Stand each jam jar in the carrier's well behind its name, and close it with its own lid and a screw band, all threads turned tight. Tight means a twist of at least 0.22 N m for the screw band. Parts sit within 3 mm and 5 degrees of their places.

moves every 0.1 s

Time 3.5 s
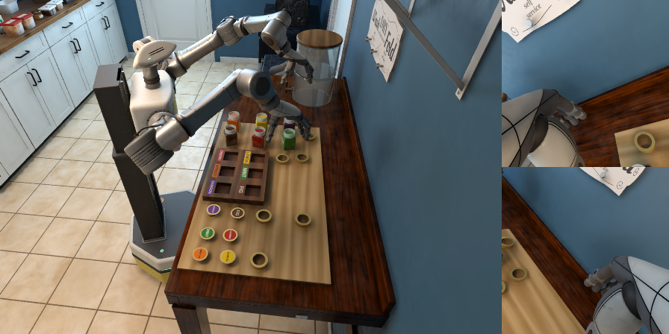C543 R528657462500600500597500522104t509490633i525612635m507613635r489613631e429641424 L550665570500600500403500477103t509510633i525388635m507387635r489387631e476634634

R498499501 L498499501
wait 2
Re499495500 L499500501e502499499
Re497491501 Le503497500
R498499501e496489501 Le503497501
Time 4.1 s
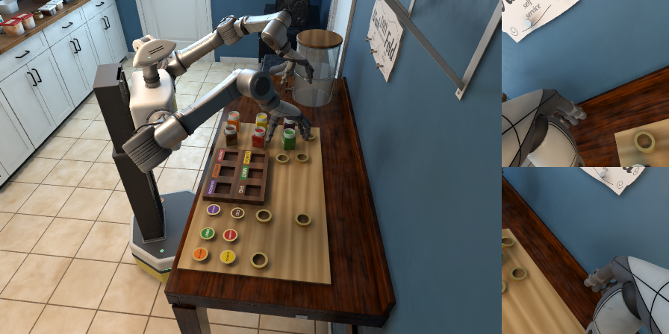C543 R528657462500600500597500522104t509490633i525612635m507613635r489613631e428638424 L550665570500600500403500478103t509510633i525388635m507387635r489387631e476633635

Re496488501 Le503496501
Re496486501 Le503495501
R499500501e496484501 Le504494502
Re496483500 Le504493502
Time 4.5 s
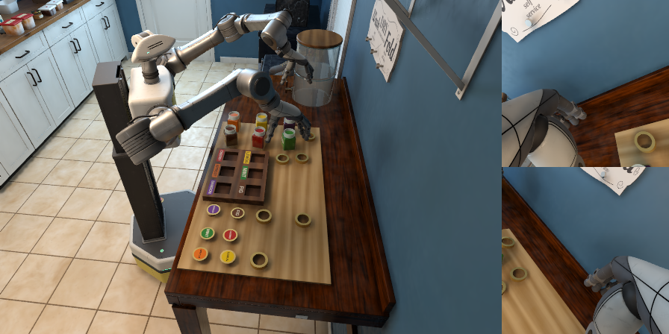C543 R528657462500600500597500522104t509490633i525612635m507613635r489613631e425632425 L550665570500600500403500477103t509510633i525388635m507387635r489387631e477630636

Re496481501 Le504492502
Re496480501 Le504491502
Re496479501 Le505491502
Re497478501 Le505491502
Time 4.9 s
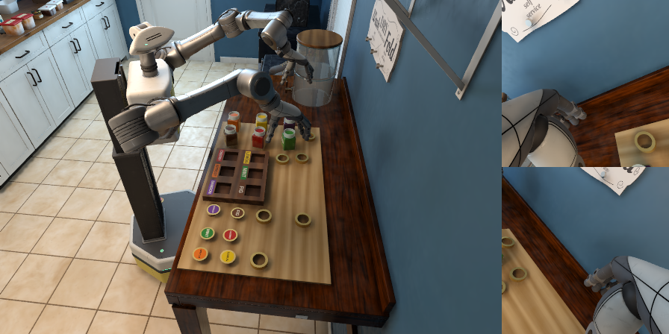C543 R528657462500600500597500523104t509490633i525612635m507613635r489613631e422622426 L550665570500600500403500477103t509510633i525388635m507387635r489387631e479626638

Re498479500 Le505491502
Re499479500 Le505490502
Re499478500 Le504490502
Re500478501 Le504490501
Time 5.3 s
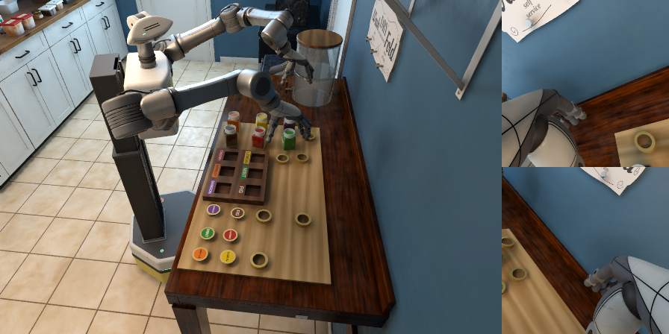C543 R528657462500600500597500523104t509490633i525612635m507613635r489613631e421612426 L550665570500600500403500477103t509510633i525388635m507387635r489387631e480621640

Re501480500 Le504491501
Re502481499 Le504491501
Re503480500 Le504490501
Re503480500 Le504491500
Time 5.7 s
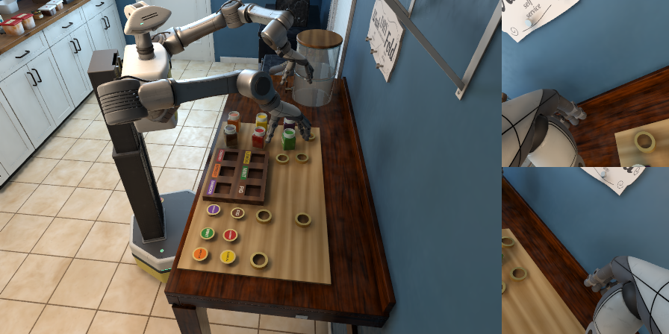C543 R528657462500600500597500523104t509490633i525612635m507613635r489613631e420602427 L550665570500600500403500478103t509510633i525388635m507387635r489387631e482616641

Re504481499 Le504491500
Re505481499 Le504491500
Re505481499 Le504491500
Re506482499 Le504491500
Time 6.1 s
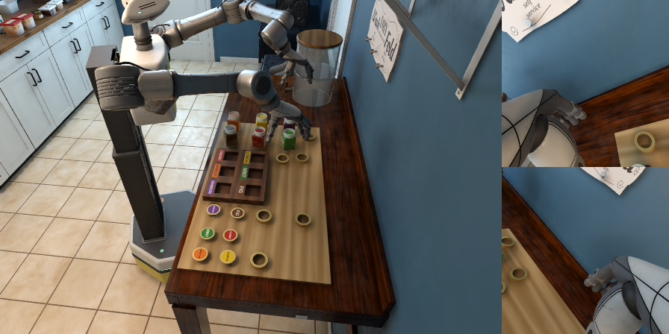C543 R528657462500600500597500523104t509490633i525612635m507613635r489613631e421593427 L550665570500600500403500477103t509510633i525388635m507387635r489387631e483612642

Re506482498 Le504491499
Re507484498 Le503492499
Re506488498 L498499501e503493499
Re506491498 Le502495498
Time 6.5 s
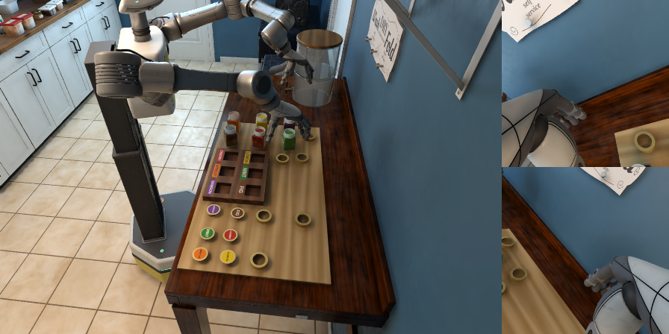C543 R528657462500600500597500523104t509490633i525612635m507613635r489613631e422586427 L550665570500600500403500478103t509510633i525388635m507387635r489387631e484607642

R499498500e505493498 Le502496498
Re505495498
R498498501 L498498501
Re504499499 Le501499498
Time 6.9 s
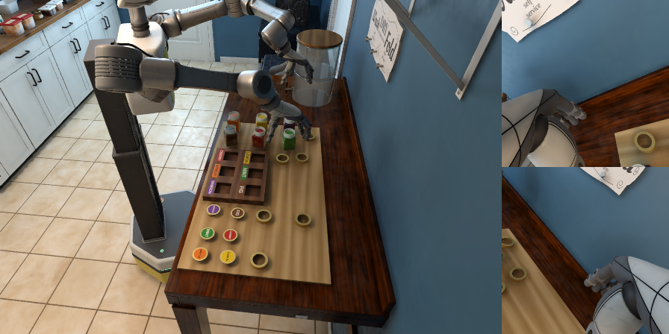C543 R528657462500600500597500523104t509490633i525612635m507613635r489613631e423582426 L550665570500600500403500477103t509510633i525388635m507387635r489387631e484605642

R498498501
hold
hold
hold
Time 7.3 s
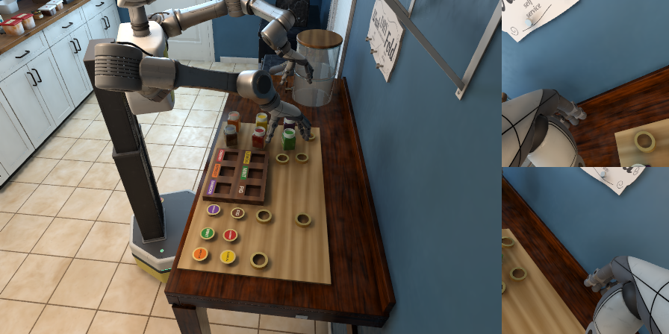C543 R528657462500600500597500523104t509490633i525612635m507613635r489613631e423582426 L550665570500600500403500477103t509510633i525388635m507387635r489387631e485605642

B499498498
B497493494
B493485487
B489476480
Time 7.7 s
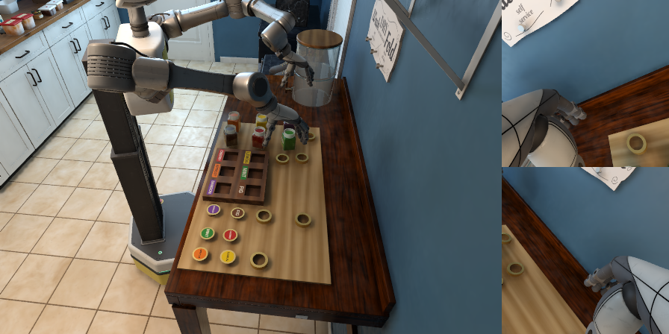C543 R525657455500600499598501520104t509490633i525612635m507613635r489613631e420582422 L549665562500600500402500480103t509510633i525388635m507387635r489387631e485605637

B485468473
B481461467
B478456462
B475451458
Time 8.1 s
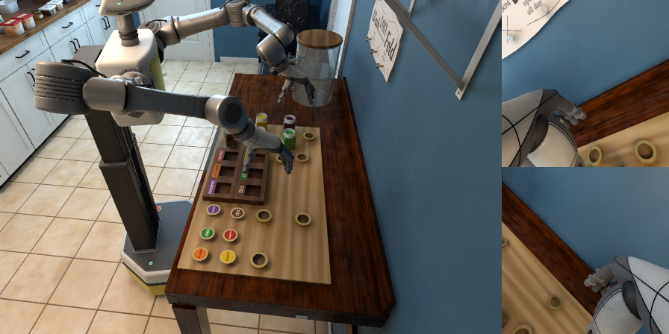C543 R508657420500600500600500510104t509490633i525612635m507613635r489613631e402581402 L543665524500600500400500491103t509510633i525388635m507387635r489387631e488605609

B473447454
B472445452
B471443451
B471442450
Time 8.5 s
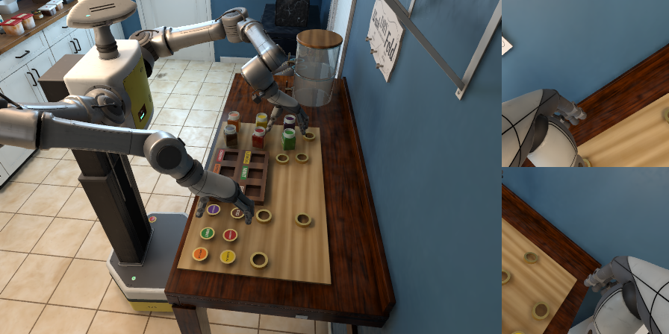C543 R479657377500600500600500495104t509490633i525612635m507613635r489613631e372582376 L529665475500600500400500505103t509510633i525388635m507387635r489387631e487605568

B471442450
B472445452
B473448454
B476452458
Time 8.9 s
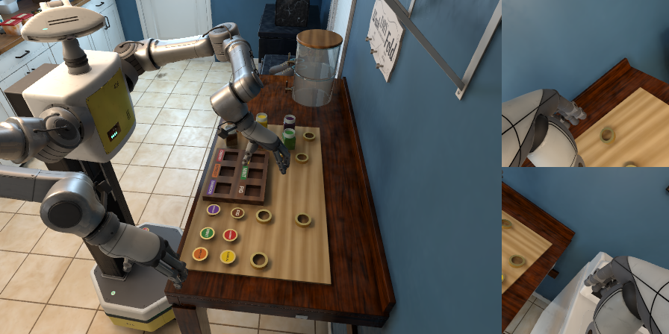C543 R444657340500600500598500480104t509490633i525612635m507613635r489613631e338582353 L507665429500600500402500520103t509510633i525388635m507387635r489387631e479605527

B479457462
B482463468
B485469474
B489476480
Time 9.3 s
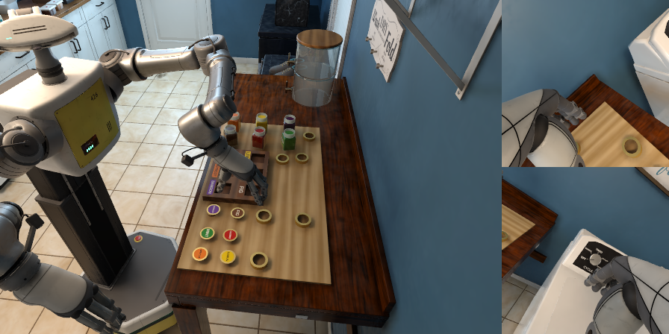C543 R419657319500600500596500472104t509490633i525612635m507613635r489613631e313582340 L491665402500600500404500528103t509510633i525388635m507387635r489387631e471605500

B493485487
B497494494
hold
hold
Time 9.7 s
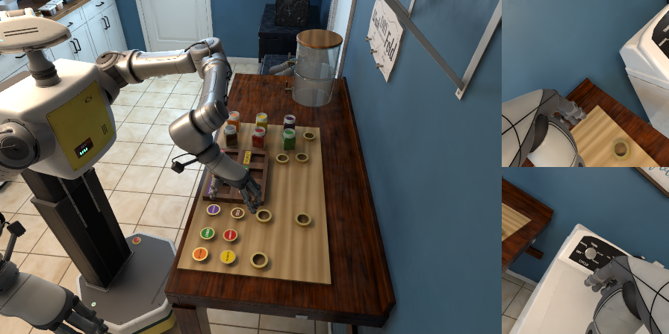C543 R415657316500600500595500470104t509490633i525612635m507613635r489613631e306582338 L488665398500600500405500530103t509510633i525388635m507387635r489387631e469605493

hold
hold
hold
hold
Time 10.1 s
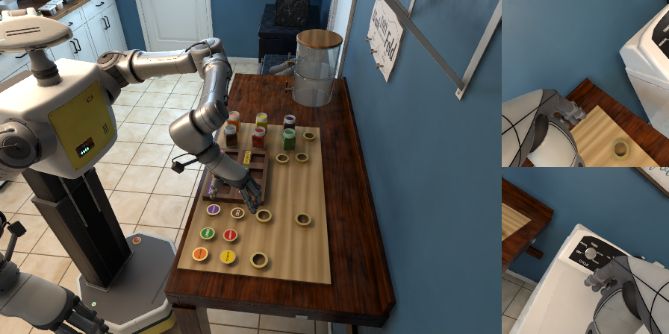C543 R415657315500600500595500470104t509490633i525612635m507613635r489613631e306582338 L487665397500600500405500530103t509510633i525388635m507387635r489387631e468605493

hold
hold
L499499513500499500500t500497501i500503501m500503500r500503500
L497499525500498500500t501494501i500506501m500506500r500506500
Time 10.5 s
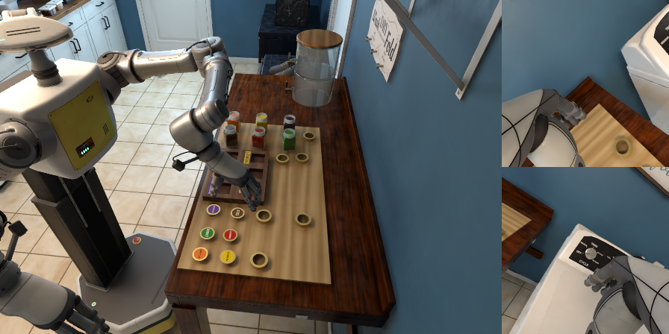C543 R415657315500600500595500470104t509490633i525612635m507613635r489613631e306582338 L488665401500600500404500529103t509508634i525389635m506389635r489389631e469605494

L496498538500497500500t501491500i500509500m500509500r500509500
L496498549500496500500t502490500i500510500m500510500r500510500
L497499554500495500500t502491499i500509499m500511500r500511500
L497499555500495501500t500499500i500501500m500501500r500505500
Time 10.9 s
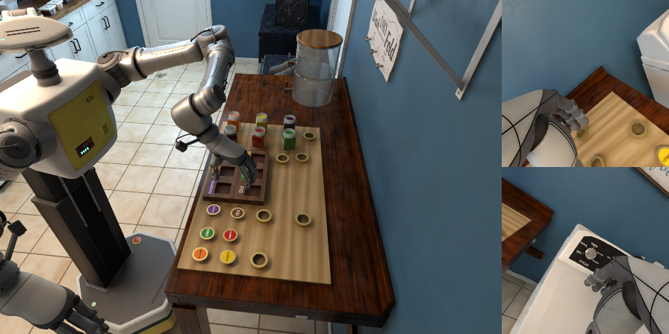C543 R415657316500600500595500470104t509490633i525612635m507613635r489613631e306582338 L486665421501600499403501523077t511496634i525402635m506402635r489402631e472602511

L496499555501495501500t500490500i500505500m500503500r500505500
L496499554501495501500t500498500i500502500r500501500
L496499554501495501500t501496500i500504500m500505500r500503500
L496499554501495500500t500495500i500503500m500502500
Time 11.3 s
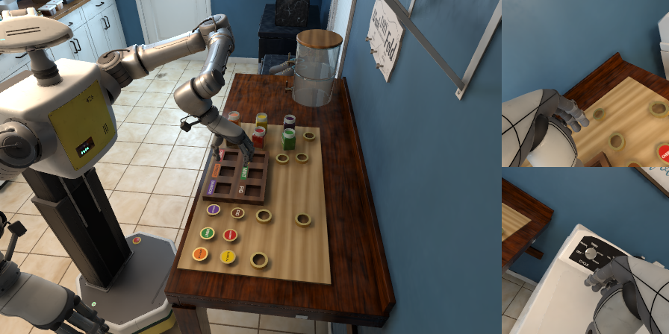C543 R415657315500600500595500470104t509490633i525612635m507613635r489613631e306582338 L485665444500600500401500516071t512492634i525405636m506404635r489405631e471600532

L497499555501495500500t501482499i500510500m500505500
L497500555501495501500t500499500i500500499m500501500
L497500555501495501500t499506500i500498500m500501500
R499499501 L497499555500495500500
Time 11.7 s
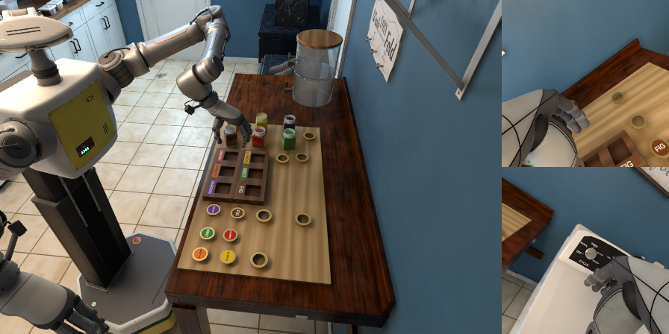C543 R415657316500600500595500470104t509490633i525612635m507613635r489613631e306582338 L484665467500600500400500509066t512489634i525407635m506406635r489405631e466599553

L496499555500495500500
L496500554501494501500
L496502554501494501500
L497504554501495500500
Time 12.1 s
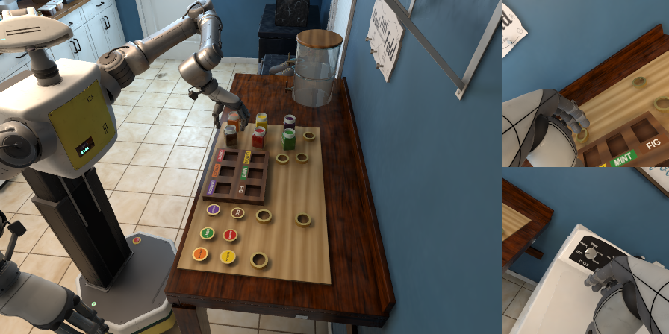C543 R415657316500600500595500470104t509490633i525612635m507613635r489613631e306582338 L482665491500600500400500501069t512491634i525406636m506406635r489405631e455600575

L497505554501495500500
L496507554500495500500
L496509553500495500500
L496512552501495500500
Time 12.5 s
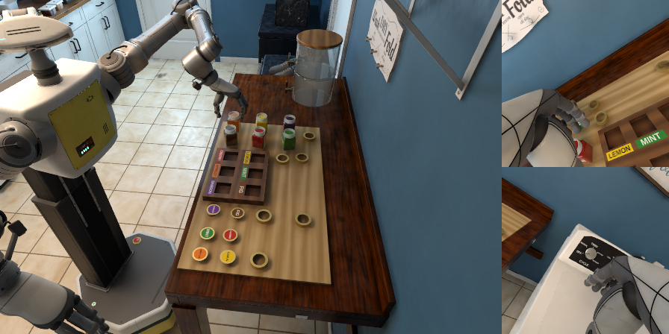C543 R415657316500600500595500470104t509490633i525612635m507613635r489613631e306582338 L481669514500600500400500493069t512491634i525406636m506406635r489405631e438601594

L497516550501495500500
L497520548500495501500
L497526545500495500500
L496532541500495500500
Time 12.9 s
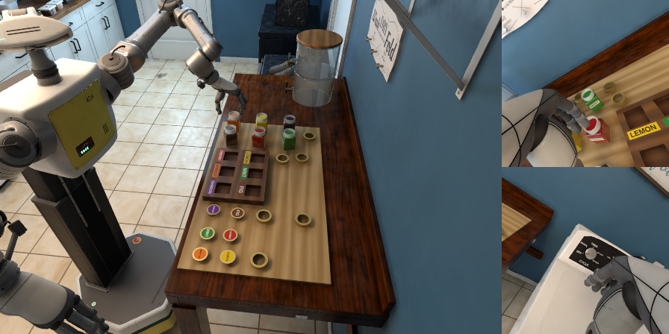C543 R415657316500600500595500470104t509490633i525612635m507613635r489613631e307582338 L480680534500600500401500486069t512491634i525406636m506406635r489405631e420602605

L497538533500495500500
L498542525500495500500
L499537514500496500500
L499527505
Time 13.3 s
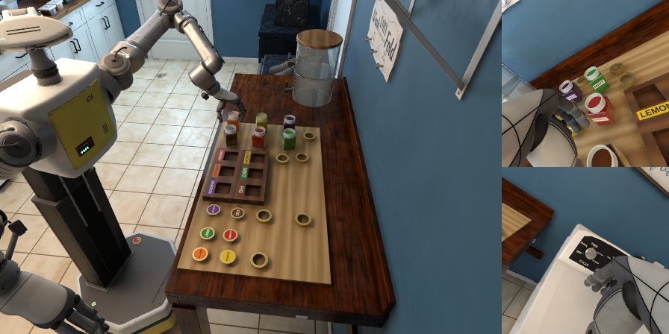C543 R415657316500600500595500470104t509490633i525612635m507613635r489613631e307582338 L479696543499600499402499480069t512491634i525406636m506406635r489405631e418605607

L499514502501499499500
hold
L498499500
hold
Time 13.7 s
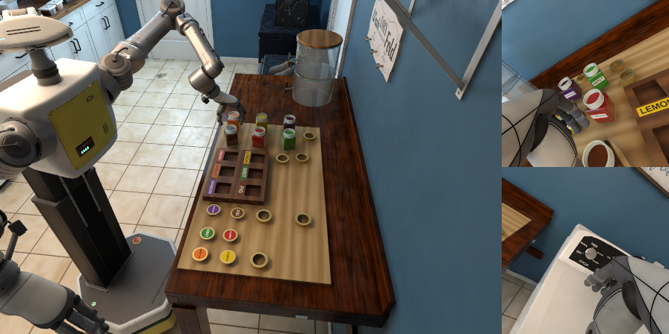C543 R415657316500600500595500470104t509490633i525612635m507613635r489613631e307582338 L479699543500600500402500479069t512491634i525406636m506406635r489405631e419606607

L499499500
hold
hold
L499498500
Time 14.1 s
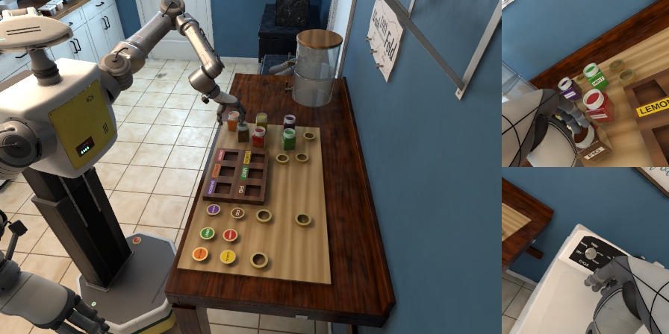C543 R415657316500600500595500470104t509490633i525612635m507613635r489613631e307582338 L479699543500600500402500479069t512491634i525406636m506406635r489405631e420606607

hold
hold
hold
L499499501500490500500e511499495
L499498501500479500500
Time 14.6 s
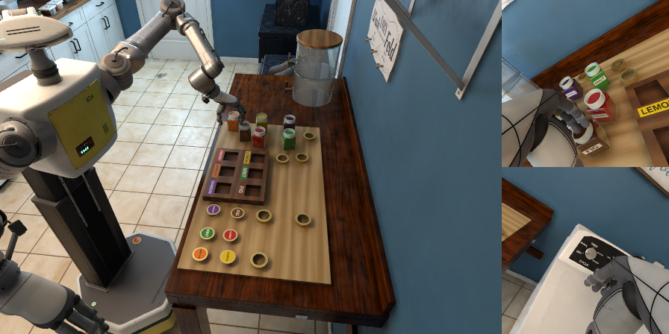C543 R415657316500600500595500470104t509490633i525612635m507613635r489613631e307582338 L479698543500600500404500474069t512491634i525406636m506406635r489405631e421606606

L500497500500469500500
L501498501500460500500
L501497501501455500500
L501497501501454501500e539511474
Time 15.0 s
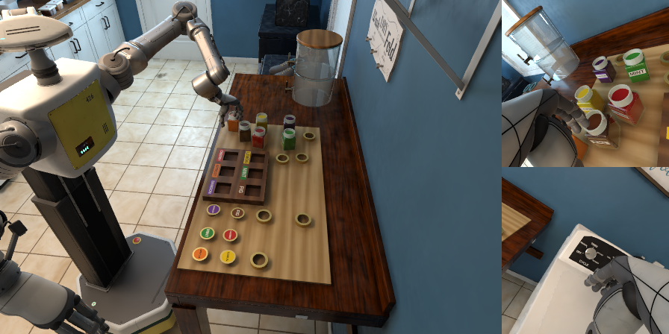C543 R415657316500600500595500470104t509490633i525612635m507613635r489613631e307582338 L480697543500600499432500427069t512491634i525406636m506406635r489405631e435610599

L501498501501454501500
L501498502501454500500
L501498502501454500500
L501498502500455500500
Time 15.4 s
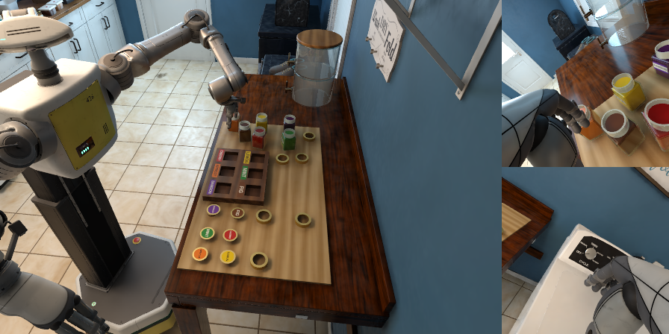C543 R415657316500600500595500470104t509490633i525612635m507613635r489613631e306582338 L480696544500600500494500400069t512491634i525406636m506406635r489405631e447615590

L501499502500455500500e514509487
L501499503500455501500e511500488
L502499503500455501500
L502499502500455500500
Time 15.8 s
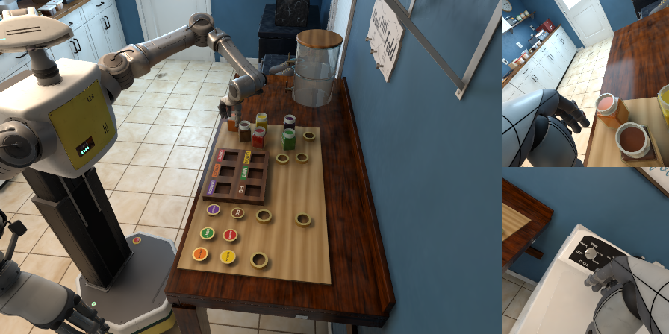C543 R415657316500600500595500470104t509490633i525612635m507613635r489613631e306582338 L481696545500600500559500419069t512491634i525406636m506406635r489405631e451617586

L502499503500455500500
L502499503500455500500
L501499503500455500500e493503508
L503499504500457499500
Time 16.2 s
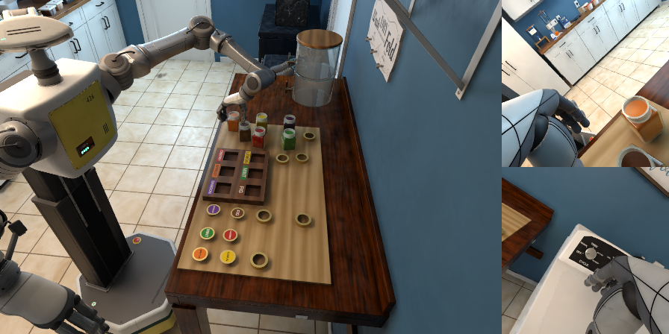C543 R415657316500600500595500470104t509490633i525612635m507613635r489613631e306582338 L483696545499600501597501475069t512491634i525406636m506406635r489405631e449619588

L514499511499468499500
L524501518499480500500
L524505518499491500500
L519509514500498499500
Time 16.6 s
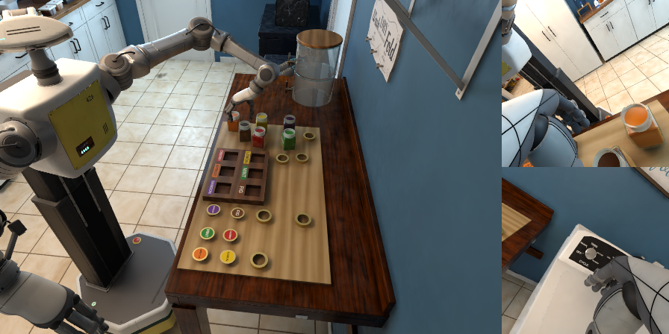C543 R415657316500600500595500470104t509490633i525612635m507613635r489613631e306582338 L491697551499600499599501510069t512491634i525406636m506406635r489405631e449622589

L510506508
hold
L498499500
hold
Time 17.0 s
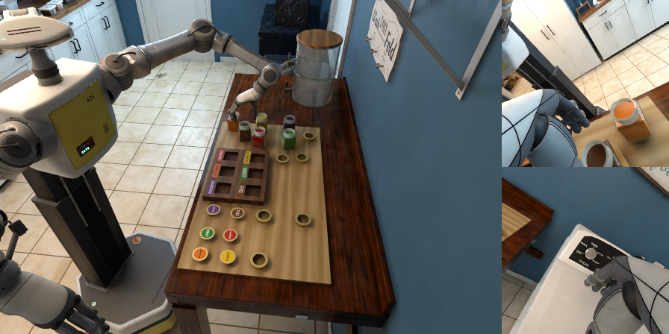C543 R415657316500600500595500470104t509490633i525612635m507613635r489613631e306582338 L494698553500600500600500510069t512491634i525406636m506406635r489405631e450623588

hold
hold
L499510500500499500500t500497500i500503500m500503500r500503500
L498521499500498500500t500493500m500502500
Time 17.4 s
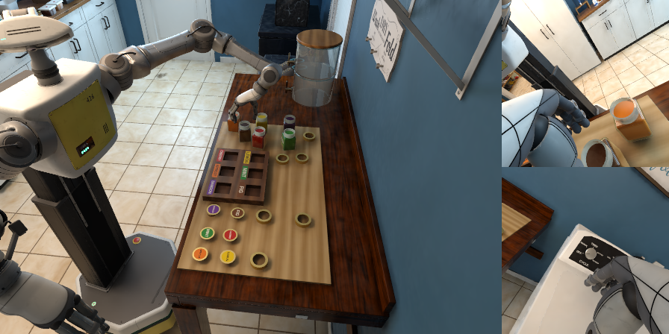C543 R415657316500600500595500470104t509490633i525612635m507613635r489613631e306582338 L494700553500600500599500510068t512491634i525407636m506407635r489406631e450624588

L498529500t500499500i500501500m500501500r500501500
L498531500t500498500i500501500m500501500r500501500
L498526500t500502500
L499518501
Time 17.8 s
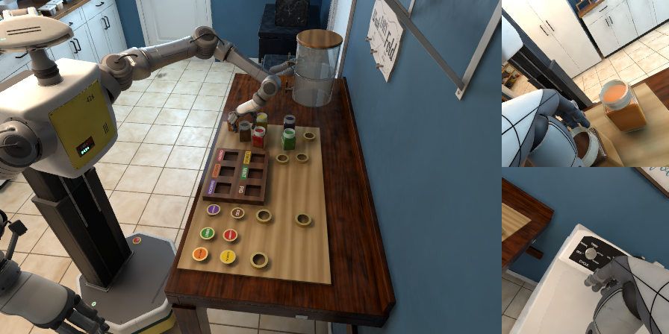C543 R415657316500600500595500470104t509490633i525612635m507613635r489613631e306582338 L494713553500600500599500511063t512488634i525409636m506409635r489408631e452630587

L499509500t500501500
L499502500
hold
hold
L499500500t500499500i500501500m500502500r500502500
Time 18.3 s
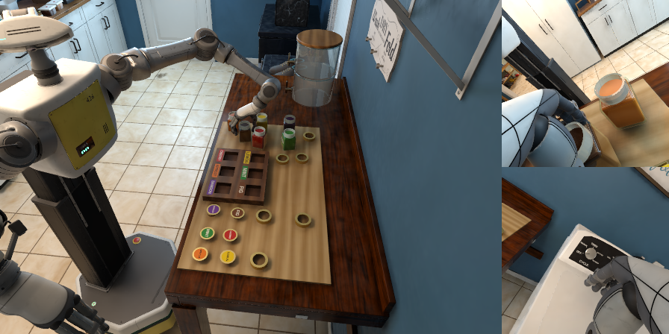C543 R415657316500600500595500470104t509490633i525612635m507613635r489613631e306582338 L494715553500600500599500511063t512489634i525409636m506409635r489409631e452631586

L499501500t501495500i500505500m500505500r500505500
Lt501492500i500508500m500508500r500508500
Lt502490500i500510500m500510500r500510500
Lt500498500i500511500r500511500
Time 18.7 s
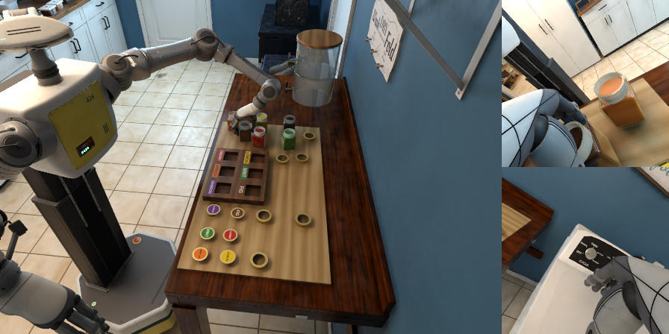C543 R415657316500600500595500470104t509490633i525612635m507613635r489613631e306582338 L494716553500600500599500511052t513485634i525416636m506416636r489417632e452631586

Lt500493499i500503499m500501499r500501500
Lt501482498i499505499m500501499r500501499
L499498501t502473495i499507498m500502498r500502499
L499491500t502476496i499509499m500504499r500503499
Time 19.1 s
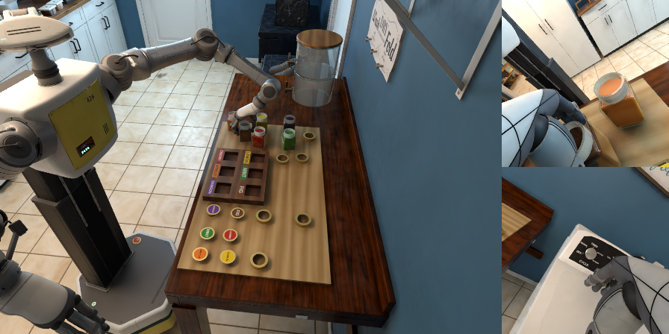C543 R415657316500600500595500470104t509490633i525612635m507613635r489613631e306582338 L494716553500600500599500511051t513483634i525416635m506415635r489416631e452631586

L499480500500501500500t502477496i499513498m500508499r500503500
L499464499500505500500t502478496
L498452496500513500500t501478496
L500452485500527500500t501477496m500508498e507475489
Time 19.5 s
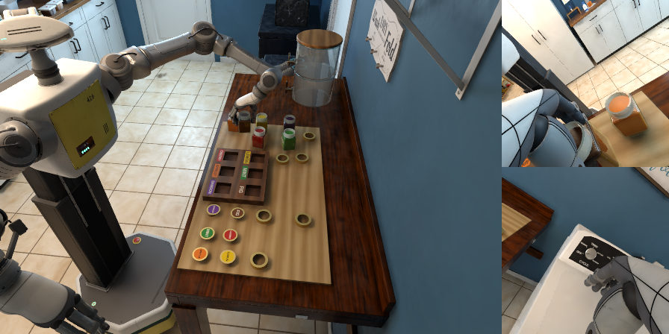C543 R415657316500600500595500470104t509490633i525612635m507613635r489613631e306582338 L494700552500600500600500497050t513483634i525416636m506416636r489416632e451625587

L502458472500539500500t501477496
L504468460500544500500t501477496e522477468
L504477454501546500500t501477496e524471460
L503483450501546500500t501477496e523465454
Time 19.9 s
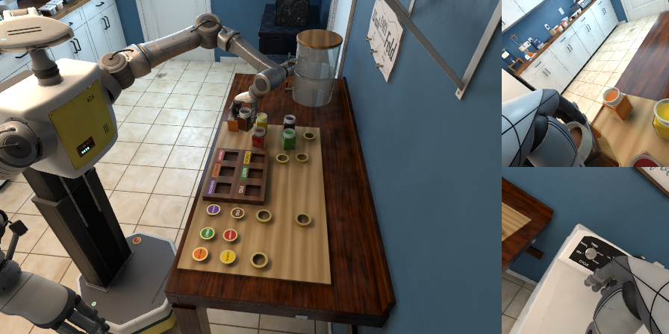C543 R415657316500600500595500470104t509490633i525612635m507613635r489613631e306582338 L496688534501600500576500435050t513483634i525416636m507416636r489416632e458614576

L502487450500545500500t501477496e520467452
L503491451500545500500t501477496e517477455
L503494451500545500500t501477496e514487461
L504496450500545500500t501477496e512491463
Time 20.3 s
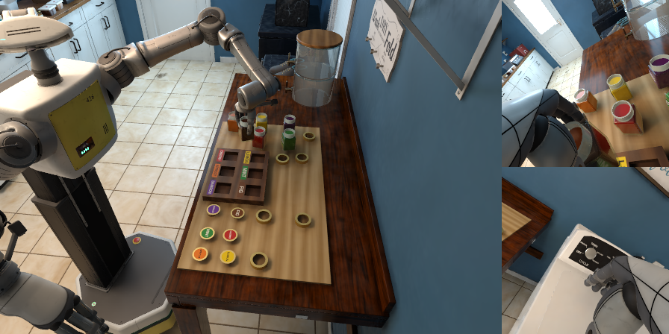C543 R415657316500600500595500470104t509490633i525612635m507613635r489613631e306582338 L498686512500600500518500402050t513483634i525416636m507416636r489416632e465603557

L504498450500545500500t501477496e510492466
L504499450500545500500t501477496e508493469
L503501450499545500500t501477496r500504499e506494472
L503504451499545500500t501477496e504496476
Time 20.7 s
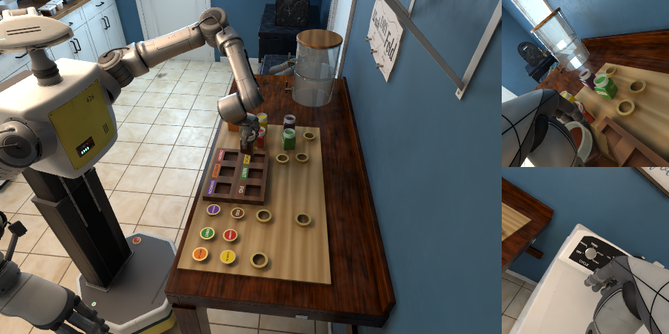C543 R415657315500600500595500470104t509490633i525612635m507613635r489613631e306582338 L500686490499600501451501413050t513483634i525416636m507416636r489416632e469599544

L503507451499545500500t501477496e504501481
L504511453499545500500t501477496e505509487
L504516455498545500500t501477496e505511492
L503526461498545500500t501477496
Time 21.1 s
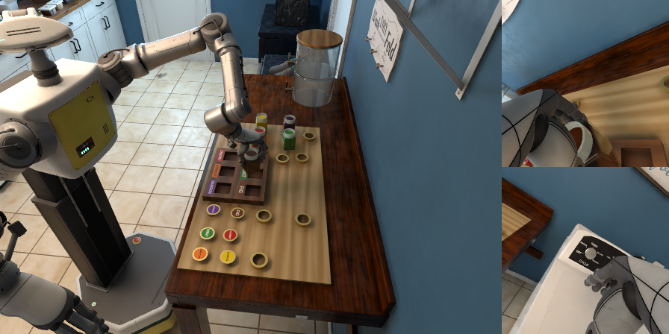C543 R415657315500600500595500470104t509490633i525612635m507613635r489613631e306582338 L502693469499600501407500464050t513483634i524417636m507416635r489416631e471601536

L503532469498543500500t501477496
L501530482498535500500t501477496
L500524493498525500500t501477496
L499513500498513500500t501477495
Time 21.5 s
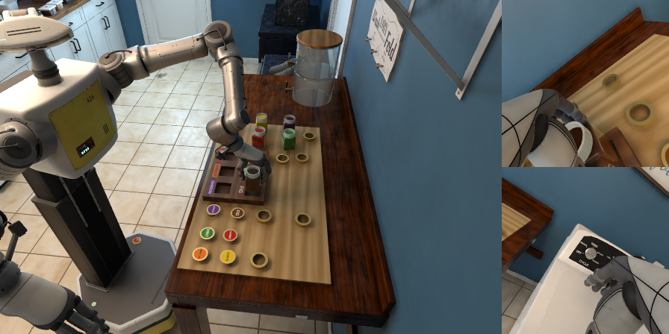C543 R415657316500600500595500470104t509490633i525612635m507613635r489613631e306582338 L502705461500600501401500511050t513483634i524417636m507416635r489416631e473608538

L499503502t501477495
L500499502t501477496
Lt501477496
Lt501477496
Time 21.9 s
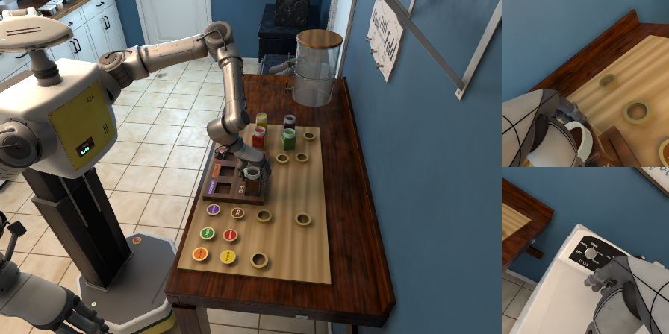C543 R415657315500600500595500470104t509490633i525612635m507613635r489613631e306582338 L502706461500600500401500512050t513483634i524417636m507416635r489416631e473609539

Lt501477496
L500498503t501477496
Lt501477496
L499498502t501477496
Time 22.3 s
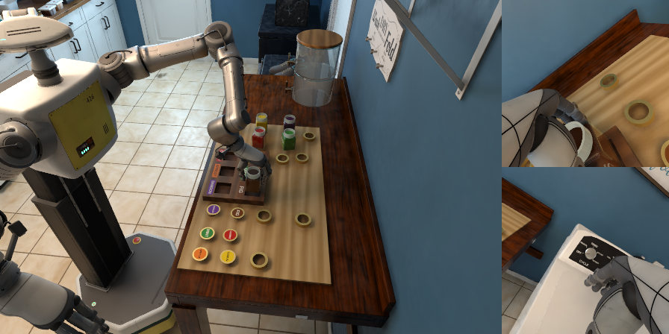C543 R415657316500600500595500470104t509490633i525612635m507613635r489613631e306582338 L503706462500600500401500511050t513483634i524417636m507416635r489416631e472609539

Lt501477496
Lt501477496
Lt500477496
L499503502t500477496
L498511502t500477496i500512498
L498515502t500477496
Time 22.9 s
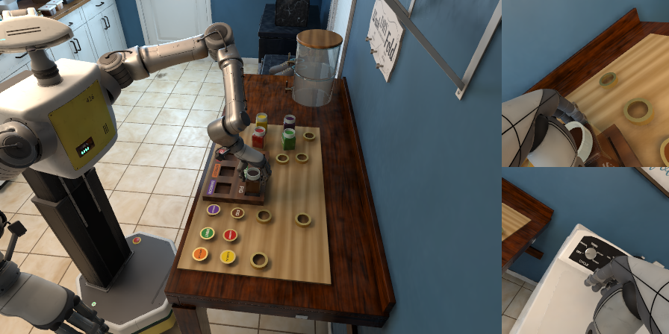C543 R415657315500600500595500470104t509490633i525612635m507613635r489613631e306582338 L502708462500600500401500511050t513483634i525417636m507416635r489416631e473611539

L499514501t500477495
L499508501t500477495
Lt500477495
Lt500477496
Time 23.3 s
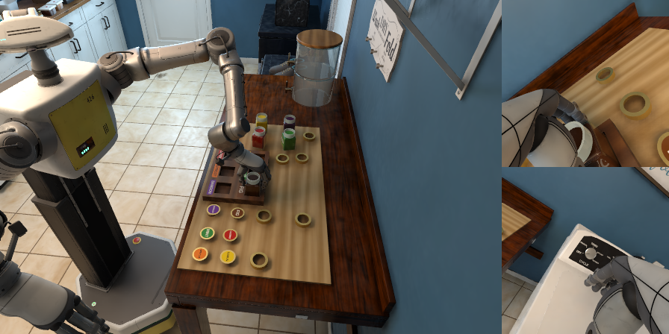C543 R415657315500600500595500470104t509490633i525612635m507613635r489613631e306582338 L502713462499600500401499511050t513483634i525417636m507416635r489416631e474614538

Lt500477496
Lt500477496
Lt500477496
Lt500477496
Lt500476496
Lt500476496
Lt500476496r501503499
Lt500477495
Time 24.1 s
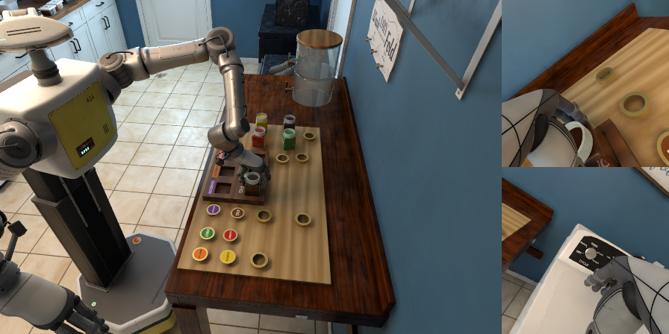C543 R415657315500600500595500470104t509490633i525612635m507613635r489613631e306582338 L502713462500600500401500511050t513483634i525417635m507416635r489416631e474614538

L499499501t500477495
L499500501t500482497i499509499m499505499r500502500
L499500501t500494500i500503500m500502500r500501500
L499500501t500501500i500499500m500499500r499500500
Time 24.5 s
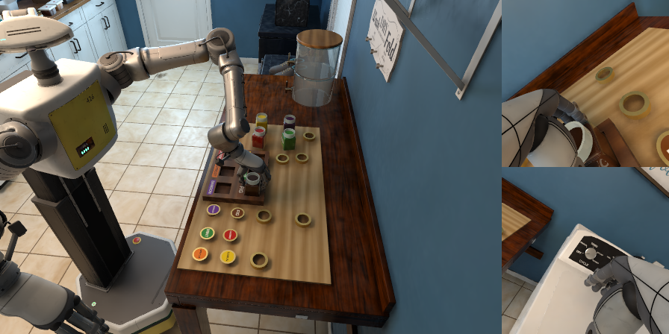C543 R415657315500600500595500470104t509490633i525612635m507613635r489613631e306582338 L502713462500600500401500511051t513484634i525416636m506416636r489416631e474614538

Lr500499500
Li500499500m500499500
Lt500501500i500499500m500499500r500498500
Lt500502500i500497500m500497500r500497500
Lt499506500i500494500m500494500r500494500
Lt499507500i500492500m500493500r500492500
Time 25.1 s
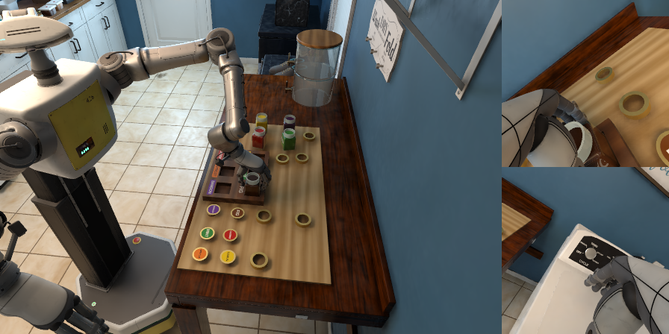C543 R415657315500600500595500470104t509490633i525612635m507613635r489613631e306582338 L502713462500600500401500511060t512488634i525412636m507412636r489411631e474614538

L499492502t499504500r500494500
L499483502
L500471503500499500500
L503463507
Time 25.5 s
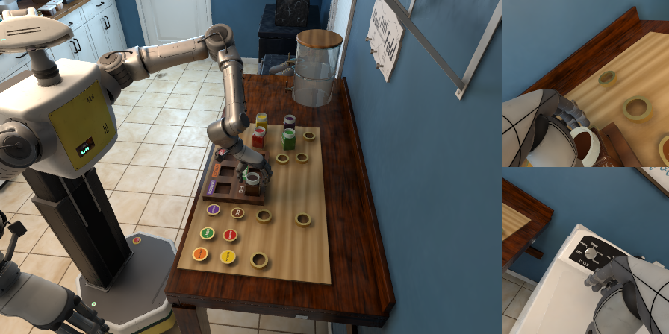C543 R415657315500600500595500470104t509490633i525612635m507613635r489613631e306582338 L502707462500600500401500511069t512492634i525406636m507407636r489406631e473610540

L511468522500498500500e490478522
L519479537500497500500
L523488545500496500500
L524494547500496500500
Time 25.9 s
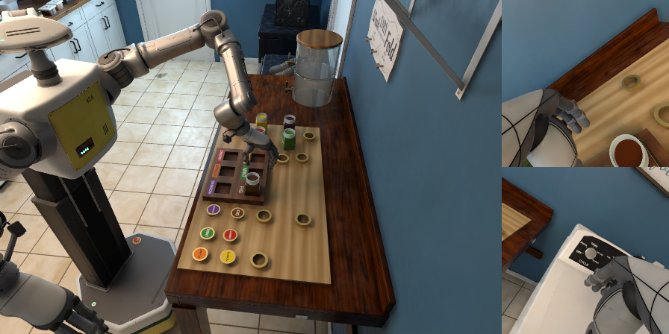C543 R415657315500600500595500470104t509490633i525612635m507613635r489613631e306582338 L510697475500600500400500507069t512492634i525406636m507407636r489406631e468603552

L524496546500497500500
L524497545500497500500
L524498545500496500500
L524499546500496500500e489501522
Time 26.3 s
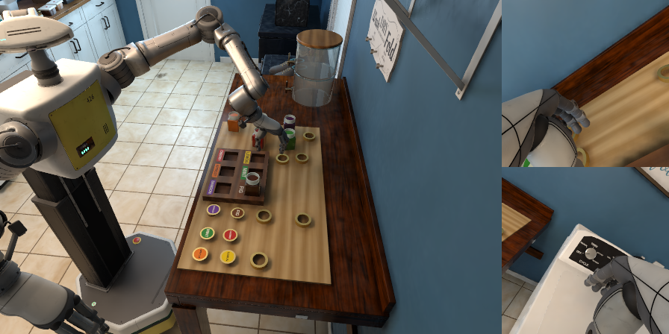C543 R415657316500600500595500470104t509490633i525612635m507613635r489613631e306582338 L520696495499600500400499501069t512492634i525406636m507407636r489406631e462604566

L524500546500496499500e489501520
L524499546500497499500e490503518
L524500546500497500500
L525500545500496500500
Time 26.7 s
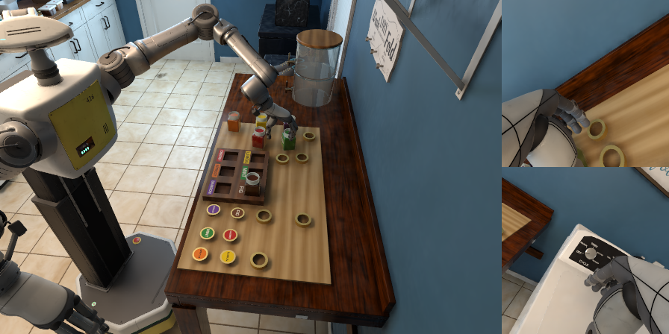C543 R415657316500600500595500470104t509490633i525612635m507613635r489613631e306582338 L531696515499600500400499497069t512492634i525406636m507407636r489406631e457605574

L524502545500496499500
L522503542500497499500
L517505534500497499500
L512505523
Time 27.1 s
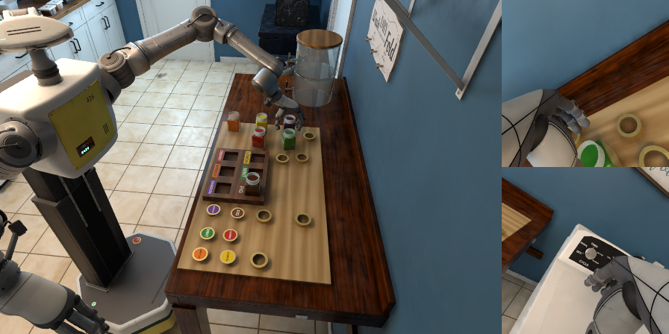C543 R415657316500600500595500470104t509490633i525612635m507613635r489613631e306582338 L541698532500600500400500491069t512492634i525406636m507407636r489406631e454608579

L506503512
L501501504500499500500
hold
hold
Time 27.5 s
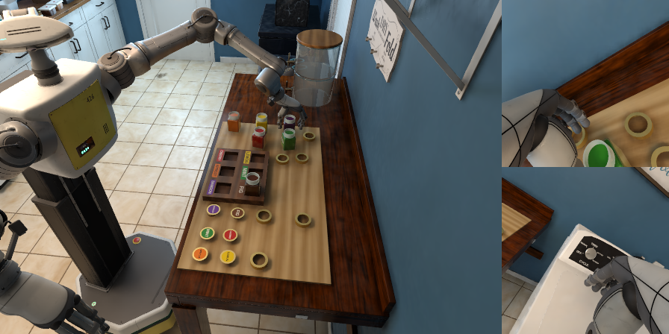C543 R415657316500600500595500470104t509490633i525612635m507613635r489613631e306582338 L543699535500600500400500490069t512492634i525406636m507407636r489406631e454610580

hold
hold
L498499500
L498499499
hold
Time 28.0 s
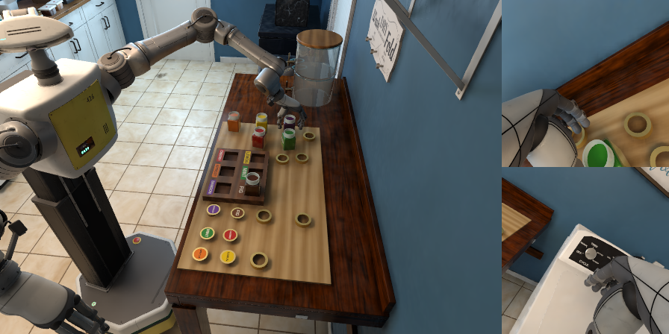C543 R415657316500600500595500470104t509490633i525612635m507613635r489613631e306582338 L543699535500600500400500490069t512492634i525406636m507407636r489406631e454609580

hold
hold
L499509500500498500500t501497500i499503500m500503500r500503500
L499521500500497500500t500496500i499501500m500501500
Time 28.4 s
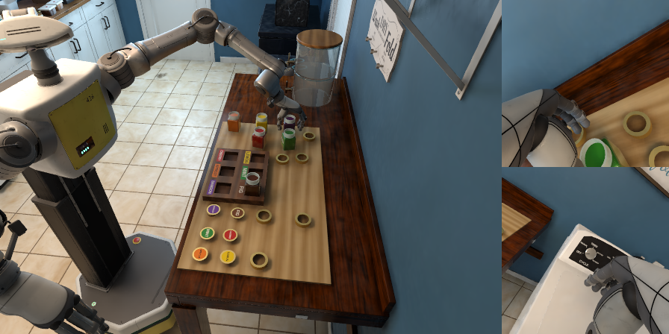C543 R415657316500600500595500470104t509490633i525612635m507613635r489613631e306582338 L543702535500600500401500488066t512491634i525408636m507408636r489407631e455610579

L500529501t501489500i499505500m500503500e511511489
L500531501t500499500i500502500m500501500
L499526500500499499500
L498519501
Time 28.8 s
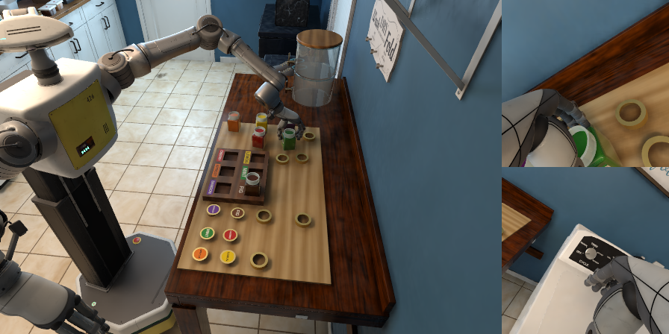C543 R415657316500600500595500470104t509490633i525612635m507613635r489613631e307582338 L543714535500600500401500487062t512488634i525410636m507409636r489408631e459615576

L498509500i500499500
hold
hold
L499499501
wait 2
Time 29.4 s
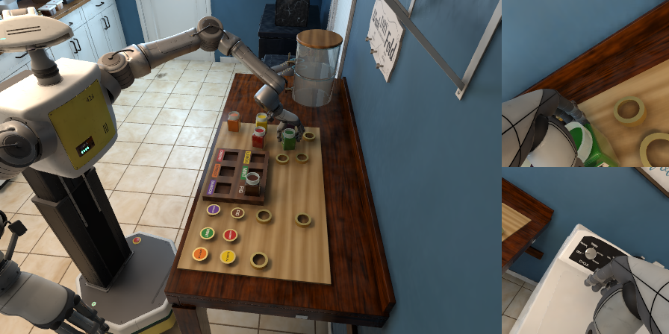C543 R415657316500600500595500470104t509490633i525612635m507613635r489613631e306582338 L543715535500600500401500487063t512489634i525409636m507409636r489408631e459616575

hold
L499499501
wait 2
L499500501t500499500i500501500m500502500r500502500
L499501501t501495500i500505500m500506500r500505500
L499501500t501492500i500508500m500509500r500508500
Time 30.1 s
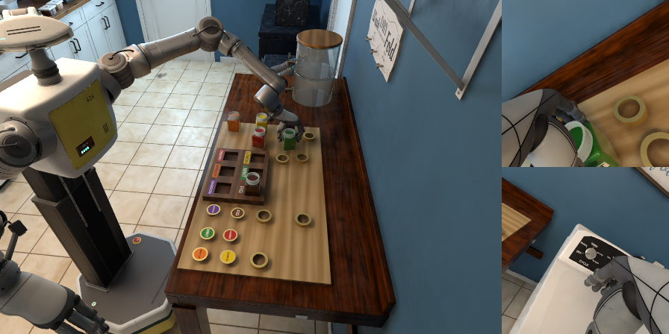C543 R415657316500600500595500470104t509490633i525612635m507613635r489613631e306582338 L543716535500600500401500487057t513486634i525412636m507413636r489412631e459617575

Lt502490500i500510500m500510500r500510500
Lt500501500i500510500m500501500r500511500
Lt500496499i500502499m500501499r499500500
Lt501485498i500504499m500503499r500501500
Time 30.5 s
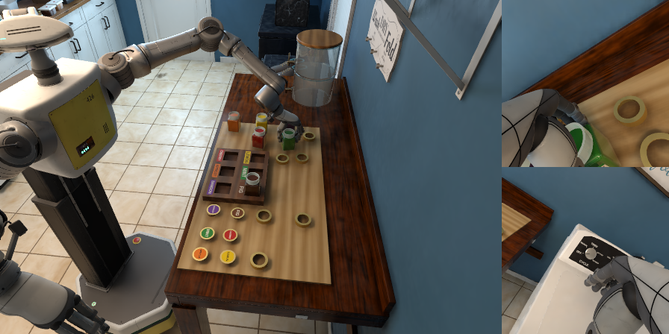C543 R415657316500600500595500470104t509490633i525612635m507613635r489613631e306582338 L543716535500600500401500487053t513486634i525417636m507417635r489417632e459617575

L498498500t502475496i499507498m500506498r500502499
L498489500500501500500t502476496i499509498r500503499
L497480497t502476496i499512498m500508498
L488473485500503500500t502477496
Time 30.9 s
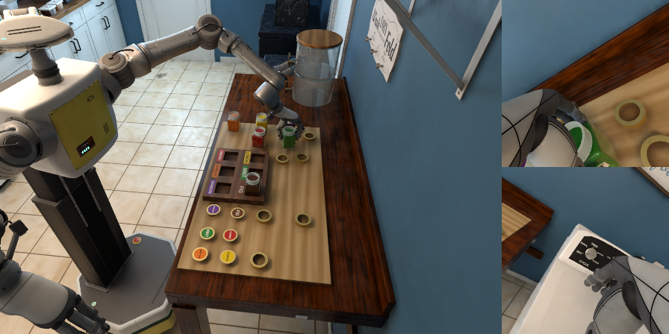C543 R415657316500600500595500470104t509490633i525612635m507613635r489613631e306582338 L542711534500600500401500488051t513484634i525417635m507416635r489416631e458615576

L477470472500505500500t502477496r500503500
L470476463500506500500t502477496
L467485459500506500500t502477496
L466493456500506501500t502477496e506492488
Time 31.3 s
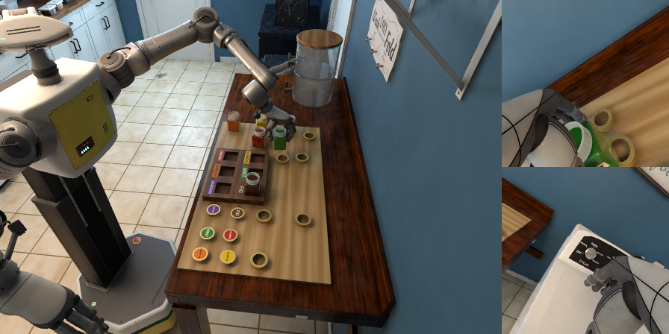C543 R415657316500600500595500470104t509490633i525612635m507613635r489613631e306582338 L529703518501600500400501497050t513484634i525417635m507416635r489416632e456608577

L467496456500506501500t501477496e508493485
L466498457500506501500t501477496e510496482
L466499457500506500500t501477496
L466500457500506500500t501477496
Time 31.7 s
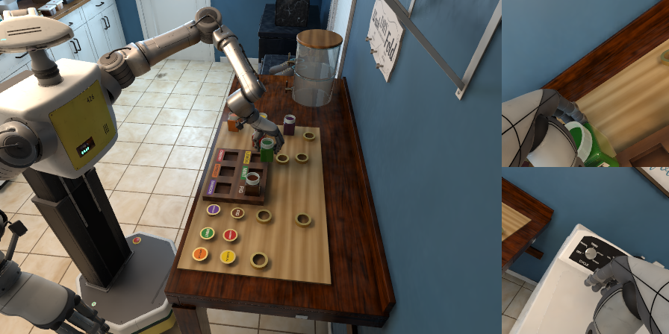C543 R415657316500600500595500470104t509490633i525612635m507613635r489613631e306582338 L515703498501600500400501506050t513484634i525417635m507417635r489416632e460606570

L467502459500506500500t501477496
L474505468500504501500t501477496
L481506478500503501500t501477496
L490503490t501477496
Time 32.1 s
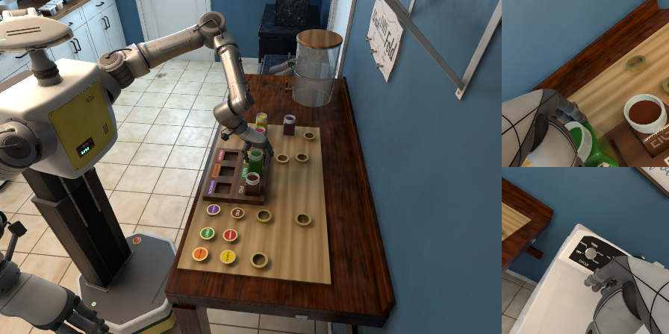C543 R415657315500600500595500470104t509490633i525612635m507613635r489613631e306582338 L505706485500600501401500512050t513484634i525417635m507417635r489416632e465608562

L497500498t501477496
Lt501477496
Lt501477496
L499500501t501477496
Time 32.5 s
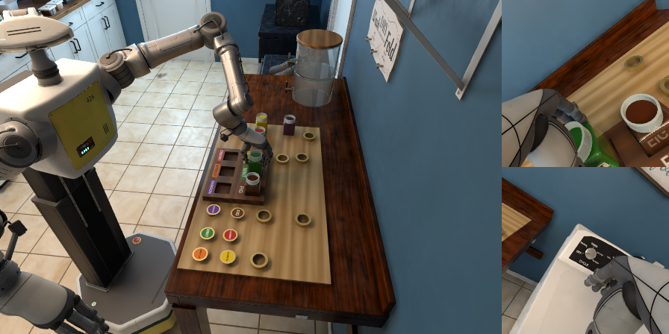C543 R415657316500600500595500470104t509490633i525612635m507613635r489613631e306582338 L505706485500600500401500512050t513484634i525417635m507417635r489416632e465608561

L498507501t501477496
L498514501t501477496
L499515501t501477496e505509493
L499511501t501477496r501503499e504506494
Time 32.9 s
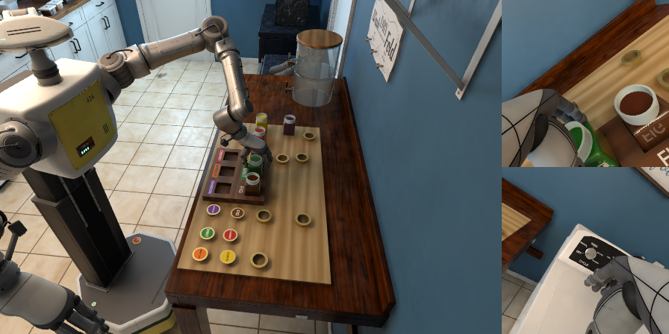C543 R415657316500600500595500470104t509490633i525612635m507613635r489613631e306582338 L505712485500600500401500512050t513484634i525417635m507417635r489416632e467611560

L498505502t501477496e502504497
Lt501477496e501502498
L499498501t501477496
Lt501477496
L499500501t501483498i499509499m499506499r500502500
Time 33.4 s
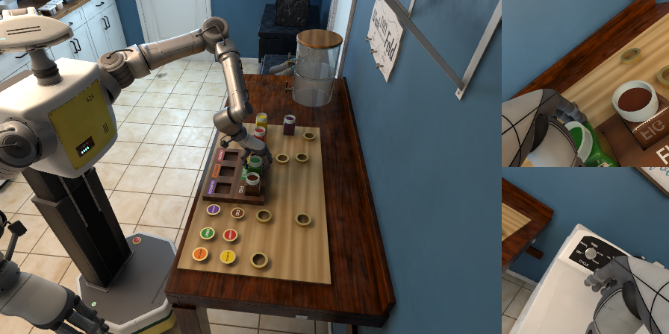C543 R415657316500600500595500470104t509490633i525612635m507613635r489613631e306581338 L505713485500600500401500512050t513484634i525417635m507417635r489416631e467612559

Lt500494500i500503500m500502500r500501500
L499500501t500501500i500499500m500499500r500499500
hold
Li500499500m500499500r500499500
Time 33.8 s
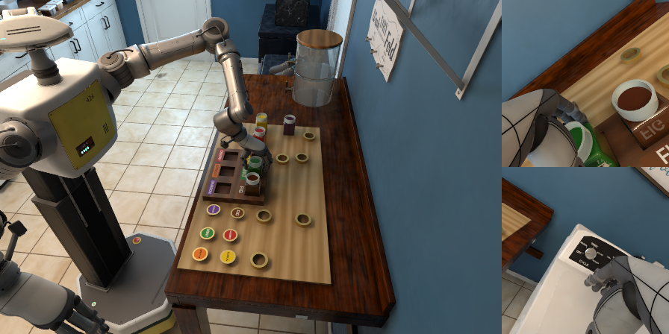C543 R415657316500600500595500470104t509490633i525612635m507613635r489613631e306581338 L505713485500600500401500512054t513486634i525415635m507415636r489415631e467612559

L499500501t500501500i500499500m500499500r500499500
Lt500503500i500497500m500497500r500497500
Lt499506500i500494500m500494500r500493500
L499498501t499506500i500493500m500493500r500492500
L499491501
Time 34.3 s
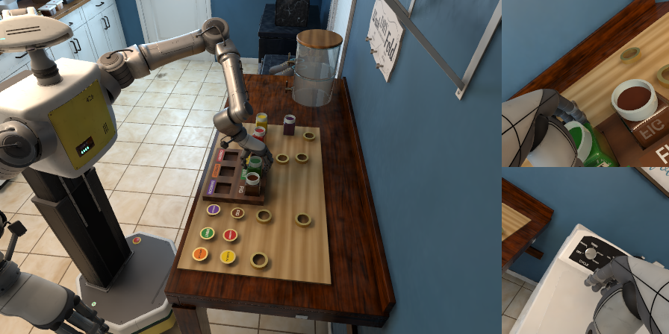C543 R415657316500600500595500470104t509490633i525612635m507613635r489613631e306582338 L505713485500600500401500512065t512491634i525409635m507409636r489408631e467612559

L499481502t500501500i500497500
L498469506500497500500r499499500
L496462513500492500500
L492469528500484500500
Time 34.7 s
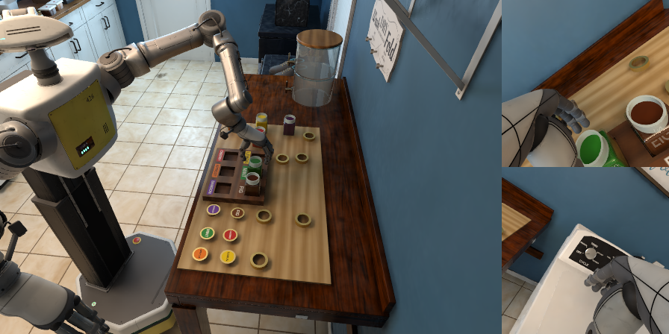C543 R415657315500600500595500470104t509490633i525612635m507613635r489613631e306581338 L504702488500600500400500506069t512492634i525406635m507407636r489406631e464605563

L488481543500477500500
L486490551500474500500e484492523
L486495553500474500500e483494523
L486497554500474501500e482496524
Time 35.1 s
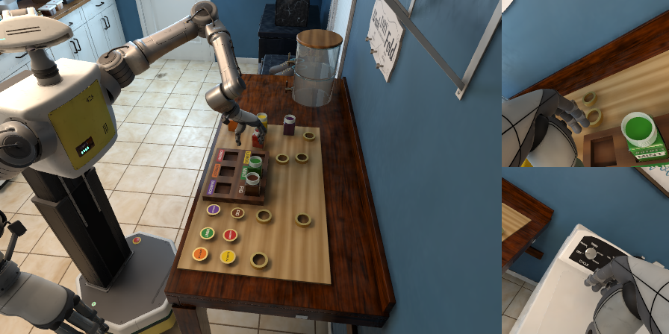C543 R415657316500600500595500470104t509490633i525612635m507613635r489613631e306582338 L499696508501600499405500470069t512492634i525406635m507407636r488406631e456602574

L486498553501474501500e483499523
L486499553501474500500
L486500553501474500500
L486500554501473501500
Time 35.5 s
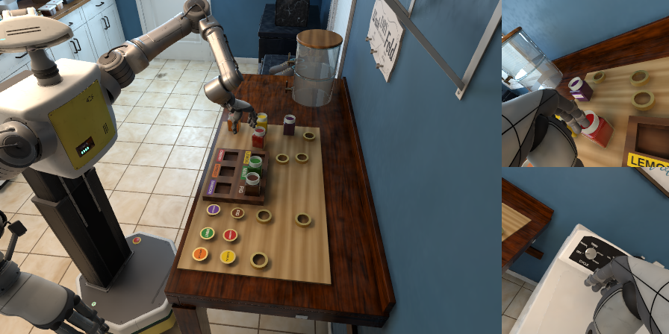C543 R415657316500600500595500470104t509490633i525612635m507613635r489613631e306582338 L493695530501600499423500436069t512492634i525406635m507407636r488406631e447602585

L485501554501473501500
L486501553501474500500
L486502553501474500500
L486503553501474500500
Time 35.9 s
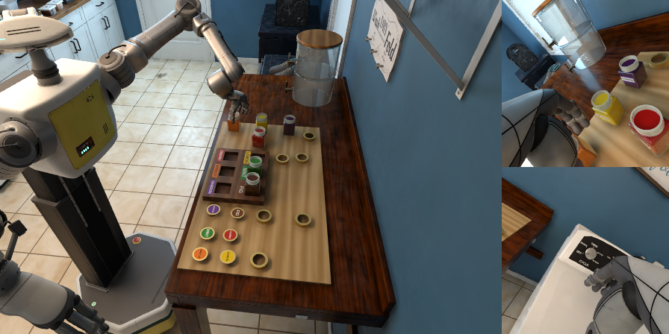C543 R415657316500600500595500470104t509490633i525612635m507613635r489613631e307582338 L487696553500600500453500412069t512492634i525406635m507407636r488406631e437603595

L486503550500475501500
L489505540500480501500
L492506528501486500500
L495504514501492500500
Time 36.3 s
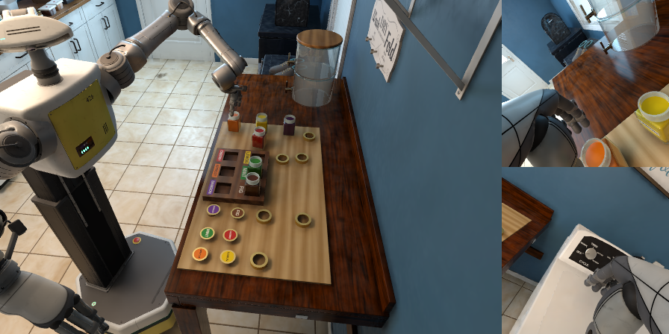C543 R415657316500600500595500470104t509490633i525612635m507613635r489613631e307582338 L483698570500600499482499402069t512492634i525406635m507407636r488406631e429604601

L498501504
Le503497497
hold
hold
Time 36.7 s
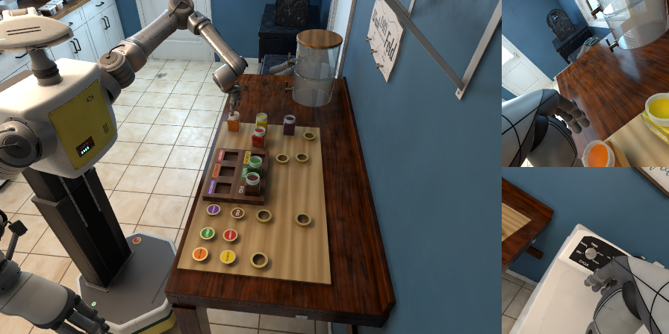C543 R415657316500600500595500470104t509490633i525612635m507613635r489613631e307582338 L482699571500600500484500401069t512492634i525406635m507407636r488406631e429604601

L499504500500504500500t500499500i500502500m500502500r500502500
L499510499500507500500t500498500i500501500m500501500r500503500
L499518499500505500500t500491500i500505500m500503500
L499524500t500498500i500502500m500501500
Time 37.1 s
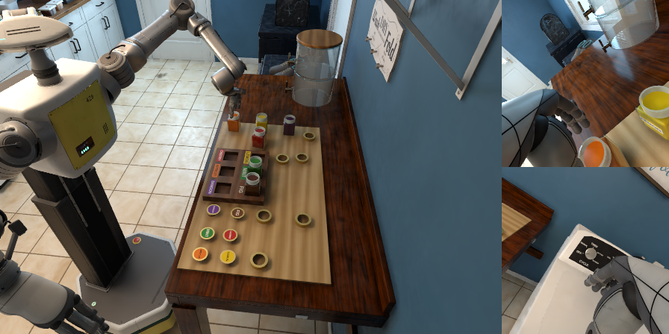C543 R415657316500600500595500470104t509490633i525612635m507613635r489613631e307582338 L482703571500600500478500402064t512489634i525408635m507408636r488408631e431605600

L499526500500501500500t500494500i500504500m500503500
L499525500t500502500i500499500m499500500
L499519501t500502500
L499512501m500499500
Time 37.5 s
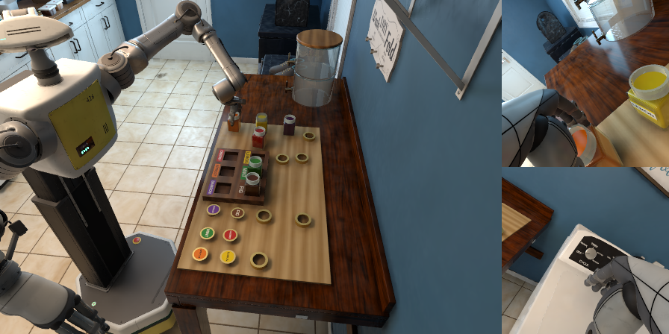C543 R415657316500600500595500470104t509490633i525612635m507613635r489613631e307582338 L482714571499600500477500403061t512487634i525410635m506410636r488408631e436608598

L499505500
L499501500
hold
hold
L499500500t500498500i500502500m500502500r500502500
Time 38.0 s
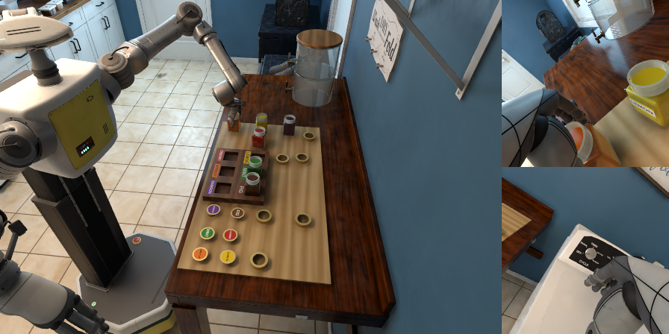C543 R415657316500600500595500470104t509490633i525612635m507613635r489613631e307582338 L482716571500600500477500403063t512488634i525409635m507409636r488409631e437609597

L499501500t501495500i500505500m500506500r500505500
Lt501492500i500508500m500509500r500508500
Lt502490500i500510500m500510500r500510500
Lt500501500i500507500m500500499r500511500
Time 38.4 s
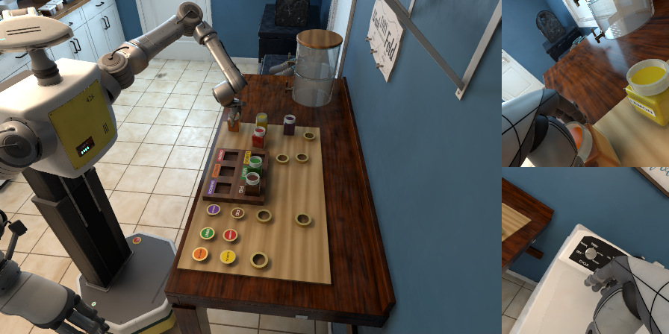C543 R415657316500600500595500470104t509490633i525612635m507613635r489613631e307582338 L482716571500600500477500403052t513485634i525416636m507416636r488417632e437609597

Lt500493499i500503500m500502499r500501500
Lt501482498i499505499m500503499r500501499
L499498500t502474495i499508498m500506499r500502499
L499490500t502476496r500502499
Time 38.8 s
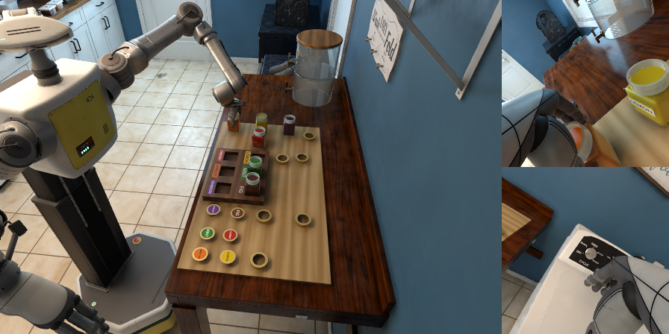C543 R415657316500600500595500470104t509490633i525612635m507613635r489613631e307582338 L482716571499600500477500403051t513483634i525416635m507416635r488416631e437609597

L499481496t502476495i499512498m500509498
L498475480t502477496i499513498
L496473464t502477496e515492485
L495478452t501477496
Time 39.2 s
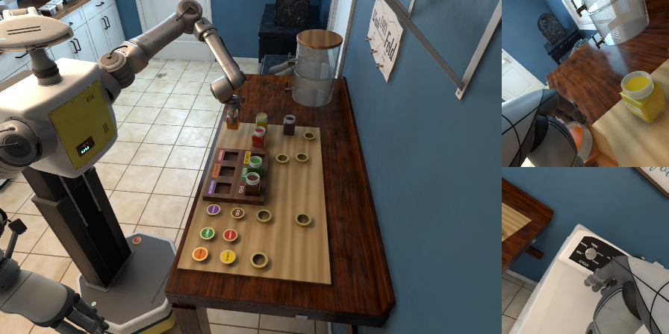C543 R415657316500600500595500470104t509490633i525612635m507613635r489613631e306582338 L482706560500600500477500403050t513483634i525416635m507416635r488416631e438606595

L496486447t502477495
L496492446t501477495
L496495447t501477495
L495497447t501477496e534504460
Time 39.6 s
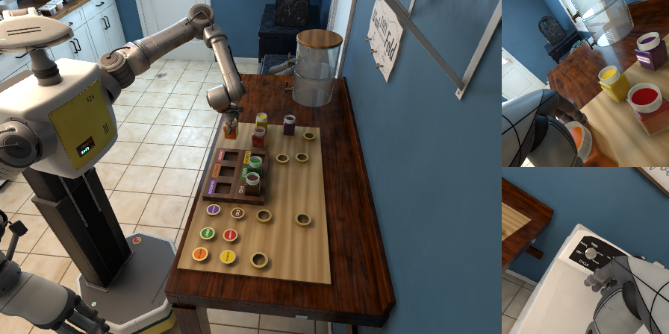C543 R415657316500600500595500470104t509490633i525612635m507613635r489613631e307582338 L480703537500600500477500403050t513483634i525416635m507416635r488416631e452607582

L494498448499502500500t501477496e531503458
L495498451500515500500t501477496e525501462
L496499456500529500500t501477496e517498470
L496499461499538500500t501477496e510495478
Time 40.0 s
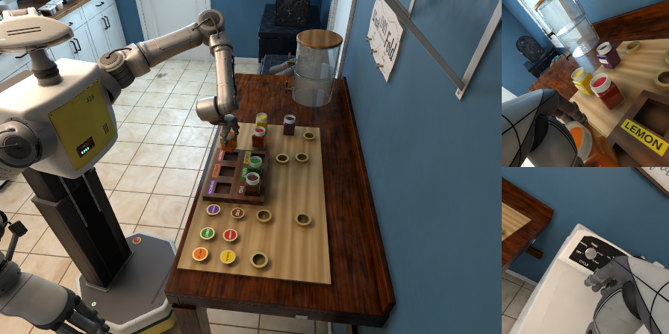C543 R415657315500600500595500470104t509490633i525612635m507613635r489613631e306582338 L479703516500600501450501413050t513483634i525416635m507416635r488416631e463607566

L496499464499543500500t501477496e505493486
L496499464499546500500t501477495e503493489
L496500465499546500500t501477495r501502500e500494493
L497501465499545500500t501477496e499493497
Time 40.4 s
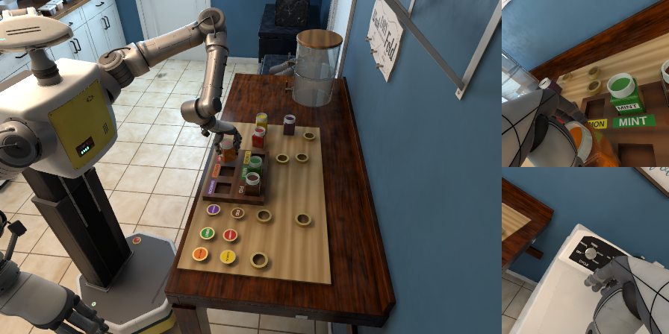C543 R415657316500600500595500470104t509490633i525612635m507613635r489613631e306582338 L477704499500600500407500464050t513483634i525416635m507416635r489415631e465604560

L497502466500543500500t501477496
L498502474499536500500t501477496r500503500
L498504483499526500500t501477496
L499502493499514500500t501477496
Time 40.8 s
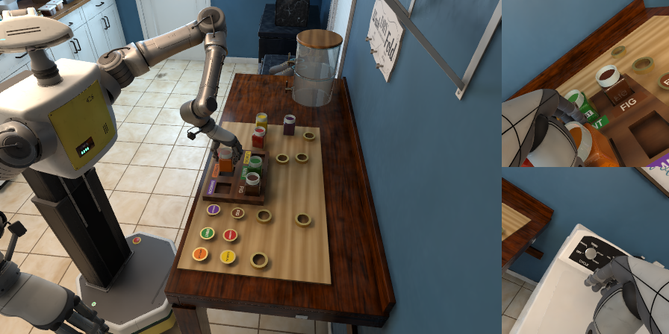C543 R415657315500600500595500470104t509490633i525612635m507613635r489613631e306582338 L476706489500600501401500510050t513483634i525417635m507416635r489416632e465603560

Lt501477496
Lt501477496
Lt501477496
L499500501t501477496
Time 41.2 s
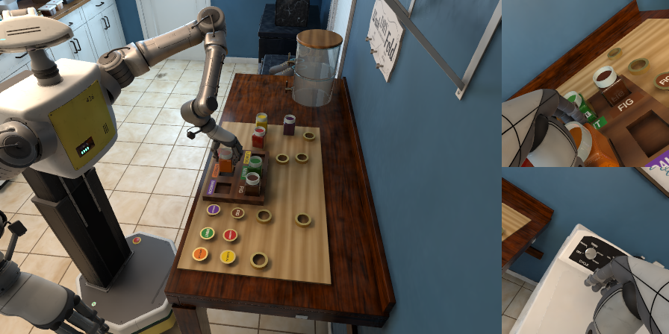C543 R415657316500600500595500470104t509490633i525612635m507613635r489613631e306582338 L477706489500600500401500512050t513483634i525417635m507416635r489416632e464603560

L499507501t501477496
L499514501t501477496
L499515501t501477496
L499512501t501477496
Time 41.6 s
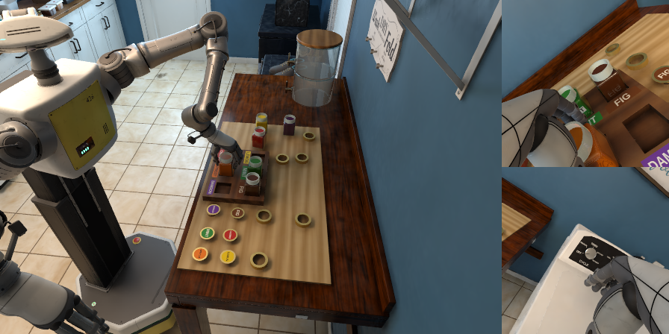C543 R415657316500600500595500470104t509490633i525612635m507613635r489613631e306582338 L477712489500600500401500512050t513483634i525417635m507416635r489416631e466607559

L499506501t501476495
Lt501476495
L498498501t501476495
Lt501477496
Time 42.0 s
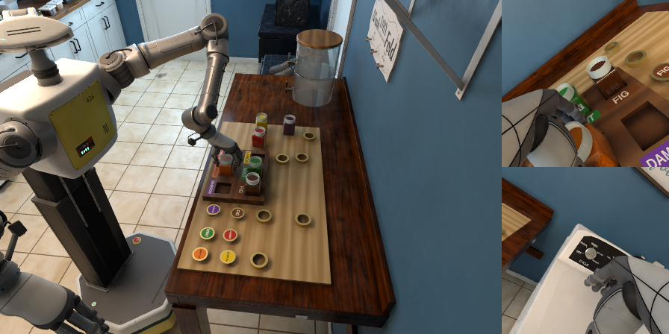C543 R415657316500600500595500470104t509490633i525612635m507613635r489613631e306582338 L476713489500600500401500512050t513483634i525417635m507416635r489416631e467609559

L499499501t501482498i500509499m500506499
L499501501t500494500i500503500m500502500r500501500
L499501501t500500499i500499500m500499500r500499500
L499500501t500500499
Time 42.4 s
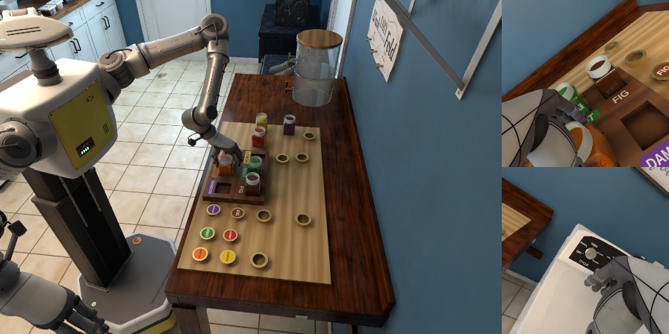C543 R415657316500600500595500470104t509490633i525612635m507613635r489613631e306582338 L476713489500600500401500512053t513485634i525415636m507415635r489415632e467609559

Lt500500499i500499500m500499500r500499500
Lt500501500i500499500m500499500r500499500
Lt500502501i500497500m500497500r500497500
Lt499506501i500494500m500494500r500493500
L499498501t499506500i500493500m500493500r500492500
L499492501
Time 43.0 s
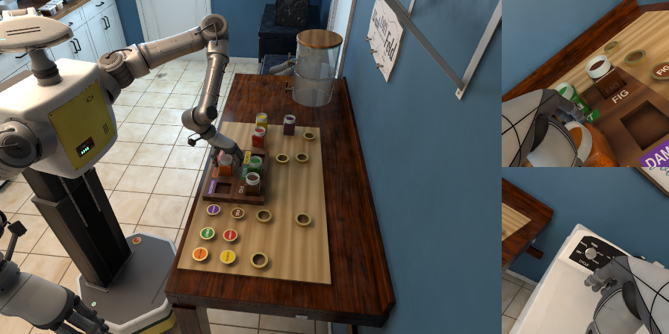C543 R415657315500600500595500470104t509490633i525612635m507613635r489613631e306582338 L476713489500600500401500512065t512491634i525409636m507409635r489408632e467609558

L500484502i500497500e496485502
L502472505500501500500
L505463510500502500500
L513467522500503500500
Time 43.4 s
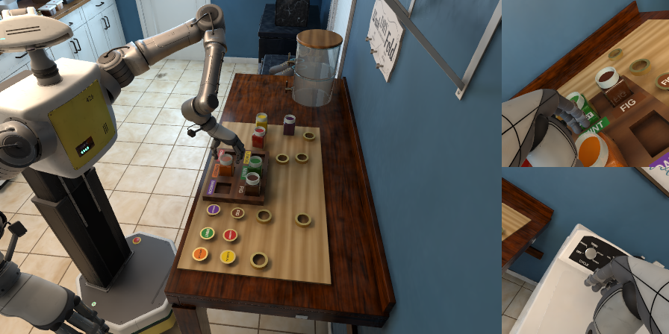C543 R415657315500600500595500470104t509490633i525612635m507613635r489613631e307582338 L478702490500600500401500513069t512492634i525406636m507407635r489406632e462600564

L521477534500504500500t500499500
L526487541500504500500
L527494543500504500500
L528497543499504500500
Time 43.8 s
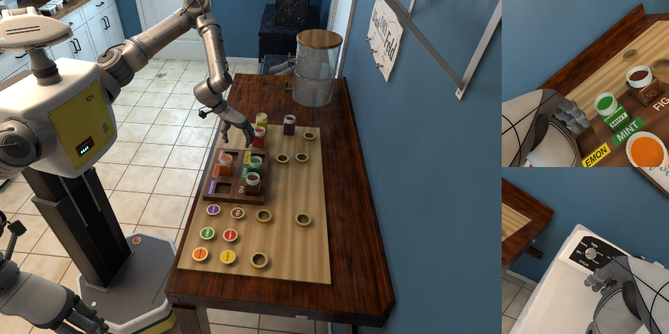C543 R415657316500600500595500470104t509490633i525612635m507613635r489613631e307582338 L488696506500600501402500519069t512492634i525406636m507407635r489406632e448596582

L528499542499504500500e473501527
L527499542500504500500e477501521
L526499542500505500500e481503517
L527501542500505499500e485505515
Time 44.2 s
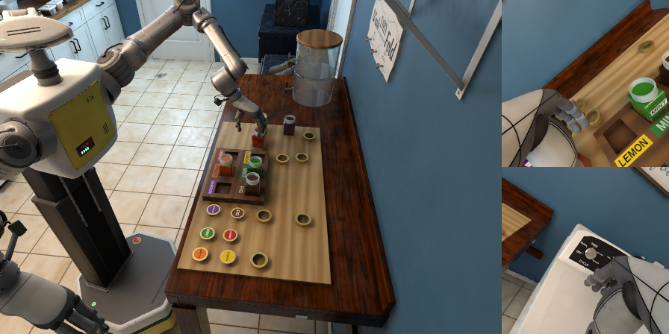C543 R415657316500600500595500470104t509490633i525612635m507613635r489613631e306582338 L500696524499600500403499526069t512492634i525406636m507407635r489406632e437597593

L526503540500504499500e488511514
L520506532500503499500
L513507522
L506504510
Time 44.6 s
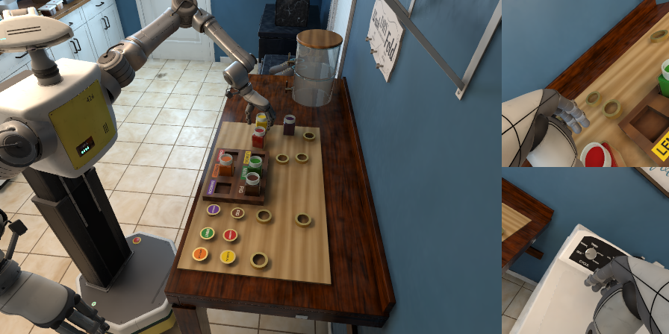C543 R415657316500600500595500470104t509490633i525612635m507613635r489613631e307582338 L510698538500600500405500530069t512492634i525406636m507407635r489406632e433601597

hold
L498499499500501500500
L498499500
hold
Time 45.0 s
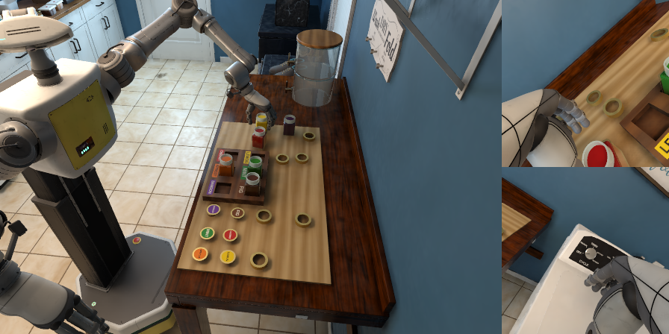C543 R415657316500600500595500470104t509490633i525612635m507613635r489613631e307582338 L510699539500600500405500531069t512492634i525406636m507407635r489406632e433601597

hold
L499509500500502500500t500498500i500501500m500502500r500501500
L499520500500504500500t500497500m500501500r500503500
L499529500500503500500t501490500i499505500m500503500
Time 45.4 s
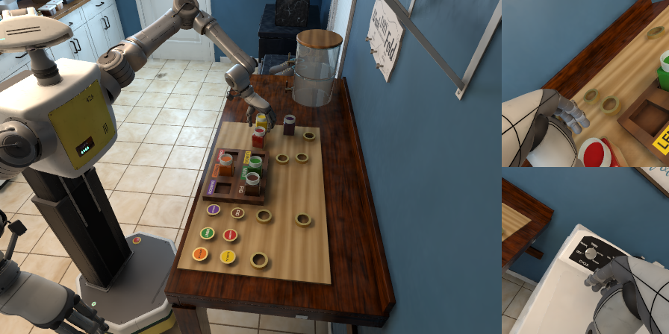C543 R415657316500600500595500470104t509490633i525612635m507613635r489613631e307582338 L510703539500600500406500534066t512490634i525407636m507408635r489407632e435603596

L499532500t500499500i500502500m500501500
L498527500i500501500
L499518501
L499509500
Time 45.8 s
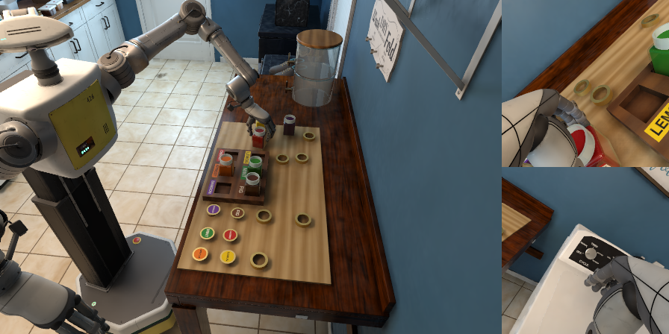C543 R415657316500600500595500470104t509490633i525612635m507613635r489613631e307582338 L510715539500600500406500535063t512489634i525409636m507409635r489409632e441607593

hold
hold
hold
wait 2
L499500501t501496500i500503500m500504500r500503500
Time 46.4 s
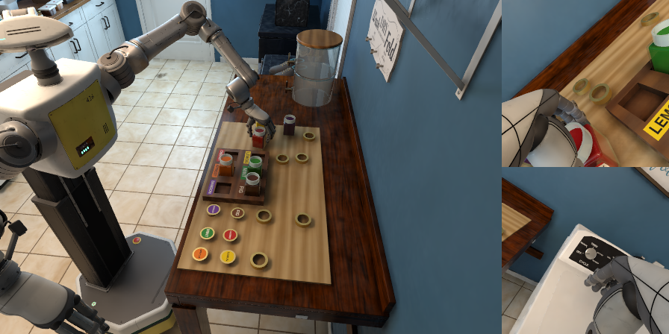C543 R415657316500600500595500470104t509490633i525612635m507613635r489613631e307582338 L510716539500600500406500535063t512489634i525409636m507409635r489409632e441607593

L499501501t501493500i500507500m500507500r500507500
Lt502490500i500510500m500510500r500510500
Lt501494501i500511500m500511500r500511500
Lt500499500i500501500m500501500r500501500
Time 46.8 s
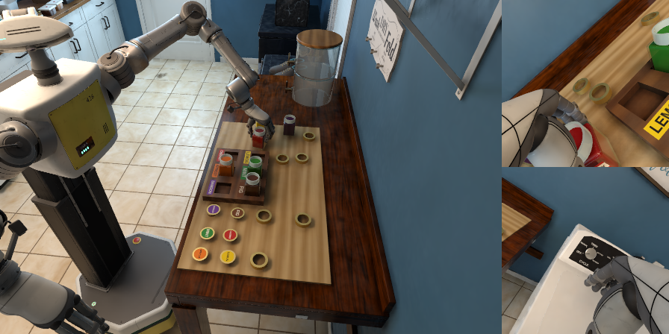C543 R415657316500600500595500470104t509490633i525612635m507613635r489613631e307582338 L510716539500600500406500535052t513485634i525417636m507417636r489417632e441607593

L498500500t501490499i500503499m500501499r500501499
Lt502480497i499506499m500502499r500502499
L499498500t502476496i499511498m499506498r500503499
L499492500t501478496
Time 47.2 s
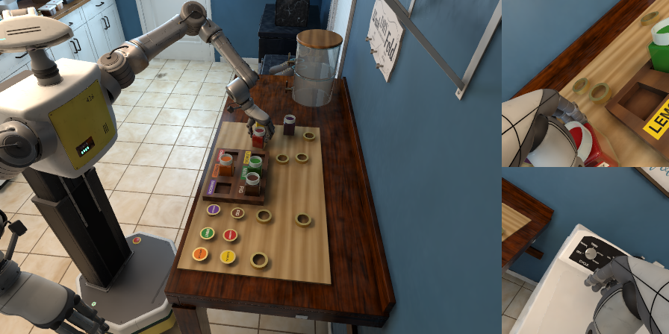C543 R415657316500600500595500470104t509490633i525612635m507613635r489613631e306582338 L510716539500600500406500535051t513483634i525416636m507416636r488416631e441607593

L498484499500499500500t502477496i499514498m500509498
L491474493500497500500t502477496m500508498
L481468485500495499500t502477496i499513498
L472474477500494500500t502477496e493488501
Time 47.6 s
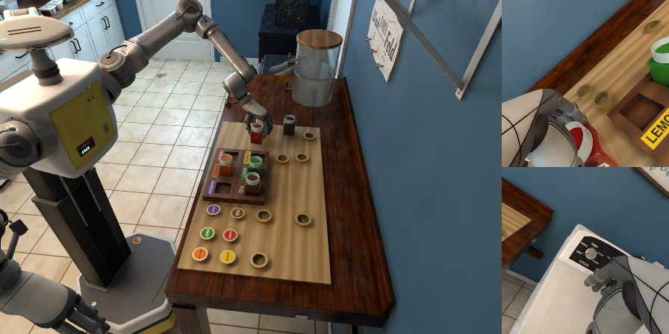C543 R415657316500600500595500470104t509490633i525612635m507613635r489613631e306582338 L506707536500600500405500531050t513484634i525417636m507416635r488416631e436604596

L466484471500493500500t502477496e501492496
L464492468501493500500t501477496
L463497468501493500500t501477496
L463500469500493501500t501476496
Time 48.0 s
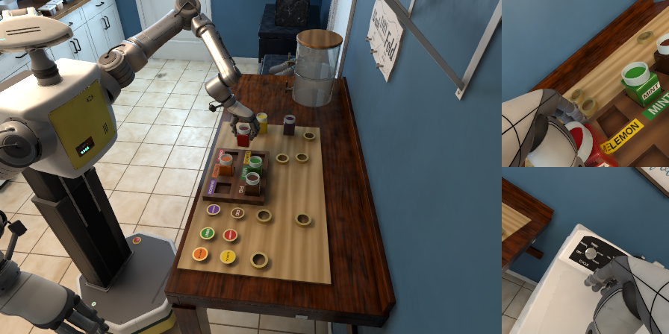C543 R415657316500600500595500470104t509490633i525612635m507613635r489613631e307582338 L492703523500600500402500520050t513484634i525417635m507416635r488416631e438602594

L465502471500493501500t501476496
L473505478500495500500t501476496
L482506485500497500500t501477496
L490504493t501477496
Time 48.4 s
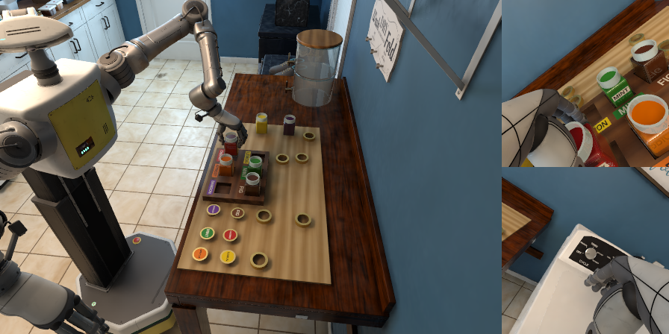C543 R415657316500600500595500470104t509490633i525612635m507613635r489613631e307582338 L480705513500600500401500512050t513484634i525417636m507416635r488416631e446605587

Lt501477496
Lt501477496
L499498501t501476496
L499499500t501476496
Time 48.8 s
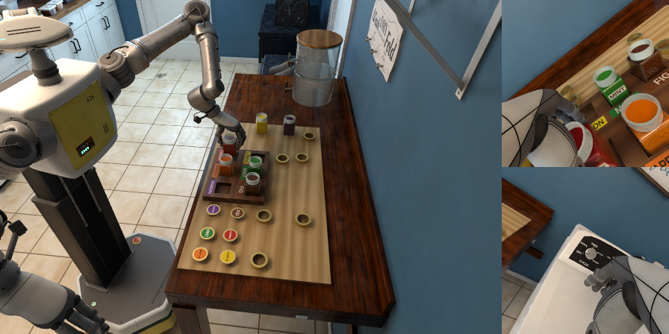C543 R415657316500600500595500470104t509490633i525612635m507613635r489613631e306582338 L479706512500600500401500512050t513484634i525417636m507416635r488416631e447605587

L499507500500499500500t501477496
L499515501t501477496
L499515501t501477496
L499511501t501477496
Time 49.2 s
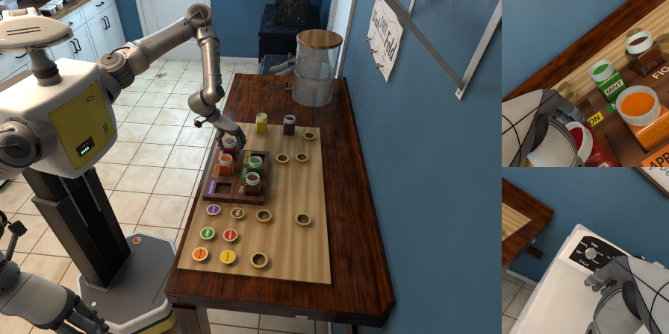C543 R415657316500600500595500470104t509490633i525612635m507613635r489613631e307582338 L479711512500600500401500511050t513484634i525417636m507416635r488416631e449608585

L498505501t501477496
Lt501476496
Lt501476496
Lt501477496
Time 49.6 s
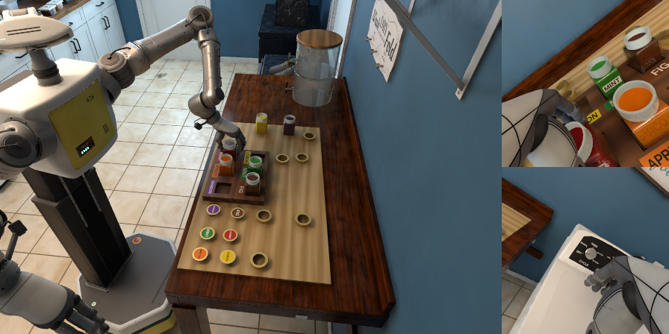C543 R415657316500600500595500470104t509490633i525612635m507613635r489613631e306582338 L479713512500600500401500511050t513483634i525417636m507416635r488416631e450609585

L500500501t500482497i499510499m500506499r500502500
Lt500494500i500503500m500502500r500501500
L499501501t500501500i500499500m500499500r500499500
hold
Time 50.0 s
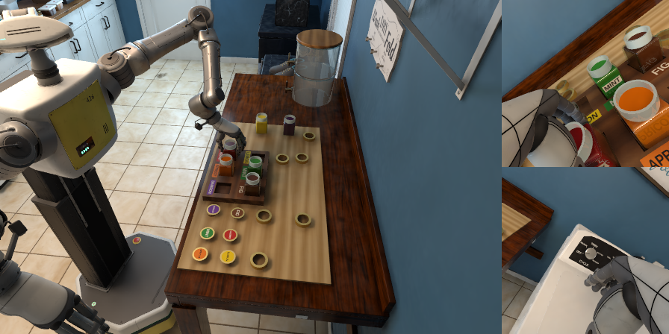C543 R415657316500600500595500470104t509490633i525612635m507613635r489613631e306582338 L480713512500600500401500511053t513485634i525416636m507415636r488416631e450610585

Li500499500m500499500r500499500
Lt500501500m500499500r500499500
Lt500503500i500497500m500497500r500497500
Lt499506500i500493500m500494500r500494500
L499498500t499507500i500491500m500493500r500492500
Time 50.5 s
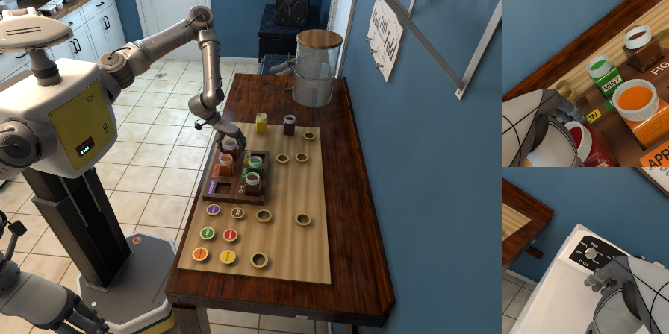C543 R415657316500600500595500470104t509490633i525612635m507613635r489613631e307582338 L479714512500600500401500511060t512488634i525412636m507411636r488411631e450610585

L499492500t499504500i500495500e500493497
L500483502
L502470505500499500500
L506462512500498500500
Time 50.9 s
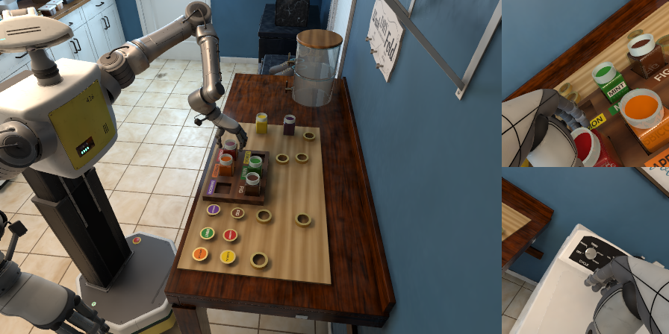C543 R415657316500600500595500470104t509490633i525612635m507613635r489613631e307582338 L480706513500600500401500511069t512492634i525406636m507407636r488406631e447605587

L514467524500497500500
L522477536500497500500
L526488543500497500500
L528495545500496500500
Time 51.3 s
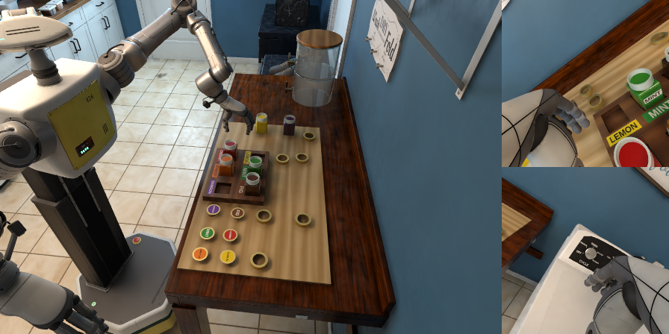C543 R415657316500600500595500470104t509490633i525612635m507613635r489613631e307582338 L488696527500600500400500506069t512492634i525406636m507407636r488406631e433601597

L528498545500496500500
L528499544500497500500
L527499544500497499500
L527500545500496499500
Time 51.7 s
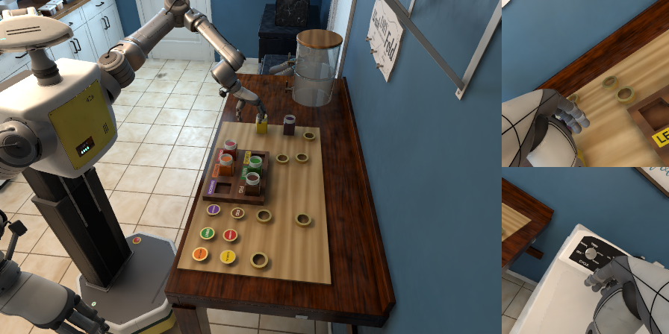C543 R415657316500600500595500470104t509490633i525612635m507613635r489613631e307582338 L501695546499600500400499502069t512492634i525406636m507407636r488406631e425602603

L526501545500496499500e496500502
L525503542500497499500
L521505533500498499500
L513507522500498500500
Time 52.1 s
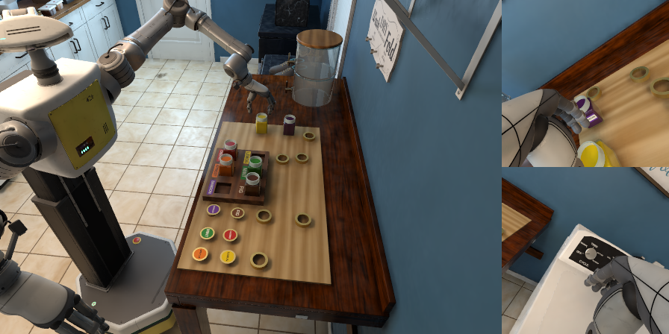C543 R415657316500600500595500470104t509490633i525612635m507613635r489613631e307582338 L512697563500600500400500497069t512492634i525406636m507406636r488406631e424603604

L506504511
hold
hold
hold
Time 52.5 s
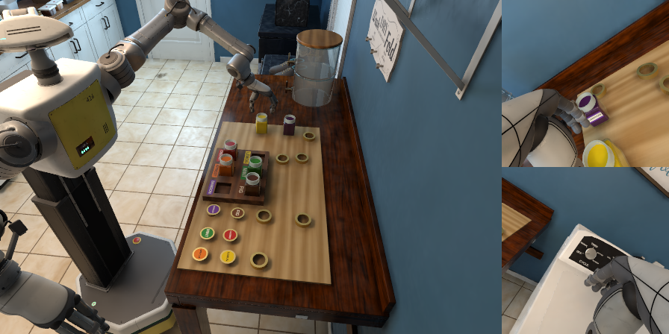C543 R415657316500600500595500470104t509490633i525612635m507613635r489613631e307582338 L514699566499600500400499496069t512492634i525406636m507406636r488406631e424604604

hold
hold
L499500499
hold
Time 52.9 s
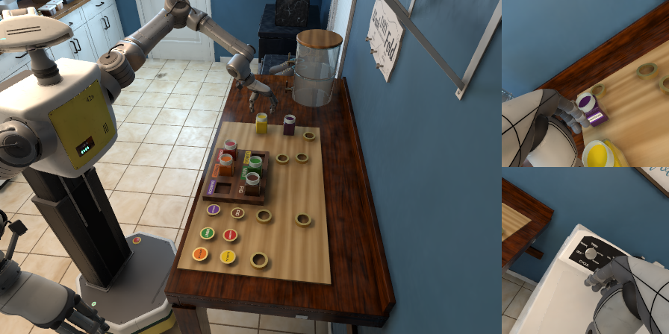C543 R415657316500600500595500470104t509490633i525612635m507613635r489613631e307582338 L514699566500600500400500496069t512492634i525406636m507406636r488406631e424604603

L499499499
hold
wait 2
L498509500500502500500t500498500i500502500m500503500r500503500
L498520500500504500500t500499500i500500499m500501500
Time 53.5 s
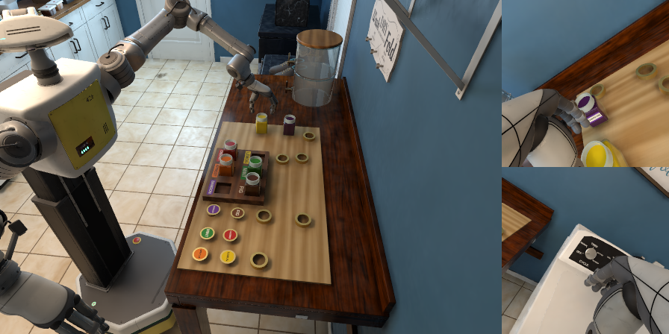C543 R415657316500600500595500470104t509490633i525612635m507613635r489613631e307582338 L514700566500600500400500497069t512492634i525407636m507407636r488406631e425604603

L499529501t500492500i500504500m500503500
L500532501500501499500t500499500i500501500m500501500
L499527500t500498499i500503500m500502499
L499518500t500501500i500500499m500500499
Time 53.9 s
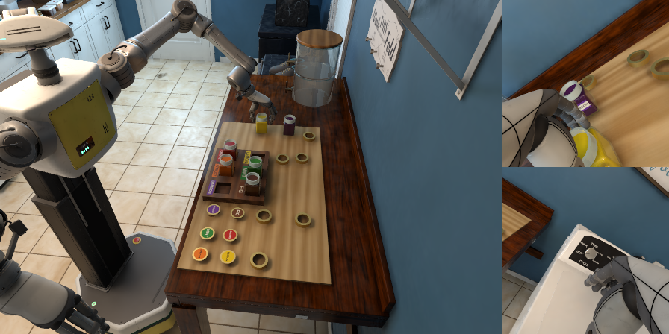C543 R415657316500600500595500470104t509490633i525612635m507613635r489613631e307582338 L514713566500600500400500500063t512489634i525410635m507410635r488409631e431607601

L499508500i500499500
Li500499500m500499500
hold
hold
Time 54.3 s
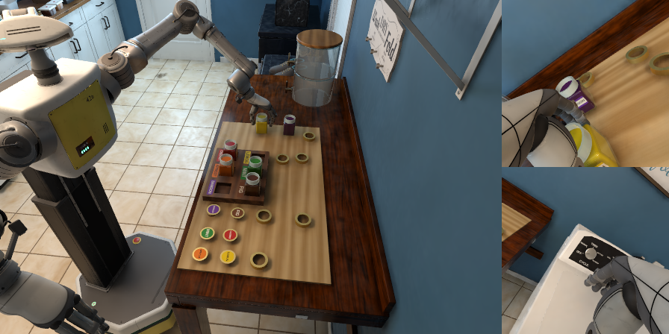C543 R415657316500600500595500470104t509490633i525612635m507613635r489613631e307582338 L514715566500600500400500500063t512489634i525409635m507409635r488409631e432608600

hold
hold
L499500500t500498499i500504500m500503500r500504500
L498501500t501494499i500507500m500507500r500507500
Lt501491500i500510500m500510500r500510500
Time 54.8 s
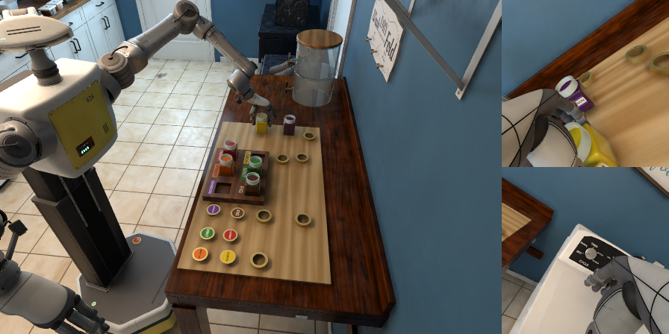C543 R415657316500600500595500470104t509490633i525612635m507613635r489613631e307582338 L514716566500600500400500500055t513485634i525414635m507414635r488414631e433608600

Lt502490500i500511500m500511500r500510500
Lt500498500i500501500m500499500r500501500
Lt501488498i499503499m500500499r500501500
Lt502479497i499507499m500502499r500502499
L499498501t502477496i499511498m500505499
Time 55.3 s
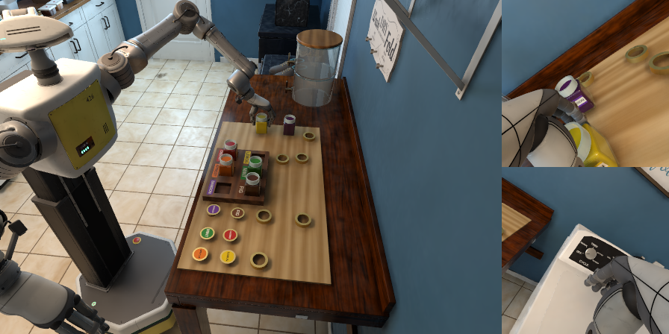C543 R415657316500600500595500470104t509490633i525612635m507613635r489613631e307582338 L514716566500600500400500500052t513483634i525416635m507415635r488416632e432608600

L500491500t502477496i499513498m500507499
L500483497500501500500t501478496m500508499
L497474484500502500500t501478496
L495470470500502500500t501478496e499489497
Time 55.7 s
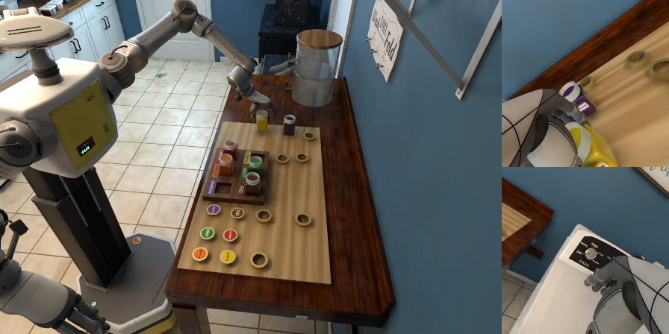C543 R415657316500600500595500470104t509490633i525612635m507613635r489613631e307582338 L514710563500600500400500501051t513483634i524416635m507416635r488416631e430607601

L494475458500503500500t501478496
L494484451500503500500t501477496
L495492449500503500500t501477496
L494496448500503500500t501477496
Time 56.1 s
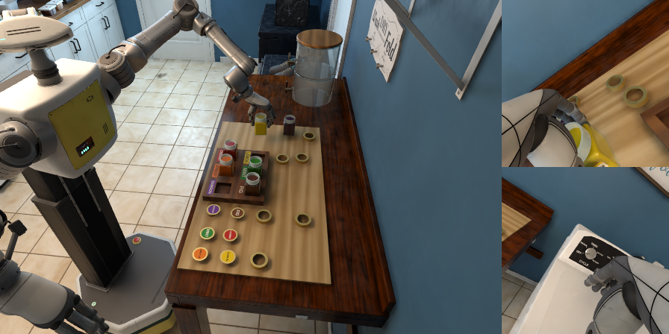C543 R415657316500600500595500470104t509490633i525612635m507613635r489613631e307582338 L512703543500600500400500505051t513483634i524416635m507416635r488416631e435604597

L493498448500503500500t501477496e528498476
L493498449500503500500t501477496e530499472
L493499449500503500500t501477496e530500470
L493502452500503500500t501478496
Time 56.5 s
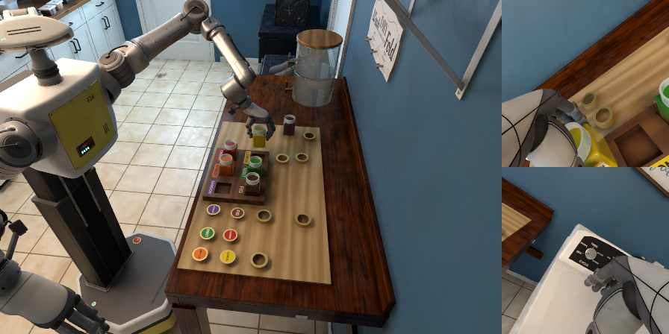C543 R415657316500600500595500470104t509490633i525612635m507613635r489613631e307582338 L509703521500600500400500509051t513483634i524416635m507416635r488416631e447603586

L495505462t501478496
L496506475500502500500t501477496
L498503489t501477496
L498499498t501477496
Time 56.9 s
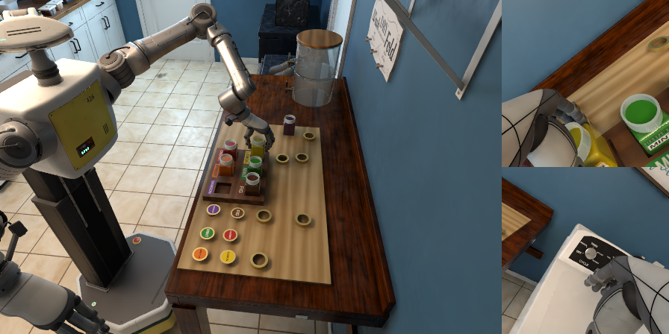C543 R415657315500600500595500470104t509490633i525612635m507613635r489613631e306582338 L508706509500600501401500512051t513483634i524416635m507416635r488416631e454605578

L498498501t501478496i500513498
Lt501478496
Lt501477496
Lt501477496i499512498
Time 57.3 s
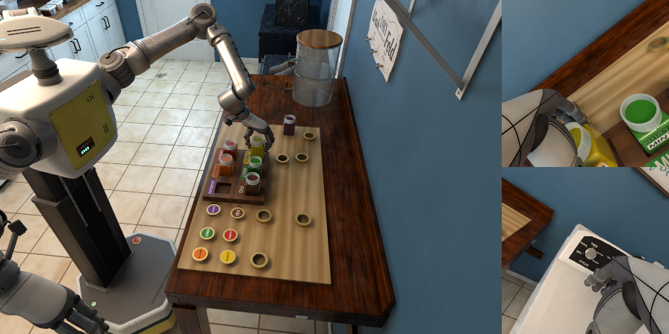C543 R415657316500600500595500470104t509490633i525612635m507613635r489613631e306582338 L508706509500600500401500512050t513483634i525416635m507416635r488416631e454605578

L499503500t501477496
L498511500500501500500t501477496
L498515500t501477496
L499513501t501477496
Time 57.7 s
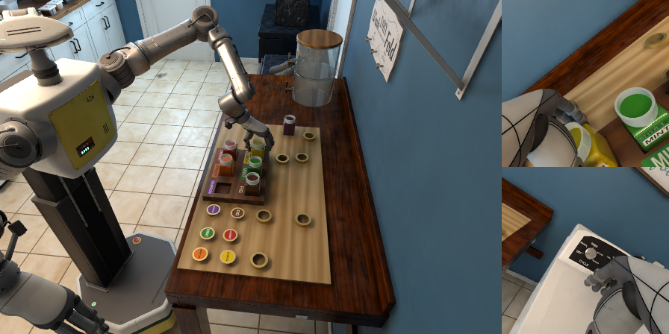C543 R415657316500600500595500470104t509490633i525612635m507613635r489613631e306582338 L508710508500600500401500513050t513483634i525416635m507416635r488416631e456608577

L499507500t501477496m499507498
L498502500t501477496
Lt501477496
Lt501477496r501503500
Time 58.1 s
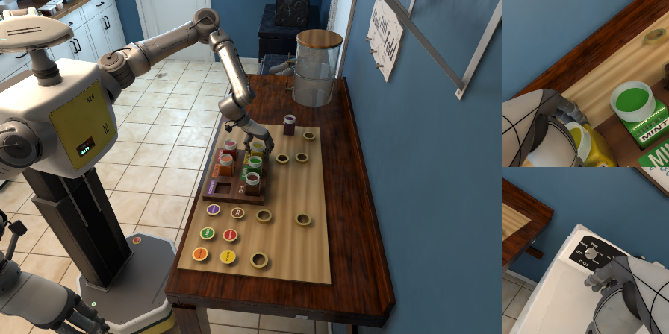C543 R415657316500600500595500470104t509490633i525612635m507613635r489613631e306582338 L508713508500600500401500513050t513483634i525416635m506416635r488416631e457609577

Lt501477496
Lt500477496
Lt500477496
L500498501t500477496
Lt500477496
L499498501t500477496
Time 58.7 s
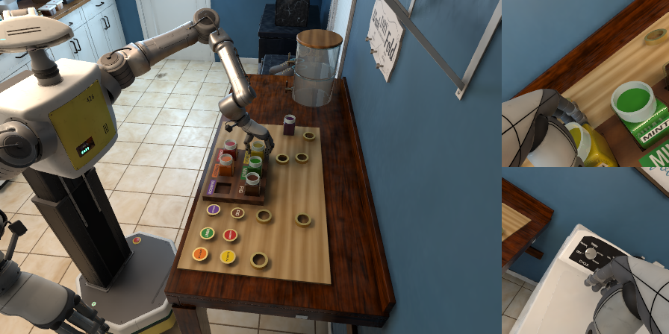C543 R415657316500600500595500470104t509490633i525612635m507613635r489613631e306582338 L508713509500600500401500513051t513483634i525416635m506416635r489416632e457609577

Lt500477496
Lt500477496
L499499501t500483497i499509499m500505499
L499500501t500494500i500503500m500502500r500501500
L499501501t500501500i500499500m500499500r500499500
hold
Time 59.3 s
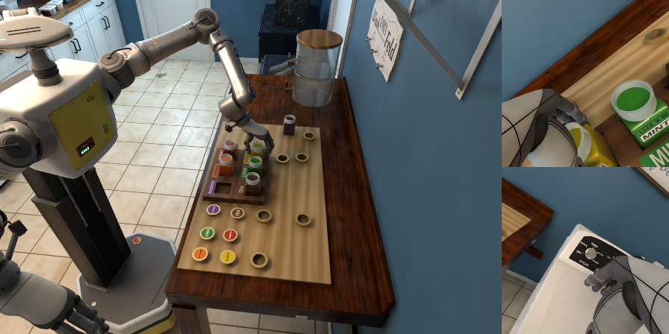C543 R415657316500600500595500470104t509490633i525612635m507613635r489613631e306582338 L508713509500600500401500513054t513485634i525415635m506415635r489415632e457609577

Li500499500m500499500r500499500
Lt500501500i500499500m500499500r500499500
Lt500503500i500497500m500497500r500497500
Lt499507500i500494500m500494500r500493500
L499498500i500493500m500493500r500492500
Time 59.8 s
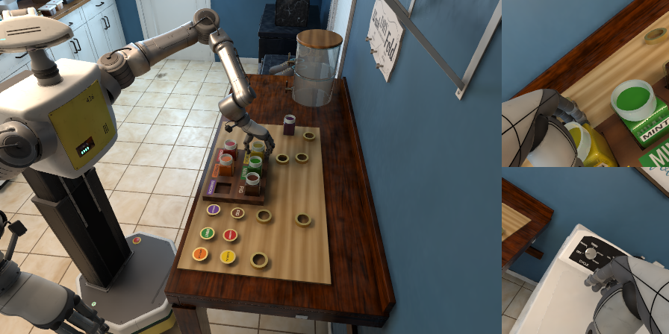C543 R415657316500600500595500470104t509490633i525612635m507613635r489613631e306582338 L508713509500600500401500513063t512490634i525410635m506410635r489409632e457610577

L499493500
L499485501
L499472502500499500500
L501464505500495500500e491482504
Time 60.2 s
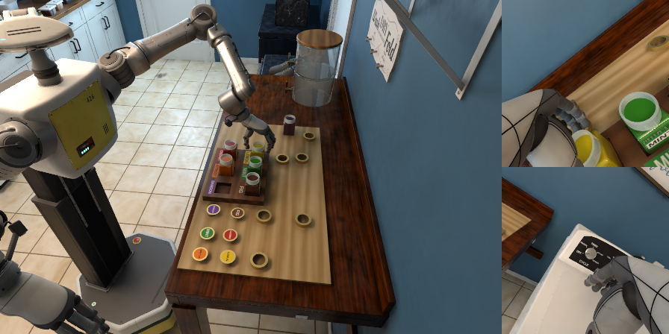C543 R415657316500600500595500470104t509490633i525612635m507613635r489613631e306582338 L508705509500600500401500511069t512492634i525407635m507406635r489406632e455606578

L510468517500484500500e493484502
L520478530500473500500
L526487537500469500500
L529493540500468500500
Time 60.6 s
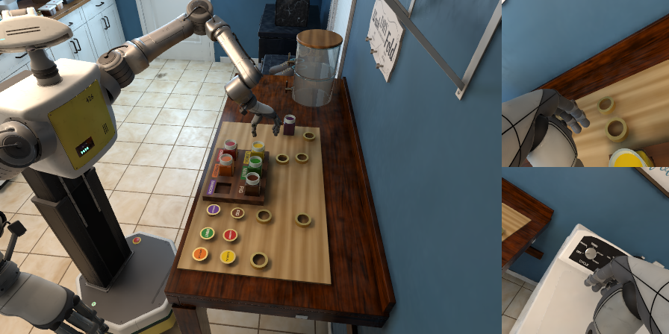C543 R415657316500600500595500470104t509490633i525612635m507613635r489613631e307582338 L517696522500600500404500473069t512492634i525407635m506406635r489406632e452602580

L529496541500468500500
L528498541501468500500
L527499541501468500500e511504487
L528500541501468500500
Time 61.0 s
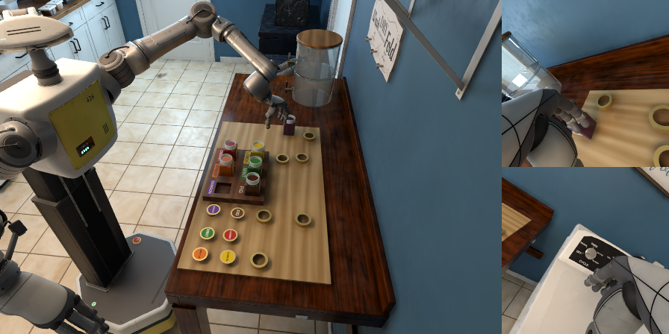C543 R415657316500600500595500470104t509490633i525612635m507613635r489613631e306582338 L530695539499600499428499431069t512492634i525407635m506406635r489406632e455603577

L528500540501468499500
L528502540501468499500
L528503540501469499500
L526504538501471500500
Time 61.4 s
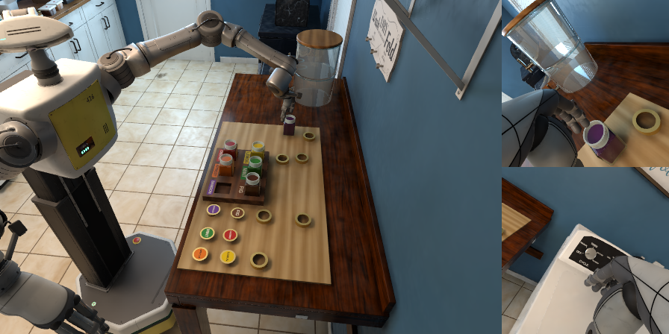C543 R415657316500600500595500470104t509490633i525612635m507613635r489613631e306582338 L542696556499600500467499406069t512492634i525407635m506406635r489406632e461609570

L519505530501476500500
L512506520501483499500
L505504511501491499500
hold
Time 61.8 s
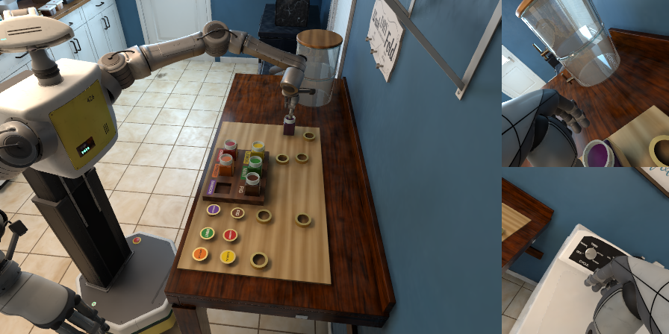C543 R415657316500600500595500470104t509490633i525612635m507613635r489613631e306582338 L547699564499600500488500401069t512492634i525407635m506406635r489406632e466616563

hold
L499499500
L500501500t500498500i500502500m500502500r500501500
L500510500t500496500m500501500r500503500
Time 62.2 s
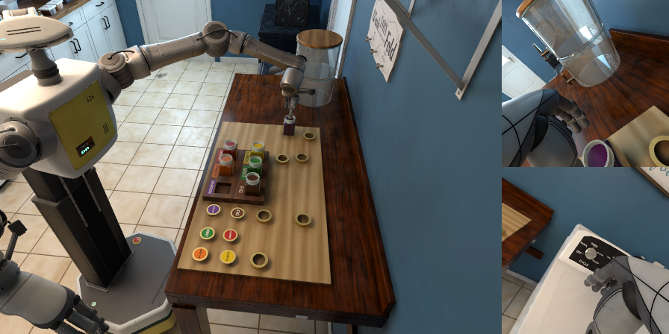C543 R415657316500600500595500470104t509490633i525612635m507613635r489613631e306582338 L547699563500600500488500401067t512491634i525407635m506407635r489406632e466617563

L499520501t501489500i499506500m500503500
L499528501t500499500i500501500m500501500
L499532501m500501500
L499527500
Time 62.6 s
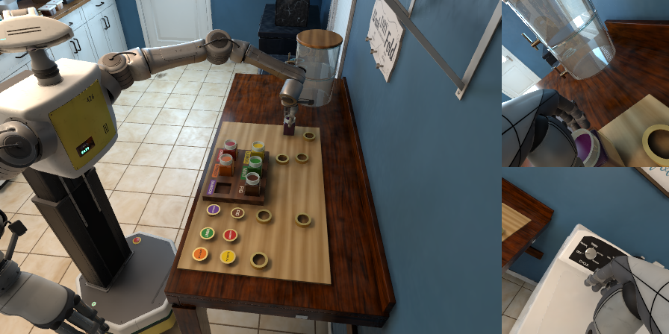C543 R415657316500600500595500470104t509490633i525612635m507613635r489613631e306582338 L547712564499600500488500401063t512488634i525409635m506409635r489408632e468624561

L498518500
L498508500
hold
hold
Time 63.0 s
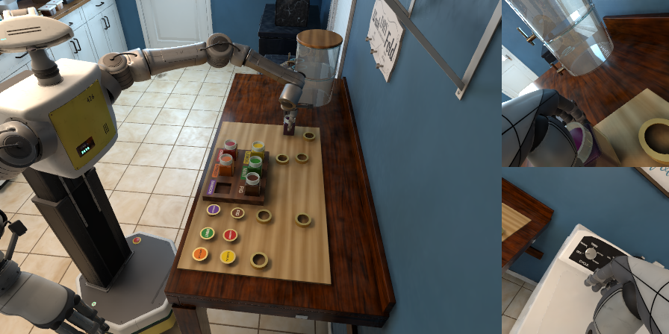C543 R415657316500600500595500470104t509490633i525612635m507613635r489613631e306582338 L547715564499600500488500401064t512489634i525409635m506409635r489408632e468627560

hold
L499501500t500499500i500502500m500502500r500501500
Lt501495500i500505500m500505500r500505500
L499501501t501492500i500509500m500508500r500508500
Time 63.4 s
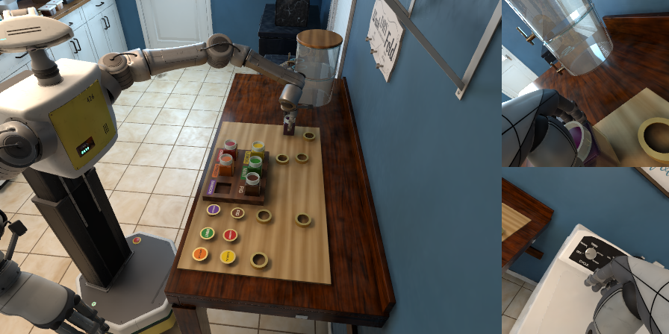C543 R415657316500600500595500470104t509490633i525612635m507613635r489613631e306582338 L547716563500600500488500401058t513486634i525413635m506412635r489411632e469627560

Lt502490500i500510500m500510500r500510500
Lt500499500m500511500r500511500
Lt500496500i500502500m500500499r500501499
Lt501485498i499504499m500500499r500502499
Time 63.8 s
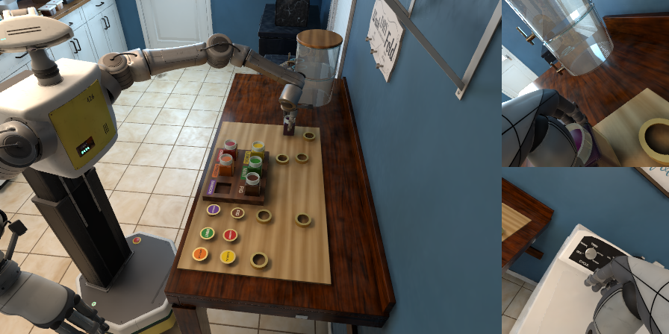C543 R415657316500600500595500470104t509490633i525612635m507613635r489613631e306582338 L547716564500600500488500401053t512486634i525417636m506417636r489417632e468627560

L499498499t502475496i499507498m500501498r500502499
L499490500500501500500t502476496i499510498m500505499r500502500
L498479500500503499500t502477496i499514498m500508499
L496465497500508499500t502478496r500503499
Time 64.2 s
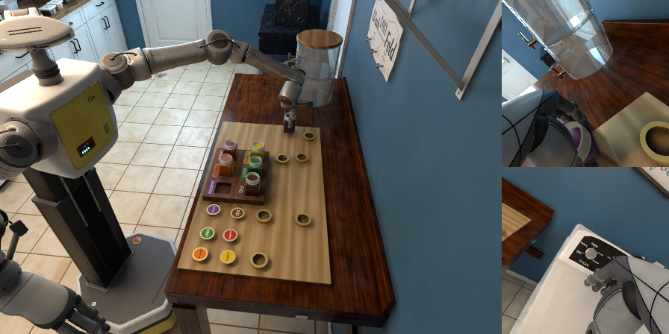C543 R415657316500600500595500470104t509490633i525612635m507613635r489613631e306582338 L547711563500600500484500401051t513483634i525416635m507416636r489416632e468624562

L492454492500512500500t502478496m500508498r500504499
L487450485500514500500t502477496i499513498
L483454479499515501500t502477496e486467514
L478461473500515501500t502477496r500503500e486470511
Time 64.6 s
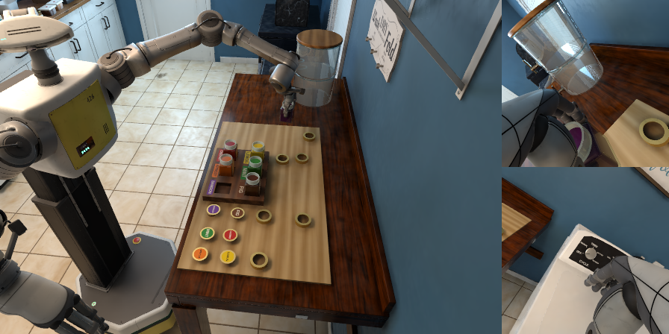C543 R415657316500600500595500470104t509490633i525612635m507613635r489613631e306582338 L541691556500600500463500407050t513483634i525417635m507416635r489416631e461609570

L475468467500515501500t501477496e487475509
L472474463500515500500t501477496e489480507
L471479462499515501500t501477496e491484505
L469484461499515501500t501477496
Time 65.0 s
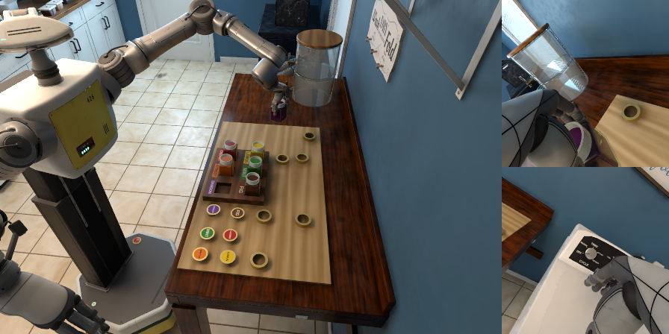C543 R415657316500600500595500470104t509490633i525612635m507613635r489613631e306582338 L530681540501600500443500418050t513483634i525417635m507416635r489416632e455599574

L468487459500515501500t501477496
L469490459500515501500t501477496
L469493458499515501500t501477496
L468496458499515501500t501477496
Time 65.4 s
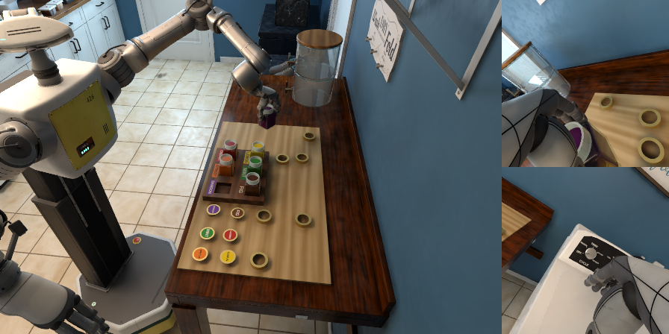C543 R415657316500600500595500470104t509490633i525612635m507613635r489613631e306582338 L516678522501600500426500433050t513483634i525417635m507416635r489416632e454595574

L468497458500515501500t501477496e505492488
L468499459500515501500t501477496e507492484
L468500459500515501500t501477496e508494483
L468501459500515501500t501477496e510497481
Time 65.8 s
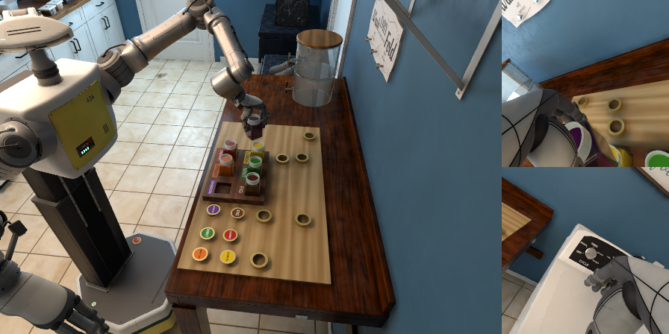C543 R415657316500600500595500470104t509490633i525612635m507613635r489613631e306582338 L503678504500600501412501452050t513483634i525417635m507416635r489416632e456592568

L468502459499515500500t501477496e511498478
L468505460499515500500t501477496e512498476
L469508460499515501500t501477496e513500472
L469511460500515501500t501477496e514502469
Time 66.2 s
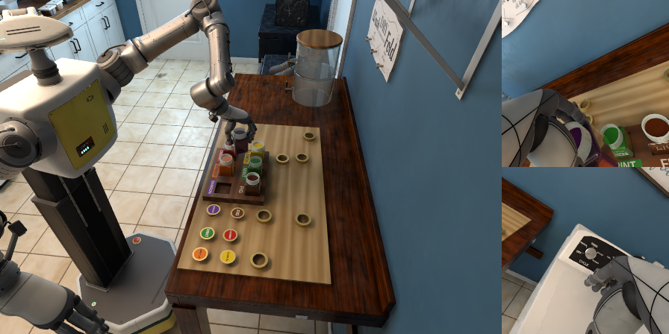C543 R415657316500600500595500470104t509490633i525612635m507613635r489613631e306582338 L489682485500600500404500473050t513483634i525417635m507416635r489416632e461591557

L470514462500515500500t501477496e515507467
L471519464499515500500t501477496e515510467
L473525467499515501500t501477496e514513465
L478533474500515501500t501477496
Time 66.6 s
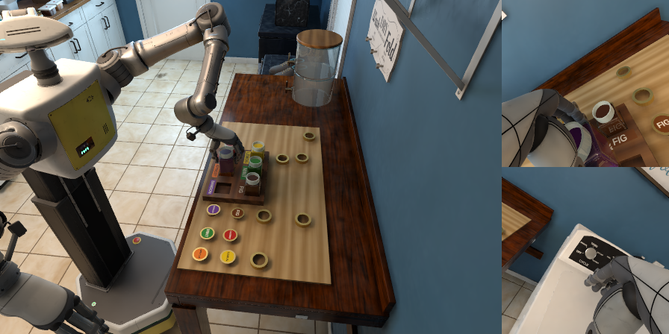C543 R415657315500600500595500470104t509490633i525612635m507613635r489613631e306582338 L477692469500600501400500496050t513483634i525417635m507416635r489416632e468595542

L483538481500515500500t501477496
L490534490499512500500t501477496
L495525497499508500500t501477496
L498513501499504500500t501477496
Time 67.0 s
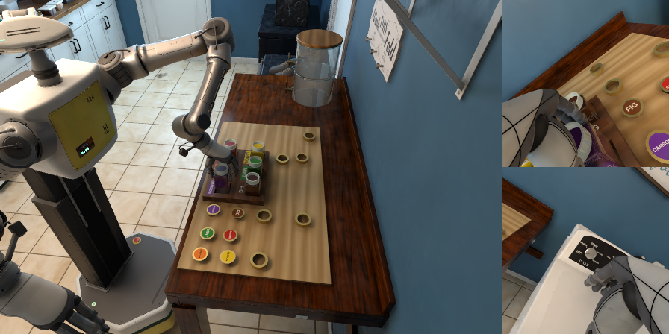C543 R415657315500600500595500470104t509490633i525612635m507613635r489613631e306582338 L474706465500600500401500512050t513483634i525417635m507416635r489416632e472605535

L499503502t501477496
L500498501500500500500t501477496
Lt501477496
Lt501477496
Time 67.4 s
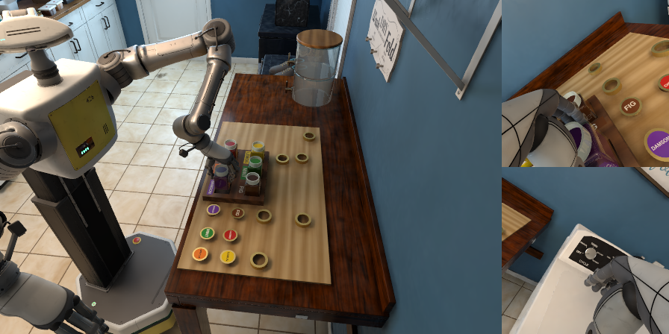C543 R415657315500600500595500470104t509490633i525612635m507613635r489613631e306582338 L474706465500600500401500512050t513483634i525417635m507416635r489416632e472605535

Lt501477496
Lt501477496
L499498503t501477496
L499498503t501477496
Lt501477496
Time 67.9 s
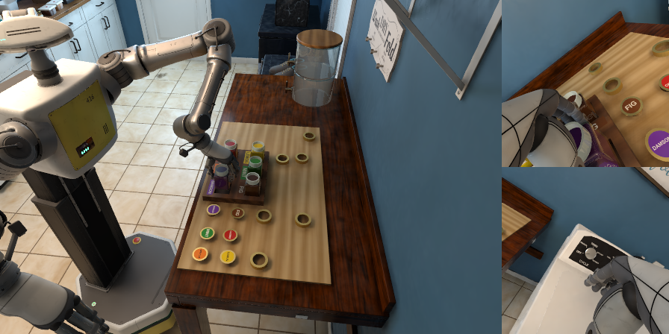C543 R415657315500600500595500470104t509490633i525612635m507613635r489613631e306582338 L474706465500600500401500512050t513483634i525417635m507416635r489416632e472605535

Lt501477496
Lt501477496
Lt501477496
L499503502t501477496
L499511501t501477496
L499515501t501477496
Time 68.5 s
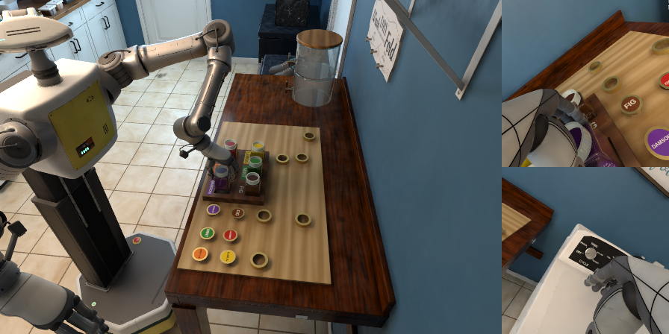C543 R415657315500600500595500470104t509490633i525612635m507613635r489613631e306582338 L474708465500600500401500512050t513483634i525417635m507416635r489416632e473607535

L499514501t501477496
L499508501t501477496m499507499
Lt500477496
L498499502t500477495
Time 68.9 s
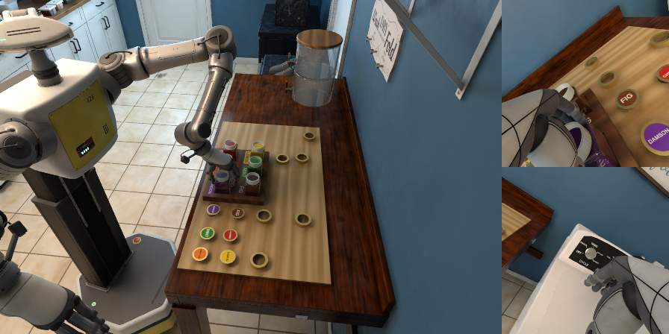C543 R415657315500600500595500470104t509490633i525612635m507613635r489613631e306582338 L474713465500600500401500512050t513483634i525417635m506416636r489416632e474611533

Lt500477495
L499498501t500477495
Lt500477496m500507498
Lt500477496
L499498500t500477496
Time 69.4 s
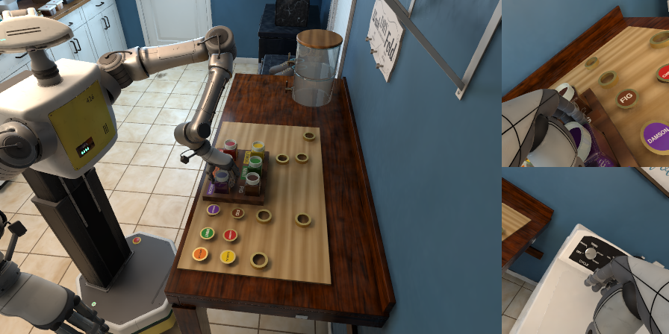C543 R415657315500600500595500470104t509490633i525612635m507613635r489613631e306582338 L474713465500600500401500512050t513483634i525417635m506416636r489416632e474611533

Lt500477496r500504499
Lt500477495
Lt500477496
Lt500477496r500503499
Lt500477496
Ri499500500m500493500r500498500 Lt500477496
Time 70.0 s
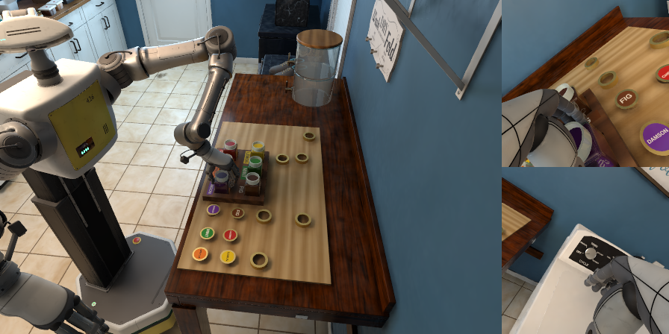C543 R415657315500600500595500470104t509490633i525612635m507612635r489613631e306582338 L474713465500600500401500512050t513484634i525417635m506416635r489416631e474611533

Ri496500500m499472494r499479500 Lt500477496
Ri493500500m499446474r499445485 Lt500477496r500502500
Ri493500499m500446451r500438458 Lt500477496
Rr501457444 Lt500477496
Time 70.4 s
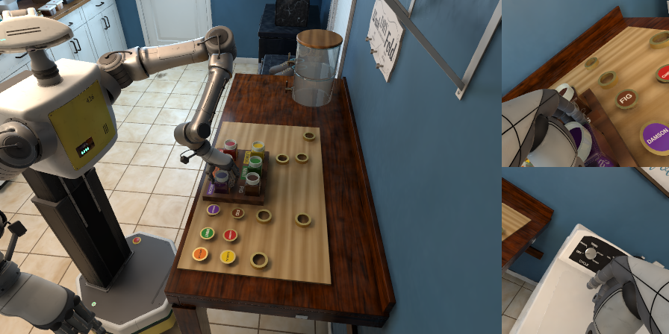C543 R415657315500600500595500470074t509490633i518609635m506551597r488549602e306582338 L474713465500600500401500512050t513484634i525417635m506416635r489416631e474611533

Ri498502499m501490478r502486458 Lt500477496
Lt500477496
Rm500499494r501500494 Lt499477496
Rt501504501i499500500 L499499501t499482497i500509499m500505499
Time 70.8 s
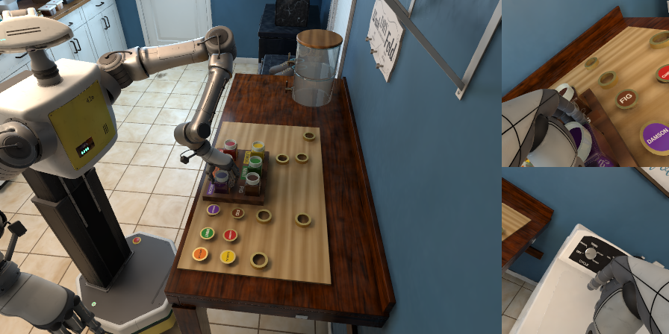C543 R415657315500600500595500470072t509490633i516609635m506547583r490543572e306582338 L474713465500600500401500512051t513484634i525417635m506416635r489416631e474611533

Rt501507501i500496500 L499500501t500494500i500503500m500502500r500501500
Rt502509500i500493500 L499501501t500501500i500499500m500499500r500499500
Rt501510500i500491500
Rt502510500i500491500 Li500499500m500499500r500499500
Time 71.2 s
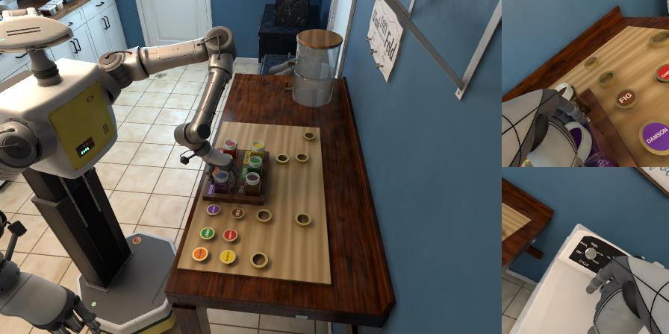C543 R415657315500600500595500470055t511502634i516600636m506547581r490543571e306582338 L474713465500600500401500512054t513486634i525415635m506415636r489415631e474611533

Rt502510497i500490497 Lt500501500i500499500m500499500r500498500
Rt502511493i500489493 Lt500502500i500497500m500497500r500497500
Ri500492492 Lt499506500i500494500m500494500r500494500
Rt501504495 L499498502t499506500i500492500m500492500r500492500
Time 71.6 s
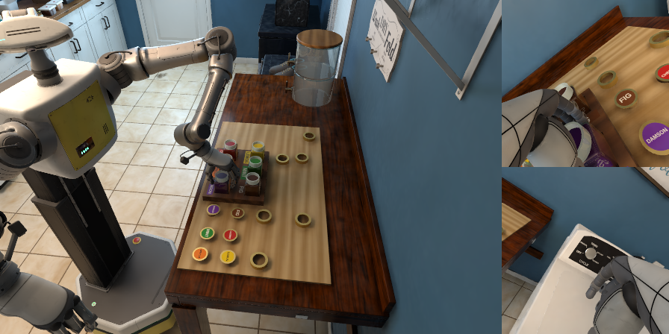C543 R415657315500600500595500470036t513514627i516587628m506547581r490543571e306582338 L474714465500600500401500512063t512489634i525410636m506410636r489410631e474612533

Rt501503497i500501500 L499490502r500494500
Rt500507499i500493499m501500498r500501499 L500480502
Rt500499500i500498498m501500500r499500500 L500467504500498500500
Rt500501500i500499500 L501456507500497500500e489467513
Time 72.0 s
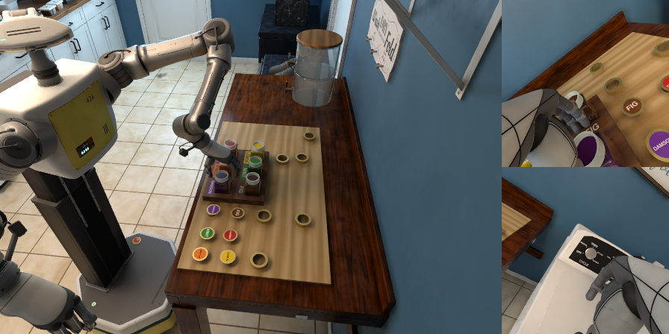C543 R415657315500600500595500470032t514517626i516583626m507547580r489543571e306582338 L474703466500600500400500510070t512492634i525406636m506406636r489406631e472605535

Rt500507499i501493499m500500498r500500499 L504453515500495500500e486464524
R500498503t500499499i500500499m499500500r500500501 L507455524500494500500e482468532
R508498508t499501500i500499499r501500500 L511462534500494500500
R517499516500500500500t500506498i501496498m500500498r500501498 L513469541500494501500
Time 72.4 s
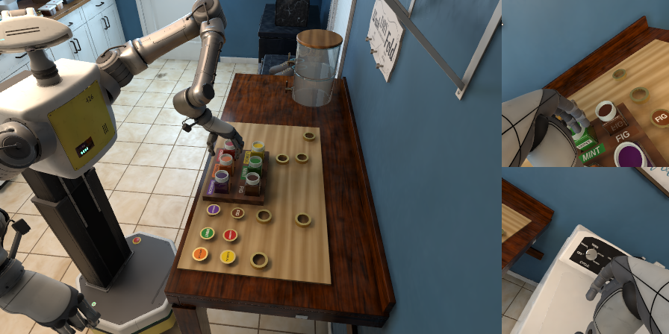C543 R417657317500600500595500470029t514519625i517582626m506547580r489543571e307583337 L478685477500600500400500502070t512492634i525406636m506406636r489406631e464592549

R528499525501500500500t500498498i500503499m500500501r500500501 L515475545500494501500
R536499532r500500501 L516480547500494500500
R537499536501500499500t499494500 L516484548501494500500
R536499538501500499500 L516487550501494500500
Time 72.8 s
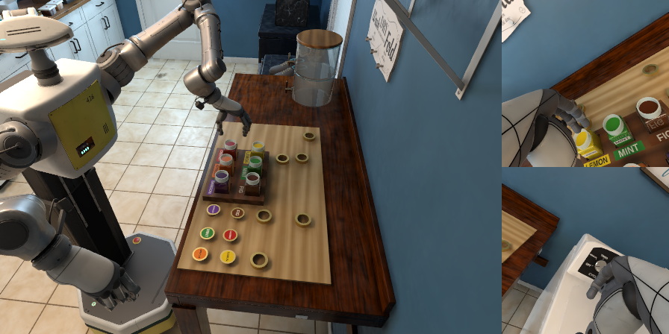C543 R433657331500600502595501470032t514517624i517584625m506547581r489543571e318597325 L485676497500600500400500493070t512492634i525406636m506406636r489406631e452589572

R533498540502500499500 L516490550500494500500e469503541
R531499543 L516493551500494500500e469504536
R529499545 L516494551501494500500
R526500547501499500500e558536493 L517495551500494499500
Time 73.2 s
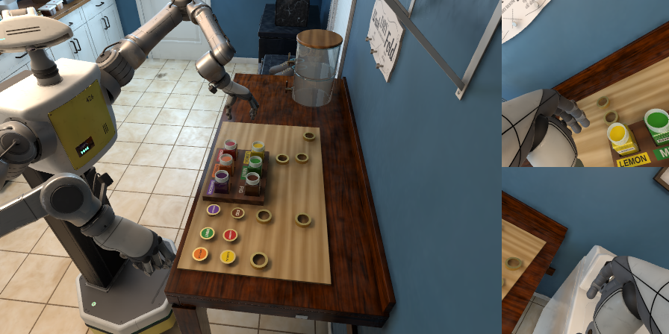C543 R446657350501600504595501470033t514517624i517585625m506547581r489543571e339620315 L492673519499600500401499484070t512492634i525406636m506406636r489406631e438592589

R523503548e556527499 L516497551500494499500
R520507548501500499500 L516498551500493500500
R517512547502500499500 L516499550501493500500
R514518546 L516499550501494500500
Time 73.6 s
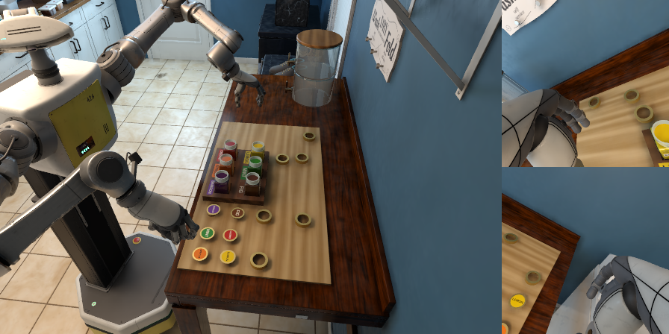C543 R455661370501600506595501470033t514517624i517585625m506547581r489543571e362631316 L500673541499600500403499474070t512492634i525406636m506406636r489406631e425596600

R511525543502500500500 L516499550500494499500
R508531539 L516499550500494499500
R505537535501499499500 L515499549501494500500
R503542530502499499500 L515499549501494500500
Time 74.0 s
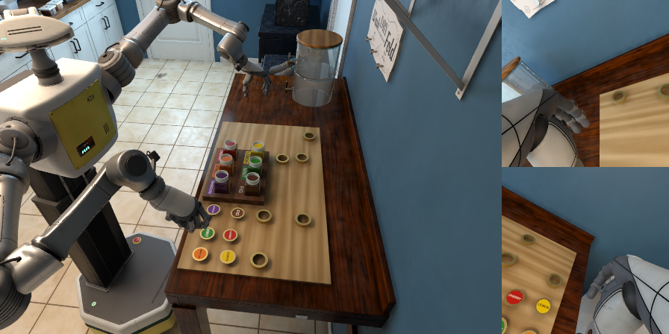C543 R459676387501600508596501471033t514517624i517585625m506547581r489543571e378644322 L507673563499600500406499466070t512492634i525406636m506406636r489406631e417600606

R501546524 L516499549500494499500
R500548519502500500500 L516500548500494499500
R500550514 L515500549501493499500
R500551511501500499500e495535509 L515500549501494499500
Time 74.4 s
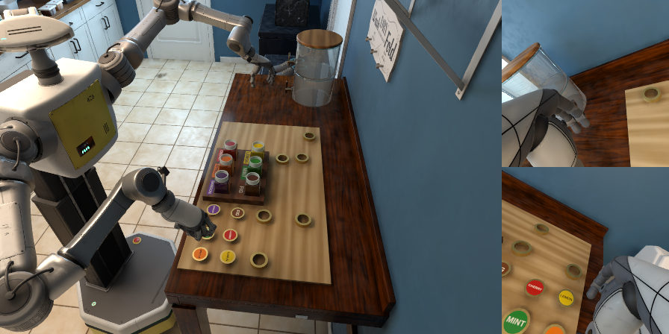C543 R460697396501599511596502471033t514517624i517585625m506547581r489543571e381661327 L515674585499600500410499457070t512492634i525406636m506406636r489406631e414601608

R499551507502500499500e491532509 L516501548500494499500
R498549504e488530508 L515502546500494499500
R498540502501500499500e490524507 L511503537501495499500
R499528500501500499500 L508504525501497499500
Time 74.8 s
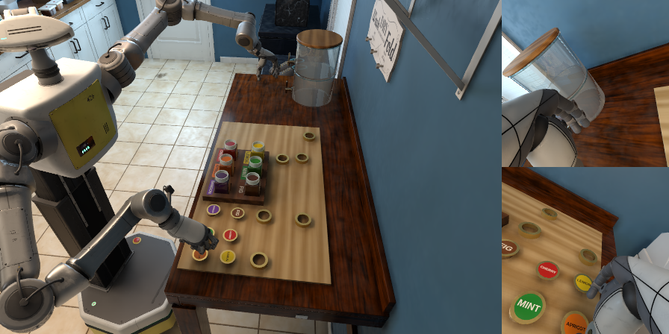C543 R460717398502599512596502471033t514517624i517585625m506547581r489543571e377673330 L521676604500600500413499450070t512492634i525406636m506406636r489406631e415602607

R499514499 L503502512
R498504499 L500499503501499500500
hold
hold
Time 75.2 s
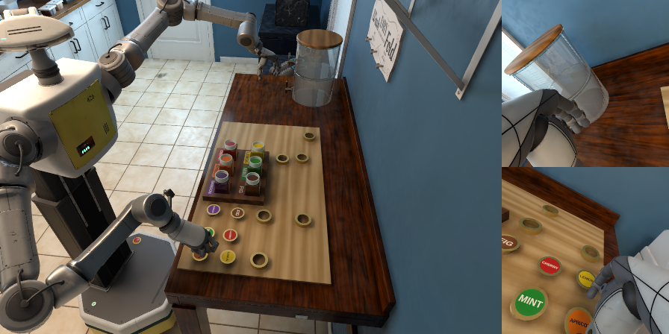C543 R460719398502599513596502471033t514517624i517585625m506547581r489543571e376676331 L522676606499600500414500449070t512492634i525406636m506406636r489406631e417602607

hold
hold
L498499498
R498498498 L498499497
hold
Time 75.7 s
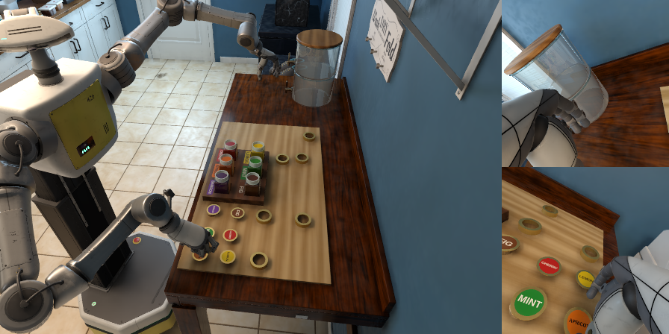C543 R460719397502599513596502471033t514517624i517585625m506547581r489543571e376676331 L522676605499600500414500449070t512492634i525406636m506406636r489406631e416602607

hold
hold
R498507500
R498514499
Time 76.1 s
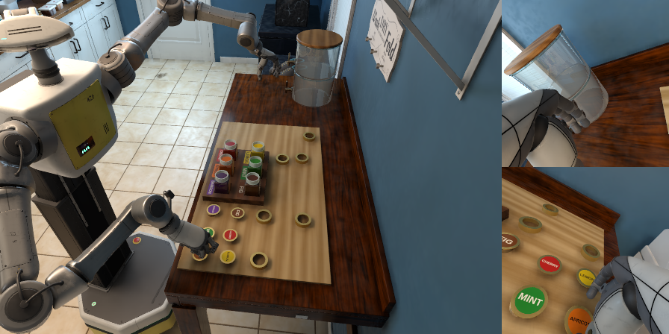C543 R459721397502599513596502471033t514517624i517585625m506547581r489543571e375676331 L522676605499600500414500449070t512492634i525406636m506406636r489406631e417602607

R498516499
R499512499
R499506499
hold
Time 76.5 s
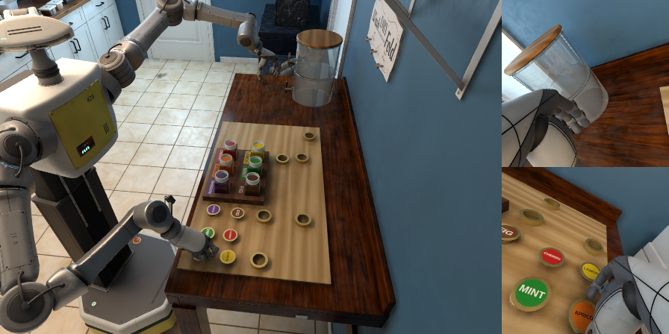C543 R459725397502599513596502471033t514517624i517585625m506547581r489543571e374679332 L522676605499600500414500449070t512492634i525406636m506406636r489406631e417602607

R498500500
hold
Rt501502498i500498498
R499499499t501505498i500495498
Rt501505499i500495499
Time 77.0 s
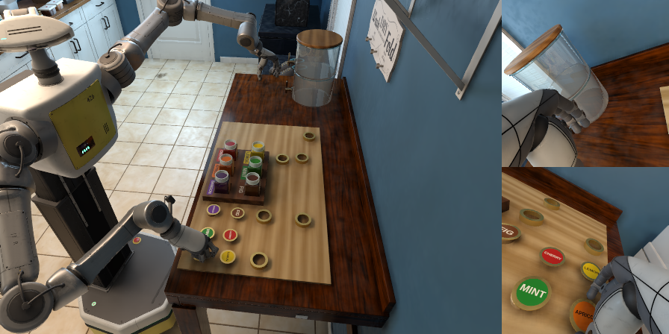C543 R459725397502599513596502471029t514519622i517582623m506547581r489543571e373679332 L522676605499600500414500449070t512492634i525406636m506406636r489406631e417602607

Ri500495500
Ri500496500
Rt500501500i500496500
Rt500502500i500501500
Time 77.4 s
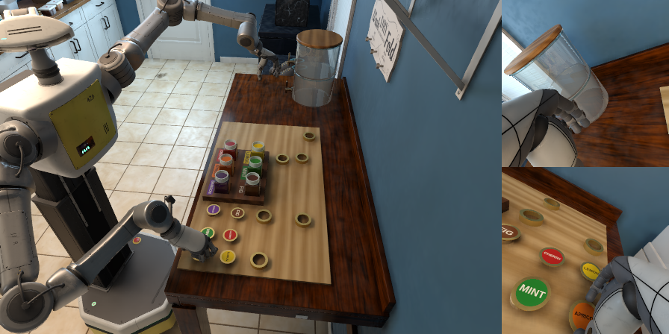C543 R459725397502599513596502471025t515521623i517578623m506547581r489543571e373679332 L522676605499600500414500449070t512492634i525406636m506406636r489406631e417602607

Rt501503500
Rt501505500
Rt500502499i500497500m500500499
Rt500504499i501493499m500500497r500500498
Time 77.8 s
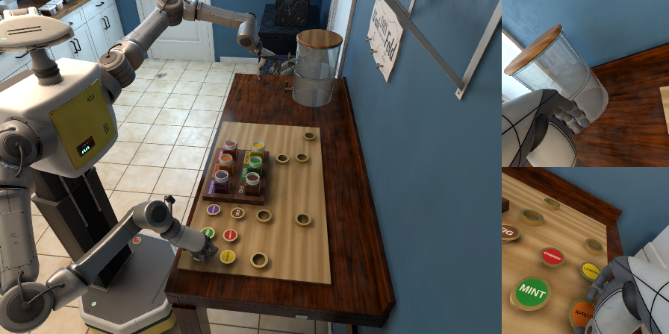C543 R459725397502599513596502471023t515523623i517579623m506547580r489543571e373679332 L522676605499600500414500449070t512492634i525406636m506406636r489406631e417602607

Rt500507498i501490498m500500496r500500497
Rt500508498r500500497
Rt500508498m501500497r500500497
Rt500508498m501500497r500500497
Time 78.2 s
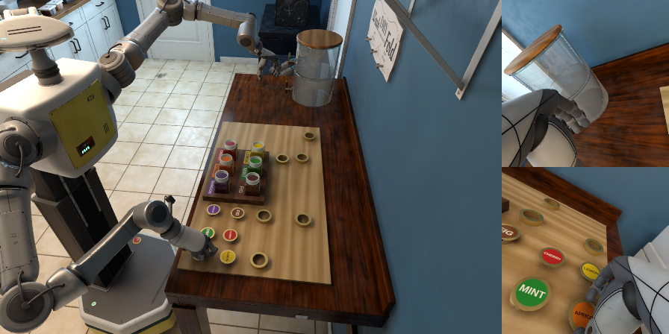C543 R459725397502599513596502471023t515523622i517578624m507547576r489544568e373679332 L522676605499600500414500449070t512492634i525406636m506406636r489406631e417602607

Rt500508498i501491497m500500497r500500497
Rt500508498m500500497r500500497
hold
R499496500t500507499i501492498m500500497r500501497
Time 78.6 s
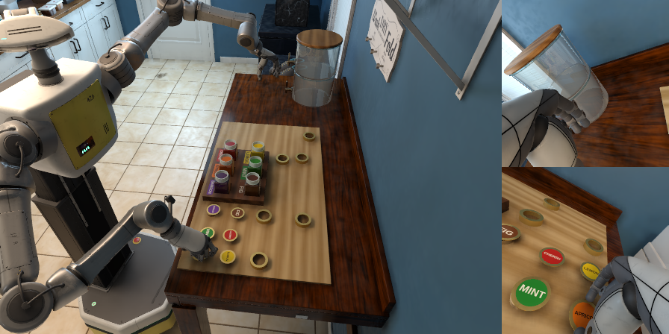C543 R459725397502599513596502471024t515523622i517578623m507547572r490544564e373679332 L522676605499600500414500449070t512492634i525406636m506406636r489406631e417602607

R499491500t500506499i501493498m500500497
R499483500t500506499i501494499
R499476502500499500500t500505499m500501498r499502499
R501466508t500505499m500502499e517483498
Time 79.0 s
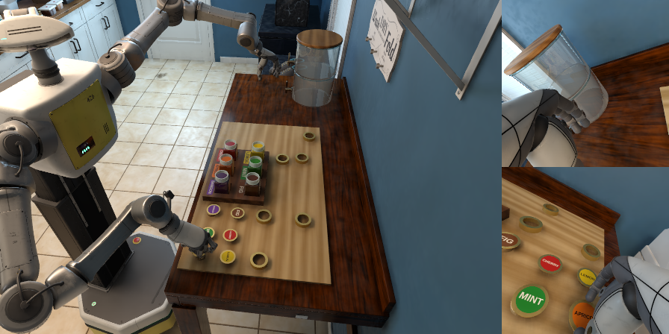C543 R459719398502599513596502471024t515522622i517578624m507547569r489545562e375676331 L522676605499600500414500449070t512492634i525406636m506406636r489406631e417602607

R502458516500498500500t500505499m500501500r500501500e526481502
R504459527500498500500t500505499m500500501r500500501e534486509
R506466536500498500500t500505499m500500502e541491517
R507473542500498500500t500505499
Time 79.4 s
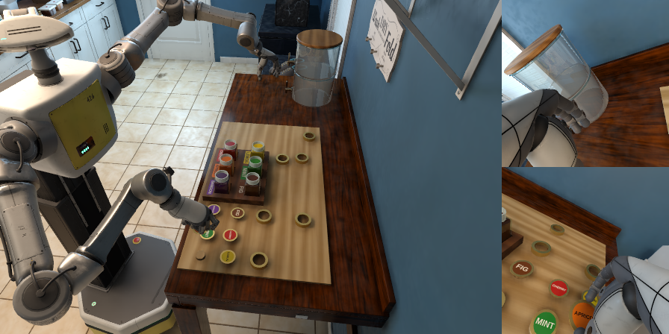C543 R461702409502599513596502474024t515522622i517578624m507548570r489546562e389670335 L522676605499600500414500449070t512492634i525406636m506406636r489406631e417602607

R507480545500498500500t500505499m500500501r500499501
R507485547500498500500t500505499
R507490548500498500500t500505499
R508493549500498500500e537500538
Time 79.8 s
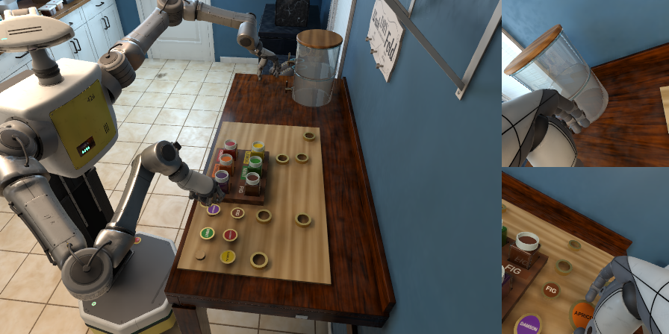C543 R465696429501599513597502476024t515522622i517578624m507548571r489545563e407671350 L522676605499600500414500449070t512492634i525406636m506406636r489406631e416602607

R508496549500498500500e534499540
R508498549500498500500e531499542
R508498549501498500500e527500543
R507499549501498499500e524499543
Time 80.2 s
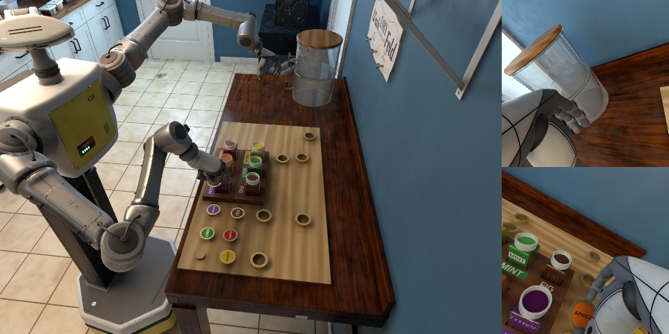C543 R470695451500599513598502479024t515522622i517578624m507548571r489545563e421670368 L522676605499600500414500449070t512492634i525406636m506406636r489406631e416602607

R507500549500498499500
R508500549500498500500
R508500549501498500500e519488541
R507501548501498499500e522470535
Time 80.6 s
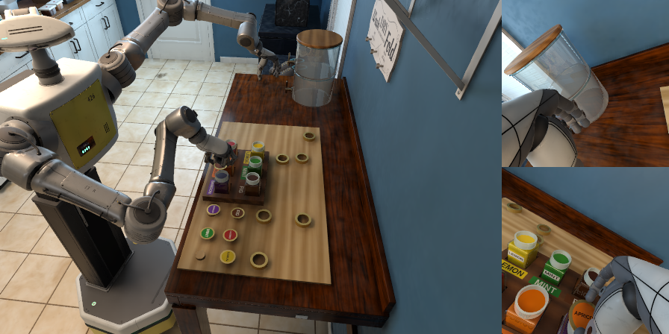C543 R473696473499599512598503482024t515522622i517578624m507548571r489545563e430668387 L522676605499600500414500449070t512492634i525406636m506406636r489406631e416602607

R507502545501498499500e522459532
R506504535501498499500e516466526
R503504524e508484520 Le504497497
R501503511e502497511
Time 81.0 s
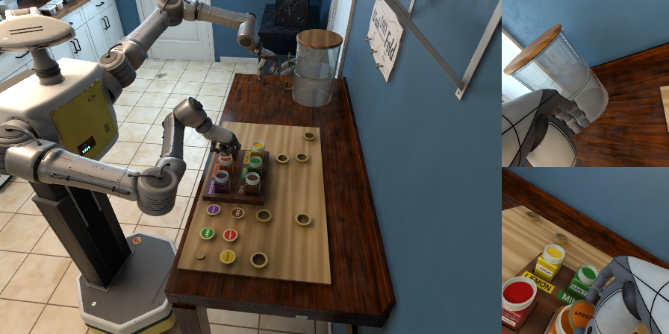C543 R476698490500599512599502484024t515522622i517578624m507548571r489545563e437655399 L522677606499600500414500449070t512492634i525406636m506406636r489406631e416602607

hold
L498499498500500500500
R498499499 L498499499
R498500500
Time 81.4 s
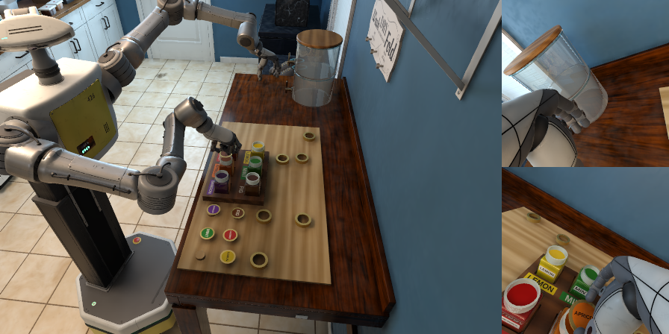C543 R477698490500599513599502484024t515522622i517578624m507548571r489545563e437655399 L522676605500600500414500449070t512492634i525406636m506406636r489406631e417601607

R498506500
R499511500
R499511500
R499508499
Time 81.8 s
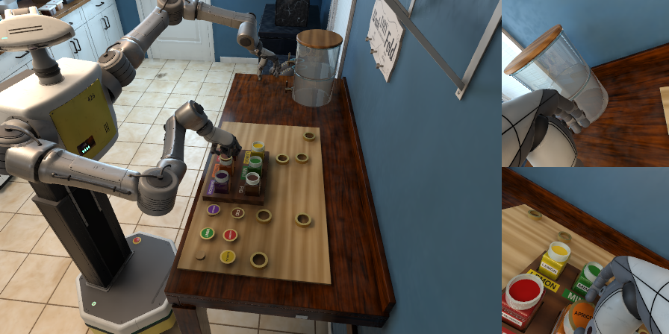C543 R477702491500599513599502485024t515522622i517578624m507548571r489545563e436657400 L522676605500600500414500449070t512492634i525406636m506406636r489406631e416601607

R498504499
hold
hold
hold
Rt500504499i500496499m500500501r500500501
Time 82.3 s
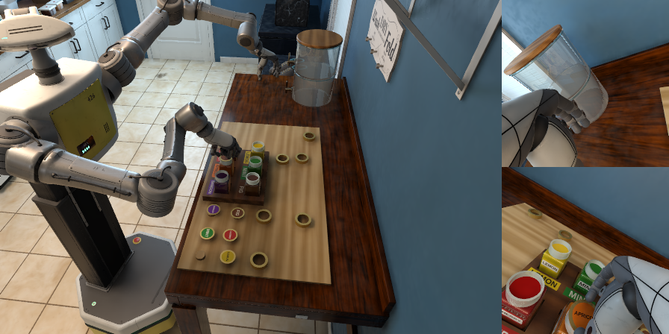C543 R476703491500599513599502484024t515522622i517578624m507548571r489545563e436658400 L522676605500600500414500449070t512492634i525406636m506406636r489406631e416601607

Rt500500501i500501500m500499505r500499504
Rt499496501i499505501m500499508r500498507
Rt499495501i499507501m500499508r500499507
Rt499495501
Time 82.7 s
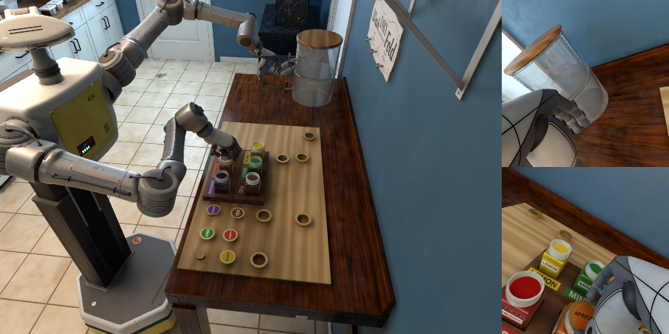C543 R476703491500599513599502484029t514519623i516582625m507547578r489543570e436658400 L522676605500600500414500449070t512492634i525406636m506406636r489406631e416601607

hold
R499496497
R499491494500501500500
R500489483500503500500
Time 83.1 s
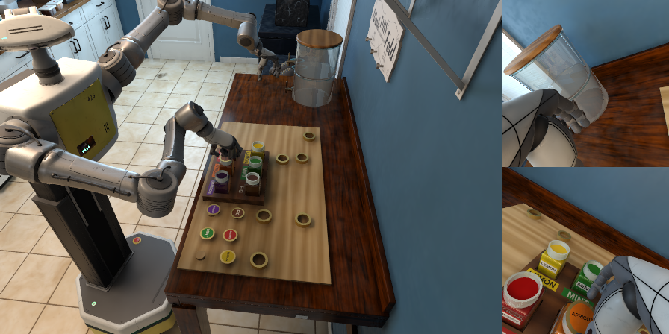C543 R477702490500599513599502484033t514517624i516585625m507547580r489544571e436657399 L522676605500600500414500449070t512492634i525406636m506406636r489406631e416601607

R502491466500505500500e497496474
R502494454500506500500e494496465
R503496448500507500500e491498462
R503497447500508500500e489499463
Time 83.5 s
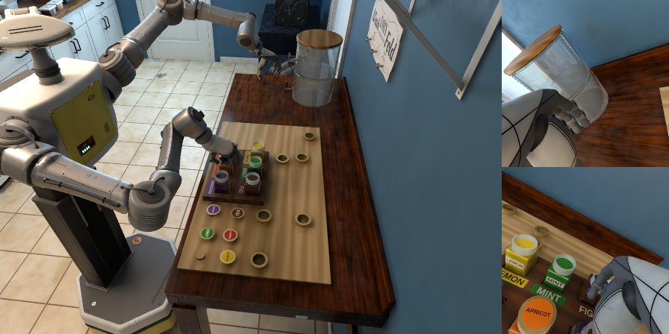C543 R478699472502599513597502475033t514517624i516585625m507547580r489544571e433656384 L522676605500600500414500449070t512492634i525406636m506406636r489406631e417601607

R503498448500508500500e487499463
R503499448500507500500
R503500448499507500500
R503502448499508501500
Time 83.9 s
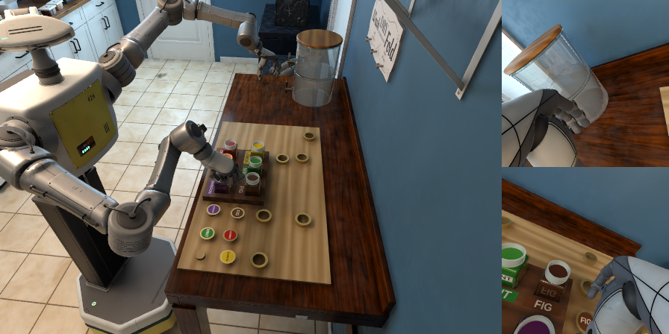C543 R480699449503599513593502465033t514517624i516585625m507547580r489544571e426657367 L522676605500600500414500449070t512492634i525406636m506406636r489406631e416601607

R503504448500508500500e480499467
R503509449500507500500e479500469
R502515450499507500500e478504472
R502523456499508500500e479509478
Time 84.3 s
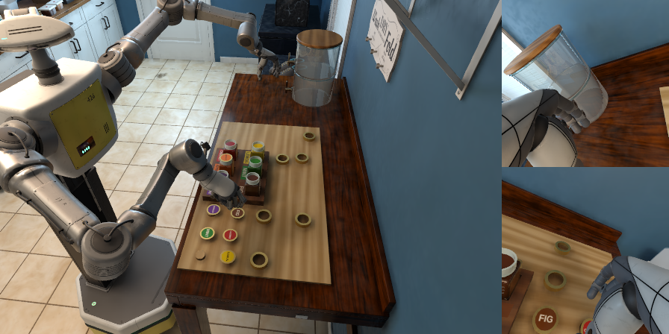C543 R482703427504599513589502454033t514517624i516585625m507547580r489544571e416657352 L522676605500600500414500449070t512492634i525406636m506406636r489406631e416602607

R502532463500508500500e481515485
R501534474500507500500e486518493
R500529486500505500500e492517500
R499519495500503499500e497512503
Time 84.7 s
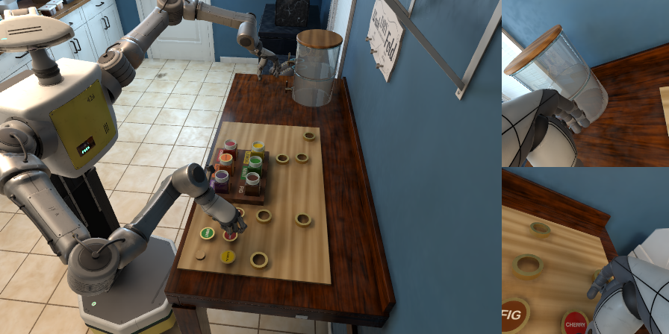C543 R483717415505599512584503445033t514517624i516585625m507547580r489544571e410664348 L522676605500600500414500449070t512492634i525406636m506406636r489406631e417601607

R498508499
hold
hold
R499499499
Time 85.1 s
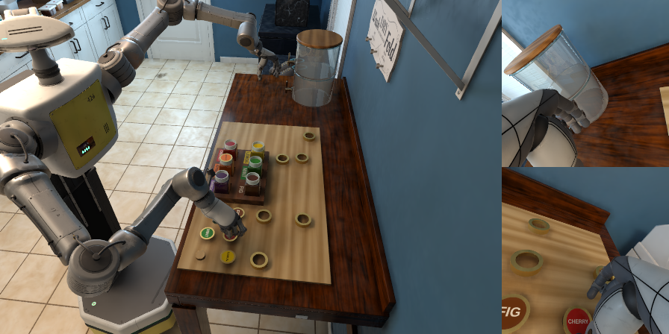C543 R483719415506599512583502445033t514517624i516585625m507547580r489544571e409665348 L522676605500600500414500449070t512492634i525406636m506406636r489406631e416602607

R499503499
R499510499
R499514499
R498514499
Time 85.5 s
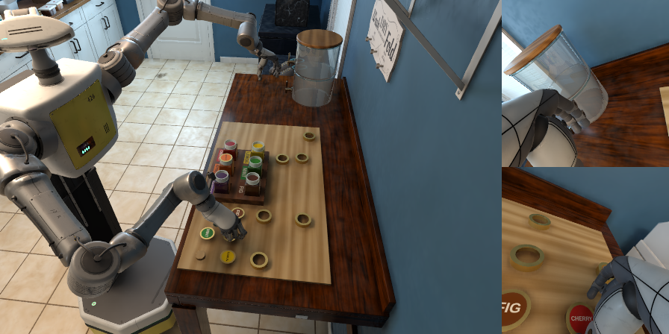C543 R483724415506599512583502445033t514517624i516585625m507547580r489544571e408668349 L522676605500600500414500449070t512492634i525406636m506406636r489406631e416602607

R498510500
hold
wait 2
Rt501504498i501496499
Rt501505498i501495499
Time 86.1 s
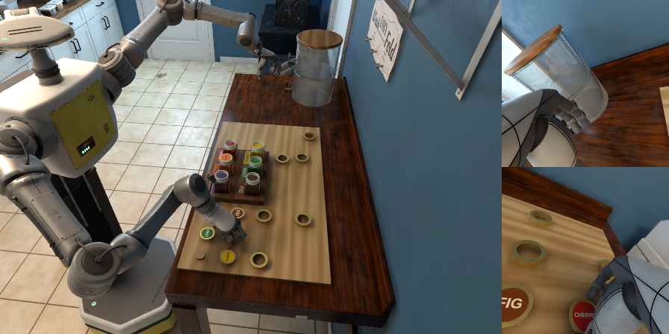C543 R483726415506599512583502445031t514518624i516584625m507547580r489544571e408669349 L522676605500600500414500449070t512492634i525406636m506406636r489406631e416602607

Ri501495499
Rt500502499
Ri500495500
Rt500502500
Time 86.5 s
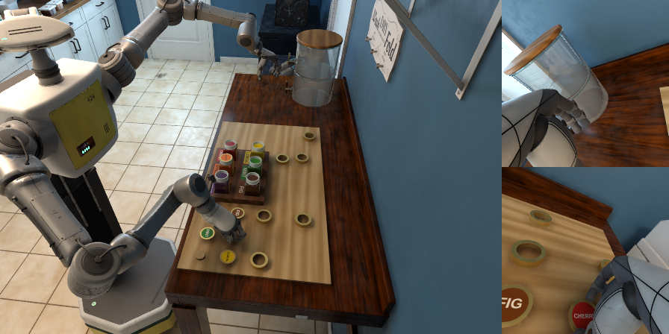C543 R483726415506599512583502445025t515521622i517579624m507547580r489544571e408669349 L522676605500600500414500449070t512492634i525406636m506406636r489406631e416602607

Ri500500499
Rt501504500
R499500499t501505500i500502500
Rt500501500i500499500
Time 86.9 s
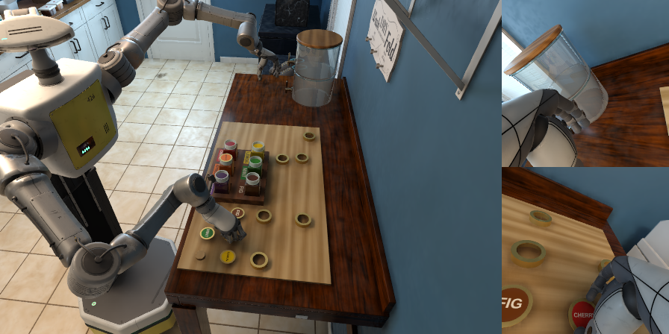C543 R483726415506599512583502445023t515523622i517579623m507547580r489544571e408669349 L522676605500600500414500449070t512492634i525406636m506406636r489406631e417602607

Rt500503499i501495499m500500498r500500499
Rt500506499i501491498m500500496r500500497
Rt500507499i501491498
Rt500508498m500500496r500500497
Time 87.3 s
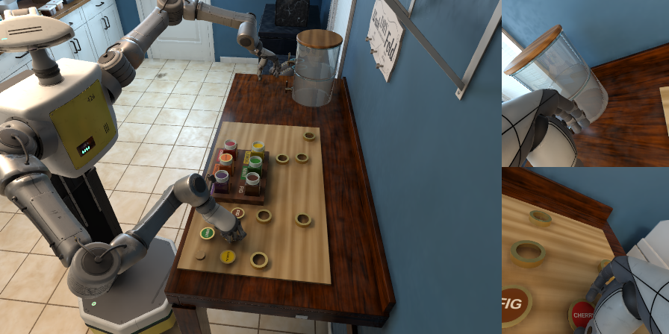C543 R483726415506599512583502445023t515523622i517578623m507547577r489544569e408669349 L522676605500600500414500449070t512492634i525406636m506406636r489406631e417602607

Rt500508498i501491498m500500497r500500497
Rt500508498m500500497r500500497
Rt500508498m500500497r500501497
R499498499t500507498i501492498m500500497r500501497
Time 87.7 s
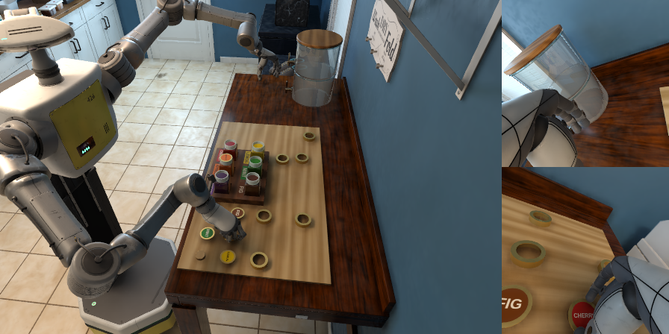C543 R483725415506599512583502445023t515523622i517578623m507547573r489544565e408669349 L522676605500600500414500449070t512492634i525406636m506406636r489406631e417602607

R499494499t500506499i501493499m500500497r500501497
R499486500t500506499i501494499m500500497r500501497
R499476502500498500500t500506499m500501498e506485498
R498466507500495500500r500501499e510478499
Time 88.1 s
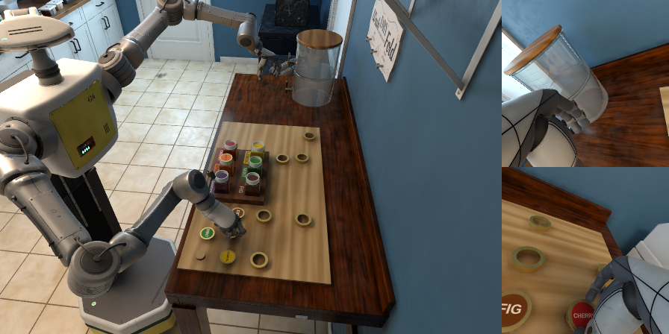C543 R483720415506599512584502446024t515523622i517577624m507547569r489546561e409666348 L522676605500600500414500449070t512492634i525406636m506406636r489406631e416602607

R498459516500493500500m500501500e514476503
R498459526500492501500t500505499r500500501
R498464535500491501500m500500501
R498471542500491500500i500495498
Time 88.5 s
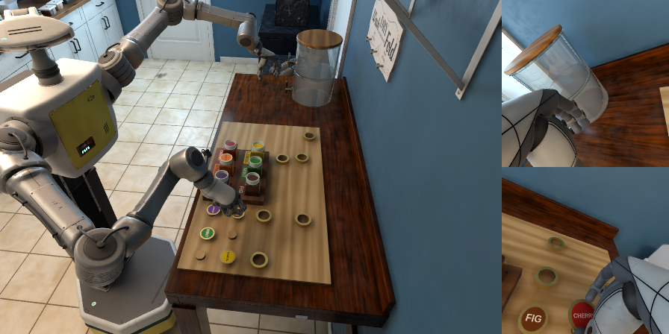C543 R482703426504599513590502456024t515523622i517577624m507548569r489546562e416657352 L522676605500600500414500449070t512492634i525406636m506406636r489406631e416602607

R497478547500492500500m500500501r500500501e525490529
R497484549500492500500m500500501e525491533
R497489550500492500500i501495499e523494535
R497493550500492500500e521497537
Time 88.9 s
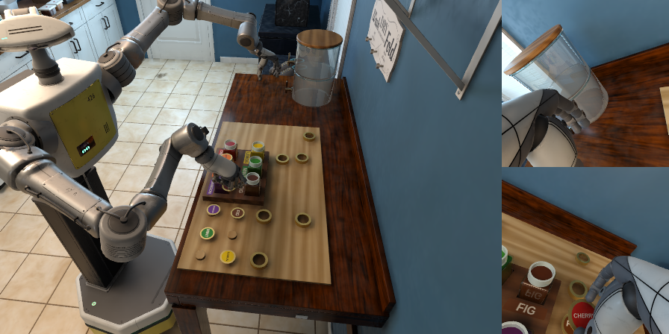C543 R482696448502599513594502467024t515523622i517577624m507548571r489546563e426653365 L522676605500600500414500449070t512492634i525406636m506406636r489406631e417601607

R497495551500491500500e519499538
R497497551501491500500e517499539
R497498551501492499500e515499540
R497498550501492499500e513499541
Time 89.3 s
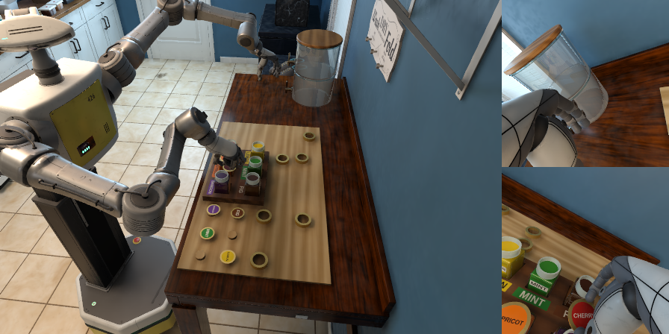C543 R481695470501599513598502479024t515523622i517577624m507548571r489546563e434652382 L522676605500600500414500449070t512492634i525406636m506406636r489406631e416602607

R497499550501492500500e511499541
R497500551501491500500e509498542
R496501551500491499500e507498543
R497501550500492499500e505498544
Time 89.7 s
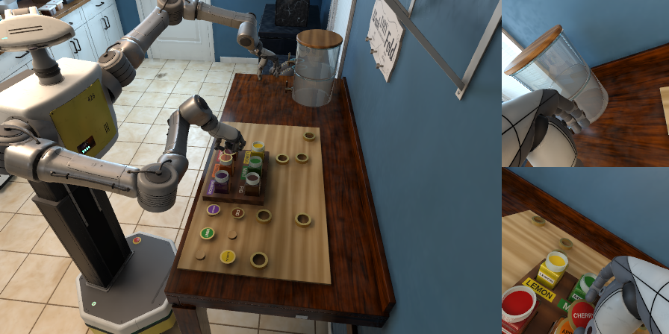C543 R480695493499599512600502492024t515523622i517577624m507548571r489546563e438651401 L522676605500600500414500449070t512492634i525406636m506406636r489406631e416601607

R497502550501492499500e503498543
R497503544501493499500
R498505532501495499500e500497528
R498503518501497499500e500495516
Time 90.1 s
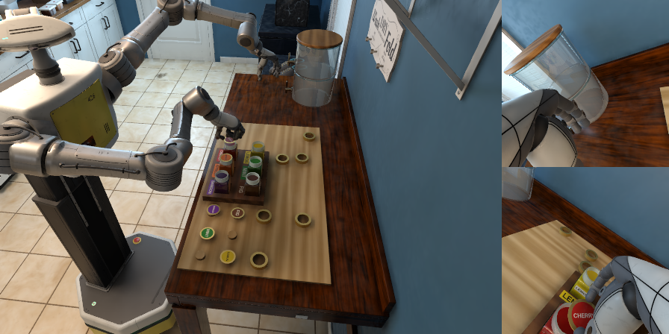C543 R480697512498599512600502502024t515523622i517577624m507548571r489546563e439650417 L522676606500600500414500449070t512492634i525406636m506406636r489406631e416602607

R499501505e500497506
Re500499502
R499499498501500500500
hold
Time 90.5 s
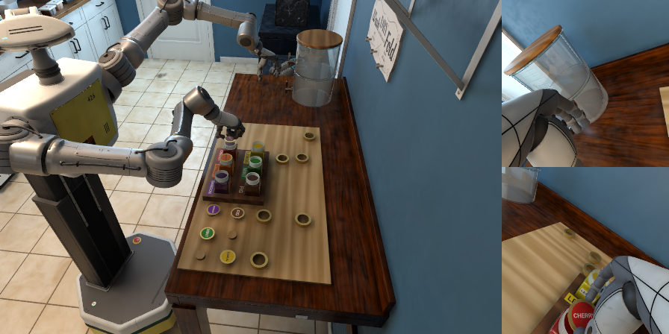C543 R480698514498599513600502504024t515523622i517577624m507548571r489546563e439649418 L522676605500600500414500449070t512492634i525406636m506406636r489406631e416601607

R498503500e500498501
R498509500e501493502
R499511500e502489504
R499510499e501493503
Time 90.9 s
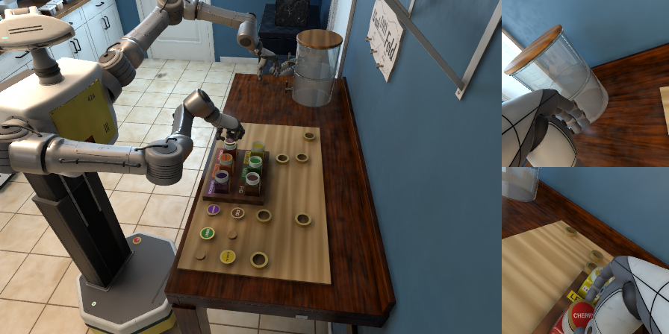C543 R480702514498599513600502504024t515523622i517577624m507548571r489546563e439646418 L522676605500600500414500449070t512492634i525406636m506406636r489406631e416601607

R499506499e501495504
Re500499502
hold
hold
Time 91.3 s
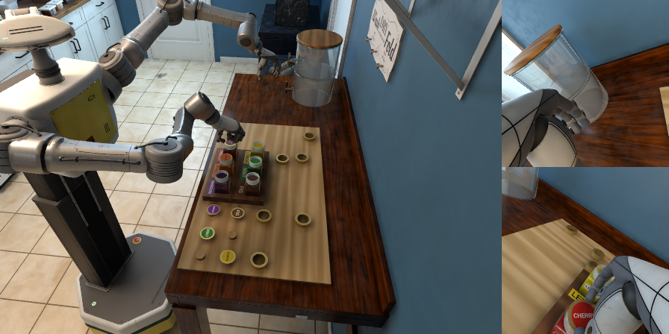C543 R480703514498599513600502504024t515523622i517577624m507548571r489546563e440645418 L522676605500600500414500449070t512492634i525406636m506406636r489406631e416602607

Rt500504500i500496499m500500501r500499501
Rt500500501i500501500m500499505r500498504
Rt499496501i499505501m500500507r500499506
Rt499494501i499507501m500500507r500499506
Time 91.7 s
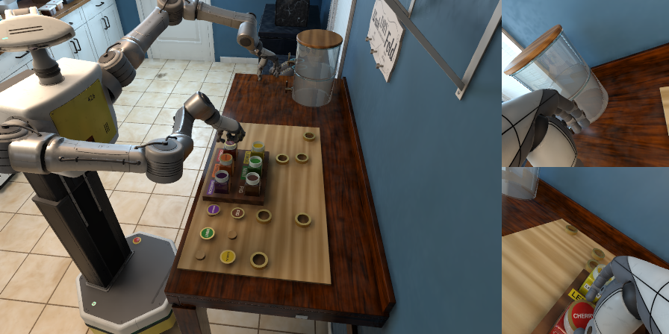C543 R480703514498599513600502504027t515521623i517580624m507547577r489544568e440645418 L522676605500600500414500449070t512492634i525406636m506406636r489406631e416601607

Rt499494501i499506501m500500505r500499505
hold
R498496498t500499500i500501500
R497490495
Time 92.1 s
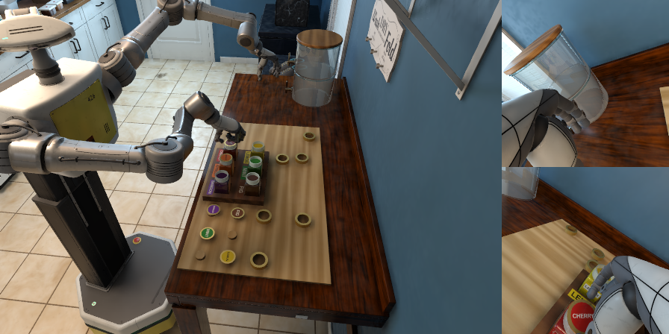C543 R479702514498599513600502504033t514517624i516585625m507547580r489543572e440645418 L522676605500600500414500449070t512492634i525406636m506406636r489406631e416602607

R496487484
R493490467
R491494455500501500500e500496459
R490497449e497497454
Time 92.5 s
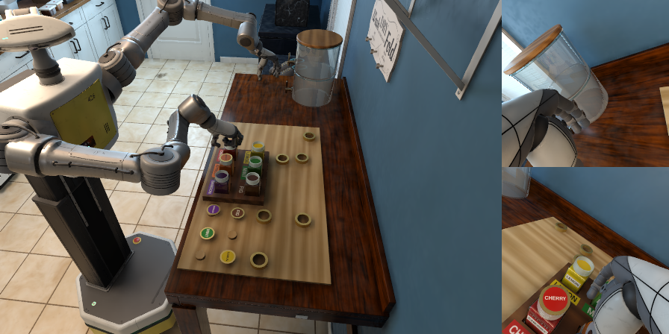C543 R477699499498599514600501503033t514517624i516585625m507547580r489543572e440643405 L522676605500600500414500449070t512492634i525406636m506406636r489406631e416602607

R489498448e494499453
R489499449499501501500e492499455
R489500449e489498454
R489499449e486498454
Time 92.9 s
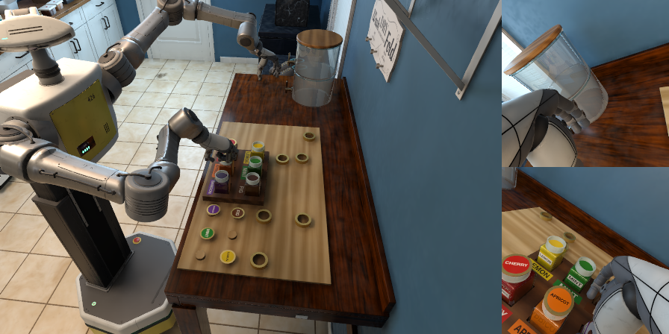C543 R473699477498599513600501502033t514517624i516585625m507547580r489543572e436643384 L522676605500600500414500449070t512492634i525406636m506406636r489406631e416602607

R489500448500501500500e483498454
R490502448
R490507449499501501500
R490514452499501501500
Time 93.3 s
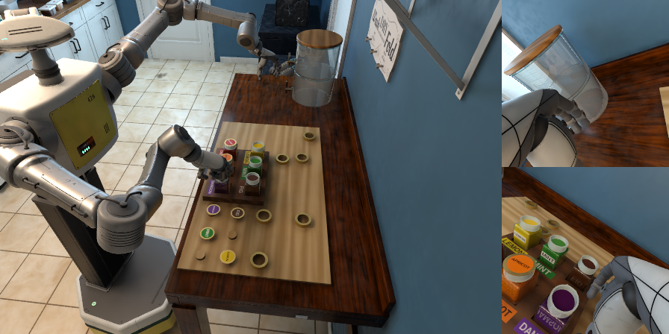C543 R468701455498599513600502500033t514517624i516585625m507547580r489543572e427643363 L522676605500600500414500449070t512492634i525406636m506406636r489406631e416602607

R491524459e476514468
R493535469500501500500e479520477
R495538480e485523488
R497532490
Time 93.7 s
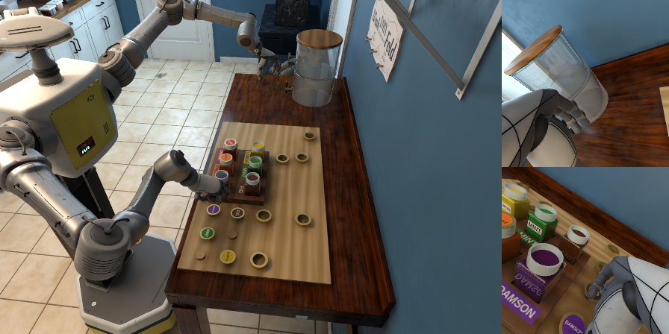C543 R466715443498599513600502499033t514517624i516585625m507547580r489543572e418651352 L522676605500600500414500449070t512492634i525406636m506406636r489406631e417601607

R498520497
R498508499
R499501500500501500500
hold
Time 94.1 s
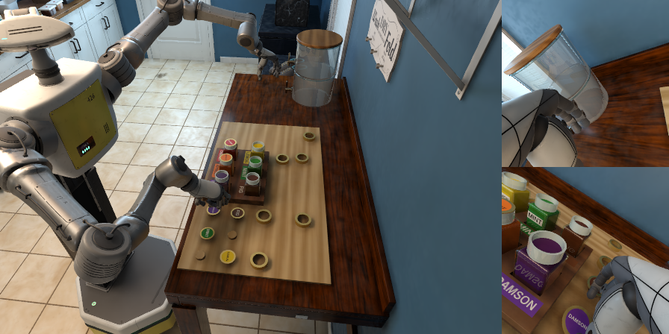C543 R466719443498599513600502498033t514517624i516585625m507547580r489543572e416655352 L522676605500600500414500449070t512492634i525406636m506406636r489406631e417602607

R499499499500500500500
R499503499
R499510500
R498514500
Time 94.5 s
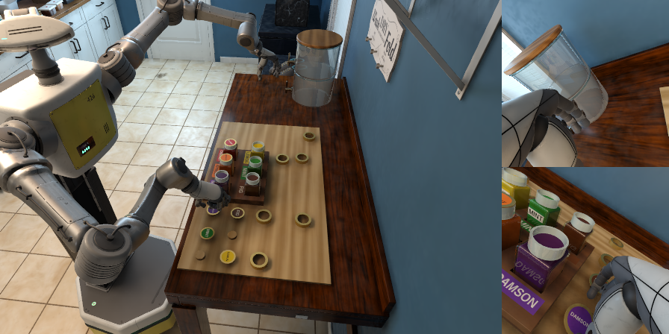C543 R466722443498599513600502499033t514517624i516585625m507547580r489543572e416657352 L522676605500600500414500449070t512492634i525406636m506406636r489406631e417602607

R498513500
R499509500
R499504499
hold
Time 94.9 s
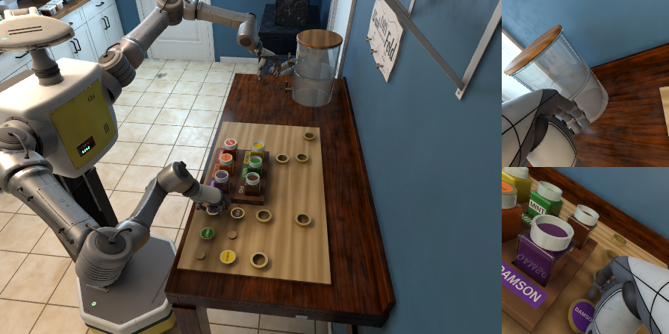C543 R466726443498599513600502499033t514517624i516585625m507547580r489543572e415660353 L522676605500600500414500449070t512492634i525406636m506406636r489406631e417602607

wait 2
Rt501504498i501496498
Rt501507498i500494498
Rt501506499i500495499
Rt500502500i500495500
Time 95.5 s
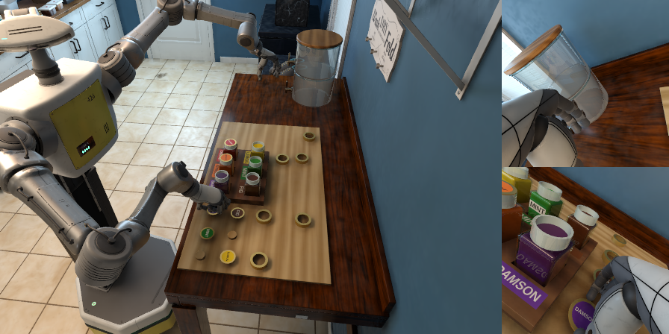C543 R466726443498599513600502499025t515522622i517580623m507547580r489543572e415660353 L522676605500600500414500449070t512492634i525406636m506406636r489406631e417602607

Rt499497501i500499500
Rt499500500i500497499m500500499r500500499
Rt500503499i501495499m500500496r500500497
Rt500504499
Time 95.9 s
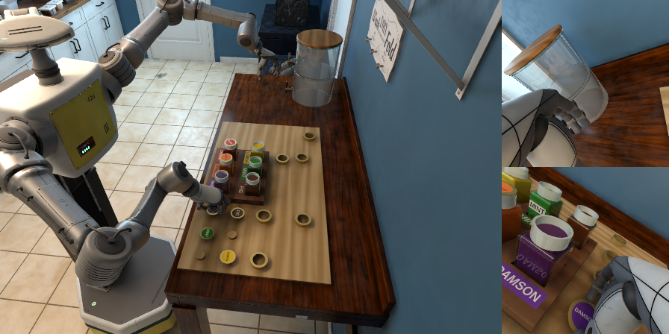C543 R466726443498599513600502499025t515521622i517577623m507547579r489543570e415660353 L522676605500600500414500449070t512492634i525406636m506406636r489406631e417602607

Rt500505499i500495499m500500496r500500497
Rt501506499i501494499m500500497r500500497
Rt500507499i501493499m500500497r500500497
Rt500508498i501492498m500500497r500501497
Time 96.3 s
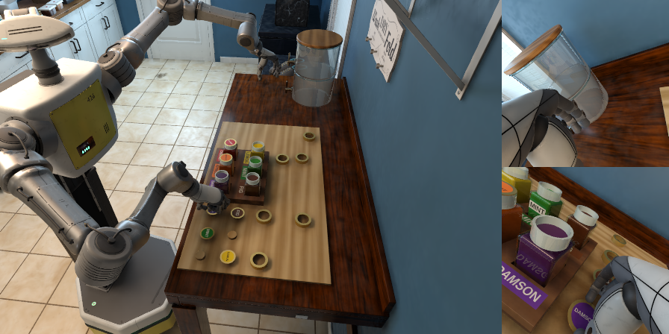C543 R466725443498599513600502499025t515521622i517577623m507547574r489543566e415660353 L522676605500600500414500449070t512492634i525406636m506406636r489406631e417602607

Rt500509499m500500497r500501497
R498498499t501508499i501493498m500500497r500501497
R498494499t500507499i501494498m500500497r500501497e503493500
R499486500t501506499m500501497
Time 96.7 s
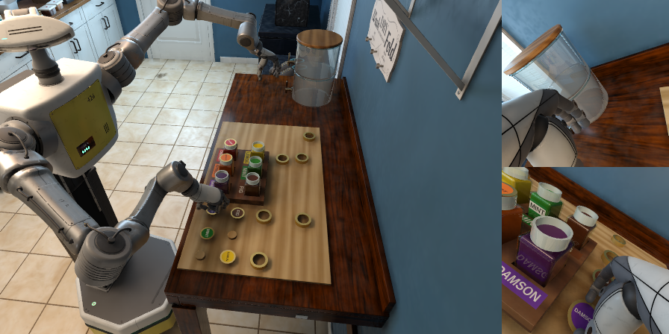C543 R466725443498599513600502499024t515521622i517576623m507547570r489545563e416659352 L522676605500600500414500449070t512492634i525406636m506406636r489406631e417602607

R499476500i501494499r500501499
R500465502i501495499m500501500
R501454505t500505499e510469501
R502450511m500500501e515463508
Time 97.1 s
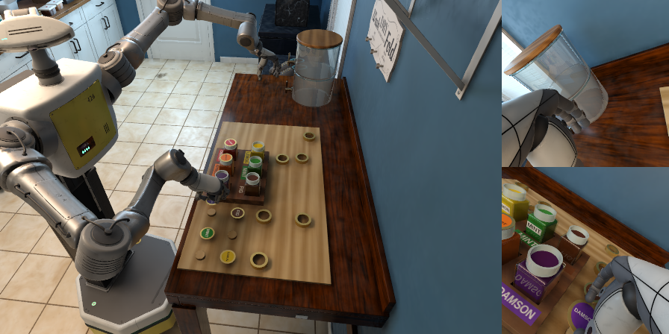C543 R467710444498599513600502499025t515522622i517577624m507548569r489545561e418650352 L522676605500600500414500449070t512492634i525406636m506406636r489406631e416602607

R505452520m500500501r500500501e519465516
R509464531m500500501e523475527
R512482541m500500501e526490539
R512497541r500500501e523500540
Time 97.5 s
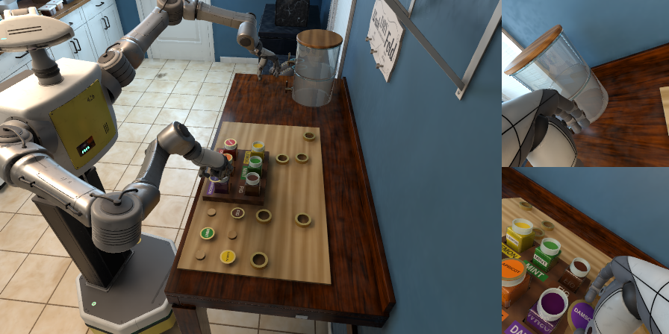C543 R471696457498599513600502499025t515521622i518577624m507548570r489546562e428639363 L522676605500600500414500449070t512492634i525406636m506406636r489406631e417601607

R509506531
R504507517m500499501
R500503505
hold
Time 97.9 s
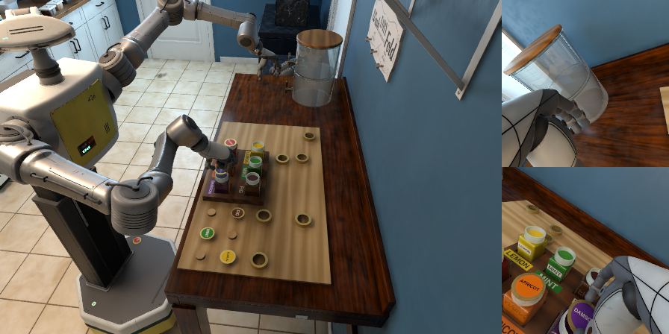C543 R474698467498599513600502499024t515521622i518577624m507547571r489546563e432641372 L522676605500600500414500449070t512492634i525406636m506406636r489406631e416602607

hold
hold
R500506501
R499512501
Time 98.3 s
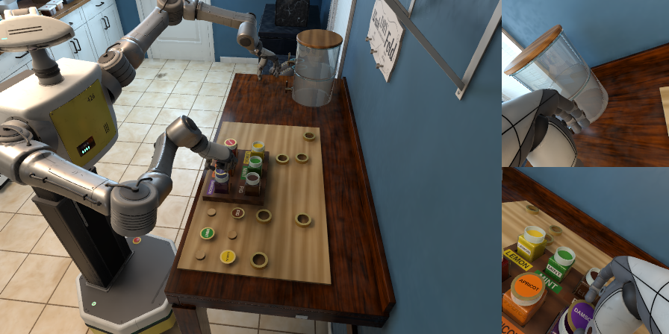C543 R474699467498599513600502499024t515521622i518577624m507547571r489546563e432642372 L522676605500600500414500449070t512492634i525406636m506406636r489406631e416602607

R498512499
R498508499
R499504499
hold
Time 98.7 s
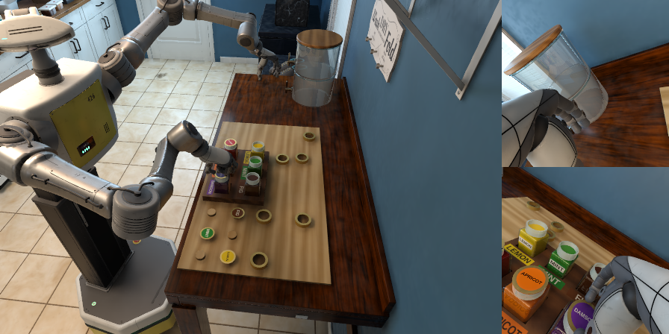C543 R474703467498599513600502499024t515521622i518577624m507547571r489546563e432645372 L522676605500600500414500449070t512492634i525406636m506406636r489406631e416602607

hold
hold
Rt500504499i500496499m500500501r500499501
Rt500501500i500501500m500500504r500499504
Rt499497501i499506501m500500507r500499506
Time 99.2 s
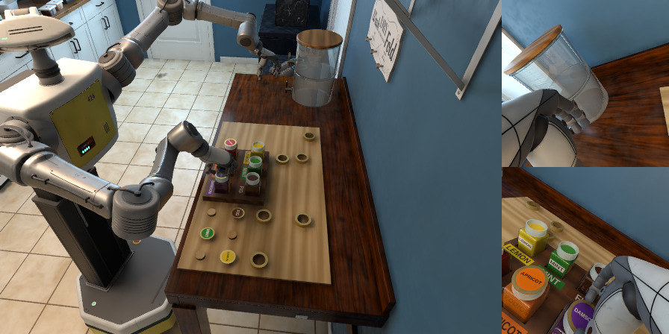C543 R474703467498599513600502499024t515522622i517577624m507547573r489545565e432645372 L522676605500600500414500449070t512492634i525406636m506406636r489406631e416602607

Rt499495501i499508501m500500507r500499506
Rt499495501m500500505r500499504
Rt500498501
R498497498
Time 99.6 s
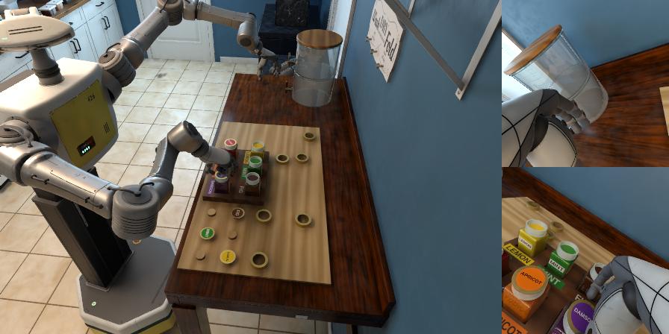C543 R474703467498599513600502499033t514517624i516584625m507547580r489543571e432645372 L522676605500600500414500449070t512492634i525406636m506406636r489406631e416602607

R497493494
R495493483500501500500
R492496468500502500500e487494472
R489498457500503500500e481495464
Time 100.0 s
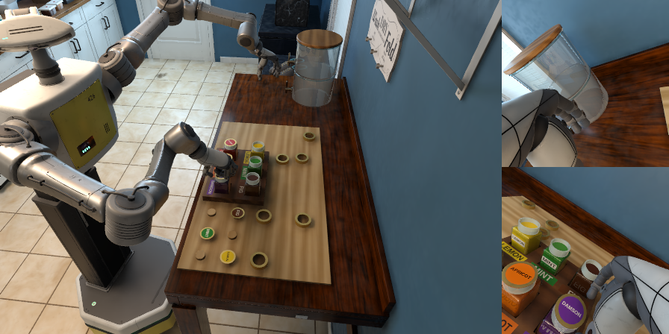C543 R472701459499599513600502497032t514517624i516585625m507547580r489543571e429643366 L522676605500600500414500449070t512492634i525406636m506406636r489406631e416601607

R488499451500503500500e476495460
R488500450500503500500e473496461
R488501450500503500500e470496462
R489505451500503500500
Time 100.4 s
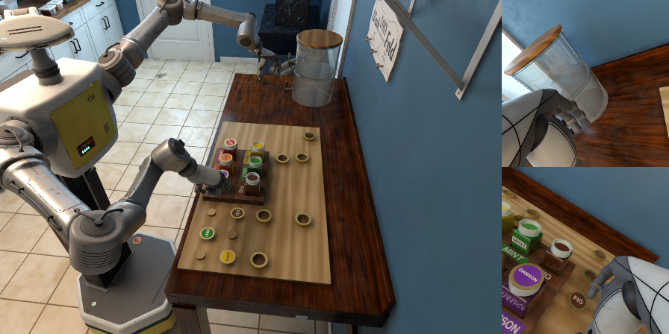C543 R468701438500599513600501493032t514517624i516585625m507547580r489543571e416641348 L522676605500600500414500449070t512492634i525406636m506406636r489406631e416601607

R489512453500503501500
R490520458
R492530465500502500500
R494533476500503500500e482519490
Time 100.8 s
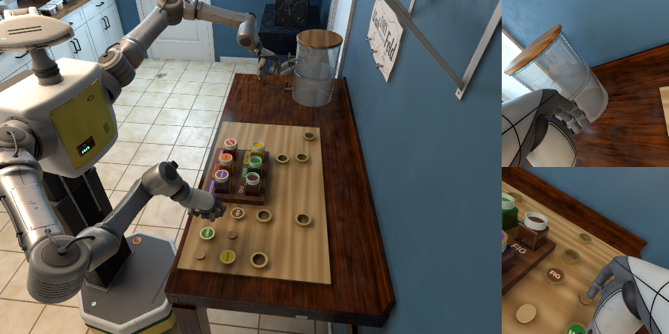C543 R464710420500599514599502489032t514517624i516585625m507547580r489543571e402646335 L522676605500600500414500449070t512492634i525406636m506406636r489406631e417601607

R496529488e493516499
R498519496499501500500
R499508499
hold
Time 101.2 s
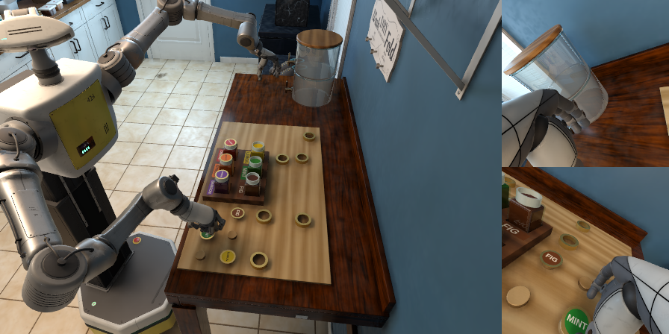C543 R463719417500599513599502487032t514517624i516585625m507547580r489543571e400651334 L522676605500600500414500449070t512492634i525406636m506406636r489406631e417602607

hold
hold
R498507500
R498514500
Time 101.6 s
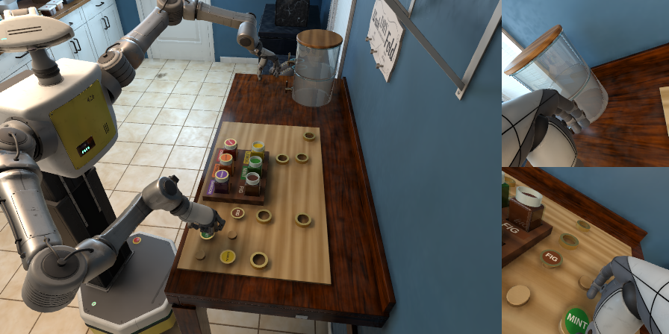C543 R463720417500599513599502487032t514517624i516585625m507547580r489543571e399652335 L522676605500600500414500449070t512492634i525406636m506406636r489406631e417602607

R499515500
R499511500
R498506500
hold
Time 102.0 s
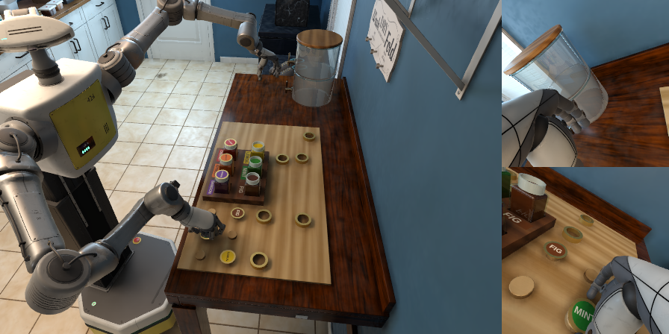C543 R463726417499599513599502487032t514517624i516585625m507547580r489543571e399656335 L522676605500600500414500449070t512492634i525406636m506406636r489406631e417602607

hold
Rt500501498i500498498
Rt501505498i500494499
Rt501508498
Rt501503499i501495500
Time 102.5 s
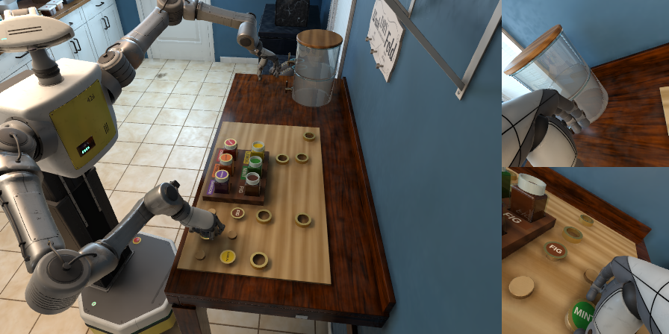C543 R463726417500599513599502487025t515522622i517580624m507547580r489543571e399656335 L522676605500600500414500449070t512492634i525406636m506406636r489406631e417602607

Rt499497501i500499500
R499500499t499500501i500496499m500500499
Rt500502501i501496499m500500497r500501497
Rt500504499i501495499m500500496r500500497
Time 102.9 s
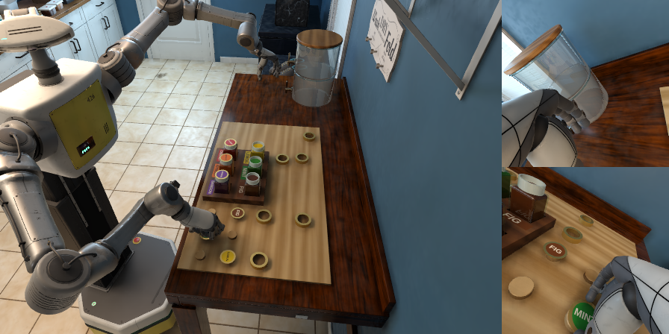C543 R463725417500599513599502487025t515521623i517577623m507547578r489544569e399656335 L522676605500600500414500449070t512492634i525406636m506406636r489406631e417602607

Rt500504498r500500497
Rt500506498i500494499m500500497r500500497
Rt500506499m500500497r500500497
R499499499t500507499i501493498m500500497r500501497
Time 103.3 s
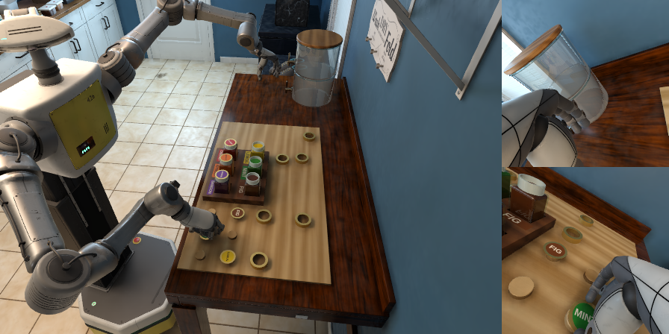C543 R463725417500599513599502487025t515521622i517576623m507547574r489544565e399656335 L522676605500600500414500449070t512492634i525406636m506406636r489406631e417602607

R499496499t500507499m500500497r500501497
R499490500t500505499i501495499m500500497r500501497
R500478501t500503499i500497499m500501498r500501498e505484499
R501467504r500500501e509476500
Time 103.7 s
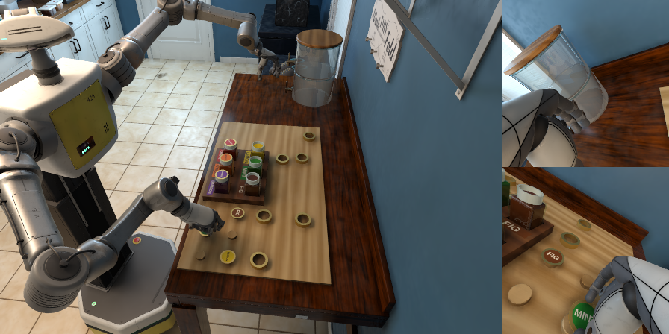C543 R463719417500599513599502487025t515521622i517576623m507548571r489545562e400653335 L522676605500600500414500449070t512492634i525406636m506406636r489406631e417601607

R505459511m500500501e515472504
R510455519m500500502r500500502e523471512
R516459529e531476522
R521467536e536482531
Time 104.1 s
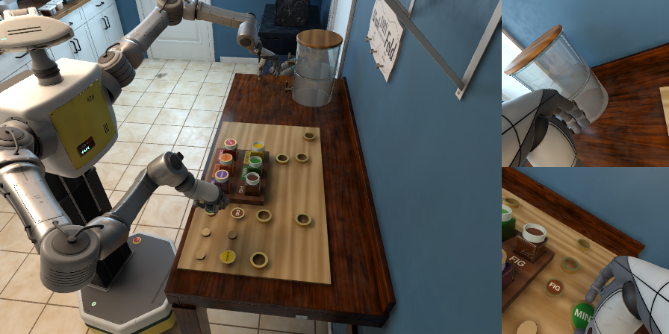C543 R469702427500599513599502487025t515521622i517576623m507548572r489545564e409641340 L522676605500600500414500449070t512492634i525406636m506406636r489406631e417602607

R524476541e537486536
R526483544e537492542
R526489545e534496544
R526493546e530501545
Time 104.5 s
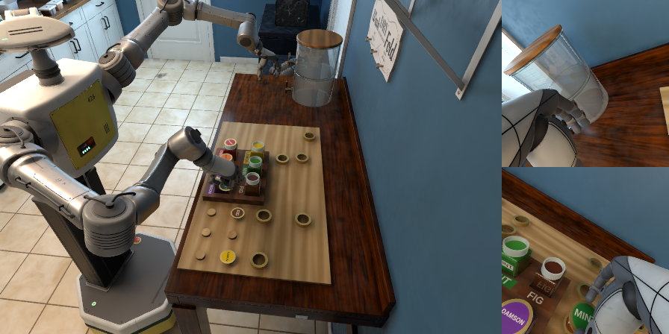C543 R481695447499599513599503487025t515521622i517576623m507548573r489545564e424637357 L522676605500600500414500449070t512492634i525406636m506406636r489406631e416602607

R527496546e527503547
R527499546e524502548
R527500546t500504500i500496499e521501549
R527501546e518503551
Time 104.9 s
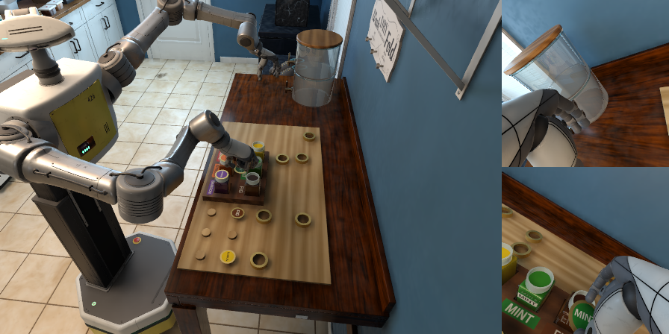C543 R494695468499599513599503487025t515521622i517576623m507548573r489545564e435637378 L522676605500600500414500449070t512492634i525406636m506406636r489406631e416602607

R527502545e515506553
R525503543m500500499r500500499e511505551
R520504534501501498500e507504542
R514506523
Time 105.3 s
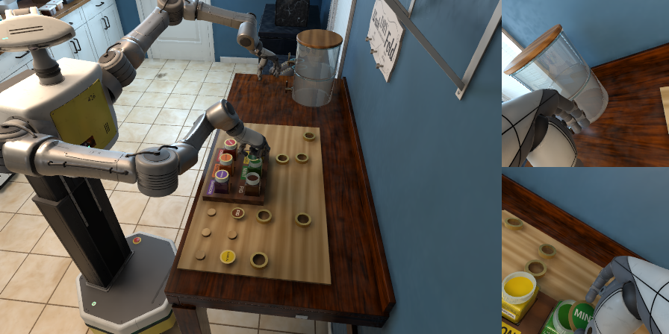C543 R504697485499599513599503486025t515521622i517576623m507548572r489545564e440638399 L522676606500600500414500449070t512492634i525406636m506406636r489406631e416602607

R507504511
hold
hold
Ri500497499m500500501r500500501
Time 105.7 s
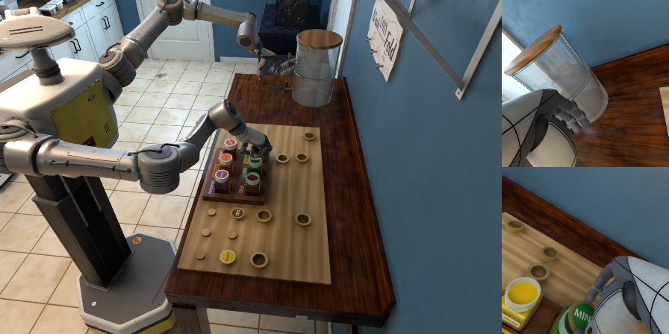C543 R505698487500599513599502486025t515521622i517576623m507548572r489545563e440639403 L522676605500600500414500449070t512492634i525406636m506406636r489406631e416602607

hold
hold
R499506501
R499512501
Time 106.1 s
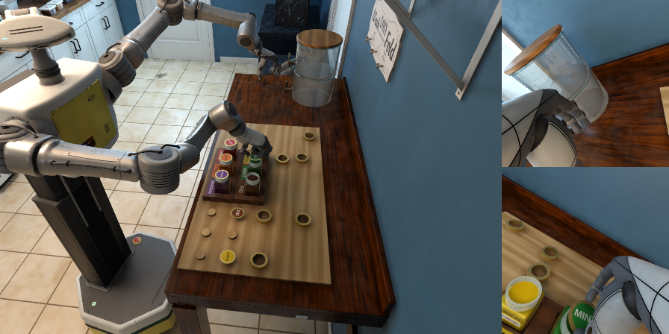C543 R505700487500599513599502486025t515521622i517576623m507548573r489545564e440640403 L522676605500600500414500449070t512492634i525406636m506406636r489406631e416602607

R499511501
R498508500
R498504499
hold
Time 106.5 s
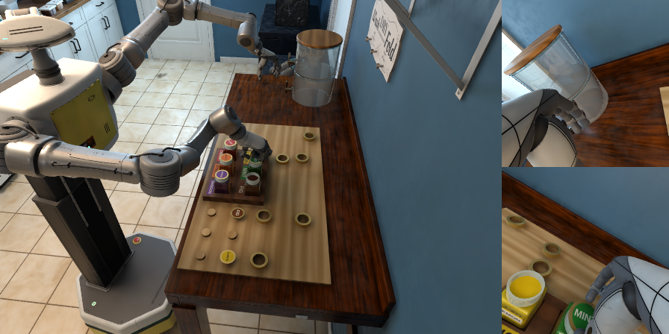C543 R505703487500599513599502486025t515521622i517576623m507548573r489545564e440643404 L522676605500600500414500449070t512492634i525406636m506406636r489406631e416602607

hold
Rt500503500i500498500m500499502r500499501
Rt500500501i500502501m500499504r500499504
Rt499497501i499506501m500500506r500499505
Rt499495501i499507501m500500506r500499506
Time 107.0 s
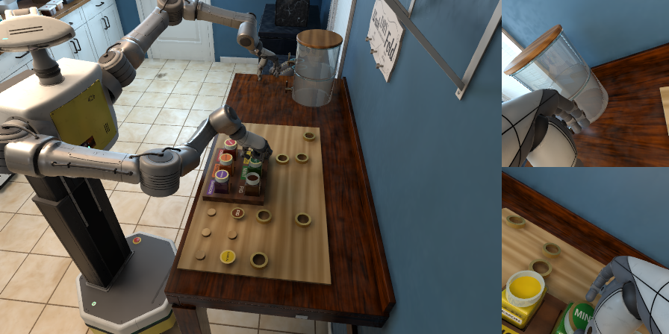C543 R505703487500599513599502486028t515520623i517580624m507547578r489544569e440643403 L522676605500600500414500449070t512492634i525406636m506406636r489406631e416602607

Ri499506501
hold
R498496498
R497490495
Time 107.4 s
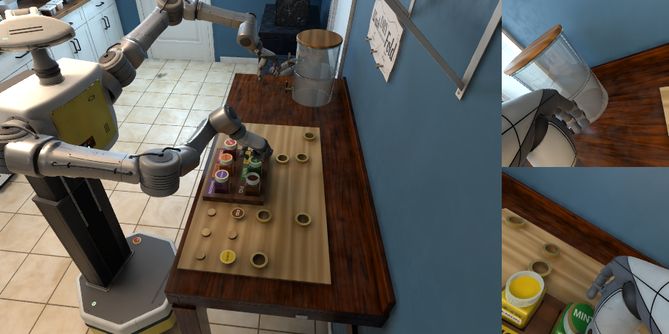C543 R505702487500599513599502486033t514517624i516585625m507547581r489543572e440642403 L522676605500600500414500449070t512492634i525406636m506406636r489406631e416602607

R493488485
R488490468e497494470
R484494456e493496458
R482496450e490496454
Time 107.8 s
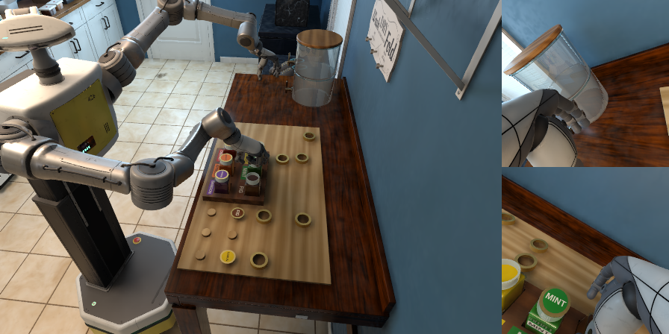C543 R500699473501599513599501486033t514517624i516585625m507547581r489543572e438640390 L522676605500600500414500449070t512492634i525406636m506406636r489406631e416601607

R481500449500501501500e487497454
R481502450
R481506452500501501500
R482514453
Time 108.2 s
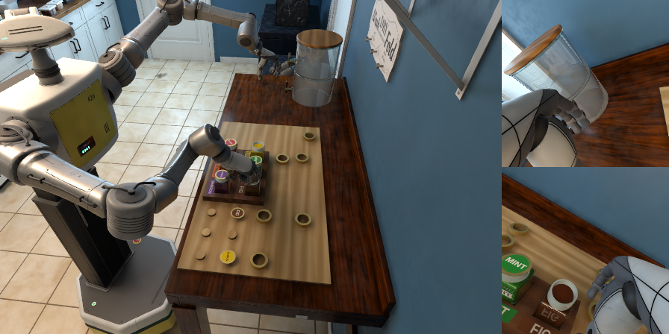C543 R493701452501599514599501485033t514517624i516585625m507547581r489543572e431640369 L522676605500600500414500449070t512492634i525406636m506406636r489406631e416601607

R485525458e480513467
R488535466500501500500e483519477
R491537478
R495532490
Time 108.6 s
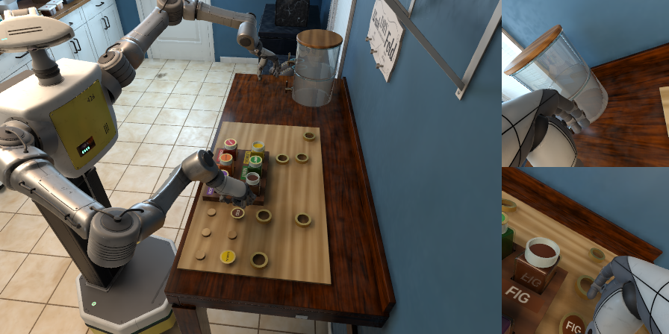C543 R488715439501599514599502484033t514517624i516585625m507547581r489543572e423648358 L522676605500600500414500449070t512492634i525406636m506406636r489406631e416602607

R498520497
R498508499
R498501499
hold
hold
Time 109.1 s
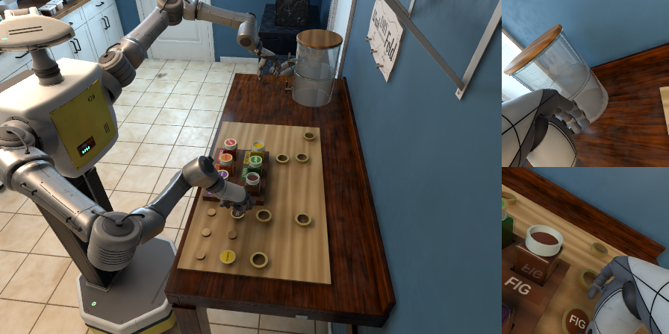C543 R488719439501599513599502484033t514517624i516585625m507547581r489543572e422652358 L522676605500600500414500449070t512492634i525406636m506406636r489406631e416602607

R499507499
R499514500
R499515500
R498511500e501505504
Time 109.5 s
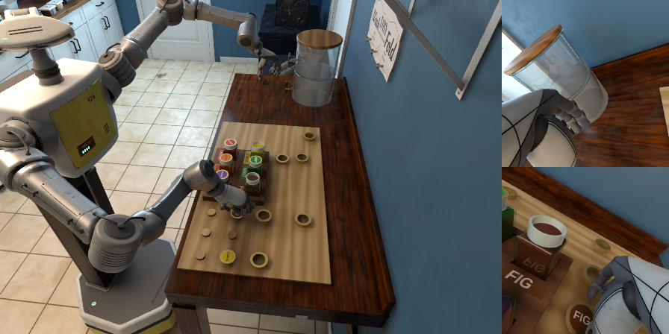C543 R488724439500599513599502484033t514517624i516585625m507547581r489543572e421656358 L522676605500600500414500449070t512492634i525406636m506406636r489406631e416602607

R498506499e502500503
Re501501502
hold
hold
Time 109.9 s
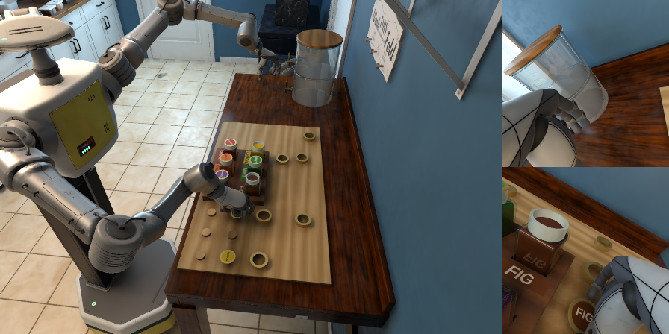C543 R488726439501599513599502484033t514517624i516585625m507547581r489543572e421656359 L522676605500600500414500449070t512492634i525406636m506406636r489406631e416602607

Rt500502498i500498498
Rt501505498i501495498
Rt501505499i501495499
Ri501495500
Rt500498501i501495500
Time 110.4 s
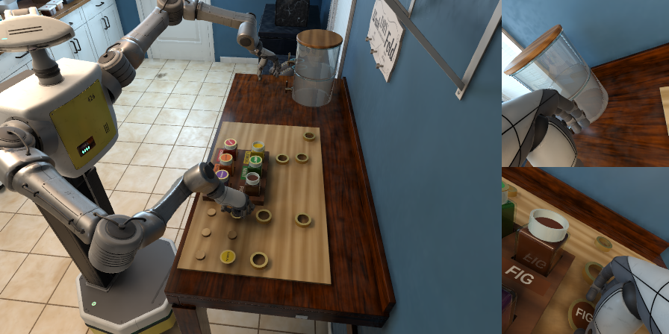C543 R488726439501599513599502484026t515521622i517579624m507547581r489543572e421656359 L522676605500600500414500449070t512492634i525406636m506406636r489406631e416602607

Rt499499500i500498499m500500499r500500499
Rt500503500i500497499m500500497r500500497
Rt500504500i500498499m500500496
Rt500505499i500496499r500500497
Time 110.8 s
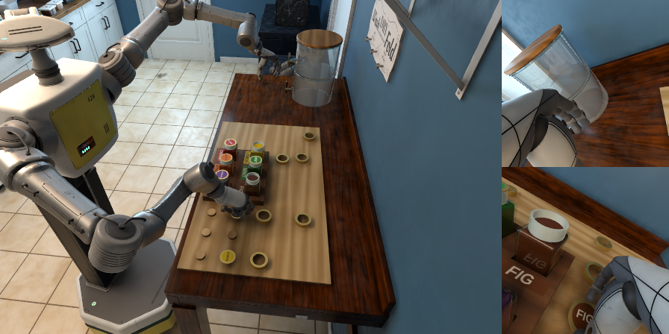C543 R488725439500599513599502484025t515521623i517577623m507547577r489543569e421656359 L522676605500600500414500449070t512492634i525406636m506406636r489406631e416602607

Rt501506499i501494499m500500497r500500497
Rm500500497r500500497
Rt500507498i501493498m500500497r500500497
Rt500508498i501492498m500500497r500501497
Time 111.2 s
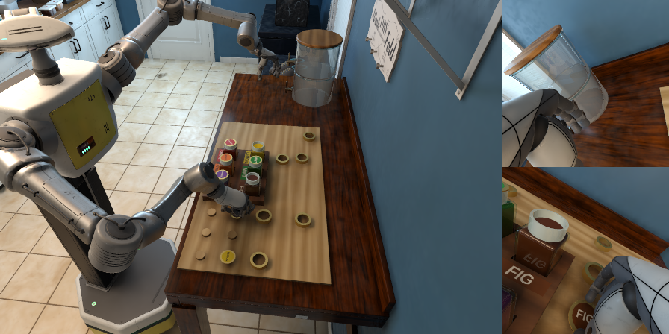C543 R488726439500599513599502484024t515521622i517577623m507547574r489543565e421656359 L522676605500600500414500449070t512492634i525406636m506406636r489406631e416602607

Rt500504499i500496499m500500497r500501497
R499496500t500503500i500497500m500501498r500501498
R499492500r500501500
R499485499m500500501r500500501
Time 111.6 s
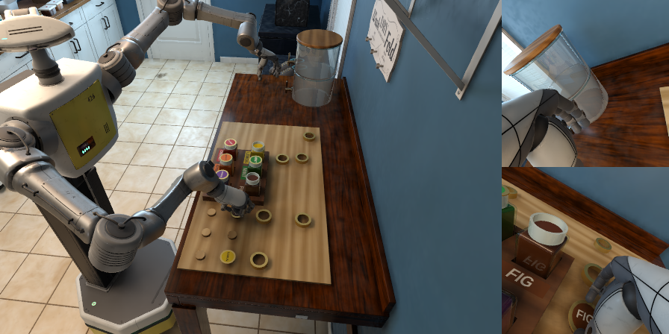C543 R488724439500599513599502484025t515521622i517577624m507548571r489545563e422655359 L522676605500600500414500449070t512492634i525406636m506406636r489406631e416602607

R499478499t500504499r500500502
R500467501
R501457504e509471503
R504454509e512467508
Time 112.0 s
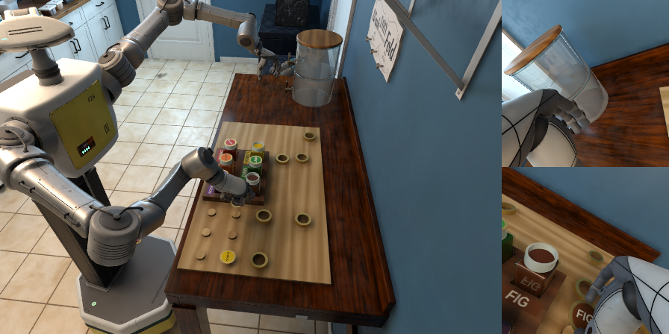C543 R489708440501599514599501484024t515522622i517577624m507547572r489545565e423647358 L522676605500600500414500449070t512492634i525406636m506406636r489406631e416602607

R507456515e514469514
R512465524e518478525
R518475532
R521488536
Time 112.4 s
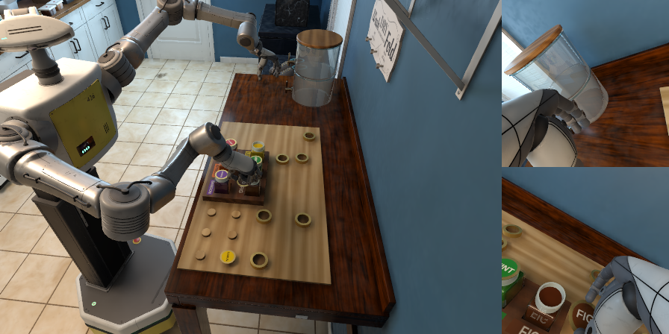C543 R496695452500599513599502484024t515522622i517577624m507547572r489545565e430637367 L522676605500600500414500449070t512492634i525406636m506406636r489406631e416601607

R520498536
R515505528
R509507518e509503524
R503505508500500499500e505502514
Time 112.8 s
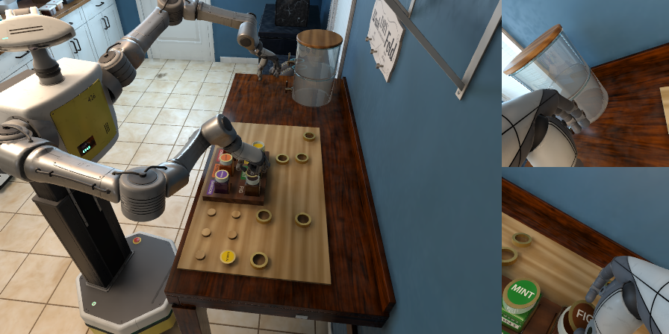C543 R502698463500599513599502484024t515522622i517577624m507547572r489545565e436638380 L522676605500600500414500449070t512492634i525406636m506406636r489406631e416601607

R500501501i501495498m500500501
Ri500496499
hold
R499501499
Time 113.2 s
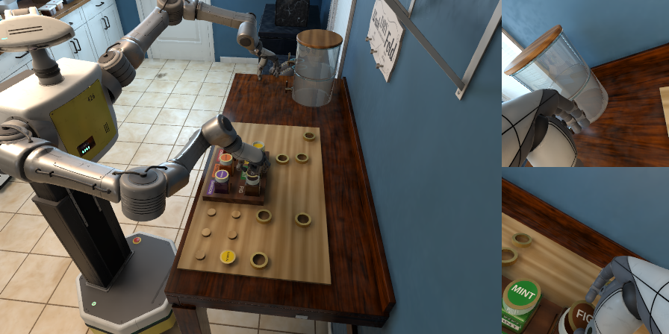C543 R502698463500599513599502484025t515521622i517577624m507547573r489545565e436638381 L522676605500600500414500449070t512492634i525406636m506406636r489406631e416601607

R499506500
R499511501
R498511501
R498508500
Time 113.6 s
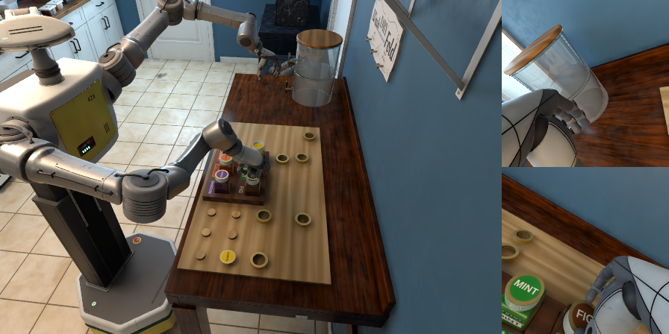C543 R502702464500599513599502484025t515521622i517577624m507547573r489545565e436641381 L522676605500600500414500449070t512492634i525406636m506406636r489406631e416601607

R499504499
R499501499
hold
hold
hold
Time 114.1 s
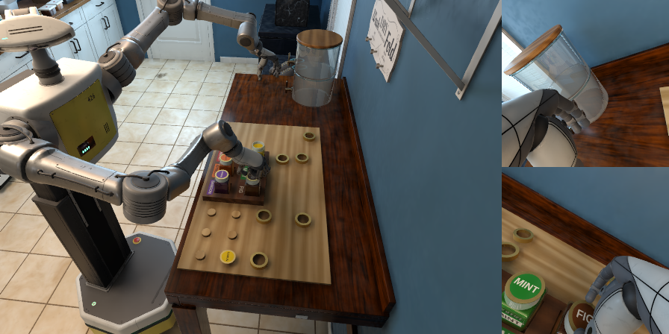C543 R503703464500599513599502484025t515521622i517577624m507547573r489545565e436642382 L522676605500600500414500449070t512492634i525406636m506406636r489406631e416601607

Rt500502500i500499499m500500502r500500502
Rt500498501i500504501m500500505r500499504
Rt499496501i499507501m500500506r500499506
Rt499495501i499507501m500500505
Rt499497501
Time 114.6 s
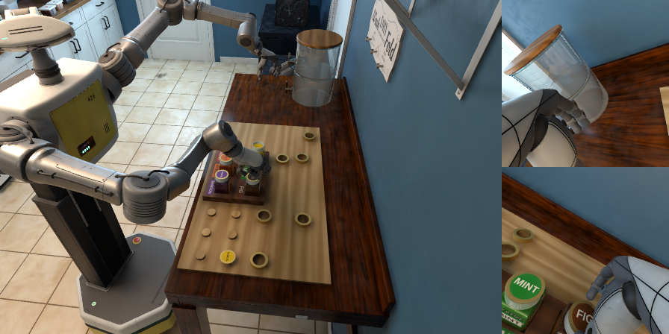C543 R503703464500599513599502484031t514518623i516583625m507547579r489544571e436642382 L522676605500600500414500449070t512492634i525406636m506406636r489406631e416601607

R498498498
R497495496
R496492491
R492494477500498500500
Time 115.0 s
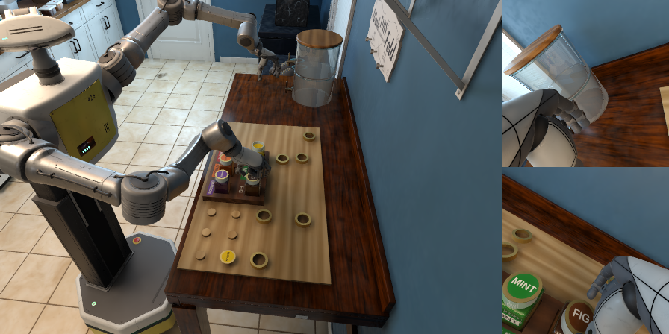C543 R502702462500599513599502484033t514517624i516584625m507547580r489544571e435641380 L522676605500600500414500449070t512492634i525406636m506406636r489406631e416601607

R488497463500497500500e487494466
R485499454500497500500
R484499452500496501500
R485499452500496501500
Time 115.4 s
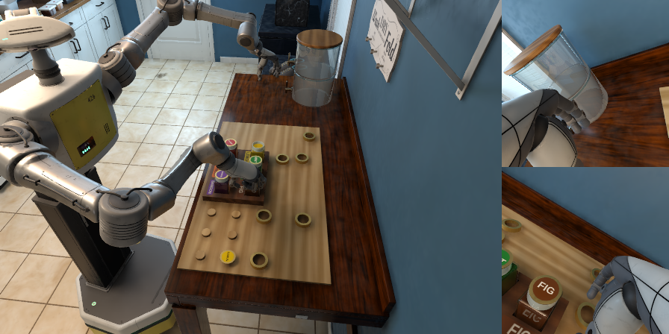C543 R497701444500599513599502489033t514517624i516584625m507547580r489544571e427639362 L522676605500600500414500449070t512492634i525406636m506406636r489406631e416602607

R485499452500497500500e474494461
R485500452500497500500e473493464
R484501452500496501500e470495465
R484503452500496501500e469495467 Le503502499
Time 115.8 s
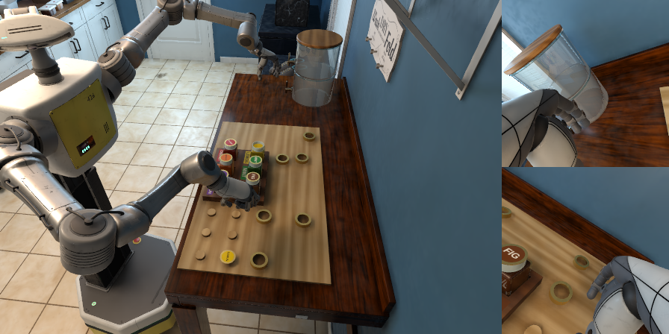C543 R490701423499599513600502494033t514517624i516584625m507547580r489544571e414637345 L522676605499600500414500449070t512492634i525406636m506406636r489406631e417601607

R485506452500496500500e469494470
R485510454500497500500
R486514456501497500500
R488524461500496501500
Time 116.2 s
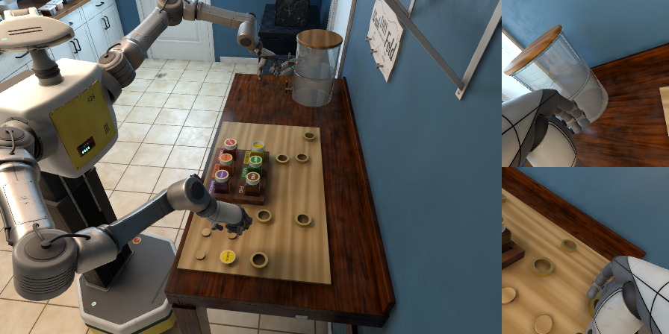C543 R484706403499599513600501500033t514517624i516584625m507547580r489544571e400636332 L522676605500600500414500449070t512492634i525406636m506406636r489406631e416602607

R490530468500496501500
R493529480
R496523491500499499500
R498513498
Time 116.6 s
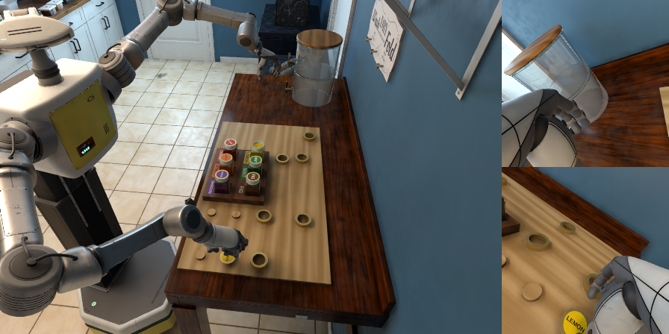C543 R482718394498599513600502504033t514517624i516584625m507547580r489544571e393643329 L522676605500600500414500449070t512492634i525406636m506406636r489406631e416602607

hold
R499499499500500500500
hold
hold
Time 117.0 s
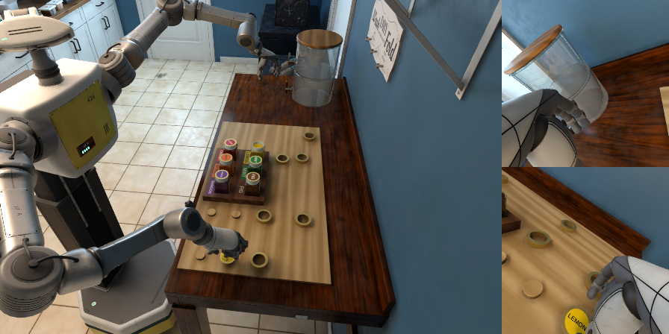C543 R482719394498599513600502504033t514517624i516584625m507547580r489544571e393643329 L522676605500600500414500449070t512492634i525406636m506406636r489406631e416602607

R498507500
R498514500e503507503
R498515500e503507503
R499511500e502509503
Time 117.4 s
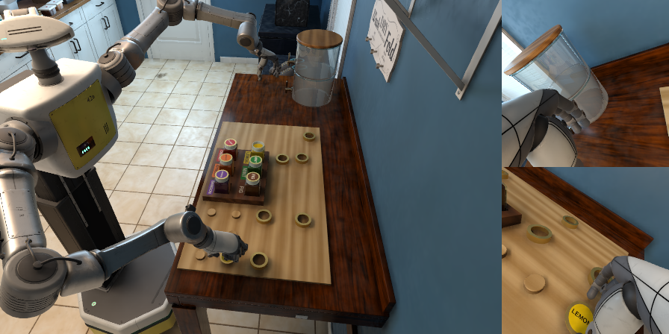C543 R481724394498599513600502504033t514517624i516584625m507547580r489544571e394646329 L522676605500600500414500449070t512492634i525406636m506406636r489406631e416602607

R499506499
hold
hold
R498499500
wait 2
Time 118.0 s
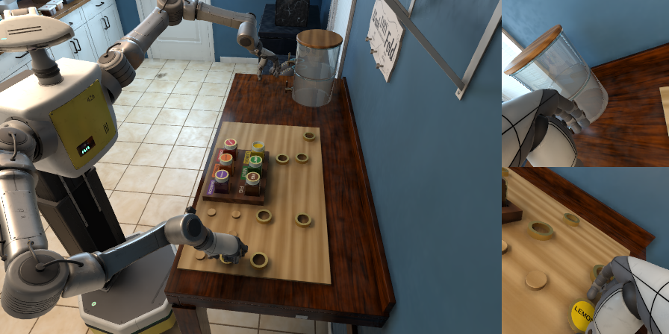C543 R481726394498599513600502504033t514517624i516584625m507547580r489544571e394647330 L522676605500600500414500449070t512492634i525406636m506406636r489406631e416602607

Rt501504498i501496499
Rt501505498i501495499
hold
Rt500502500i500497500
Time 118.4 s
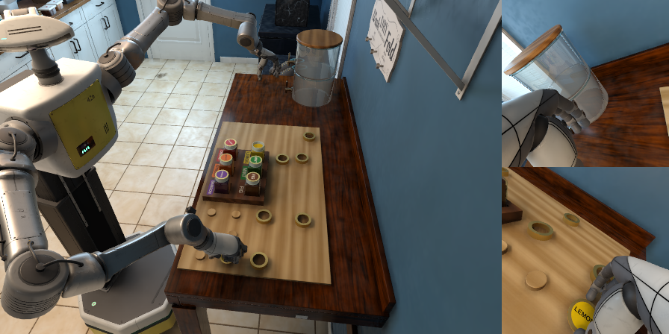C543 R481726394498599513600502504026t515521622i517580624m507547580r489544571e394647330 L522676605500600500414500449070t512492634i525406636m506406636r489406631e417602607

Ri500495500
Rt500502500i500498500
Ri500500499
Rt501504500
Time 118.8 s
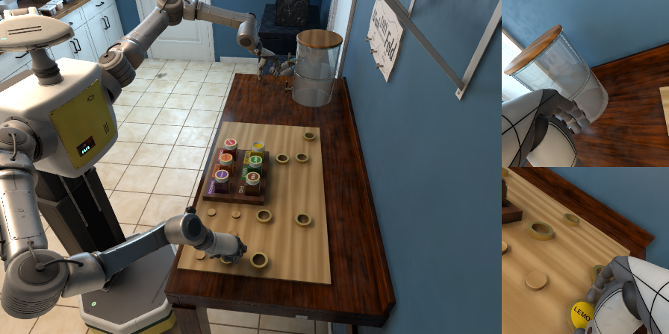C543 R481725394498599513600502504024t515522622i517578623m507547580r489544571e393647330 L522676605500600500414500449070t512492634i525406636m506406636r489406631e417602607

Rt500502500i500499500
Rt500503499i501495499m500500499r500500499
Rt500505499i501492499m500500497r500500497
Rt500508498i501490497m500500496
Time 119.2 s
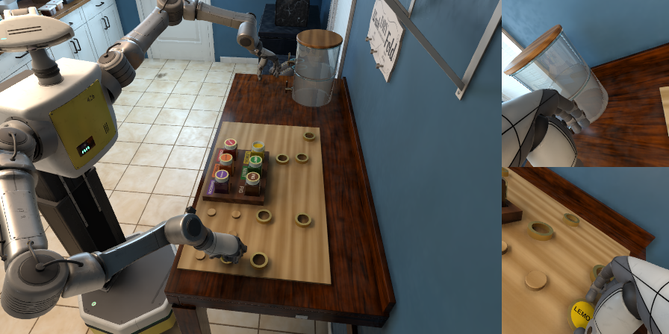C543 R481725394498599513600502504024t515522622i517577624m507547578r489544569e393647330 L522676605500600500414500449070t512492634i525406636m506406636r489406631e417602607

Rt500508498r500500497
Rt500508498m500500497r500500497
Rt500508498m500500497r500500497
hold
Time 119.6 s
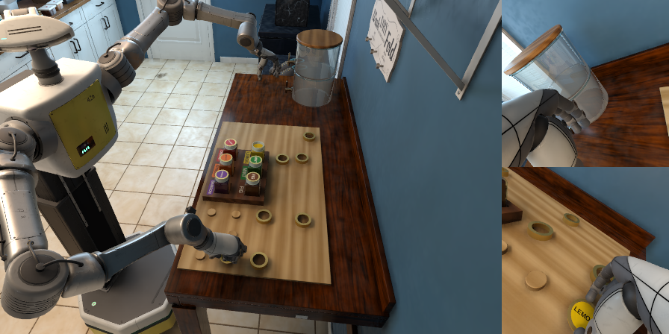C543 R481725394498599513600502504024t515522622i517577623m507547574r489544566e393647330 L522676605500600500414500449070t512492634i525406636m506406636r489406631e417602607

Rt500508498i501491498m500500497r500501497
R499497499t500507498i501492498m500500497
R499493499t500506499i501493499m500500497r500501497
R499484501500499500500t500506499i501494498m500500497r500501497
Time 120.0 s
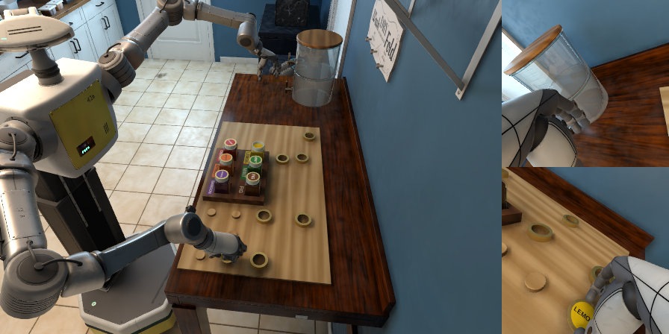C543 R481724394498599513600502504024t515522622i517577624m507547571r489545562e393646329 L522676605500600500414500449070t512492634i525406636m506406636r489406631e417602607

R499473503t500506499m500501498r500501498
R501463511500498500500
R504458522500497500500i501495499r500500501e516472507
R507460533500497500500m500500501e523475513
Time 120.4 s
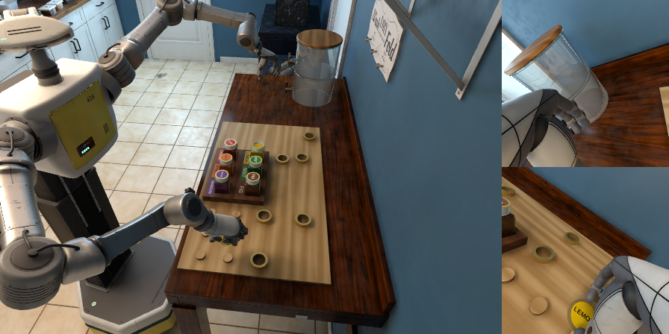C543 R483708401498599513600501507024t515522622i517577624m507548569r489546561e396637330 L522676605500600500414500449070t512492634i525406636m506406636r489406631e416602607

R509467541500497500500t500505499e530483520
R510475546500497500500t500505499r500500501e533489524
R510481549500497500500t500505499m500500501
R510486551500497500500t500505499
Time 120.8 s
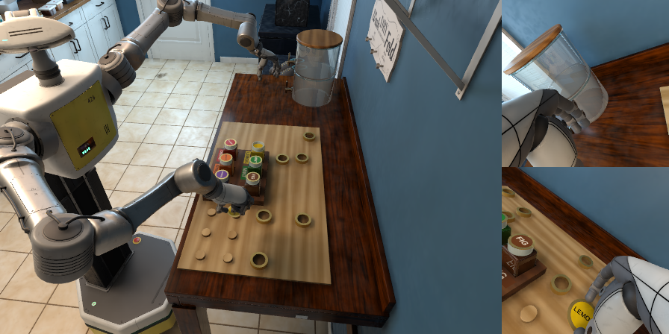C543 R488698422497599513599502512024t515522622i517577624m507548570r489546562e409632339 L522676605500600500414500449070t512492634i525406636m506406636r489406631e416603607

R510488552500497500500t500505499r500500501
R510492552500497500500t500505499e532500537
R511495552e531501540
R511496552500498499500e530502543
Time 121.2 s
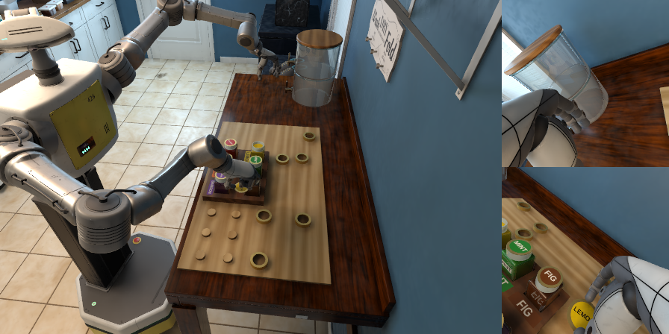C543 R493695445495599512599503515024t515522622i517577624m507548571r489546563e423631355 L522676605500600500414500449070t512492634i525406636m506406636r489406631e416602607

R511498553501497499500e527505544
R511498552501497499500e525504546
R510500552500497499500e522503547
R510499552500497499500
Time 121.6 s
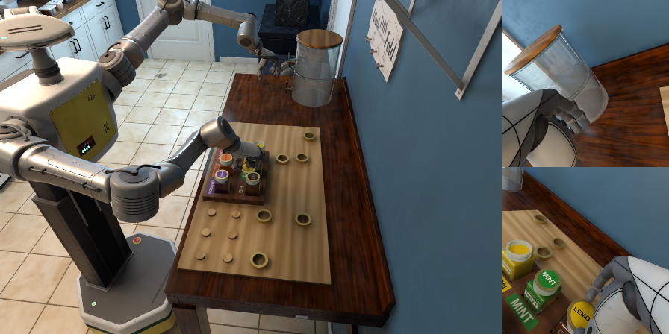C543 R498695468495599512598503520024t515522622i517577624m507548571r489546563e434632375 L522676605500600500414500449070t512492634i525406636m506406636r489406631e416601607

R510499553501497499500
R511499552501497499500
R511501552500497499500e510503553
R511501552500498499500e508502557
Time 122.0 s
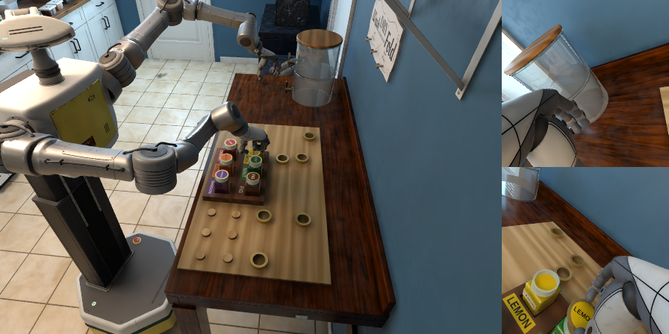C543 R504696492494599512597503525024t515522622i517577624m507548571r489546563e440633397 L522676605500600500414500449070t512492634i525406636m506406636r489406631e416602607

R510501552501498499500e505504558
R509503545501498499500
R507504533500498499500
R504504520
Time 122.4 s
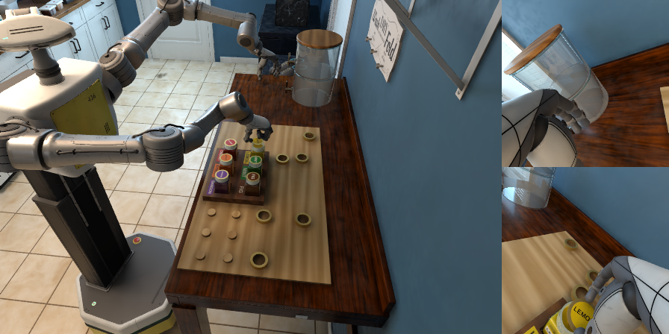C543 R508698510493599511596503528024t515522622i517577624m507548571r489546563e441635418 L522676606500600500414500449070t512492634i525406636m506406636r489406631e416602607

R501501507501499498500
hold
hold
hold
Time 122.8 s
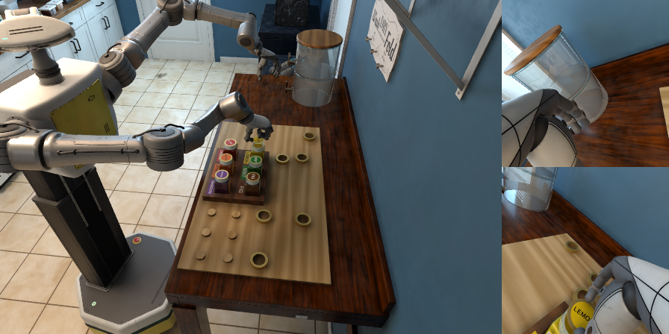C543 R508698511495599512596502528024t515522622i517577624m507548571r489546563e441636420 L522676605500600500414500449070t512492634i525406636m506406636r489406631e416602607

R499506499e500498506
R499512498e500494507
R499511498e499495506
R498507498e500497507
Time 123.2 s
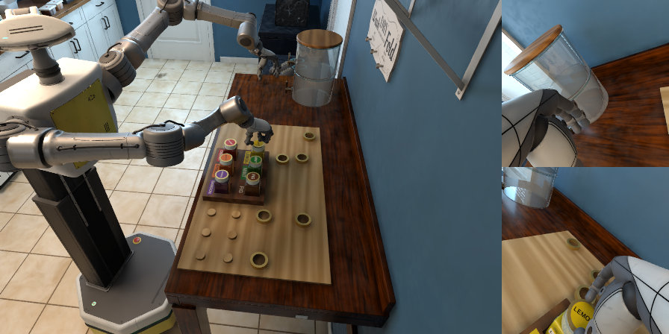C543 R508703511495599512596502528024t515522622i517577624m507548571r489546563e441634421 L522676605500600500414500449070t512492634i525406636m506406636r489406631e416602607

R498504498e500501506
hold
hold
R498498500
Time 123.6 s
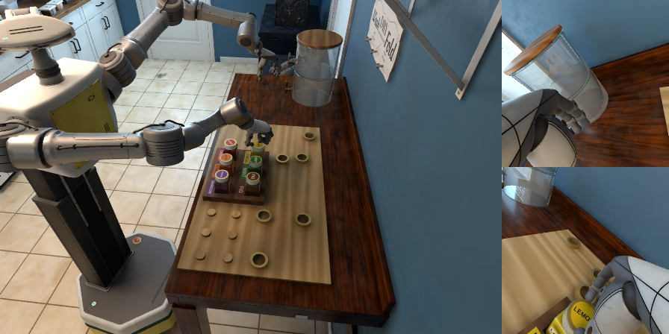C543 R508703510495599512596502528024t515522622i517577624m507548571r489546563e441633421 L522676605500600500414500449070t512492634i525406636m506406636r489406631e416602607

hold
hold
hold
R497498499
hold
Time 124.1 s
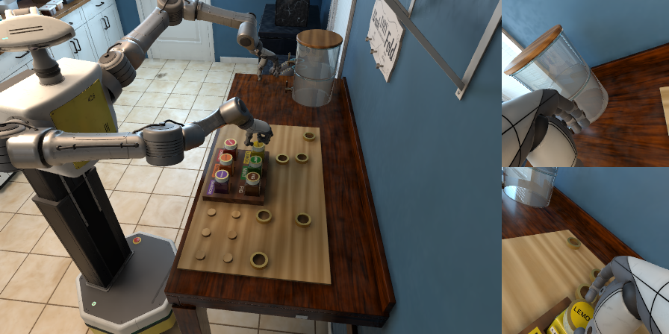C543 R508703510495599512596502528024t515522622i517577624m507548571r489546563e441633421 L522676605500600500414500449070t512492634i525406636m506406636r489406631e416602607

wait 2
Rt500504500i500496499m500499502r500499501
Rt500500501i500501500m500499505r500499504
Rt499496501i499505501m500500507r500498507
Rt499495501i499507501m500500507r500499506
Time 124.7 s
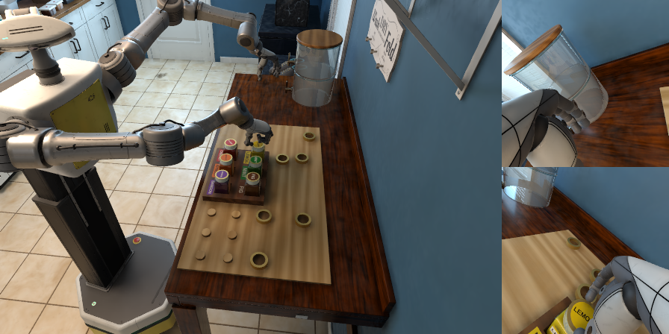C543 R508703510495599512596502528025t515522623i517579624m507547576r489544567e441633421 L522676605500600500414500449070t512492634i525406636m506406636r489406631e416602607

Rt499495501i499506501r500499504
hold
R498495498t500499500
R498487498
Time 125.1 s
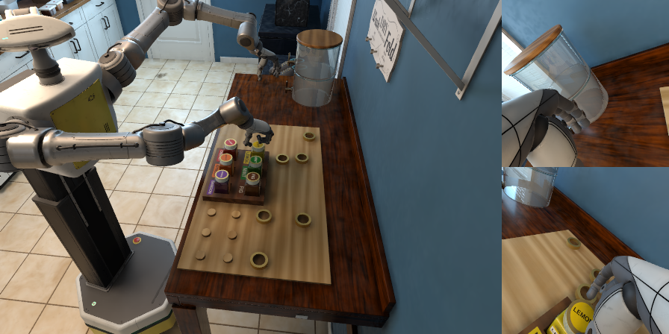C543 R508703510495599512596502528033t514517624i516584625m507547580r489543571e441633421 L522676605500600500414500449070t512492634i525406636m506406636r489406631e416602607

R497476493
R494465485499500500500
R489461475
R485464464499500500500e499473464
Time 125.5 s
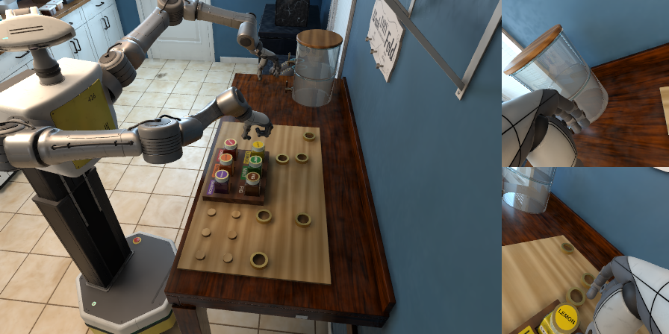C543 R506690505495599511596501528033t514517624i516585625m507547580r489543571e441624413 L522676605500600500414500449070t512492634i525406636m506406636r489406631e416602607

R483471457e496475457
R483477453499500500500e494479457
R482483451e491484455
R481487450498500501500
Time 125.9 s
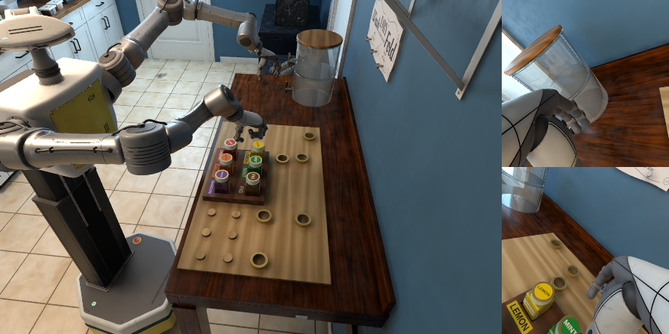C543 R499679485497599511596500528033t514517624i516585625m507547580r489543571e438615392 L522676605500600500414500449070t512492634i525406636m506406636r489406631e416602607

R481489450
R481490450
R481492449499500500500e480490456
R481494448
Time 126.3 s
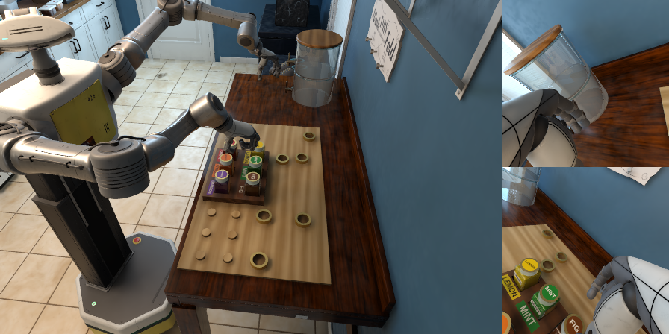C543 R492675464497600509596500528033t514517624i516585625m507547580r489543571e430610371 L522676605500600500414500449070t512492634i525406636m506406636r489406631e416602607

R480495448498500501500
R480496449
R481497449e471494462
R481498448499500500500e468494463
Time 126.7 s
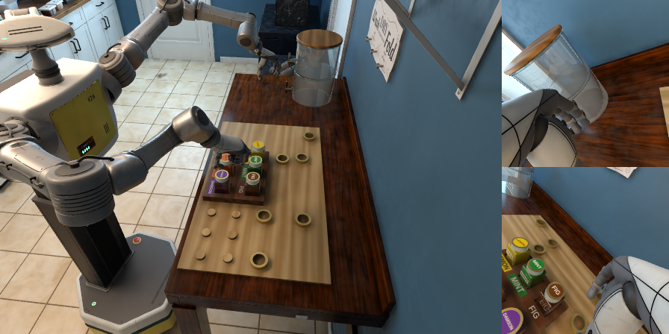C543 R484673442497600508596501528033t514517624i516585625m507547580r489543571e418608352 L522676605500600500414500449070t512492634i525406636m506406636r489406631e416602607

R480499448e466496465
R480499449499500501500
R481499449498500501500
R481499449
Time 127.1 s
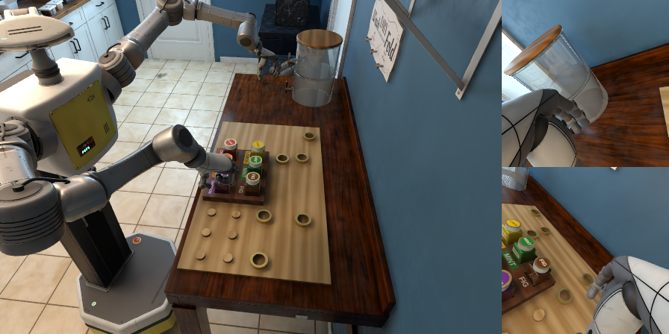C543 R476673420498600506596501528033t514517624i516585625m507547580r489543571e402607337 L522676605500600500414500449070t512492634i525406636m506406636r489406631e416602607

R481500449499500500500e459496474
R481500449499500500500e458493478
R481499450499500500500
R481499450499500500500
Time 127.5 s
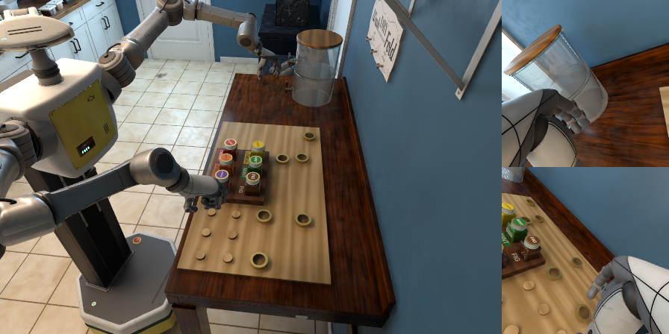C543 R468673398498600505596500528033t514517624i516585625m507547580r489543571e382605326 L522676605500600500414500449070t512492634i525406636m506406636r489406631e416602607

R481500449499500500500
R481500449499500500500
R481500449499500500500
R481500450
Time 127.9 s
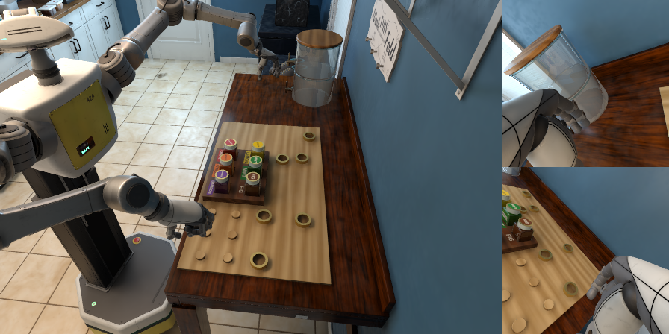C543 R460673375499600504596500528033t514517624i516585625m507547580r489543571e362604320 L522676605500600500414500449070t512492634i525406636m506406636r489406631e417602607

R481500450499500500500e465494497
R481501450498500500500
R481501450
R481501450
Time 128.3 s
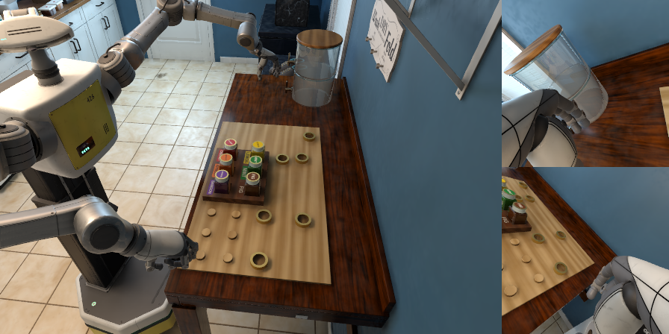C543 R452674354499600502596500528033t514517624i516585625m507547580r489543571e346602319 L522676605500600500414500449070t512492634i525406636m506406636r489406631e417602607

R481501449499500500500
R481502450
R483503457498500500500
R487504467
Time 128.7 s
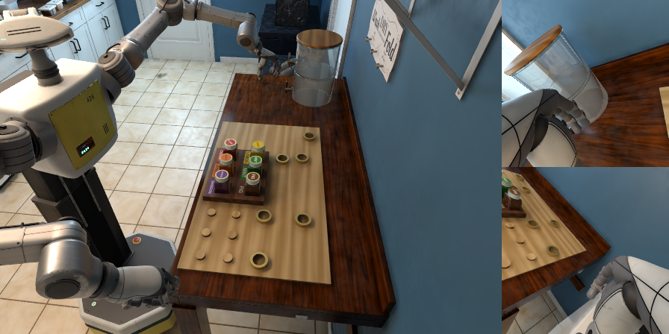C543 R445675333500600501596500528033t514517624i516585625m507547580r489543571e336603319 L522676605500600500414500449070t512492634i525406636m506406636r489406631e417602607

R492504480
R497501492
hold
R499499500
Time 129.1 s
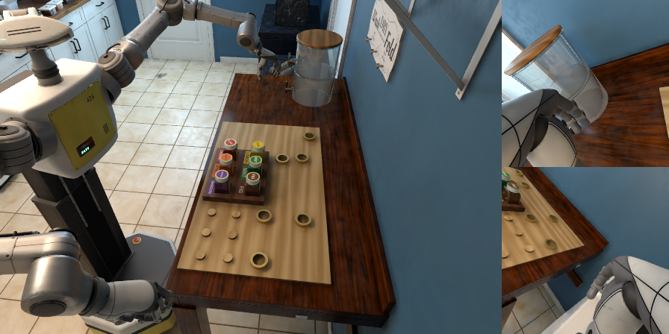C543 R443676327500600500596500528033t514517624i516585625m507547580r489543571e335603319 L522676605500600500414500449070t512492634i525406636m506406636r489406631e417602607

hold
Li500499500
Lt499504500i500495501m500497500r500507499
Lt498510500i500492501m500491500r499530489
Lt498515500i500486500m500485500r500548463
Lt498513499i500490500m500485500r500540446
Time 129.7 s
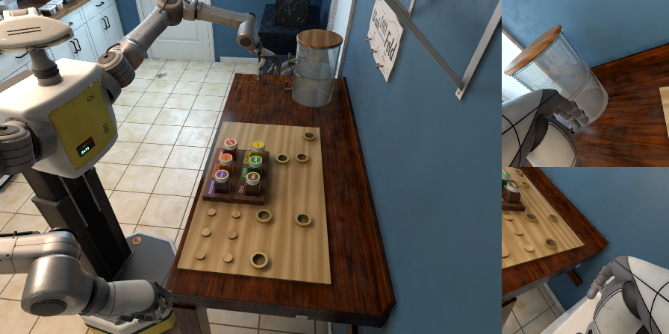C543 R443676327500600500596500528033t514517624i516585625m507547580r489543571e335603319 L522676605500600500414500449090t510502634i525396637m506397636r488439617e417602607

Lt499508499i500492499r502518455
hold
hold
hold
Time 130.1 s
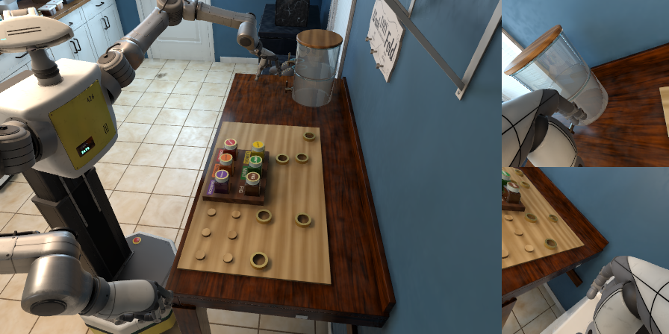C543 R443676327500600500596500528033t514517624i516585625m507547580r489543571e335603319 L522676605500600500414500449103t509510633i525389635m506387636r489457572e417602607

L505499492t501495501i500502500m500503500
L513499484t501491501i500505500m500507500
L523499474500499500500t502489501i501507500m500510500
L529499467t502490500i501504499m500511500
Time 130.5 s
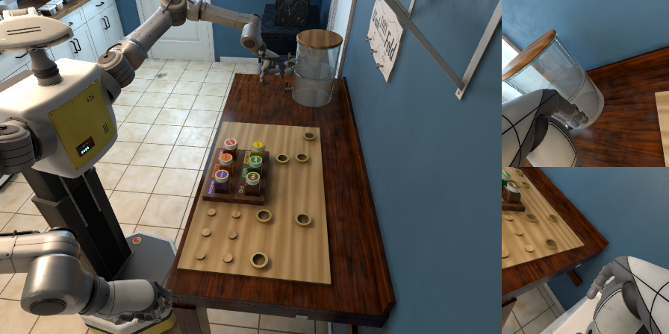C543 R443676327500600500596500528033t514517624i516585625m507547580r489543571e335603319 L528676599500600500414499449089t510501634i525397637m506394636r489457572e424601603

L532498463500499500500t502490500i501503498m500511500e539495474
L532498463t501492500i500504499m500510500e539495471
L532498463501499499500t501497500i500507500m500504500
L531500463501499499500t500497500i500504500m500504500
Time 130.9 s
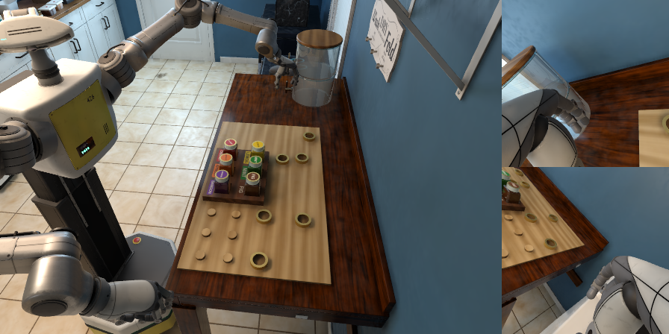C543 R443676327500600500596500528033t514517624i516585625m507547580r489543571e335603319 L542676583499600500415499448070t512491634i526403636m506406636r489457572e440600592

L532503463500499499500i500503500
L532507464500499499500t500499500i500503500
L530514466500499499500t500501500i500499500
L528521468500499499500t500496500i500501500m500503500r500499499
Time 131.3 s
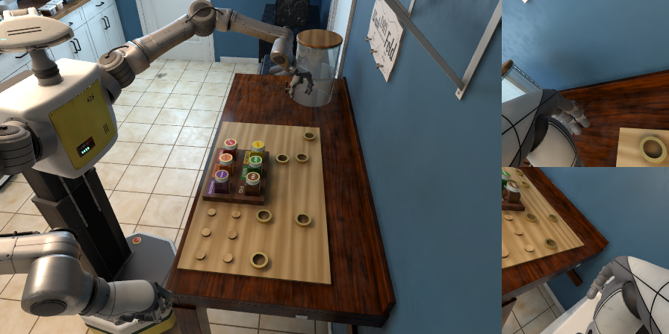C543 R443676327500600500596500528033t514517624i516585625m507547580r489543571e334603319 L557680567499600500416499446066t512490634i526407636m506409636r489457572e454604577

L524529472500499499500t500500499i500500499m501500500
L520536477500499499500t500499500i500499500
L515541483500499499500t500502500i500502500
L511545488500499499500
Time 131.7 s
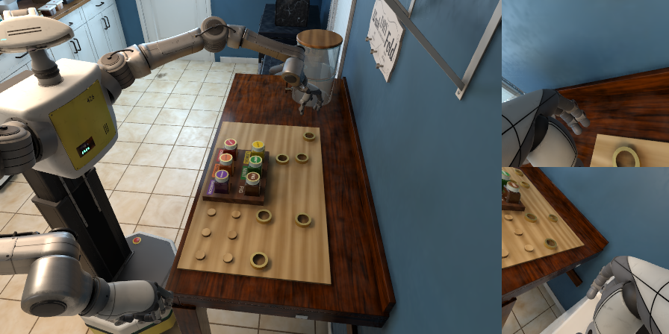C543 R443676327500600500596500528033t514517624i516585625m507547580r489543571e334603319 L566695556499600500417499445065t512489634i526406636m507409636r489456571e465615564

L507547492500499499500
L503546496
L500537499500499499500
L499525500
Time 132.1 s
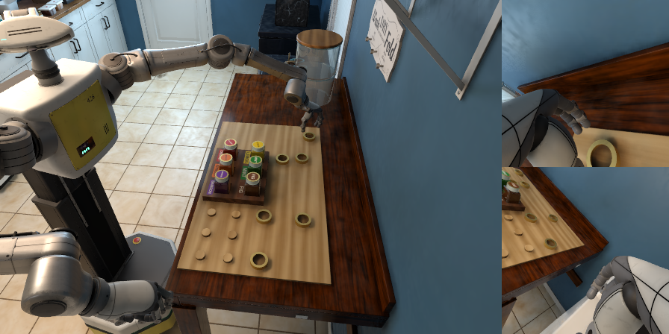C543 R443676327500600500596500528033t514517624i516585625m507547580r489543571e334603319 L569714553499600500417499444065t512490634i526408636m507409636r489456571e469628558

L499512500
L498503501
hold
hold
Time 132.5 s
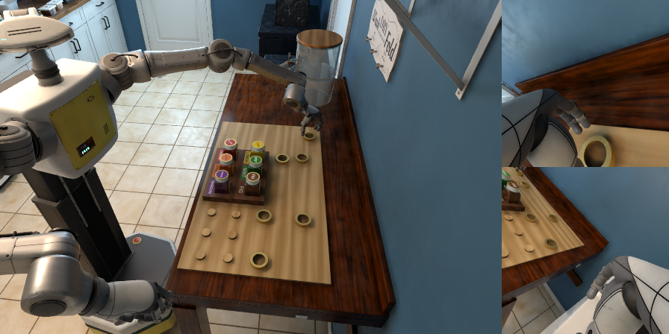C543 R443676327500600500596500528033t514517624i516585625m507547580r489543571e334603319 L569718553500600500417500444065t512490634i526408636m507409636r489456571e470631557

hold
hold
L499499502
hold
hold
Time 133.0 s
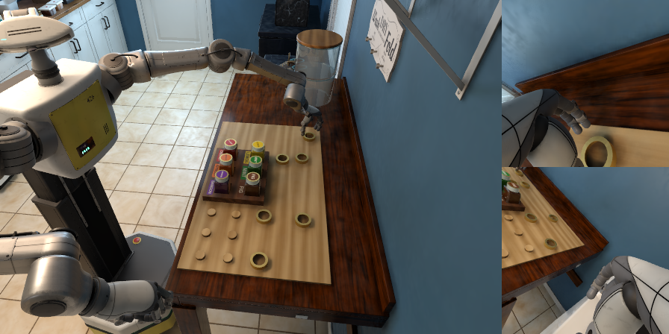C543 R443676327500600500596500528033t514517624i516585625m507547580r489543571e334603319 L569718554500600500417500443065t512490634i526408636m507409636r489456571e470631557

hold
L498507501
L498516501
L498518500
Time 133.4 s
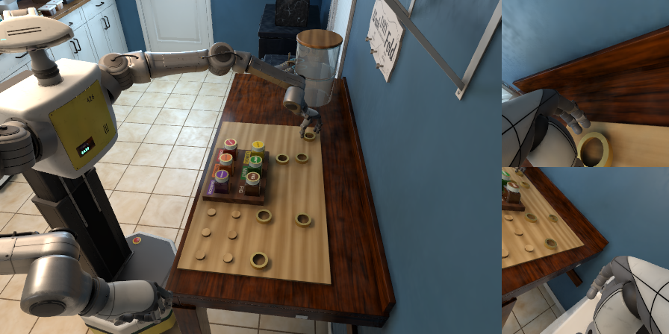C543 R443676327500600500596500528033t514517624i516585625m507547580r489543571e334603319 L569723554500600500418500443065t512490634i526408636m507409636r489456571e470634556

L499513500
L498507500
hold
hold
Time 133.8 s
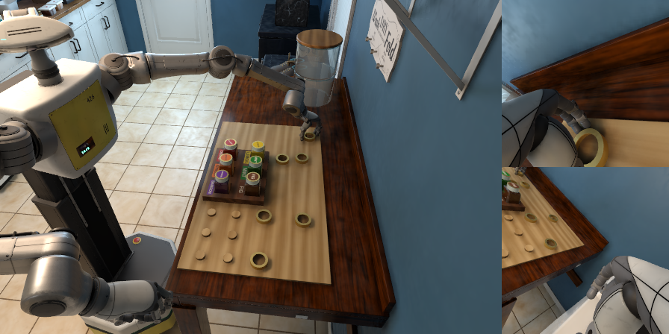C543 R443676327500600500596500528033t514517624i516585625m507547580r489543571e334603319 L569725554500600500417500444065t512490634i526408636m507408636r489456571e470636555

L498499501500497500500t501497500i500503500m499504500
L499499501500495500500t501493500i500507500m499508500
Lt502490500i500509500m499511500
Lt502489500i500510500m500511500
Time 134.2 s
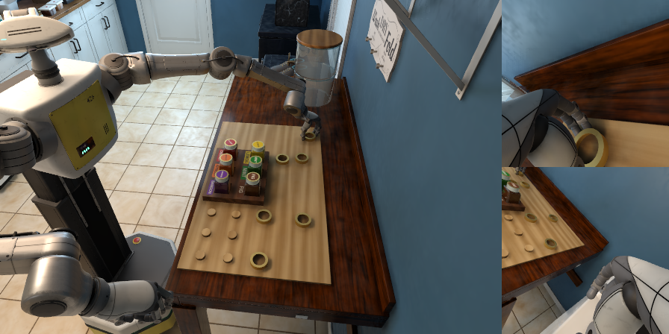C543 R443676327500600500596500528033t514517624i516585625m507547580r489543571e334603319 L569725554500600500420500440052t513484634i526416636m507415636r489456571e471637554

Lt500499500i500511500m500504500
L498498500t500494499i499503499m500503498
L498490500t501484498i499504499m500506498r500500497
L497479500t502475495i499506498m500508497
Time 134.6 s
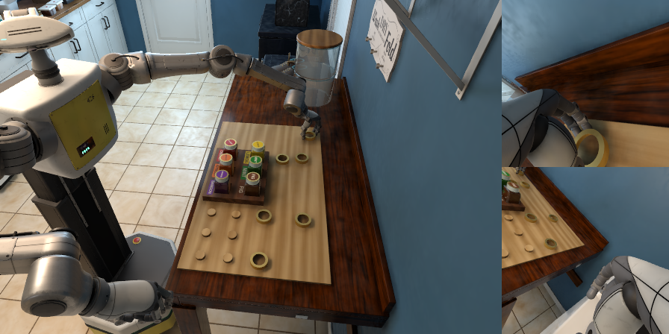C543 R443676327500600500596500528033t514517624i516585625m507547580r489543571e334603319 L569723554500600500420500440050t513483634i526417635m507416635r489456569e471635554

Re504501499 L493465497t502477496i499509499m500509498r500500497e499471505
L488454493t502477496i499512498m500512497r500500497
L480451488t501479496r500500497
L472456482t501478496r500500497
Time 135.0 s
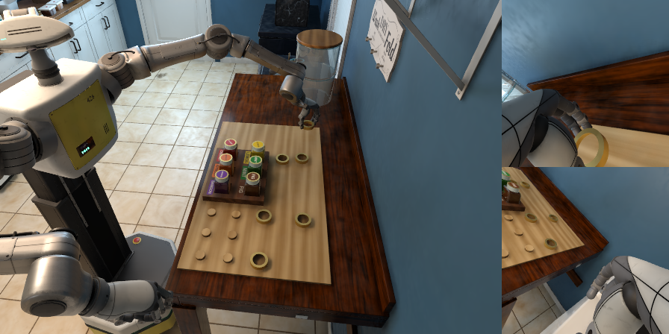C543 R443676327500600500596500528033t514517624i516585625m507547580r489543571e334603319 L563704550501600500420501440049t513482634i526417635m507416635r489456566e468618560

L466465476t502478496r500499497
L461474472t502478496r500499497
L457483471t502478496r500499497
L456489470500498502500t502478496
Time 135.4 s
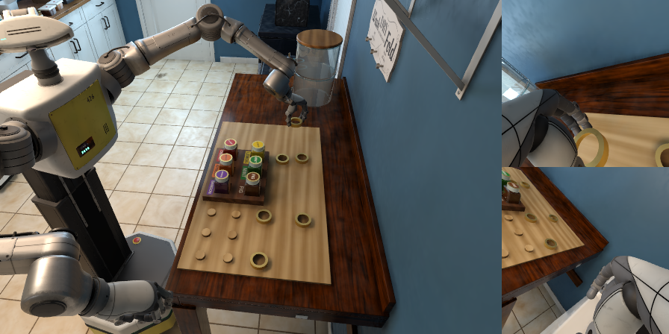C543 R443676327500600500596500528033t514517624i516585625m507547580r489543571e334603319 L546695538501600500420501440049t513482634i526417635m507416635r489455562e462602565

L461494474500487502500t502478496r499499498
R499499501 L468497478500475501500t502478496
L475500482500465501500t502478496r500499499e515499466
L481500486500458501500t502478496
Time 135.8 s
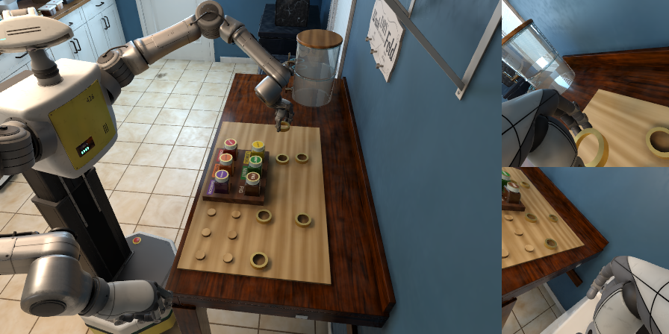C543 R443676327500600500596500528033t514517624i516585625m507547580r489543571e334603319 L534694529501600499451500413049t513482634i526417635m507416635r489454560e463597558

L484500488500454502500t502478496
L484500490500453502500t502478496
L483500490500454501500t502478496
L483501490500454501500t502478496
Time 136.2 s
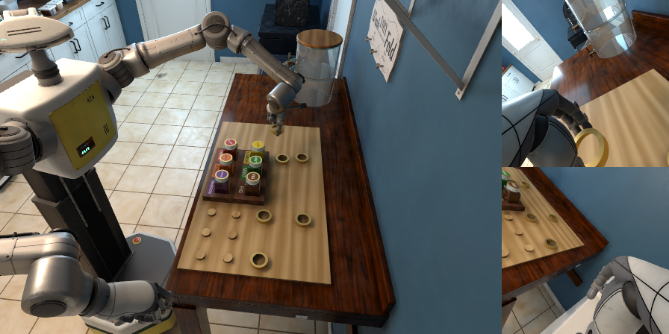C543 R443676327500600500596500528033t514517624i516585625m507547580r489543571e334603319 L527693524501600500518499402049t513482634i526417635m507416635r489454560e469603546

L483501490500454501500t502478496
L484501490500454501500t502478496
L484501489500454500500t502478496e506520491
L484501490500453500500t502478496
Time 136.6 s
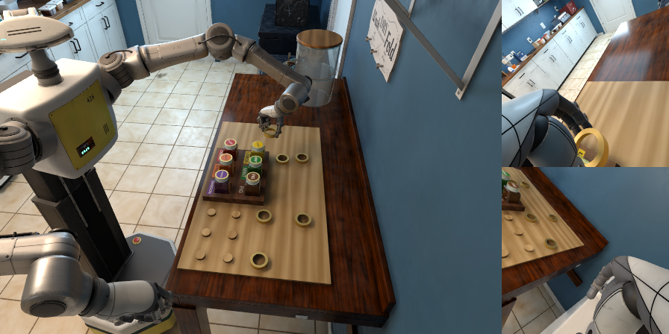C543 R443676327500600500596500528033t514517624i516585625m507547580r489543571e334603319 L520694519501600501577500436049t513482634i526417635m507416635r489454560e472611542

L483501490499453501500t502478496
L483502491499454501500t502478496
L484501491499454500500t502478496
L484502490499454500500t502478496
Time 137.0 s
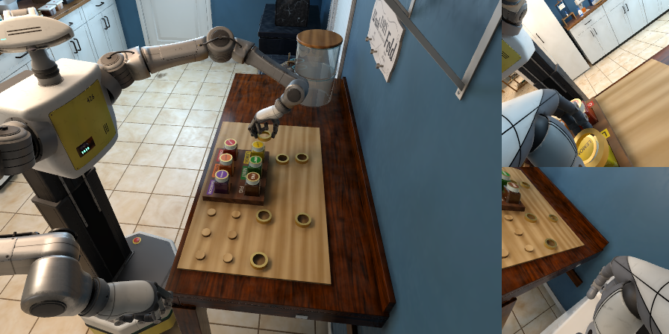C543 R443676327500600500596500528033t514517624i516585625m507547580r489543571e334603319 L514694514501600501600499499049t513482634i526417635m507416635r489454560e471616549

L484502491499454500500t502478496e490503531
L485503491498455500500t502478496e487498533
L488504493498463500500t502478496e488501529
L491503496498473501500t502478496e490502522
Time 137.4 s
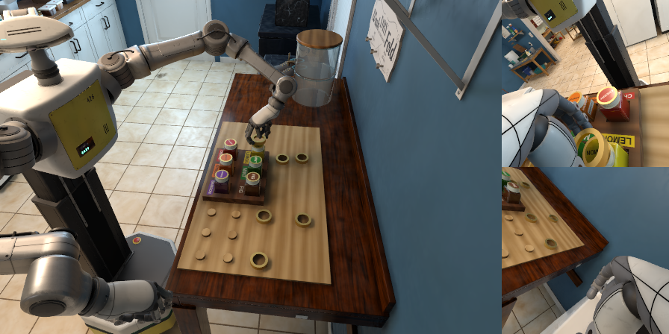C543 R443676327500600500596500528033t514517624i516585625m507547580r489543571e334603319 L508696511500600501583499555049t513482634i526417635m507416635r489454560e466616563

L495502498499485500500t502478496e495502511
Lt502478496
L500500500499499500500t502478496
Lt502478496
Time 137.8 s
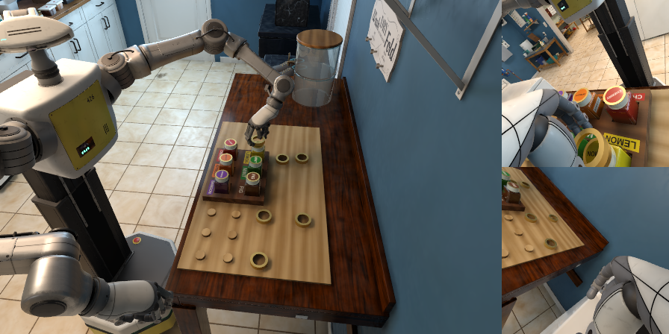C543 R443676327500600500596500528033t514517624i516585625m507547580r489543571e334603319 L508697510500600500578500562049t513482634i526417635m507416635r489454560e464616567

L499500501t502478496
L499505501t502478496
L499509501t502478496
L499510501t502478496
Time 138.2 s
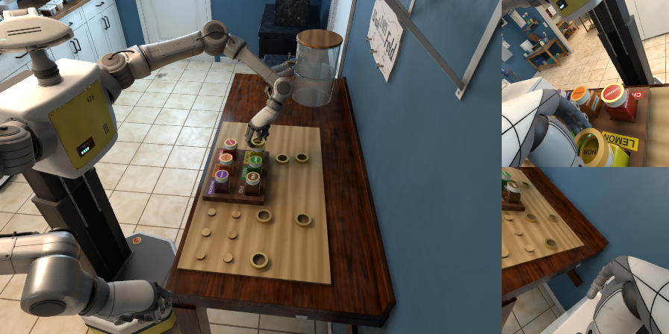C543 R443676327500600500596500528033t514517624i516585625m507547580r489543571e334603319 L508699510500600500578500562049t513482634i526417635m507416635r489454560e464617566

L499507501t502478496
L499504501t502478496
Lt502478496
Lt502478496
Lt502478496
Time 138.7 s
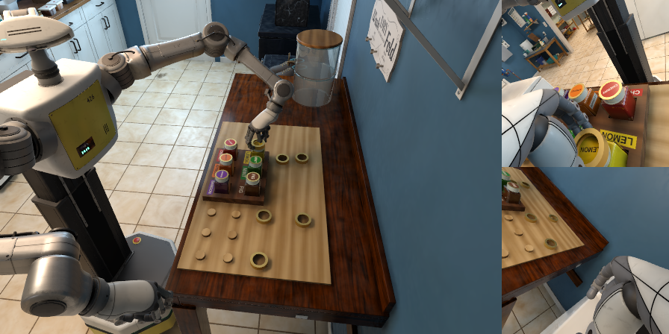C543 R443676327500600500596500528033t514517624i516585625m507547580r489543571e334603319 L508701511500600500578500562049t513482634i526417635m507416635r489454560e465618566

Lt502478496
L499501500t502478496
L499503500t502478496
L499503501t502478496
L499502501500502500500t502478496
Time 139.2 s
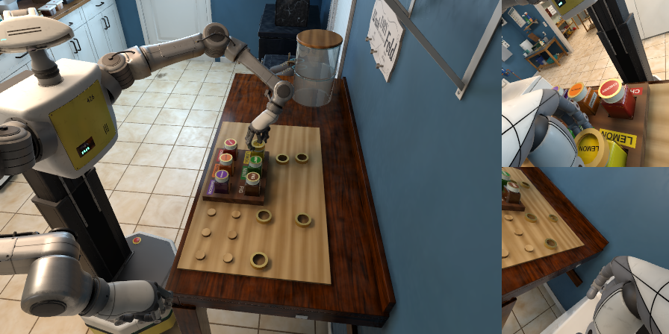C543 R443676327500600500596500528033t514517624i516585625m507547580r489543571e334603319 L508702510500600500578500562049t513482634i526418635m507417635r489454560e465619566

L498502501500511500500t502477496m499511498
L499501501500522500500t502477496
L500502500500535500500t502477496
L499502500501545500500t502477496
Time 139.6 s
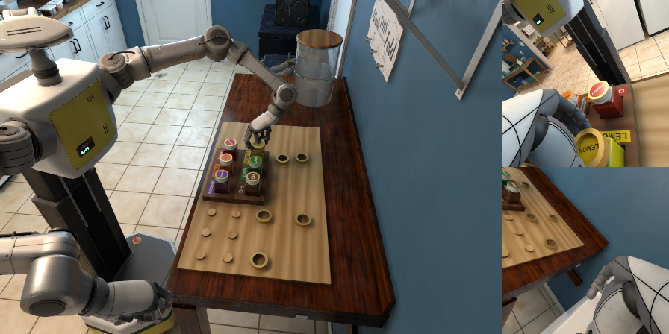C543 R443676327500600500596500528033t514517624i516585625m507547580r489543571e334603319 L508702510500600499594500535049t513483634i526418635m506417635r489454560e468620559

L499501500501549499500t502477496e513496462
L500501500501550500500t502477496
L499501500501551500500t502477496
L499501500501551500500t502477496
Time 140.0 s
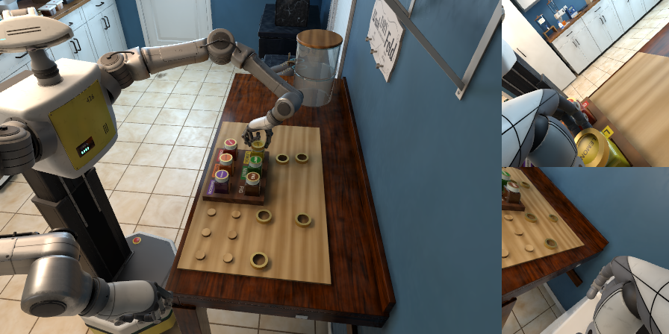C543 R443676327500600500596500528033t514517624i516585625m507547580r489543571e334603319 L508702510500600499593500463049t513483634i526418635m506417635r489454560e472617546

L499501500501551500500t502477496e502484480
L499501500500550499500t502477496
L499501500500550499500t502477496
L499501500501551500500t502477496
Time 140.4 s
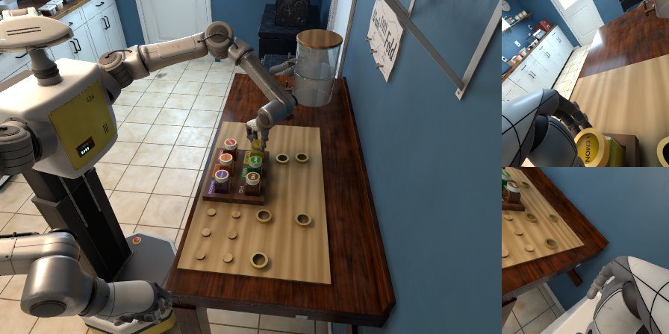C543 R443676327500600500596500528033t514517624i516585625m507547580r489543571e334603319 L508703510500600499543499409049t513482634i526418635m506417635r489454560e472609542

L499501500501551500500t502477496e495480500
L499501500500551500500t502477496
L499501500500550500500t502477496
L499501500499550500500t502478496
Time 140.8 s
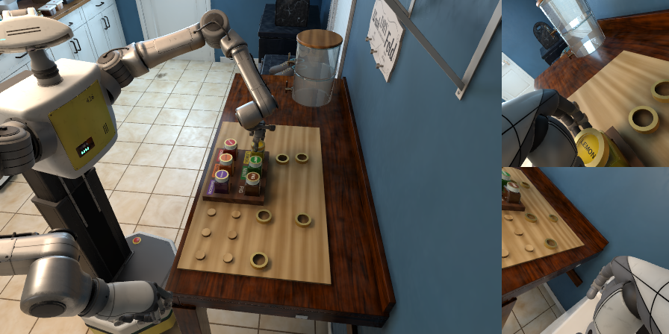C543 R443676327500600500596500528033t514517624i516585625m507547580r489543571e334603319 L508703510500600501469500405049t513482634i526417635m506417635r489454560e469600546

L498501500499551500500t502478495e488485523
L498501500500551500500t502478495
L498501500500551500500t502478496
L498501501499548500500t502478496
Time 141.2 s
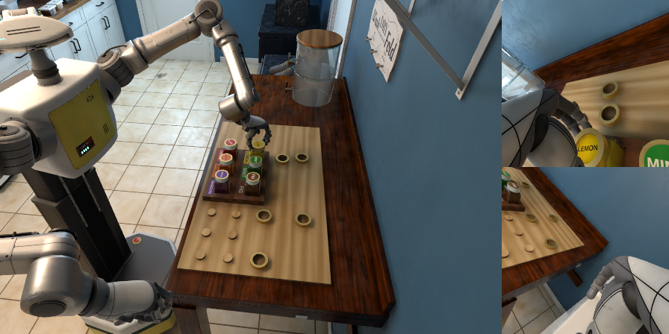C543 R443676327500600500596500528033t514517624i516585625m507547580r489543571e334603319 L508703510500600501412500452049t513482634i526417635m506417635r489454560e462595558

L498500501499540500500t502478496m501511498
L498500501499529500500t502478496
L498500501499516500500t502477496
L499500500t502477496
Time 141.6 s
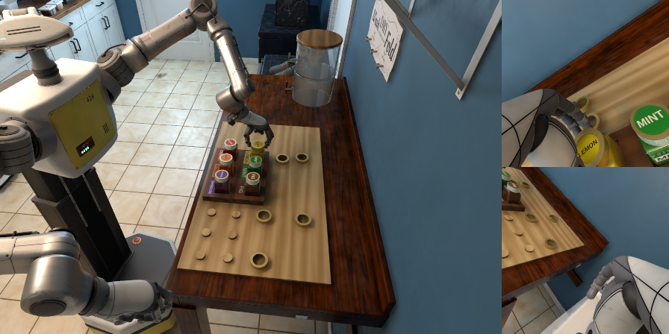C543 R443676327500600500596500528033t514517624i516585625m507547580r489543571e334603319 L508703510500600500400500495049t513482634i526417635m507417636r489454560e457594568

Lt502478495
Lt502477495
Lt501483497i499509499m500508498
L499500501500502500500t500494500i500503500m500503500
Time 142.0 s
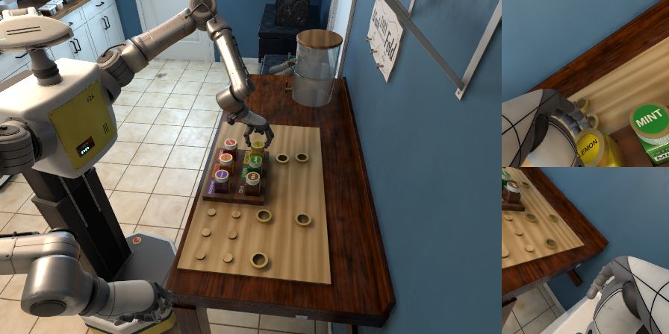C543 R443676327500600500596500528033t514517624i516585625m507547580r489543571e334603319 L508703510501600500400501496049t513483634i526417635m507417635r489454560e457594569

L499500501500504501500t500501500i500499500m500499500
L499500500500503501500
Li500499500m500499500
L499500501t500501500i500499500
L499500501500499500500t500503500i500497500m500497500
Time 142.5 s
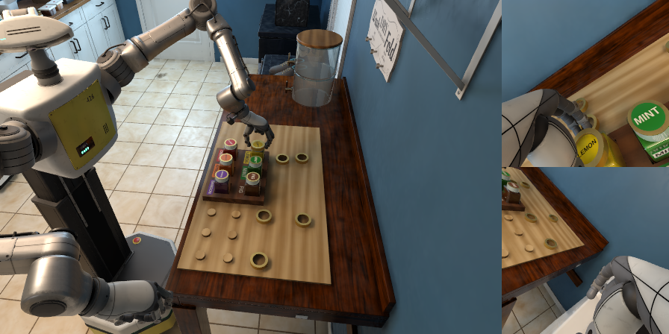C543 R443676327500600500596500528033t514517624i516585625m507547580r489543571e334603319 L508703510500600500400500499053t513485634i526415635m507415636r489454560e456594569

L499499501500490500500t499506500i500494500m500493500r500501503
L500498501500479500500t499504500r500501506
L501498500500466500500m500497500r500501507
L500499500500456500500i499499500r500501506
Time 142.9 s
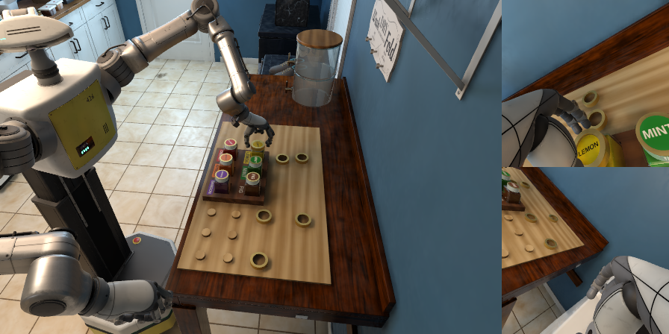C543 R443676327500600500596500528033t514517624i516585625m507547580r489543571e334603319 L508703510500600500405500470064t512489634i526410635m507408636r489455566e460595564

L499500501500452500500r500501505
L500500501501452500500m500501500r500501504e518509463
L499500501501451500500r500501502
L499499501501451500500
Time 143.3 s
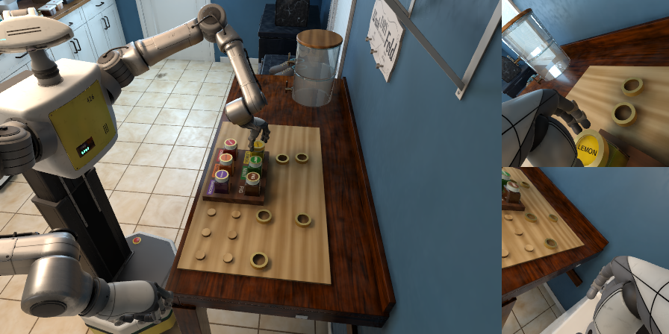C543 R443676327500600500596500528033t514517624i516585625m507547580r489543571e334603319 L508703510500600500449500414064t512490634i525409635m507409636r489456571e467599550

L499500502500451500500
L499500502500451500500
L499500502500452501500
L499500502500452501500
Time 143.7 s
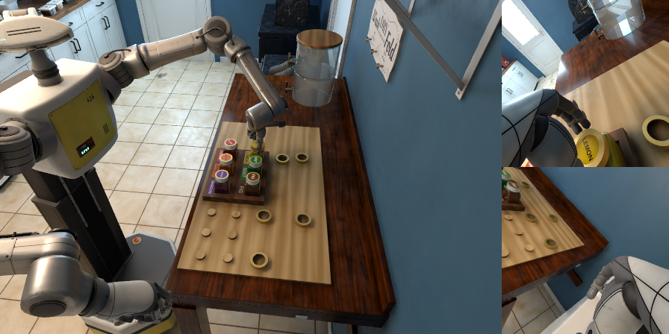C543 R443676327500600500596500528033t514517624i516585625m507547580r489543571e334603319 L508703510500600500521500402064t512490634i525409635m507409636r489457571e471608543

L499500502500452500500e506522494
L499500502500452500500
L499500502499452500500
L499500503499452499500
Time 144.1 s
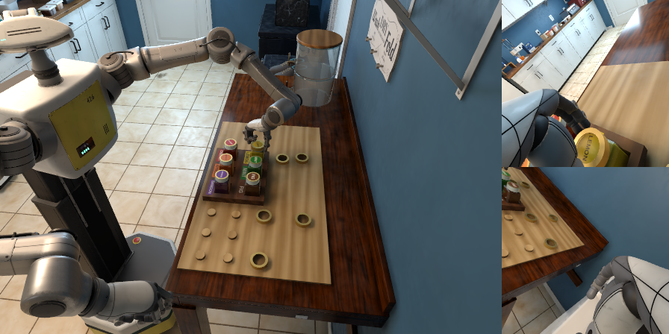C543 R443676327500600500596500528033t514517624i516585625m507547580r489543571e334603319 L508703510500600500581500441064t512490634i525409635m507409636r489457571e473616544

L499500503499452500500e498514515
L499500502499454500500
L499500502500462500500
L498500502499472500500
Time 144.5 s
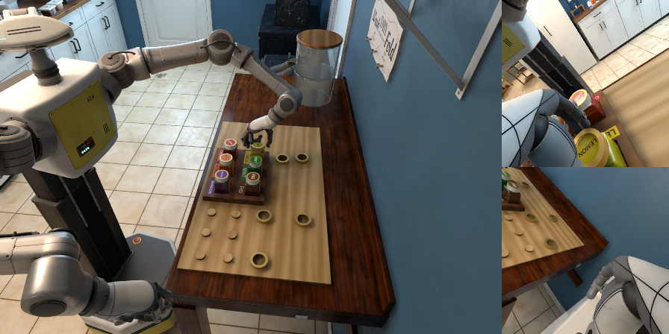C543 R443676327500600500596500528033t514517624i516585625m507547580r489543571e334603319 L508703510499600501600501504064t512490634i525409635m507409636r489457571e471620552

L499499502499485499500
L499499501
hold
hold
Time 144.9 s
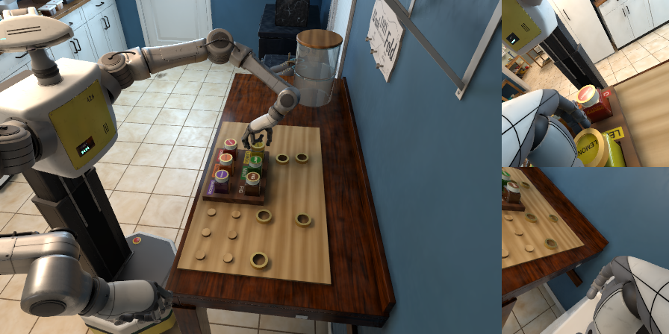C543 R443676327500600500596500528033t514517624i516585625m507547580r489543571e334603319 L508703510500600500598500518064t512490634i525409635m507409636r489457571e470621555

hold
hold
L498500502
hold
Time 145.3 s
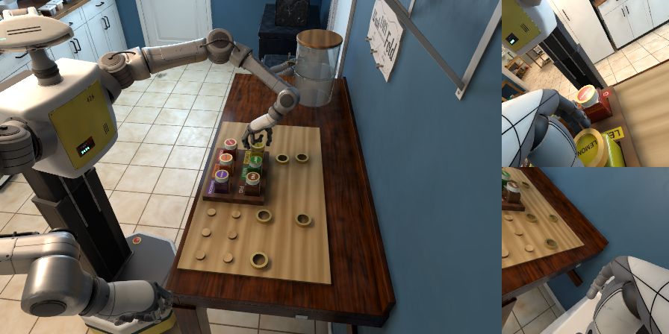C543 R443676327500600500596500528033t514517624i516585625m507547580r489543571e334603319 L508703511500600500599500517064t512490634i525409635m507409636r489457571e470621556

hold
hold
L499499501500502500500t501496500i500503500m500504500
L499499501500505500500t501493500i500507500m500507500
Lt502490500i500510500m500510499
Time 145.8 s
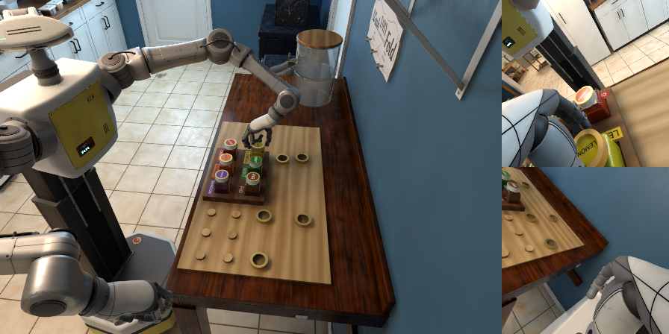C543 R443676327500600500596500528033t514517624i516585625m507547580r489543571e334603319 L508703510500600500599500513054t513485634i525414635m507414636r489457571e470621555

Lt502489500i500511500m500511499
Lt500502500i500511500m500500499
L499500501500502500500t500493499i500502499m500504499r500500499
L500500501500510500500t501483498i499504499m500507498r500500497
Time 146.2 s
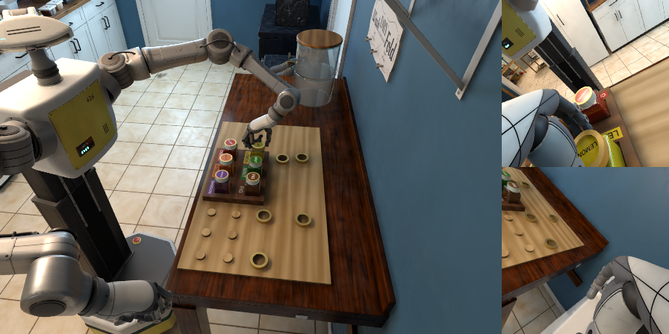C543 R443676327500600500596500528033t514517624i516585625m507547580r489543571e334603319 L508703511500600500600500510051t513485634i526419636m507417635r489457570e470621555

L500500501500521500500t502475496i499506498m499510498
L499500500500535500500t502477496i499509498r500500497
L499500500500545500500t502477495i499511498m500512497r500500497
L499500500500549500500t502477495r500500497
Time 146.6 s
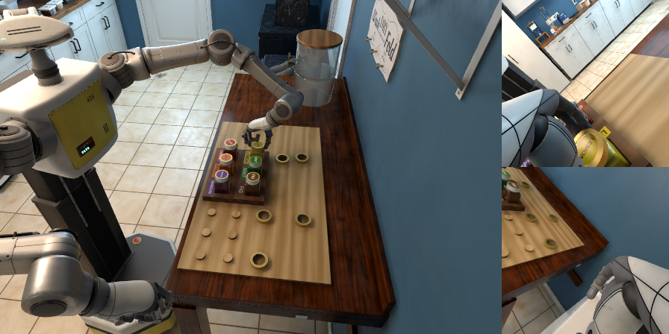C543 R443676327500600500596500528033t514517624i516585625m507547580r489543571e334603319 L508703511500600499590500456049t513483634i526418635m507417635r489456566e472619547

L499500500501550500500t502477496r500500497e502483480
L499500500501550500500t502478496r500499497
L499500500500550500500t502477496r500499497
L499500500500550500500t502477496r500499497
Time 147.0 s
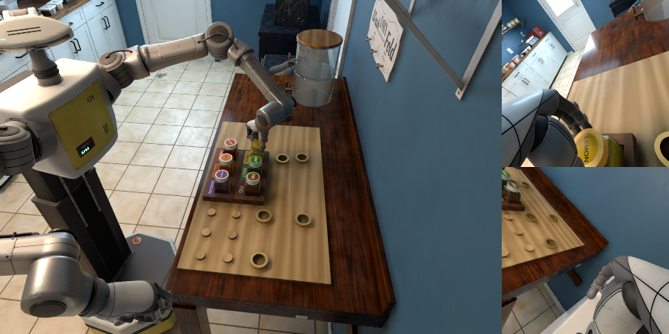C543 R443676327500600500596500528033t514517624i516585625m507547580r489543571e334603319 L508703510499600499536500407049t513483634i526418635m507417635r489455562e472611543

L499500501500550499500t502477496r500499498
L498500500500551499500t502477496e493479507
L498500500500550500500t502477496r500498499
L498500500500550500500t502477496
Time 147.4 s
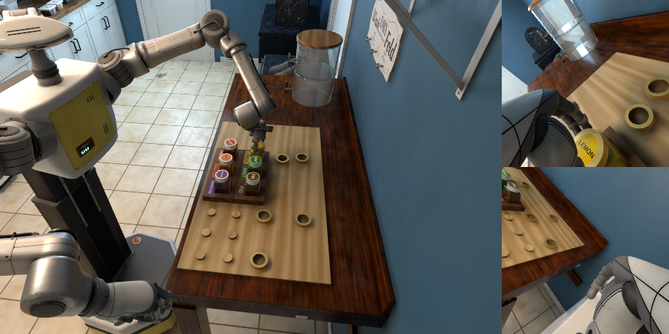C543 R443676327500600500596500528033t514517624i516585625m507547580r489543571e334603319 L508704510500600500462500408049t513483634i526418635m507417635r489454560e469602547

L498500501500549500500t502477496
L498500501500546500500t502477496
L498500501500541500500t502477496e487490525
L498500501499534500500t502477496
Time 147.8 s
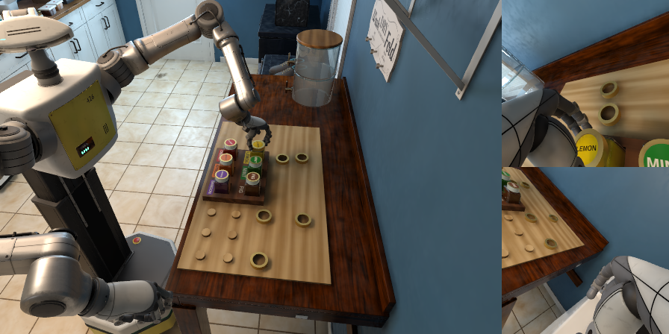C543 R443676327500600500596500528033t514517624i516585625m507547580r489543571e334603319 L508704510500600501413500450049t513483634i526418635m507417635r489453560e463597557

L498500501499527500500t502477496
L498500501499521500500t502477496
L498500501499517500500t502477496
L498500502499510500500t502478496
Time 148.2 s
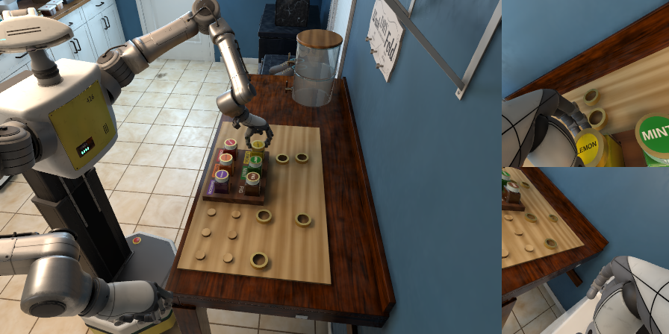C543 R443676327500600500596500528033t514517624i516585625m507547580r489543571e334603319 L508704510500600501403500476049t513482634i525417635m506417635r489453560e460596565

Lt501478496m500511498
L499500500500502500500t501478496
Lt501478496
Lt501483498i500509499m501508499
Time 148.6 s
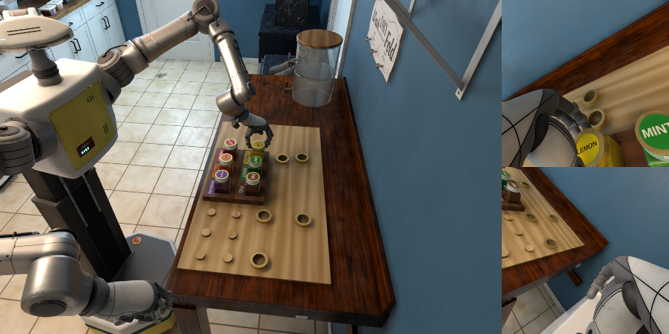C543 R443676327500600500596500528033t514517624i516585625m507547580r489543571e334603319 L508704510500600501403500477049t513482634i525417635m506418635r489453560e459596565

L499500500499504500500t500494500i500503500m500503500
L499500500499506500500t500501500i500499500m500500499
Lm500499500
L499500501500502500500t500501500
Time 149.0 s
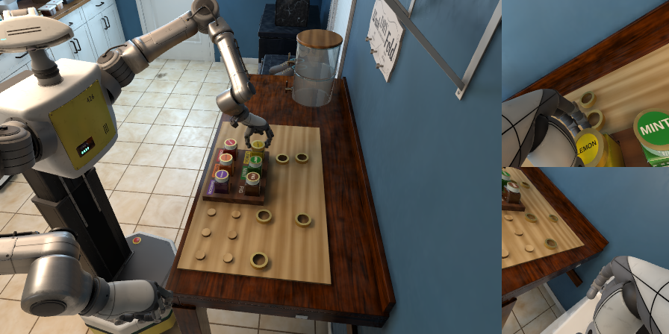C543 R443676327500600500596500528033t514517624i516585625m507547580r489543571e334603319 L508704510500600500402500482052t513484634i525415635m506416635r489453560e459596567

Li500499500m500499500
L499498501500500500500t500503500i500497500m500497500
L499493501500498500500t499506500i500493500m501493500r500501503
L502486501500494500500m501493500r500503506
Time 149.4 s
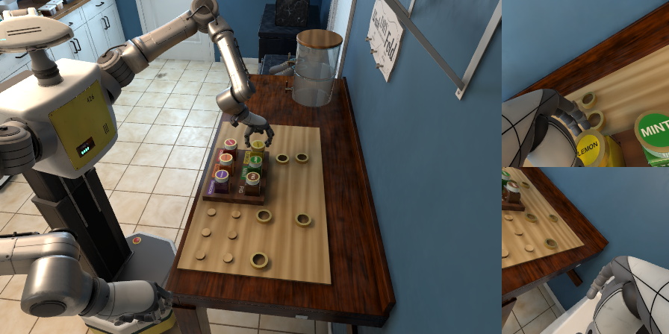C543 R443676327500600500596500528033t514517624i516585625m507547580r489543571e334603319 L508702510500600500402500480062t512489634i525410635m506411636r489454562e458595567

L513480503500482500500t500503500m501496500r500503507e504491487
L525478505500471500500r500502507e509493478
L537485506500464500500e516503469
L544497507500461500500r500500503e522515462
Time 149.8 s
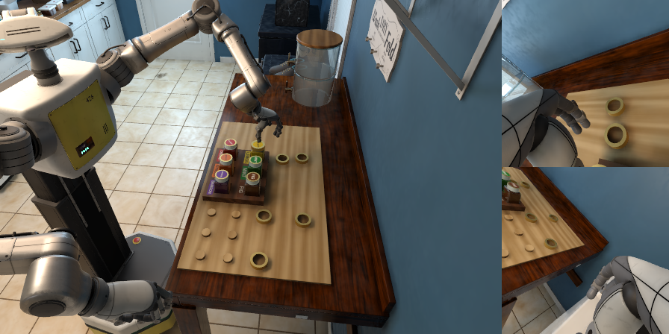C543 R443676327500600500596500528033t514517624i516585625m507547580r489543571e334603319 L521695512499600500421499439065t512490634i525408635m507408635r489457570e461593559

Re503497500 L541514507501460500500e526527457
L533529506501460499500r500500501e527538455
L522539505500461499500e524547458
L512542503500463499500
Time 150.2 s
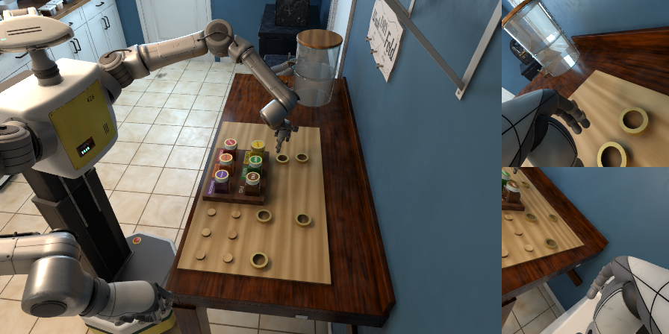C543 R443676327500600500596500528033t514517624i516585625m507547580r489543571e334602319 L534708514499600500469499405065t512490634i525408635m507408635r489457571e472608542

L504536502500471499500
L500525502501480499500
L499513502500489499500
hold
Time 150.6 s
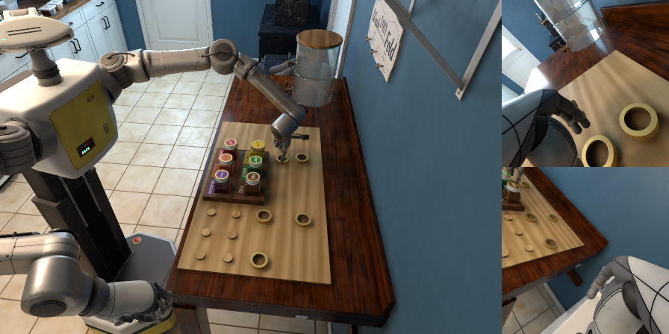C543 R443676327500600500596500528033t514517624i516585625m507547580r489543571e334602320 L535718514500600500495500400065t512490634i525408635m507408635r489457571e475621533

L499499501
hold
hold
hold
L500499501
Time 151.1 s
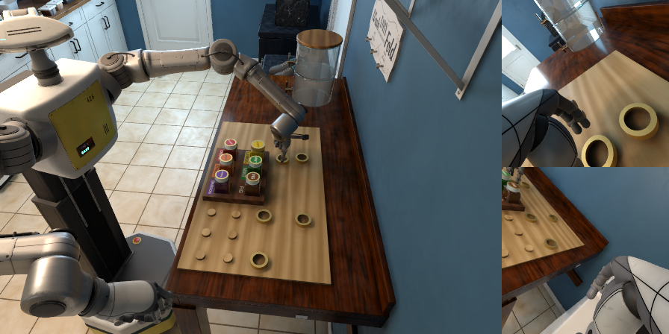C543 R443676327500600500596500528033t514517624i516585625m507547580r489543571e334602319 L535718514500600500495500400065t512490634i525408635m507408635r489457571e475621533

hold
hold
hold
L500508502
L500516502
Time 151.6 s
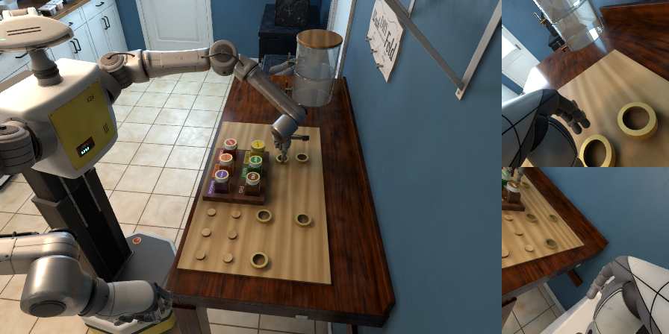C543 R443676327500600500596500528033t514517624i516585625m507547580r489543571e334602319 L535720514500600500495500400065t512490634i525408635m507408635r489457571e475622533

L499517501
L499514500
L499507501
hold
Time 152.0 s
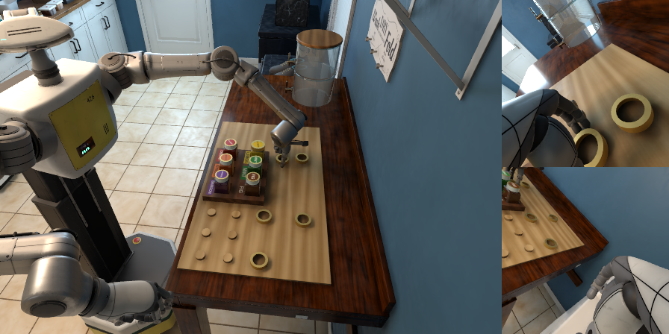C543 R443676327500600500596500528033t514517624i516585625m507547580r489543571e334602319 L535725514500600500495500400065t512490634i525408635m507408635r489457571e476627532

hold
hold
L499500501500498500500t500499500i500502500m500502500
L499500501500496500500t501495500i500505500m500505500
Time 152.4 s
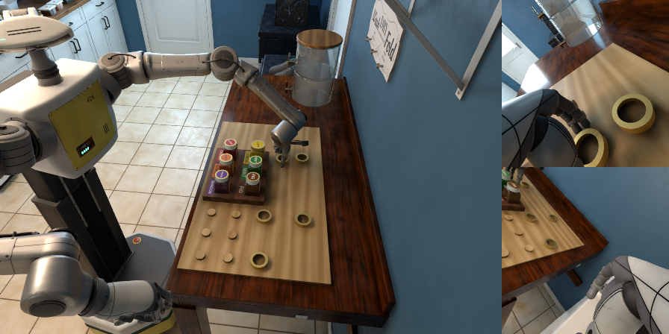C543 R443676327500600500596500528033t514517624i516585625m507547580r489543571e334602319 L535725514500600500497500400064t512490634i525409635m507409635r489457571e476627532

L499500501500496500500t501492500i500508500m500509500
Lt502490500i500510500m500511500
L499499501500500500500t502489500i500511500m500512500
L499498501t500500499i501500500m500502500
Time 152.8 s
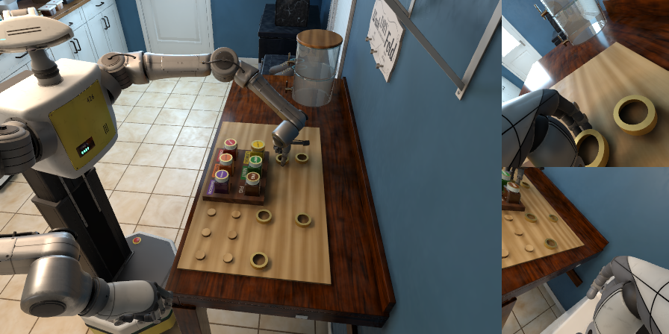C543 R443676327500600500596500528033t514517624i516585625m507547580r489543571e334602319 L535725514500600500499500400050t513484634i526418636m507417636r489457571e476628531

L499491501t500491498i500502499m500502498r500500499
L498481501t501482497i499505499m500505497r500500497
L496467501t502477496i499509498m500509497
L492455501t501480497i499510499m500510498r500500497
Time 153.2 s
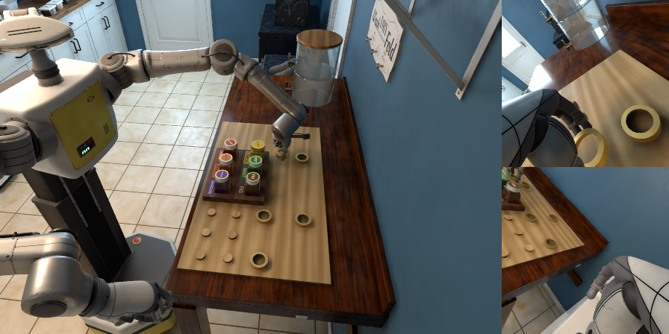C543 R443676327500600500596500528033t514517624i516585625m507547580r489543571e334602319 L534715514500600500499500400049t513482634i526417635m507416635r489457568e475622533

L485451501t501479496i499512498m500512497r500500497
L477453502t501479496r500500497
L467462502t501479496r500500497e490466516
L458472501500499501500t502478496r500499497
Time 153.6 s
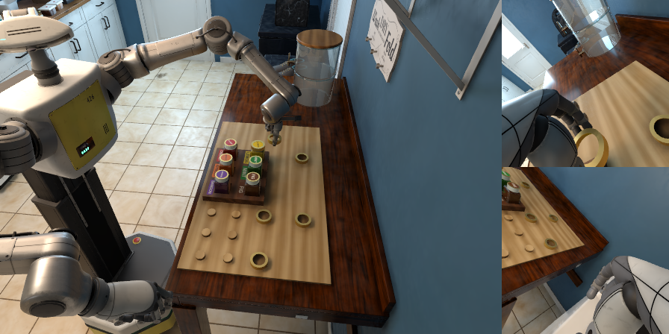C543 R443676327500600500596500528033t514517624i516585625m507547580r489543571e334602319 L523697514501600500499500400049t513482634i526417635m507417635r489457565e471605541

L453483501500495501500t502478496r500499497
L454493502500488501500t502478496r500499497
L464498502500475501500t502478496r500499498
L474500501500462502500t502478496
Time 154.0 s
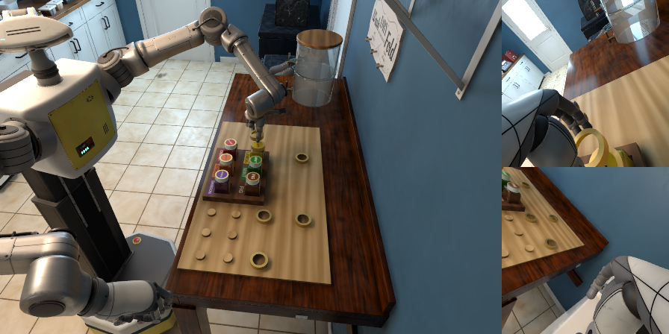C543 R443676327500600500596500528033t514517624i516585625m507547580r489543571e334602319 L506693514501600500526500403049t513482634i526417635m507417635r489455561e468600548

L478501501500456502500t502478496r500498499
L478501501499455501500t502478496e501512508
L478501502499455501500t502478496e499510512
L478500502500455501500t502478496
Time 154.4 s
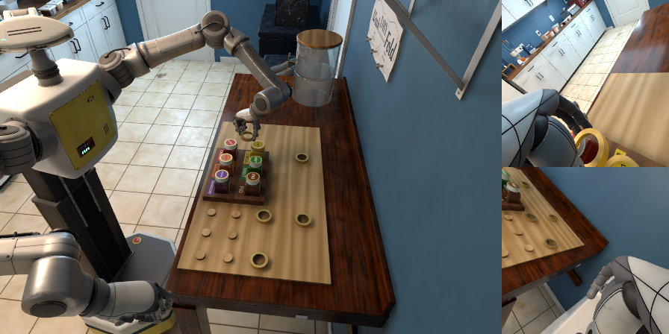C543 R443676327500600500596500528033t514517624i516585625m507547580r489543571e334602319 L496694514501600500580500440049t513482634i526417635m507417635r489453560e468604552

L478500502500455501500t502478496
L478501502499455500500t502478496
L479502502499455500500t502478496
L479502501499454501500t502478496e483503534
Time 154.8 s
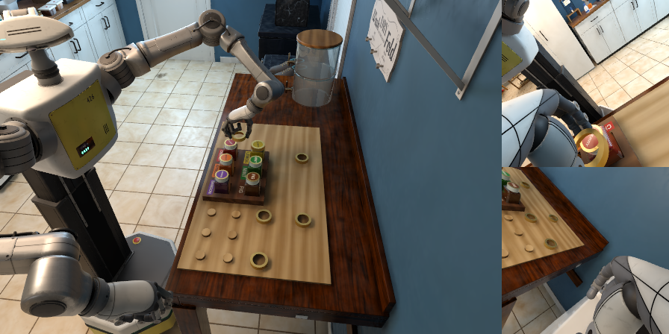C543 R443676327500600500596500528033t514517624i516585625m507547580r489543571e334602319 L487694514501600501600499503049t513482634i526417635m507417635r489453560e463607565

L478503501499454501500t502478496e479500536
L479504501499457500500t502478496i498511498
L484505501499465500500t502478496
L490505502498474500500t502478496
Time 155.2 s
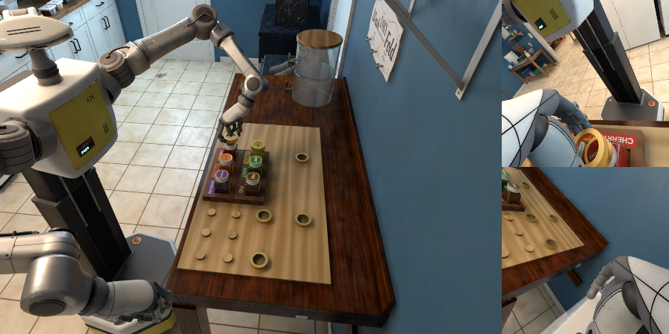C543 R443676327500600500596500528033t514517624i516585625m507547580r489543571e334602319 L480696514500600501583499556049t513482634i526417635m507417635r489453560e454606579

L496504501499486500500t502478496
Lt502478496
L499500500499499500500t502478496
Lt502478496
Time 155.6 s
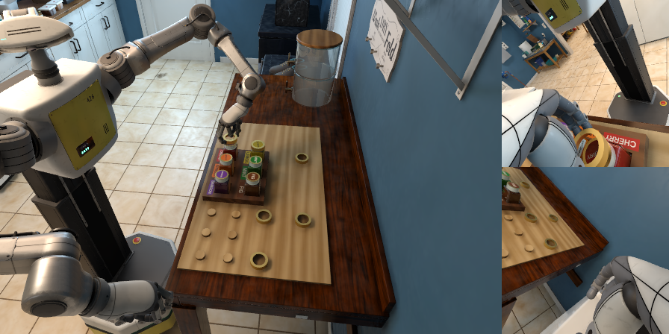C543 R443676327500600500596500528033t514517624i516585625m507547580r489543571e335602319 L479697514500600500577500563049t513482634i526417635m507417635r489453560e451607583

Lt502478496
Lt502478496
Lt502478496
Lt502478496
Lt502478496m499511498
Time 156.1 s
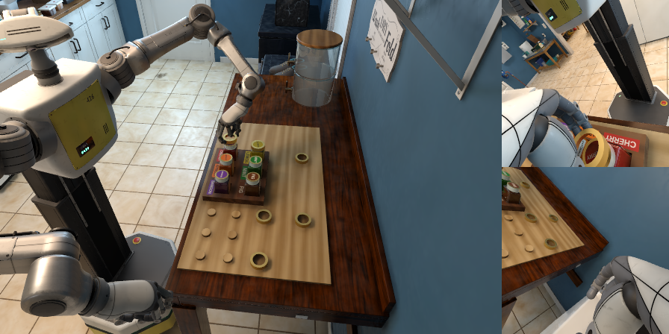C543 R443676327500600500596500528033t514517624i516585625m507547580r489543571e335602319 L479697514500600500577500563049t513482634i526417635m507417635r489453560e451607583

Lt502478496
L498499500t502478496
Lt502478496
Lt502478496
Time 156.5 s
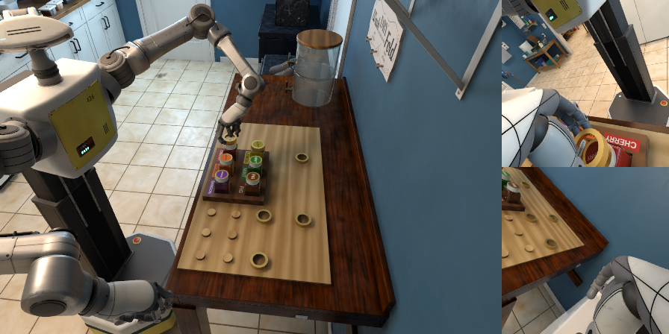C543 R443676327500600500596500528033t514517624i516585625m507547580r489543571e335602319 L479697514500600500578500563049t513482634i526417635m506417635r489453560e451607583

L499502501t502478496
L499508501t502478496
L499510501t502478496
L499509501t502478496
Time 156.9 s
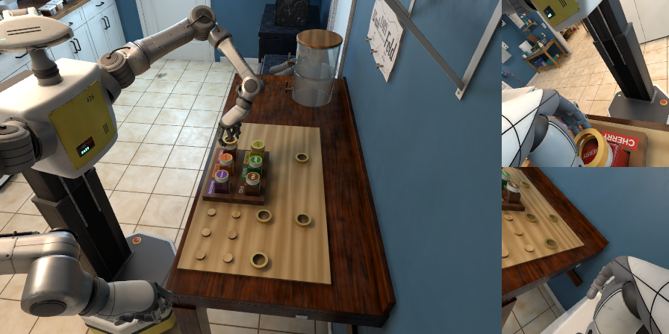C543 R443676327500600500596500528033t514517624i516585625m507547580r489543571e335602319 L479700514500600500577500563049t513482634i526417635m506417635r489453560e452608583

L499506501t502478496
Lt502478496
Lt502478496m501511497
Lt502478496
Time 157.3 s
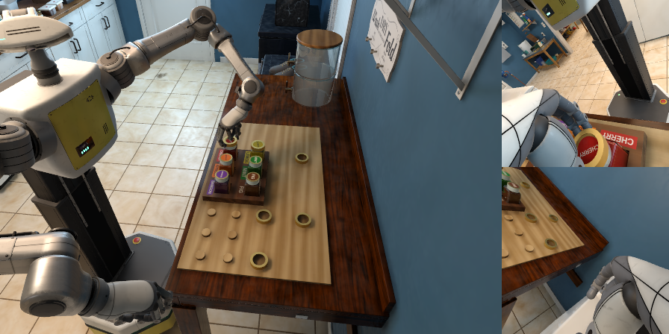C543 R443676327500600500596500528033t514517624i516585625m507547580r489543571e335602319 L479701514501600500577499563049t513482634i526417635m507417635r489453560e452609583

Lt502478496
L499499501t502478496
L499495501t502478496
L499492501t502478496
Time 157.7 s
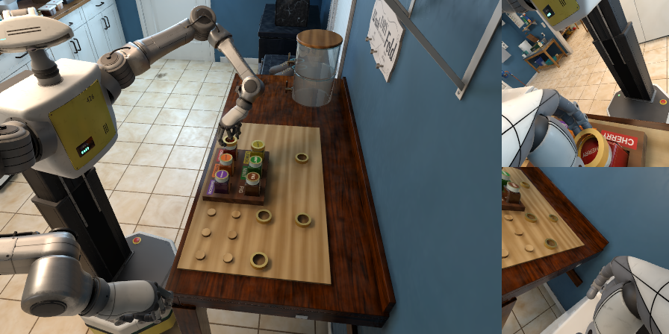C543 R443676327500600500596500528033t514517624i516585625m507547580r489543571e335602319 L479700514501600500578500563049t513482634i526417635m507417635r489453560e452609583

L499489501t502478496
L499490500t502478496
L499495500t502478496
Lt502478496
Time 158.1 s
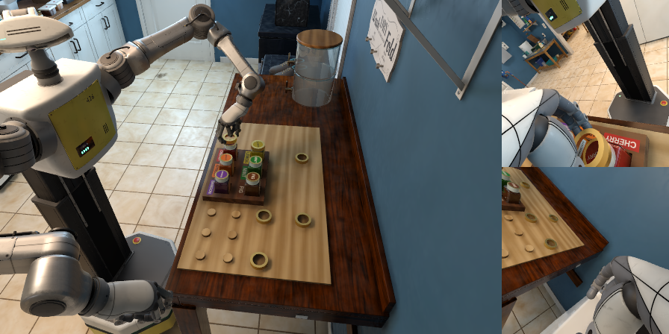C543 R443676327500600500596500528033t514517624i516585625m507547580r489543571e335602319 L479697514500600500577500563049t513482634i526417635m507417635r489453560e451607583

Lt502478496
Lt502478496
L499502501t502478496
L499507501t502478496
L499510500t502478496
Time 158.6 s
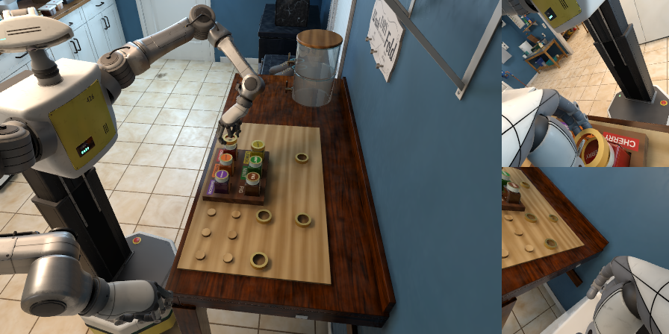C543 R443676327500600500596500528033t514517624i516585625m507547580r489543571e335602319 L479698514500600500578500563049t513482634i526417635m507417635r489453560e451608583

L499510500t502478496
L499506501t502478496
L499502501t502478496
Lt502478496
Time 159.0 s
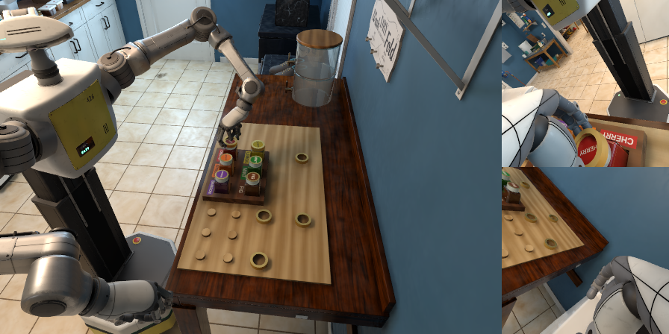C543 R443676327500600500596500528033t514517624i516585625m507547580r489543571e335602319 L479701514500600500578500563049t513482634i526418635m507417635r489453560e452609583

Lt502478496
Lt502478496
L499502501t503478496
L499503501t503478496
L499504501t503478496
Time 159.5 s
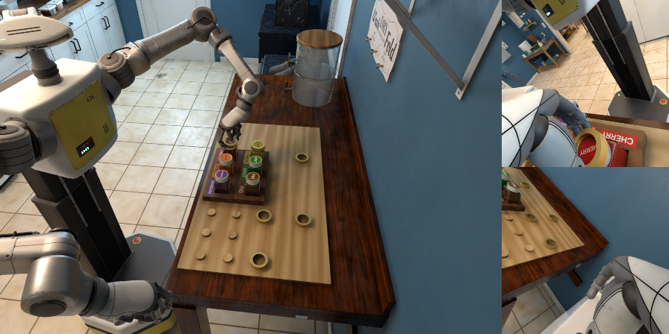C543 R443676327500600500596500528033t514517624i516585625m507547580r489543571e335602319 L479701514500600500578500563049t513482634i526418635m507417635r489453560e452610582

L499505501t503478496
L499502501500506500500t503478496
L499501501500516500500t503478497e512501485
L500502501500528500500t503478497
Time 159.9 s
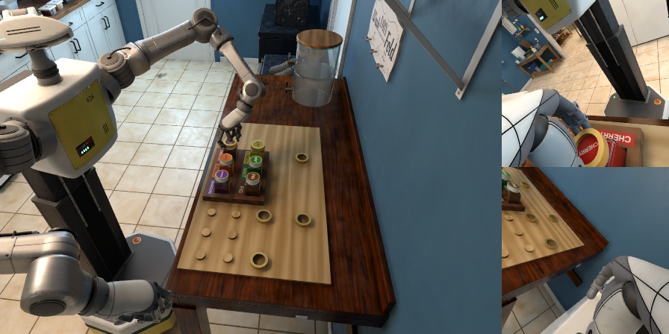C543 R443676327500600500596500528033t514517624i516585625m507547580r489543571e335602319 L479702514500600499584500554049t513482634i526418635m507417635r489453560e454610580

L500502500500541500500t503478496
L500502500501548500500e524499462
L500502500501550500500
L500501501501551500500
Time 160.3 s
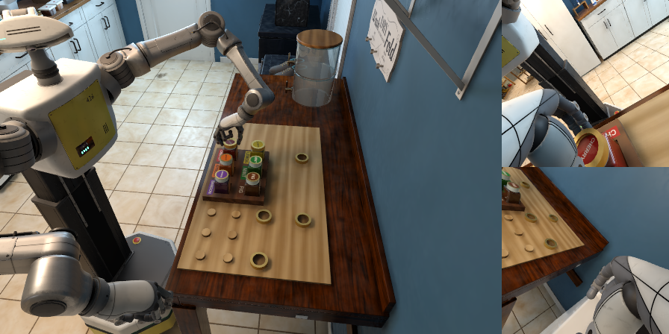C543 R443676327500600500596500528033t514517624i516585625m507547580r489543571e335602319 L479703514500600499600500491049t513482634i526418635m507417635r489453560e463609567

L500501501501551500500e514493467
L500501500501550499500
L500501500501550499500
L500501500501551500500
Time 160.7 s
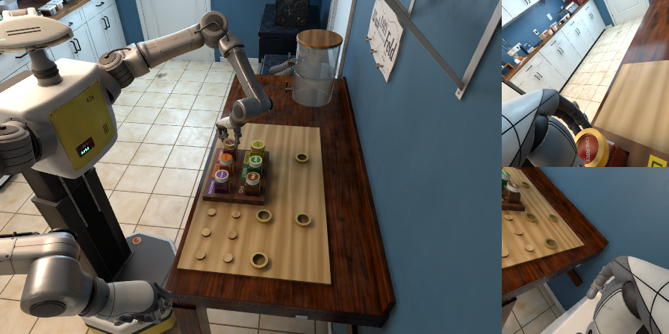C543 R443676327500600500596500528033t514517624i516585625m507547580r489543571e335602319 L480703514500600499567499426049t513482634i526418635m507417635r489453560e467606556

L500501500501551500500e503487482
L500501500500551500500
L499501500500551500500
L499501501500550499500e496486497
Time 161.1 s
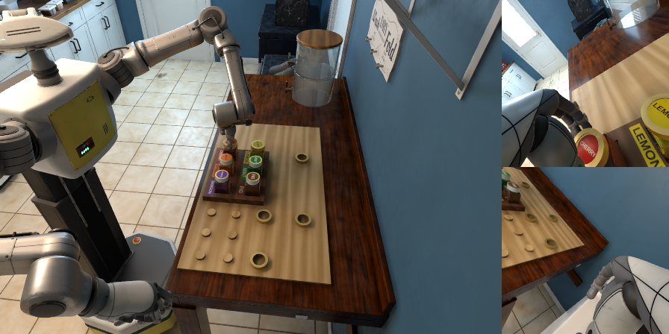C543 R443676327500600500596500528033t514517624i516585625m507547580r489543571e335602319 L480703513499600499497499400049t513482634i526417635m507417635r489453560e467600552

L499501501500550499500
L499501500500550500500
L499501501500550500500
L499501501500551499500e485488523
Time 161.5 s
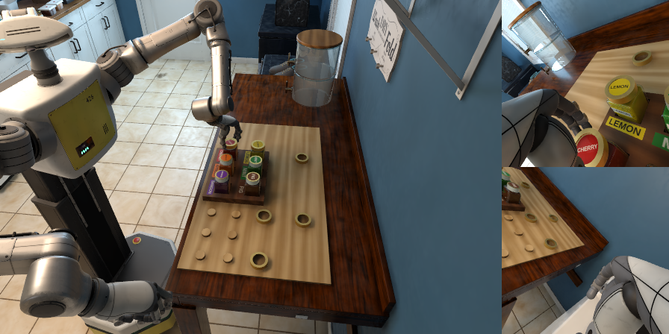C543 R443676327500600500596500528033t514517624i516585625m507547580r489543571e335602319 L480703513499600500430499429049t513482634i526417635m507417635r489453560e462594557

L498501501500551499500e481493533
L498501501500545500500e478502542
L499501501499534500500
L499500501499522500500e484506527
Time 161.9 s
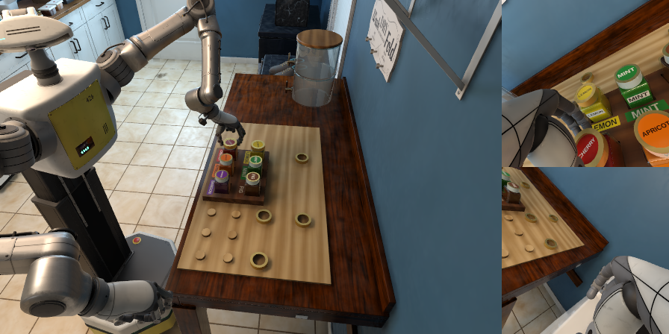C543 R443676327500600500596500528033t514517624i516585625m507547580r489543571e335602319 L479703513500600500401500486049t513482634i526417635m507417635r489453560e454593572

hold
hold
hold
L499500501500500499500
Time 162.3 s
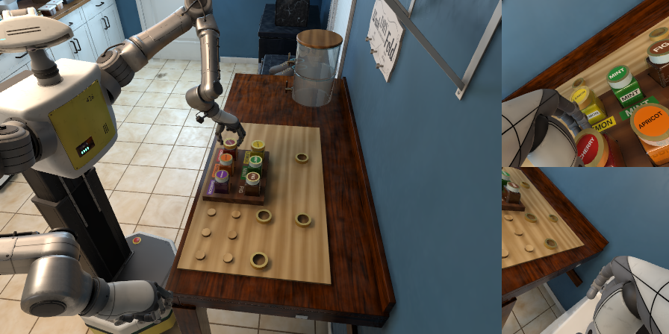C543 R443676327500600500596500528033t514517624i516585625m507547580r489543571e335602319 L479703513500600500400500494049t513482634i526417635m507417635r489453560e451594576

hold
hold
L499501501500503500500t502489498i499506499m500505499
L499501501500505500500t500501500i500501500m500501500
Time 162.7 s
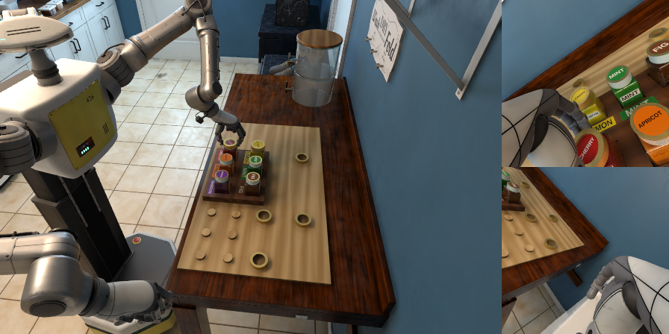C543 R443676327500600500596500528033t514517624i516585625m507547580r489543571e335602319 L479703513500600501400500496049t513483634i526417635m507417635r489453560e451594576

Li500499500m500499500
Li500499500
L499500501t500500501i500499500m500499500
L499499501500499500500t500501500i500499500m500499500
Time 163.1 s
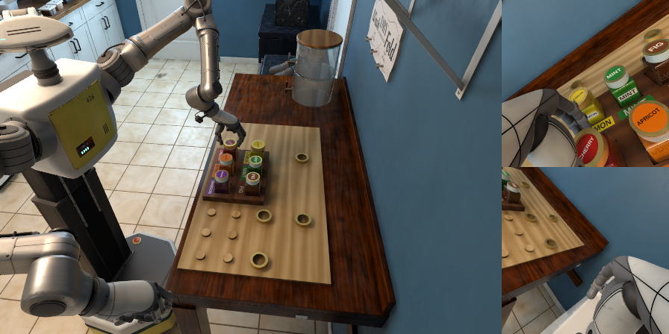C543 R443676327500600500596500528033t514517624i516585625m507547580r489543571e335602319 L479703513500600501400500499053t513485634i526416635m507415635r489453560e451594577

L499499501499490500500t499504500i500495500m500495500
L500499501499479500500t499505499i500493500m500494500r500502505
L500499500500466500500i500495500m500496500r500503507
L501499500501456500500t500501500r500503507e527506462
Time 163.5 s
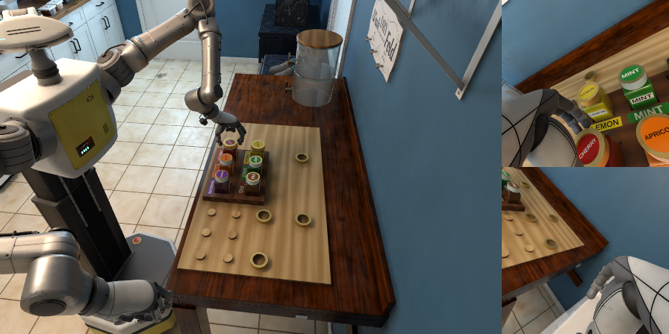C543 R443676327500600500596500528033t514517624i516585625m507547580r489543571e335602319 L479703513500600499405500469063t512489634i526409635m507410635r489455565e456596571

L500499500501452500500r500501506
L500499500500451500500
L499500501500451500500e516512474
L499500502500452501500r500500501
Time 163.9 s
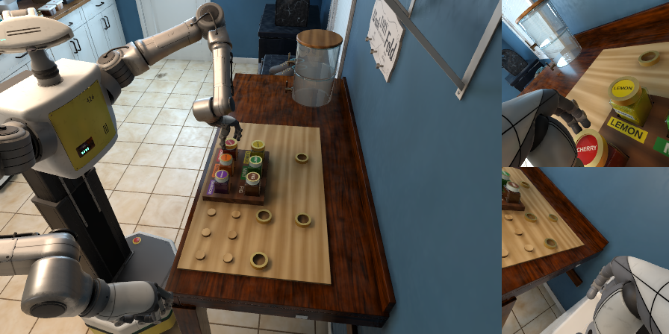C543 R443676327500600500596500528033t514517624i516585625m507547580r489543571e335603319 L480703513500600499450500413063t512489634i526409635m507410635r489456570e464600558

L499499502500452501500
L500500502500451500500
L500500502500451500500e505514498
L499500502500452501500
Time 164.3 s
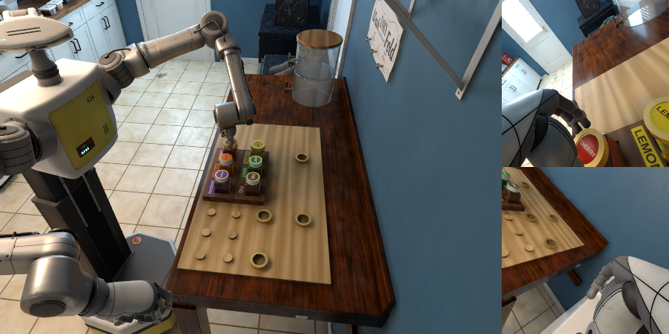C543 R443676327500600500596500528033t514517624i516585625m507547580r489543571e334602319 L480703513500600500521500402063t512489634i526409635m507410635r489457571e467606555

L499500502500452500500
L499500502500452500500
L499500503499451500500e496511515
L499500503499451500500
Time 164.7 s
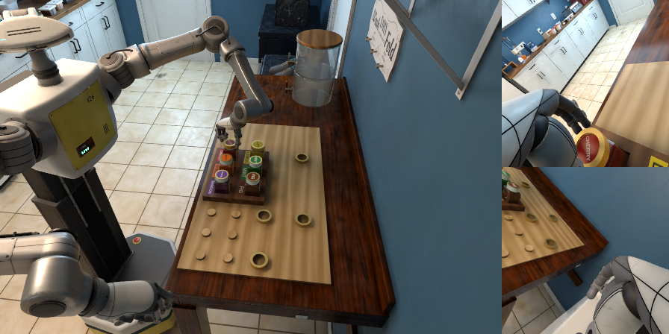C543 R443676327500600500596500528033t514517624i516585625m507547580r489543571e334602319 L479703514500600501581500441063t512489634i526409635m507410635r489457571e466611560

L499499502499452500500
L499499502499454500500
L500500502499461499500
L499500502499472499500
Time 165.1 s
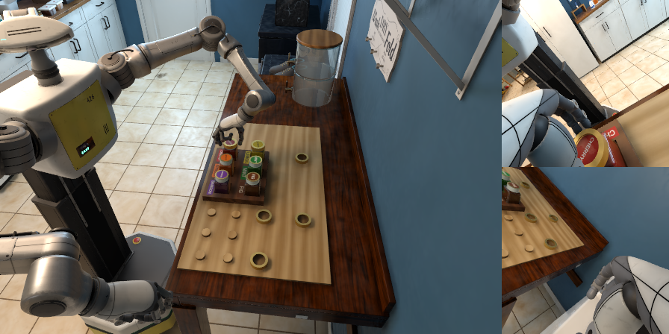C543 R443676327500600500596500528033t514517624i516585625m507547580r489543571e334602319 L479703514500600501600500505063t512489634i526409635m507410635r489457571e461614571

L499500501499485500500
hold
hold
hold
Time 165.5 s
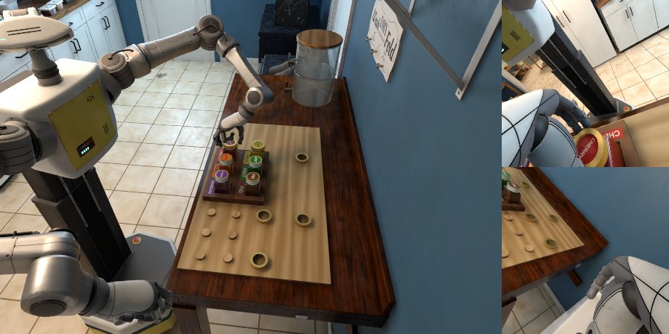C543 R443676327500600500596500528033t514517624i516585625m507547580r489543571e335602319 L479703514499600500598500518063t512489634i526409635m507410635r489457571e460615574

L499499501500503499500t500498500i499503500m500502500
L499499501500505499500t501495500i499506500m500505500
Lt501492500i500509500m500508500
Lt502490500i500510500m500510500
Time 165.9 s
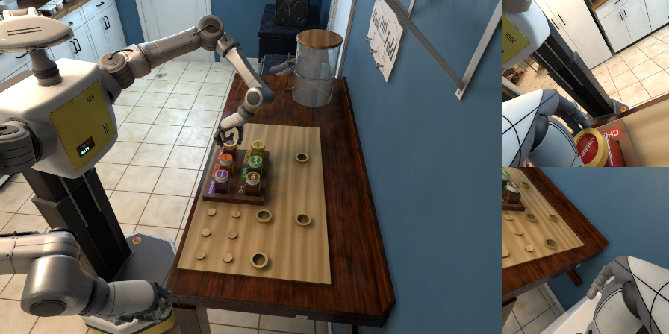C543 R443676327500600500596500528033t514517624i516585625m507547580r489543571e335602319 L479703514500600500599500514053t513485634i525415635m507414635r489457571e460614573

Lt501494500i500511500
L499499501500502500500t500494499i499502500m499502499
L499500501500511500500t501485498i499504499m499505498r500500497e506499490
L500501501500522500500t502477495i499508498m499508497
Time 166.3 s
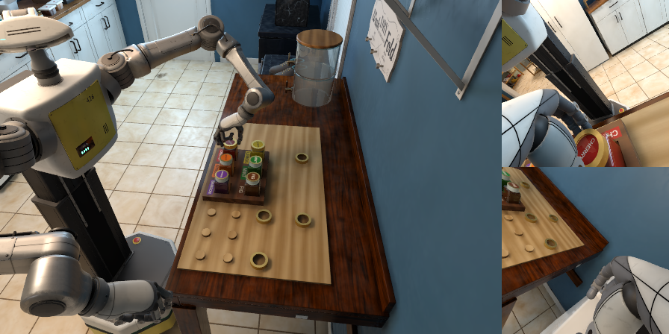C543 R443676327500600500596500528033t514517624i516585625m507547580r489543571e335602319 L479703514500600500600500507050t513483634i525417635m507416635r489457570e461614572

L500500500500534500500t501478496m500509498r500500497
L499500500500544500500t501478496i499512499m500512498r500500497e514495471
L499500500500549500500t501479496r500500497
L499500501501550500500t501479496r500500497
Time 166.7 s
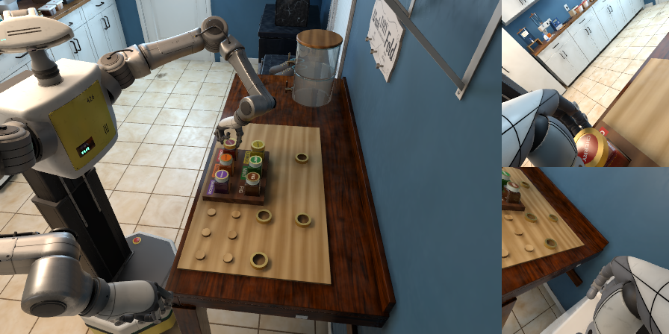C543 R443676327500600500596500528033t514517624i516585625m507547580r489543571e334603319 L480703514500600499585500448049t513482634i525417636m506416635r489456566e466612562

L499500501501550500500t501478496i499512498r500499497
L500500500500550499500t501478496m500511497r500499497e505488481
L499500500500550499500t501478496r500499497
L499500501500550500500t501478496r500499498
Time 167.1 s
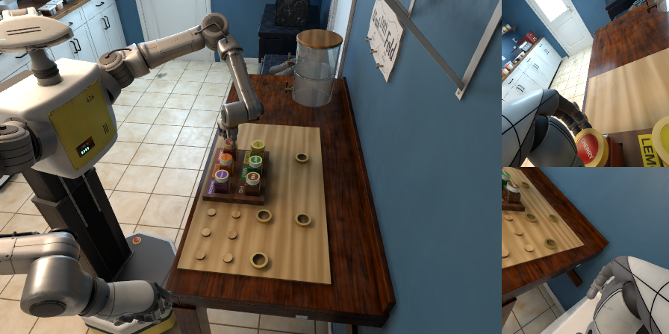C543 R443676327500600500596500528033t514517624i516585625m507547580r489543571e335602319 L480703514500600500527500404049t513482634i525417635m507417635r489455562e467607555

L500500500500550500500t501478496
L499500500500549500500t501477496i499511498r500498499e495485502
L499500500500549499500t501478496
L499500501500548499500t501478496
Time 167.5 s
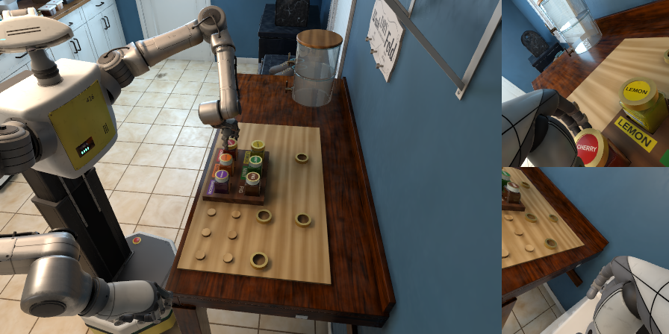C543 R443676327500600500596500528033t514517624i516585625m507547580r489543571e335602319 L480704513500600500453500412049t513482634i525417635m507417635r489453561e465601557

L499500501500545500500t501478496
L499500500500540500500t501477496e487490520
L499500501499533500500t501477496
L499500501499527500500t500477496
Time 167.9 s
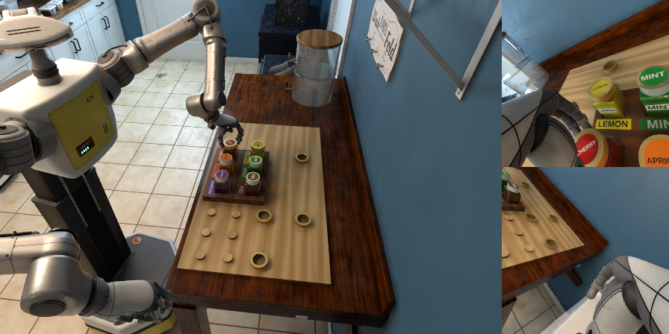C543 R443676327500600500596500528033t514517624i516585625m507547580r489543571e335602319 L480704513500600500411500454049t513482634i525417635m506417635r489453560e459597566

L499500501500521500500t500477496
L499500500500516500500t500478496
L499500500499509500500t500478496
Lt500478496
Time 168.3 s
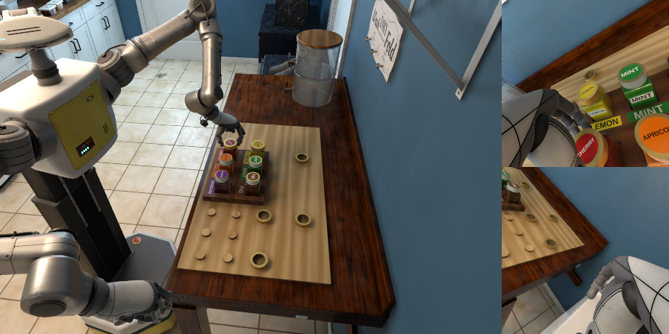C543 R443676327500600500596500528033t514517624i516585625m507547580r489543571e335602319 L479704513500600500403500476048t513482634i525417635m505417635r489453560e455596572

L499500501500502500500t500478496
Lt499478496
Lt499483497i499509499m501508498
L499499500499504500500t500494500i500503500m501503500
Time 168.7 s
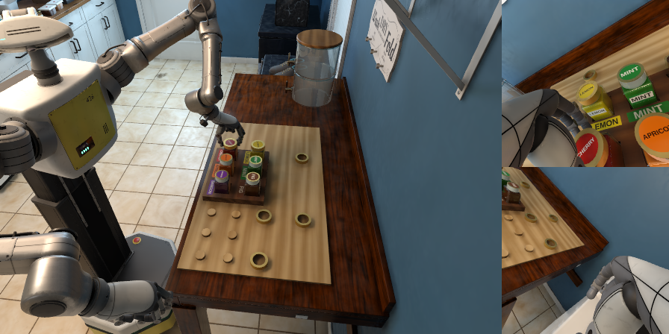C543 R443676327500600500596500528033t514517624i516585625m507547580r489543571e335602319 L479704513500600501403500476048t513482634i525417635m505417635r489453560e455596572

L499500501499506500500t500501500i500499500m500499500
L499500501500505500500
Li500499500
Lt500501500i500499500m500499500
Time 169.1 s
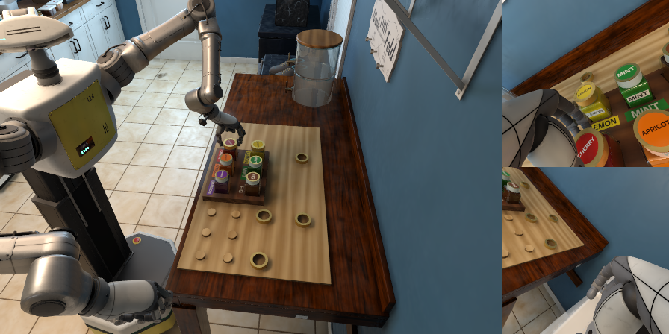C543 R443676327500600500596500528033t514517624i516585625m507547580r489543571e335602319 L479704513500600500402500481052t513484634i525416635m505415635r489453560e454596573

L500498500t500502500i500497500m500497500
L500492501t499506500i500494500m501493500r500501503
L502486501i500494500r500501506e494490502
L513482502500497500500m501496500r500501506e494488500
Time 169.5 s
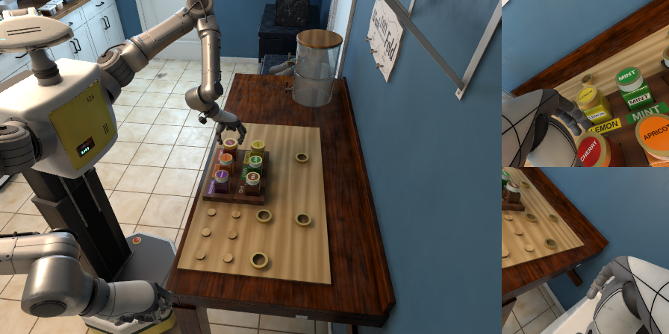C543 R443676327500600500596500528033t514517624i516585625m507547580r489543571e335602319 L480701513500600500402500481063t512489634i525410635m505409635r489454563e453593574

L527481502500493500500t500501500m501499500r500501506
L539486502500491500500r500502504
L547492502500490500500r500502504
L550496502500490499500
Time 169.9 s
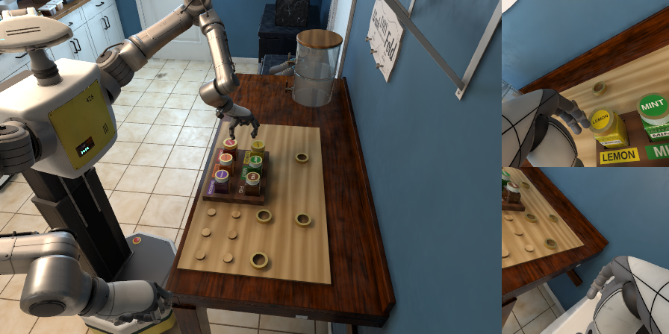C543 R443676327500600500596500528033t514517624i516585625m507547580r489543571e335602319 L496695514499600500405499469065t512490634i525409635m506408635r489456570e453591572

L549497502500490499500e514503481
L548498502500489499500e515505479
L548499502500489499500e516508478
L548501502500490499500e517512477
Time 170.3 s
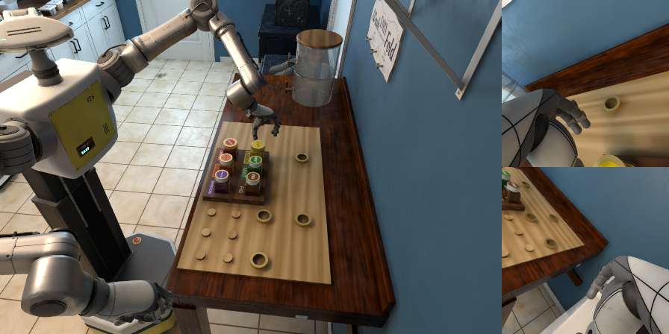C543 R443676327500600500596500528033t514517624i516585625m507547580r489543571e335603319 L518694514499600500411499455065t512490634i525409635m506408635r489457571e459593564

L548503502500490499500e518515476
L548507502500490499500e519519473
L547511502499490499500
L544517502500490499500
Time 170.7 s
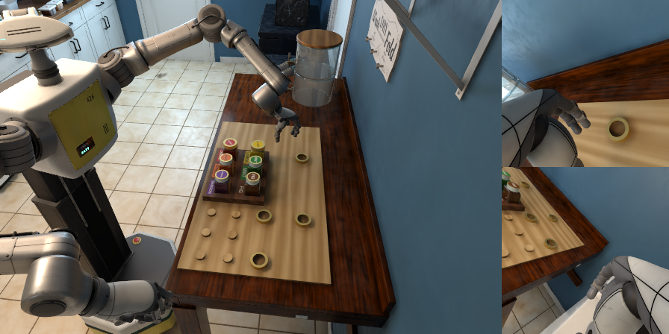C543 R443676327500600500596500528033t514517624i516585625m507547580r489543571e334602319 L539697514498600500419499442065t512490634i525409635m506408635r489457571e466601554

L540524503500489498500
L533533502500489498500
L523538502500491499500
L512534501500493499500
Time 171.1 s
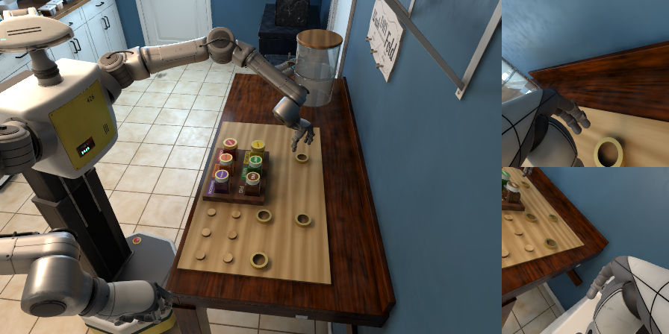C543 R443676327500600500596500528033t514517624i516585625m507547580r489543571e334602319 L554710515498600500429499430065t512490634i525409635m506408635r489457571e473617541

L504526501500494498500
L500514501
hold
hold
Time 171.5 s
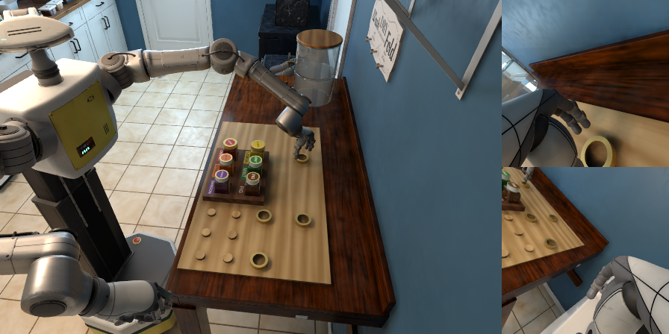C543 R443676327500600500596500528033t514517624i516585625m507547580r489543571e334602320 L556718515500600500433500426065t512490634i525409635m506408635r489457571e475623538

hold
L499508502
L499517502
L499518501
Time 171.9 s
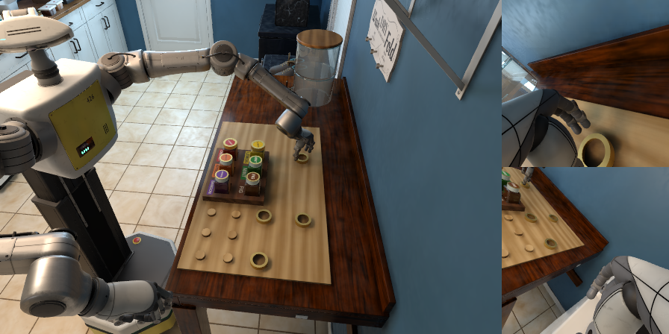C543 R443676327500600500596500528033t514517624i516585625m507547580r489543571e334602319 L556721515500600500433500426065t512490634i525409635m506408635r489457571e475625537

L499513501
L498507501
L498502501
hold
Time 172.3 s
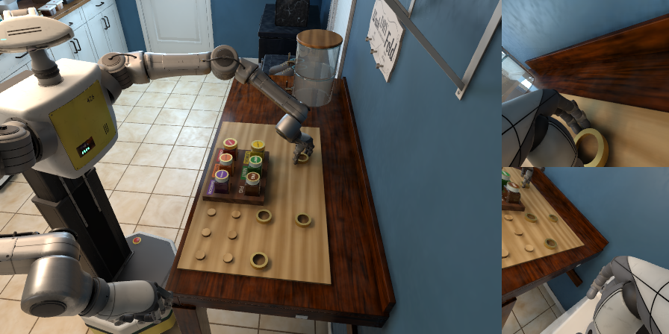C543 R443676327500600500596500528033t514517624i516585625m507547580r489543571e334602319 L556725515500600500433500426065t512490634i525409635m506408635r489457571e475628536

hold
L499499501500497500500t500498500i500502500m500502500
L499499501500495500500t501495500i500505500m500505500
Lt501492500i500508500m500508500
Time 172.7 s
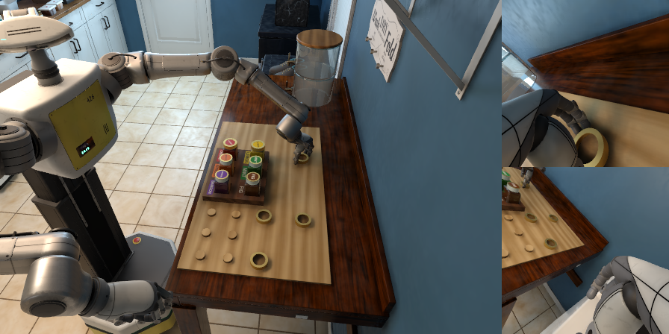C543 R443676327500600500596500528033t514517624i516585625m507547580r489543571e334602319 L556725515500600500436500424061t512488634i525411635m506410635r489457571e475629535

Lt502490500i500510500m500510500
Lt502489500i500511500m500511500
L498498501t500498500i500501500m500501500
L498490501t501489498i499503499m500504498r500500498
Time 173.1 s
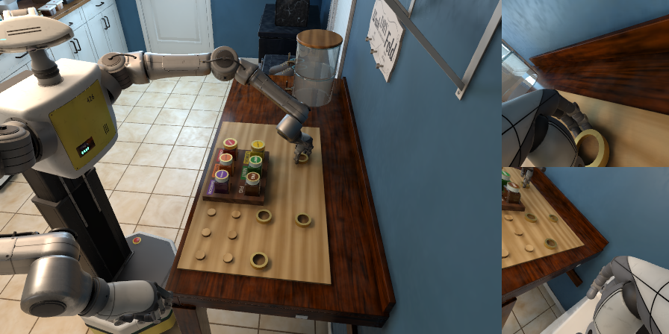C543 R443676327500600500596500528033t514517624i516585625m507547580r489543571e334602319 L556725515500600500436500423051t513485634i526418636m507417636r489457571e475628535

L498478501t501480496i499506498m500507497r500500497
L495463499t502478496i499510498m500510497r500500497
L490453496t502478496i499512498m500512497r500500497
L482451492t501479496r500500497
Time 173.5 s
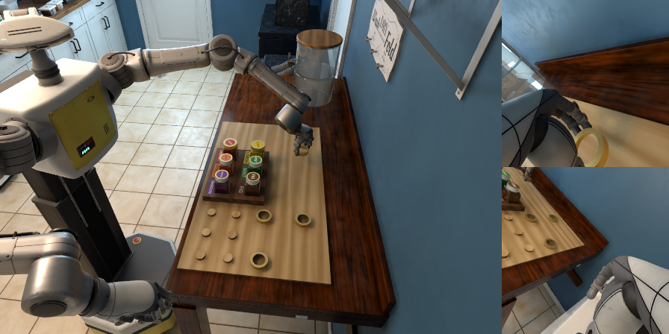C543 R443676327500600500596500528033t514517624i516585625m507547580r489543571e334602319 L554711514501600500436500423049t513482634i526417635m507416635r489457568e474618539

L474455487t501479496r500500497e493464505
L465464481t501478496r500500497
L459474478500498501500t501478496r500499497
L458485478500490501500t501478496r500499497
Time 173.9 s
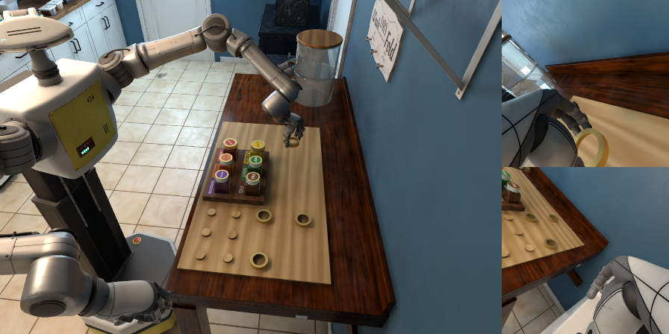C543 R443676327500600500596500528033t514517624i516585625m507547580r489543571e334603320 L540695506501600500437501423049t513482634i526417635m507416635r489456564e470602542

L461493479500481501500t501478496
L471498484500469501500t501478496r500499498
L480499489500459501500t501478496
L483500492500454502500t501478496r500499499
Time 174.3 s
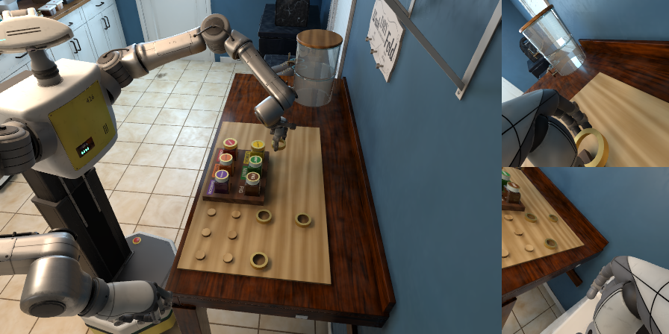C543 R443676327500600500596500528033t514517624i516585625m507547580r489543571e334603319 L527693499501600500475500403049t513482634i526417635m507416635r489455561e472602533

L483501493500454501500t501478496r499498499
L483501493500454501500t501478496e506522479
L483500493499454501500t501478496
L483500492499454500500t501478496
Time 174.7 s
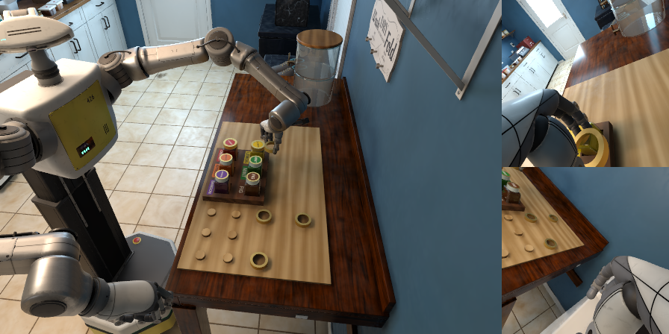C543 R443676327500600500596500528033t514517624i516585625m507547580r489543571e334602320 L520693495500600500542500409049t513482634i526417635m507416635r489453560e474610526

L483502492500453500500t501478496
L483502492500453501500t501478496
L483501493499454501500t501478496
L483501493499454500500t501478496
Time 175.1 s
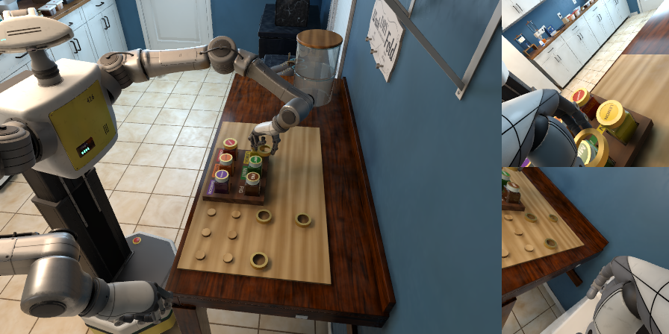C543 R443676327500600500596500528033t514517624i516585625m507547580r489543571e334602320 L513694491501600500590500457049t513482634i526417635m507416635r488453560e475618530

L483502494499454500500t501478496e498509527
L483503493499454501500t501478496e495506532
L485503493499455501500t501478496e494506534
L488504495499463501500t501478496e493504531
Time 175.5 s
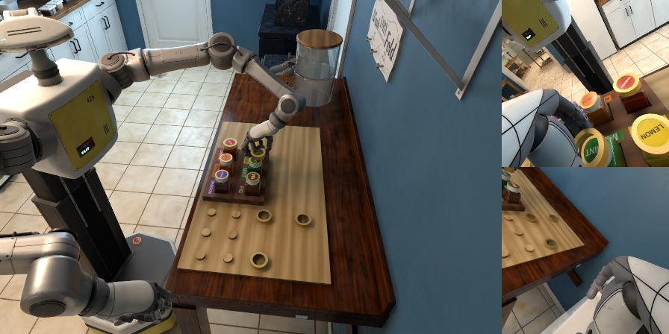C543 R443676327500600500596500528033t514517624i516585625m507547580r489543571e334602320 L507695488501600501597499524049t513482634i526417635m507416635r488453560e473620544

L492504498498473500500t501478496
L496503499498486500500t501478496
Lt501478496
Lt501478496
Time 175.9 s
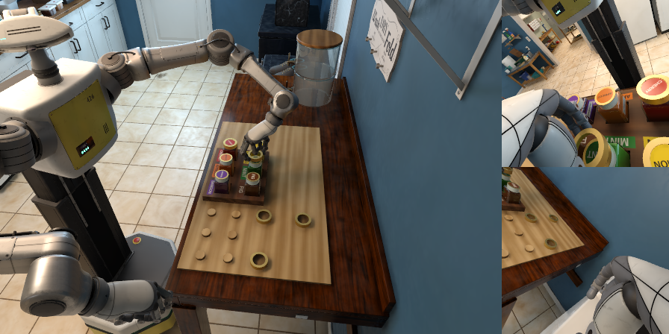C543 R443676327500600500596500528033t514517624i516585625m507547580r489543571e334602319 L505697487500600500589500547049t513482634i526417635m507416635r488453560e471620551

Lt501478496
L499500501t501478496
L499505502t501478496
L500509502t501478496
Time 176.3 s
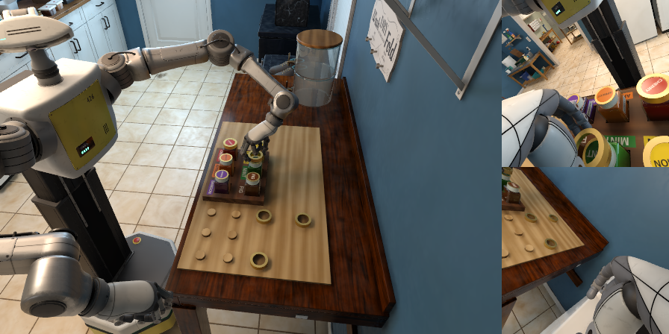C543 R443676327500600500596500528033t514517624i516585625m507547580r489543571e334602319 L505698487500600500588500547049t513482634i526417635m507416635r488453560e471621551

L500510502t501478496
L499508501t501478496
L499504501t501478496
Lt501478496
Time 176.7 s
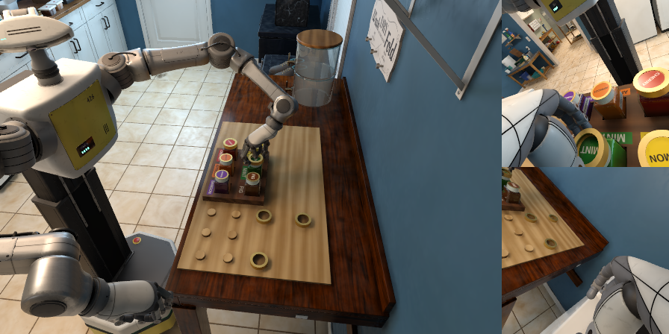C543 R443676327500600500596500528033t514517624i516585625m507547580r489543571e334602319 L505701487500600500589500547049t513482634i526417635m507416635r488453560e472623550

Lt501478496
Lt501478496
L499500501t501478496
L499502501t501478496
L499503501t501478496
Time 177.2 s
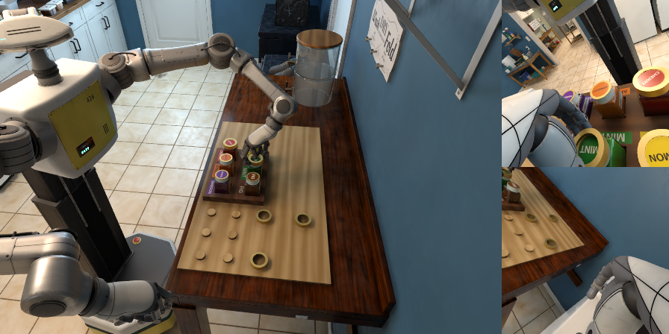C543 R443676327500600500596500528033t514517624i516585625m507547580r489543571e334602319 L505702487500600500589500547049t513482634i526417635m507417635r488453560e472623550

L499503501t501478496
L499502501500501500500t501478496
L499501501500510500500t501478496
L499501501500521500500t501478496
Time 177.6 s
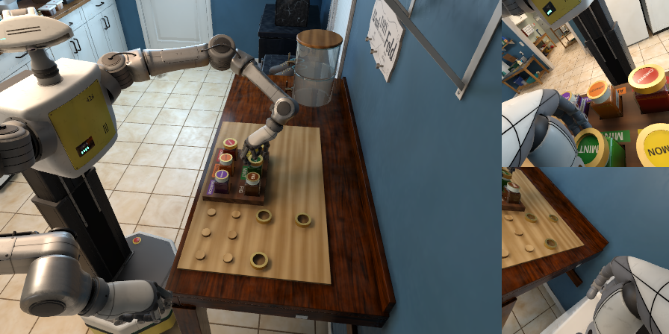C543 R443676327500600500596500528033t514517624i516585625m507547580r489543571e334602319 L505702487500600499593500537049t513482634i526417635m507417635r488453560e472624549

L500501501500535500500t501478496
L500502501501545500500t501478496
L500501500501550500500t501478496
L500501500501551499500t501478496e504489461
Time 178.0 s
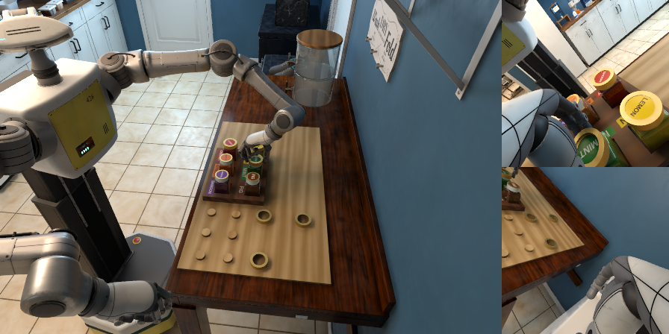C543 R443676327500600500596500528033t514517624i516585625m507547580r489543571e335602319 L505703487500600499596500472049t513482634i526417635m507417635r488453560e475623535

L499501500501550499500t501478496
L499501500501550500500t501478496
L500501500500551500500t501478496
L499501500500551500500t501478496
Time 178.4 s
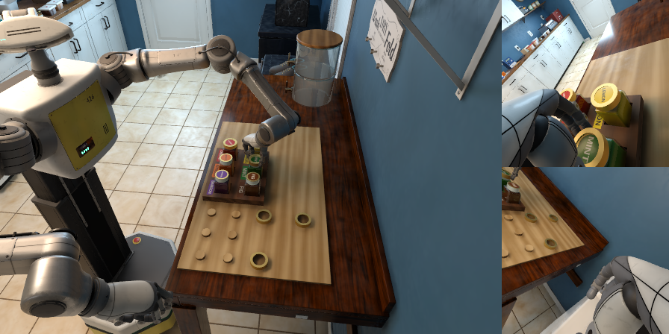C543 R443676327500600500596500528033t514517624i516585625m507547580r489543571e334602319 L505703486500600499551499414049t513482634i526417635m507417635r488453560e475616526

L499501500501551500500t501478496
L499501500501551500500t501478496
L499501500500550500500t501478496e495477503
L499501500500550500500t501478496
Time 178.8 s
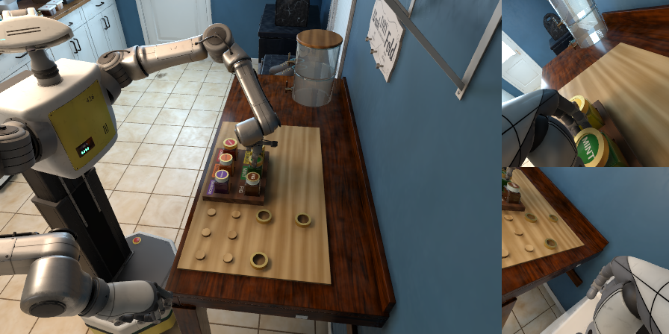C543 R443676327500600500596500528033t514517624i516585625m507547580r489543571e334602319 L505703486500600500479500402049t513482634i526417635m507417635r488453560e473606526

L498501500500551500500t501478496
L498501500500551500500t501478496
L498501500499550500500t501478496
L498501501499550500500t501478496
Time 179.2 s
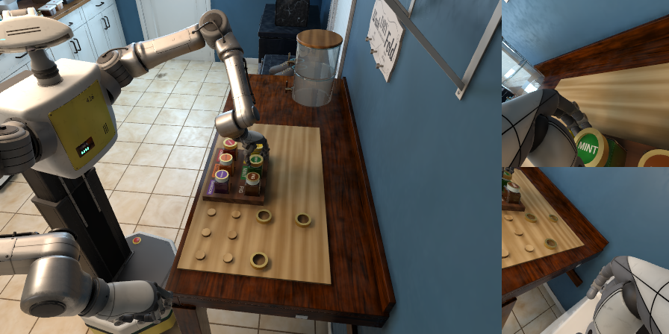C543 R443676327500600500596500528033t514517624i516585625m507547580r489543571e335602319 L505703486500600500418500443049t513482634i526417635m507417635r488453560e470598535

L498501501500551500500t501478496e490489533
L497501501500549500500t501478496
L497500501499540500500t501478496
L498500501499529500500t501478496
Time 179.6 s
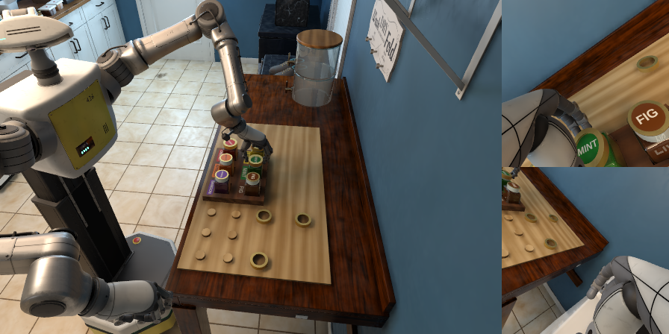C543 R443676327500600500596500528033t514517624i516585625m507547580r489543571e335602319 L505703486500600501400500504049t513482634i526417635m507417635r488453560e466594550

L498501501499516500500t501478496
Lt501478496m500511498
Lt501478496
Lt501478496
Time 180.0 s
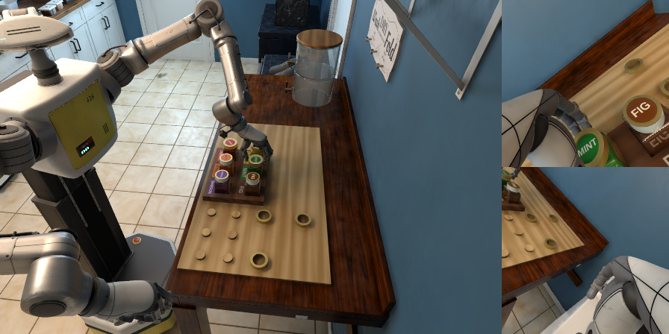C543 R443676327500600500596500528033t514517624i516585625m507547580r489543571e335602319 L505703486500600500401500513049t513482634i526417635m507417635r488453560e464594553

L498500501500501500500t500484497i499509499m500508498
L498500501500503500500t500494500i500503500m500503500
L498501501500504501500t500501500i500499500m500499500
L498500501500503501500
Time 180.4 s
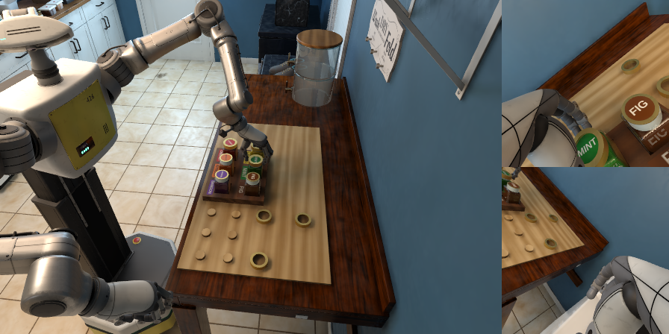C543 R443676327500600500596500528033t514517624i516585625m507547580r489543571e335602319 L505703486500600500402500518052t513483634i526415635m506415635r488453560e464594554

Lt500501500
Lt500501500i500499500m500500499
L499500501500498500500t500503500i500498500m500498500
L499499501500490500500t499505500i500494500m500494500r500502503
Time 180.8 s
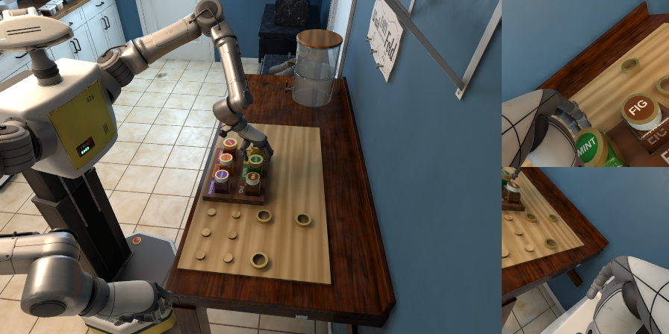C543 R443676327500600500596500528033t514517624i516585625m507547580r489543571e335602319 L505703486500600500401500515056t513485634i526413635m506413635r488453560e464594554

L500498501500479500500m500494500r501503507e507502482
L501499500500466500500i500497500m500497500r501503507
L501499500500456500500r500501506
L500500501500452500500r500500504e512510461
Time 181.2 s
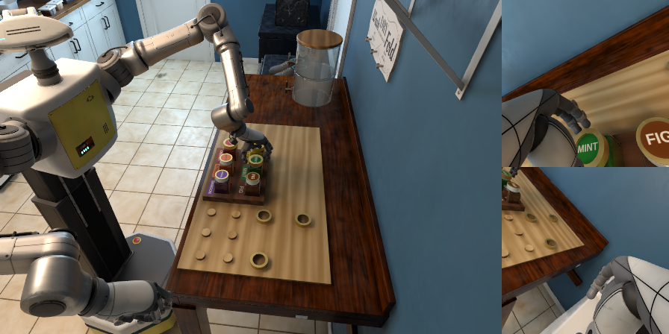C543 R443676327500600500596500528033t514517624i516585625m507547580r489543571e335602319 L505703486499600499408499462064t512489634i526409635m506409635r489456568e468596544

L499500501501451499500r500500503
L499499501501451500500r500500502
L499499502501451500500
L500499502500451500500
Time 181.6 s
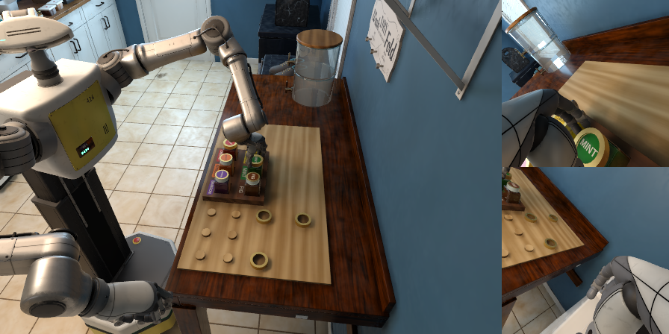C543 R443676327500600500596500528033t514517624i516585625m507547580r489543571e334603319 L505703486500600500457500410064t512489634i526409635m506409635r489456571e472602531

L500500502500452500500
L500500502500452500500
L499500502500451500500e505521488
L499500502500452500500
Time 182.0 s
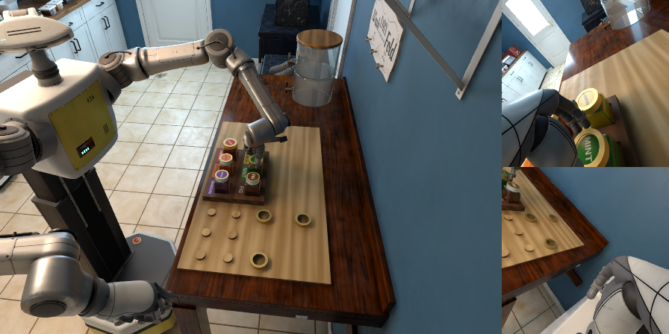C543 R443676327500600500596500528033t514517624i516585625m507547580r489543571e334602320 L505703486500600500530500405064t512489634i526409635m506409635r489456571e474611525

L499500502500452501500
L499500502499452500500
L499499502499452500500
L499499503500452500500
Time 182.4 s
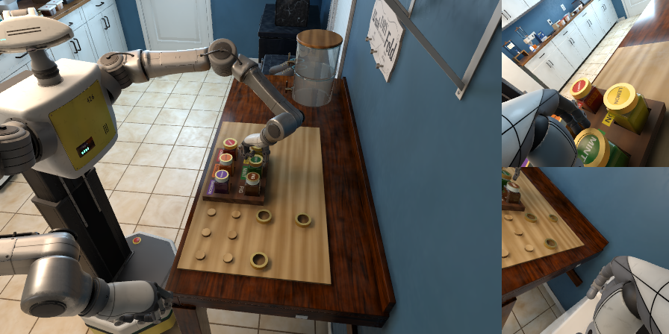C543 R443676327500600500596500528033t514517624i516585625m507547580r489543571e334602319 L505703486500600500586500449064t512489634i526409635m506409635r489456571e475620528

L499500503500454500500
L499500502499462500500
L498500502499473500500
L498499502499486499500
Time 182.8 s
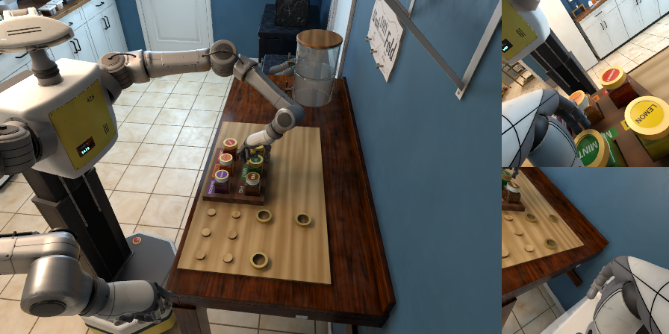C543 R443676327500600500596500528033t514517624i516585625m507547580r489543571e334602319 L505703487499600501600501497064t512489634i526409635m506409635r489456571e475624537

L499499501
hold
L499500501500500500500
hold
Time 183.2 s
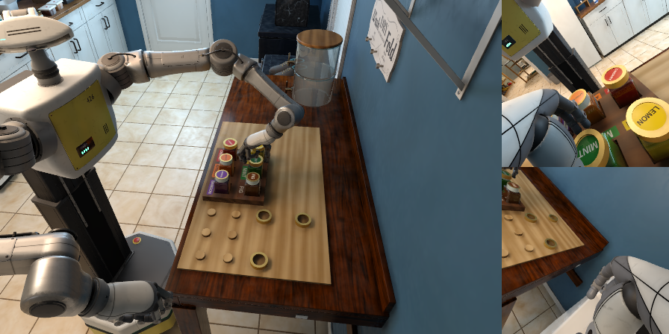C543 R443676327500600500596500528033t514517624i516585625m507547580r489543571e334602319 L505703487500600500600500499064t512489634i526409635m506409635r489456571e475624538

hold
L499499501499503500500t500498500i500502500m500502500
L499499501499505500500t501495500i500506500m500505500
Lt501492500i500509500m500508500
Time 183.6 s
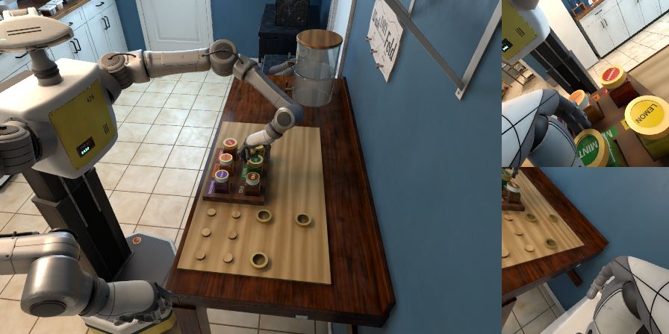C543 R443676327500600500596500528033t514517624i516585625m507547580r489543571e334602319 L505703487500600500600500495057t513486634i526413635m506412635r489456571e475624538

Lt502490500i500510500m500510500
Lt500501500i500510500m500511500
L499499502500502500500t500497500i500501500m500501500
L499500502500511500500t501487498i499503499m500503498r500500498
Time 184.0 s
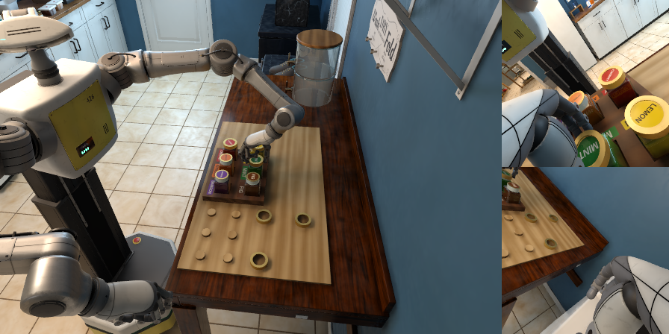C543 R443676327500600500596500528033t514517624i516585625m507547580r489543571e334602319 L505703487500600500600500491052t513486634i526418636m506417636r489456571e475624538

L500501501500522500500t502477497i499505499m500505498r500500497e502496480
L500500500500534500500t502477496i499509498m500509497r500500497
L499500500500544499500t502477496i499512498m500511497r500500497
L499500501500549499500t501478496m500512497r500500497
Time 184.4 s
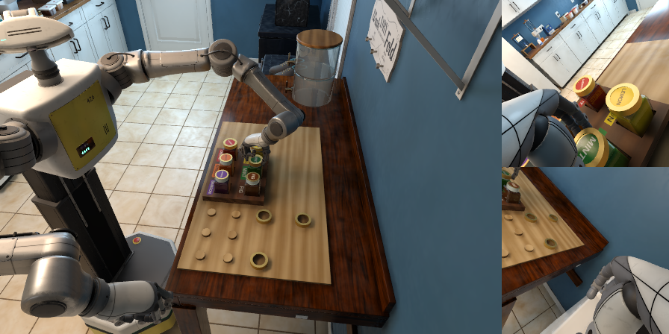C543 R443676327500600500596500528033t514517624i516585625m507547580r489543571e334603320 L505703487500600499580499441049t513483634i526418635m507417635r489456567e475621530

L499500501501550500500t501478496r500500497
L499500500501551500500t501478496r500499497
L500500500500551500500t502478496r500499497e497478492
L499500501500550499500t501478496r500499497
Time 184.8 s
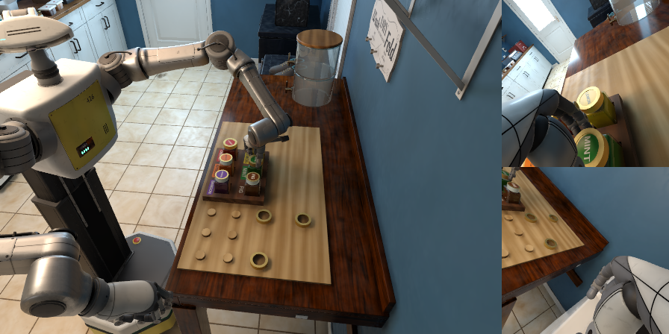C543 R443676327500600500596500528033t514517624i516585625m507547580r489543571e334602319 L505703487499600500518500402049t513483634i526418635m507417635r489455563e475612525

L499500500500550499500t501478496r500499497
L499500500500550500500t501478496
L499500500500550500500t501478496r500499499
L499500500500550500500t501478496
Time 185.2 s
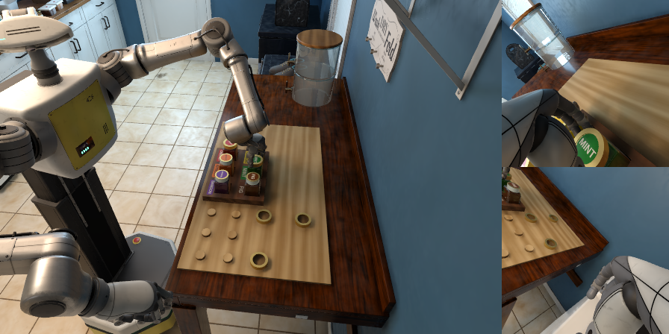C543 R443676327500600500596500528033t514517624i516585625m507547580r489543571e335602319 L505704486500600500445500416049t513483634i526418635m507417635r489454560e472603530

L499500500500549500500t501478496e492483522
L498500500500545500500t501478496
L498500500499540500500t501478496
L499500501499533500500t501478496
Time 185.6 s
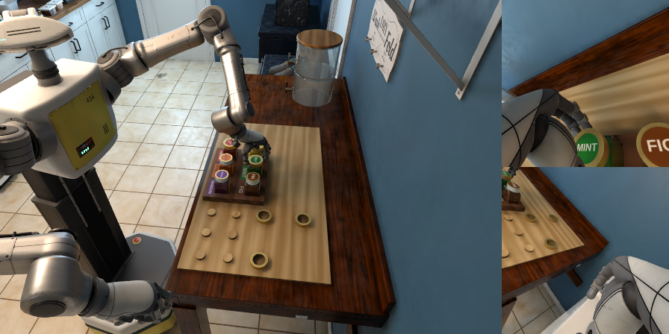C543 R443676327500600500596500528033t514517624i516585625m507547580r489543571e335603319 L505704486500600501406500467049t513483634i526418635m506417635r489454560e469597541

L499500501499527500500t501478496
L498500501499521500500t501478496
L498500500499516500500t501478496m501510498
L498500499500510500500t501478496i499513498
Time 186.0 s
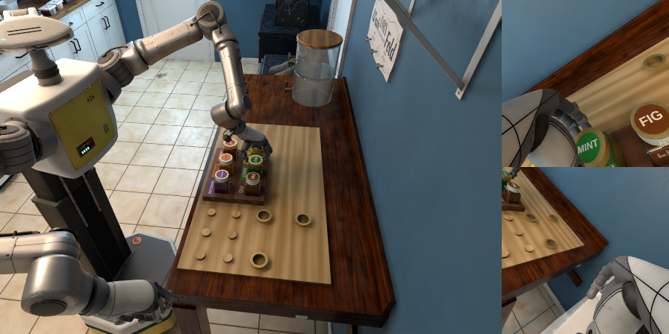C543 R443676327500600500596500528033t514517624i516585625m507547580r489543571e335603319 L505704487500600500400500495048t513482634i525417635m506418635r489454560e466596549

L499500499t501478496
Lt501478496
Lt501478496
Lt500483498i500510499m501507499
L499500499499503501500t500494500i500503500m500502500
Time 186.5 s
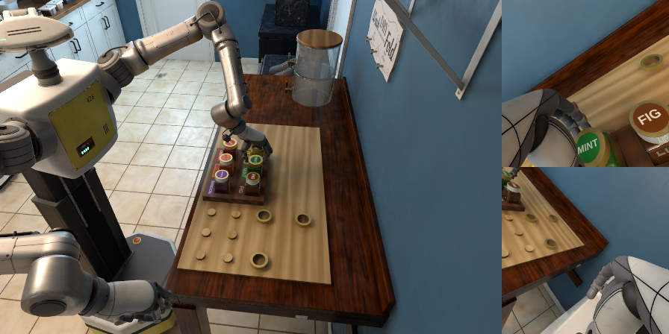C543 R443676327500600500596500528033t514517624i516585625m507547580r489543571e335603319 L505704487500600501400500496048t513482634i524417635m506418635r489454560e466596549

L499500499499505501500t500501500i500499500m500500499e500499499
L499500500500504500500m500500499
Lt500501500i500499500m501500500
Li500499500
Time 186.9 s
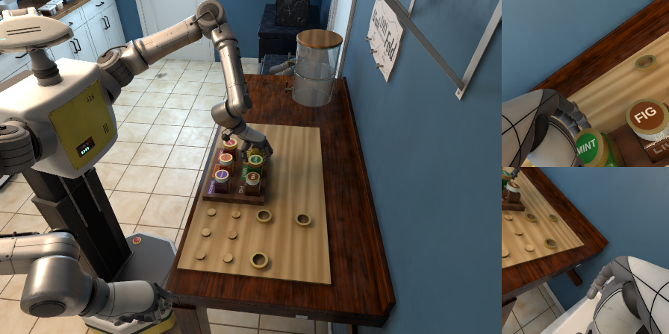C543 R443676327500600500596500528033t514517624i516585625m507547580r489543571e334602319 L505704486500600501400500501053t513485634i525415635m506416635r489454560e466595549

L499498501t500502500i500497500m500498500
L499492501499499500500t499505500i500494500m500493500r500501503
L499485497499496500500m501491500r500502506
L501481484500491500500i501496500m501494500r500503507
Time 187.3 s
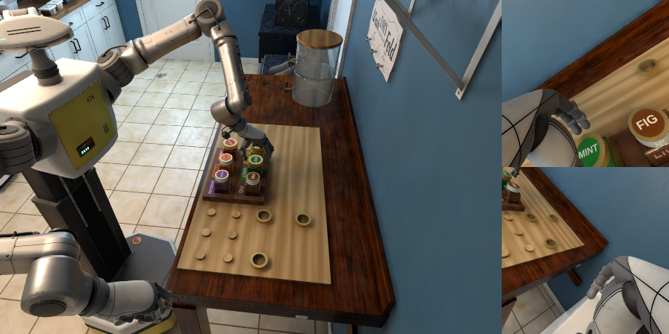C543 R443676327500600500596500528033t514517624i516585625m507547580r489543571e334602319 L505700484500600500400500496064t512489634i525410635m506408635r489456565e465593550

L504481471500486500500m501499500r500501506
L505486460500483500500r500500505
L505491455500482500500r500500503
L505496453500482500500
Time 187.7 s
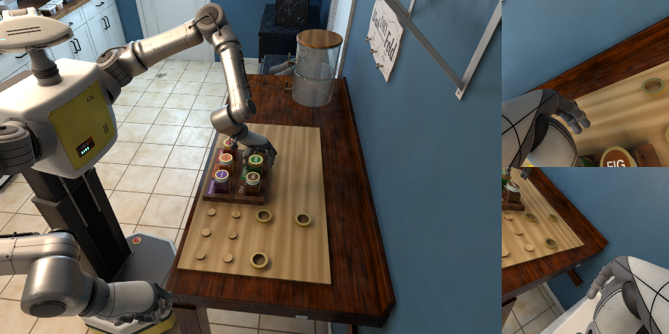C543 R443676327500600500596500528033t514517624i516585625m507547580r489543571e335602319 L508694466500600500404500471065t512490634i526408635m507408635r489457571e469593532

L505499455500482500500r500500501e506512441
L505504456500482500500
L505509457500482499500
L505517460500482499500
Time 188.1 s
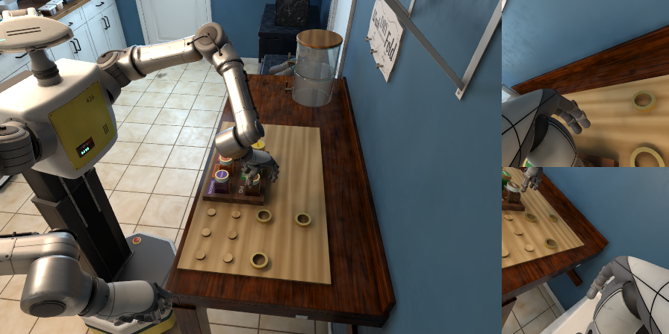C543 R443676327500600500596500528033t514517624i516585625m507547580r489543571e334602319 L510697446499600500416500446065t512490634i526408635m507408635r489456571e470599507

L504526465500482499500
L503535474500483499500
L502539483499484499500
L500533492499486499500
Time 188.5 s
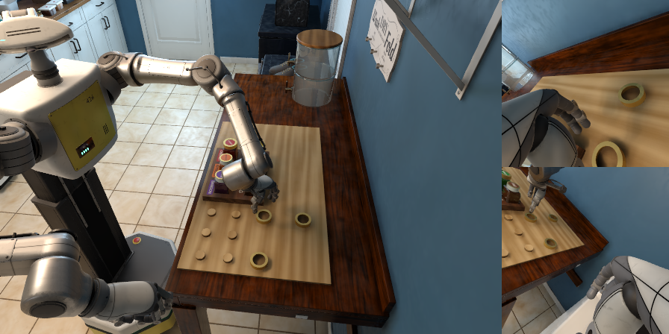C543 R443676327500600500596500528033t514517624i516585625m507547580r489543571e334602319 L512713436499600501433500426065t512490634i526408635m507408635r489456571e469617489

L499524498499490499500
L499512501
L499504502500499500500
hold
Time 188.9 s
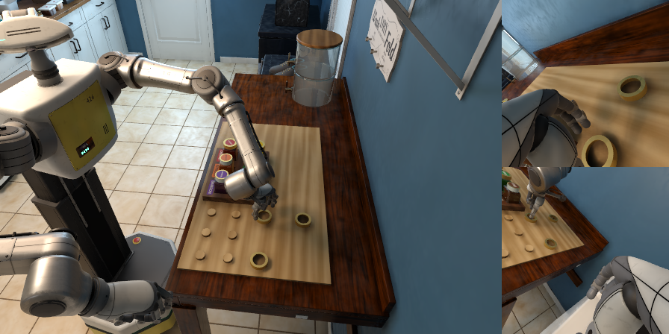C543 R443676327500600500596500528033t514517624i516585625m507547580r489543571e334602320 L512718435500600501438500422065t512490634i526408635m507408635r489456571e468624485

hold
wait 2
L500498502
hold
hold
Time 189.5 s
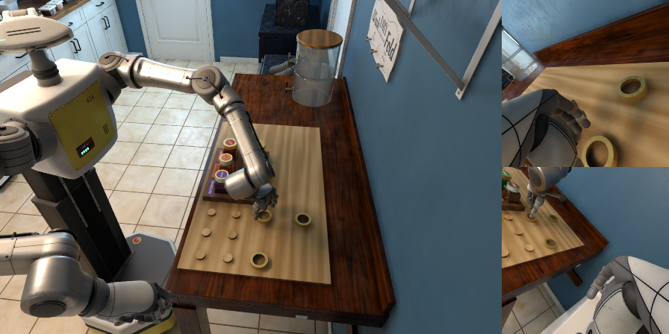C543 R443676327500600500596500528033t514517624i516585625m507547580r489543571e334602320 L512718435500600500438500422065t512490634i526408635m507408635r489456571e468623485

hold
L499508502
L499516502
L499517501
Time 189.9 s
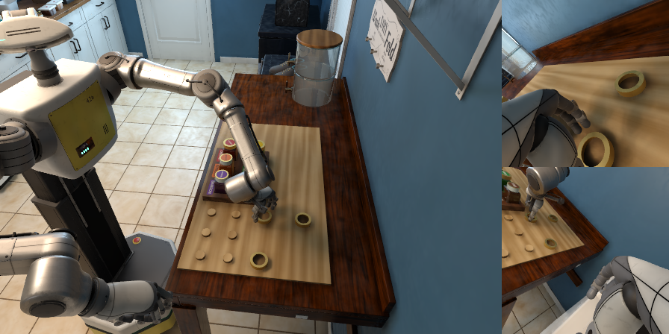C543 R443676327500600500596500528033t514517624i516585625m507547580r489543571e334602320 L512722435499600501438500422065t512490634i526408635m507408635r489456571e468626484

L500513501
L499507501
hold
hold
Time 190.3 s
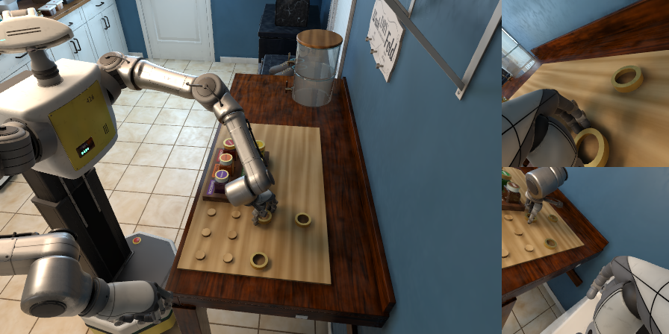C543 R443676327500600500596500528033t514517624i516585625m507547580r489543571e334602320 L512725435500600501438500422065t512490634i526408635m507408635r489456571e468629483

L499499502499497500500t500499500i500502500m500502500
L499499502499495500500t501496500i500505500m500505500
Lt501492500i500508500m500508500
Lt502490500i500510500m500510500
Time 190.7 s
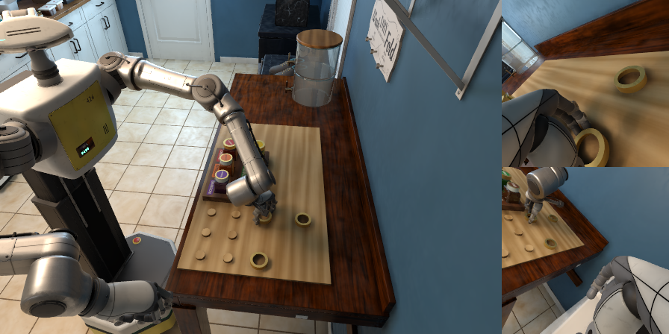C543 R443676327500600500596500528033t514517624i516585625m507547580r489543571e334602320 L512725435499600500441499419053t513485634i526415636m507414635r489456571e468630483

L499499501t502490500i500511500m500511500
L499498501t500500499i500501500m500501500
L499491501t500491499i499502500m500502499r500500499
L499481502t501482497i499505499m500505498r500500497
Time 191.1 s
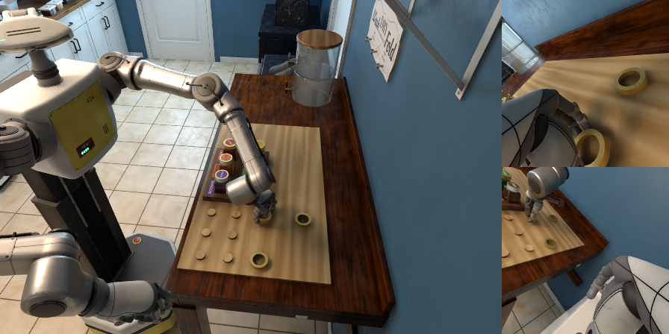C543 R443676327500600500596500528033t514517624i516585625m507547580r489543571e334602320 L512723435500600500441500419050t513484634i526417636m507417636r489456571e468629483

L499466503t502477496i499510498m499509497
L498455504t501479496m499510497r500500497
L493451511t502478496i499513498m500513497r500500497
L487455520500499500500t501478496m500512497r500500497
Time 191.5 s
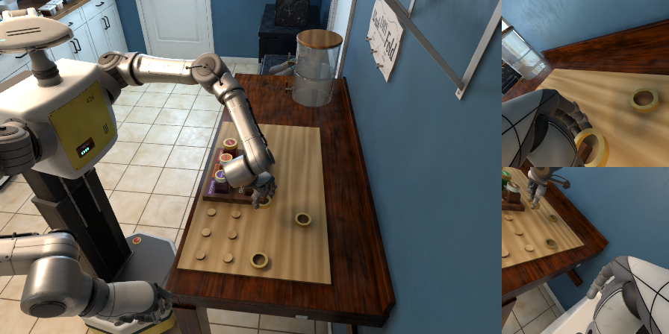C543 R443676327500600500596500528033t514517624i516585625m507547580r489543571e334602320 L510704438500600499441500419048t513482634i526417636m507417635r489456567e469615489

L482465529501493500500t501478496r500500497
L479475534501486501500t501477496r500499497
L479485532500473501500t501477496r500499497
L481492529500461501500t501477496r500499497
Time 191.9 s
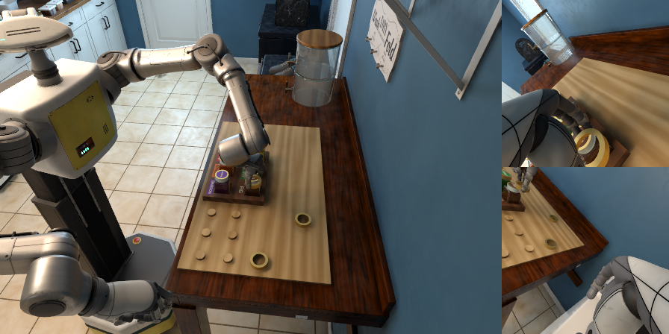C543 R443676327500600500596500528033t514517624i516585625m507547580r489543571e334602319 L501694451501600499468499405048t513482634i526418636m507417635r489455563e471605500

L483496527501456501500t501477496e504510508
L483498527501455501500t501477496r500499498
L482499528500454501500t501477496
L482500529500454501500t501477496r500498499
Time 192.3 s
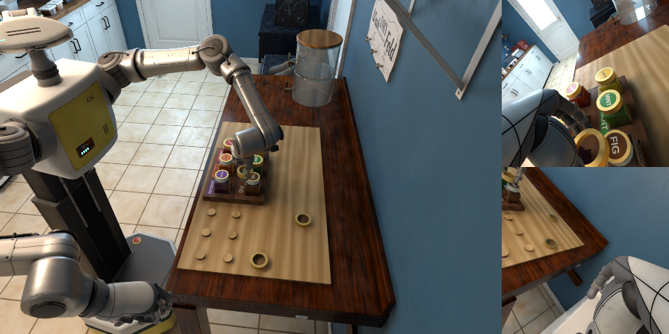C543 R443676327500600500596500528033t514517624i516585625m507547580r489543571e334602319 L494693462501600500534499406048t513483634i526418636m507417635r489454560e473609508

L482500529500455501500t501477496
L482501528500455501500t501477496
L482501528500454501500t501477496e502508544
L482501528500454501500t501477496e499506548
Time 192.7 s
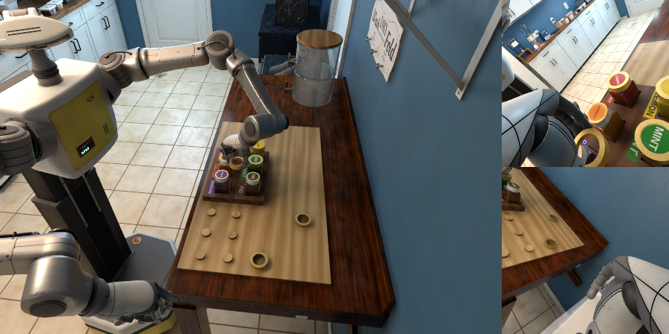C543 R443676327500600500596500528033t514517624i516585625m507547580r489543571e334602320 L487693474501600500586499448048t513483634i526418636m507417635r489453560e475612525

L482502529499455501500t501477496e495504554
L482502529499455501500t501477496
L482503529499454501500t501477496i498512498
L483504527499456501500t501477496
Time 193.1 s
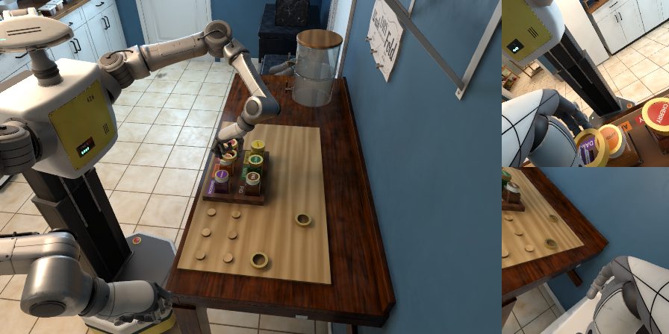C543 R443676327500600500596500528033t514517624i516585625m507547580r489543571e334602319 L479694485501600500599499513048t513483634i526418636m507417635r489453560e470612551

L487506521499465501500t501477496
L491506514500475501500t501477496
L495505507500486501500t501477496
Lt501477496
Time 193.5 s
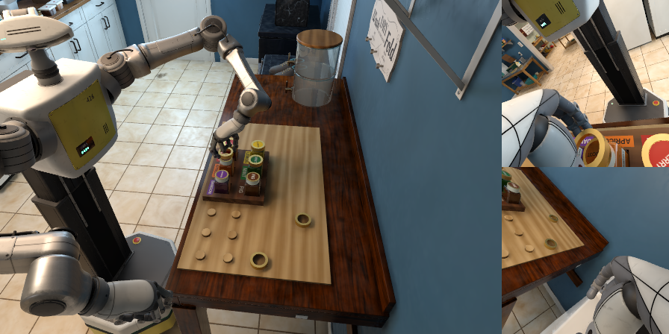C543 R443676327500600500596500528033t514517624i516585625m507547580r489543571e335602319 L476696490500600500590499543048t513483634i526418636m506417635r489453560e464613566

L500500501t501477496
Lt501477496
L499500502t501477496
L498505502t501477496
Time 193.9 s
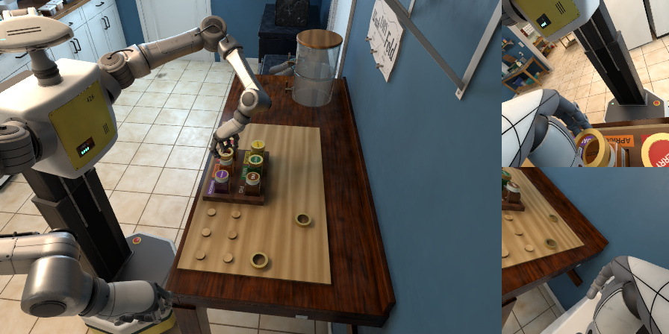C543 R443676327500600500596500528033t514517624i516585625m507547580r489543571e335602319 L476697490500600500590500543048t513483634i526418636m506417635r489453560e464613566

L498510501t501477496
L499510500t501477496
L500507500t501477496
L499504501t501477496
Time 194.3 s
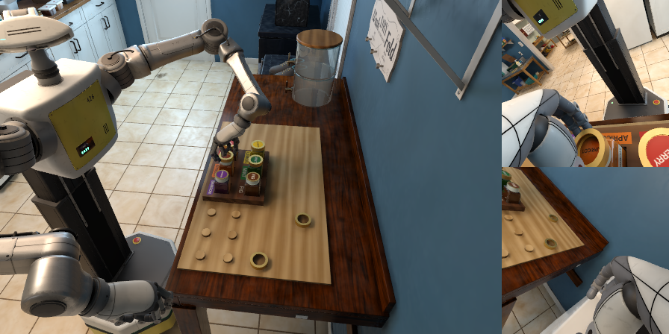C543 R443676327500600500596500528033t514517624i516585625m507547580r489543571e335602319 L476701490500600500590500543048t513483634i526418636m506417635r489453560e465615565

Lt501477496
Lt501477496
Lt501477496
Lt501477496
L500501501t500477496
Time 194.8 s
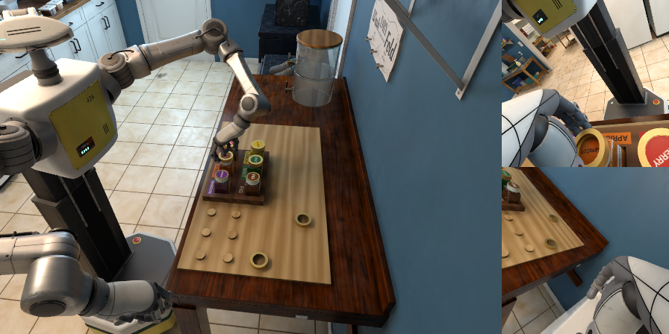C543 R443676327500600500596500528033t514517624i516585625m507547580r489543571e334602319 L476701490500600500590500543048t513483634i526418636m506417635r489453560e465615565

L499503501t500477496
L499504501t500477496e502500496
L499503501500501500500t500477496
L499501501500510500500t500477496m501511498
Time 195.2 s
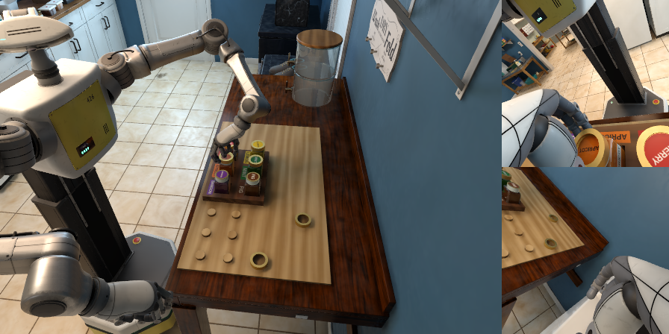C543 R443676327500600500596500528033t514517624i516585625m507547580r489543571e335602319 L476702490500600500591500542048t513483634i526418635m506418635r489453560e465615565

L499501501500522500500t500477496
L500501501500535500500t500477496
L500501501500545500500t500477495
L500501501500550500500t500477496
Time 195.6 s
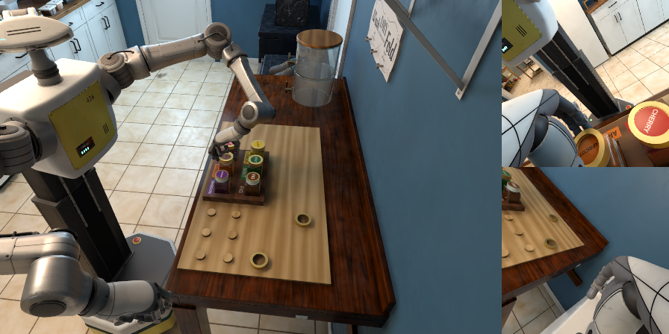C543 R443676327500600500596500528033t514517624i516585625m507547580r489543571e335602319 L476702490500600499600500496048t513483634i526418635m507418635r489453560e470616554

L499501501500551500500t500477495e511494460
L499501500501550499500t500477496
L499501501501550499500t500477496
L499501501501551500500t500477495
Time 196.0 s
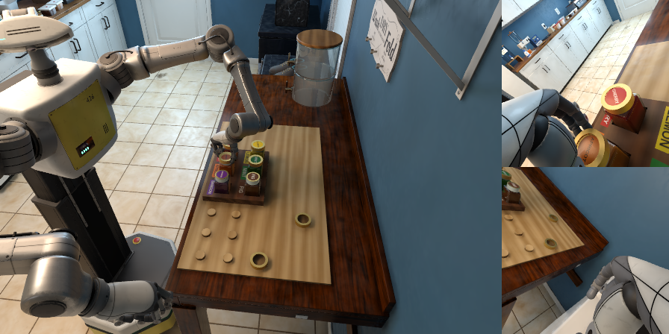C543 R443676327500600500596500528033t514517624i516585625m507547580r489543571e335602319 L476703490500600499570500429048t513483634i526418635m508418635r489453560e473612540

L500501500500551500500t500477496e501486476
L499501500500550500500t500477496
L499501501500551499500t500477496
L499501500500551499500t500477496
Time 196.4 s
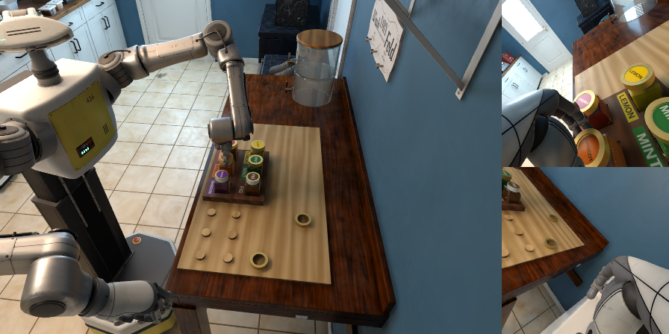C543 R443676327500600500596500528033t514517624i516585625m507547580r489543571e334602319 L477703490500600500502500400048t513483634i526418635m508418635r489453560e473606534

L499501500500551500500t500477496
L499501500500550500500t500477496e495483502
L499501500500550500500t500477496
L499500501500551500500t501477496
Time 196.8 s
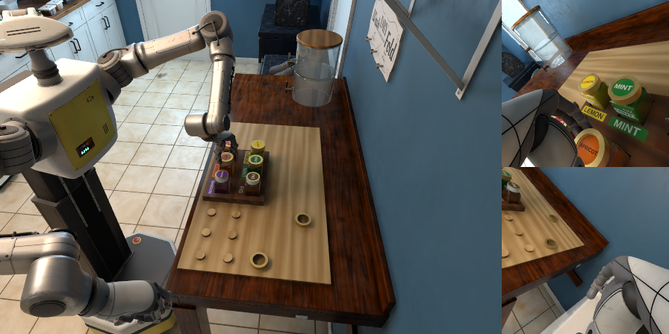C543 R443676327500600500596500528033t514517624i516585625m507547580r489543571e335602319 L477703490500600500433500426048t513483634i526418635m508418636r489453560e470599535

L498501501500551500500t501477496
L498501501499550500500t501477496e488487529
L498500501499548500500t501477496
L498500501499540500500t501477496
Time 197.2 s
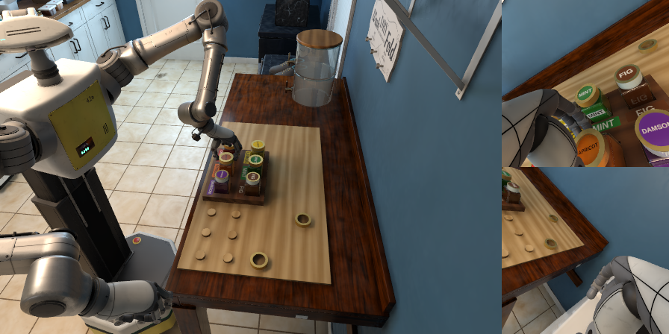C543 R443676327500600500596500528033t514517624i516585625m507547580r489543571e335602319 L477703490500600501400500490048t513483634i526418635m508418636r489453560e465593548

L498500501499530500500t501477496
L498500501500516500500t501477496
L498500501500505500500t501477496
Lt501477496m499511497
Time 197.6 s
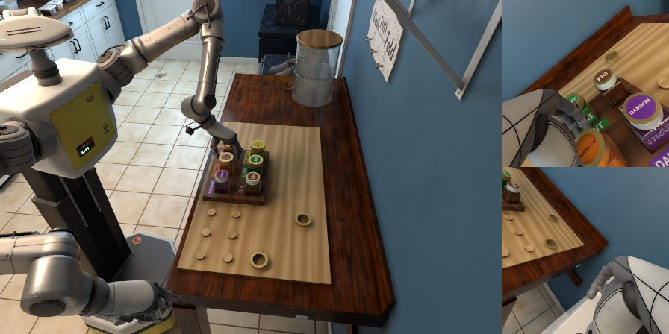C543 R443676327500600500596500528033t514517624i516585625m507547580r489543571e335602319 L477703490500600501402500518048t513483634i526418635m508418636r489453560e462591555

Lt501477496
Lt501477496
L499500502500501500500t500482497i499509499m500508498
L499500502500503500500t500494500i500503500m500503500
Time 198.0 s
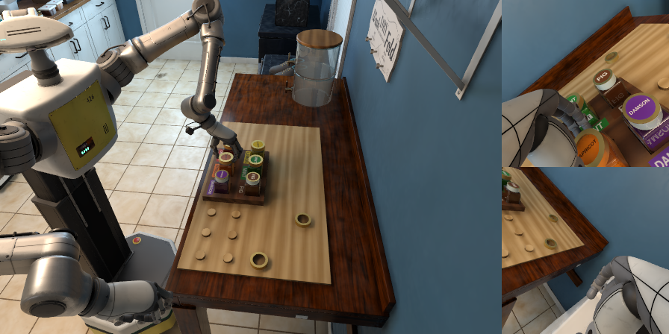C543 R443676327500600500596500528033t514517624i516585625m507547580r489543571e335602319 L476703490500600501402500518049t513483634i526418636m507418636r489453560e462591555

L499500501500504500500t500501500i500499500m501500500
Lm500499500
L499500501499501501500t500501500
Li500499500m500499500
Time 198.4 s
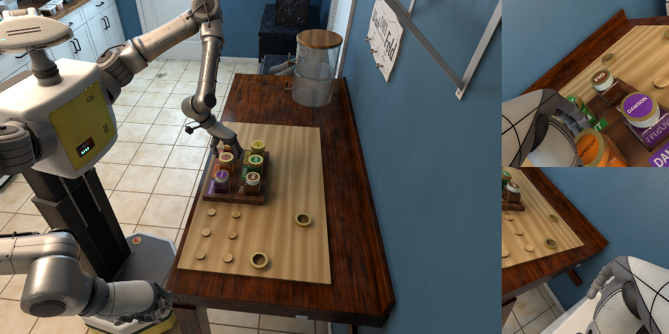C543 R443676327500600500596500528033t514517624i516585625m507547580r489543571e335602319 L476703490500600500402500522052t513485634i526416636m507416636r489453560e462591556

L499500502500499500500t500503500i500497500m500498500
L499499501500490500500t499505500i500493500m500493500r500502503
L499498500500479500500r500503507e510504479
L500499500500466500500t500502500m500496500r500503507
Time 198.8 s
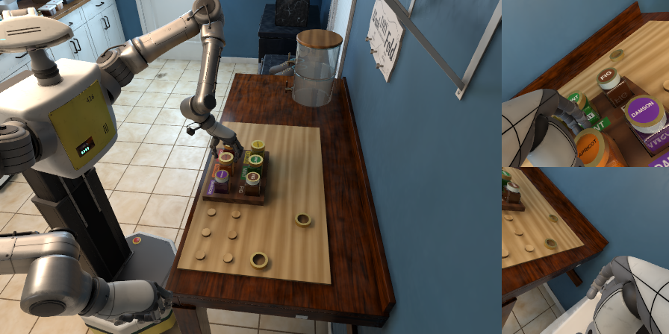C543 R443676327500600500596500528033t514517624i516585625m507547580r489543571e335602319 L476703490499600500400499507063t512489634i526410636m507410636r489455563e463592553

L500500500500456499500r500501506e516511461
L500500501501452500500r500500504
L500499501501452500500r500500503
L500499502500451500500
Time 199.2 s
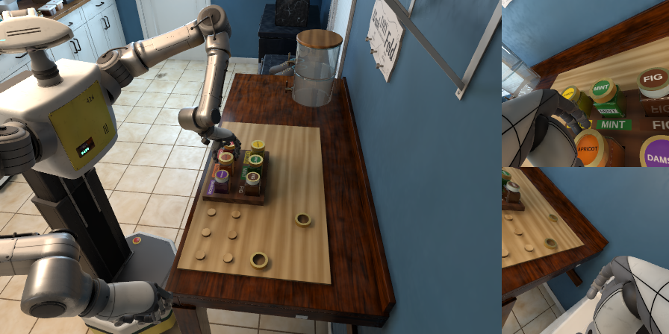C543 R443676327500600500596500528033t514517624i516585625m507547580r489543571e335603319 L477703490500600500419500442064t512489634i526409636m507409636r489456570e469597539

L499500502500451500500e509517480
L499500502501451500500r500500501
L500500501501452500500
L500500502500452500500
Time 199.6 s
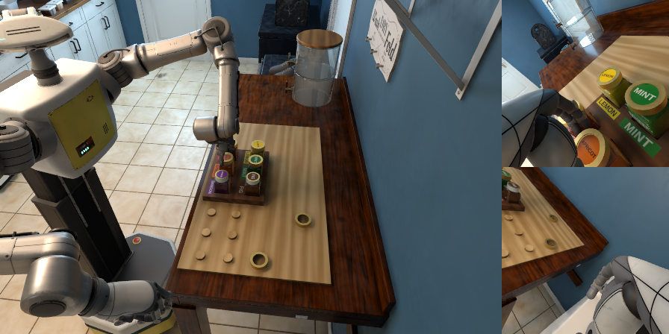C543 R443676327500600500596500528033t514517624i516585625m507547580r489543571e335602319 L477703490500600500479500402064t512489634i526409636m507409636r489456571e472605533

L500500502499452500500e503516504
L499500503499452500500
L499500502500452500500
L499499502500452500500
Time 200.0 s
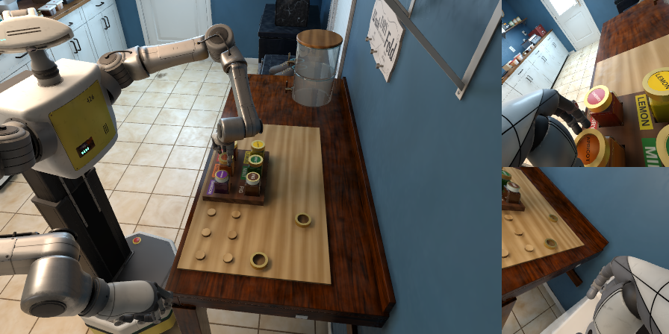C543 R443676327500600500596500528033t514517624i516585625m507547580r489543571e334602319 L476703490500600501550500413064t512489634i526409636m507409636r489456571e473611537

L500500502499451500500e498512522
L499500502499451500500
L499500503499454500500
L499500503499462500500
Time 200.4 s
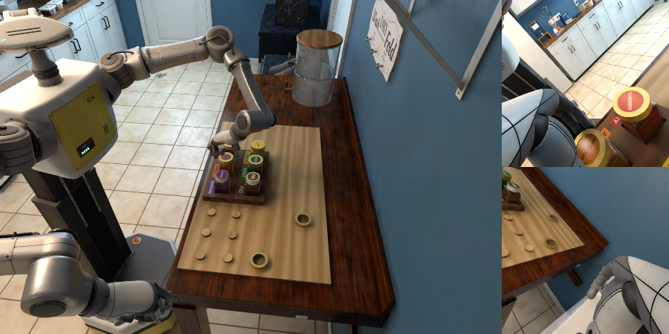C543 R443676327500600500596500528033t514517624i516585625m507547580r489543571e334603320 L476703490500600501595500468064t512489634i526409636m507409636r489456571e472616548

L499500502499472500500
L499499501499485500500
hold
hold
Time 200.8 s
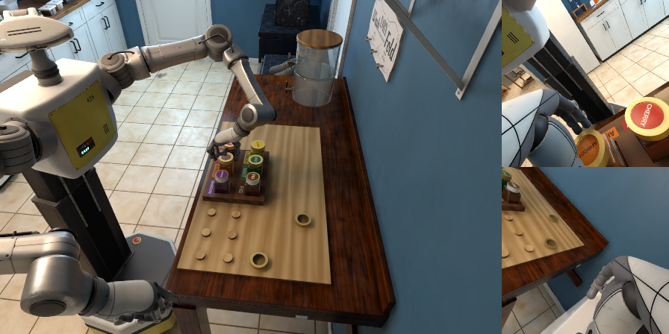C543 R443676327500600500596500528033t514517624i516585625m507547580r489543571e334603319 L476703490499600501600501495064t512489634i526409636m507409636r489456571e470617554

hold
hold
hold
L499500502499503499500t501497500i500503500m500504500
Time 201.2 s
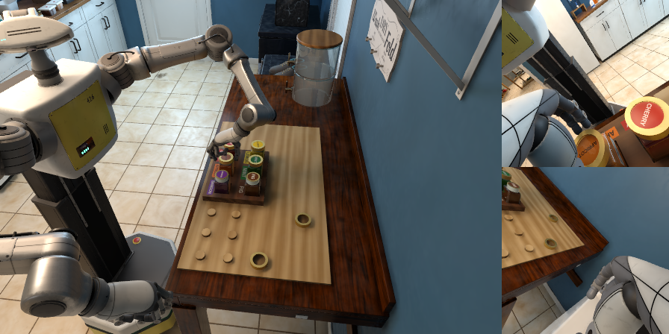C543 R443676327500600500596500528033t514517624i516585625m507547580r489543571e334603319 L476703490500600500600500494064t512489634i526409636m507409636r489456571e470617554

L499500501500505499500t501494500i500507500m500508500
L499499501500503500500t502491500i500510500m500510500
Lt502489500i500510500m500511500
Lt500501500i500510500m500501500
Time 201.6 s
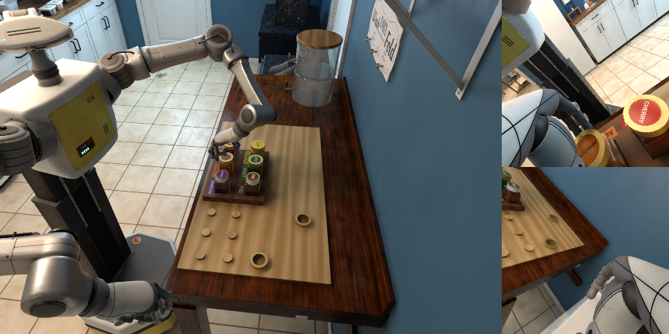C543 R443676327500600500596500528033t514517624i516585625m507547580r489543571e334603319 L476703490500600500599500490050t513484634i526418636m507417637r489456571e470617553

L499500501500502500500t500496499i499502499m500503498
L500500501500511500500t501487498i499505498m500507497r500500497
L501500501500521500500t502477496i498507498m500510497e506498480
L500500501500534500500t502477496i499510498m500510497r500500497
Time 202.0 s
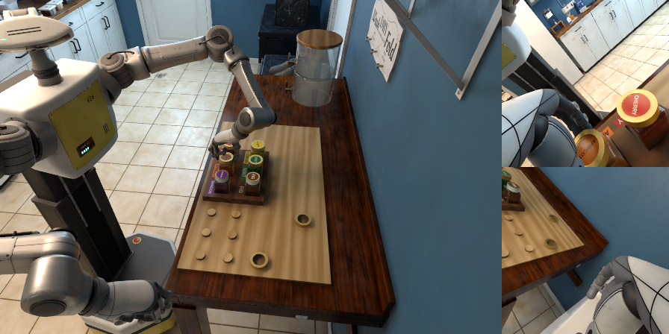C543 R443676327500600500596500528033t514517624i516585625m507547580r489543571e334602319 L477703491500600500595500468049t513483634i525418635m507418635r489456569e471616549

L499500501500545499500t502477496i499511498m500512497r500500497
L499500500500549499500t501478496r500500497e505489469
L500499500500550500500t501478496r500500497
L500499500501550500500t501478496r500499497
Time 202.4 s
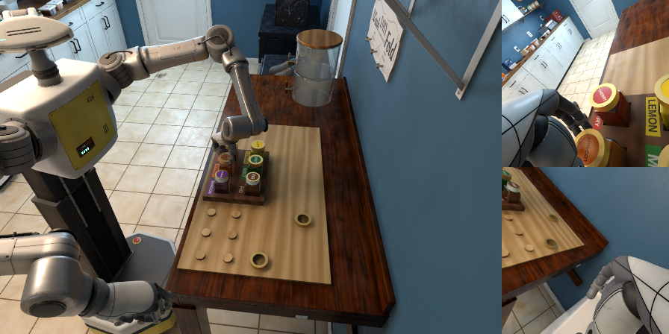C543 R443676327500600500596500528033t514517624i516585625m507547580r489543571e334602319 L477703490499600499549500413049t513483634i526418635m507418635r489456565e473612538

L499500500501550499500t501478496r500499497
L499500500500550499500t501478496r500499497
L499499500500550500500t501478496r500499497e497482491
L499499500500550500500t501478496
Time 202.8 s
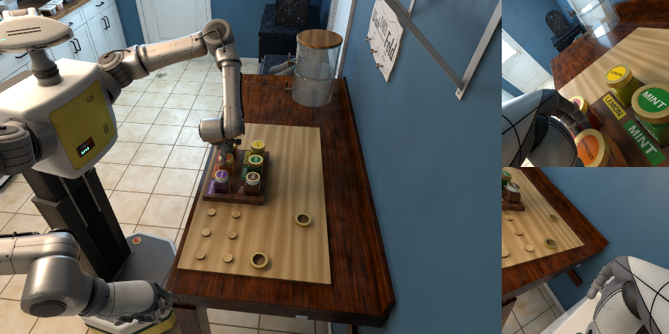C543 R443676327500600500596500528033t514517624i516585625m507547580r489543571e334602319 L477703490500600500476500403049t513483634i526418635m507418635r489455561e473605533

L498500500500550500500t501478496r500499499
L498500500500550500500t501478496r500499499
L498500500499550500500t501478496
L498499500499546500500t501478496e491485520
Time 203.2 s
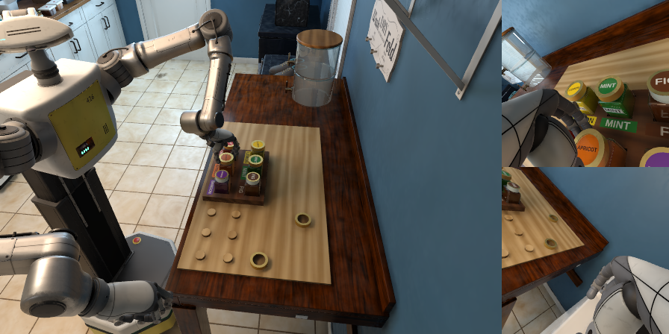C543 R443676327500600500596500528033t514517624i516585625m507547580r489543571e335602319 L477703490500600500417500445049t513483634i526418635m507418635r489454560e470599538

L498499501499541500500t501478496
L498499500499534500500t501478496
L497500501499527500500t501478496
L497499501499522500500t501478496
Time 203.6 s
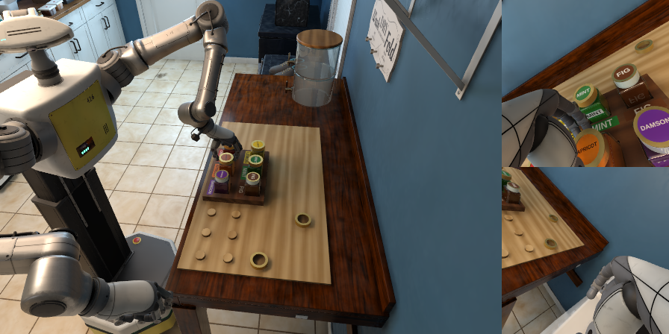C543 R443676327500600500596500528033t514517624i516585625m507547580r489543571e335603319 L477704490500600501401500489048t513483634i526417635m506418635r489453560e466594547

L498499500500517500500t501479496i499512498
L498499500500510500500t501479496
Lt501479496
Lt500479496i499513498
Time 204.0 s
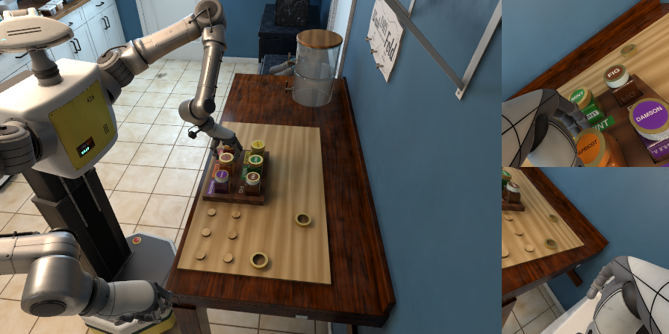C543 R443676327500600500596500528033t514517624i516585625m507547580r489543571e335603319 L477704490500600501400500499048t513483634i526417635m505418635r489453560e465594551

Lt500479496
L498500500499502500500t500484498i499510499m501508498
L498500500499504500500t500495500i500503500m500503500e499497500
L498499499499506500500t500501500i500500499m500499500e498497502
Li500499500
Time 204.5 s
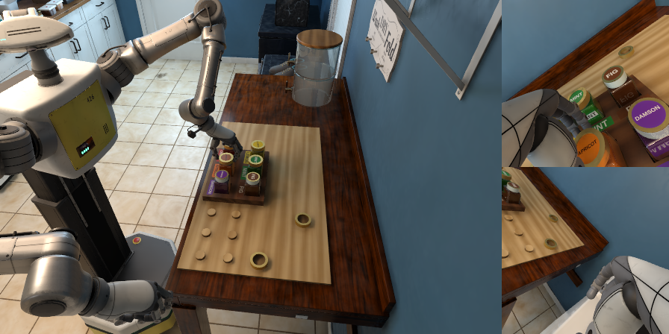C543 R443676327500600500596500528033t514517624i516585625m507547580r489543571e334603319 L476703490501600500400501503051t513484634i526416635m505417636r489453560e464593551

Lt500501500
L499500501500501501500i500499500m501500500
L499499501t500503500i500498500m501498500
L499492501t499506500i500494500m501493500r500501503
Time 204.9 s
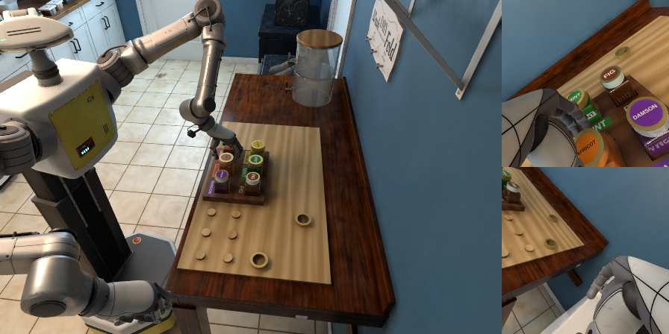C543 R443676327500600500596500528033t514517624i516585625m507547580r489543571e334603319 L476703490500600500400500505054t513485634i526415635m505414636r489453560e464593552

L501485499t499505500i500494500m501492499r500501506
L511481491m501495499r500501506
L523482482m501499500r500501506
L533487474500499500500r500501505
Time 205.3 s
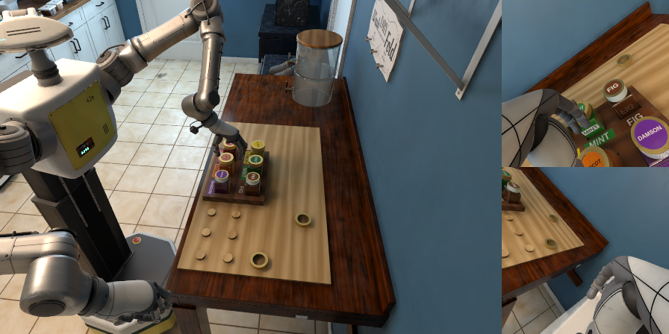C543 R443676327500600500596500528033t514517624i516585625m507547580r489543571e334603319 L481696485500600500400500505065t512490634i526409635m507408635r489455567e462588551

L537493469r500501504e508499473
L539496468e510503470
L538496468499499499500r500501501e510506471
L538497469499498499500e510509471
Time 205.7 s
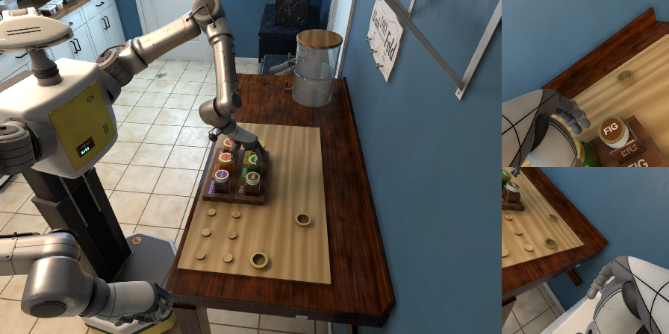C543 R443676327500600500596500528033t514517624i516585625m507547580r489543571e335602319 L498694471499600501400499503066t512490634i526409635m507408635r489456571e466588539

L538499470e510513471
L538500469499499499500e509514471
L539500469499499499500
L538502469
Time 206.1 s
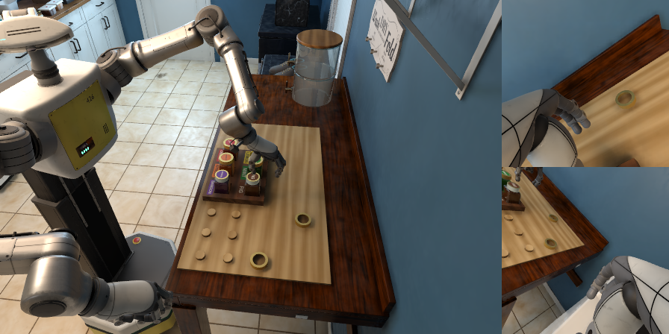C543 R443676327500600500596500528033t514517624i516585625m507547580r489543571e334602319 L516694457499600501400499501066t512490634i526409635m507408635r489457571e470594526

L538504470499499499500
L538508470
L537511470499499499500
L535517471499499499500
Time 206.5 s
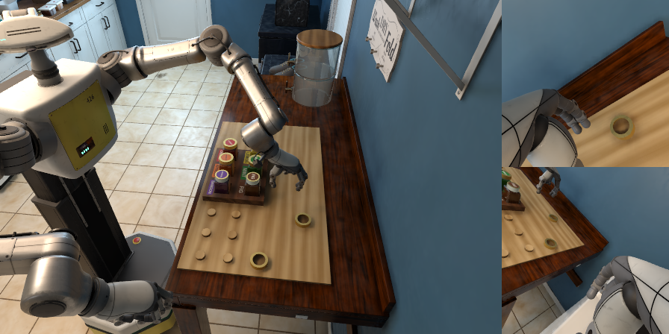C543 R443676327500600500596500528033t514517624i516585625m507547580r489543571e334602319 L532697443499600501400499500066t512490634i526409635m507408635r489457571e473606513

L533523474500498499500
L527532478
L520538484499499498500
L511534492
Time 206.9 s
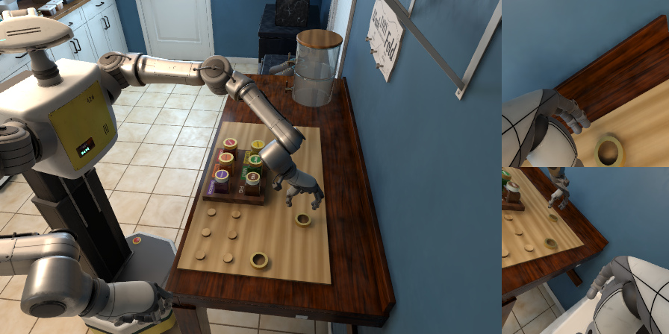C543 R443676327500600500596500528033t514517624i516585625m507547580r489543571e334602320 L545710432498600501400498498066t512490634i526409635m507408635r489457571e473624498

L504526498
L500515501
hold
hold
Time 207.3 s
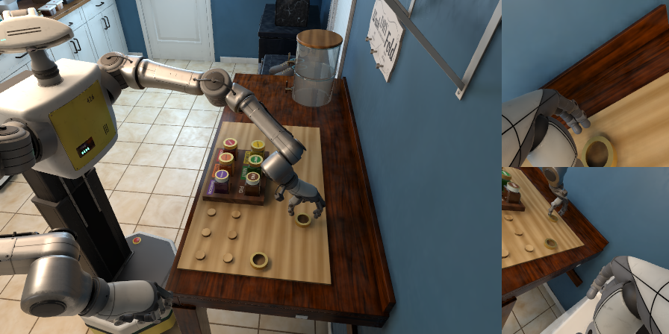C543 R443676327500600500596500528033t514517624i516585625m507547580r489543571e334602320 L546718431500600500400500498065t512490634i526409635m507408635r489457571e472631495

L499499502
L499500502
L499508502
L499515502
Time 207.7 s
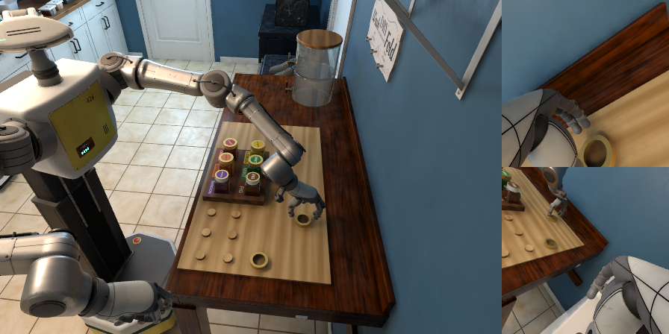C543 R443676327500600500596500528033t514517624i516585625m507547580r489543571e334602320 L546720431500600500400500498065t512490634i526409635m507408635r489457571e472632494

L499517501
L499513501
L498507502
hold
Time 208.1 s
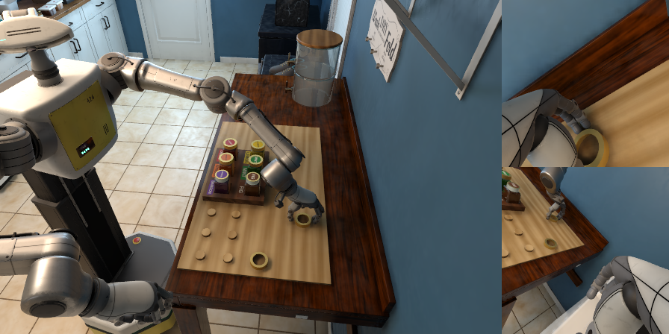C543 R443676327500600500596500528033t514517624i516585625m507547580r489543571e334602320 L547725431500600500400500498066t512490634i526409635m507408635r489457571e471636493

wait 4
L498499501
hold
hold
L498499501500497500500t501496500i500504500m500504500
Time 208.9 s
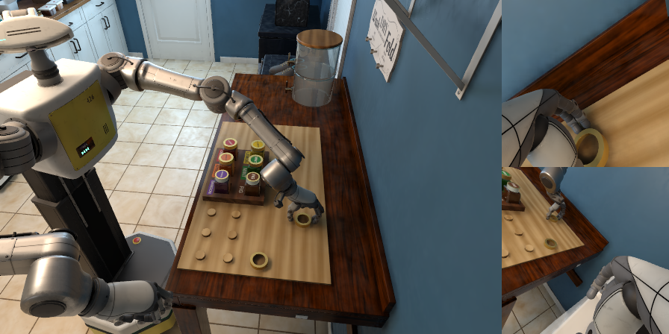C543 R443676327500600500596500528033t514517624i516585625m507547580r489543571e334602320 L546725431500600500400500497065t512490634i526409635m507408635r489457571e471636493

L498498501500495500500t501493500i500508500m500507500
Lt502490500i500510500m500510500
L499499502500499500500t502489500i500511500m500511500
Lt500501500m500504500
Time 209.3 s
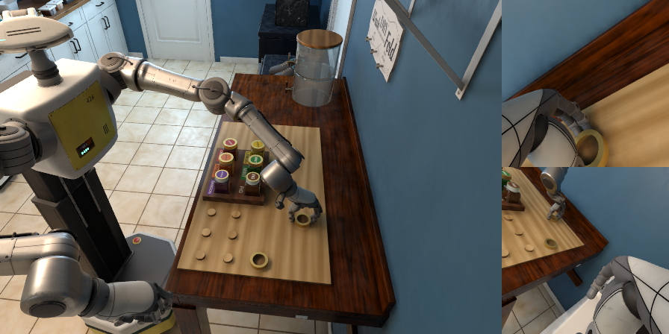C543 R443676327500600500596500528033t514517624i516585625m507547580r489543571e334602320 L546725431500600500400500493050t513484634i526419635m507417636r489457571e471637491

L499497502t500493499i499501500m500502499r500500499
L498490502t501482497i499503499m500505498r500500497
L498480502t502475496i499506499m499508498
L496465504t501479496i499509498m499510497r500500497
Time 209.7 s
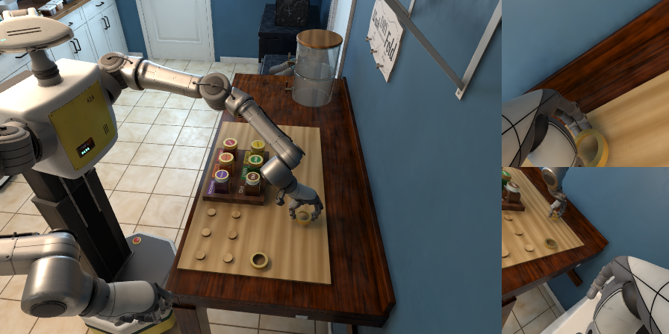C543 R443676327500600500596500528033t514517624i516585625m507547580r489543571e334602320 L546720431500600500400500493049t513482634i526417635m507415636r489457568e471633493

L491454507t501478496i499512498m500513497r500500497
L484450512t501479496m500513497r500500497
L477454517t501478496r500499497
L470463523t501478496r500499497
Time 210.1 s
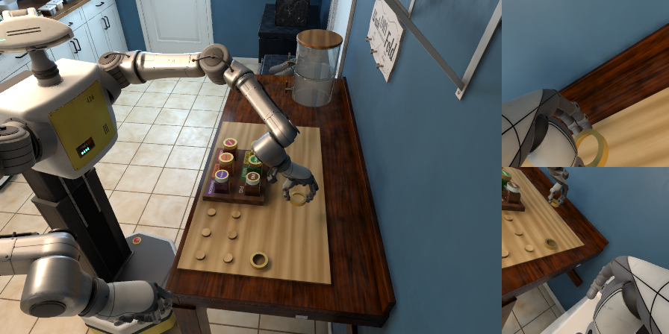C543 R443676327500600500596500528033t514517624i516585625m507547580r489543571e334602320 L539700436501600500400501493049t513482634i526418635m507416635r489456564e473614503

L465472527500498501500t501478496r500499497e496459526
L465483527500490501500t501478496r500499497e495469516
L468491524501481501500t501478496e495481503
L476497518501469502500t501478496r500499499
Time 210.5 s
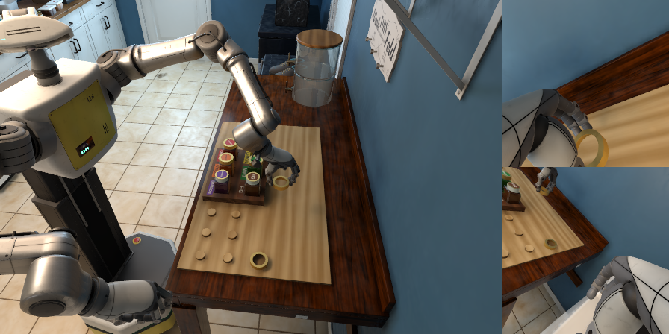C543 R443676327500600500596500528033t514517624i516585625m507547580r489543571e334602319 L525693447501600499404501473049t513482634i526418635m507416635r489455561e471599511

L483500512501459502500t501478496r500498499
L487501509501455501500t501478496
L488500509501455500500t501478496
L488500510501455500500t501478496
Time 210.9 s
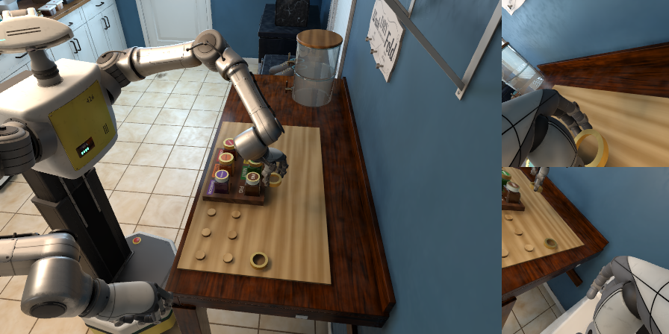C543 R443676327500600500596500528033t514517624i516585625m507547580r489543571e335602319 L520693450501600500440500420049t513482634i526418635m507416635r489453560e470602501

L487500510500454501500t501478496
L487500509500454501500t501478496
L488500509500455501500t501478496
L488501509500455501500t501478496
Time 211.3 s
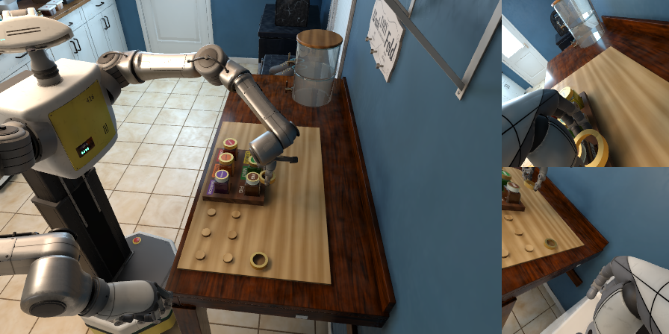C543 R443676327500600500596500528033t514517624i516585625m507547580r489543571e334602320 L515693454500600499504499400049t513482634i526418635m507416635r489453560e471611495

L487501510500455500500t501478496
L487501510500454500500t501478496
L488501511500454501500t501478496m500512497
L488502510500455501500t501478496
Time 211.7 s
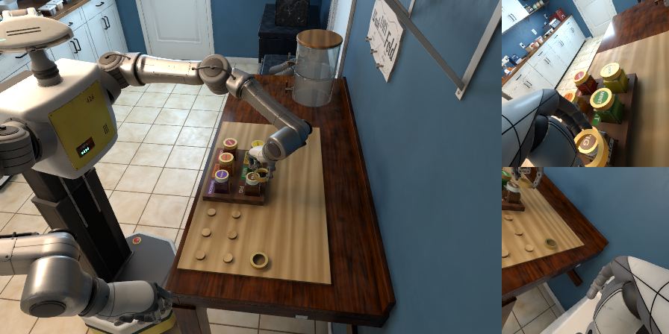C543 R443676327500600500596500528033t514517624i516585625m507547580r489543571e334602320 L510694457501600500566499425049t513482634i526418635m507416635r489453560e472620497

L488502510500455501500t501478496e505515520
L488501511500454501500t501478496e506511531
L488501510499454500500t501478496e507511540
L488503510499455500500t501478496e505507546
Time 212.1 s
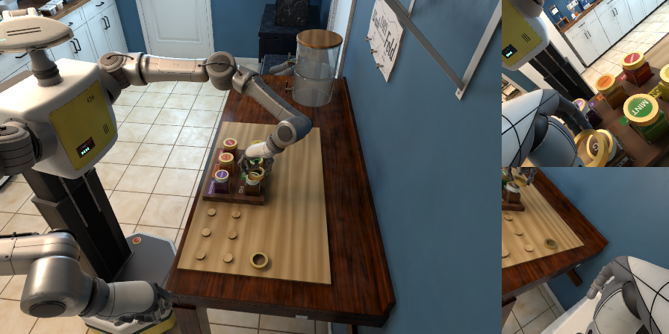C543 R443676327500600500596500528033t514517624i516585625m507547580r489543571e334602320 L505695461501600500599499483049t513482634i526418635m507416635r489453560e475624512

L488504510499457501500t501478496e503505545
L491503508499464501500t501478496
L494503505499474501500t501478496
L497503502499486501500t501478496
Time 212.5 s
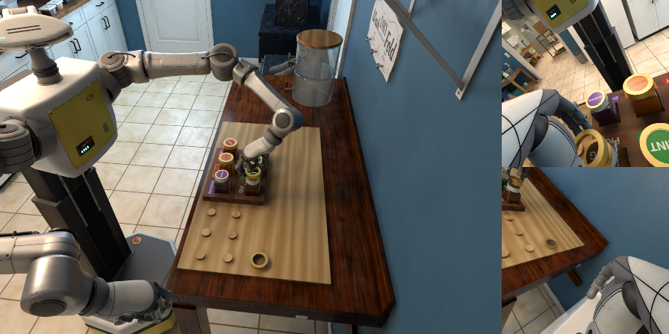C543 R443676327500600500596500528033t514517624i516585625m507547580r489543571e334602319 L502696463500600501596500530049t513482634i526418635m507416635r489453560e476625529

L498501501t501478496
L499500501499499500500t500478496
Lt500478496
L499500502t500478496
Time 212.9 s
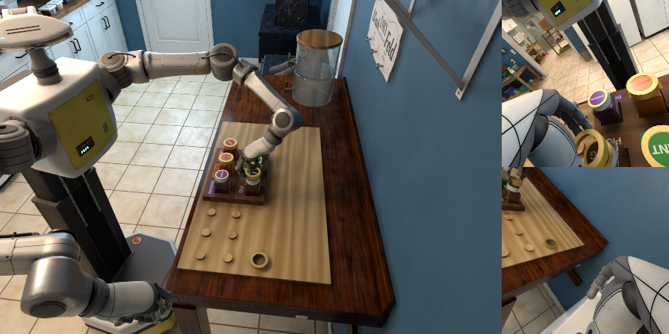C543 R443676327500600500596500528033t514517624i516585625m507547580r489543571e335602319 L502696463500600500595500532049t513482634i526418635m507416635r489453560e476625531

L499505503t500478496
L499509503t500478496
L499510502t500478496
L499508502t500478496
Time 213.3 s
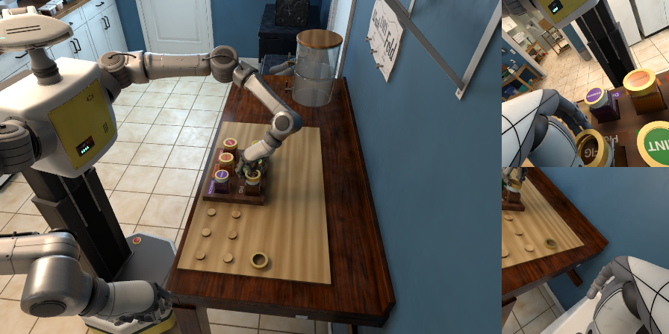C543 R443676327500600500596500528033t514517624i516585625m507547580r489543571e335602319 L502700463500600500595500532049t513482634i526418635m507416635r489453560e476627531

L499504502t500478496
Lt500478496
Lt500478496
Lt500478496
L499500501t500478496
L499501501t500478496
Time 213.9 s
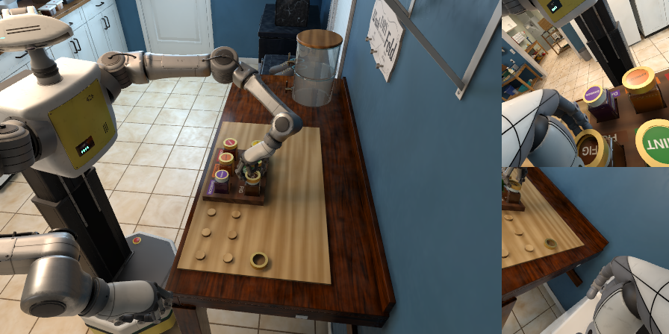C543 R443676327500600500596500528033t514517624i516585625m507547580r489543571e335602319 L502701463500600500595500531049t513482634i526418635m507416635r489453560e476628530

L499503501t500478496
L499503502t500478496
L499502502500502500500t500478496
L499501501500511500500t500478496
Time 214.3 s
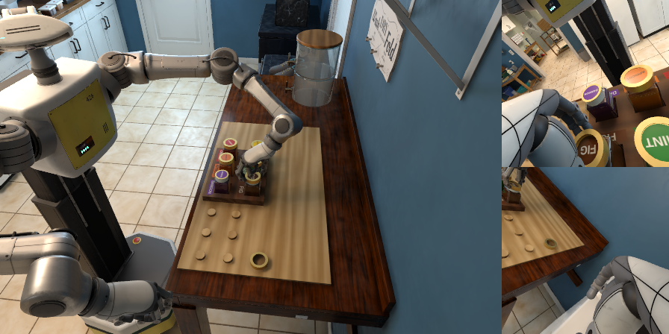C543 R443676327500600500596500528033t514517624i516585625m507547580r489543571e335602319 L502702463500600500596500528049t513482634i526418635m507416635r489453560e476628530

L500501501500522500500t500478496
L500502501500534500500t500478496
L500502501500545499500t500478496
L500501501500550499500t500478496
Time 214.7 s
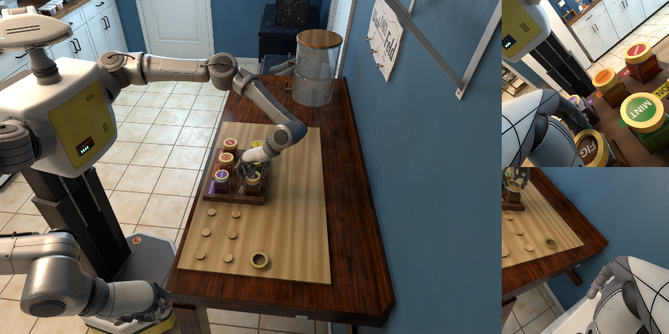C543 R443676327500600500596500528033t514517624i516585625m507547580r489543571e335602319 L502702463500600499596499474049t513482634i526418635m507416635r489453560e476628518

L500501501501550500500t500478496
L500501501501550500500t500478496
L500501501501551499500t500478496e495480477
L500501501501551499500t500478496
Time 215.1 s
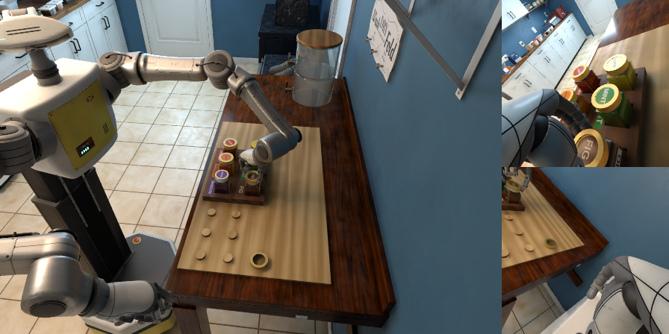C543 R443676327500600500596500528033t514517624i516585625m507547580r489543571e335602319 L503702463500600499553499415049t513483634i526419635m507416635r489453560e475621507

L500501500501551500500t500478496
L500501500500551500500t500478496
L499501500500550500500t500478496
L499501500500550500500t500478496
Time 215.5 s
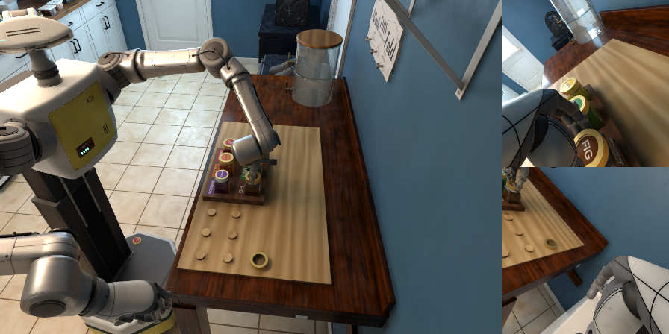C543 R443676327500600500596500528033t514517624i516585625m507547580r489543571e334603319 L503703463500600500480500402049t513482634i526418635m507416635r489453560e473611507

L499501500500551500500t500477496
L498501500500551500500t500478496e497478515
L498501500500550500500t500478496
L498501501500550500500t500478496
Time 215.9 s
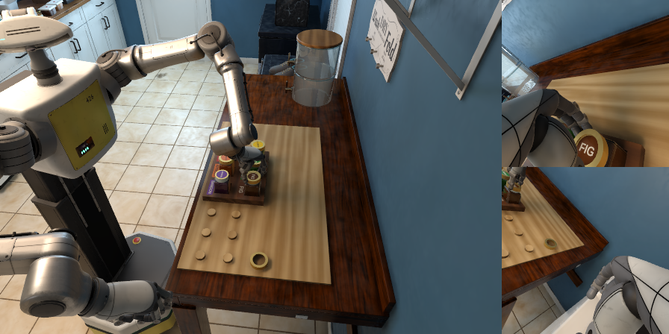C543 R443676327500600500596500528033t514517624i516585625m507547580r489543571e335602319 L503703462500600500418500442049t513483634i526419635m507416635r489453560e472601514

L498501501500550500500t500478496
L498501501499550500500t500478496
L497500501499548500500t500478496e496493536
L498500501499540500500t500477496
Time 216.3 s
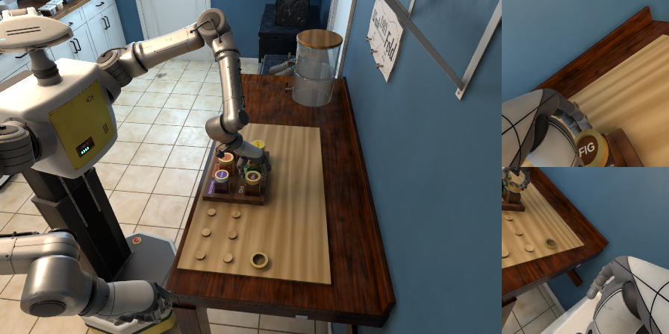C543 R443676327500600500596500528033t514517624i516585625m507547580r489543571e335602319 L502703462500600501401500511049t513482634i526418635m507416635r489453560e470596529

L498500501499529500500t500477496
L498500501499516500500t500478496
Lt500477496
Lt500477496
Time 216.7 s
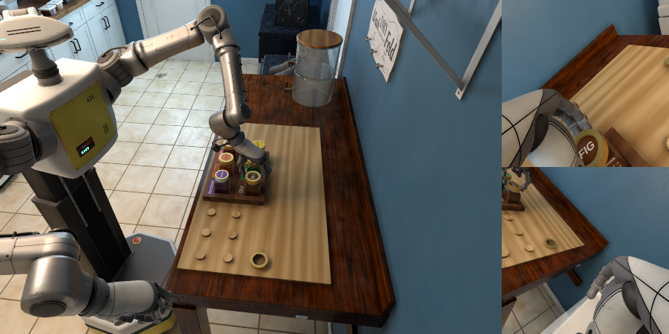C543 R443676327500600500596500528033t514517624i516585625m507547580r489543571e335602319 L502703462500600500405500531049t513483634i526419635m507416635r489453560e469595536

Lt500477496
L499500501500500500500t500483497i499508499m500509498
L499500501500502500500t500494500i500503500m500503500
L499500501500504500500t500501500i500499500m500499500
hold
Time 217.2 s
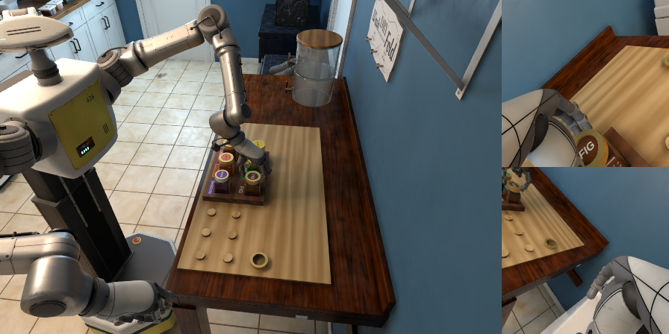C543 R443676327500600500596500528033t514517624i516585625m507547580r489543571e335602319 L502703462500600500406500534051t513484634i526418635m507415636r489453560e469595536

Li500499500
Lt500501500m500499500
L499500502500499500500t500503500i500497500m500497500
L499499502500490500500t499506500i500493500m500493500r500501503
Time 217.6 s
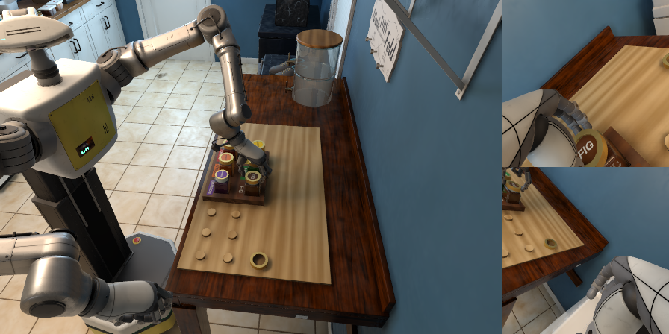C543 R443676327500600500596500528033t514517624i516585625m507547580r489543571e334602319 L502703462500600501405500532056t513486634i526415635m507413635r489453560e469595536

L500499502499479500500t499504500m500495500r500503507e503502483
L500499501500466500500m500498500r500503507
L500499501500456500500r500502507
L500499500500452500500
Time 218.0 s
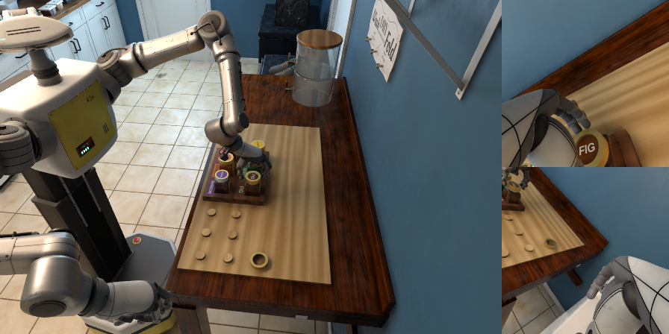C543 R443676327500600500596500528033t514517624i516585625m507547580r489543571e334602319 L502703463500600499402500478064t512490634i526410635m507409635r489457569e471597527

L500499501501451500500r500500503e504513461
L499500502501451500500t500499500
L499500502501451500500
L499500502500451500500
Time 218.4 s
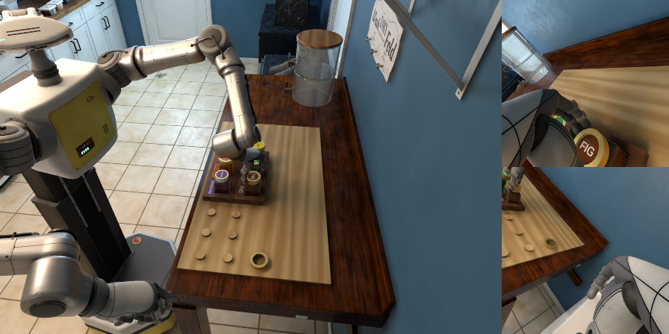C543 R443676327500600500596500528033t514517624i516585625m507547580r489543571e334602319 L502703463500600500443500418063t512489634i526410635m507409635r489456571e472603513

L499499502500452500500
L499499502500452500500
L499500502500452500500
L500500502500452500500
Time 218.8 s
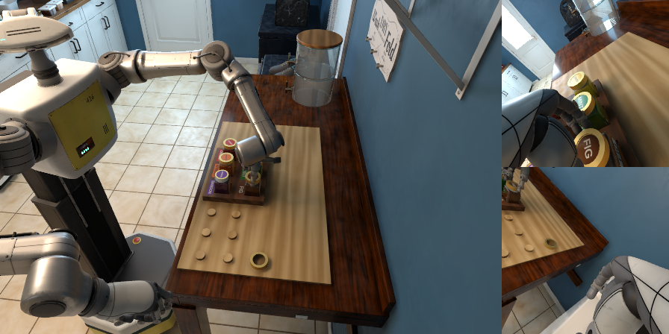C543 R443676327500600500596500528033t514517624i516585625m507547580r489543571e334602319 L502703463500600500513500401063t512489634i526410635m507409635r489456571e474613507

L499500501500452501500
L499500502500452500500
L499500502500452500500e502522504
L499500503499452500500
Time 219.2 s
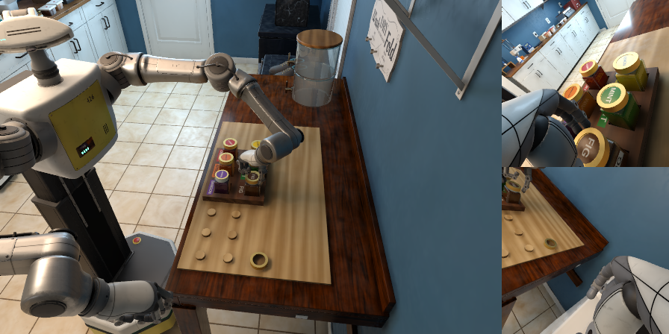C543 R443676327500600500596500528033t514517624i516585625m507547580r489543571e334602320 L502703463500600501576500435063t512489634i526410635m507409635r489456571e475623507

L499500503499454500500
L499499503499462500500
L499499502499473500500
L499500501500486500500
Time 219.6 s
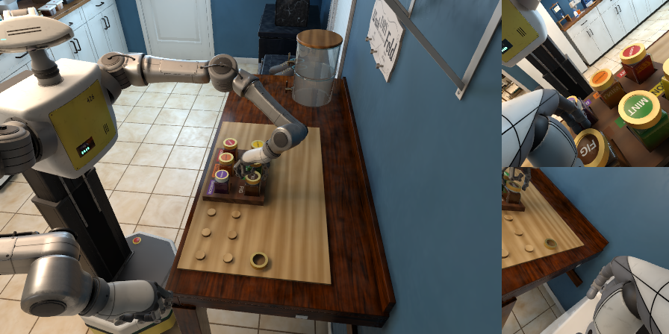C543 R443676327500600500596500528033t514517624i516585625m507547580r489543571e334602319 L502703463499600500598501480063t512489634i526410635m507409635r489456571e476628516

hold
hold
L499499502499500499500
hold
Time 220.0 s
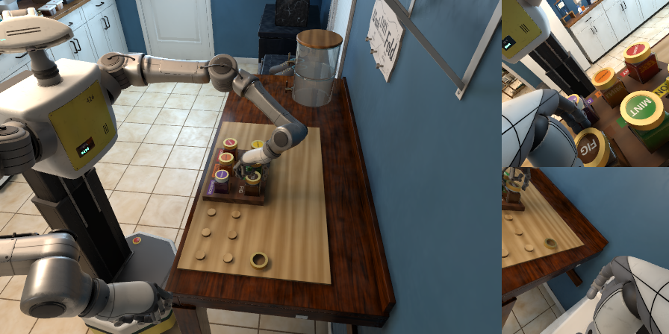C543 R443676327500600500596500528033t514517624i516585625m507547580r489543571e334602319 L502703463500600500598500482063t512489634i526410635m507409635r489456571e476629517

hold
hold
hold
L498499501500503500500t501497500i500504500m500504500
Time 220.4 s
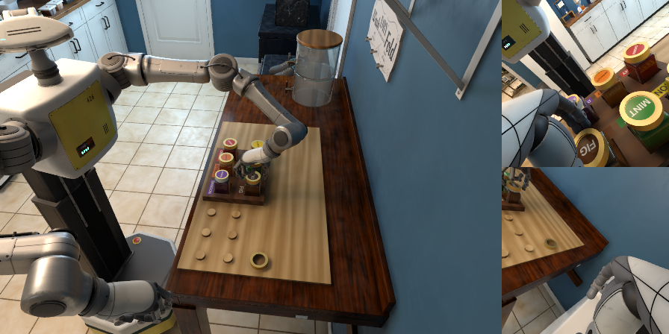C543 R443676327500600500596500528033t514517624i516585625m507547580r489543571e334602320 L502703463500600500598500481063t512489634i526410635m507409635r489456571e476628517

L498499501500505500500t501493500i500507500m500507500
Lt502490500i500510500m500510500
Lt502489500i500511500m500510500
Lt500501500i499500500m500504500
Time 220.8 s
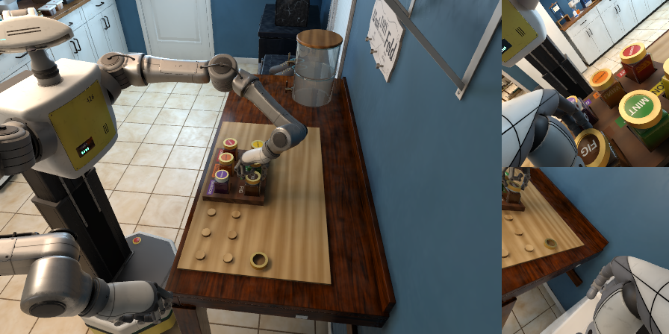C543 R443676327500600500596500528033t514517624i516585625m507547580r489543571e334602319 L502703463500600500597500477050t513484634i526417636m507417636r489456571e476628516

L500500502500502500500t500493499i499503499m500503498r500500499
L500500502500510500500t501483497i499507498m500506497r500500497
L500500501500521500500t502477496i499510498m500509497
L499500501500535500500t501478496i499510499r500500497
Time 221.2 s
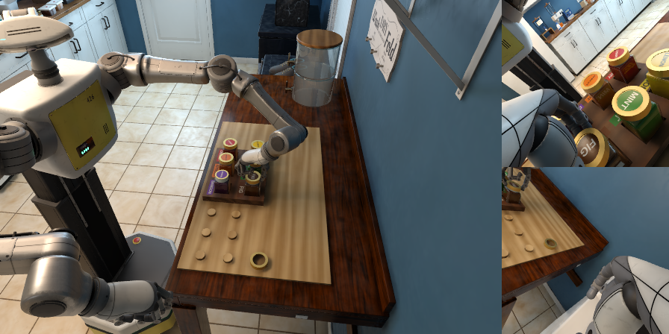C543 R443676327500600500596500528033t514517624i516585625m507547580r489543571e334602319 L502703463500600500590500456049t513482634i526417635m507417635r489456568e476628513

L499500501500545500500t501478496i499512499m500511498r500500497
L499500501500549500500t501478496r500500497
L500500501500549499500t501479496r500500497e496478484
L500500501500549499500t501478496r500499497
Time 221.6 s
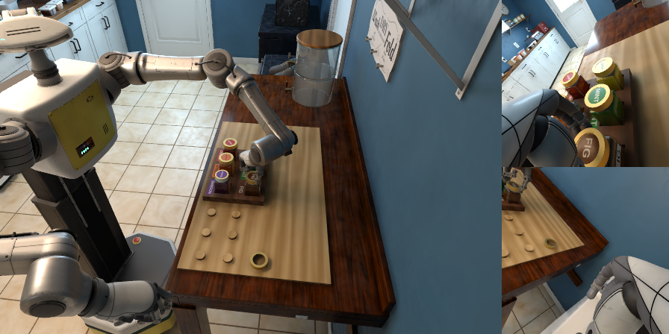C543 R443676327500600500596500528033t514517624i516585625m507547580r489543571e334602319 L502703463500600500537500407049t513482634i526417636m507417635r489456564e474620506

L500500501500550500500t501478496r500499497
L500500501500550500500t501478496r500499497
L499500500500549500500t501478496r500499498
L499500500500549500500t501478496
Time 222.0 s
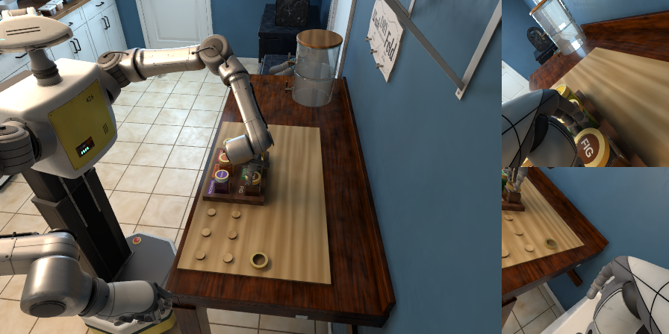C543 R443676327500600500596500528033t514517624i516585625m507547580r489543571e335602319 L502703463499600500463500407048t513482634i526417636m507417635r489455561e473609508

L499500501500549500500t501478496i498512498r500498499
L499500500499549500500t501478496
L499500500499548500500t501478496e497483525
L498500501500545500500t501478496
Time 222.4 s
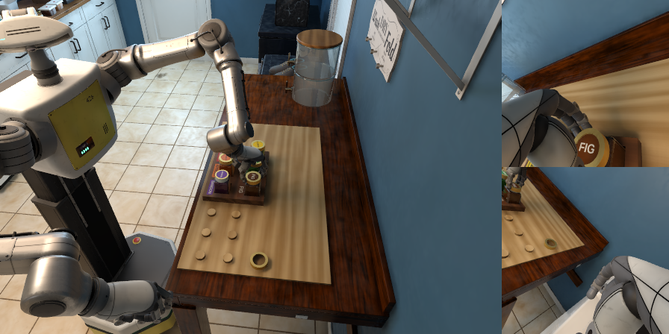C543 R443676327500600500596500528033t514517624i516585625m507547580r489543571e335602319 L502703463500600501410500456049t513482634i526417636m507417635r489453560e472600518

L498500501500540500500t501478496
L499500500499533500500t501478496
L499500501499527500500t501478496
L498500501499521500500t501478496
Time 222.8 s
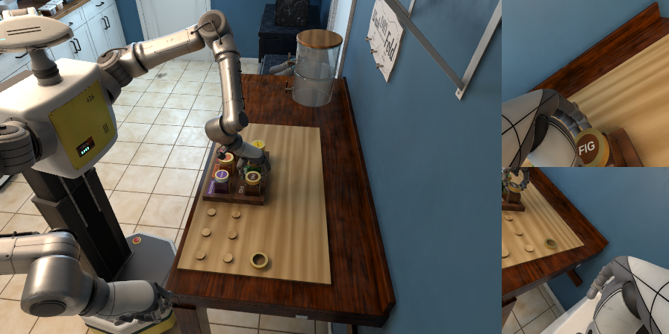C543 R443676327500600500596500528033t514517624i516585625m507547580r489543571e335602319 L502703463500600501400500502048t513482634i525417636m506418635r489453560e470597528

L499500501499516500500t501478496
L499500501500510500500t500478496m501511497
Lt500478496
Lt500478496
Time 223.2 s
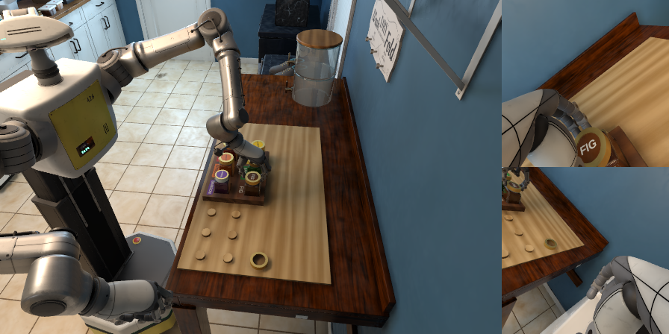C543 R443676327500600500596500528033t514517624i516585625m507547580r489543571e335602319 L502704463501600501401501513048t513482634i525417636m505419635r489453560e470596532

Lt500478496m501509498
Lt500484498i500509499m501507499
L498500499499503501500t500494500i500503500m500502500
L499500499499505501500t500501500i500499500m500500499e500500500
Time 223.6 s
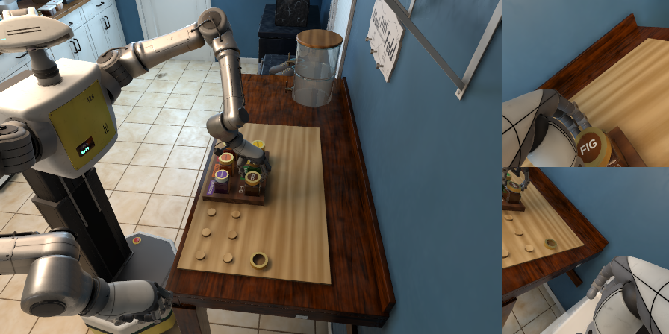C543 R443676327500600500596500528033t514517624i516585625m507547580r489543571e335602319 L502703463500600500401500515049t513483634i525416636m505418635r489453560e470596533

Lm500499500
Lt500501500
Li500499500m500499500
L499498502500500500500t500502500i500497500m500497500
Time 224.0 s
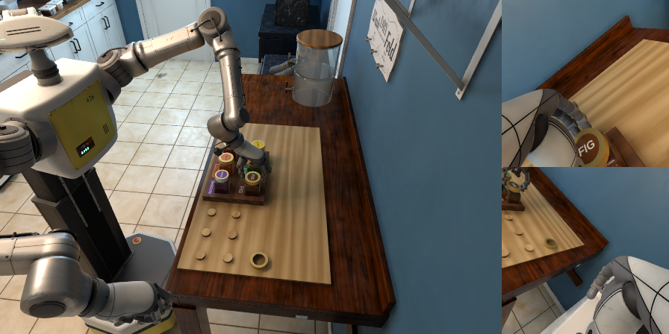C543 R443676327500600500596500528033t514517624i516585625m507547580r489543571e334602319 L502704462500600500402500518053t513485634i525415636m505416635r489453560e470596533

L499491502t499506500i500494500m501492500r500501503
L499485498t499507500i500494500m502491500r500503507
L500484482500499500500t499504500m501495500r500503507
L501488465500498500500t500501500m501499500r500502507
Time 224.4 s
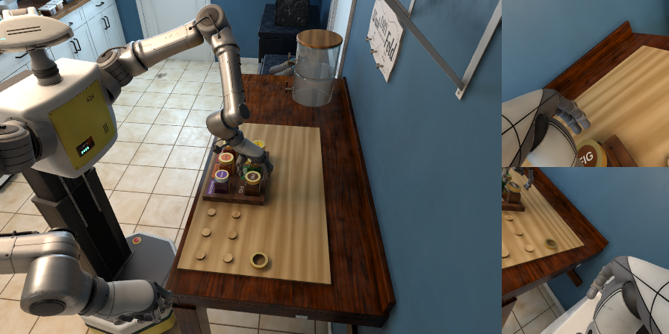C543 R443676327500600500596500528033t514517624i516585625m507547580r489543571e334602319 L502698457500600500401500517066t512491634i525409636m506408635r489456567e469593531

L503492454500497500500t500499500
L503496450500497500500r500500503
L502498450500497500500
L501498450499497499500e498511452
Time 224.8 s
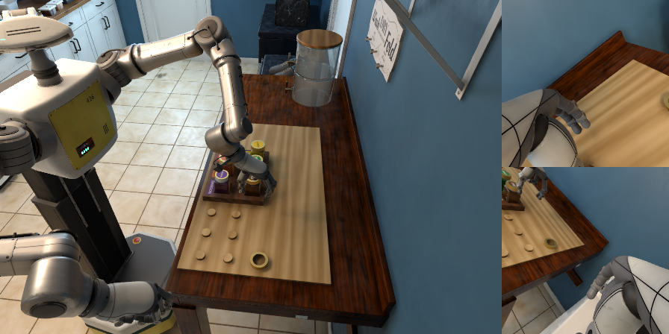C543 R443676327500600500596500528033t514517624i516585625m507547580r489543571e335602319 L504697435499600501401499512065t512490634i525409636m507408635r489456571e470596512

L501499451499497499500
L502500451
L502503450499498500500
L502507451499497499500
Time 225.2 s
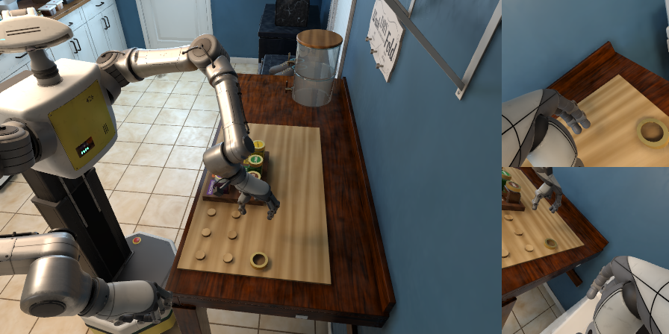C543 R443676327500600500596500528033t514517624i516585625m507547580r489543571e334602319 L505698412499600501400499508065t512490634i525409636m507408635r489456571e468603493

L502513453499497499500
L502519456499497499500
L502528463499497499500
L501535472499498499500
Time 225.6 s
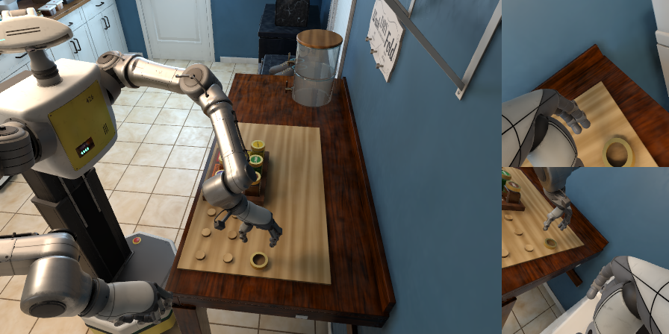C543 R443676327500600500596500528033t514517624i516585625m507547580r489543571e334602319 L506708394499600501400499504065t512490634i525409636m507408635r489456571e462617474

L501533484499498499500
L500525495
L500513501
hold
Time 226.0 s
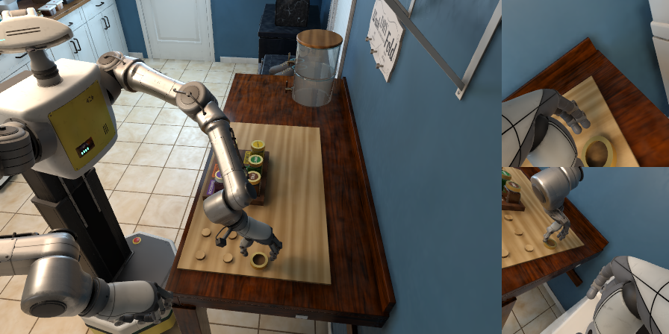C543 R443676327500600500596500528033t514517624i516585625m507547580r489543571e334602319 L506717390499600500400499502065t512490634i525409636m507408635r489456571e459628467

L499499502
L499499502
hold
hold
hold
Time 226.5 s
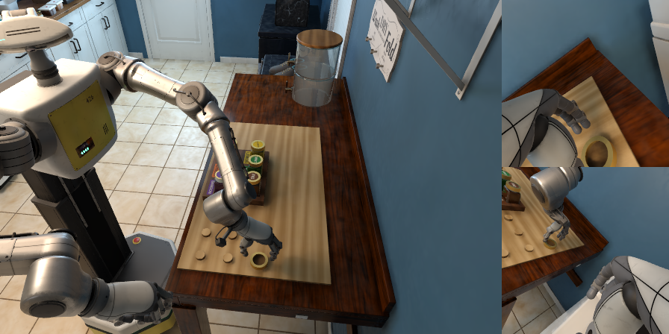C543 R443676327500600500596500528033t514517624i516585625m507547580r489543571e334602319 L506718390500600500400500502065t512490634i525409636m507408635r489456571e459628467

L500499502
hold
hold
hold
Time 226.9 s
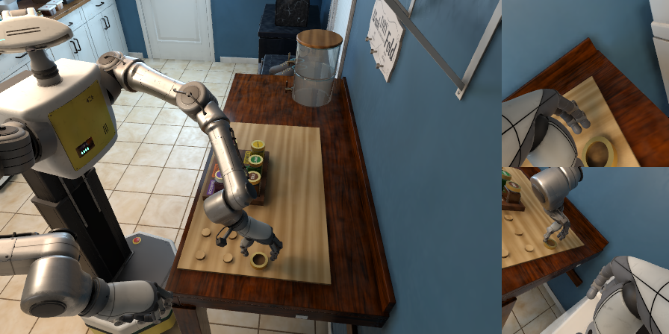C543 R443676327500600500596500528033t514517624i516585625m507547580r489543571e334602319 L507718390500600500400500502065t512490634i525409636m507408635r489456571e459628467

L499508501
L498516501
L498517502
L499513502
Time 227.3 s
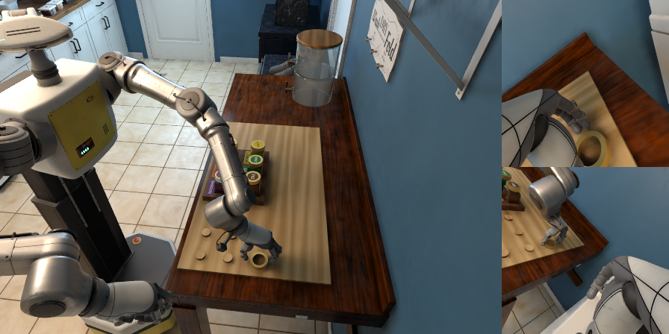C543 R443676327500600500596500528033t514517624i516585625m507547580r489543571e334602319 L506724390499600500400499502065t512490634i525409636m507408635r489456571e458632466

L499507502
L499501502
hold
hold
L499499502500497500500t500497500i500503500m500503500
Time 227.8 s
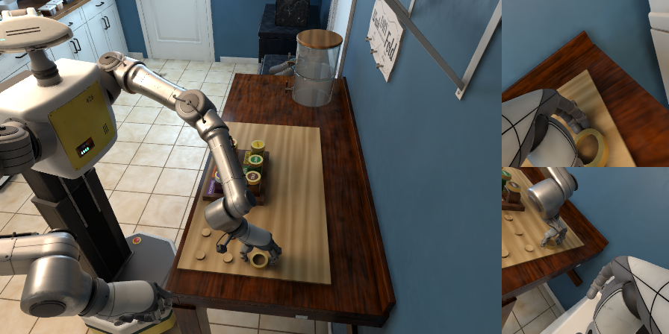C543 R443676327500600500596500528033t514517624i516585625m507547580r489543571e334602319 L506725390500600500400500502065t512490634i525409636m507408635r489456571e458634466

L499499502500495500500t501494500i500506500m500507500
L499499501t501491500i500509500m500510500
Lt502490500i500510500m500511500
Lt501494500i500511500m500507500
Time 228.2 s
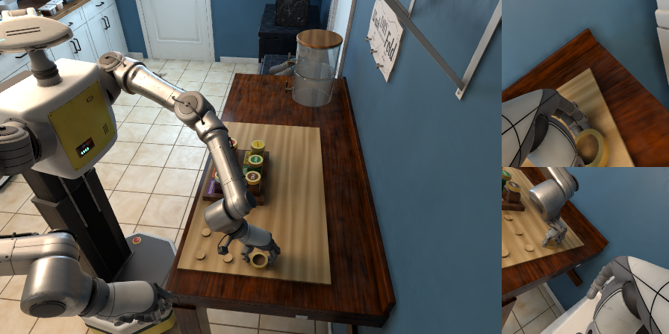C543 R443676327500600500596500528033t514517624i516585625m507547580r489543571e334602319 L507725390500600500400500498051t513484634i525417636m507416636r489456571e457634465

L499497502t500497499i500501499m500502499
L499490502t501487498i500502499m500505498r500500498
L498480503t502478496i499506498m500508497r500500497
L496466507t502478496i499509498m500510497r500500497
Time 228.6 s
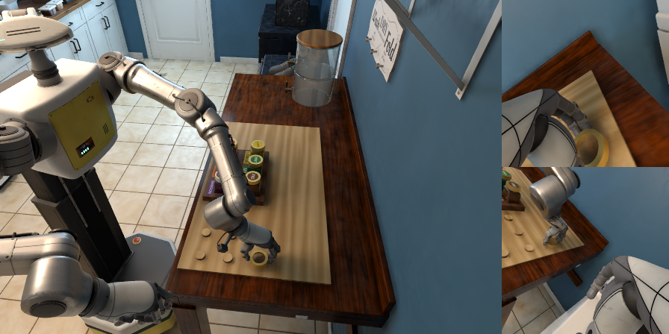C543 R443676327500600500596500528033t514517624i516585625m507547580r489543571e334602319 L506721391500600500400500498050t513483634i526418635m507416635r489456569e458631466

L494455512t502478496i499511498m499513497r500500497
L491454521t502478496r500500497
L488458529500498500500t502478496r500500497
L486467533500488500500t502478496r500499497
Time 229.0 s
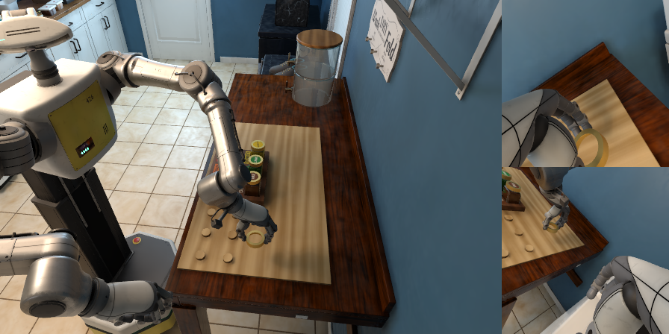C543 R443676327500600500596500528033t514517624i516585625m507547580r489543571e334602319 L503703399501600500400501497049t513483634i526418635m506417635r489456565e463613475

L486477533501477501500t502478496r500499497
L486484531501467501500t502478496r500499497
L487488530501459501500t501478496m500512497r500499497
L487492530501456501500t501478496e495504489
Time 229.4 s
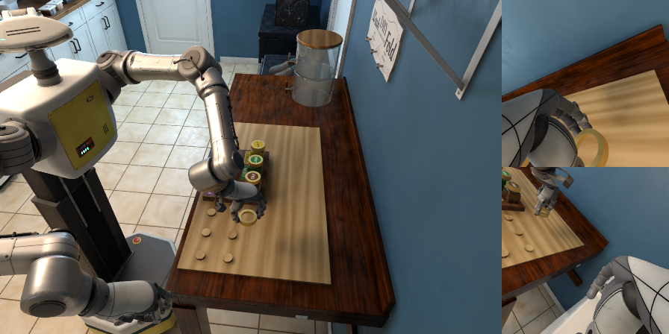C543 R443676327500600500596500528033t514517624i516585625m507547580r489543571e334602319 L497695412500600499412500453049t513483634i526418635m506417635r489455562e462606477

L487494530501455501500t501478496r500499499
L486495531501455501500t501478496r500499499
L486497532501456501500t501478496
L486499532501456501500t501478496
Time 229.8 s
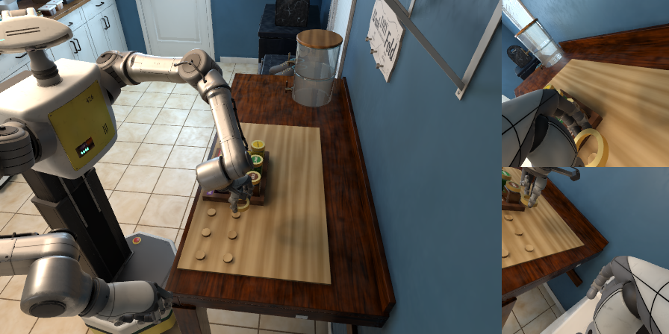C543 R443676327500600500596500528033t514517624i516585625m507547580r489543571e335602319 L492693424500600499460499408049t513483634i526418635m507417635r489454560e463608478

L487500531501456500500t501478496
L487500531501455500500t501478496
L486500531500455501500t501478496
L486500531500456501500t501478496
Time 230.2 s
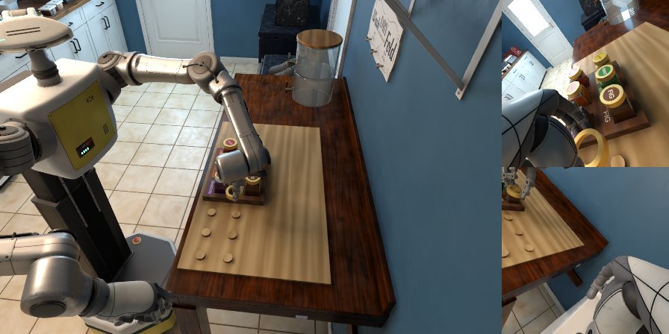C543 R443676327500600500596500528033t514517624i516585625m507547580r489543571e334602319 L486693437501600500525499403049t513483634i526418635m507417635r489454560e468614487

L487501532500456501500t501478496
L487501532500455501500t501478496e513508542
L487501532500455501500t501478496
L486501531500456501500t501478496
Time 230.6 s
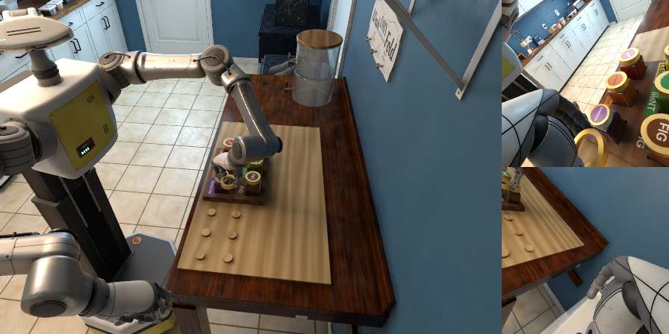C543 R443676327500600500596500528033t514517624i516585625m507547580r489543571e334602320 L481694450501600500579499439049t513483634i526418635m507417635r489454560e474616507

L486501531499456501500t501478496
L487502531499455501500t501478496
L487503530499457502500t501478496
L490504523499465502500t501478496
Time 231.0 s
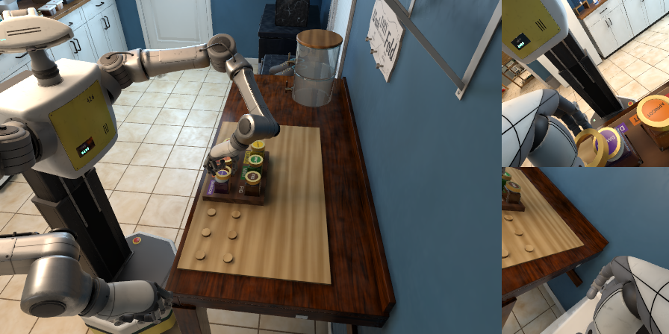C543 R443676327500600500596500528033t514517624i516585625m507547580r489543571e334602319 L475695462501600500600499499049t513483634i526418635m507417635r489454560e475617534

L493505516500475501500t501478496
L496504508500487501500t501478496
L498501503t501478496
Lt501478496
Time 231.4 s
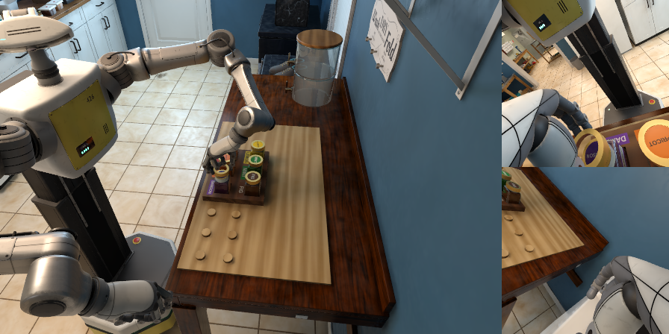C543 R443676327500600500596500528033t514517624i516585625m507547580r489543571e334602319 L473696466500600500597500523049t513483634i526418635m507417635r489454560e473618543

Lt501478496
L499500502t501478496
L500505502t501478496
L500510502t501478496
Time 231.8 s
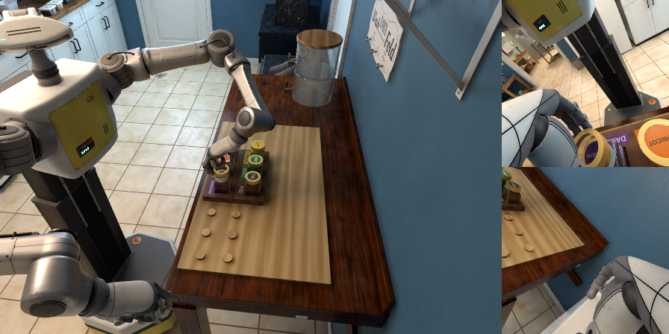C543 R443676327500600500596500528033t514517624i516585625m507547580r489543571e334602319 L474697467500600500597500522049t513483634i526418635m507417635r489454560e473618543

L499510502t501478496
L499507501t501478496
L499504501t501478496
Lt501478496
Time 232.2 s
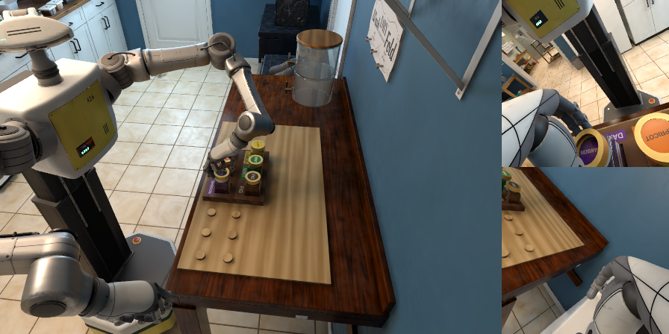C543 R443676327500600500596500528033t514517624i516585625m507547580r489543571e334602319 L474701467500600500597500522049t513483634i526418635m507417635r489454560e473620543

Lt501478496
Lt501478496
Lt501478496
L500501501t501478496
L500503501t501478496e501501496
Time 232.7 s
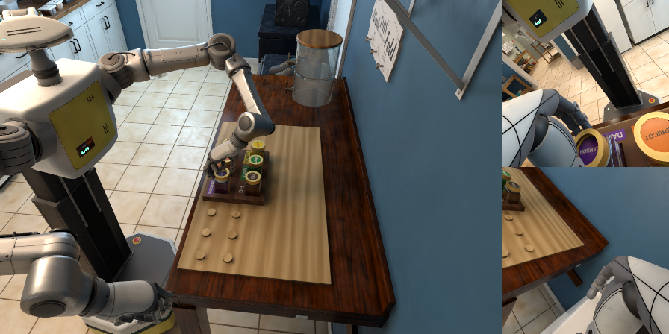C543 R443676327500600500596500528033t514517624i516585625m507547580r489543571e334602319 L474702467500600500597500522049t513483634i526418635m507417635r489454560e474621543

L499503502t501478496e501501496
L499502501500501500500t501477496e501501496
L499501501500510500500t501477496i498510499
L499501501500521500500t501478496m500512497
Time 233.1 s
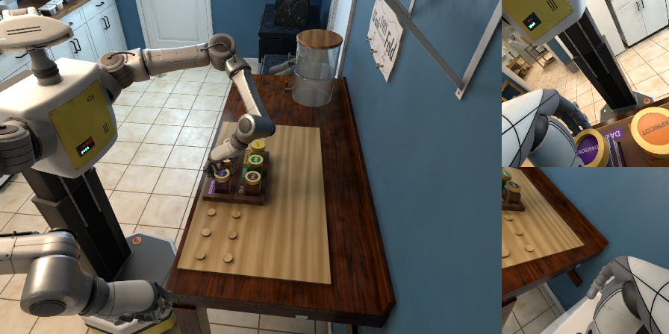C543 R443676327500600500596500528033t514517624i516585625m507547580r489543571e334602319 L474702467500600500599500512049t513483634i525418635m507417635r489454560e474620541

L500501501500535500500t501478496
L500501501500545500500t501478496
L500501500500549500500t501478496
L500501500500551499500t501477496e501493458
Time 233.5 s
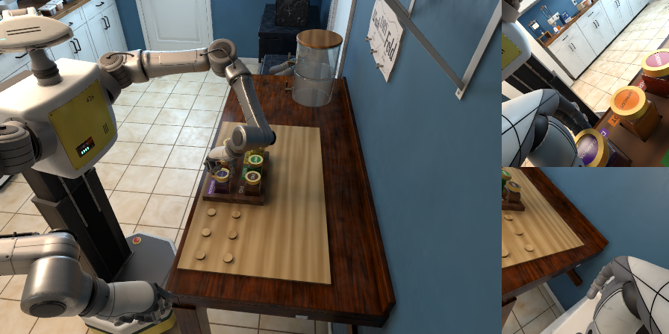C543 R443676327500600500596500528033t514517624i516585625m507547580r489543571e335602319 L474703467500600499586500449049t513483634i525418635m507417635r489454560e476620527

L499501501501551499500t501478496
L499501500501551499500t501478496
L500501500500551500500t501478496
L500501500500551500500t501478496e496485480
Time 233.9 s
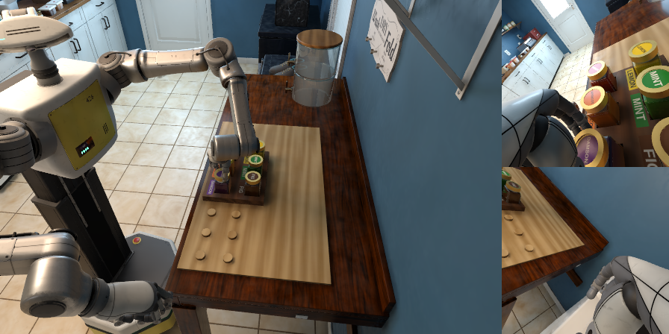C543 R443676327500600500596500528033t514517624i516585625m507547580r489543571e335602319 L474703466499600499527499404049t513483634i525418635m507417635r489454560e475614515

L499501500501550499500t500478496
L499500500501550499500t500478496
L499500500500551500500t500477496
L499501500500551500500t500478496e495480500
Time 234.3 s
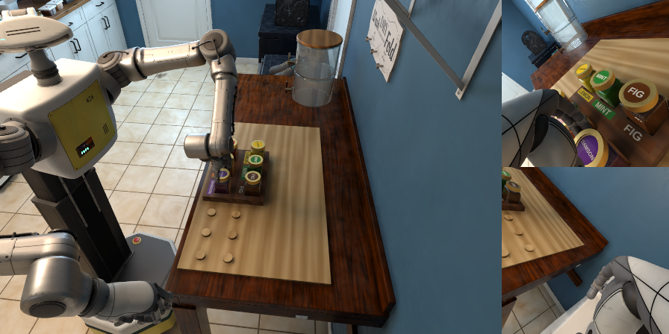C543 R443676327500600500596500528033t514517624i516585625m507547580r489543571e335602319 L474703466500600500454500411049t513483634i525418635m507417635r489454560e473606512

L498500500500550500500t500478496
L498500500500550500500t500478496
L498500500500550500500t500478496
L498500501499550500500t500478496
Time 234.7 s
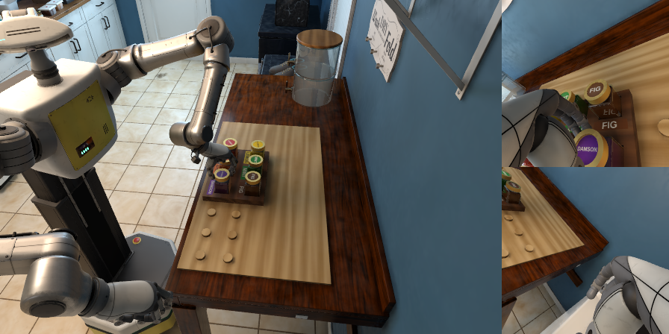C543 R443676327500600500596500528033t514517624i516585625m507547580r489543571e335602319 L474703466500600501406500467049t513483634i525418635m507417635r489454560e471598518

L498500501499550500500t500478496e495485532
L498500501499548500500t500478496
L498500501500539500500t500477496
L498500502500528500500t500478496
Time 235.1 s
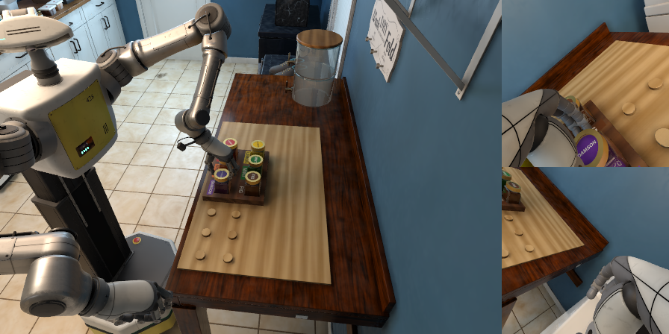C543 R443676327500600500596500528033t514517624i516585625m507547580r489543571e335602319 L474703466500600501405500531049t513483634i525418635m507417635r489454560e469592531

L499500501499515500500t500478496
Lt500478496
Lt500477496
Lt500478496
L499500501500500500500t500483498i500508499m500509498
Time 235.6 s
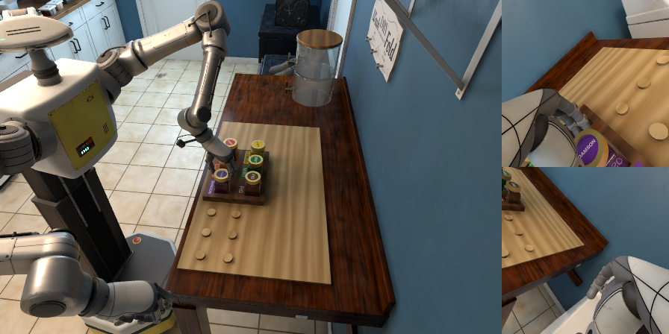C543 R443676327500600500596500528033t514517624i516585625m507547580r489543571e335602319 L474703466500600500408500539049t513483634i525418635m507417635r489454560e468592535

L499500501500502500500t500494500i500503500m500503500
L499500501500504500500t500501500i500499500m500499500e499497500
L499500502500503500500
Li500499500m500499500
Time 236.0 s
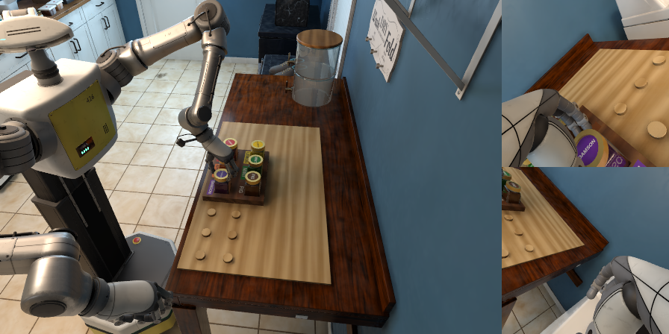C543 R443676327500600500596500528033t514517624i516585625m507547580r489543571e335602319 L473703466500600500409500542052t513485634i525417636m507415635r489454560e467591535

Lt500501500i500499500m500499500
L500500501500499500500t500503500i500497500m500497500
L500499502500490500500t499506500i500493500m500494500r500501503
L500498502500479500500t499504500m500495500r500501506
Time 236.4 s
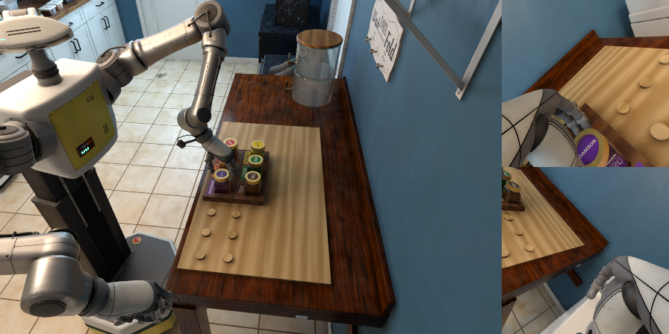C543 R443676327500600500596500528033t514517624i516585625m507547580r489543571e335602319 L474703466500600500405500533061t512489634i525412636m507411635r489454562e468591534

L500499501500466500500t500501500r500501507
L500500500500456500500r500501506e507511462
L500499500500452500500r500501505
L499499500500451499500r500501504
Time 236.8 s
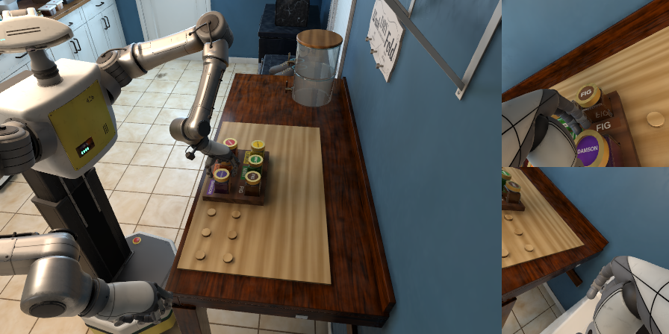C543 R443676327500600500596500528033t514517624i516585625m507547580r489543571e335602319 L474703466500600500405499469063t512489634i525409636m507409635r489456570e470596522

L499500502501451500500
L500500502501452500500
L500500502500452500500
L499500501500451500500
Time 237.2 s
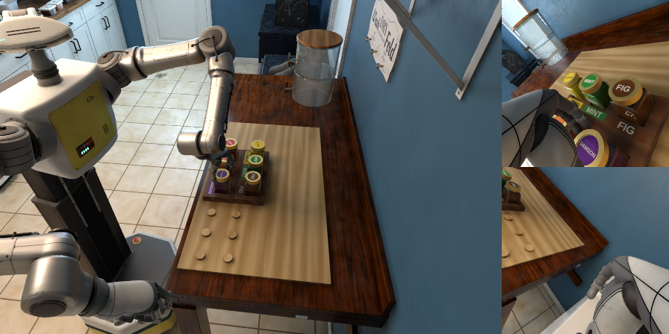C543 R443676327500600500596500528033t514517624i516585625m507547580r489543571e335602319 L474703466500600500451500413063t512489634i525409636m507409635r489456571e472604513

L499500502500451500500e504519494
L500500502500452500500
L500499502500452500500
L499500502500452500500
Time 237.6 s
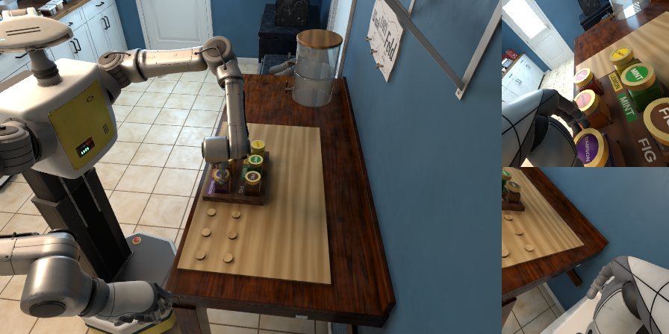C543 R443676327500600500596500528033t514517624i516585625m507547580r489543571e334602319 L474703466500600500523500403063t512489634i525409636m507409635r489456571e474612513

L499500503500452500500
L499500502499452500500e503514519
L500499502499452500500
L499500502499454500500
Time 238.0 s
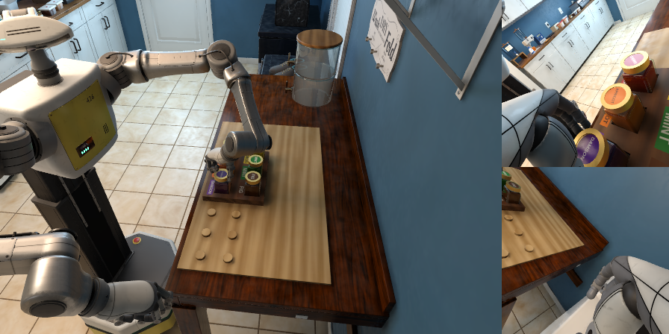C543 R443676327500600500596500528033t514517624i516585625m507547580r489543571e334602319 L474703466500600501582500443063t512489634i525409636m507409635r489456571e476618521

L499500502499462500500
L499500502499473500500
L499499502499486500500
hold
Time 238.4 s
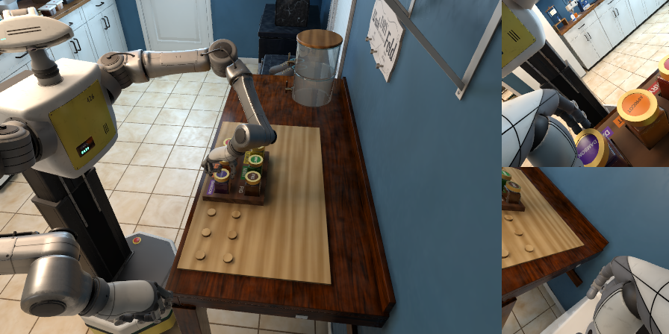C543 R443676327500600500596500528033t514517624i516585625m507547580r489543571e334602319 L474703466500600501596500473063t512489634i525409636m507409635r489456571e476621530

hold
hold
L500500502499502500500t500498500i500501500m500502500
L500500502500504500500t501495500i500505500m500505500
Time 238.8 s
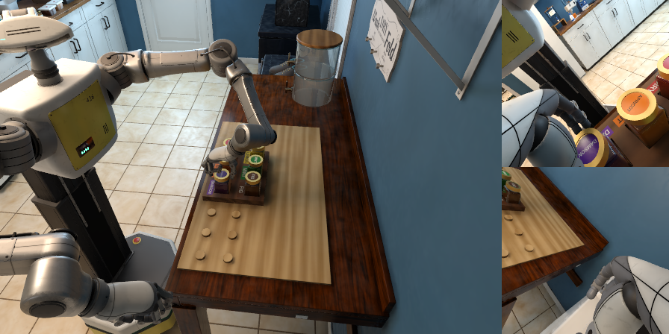C543 R443676327500600500596500528033t514517624i516585625m507547580r489543571e334602319 L474703466500600500596500471061t512488634i525410636m507410635r489456571e475621530

L499499502500504500500t501492500i500508500m500508500
L499499501t502490500i500510500m500510500
Lt502489500i500511500m500511500
L499499501500501500500t500497499i500502499m500502499
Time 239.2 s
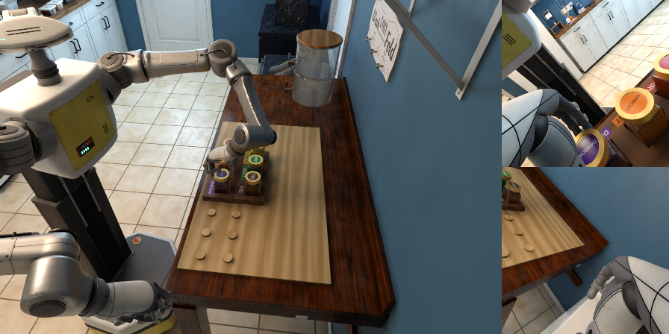C543 R443676327500600500596500528033t514517624i516585625m507547580r489543571e334602319 L474703467499600500595500469050t513483634i526417636m507417636r489456571e476621529

L499500501500510499500t501489498i499504499m500505498r500500498
L500501501500522499500t501480496i499508498m500508497r500500497
L500500500500535500500t502478496i499510498m500509497r500500497
L499500500500544500500t502477496i499512498m500512497r500500497e499491469
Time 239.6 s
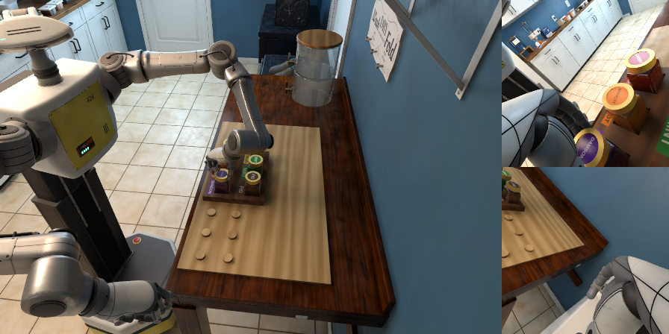C543 R443676327500600500596500528033t514517624i516585625m507547580r489543571e334602319 L474703466500600500576500434049t513482634i526417635m507416635r489456568e476620523

L499500500500549500500t501478496r500500497
L499500501500550500500t501478496r500500497
L499500501500550499500t501478496r500500497
L499499500500550499500t501478496r500499497e495480482
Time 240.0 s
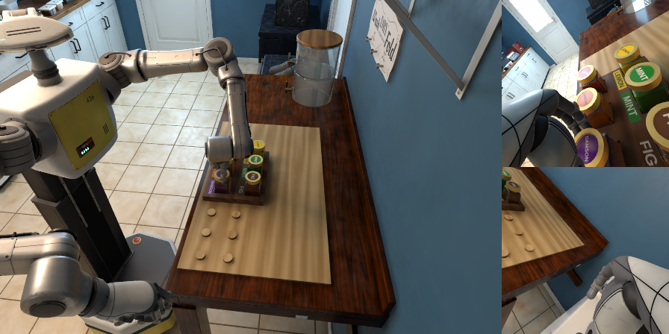C543 R443676327500600500596500528033t514517624i516585625m507547580r489543571e334602319 L474703466500600499511499401049t513482634i526417635m507416635r489456564e475614514

L499500500501551500500t502478496r500499497
L499500500501550500500t502478496r500499497
L499499501500550499500t502478496r500499498
L499500501499550500500t502478496
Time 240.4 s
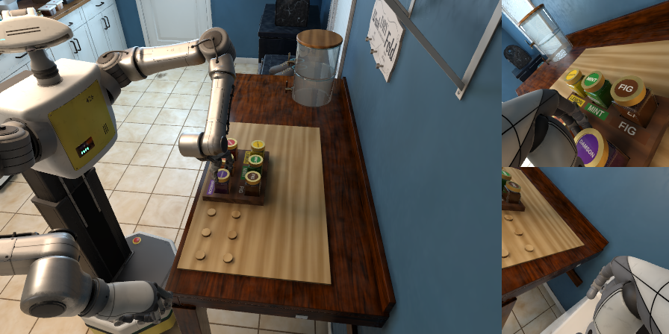C543 R443676327500600500596500528033t514517624i516585625m507547580r489543571e335602319 L474703466500600500440500420048t513482634i526417635m507416635r489454561e473605512

L499500501500550500500t502478496r500499499
L499500501500549500500t502478496
L498500501500545500500t502478496e496484521
L499499501499540500500t502478496
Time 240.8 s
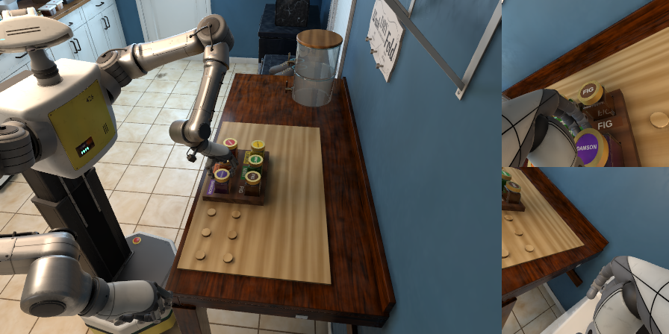C543 R443676327500600500596500528033t514517624i516585625m507547580r489543571e335602319 L474704466500600501402500479048t513482634i526418635m507417635r489454560e471598520

L499499501499534500500t502478496
L499500501500527499500t502478496
L499500501500521499500t502478496
L499500501499516500500t502478496
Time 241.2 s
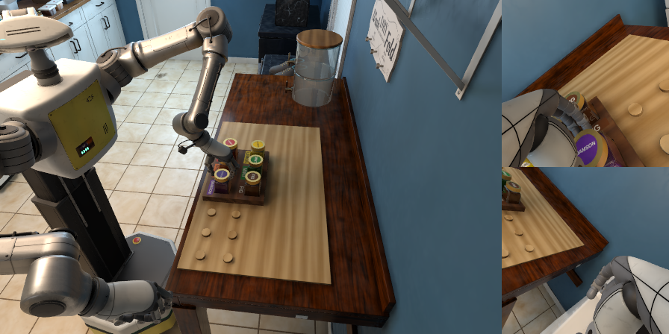C543 R443676327500600500596500528033t514517624i516585625m507547580r489543571e335602319 L474704466500600501401500517048t513482634i525418635m506417635r489454560e470594529

L499500501499509500500t501478496i499510499
L500500502500504500500t501478496
L500500503t501478496
Lt501478496
Lt501483497i500508499m501509498
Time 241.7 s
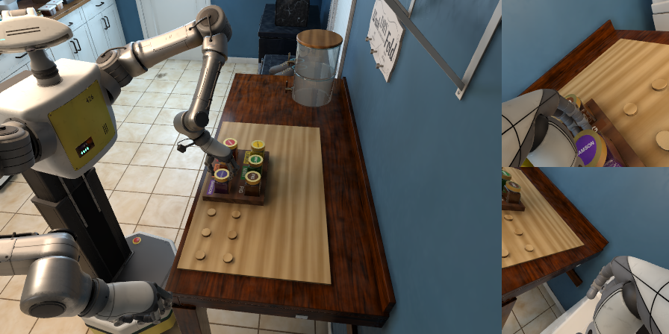C543 R443676327500600500596500528033t514517624i516585625m507547580r489543571e335602319 L473704465500600500402500521048t513482634i525418635m506416635r489454560e469594531

L500500503500503500500t500494500i500503500m500503500
L500500503500505500500t500501500i500499500m500499500
hold
L500500503500502501500i500499500
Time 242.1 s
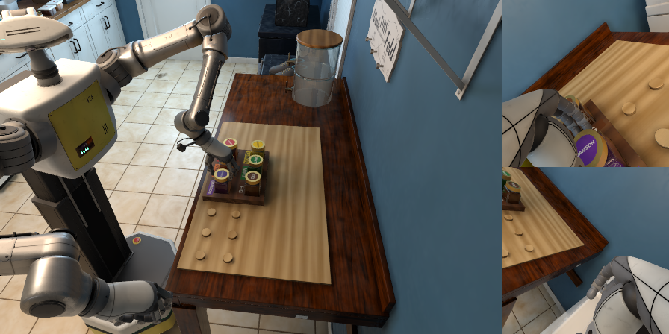C543 R443676327500600500596500528033t514517624i516585625m507547580r489543571e335602319 L474704466501600501403500525052t513485634i525416636m506415635r489454560e469594532

Lt500500499i500499500m500499500
L499498501t500502500i499497500m500497500
L499493501499498500500t499506500i499492500m500494500r500501503e498494498
L499485501499495500500i500493500m501494500r500502506
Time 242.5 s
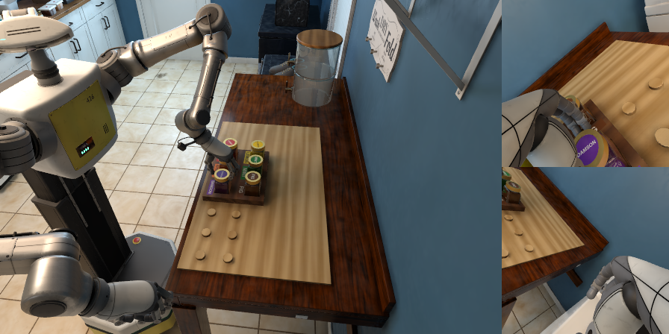C543 R443676327500600500596500528033t514517624i516585625m507547580r489543571e335602319 L474703466500600500403500525058t512487634i525412636m506412635r489454561e468592532

L498473501500486500500r500502508
L497463501500477500500t500501500i501499500r500502507
L495457500500472500500r500501505
L492454500501470500500
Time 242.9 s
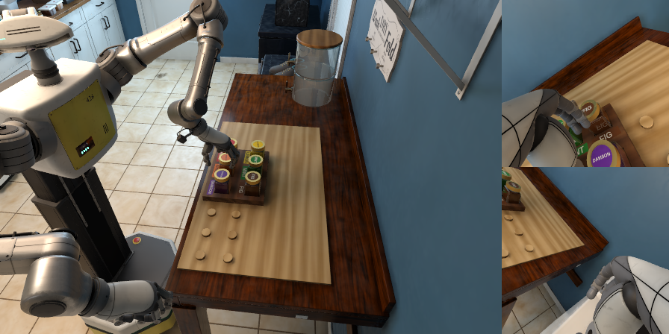C543 R443676327500600500596500528033t514517624i516585625m507547580r489543571e335602319 L473688466500600499400500496066t512490634i525408636m507408635r489457570e465584530

L486454500501469500500e486474482
L480457500501468500500e486475479
L470467499500468500500e489481473
L461478498500469501500e492488468
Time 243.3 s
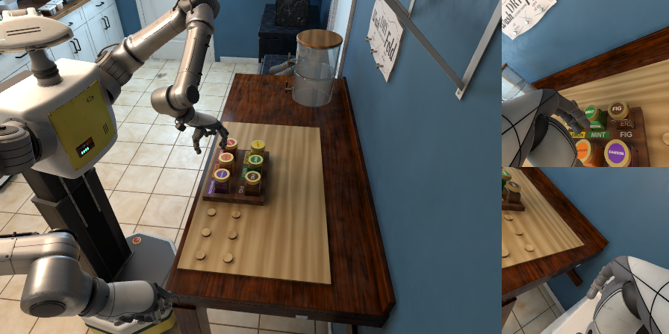C543 R443676327500600500596500528033t514517624i516585625m507547580r489543571e335602319 L464671465501600499413500450066t512490634i526408636m507408635r489457571e459573522

L456490498501469501500e494495463
L457499498501470501500
L466506499501476501500
L477509500501484501500
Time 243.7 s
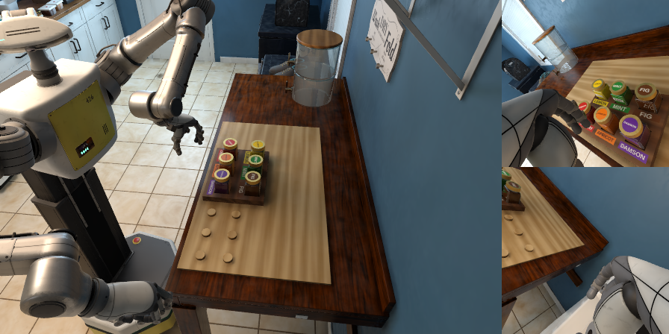C543 R443676327500600500596500528033t514517624i516585625m507547580r489543571e335602319 L447669464500600500441500419066t512490634i526408636m507408635r489457571e457572508

L488506501500491501500
L496502502
L499500502500500500500
hold
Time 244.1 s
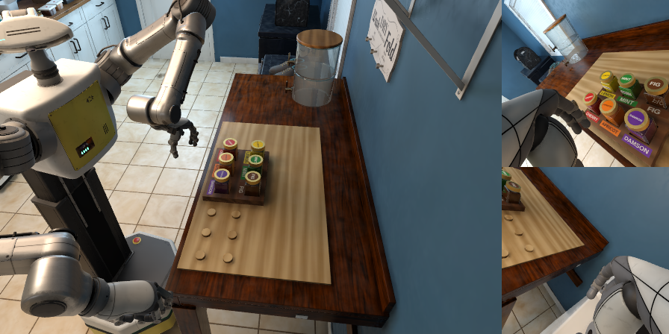C543 R443676327500600500596500528033t514517624i516585625m507547580r489543571e335602319 L445671464500600500447500415066t512490634i526408636m507408635r489457571e457573505

hold
hold
hold
hold
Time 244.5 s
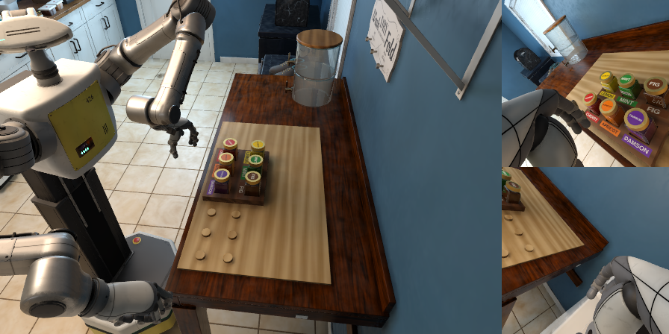C543 R443676327500600500596500528033t514517624i516585625m507547580r489543571e335602319 L445671463500600500447500415066t512490634i526408636m507408635r489457571e457573505

hold
hold
hold
hold
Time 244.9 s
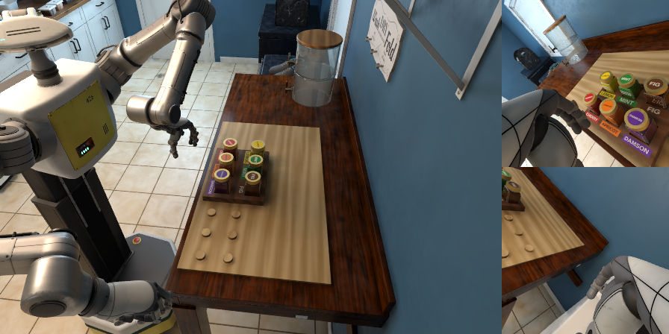C543 R443676327500600500596500528033t514517624i516585625m507547580r489543571e335602319 L445671464500600500447500415066t512490634i526408636m507408635r489457571e457573505

hold
hold
hold
hold
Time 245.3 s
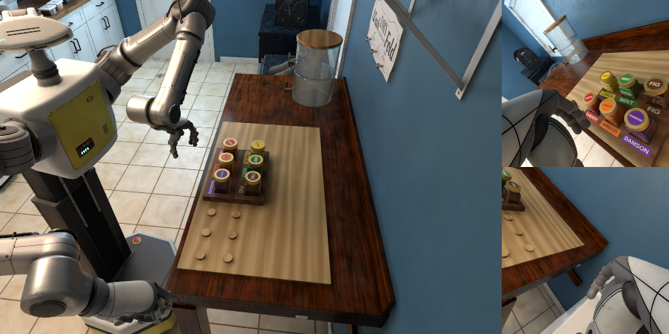C543 R443676327500600500596500528033t514517624i516585625m507547580r489543571e335602319 L445671463500600500447500415066t512490634i526408636m507408635r489457571e457573505

done
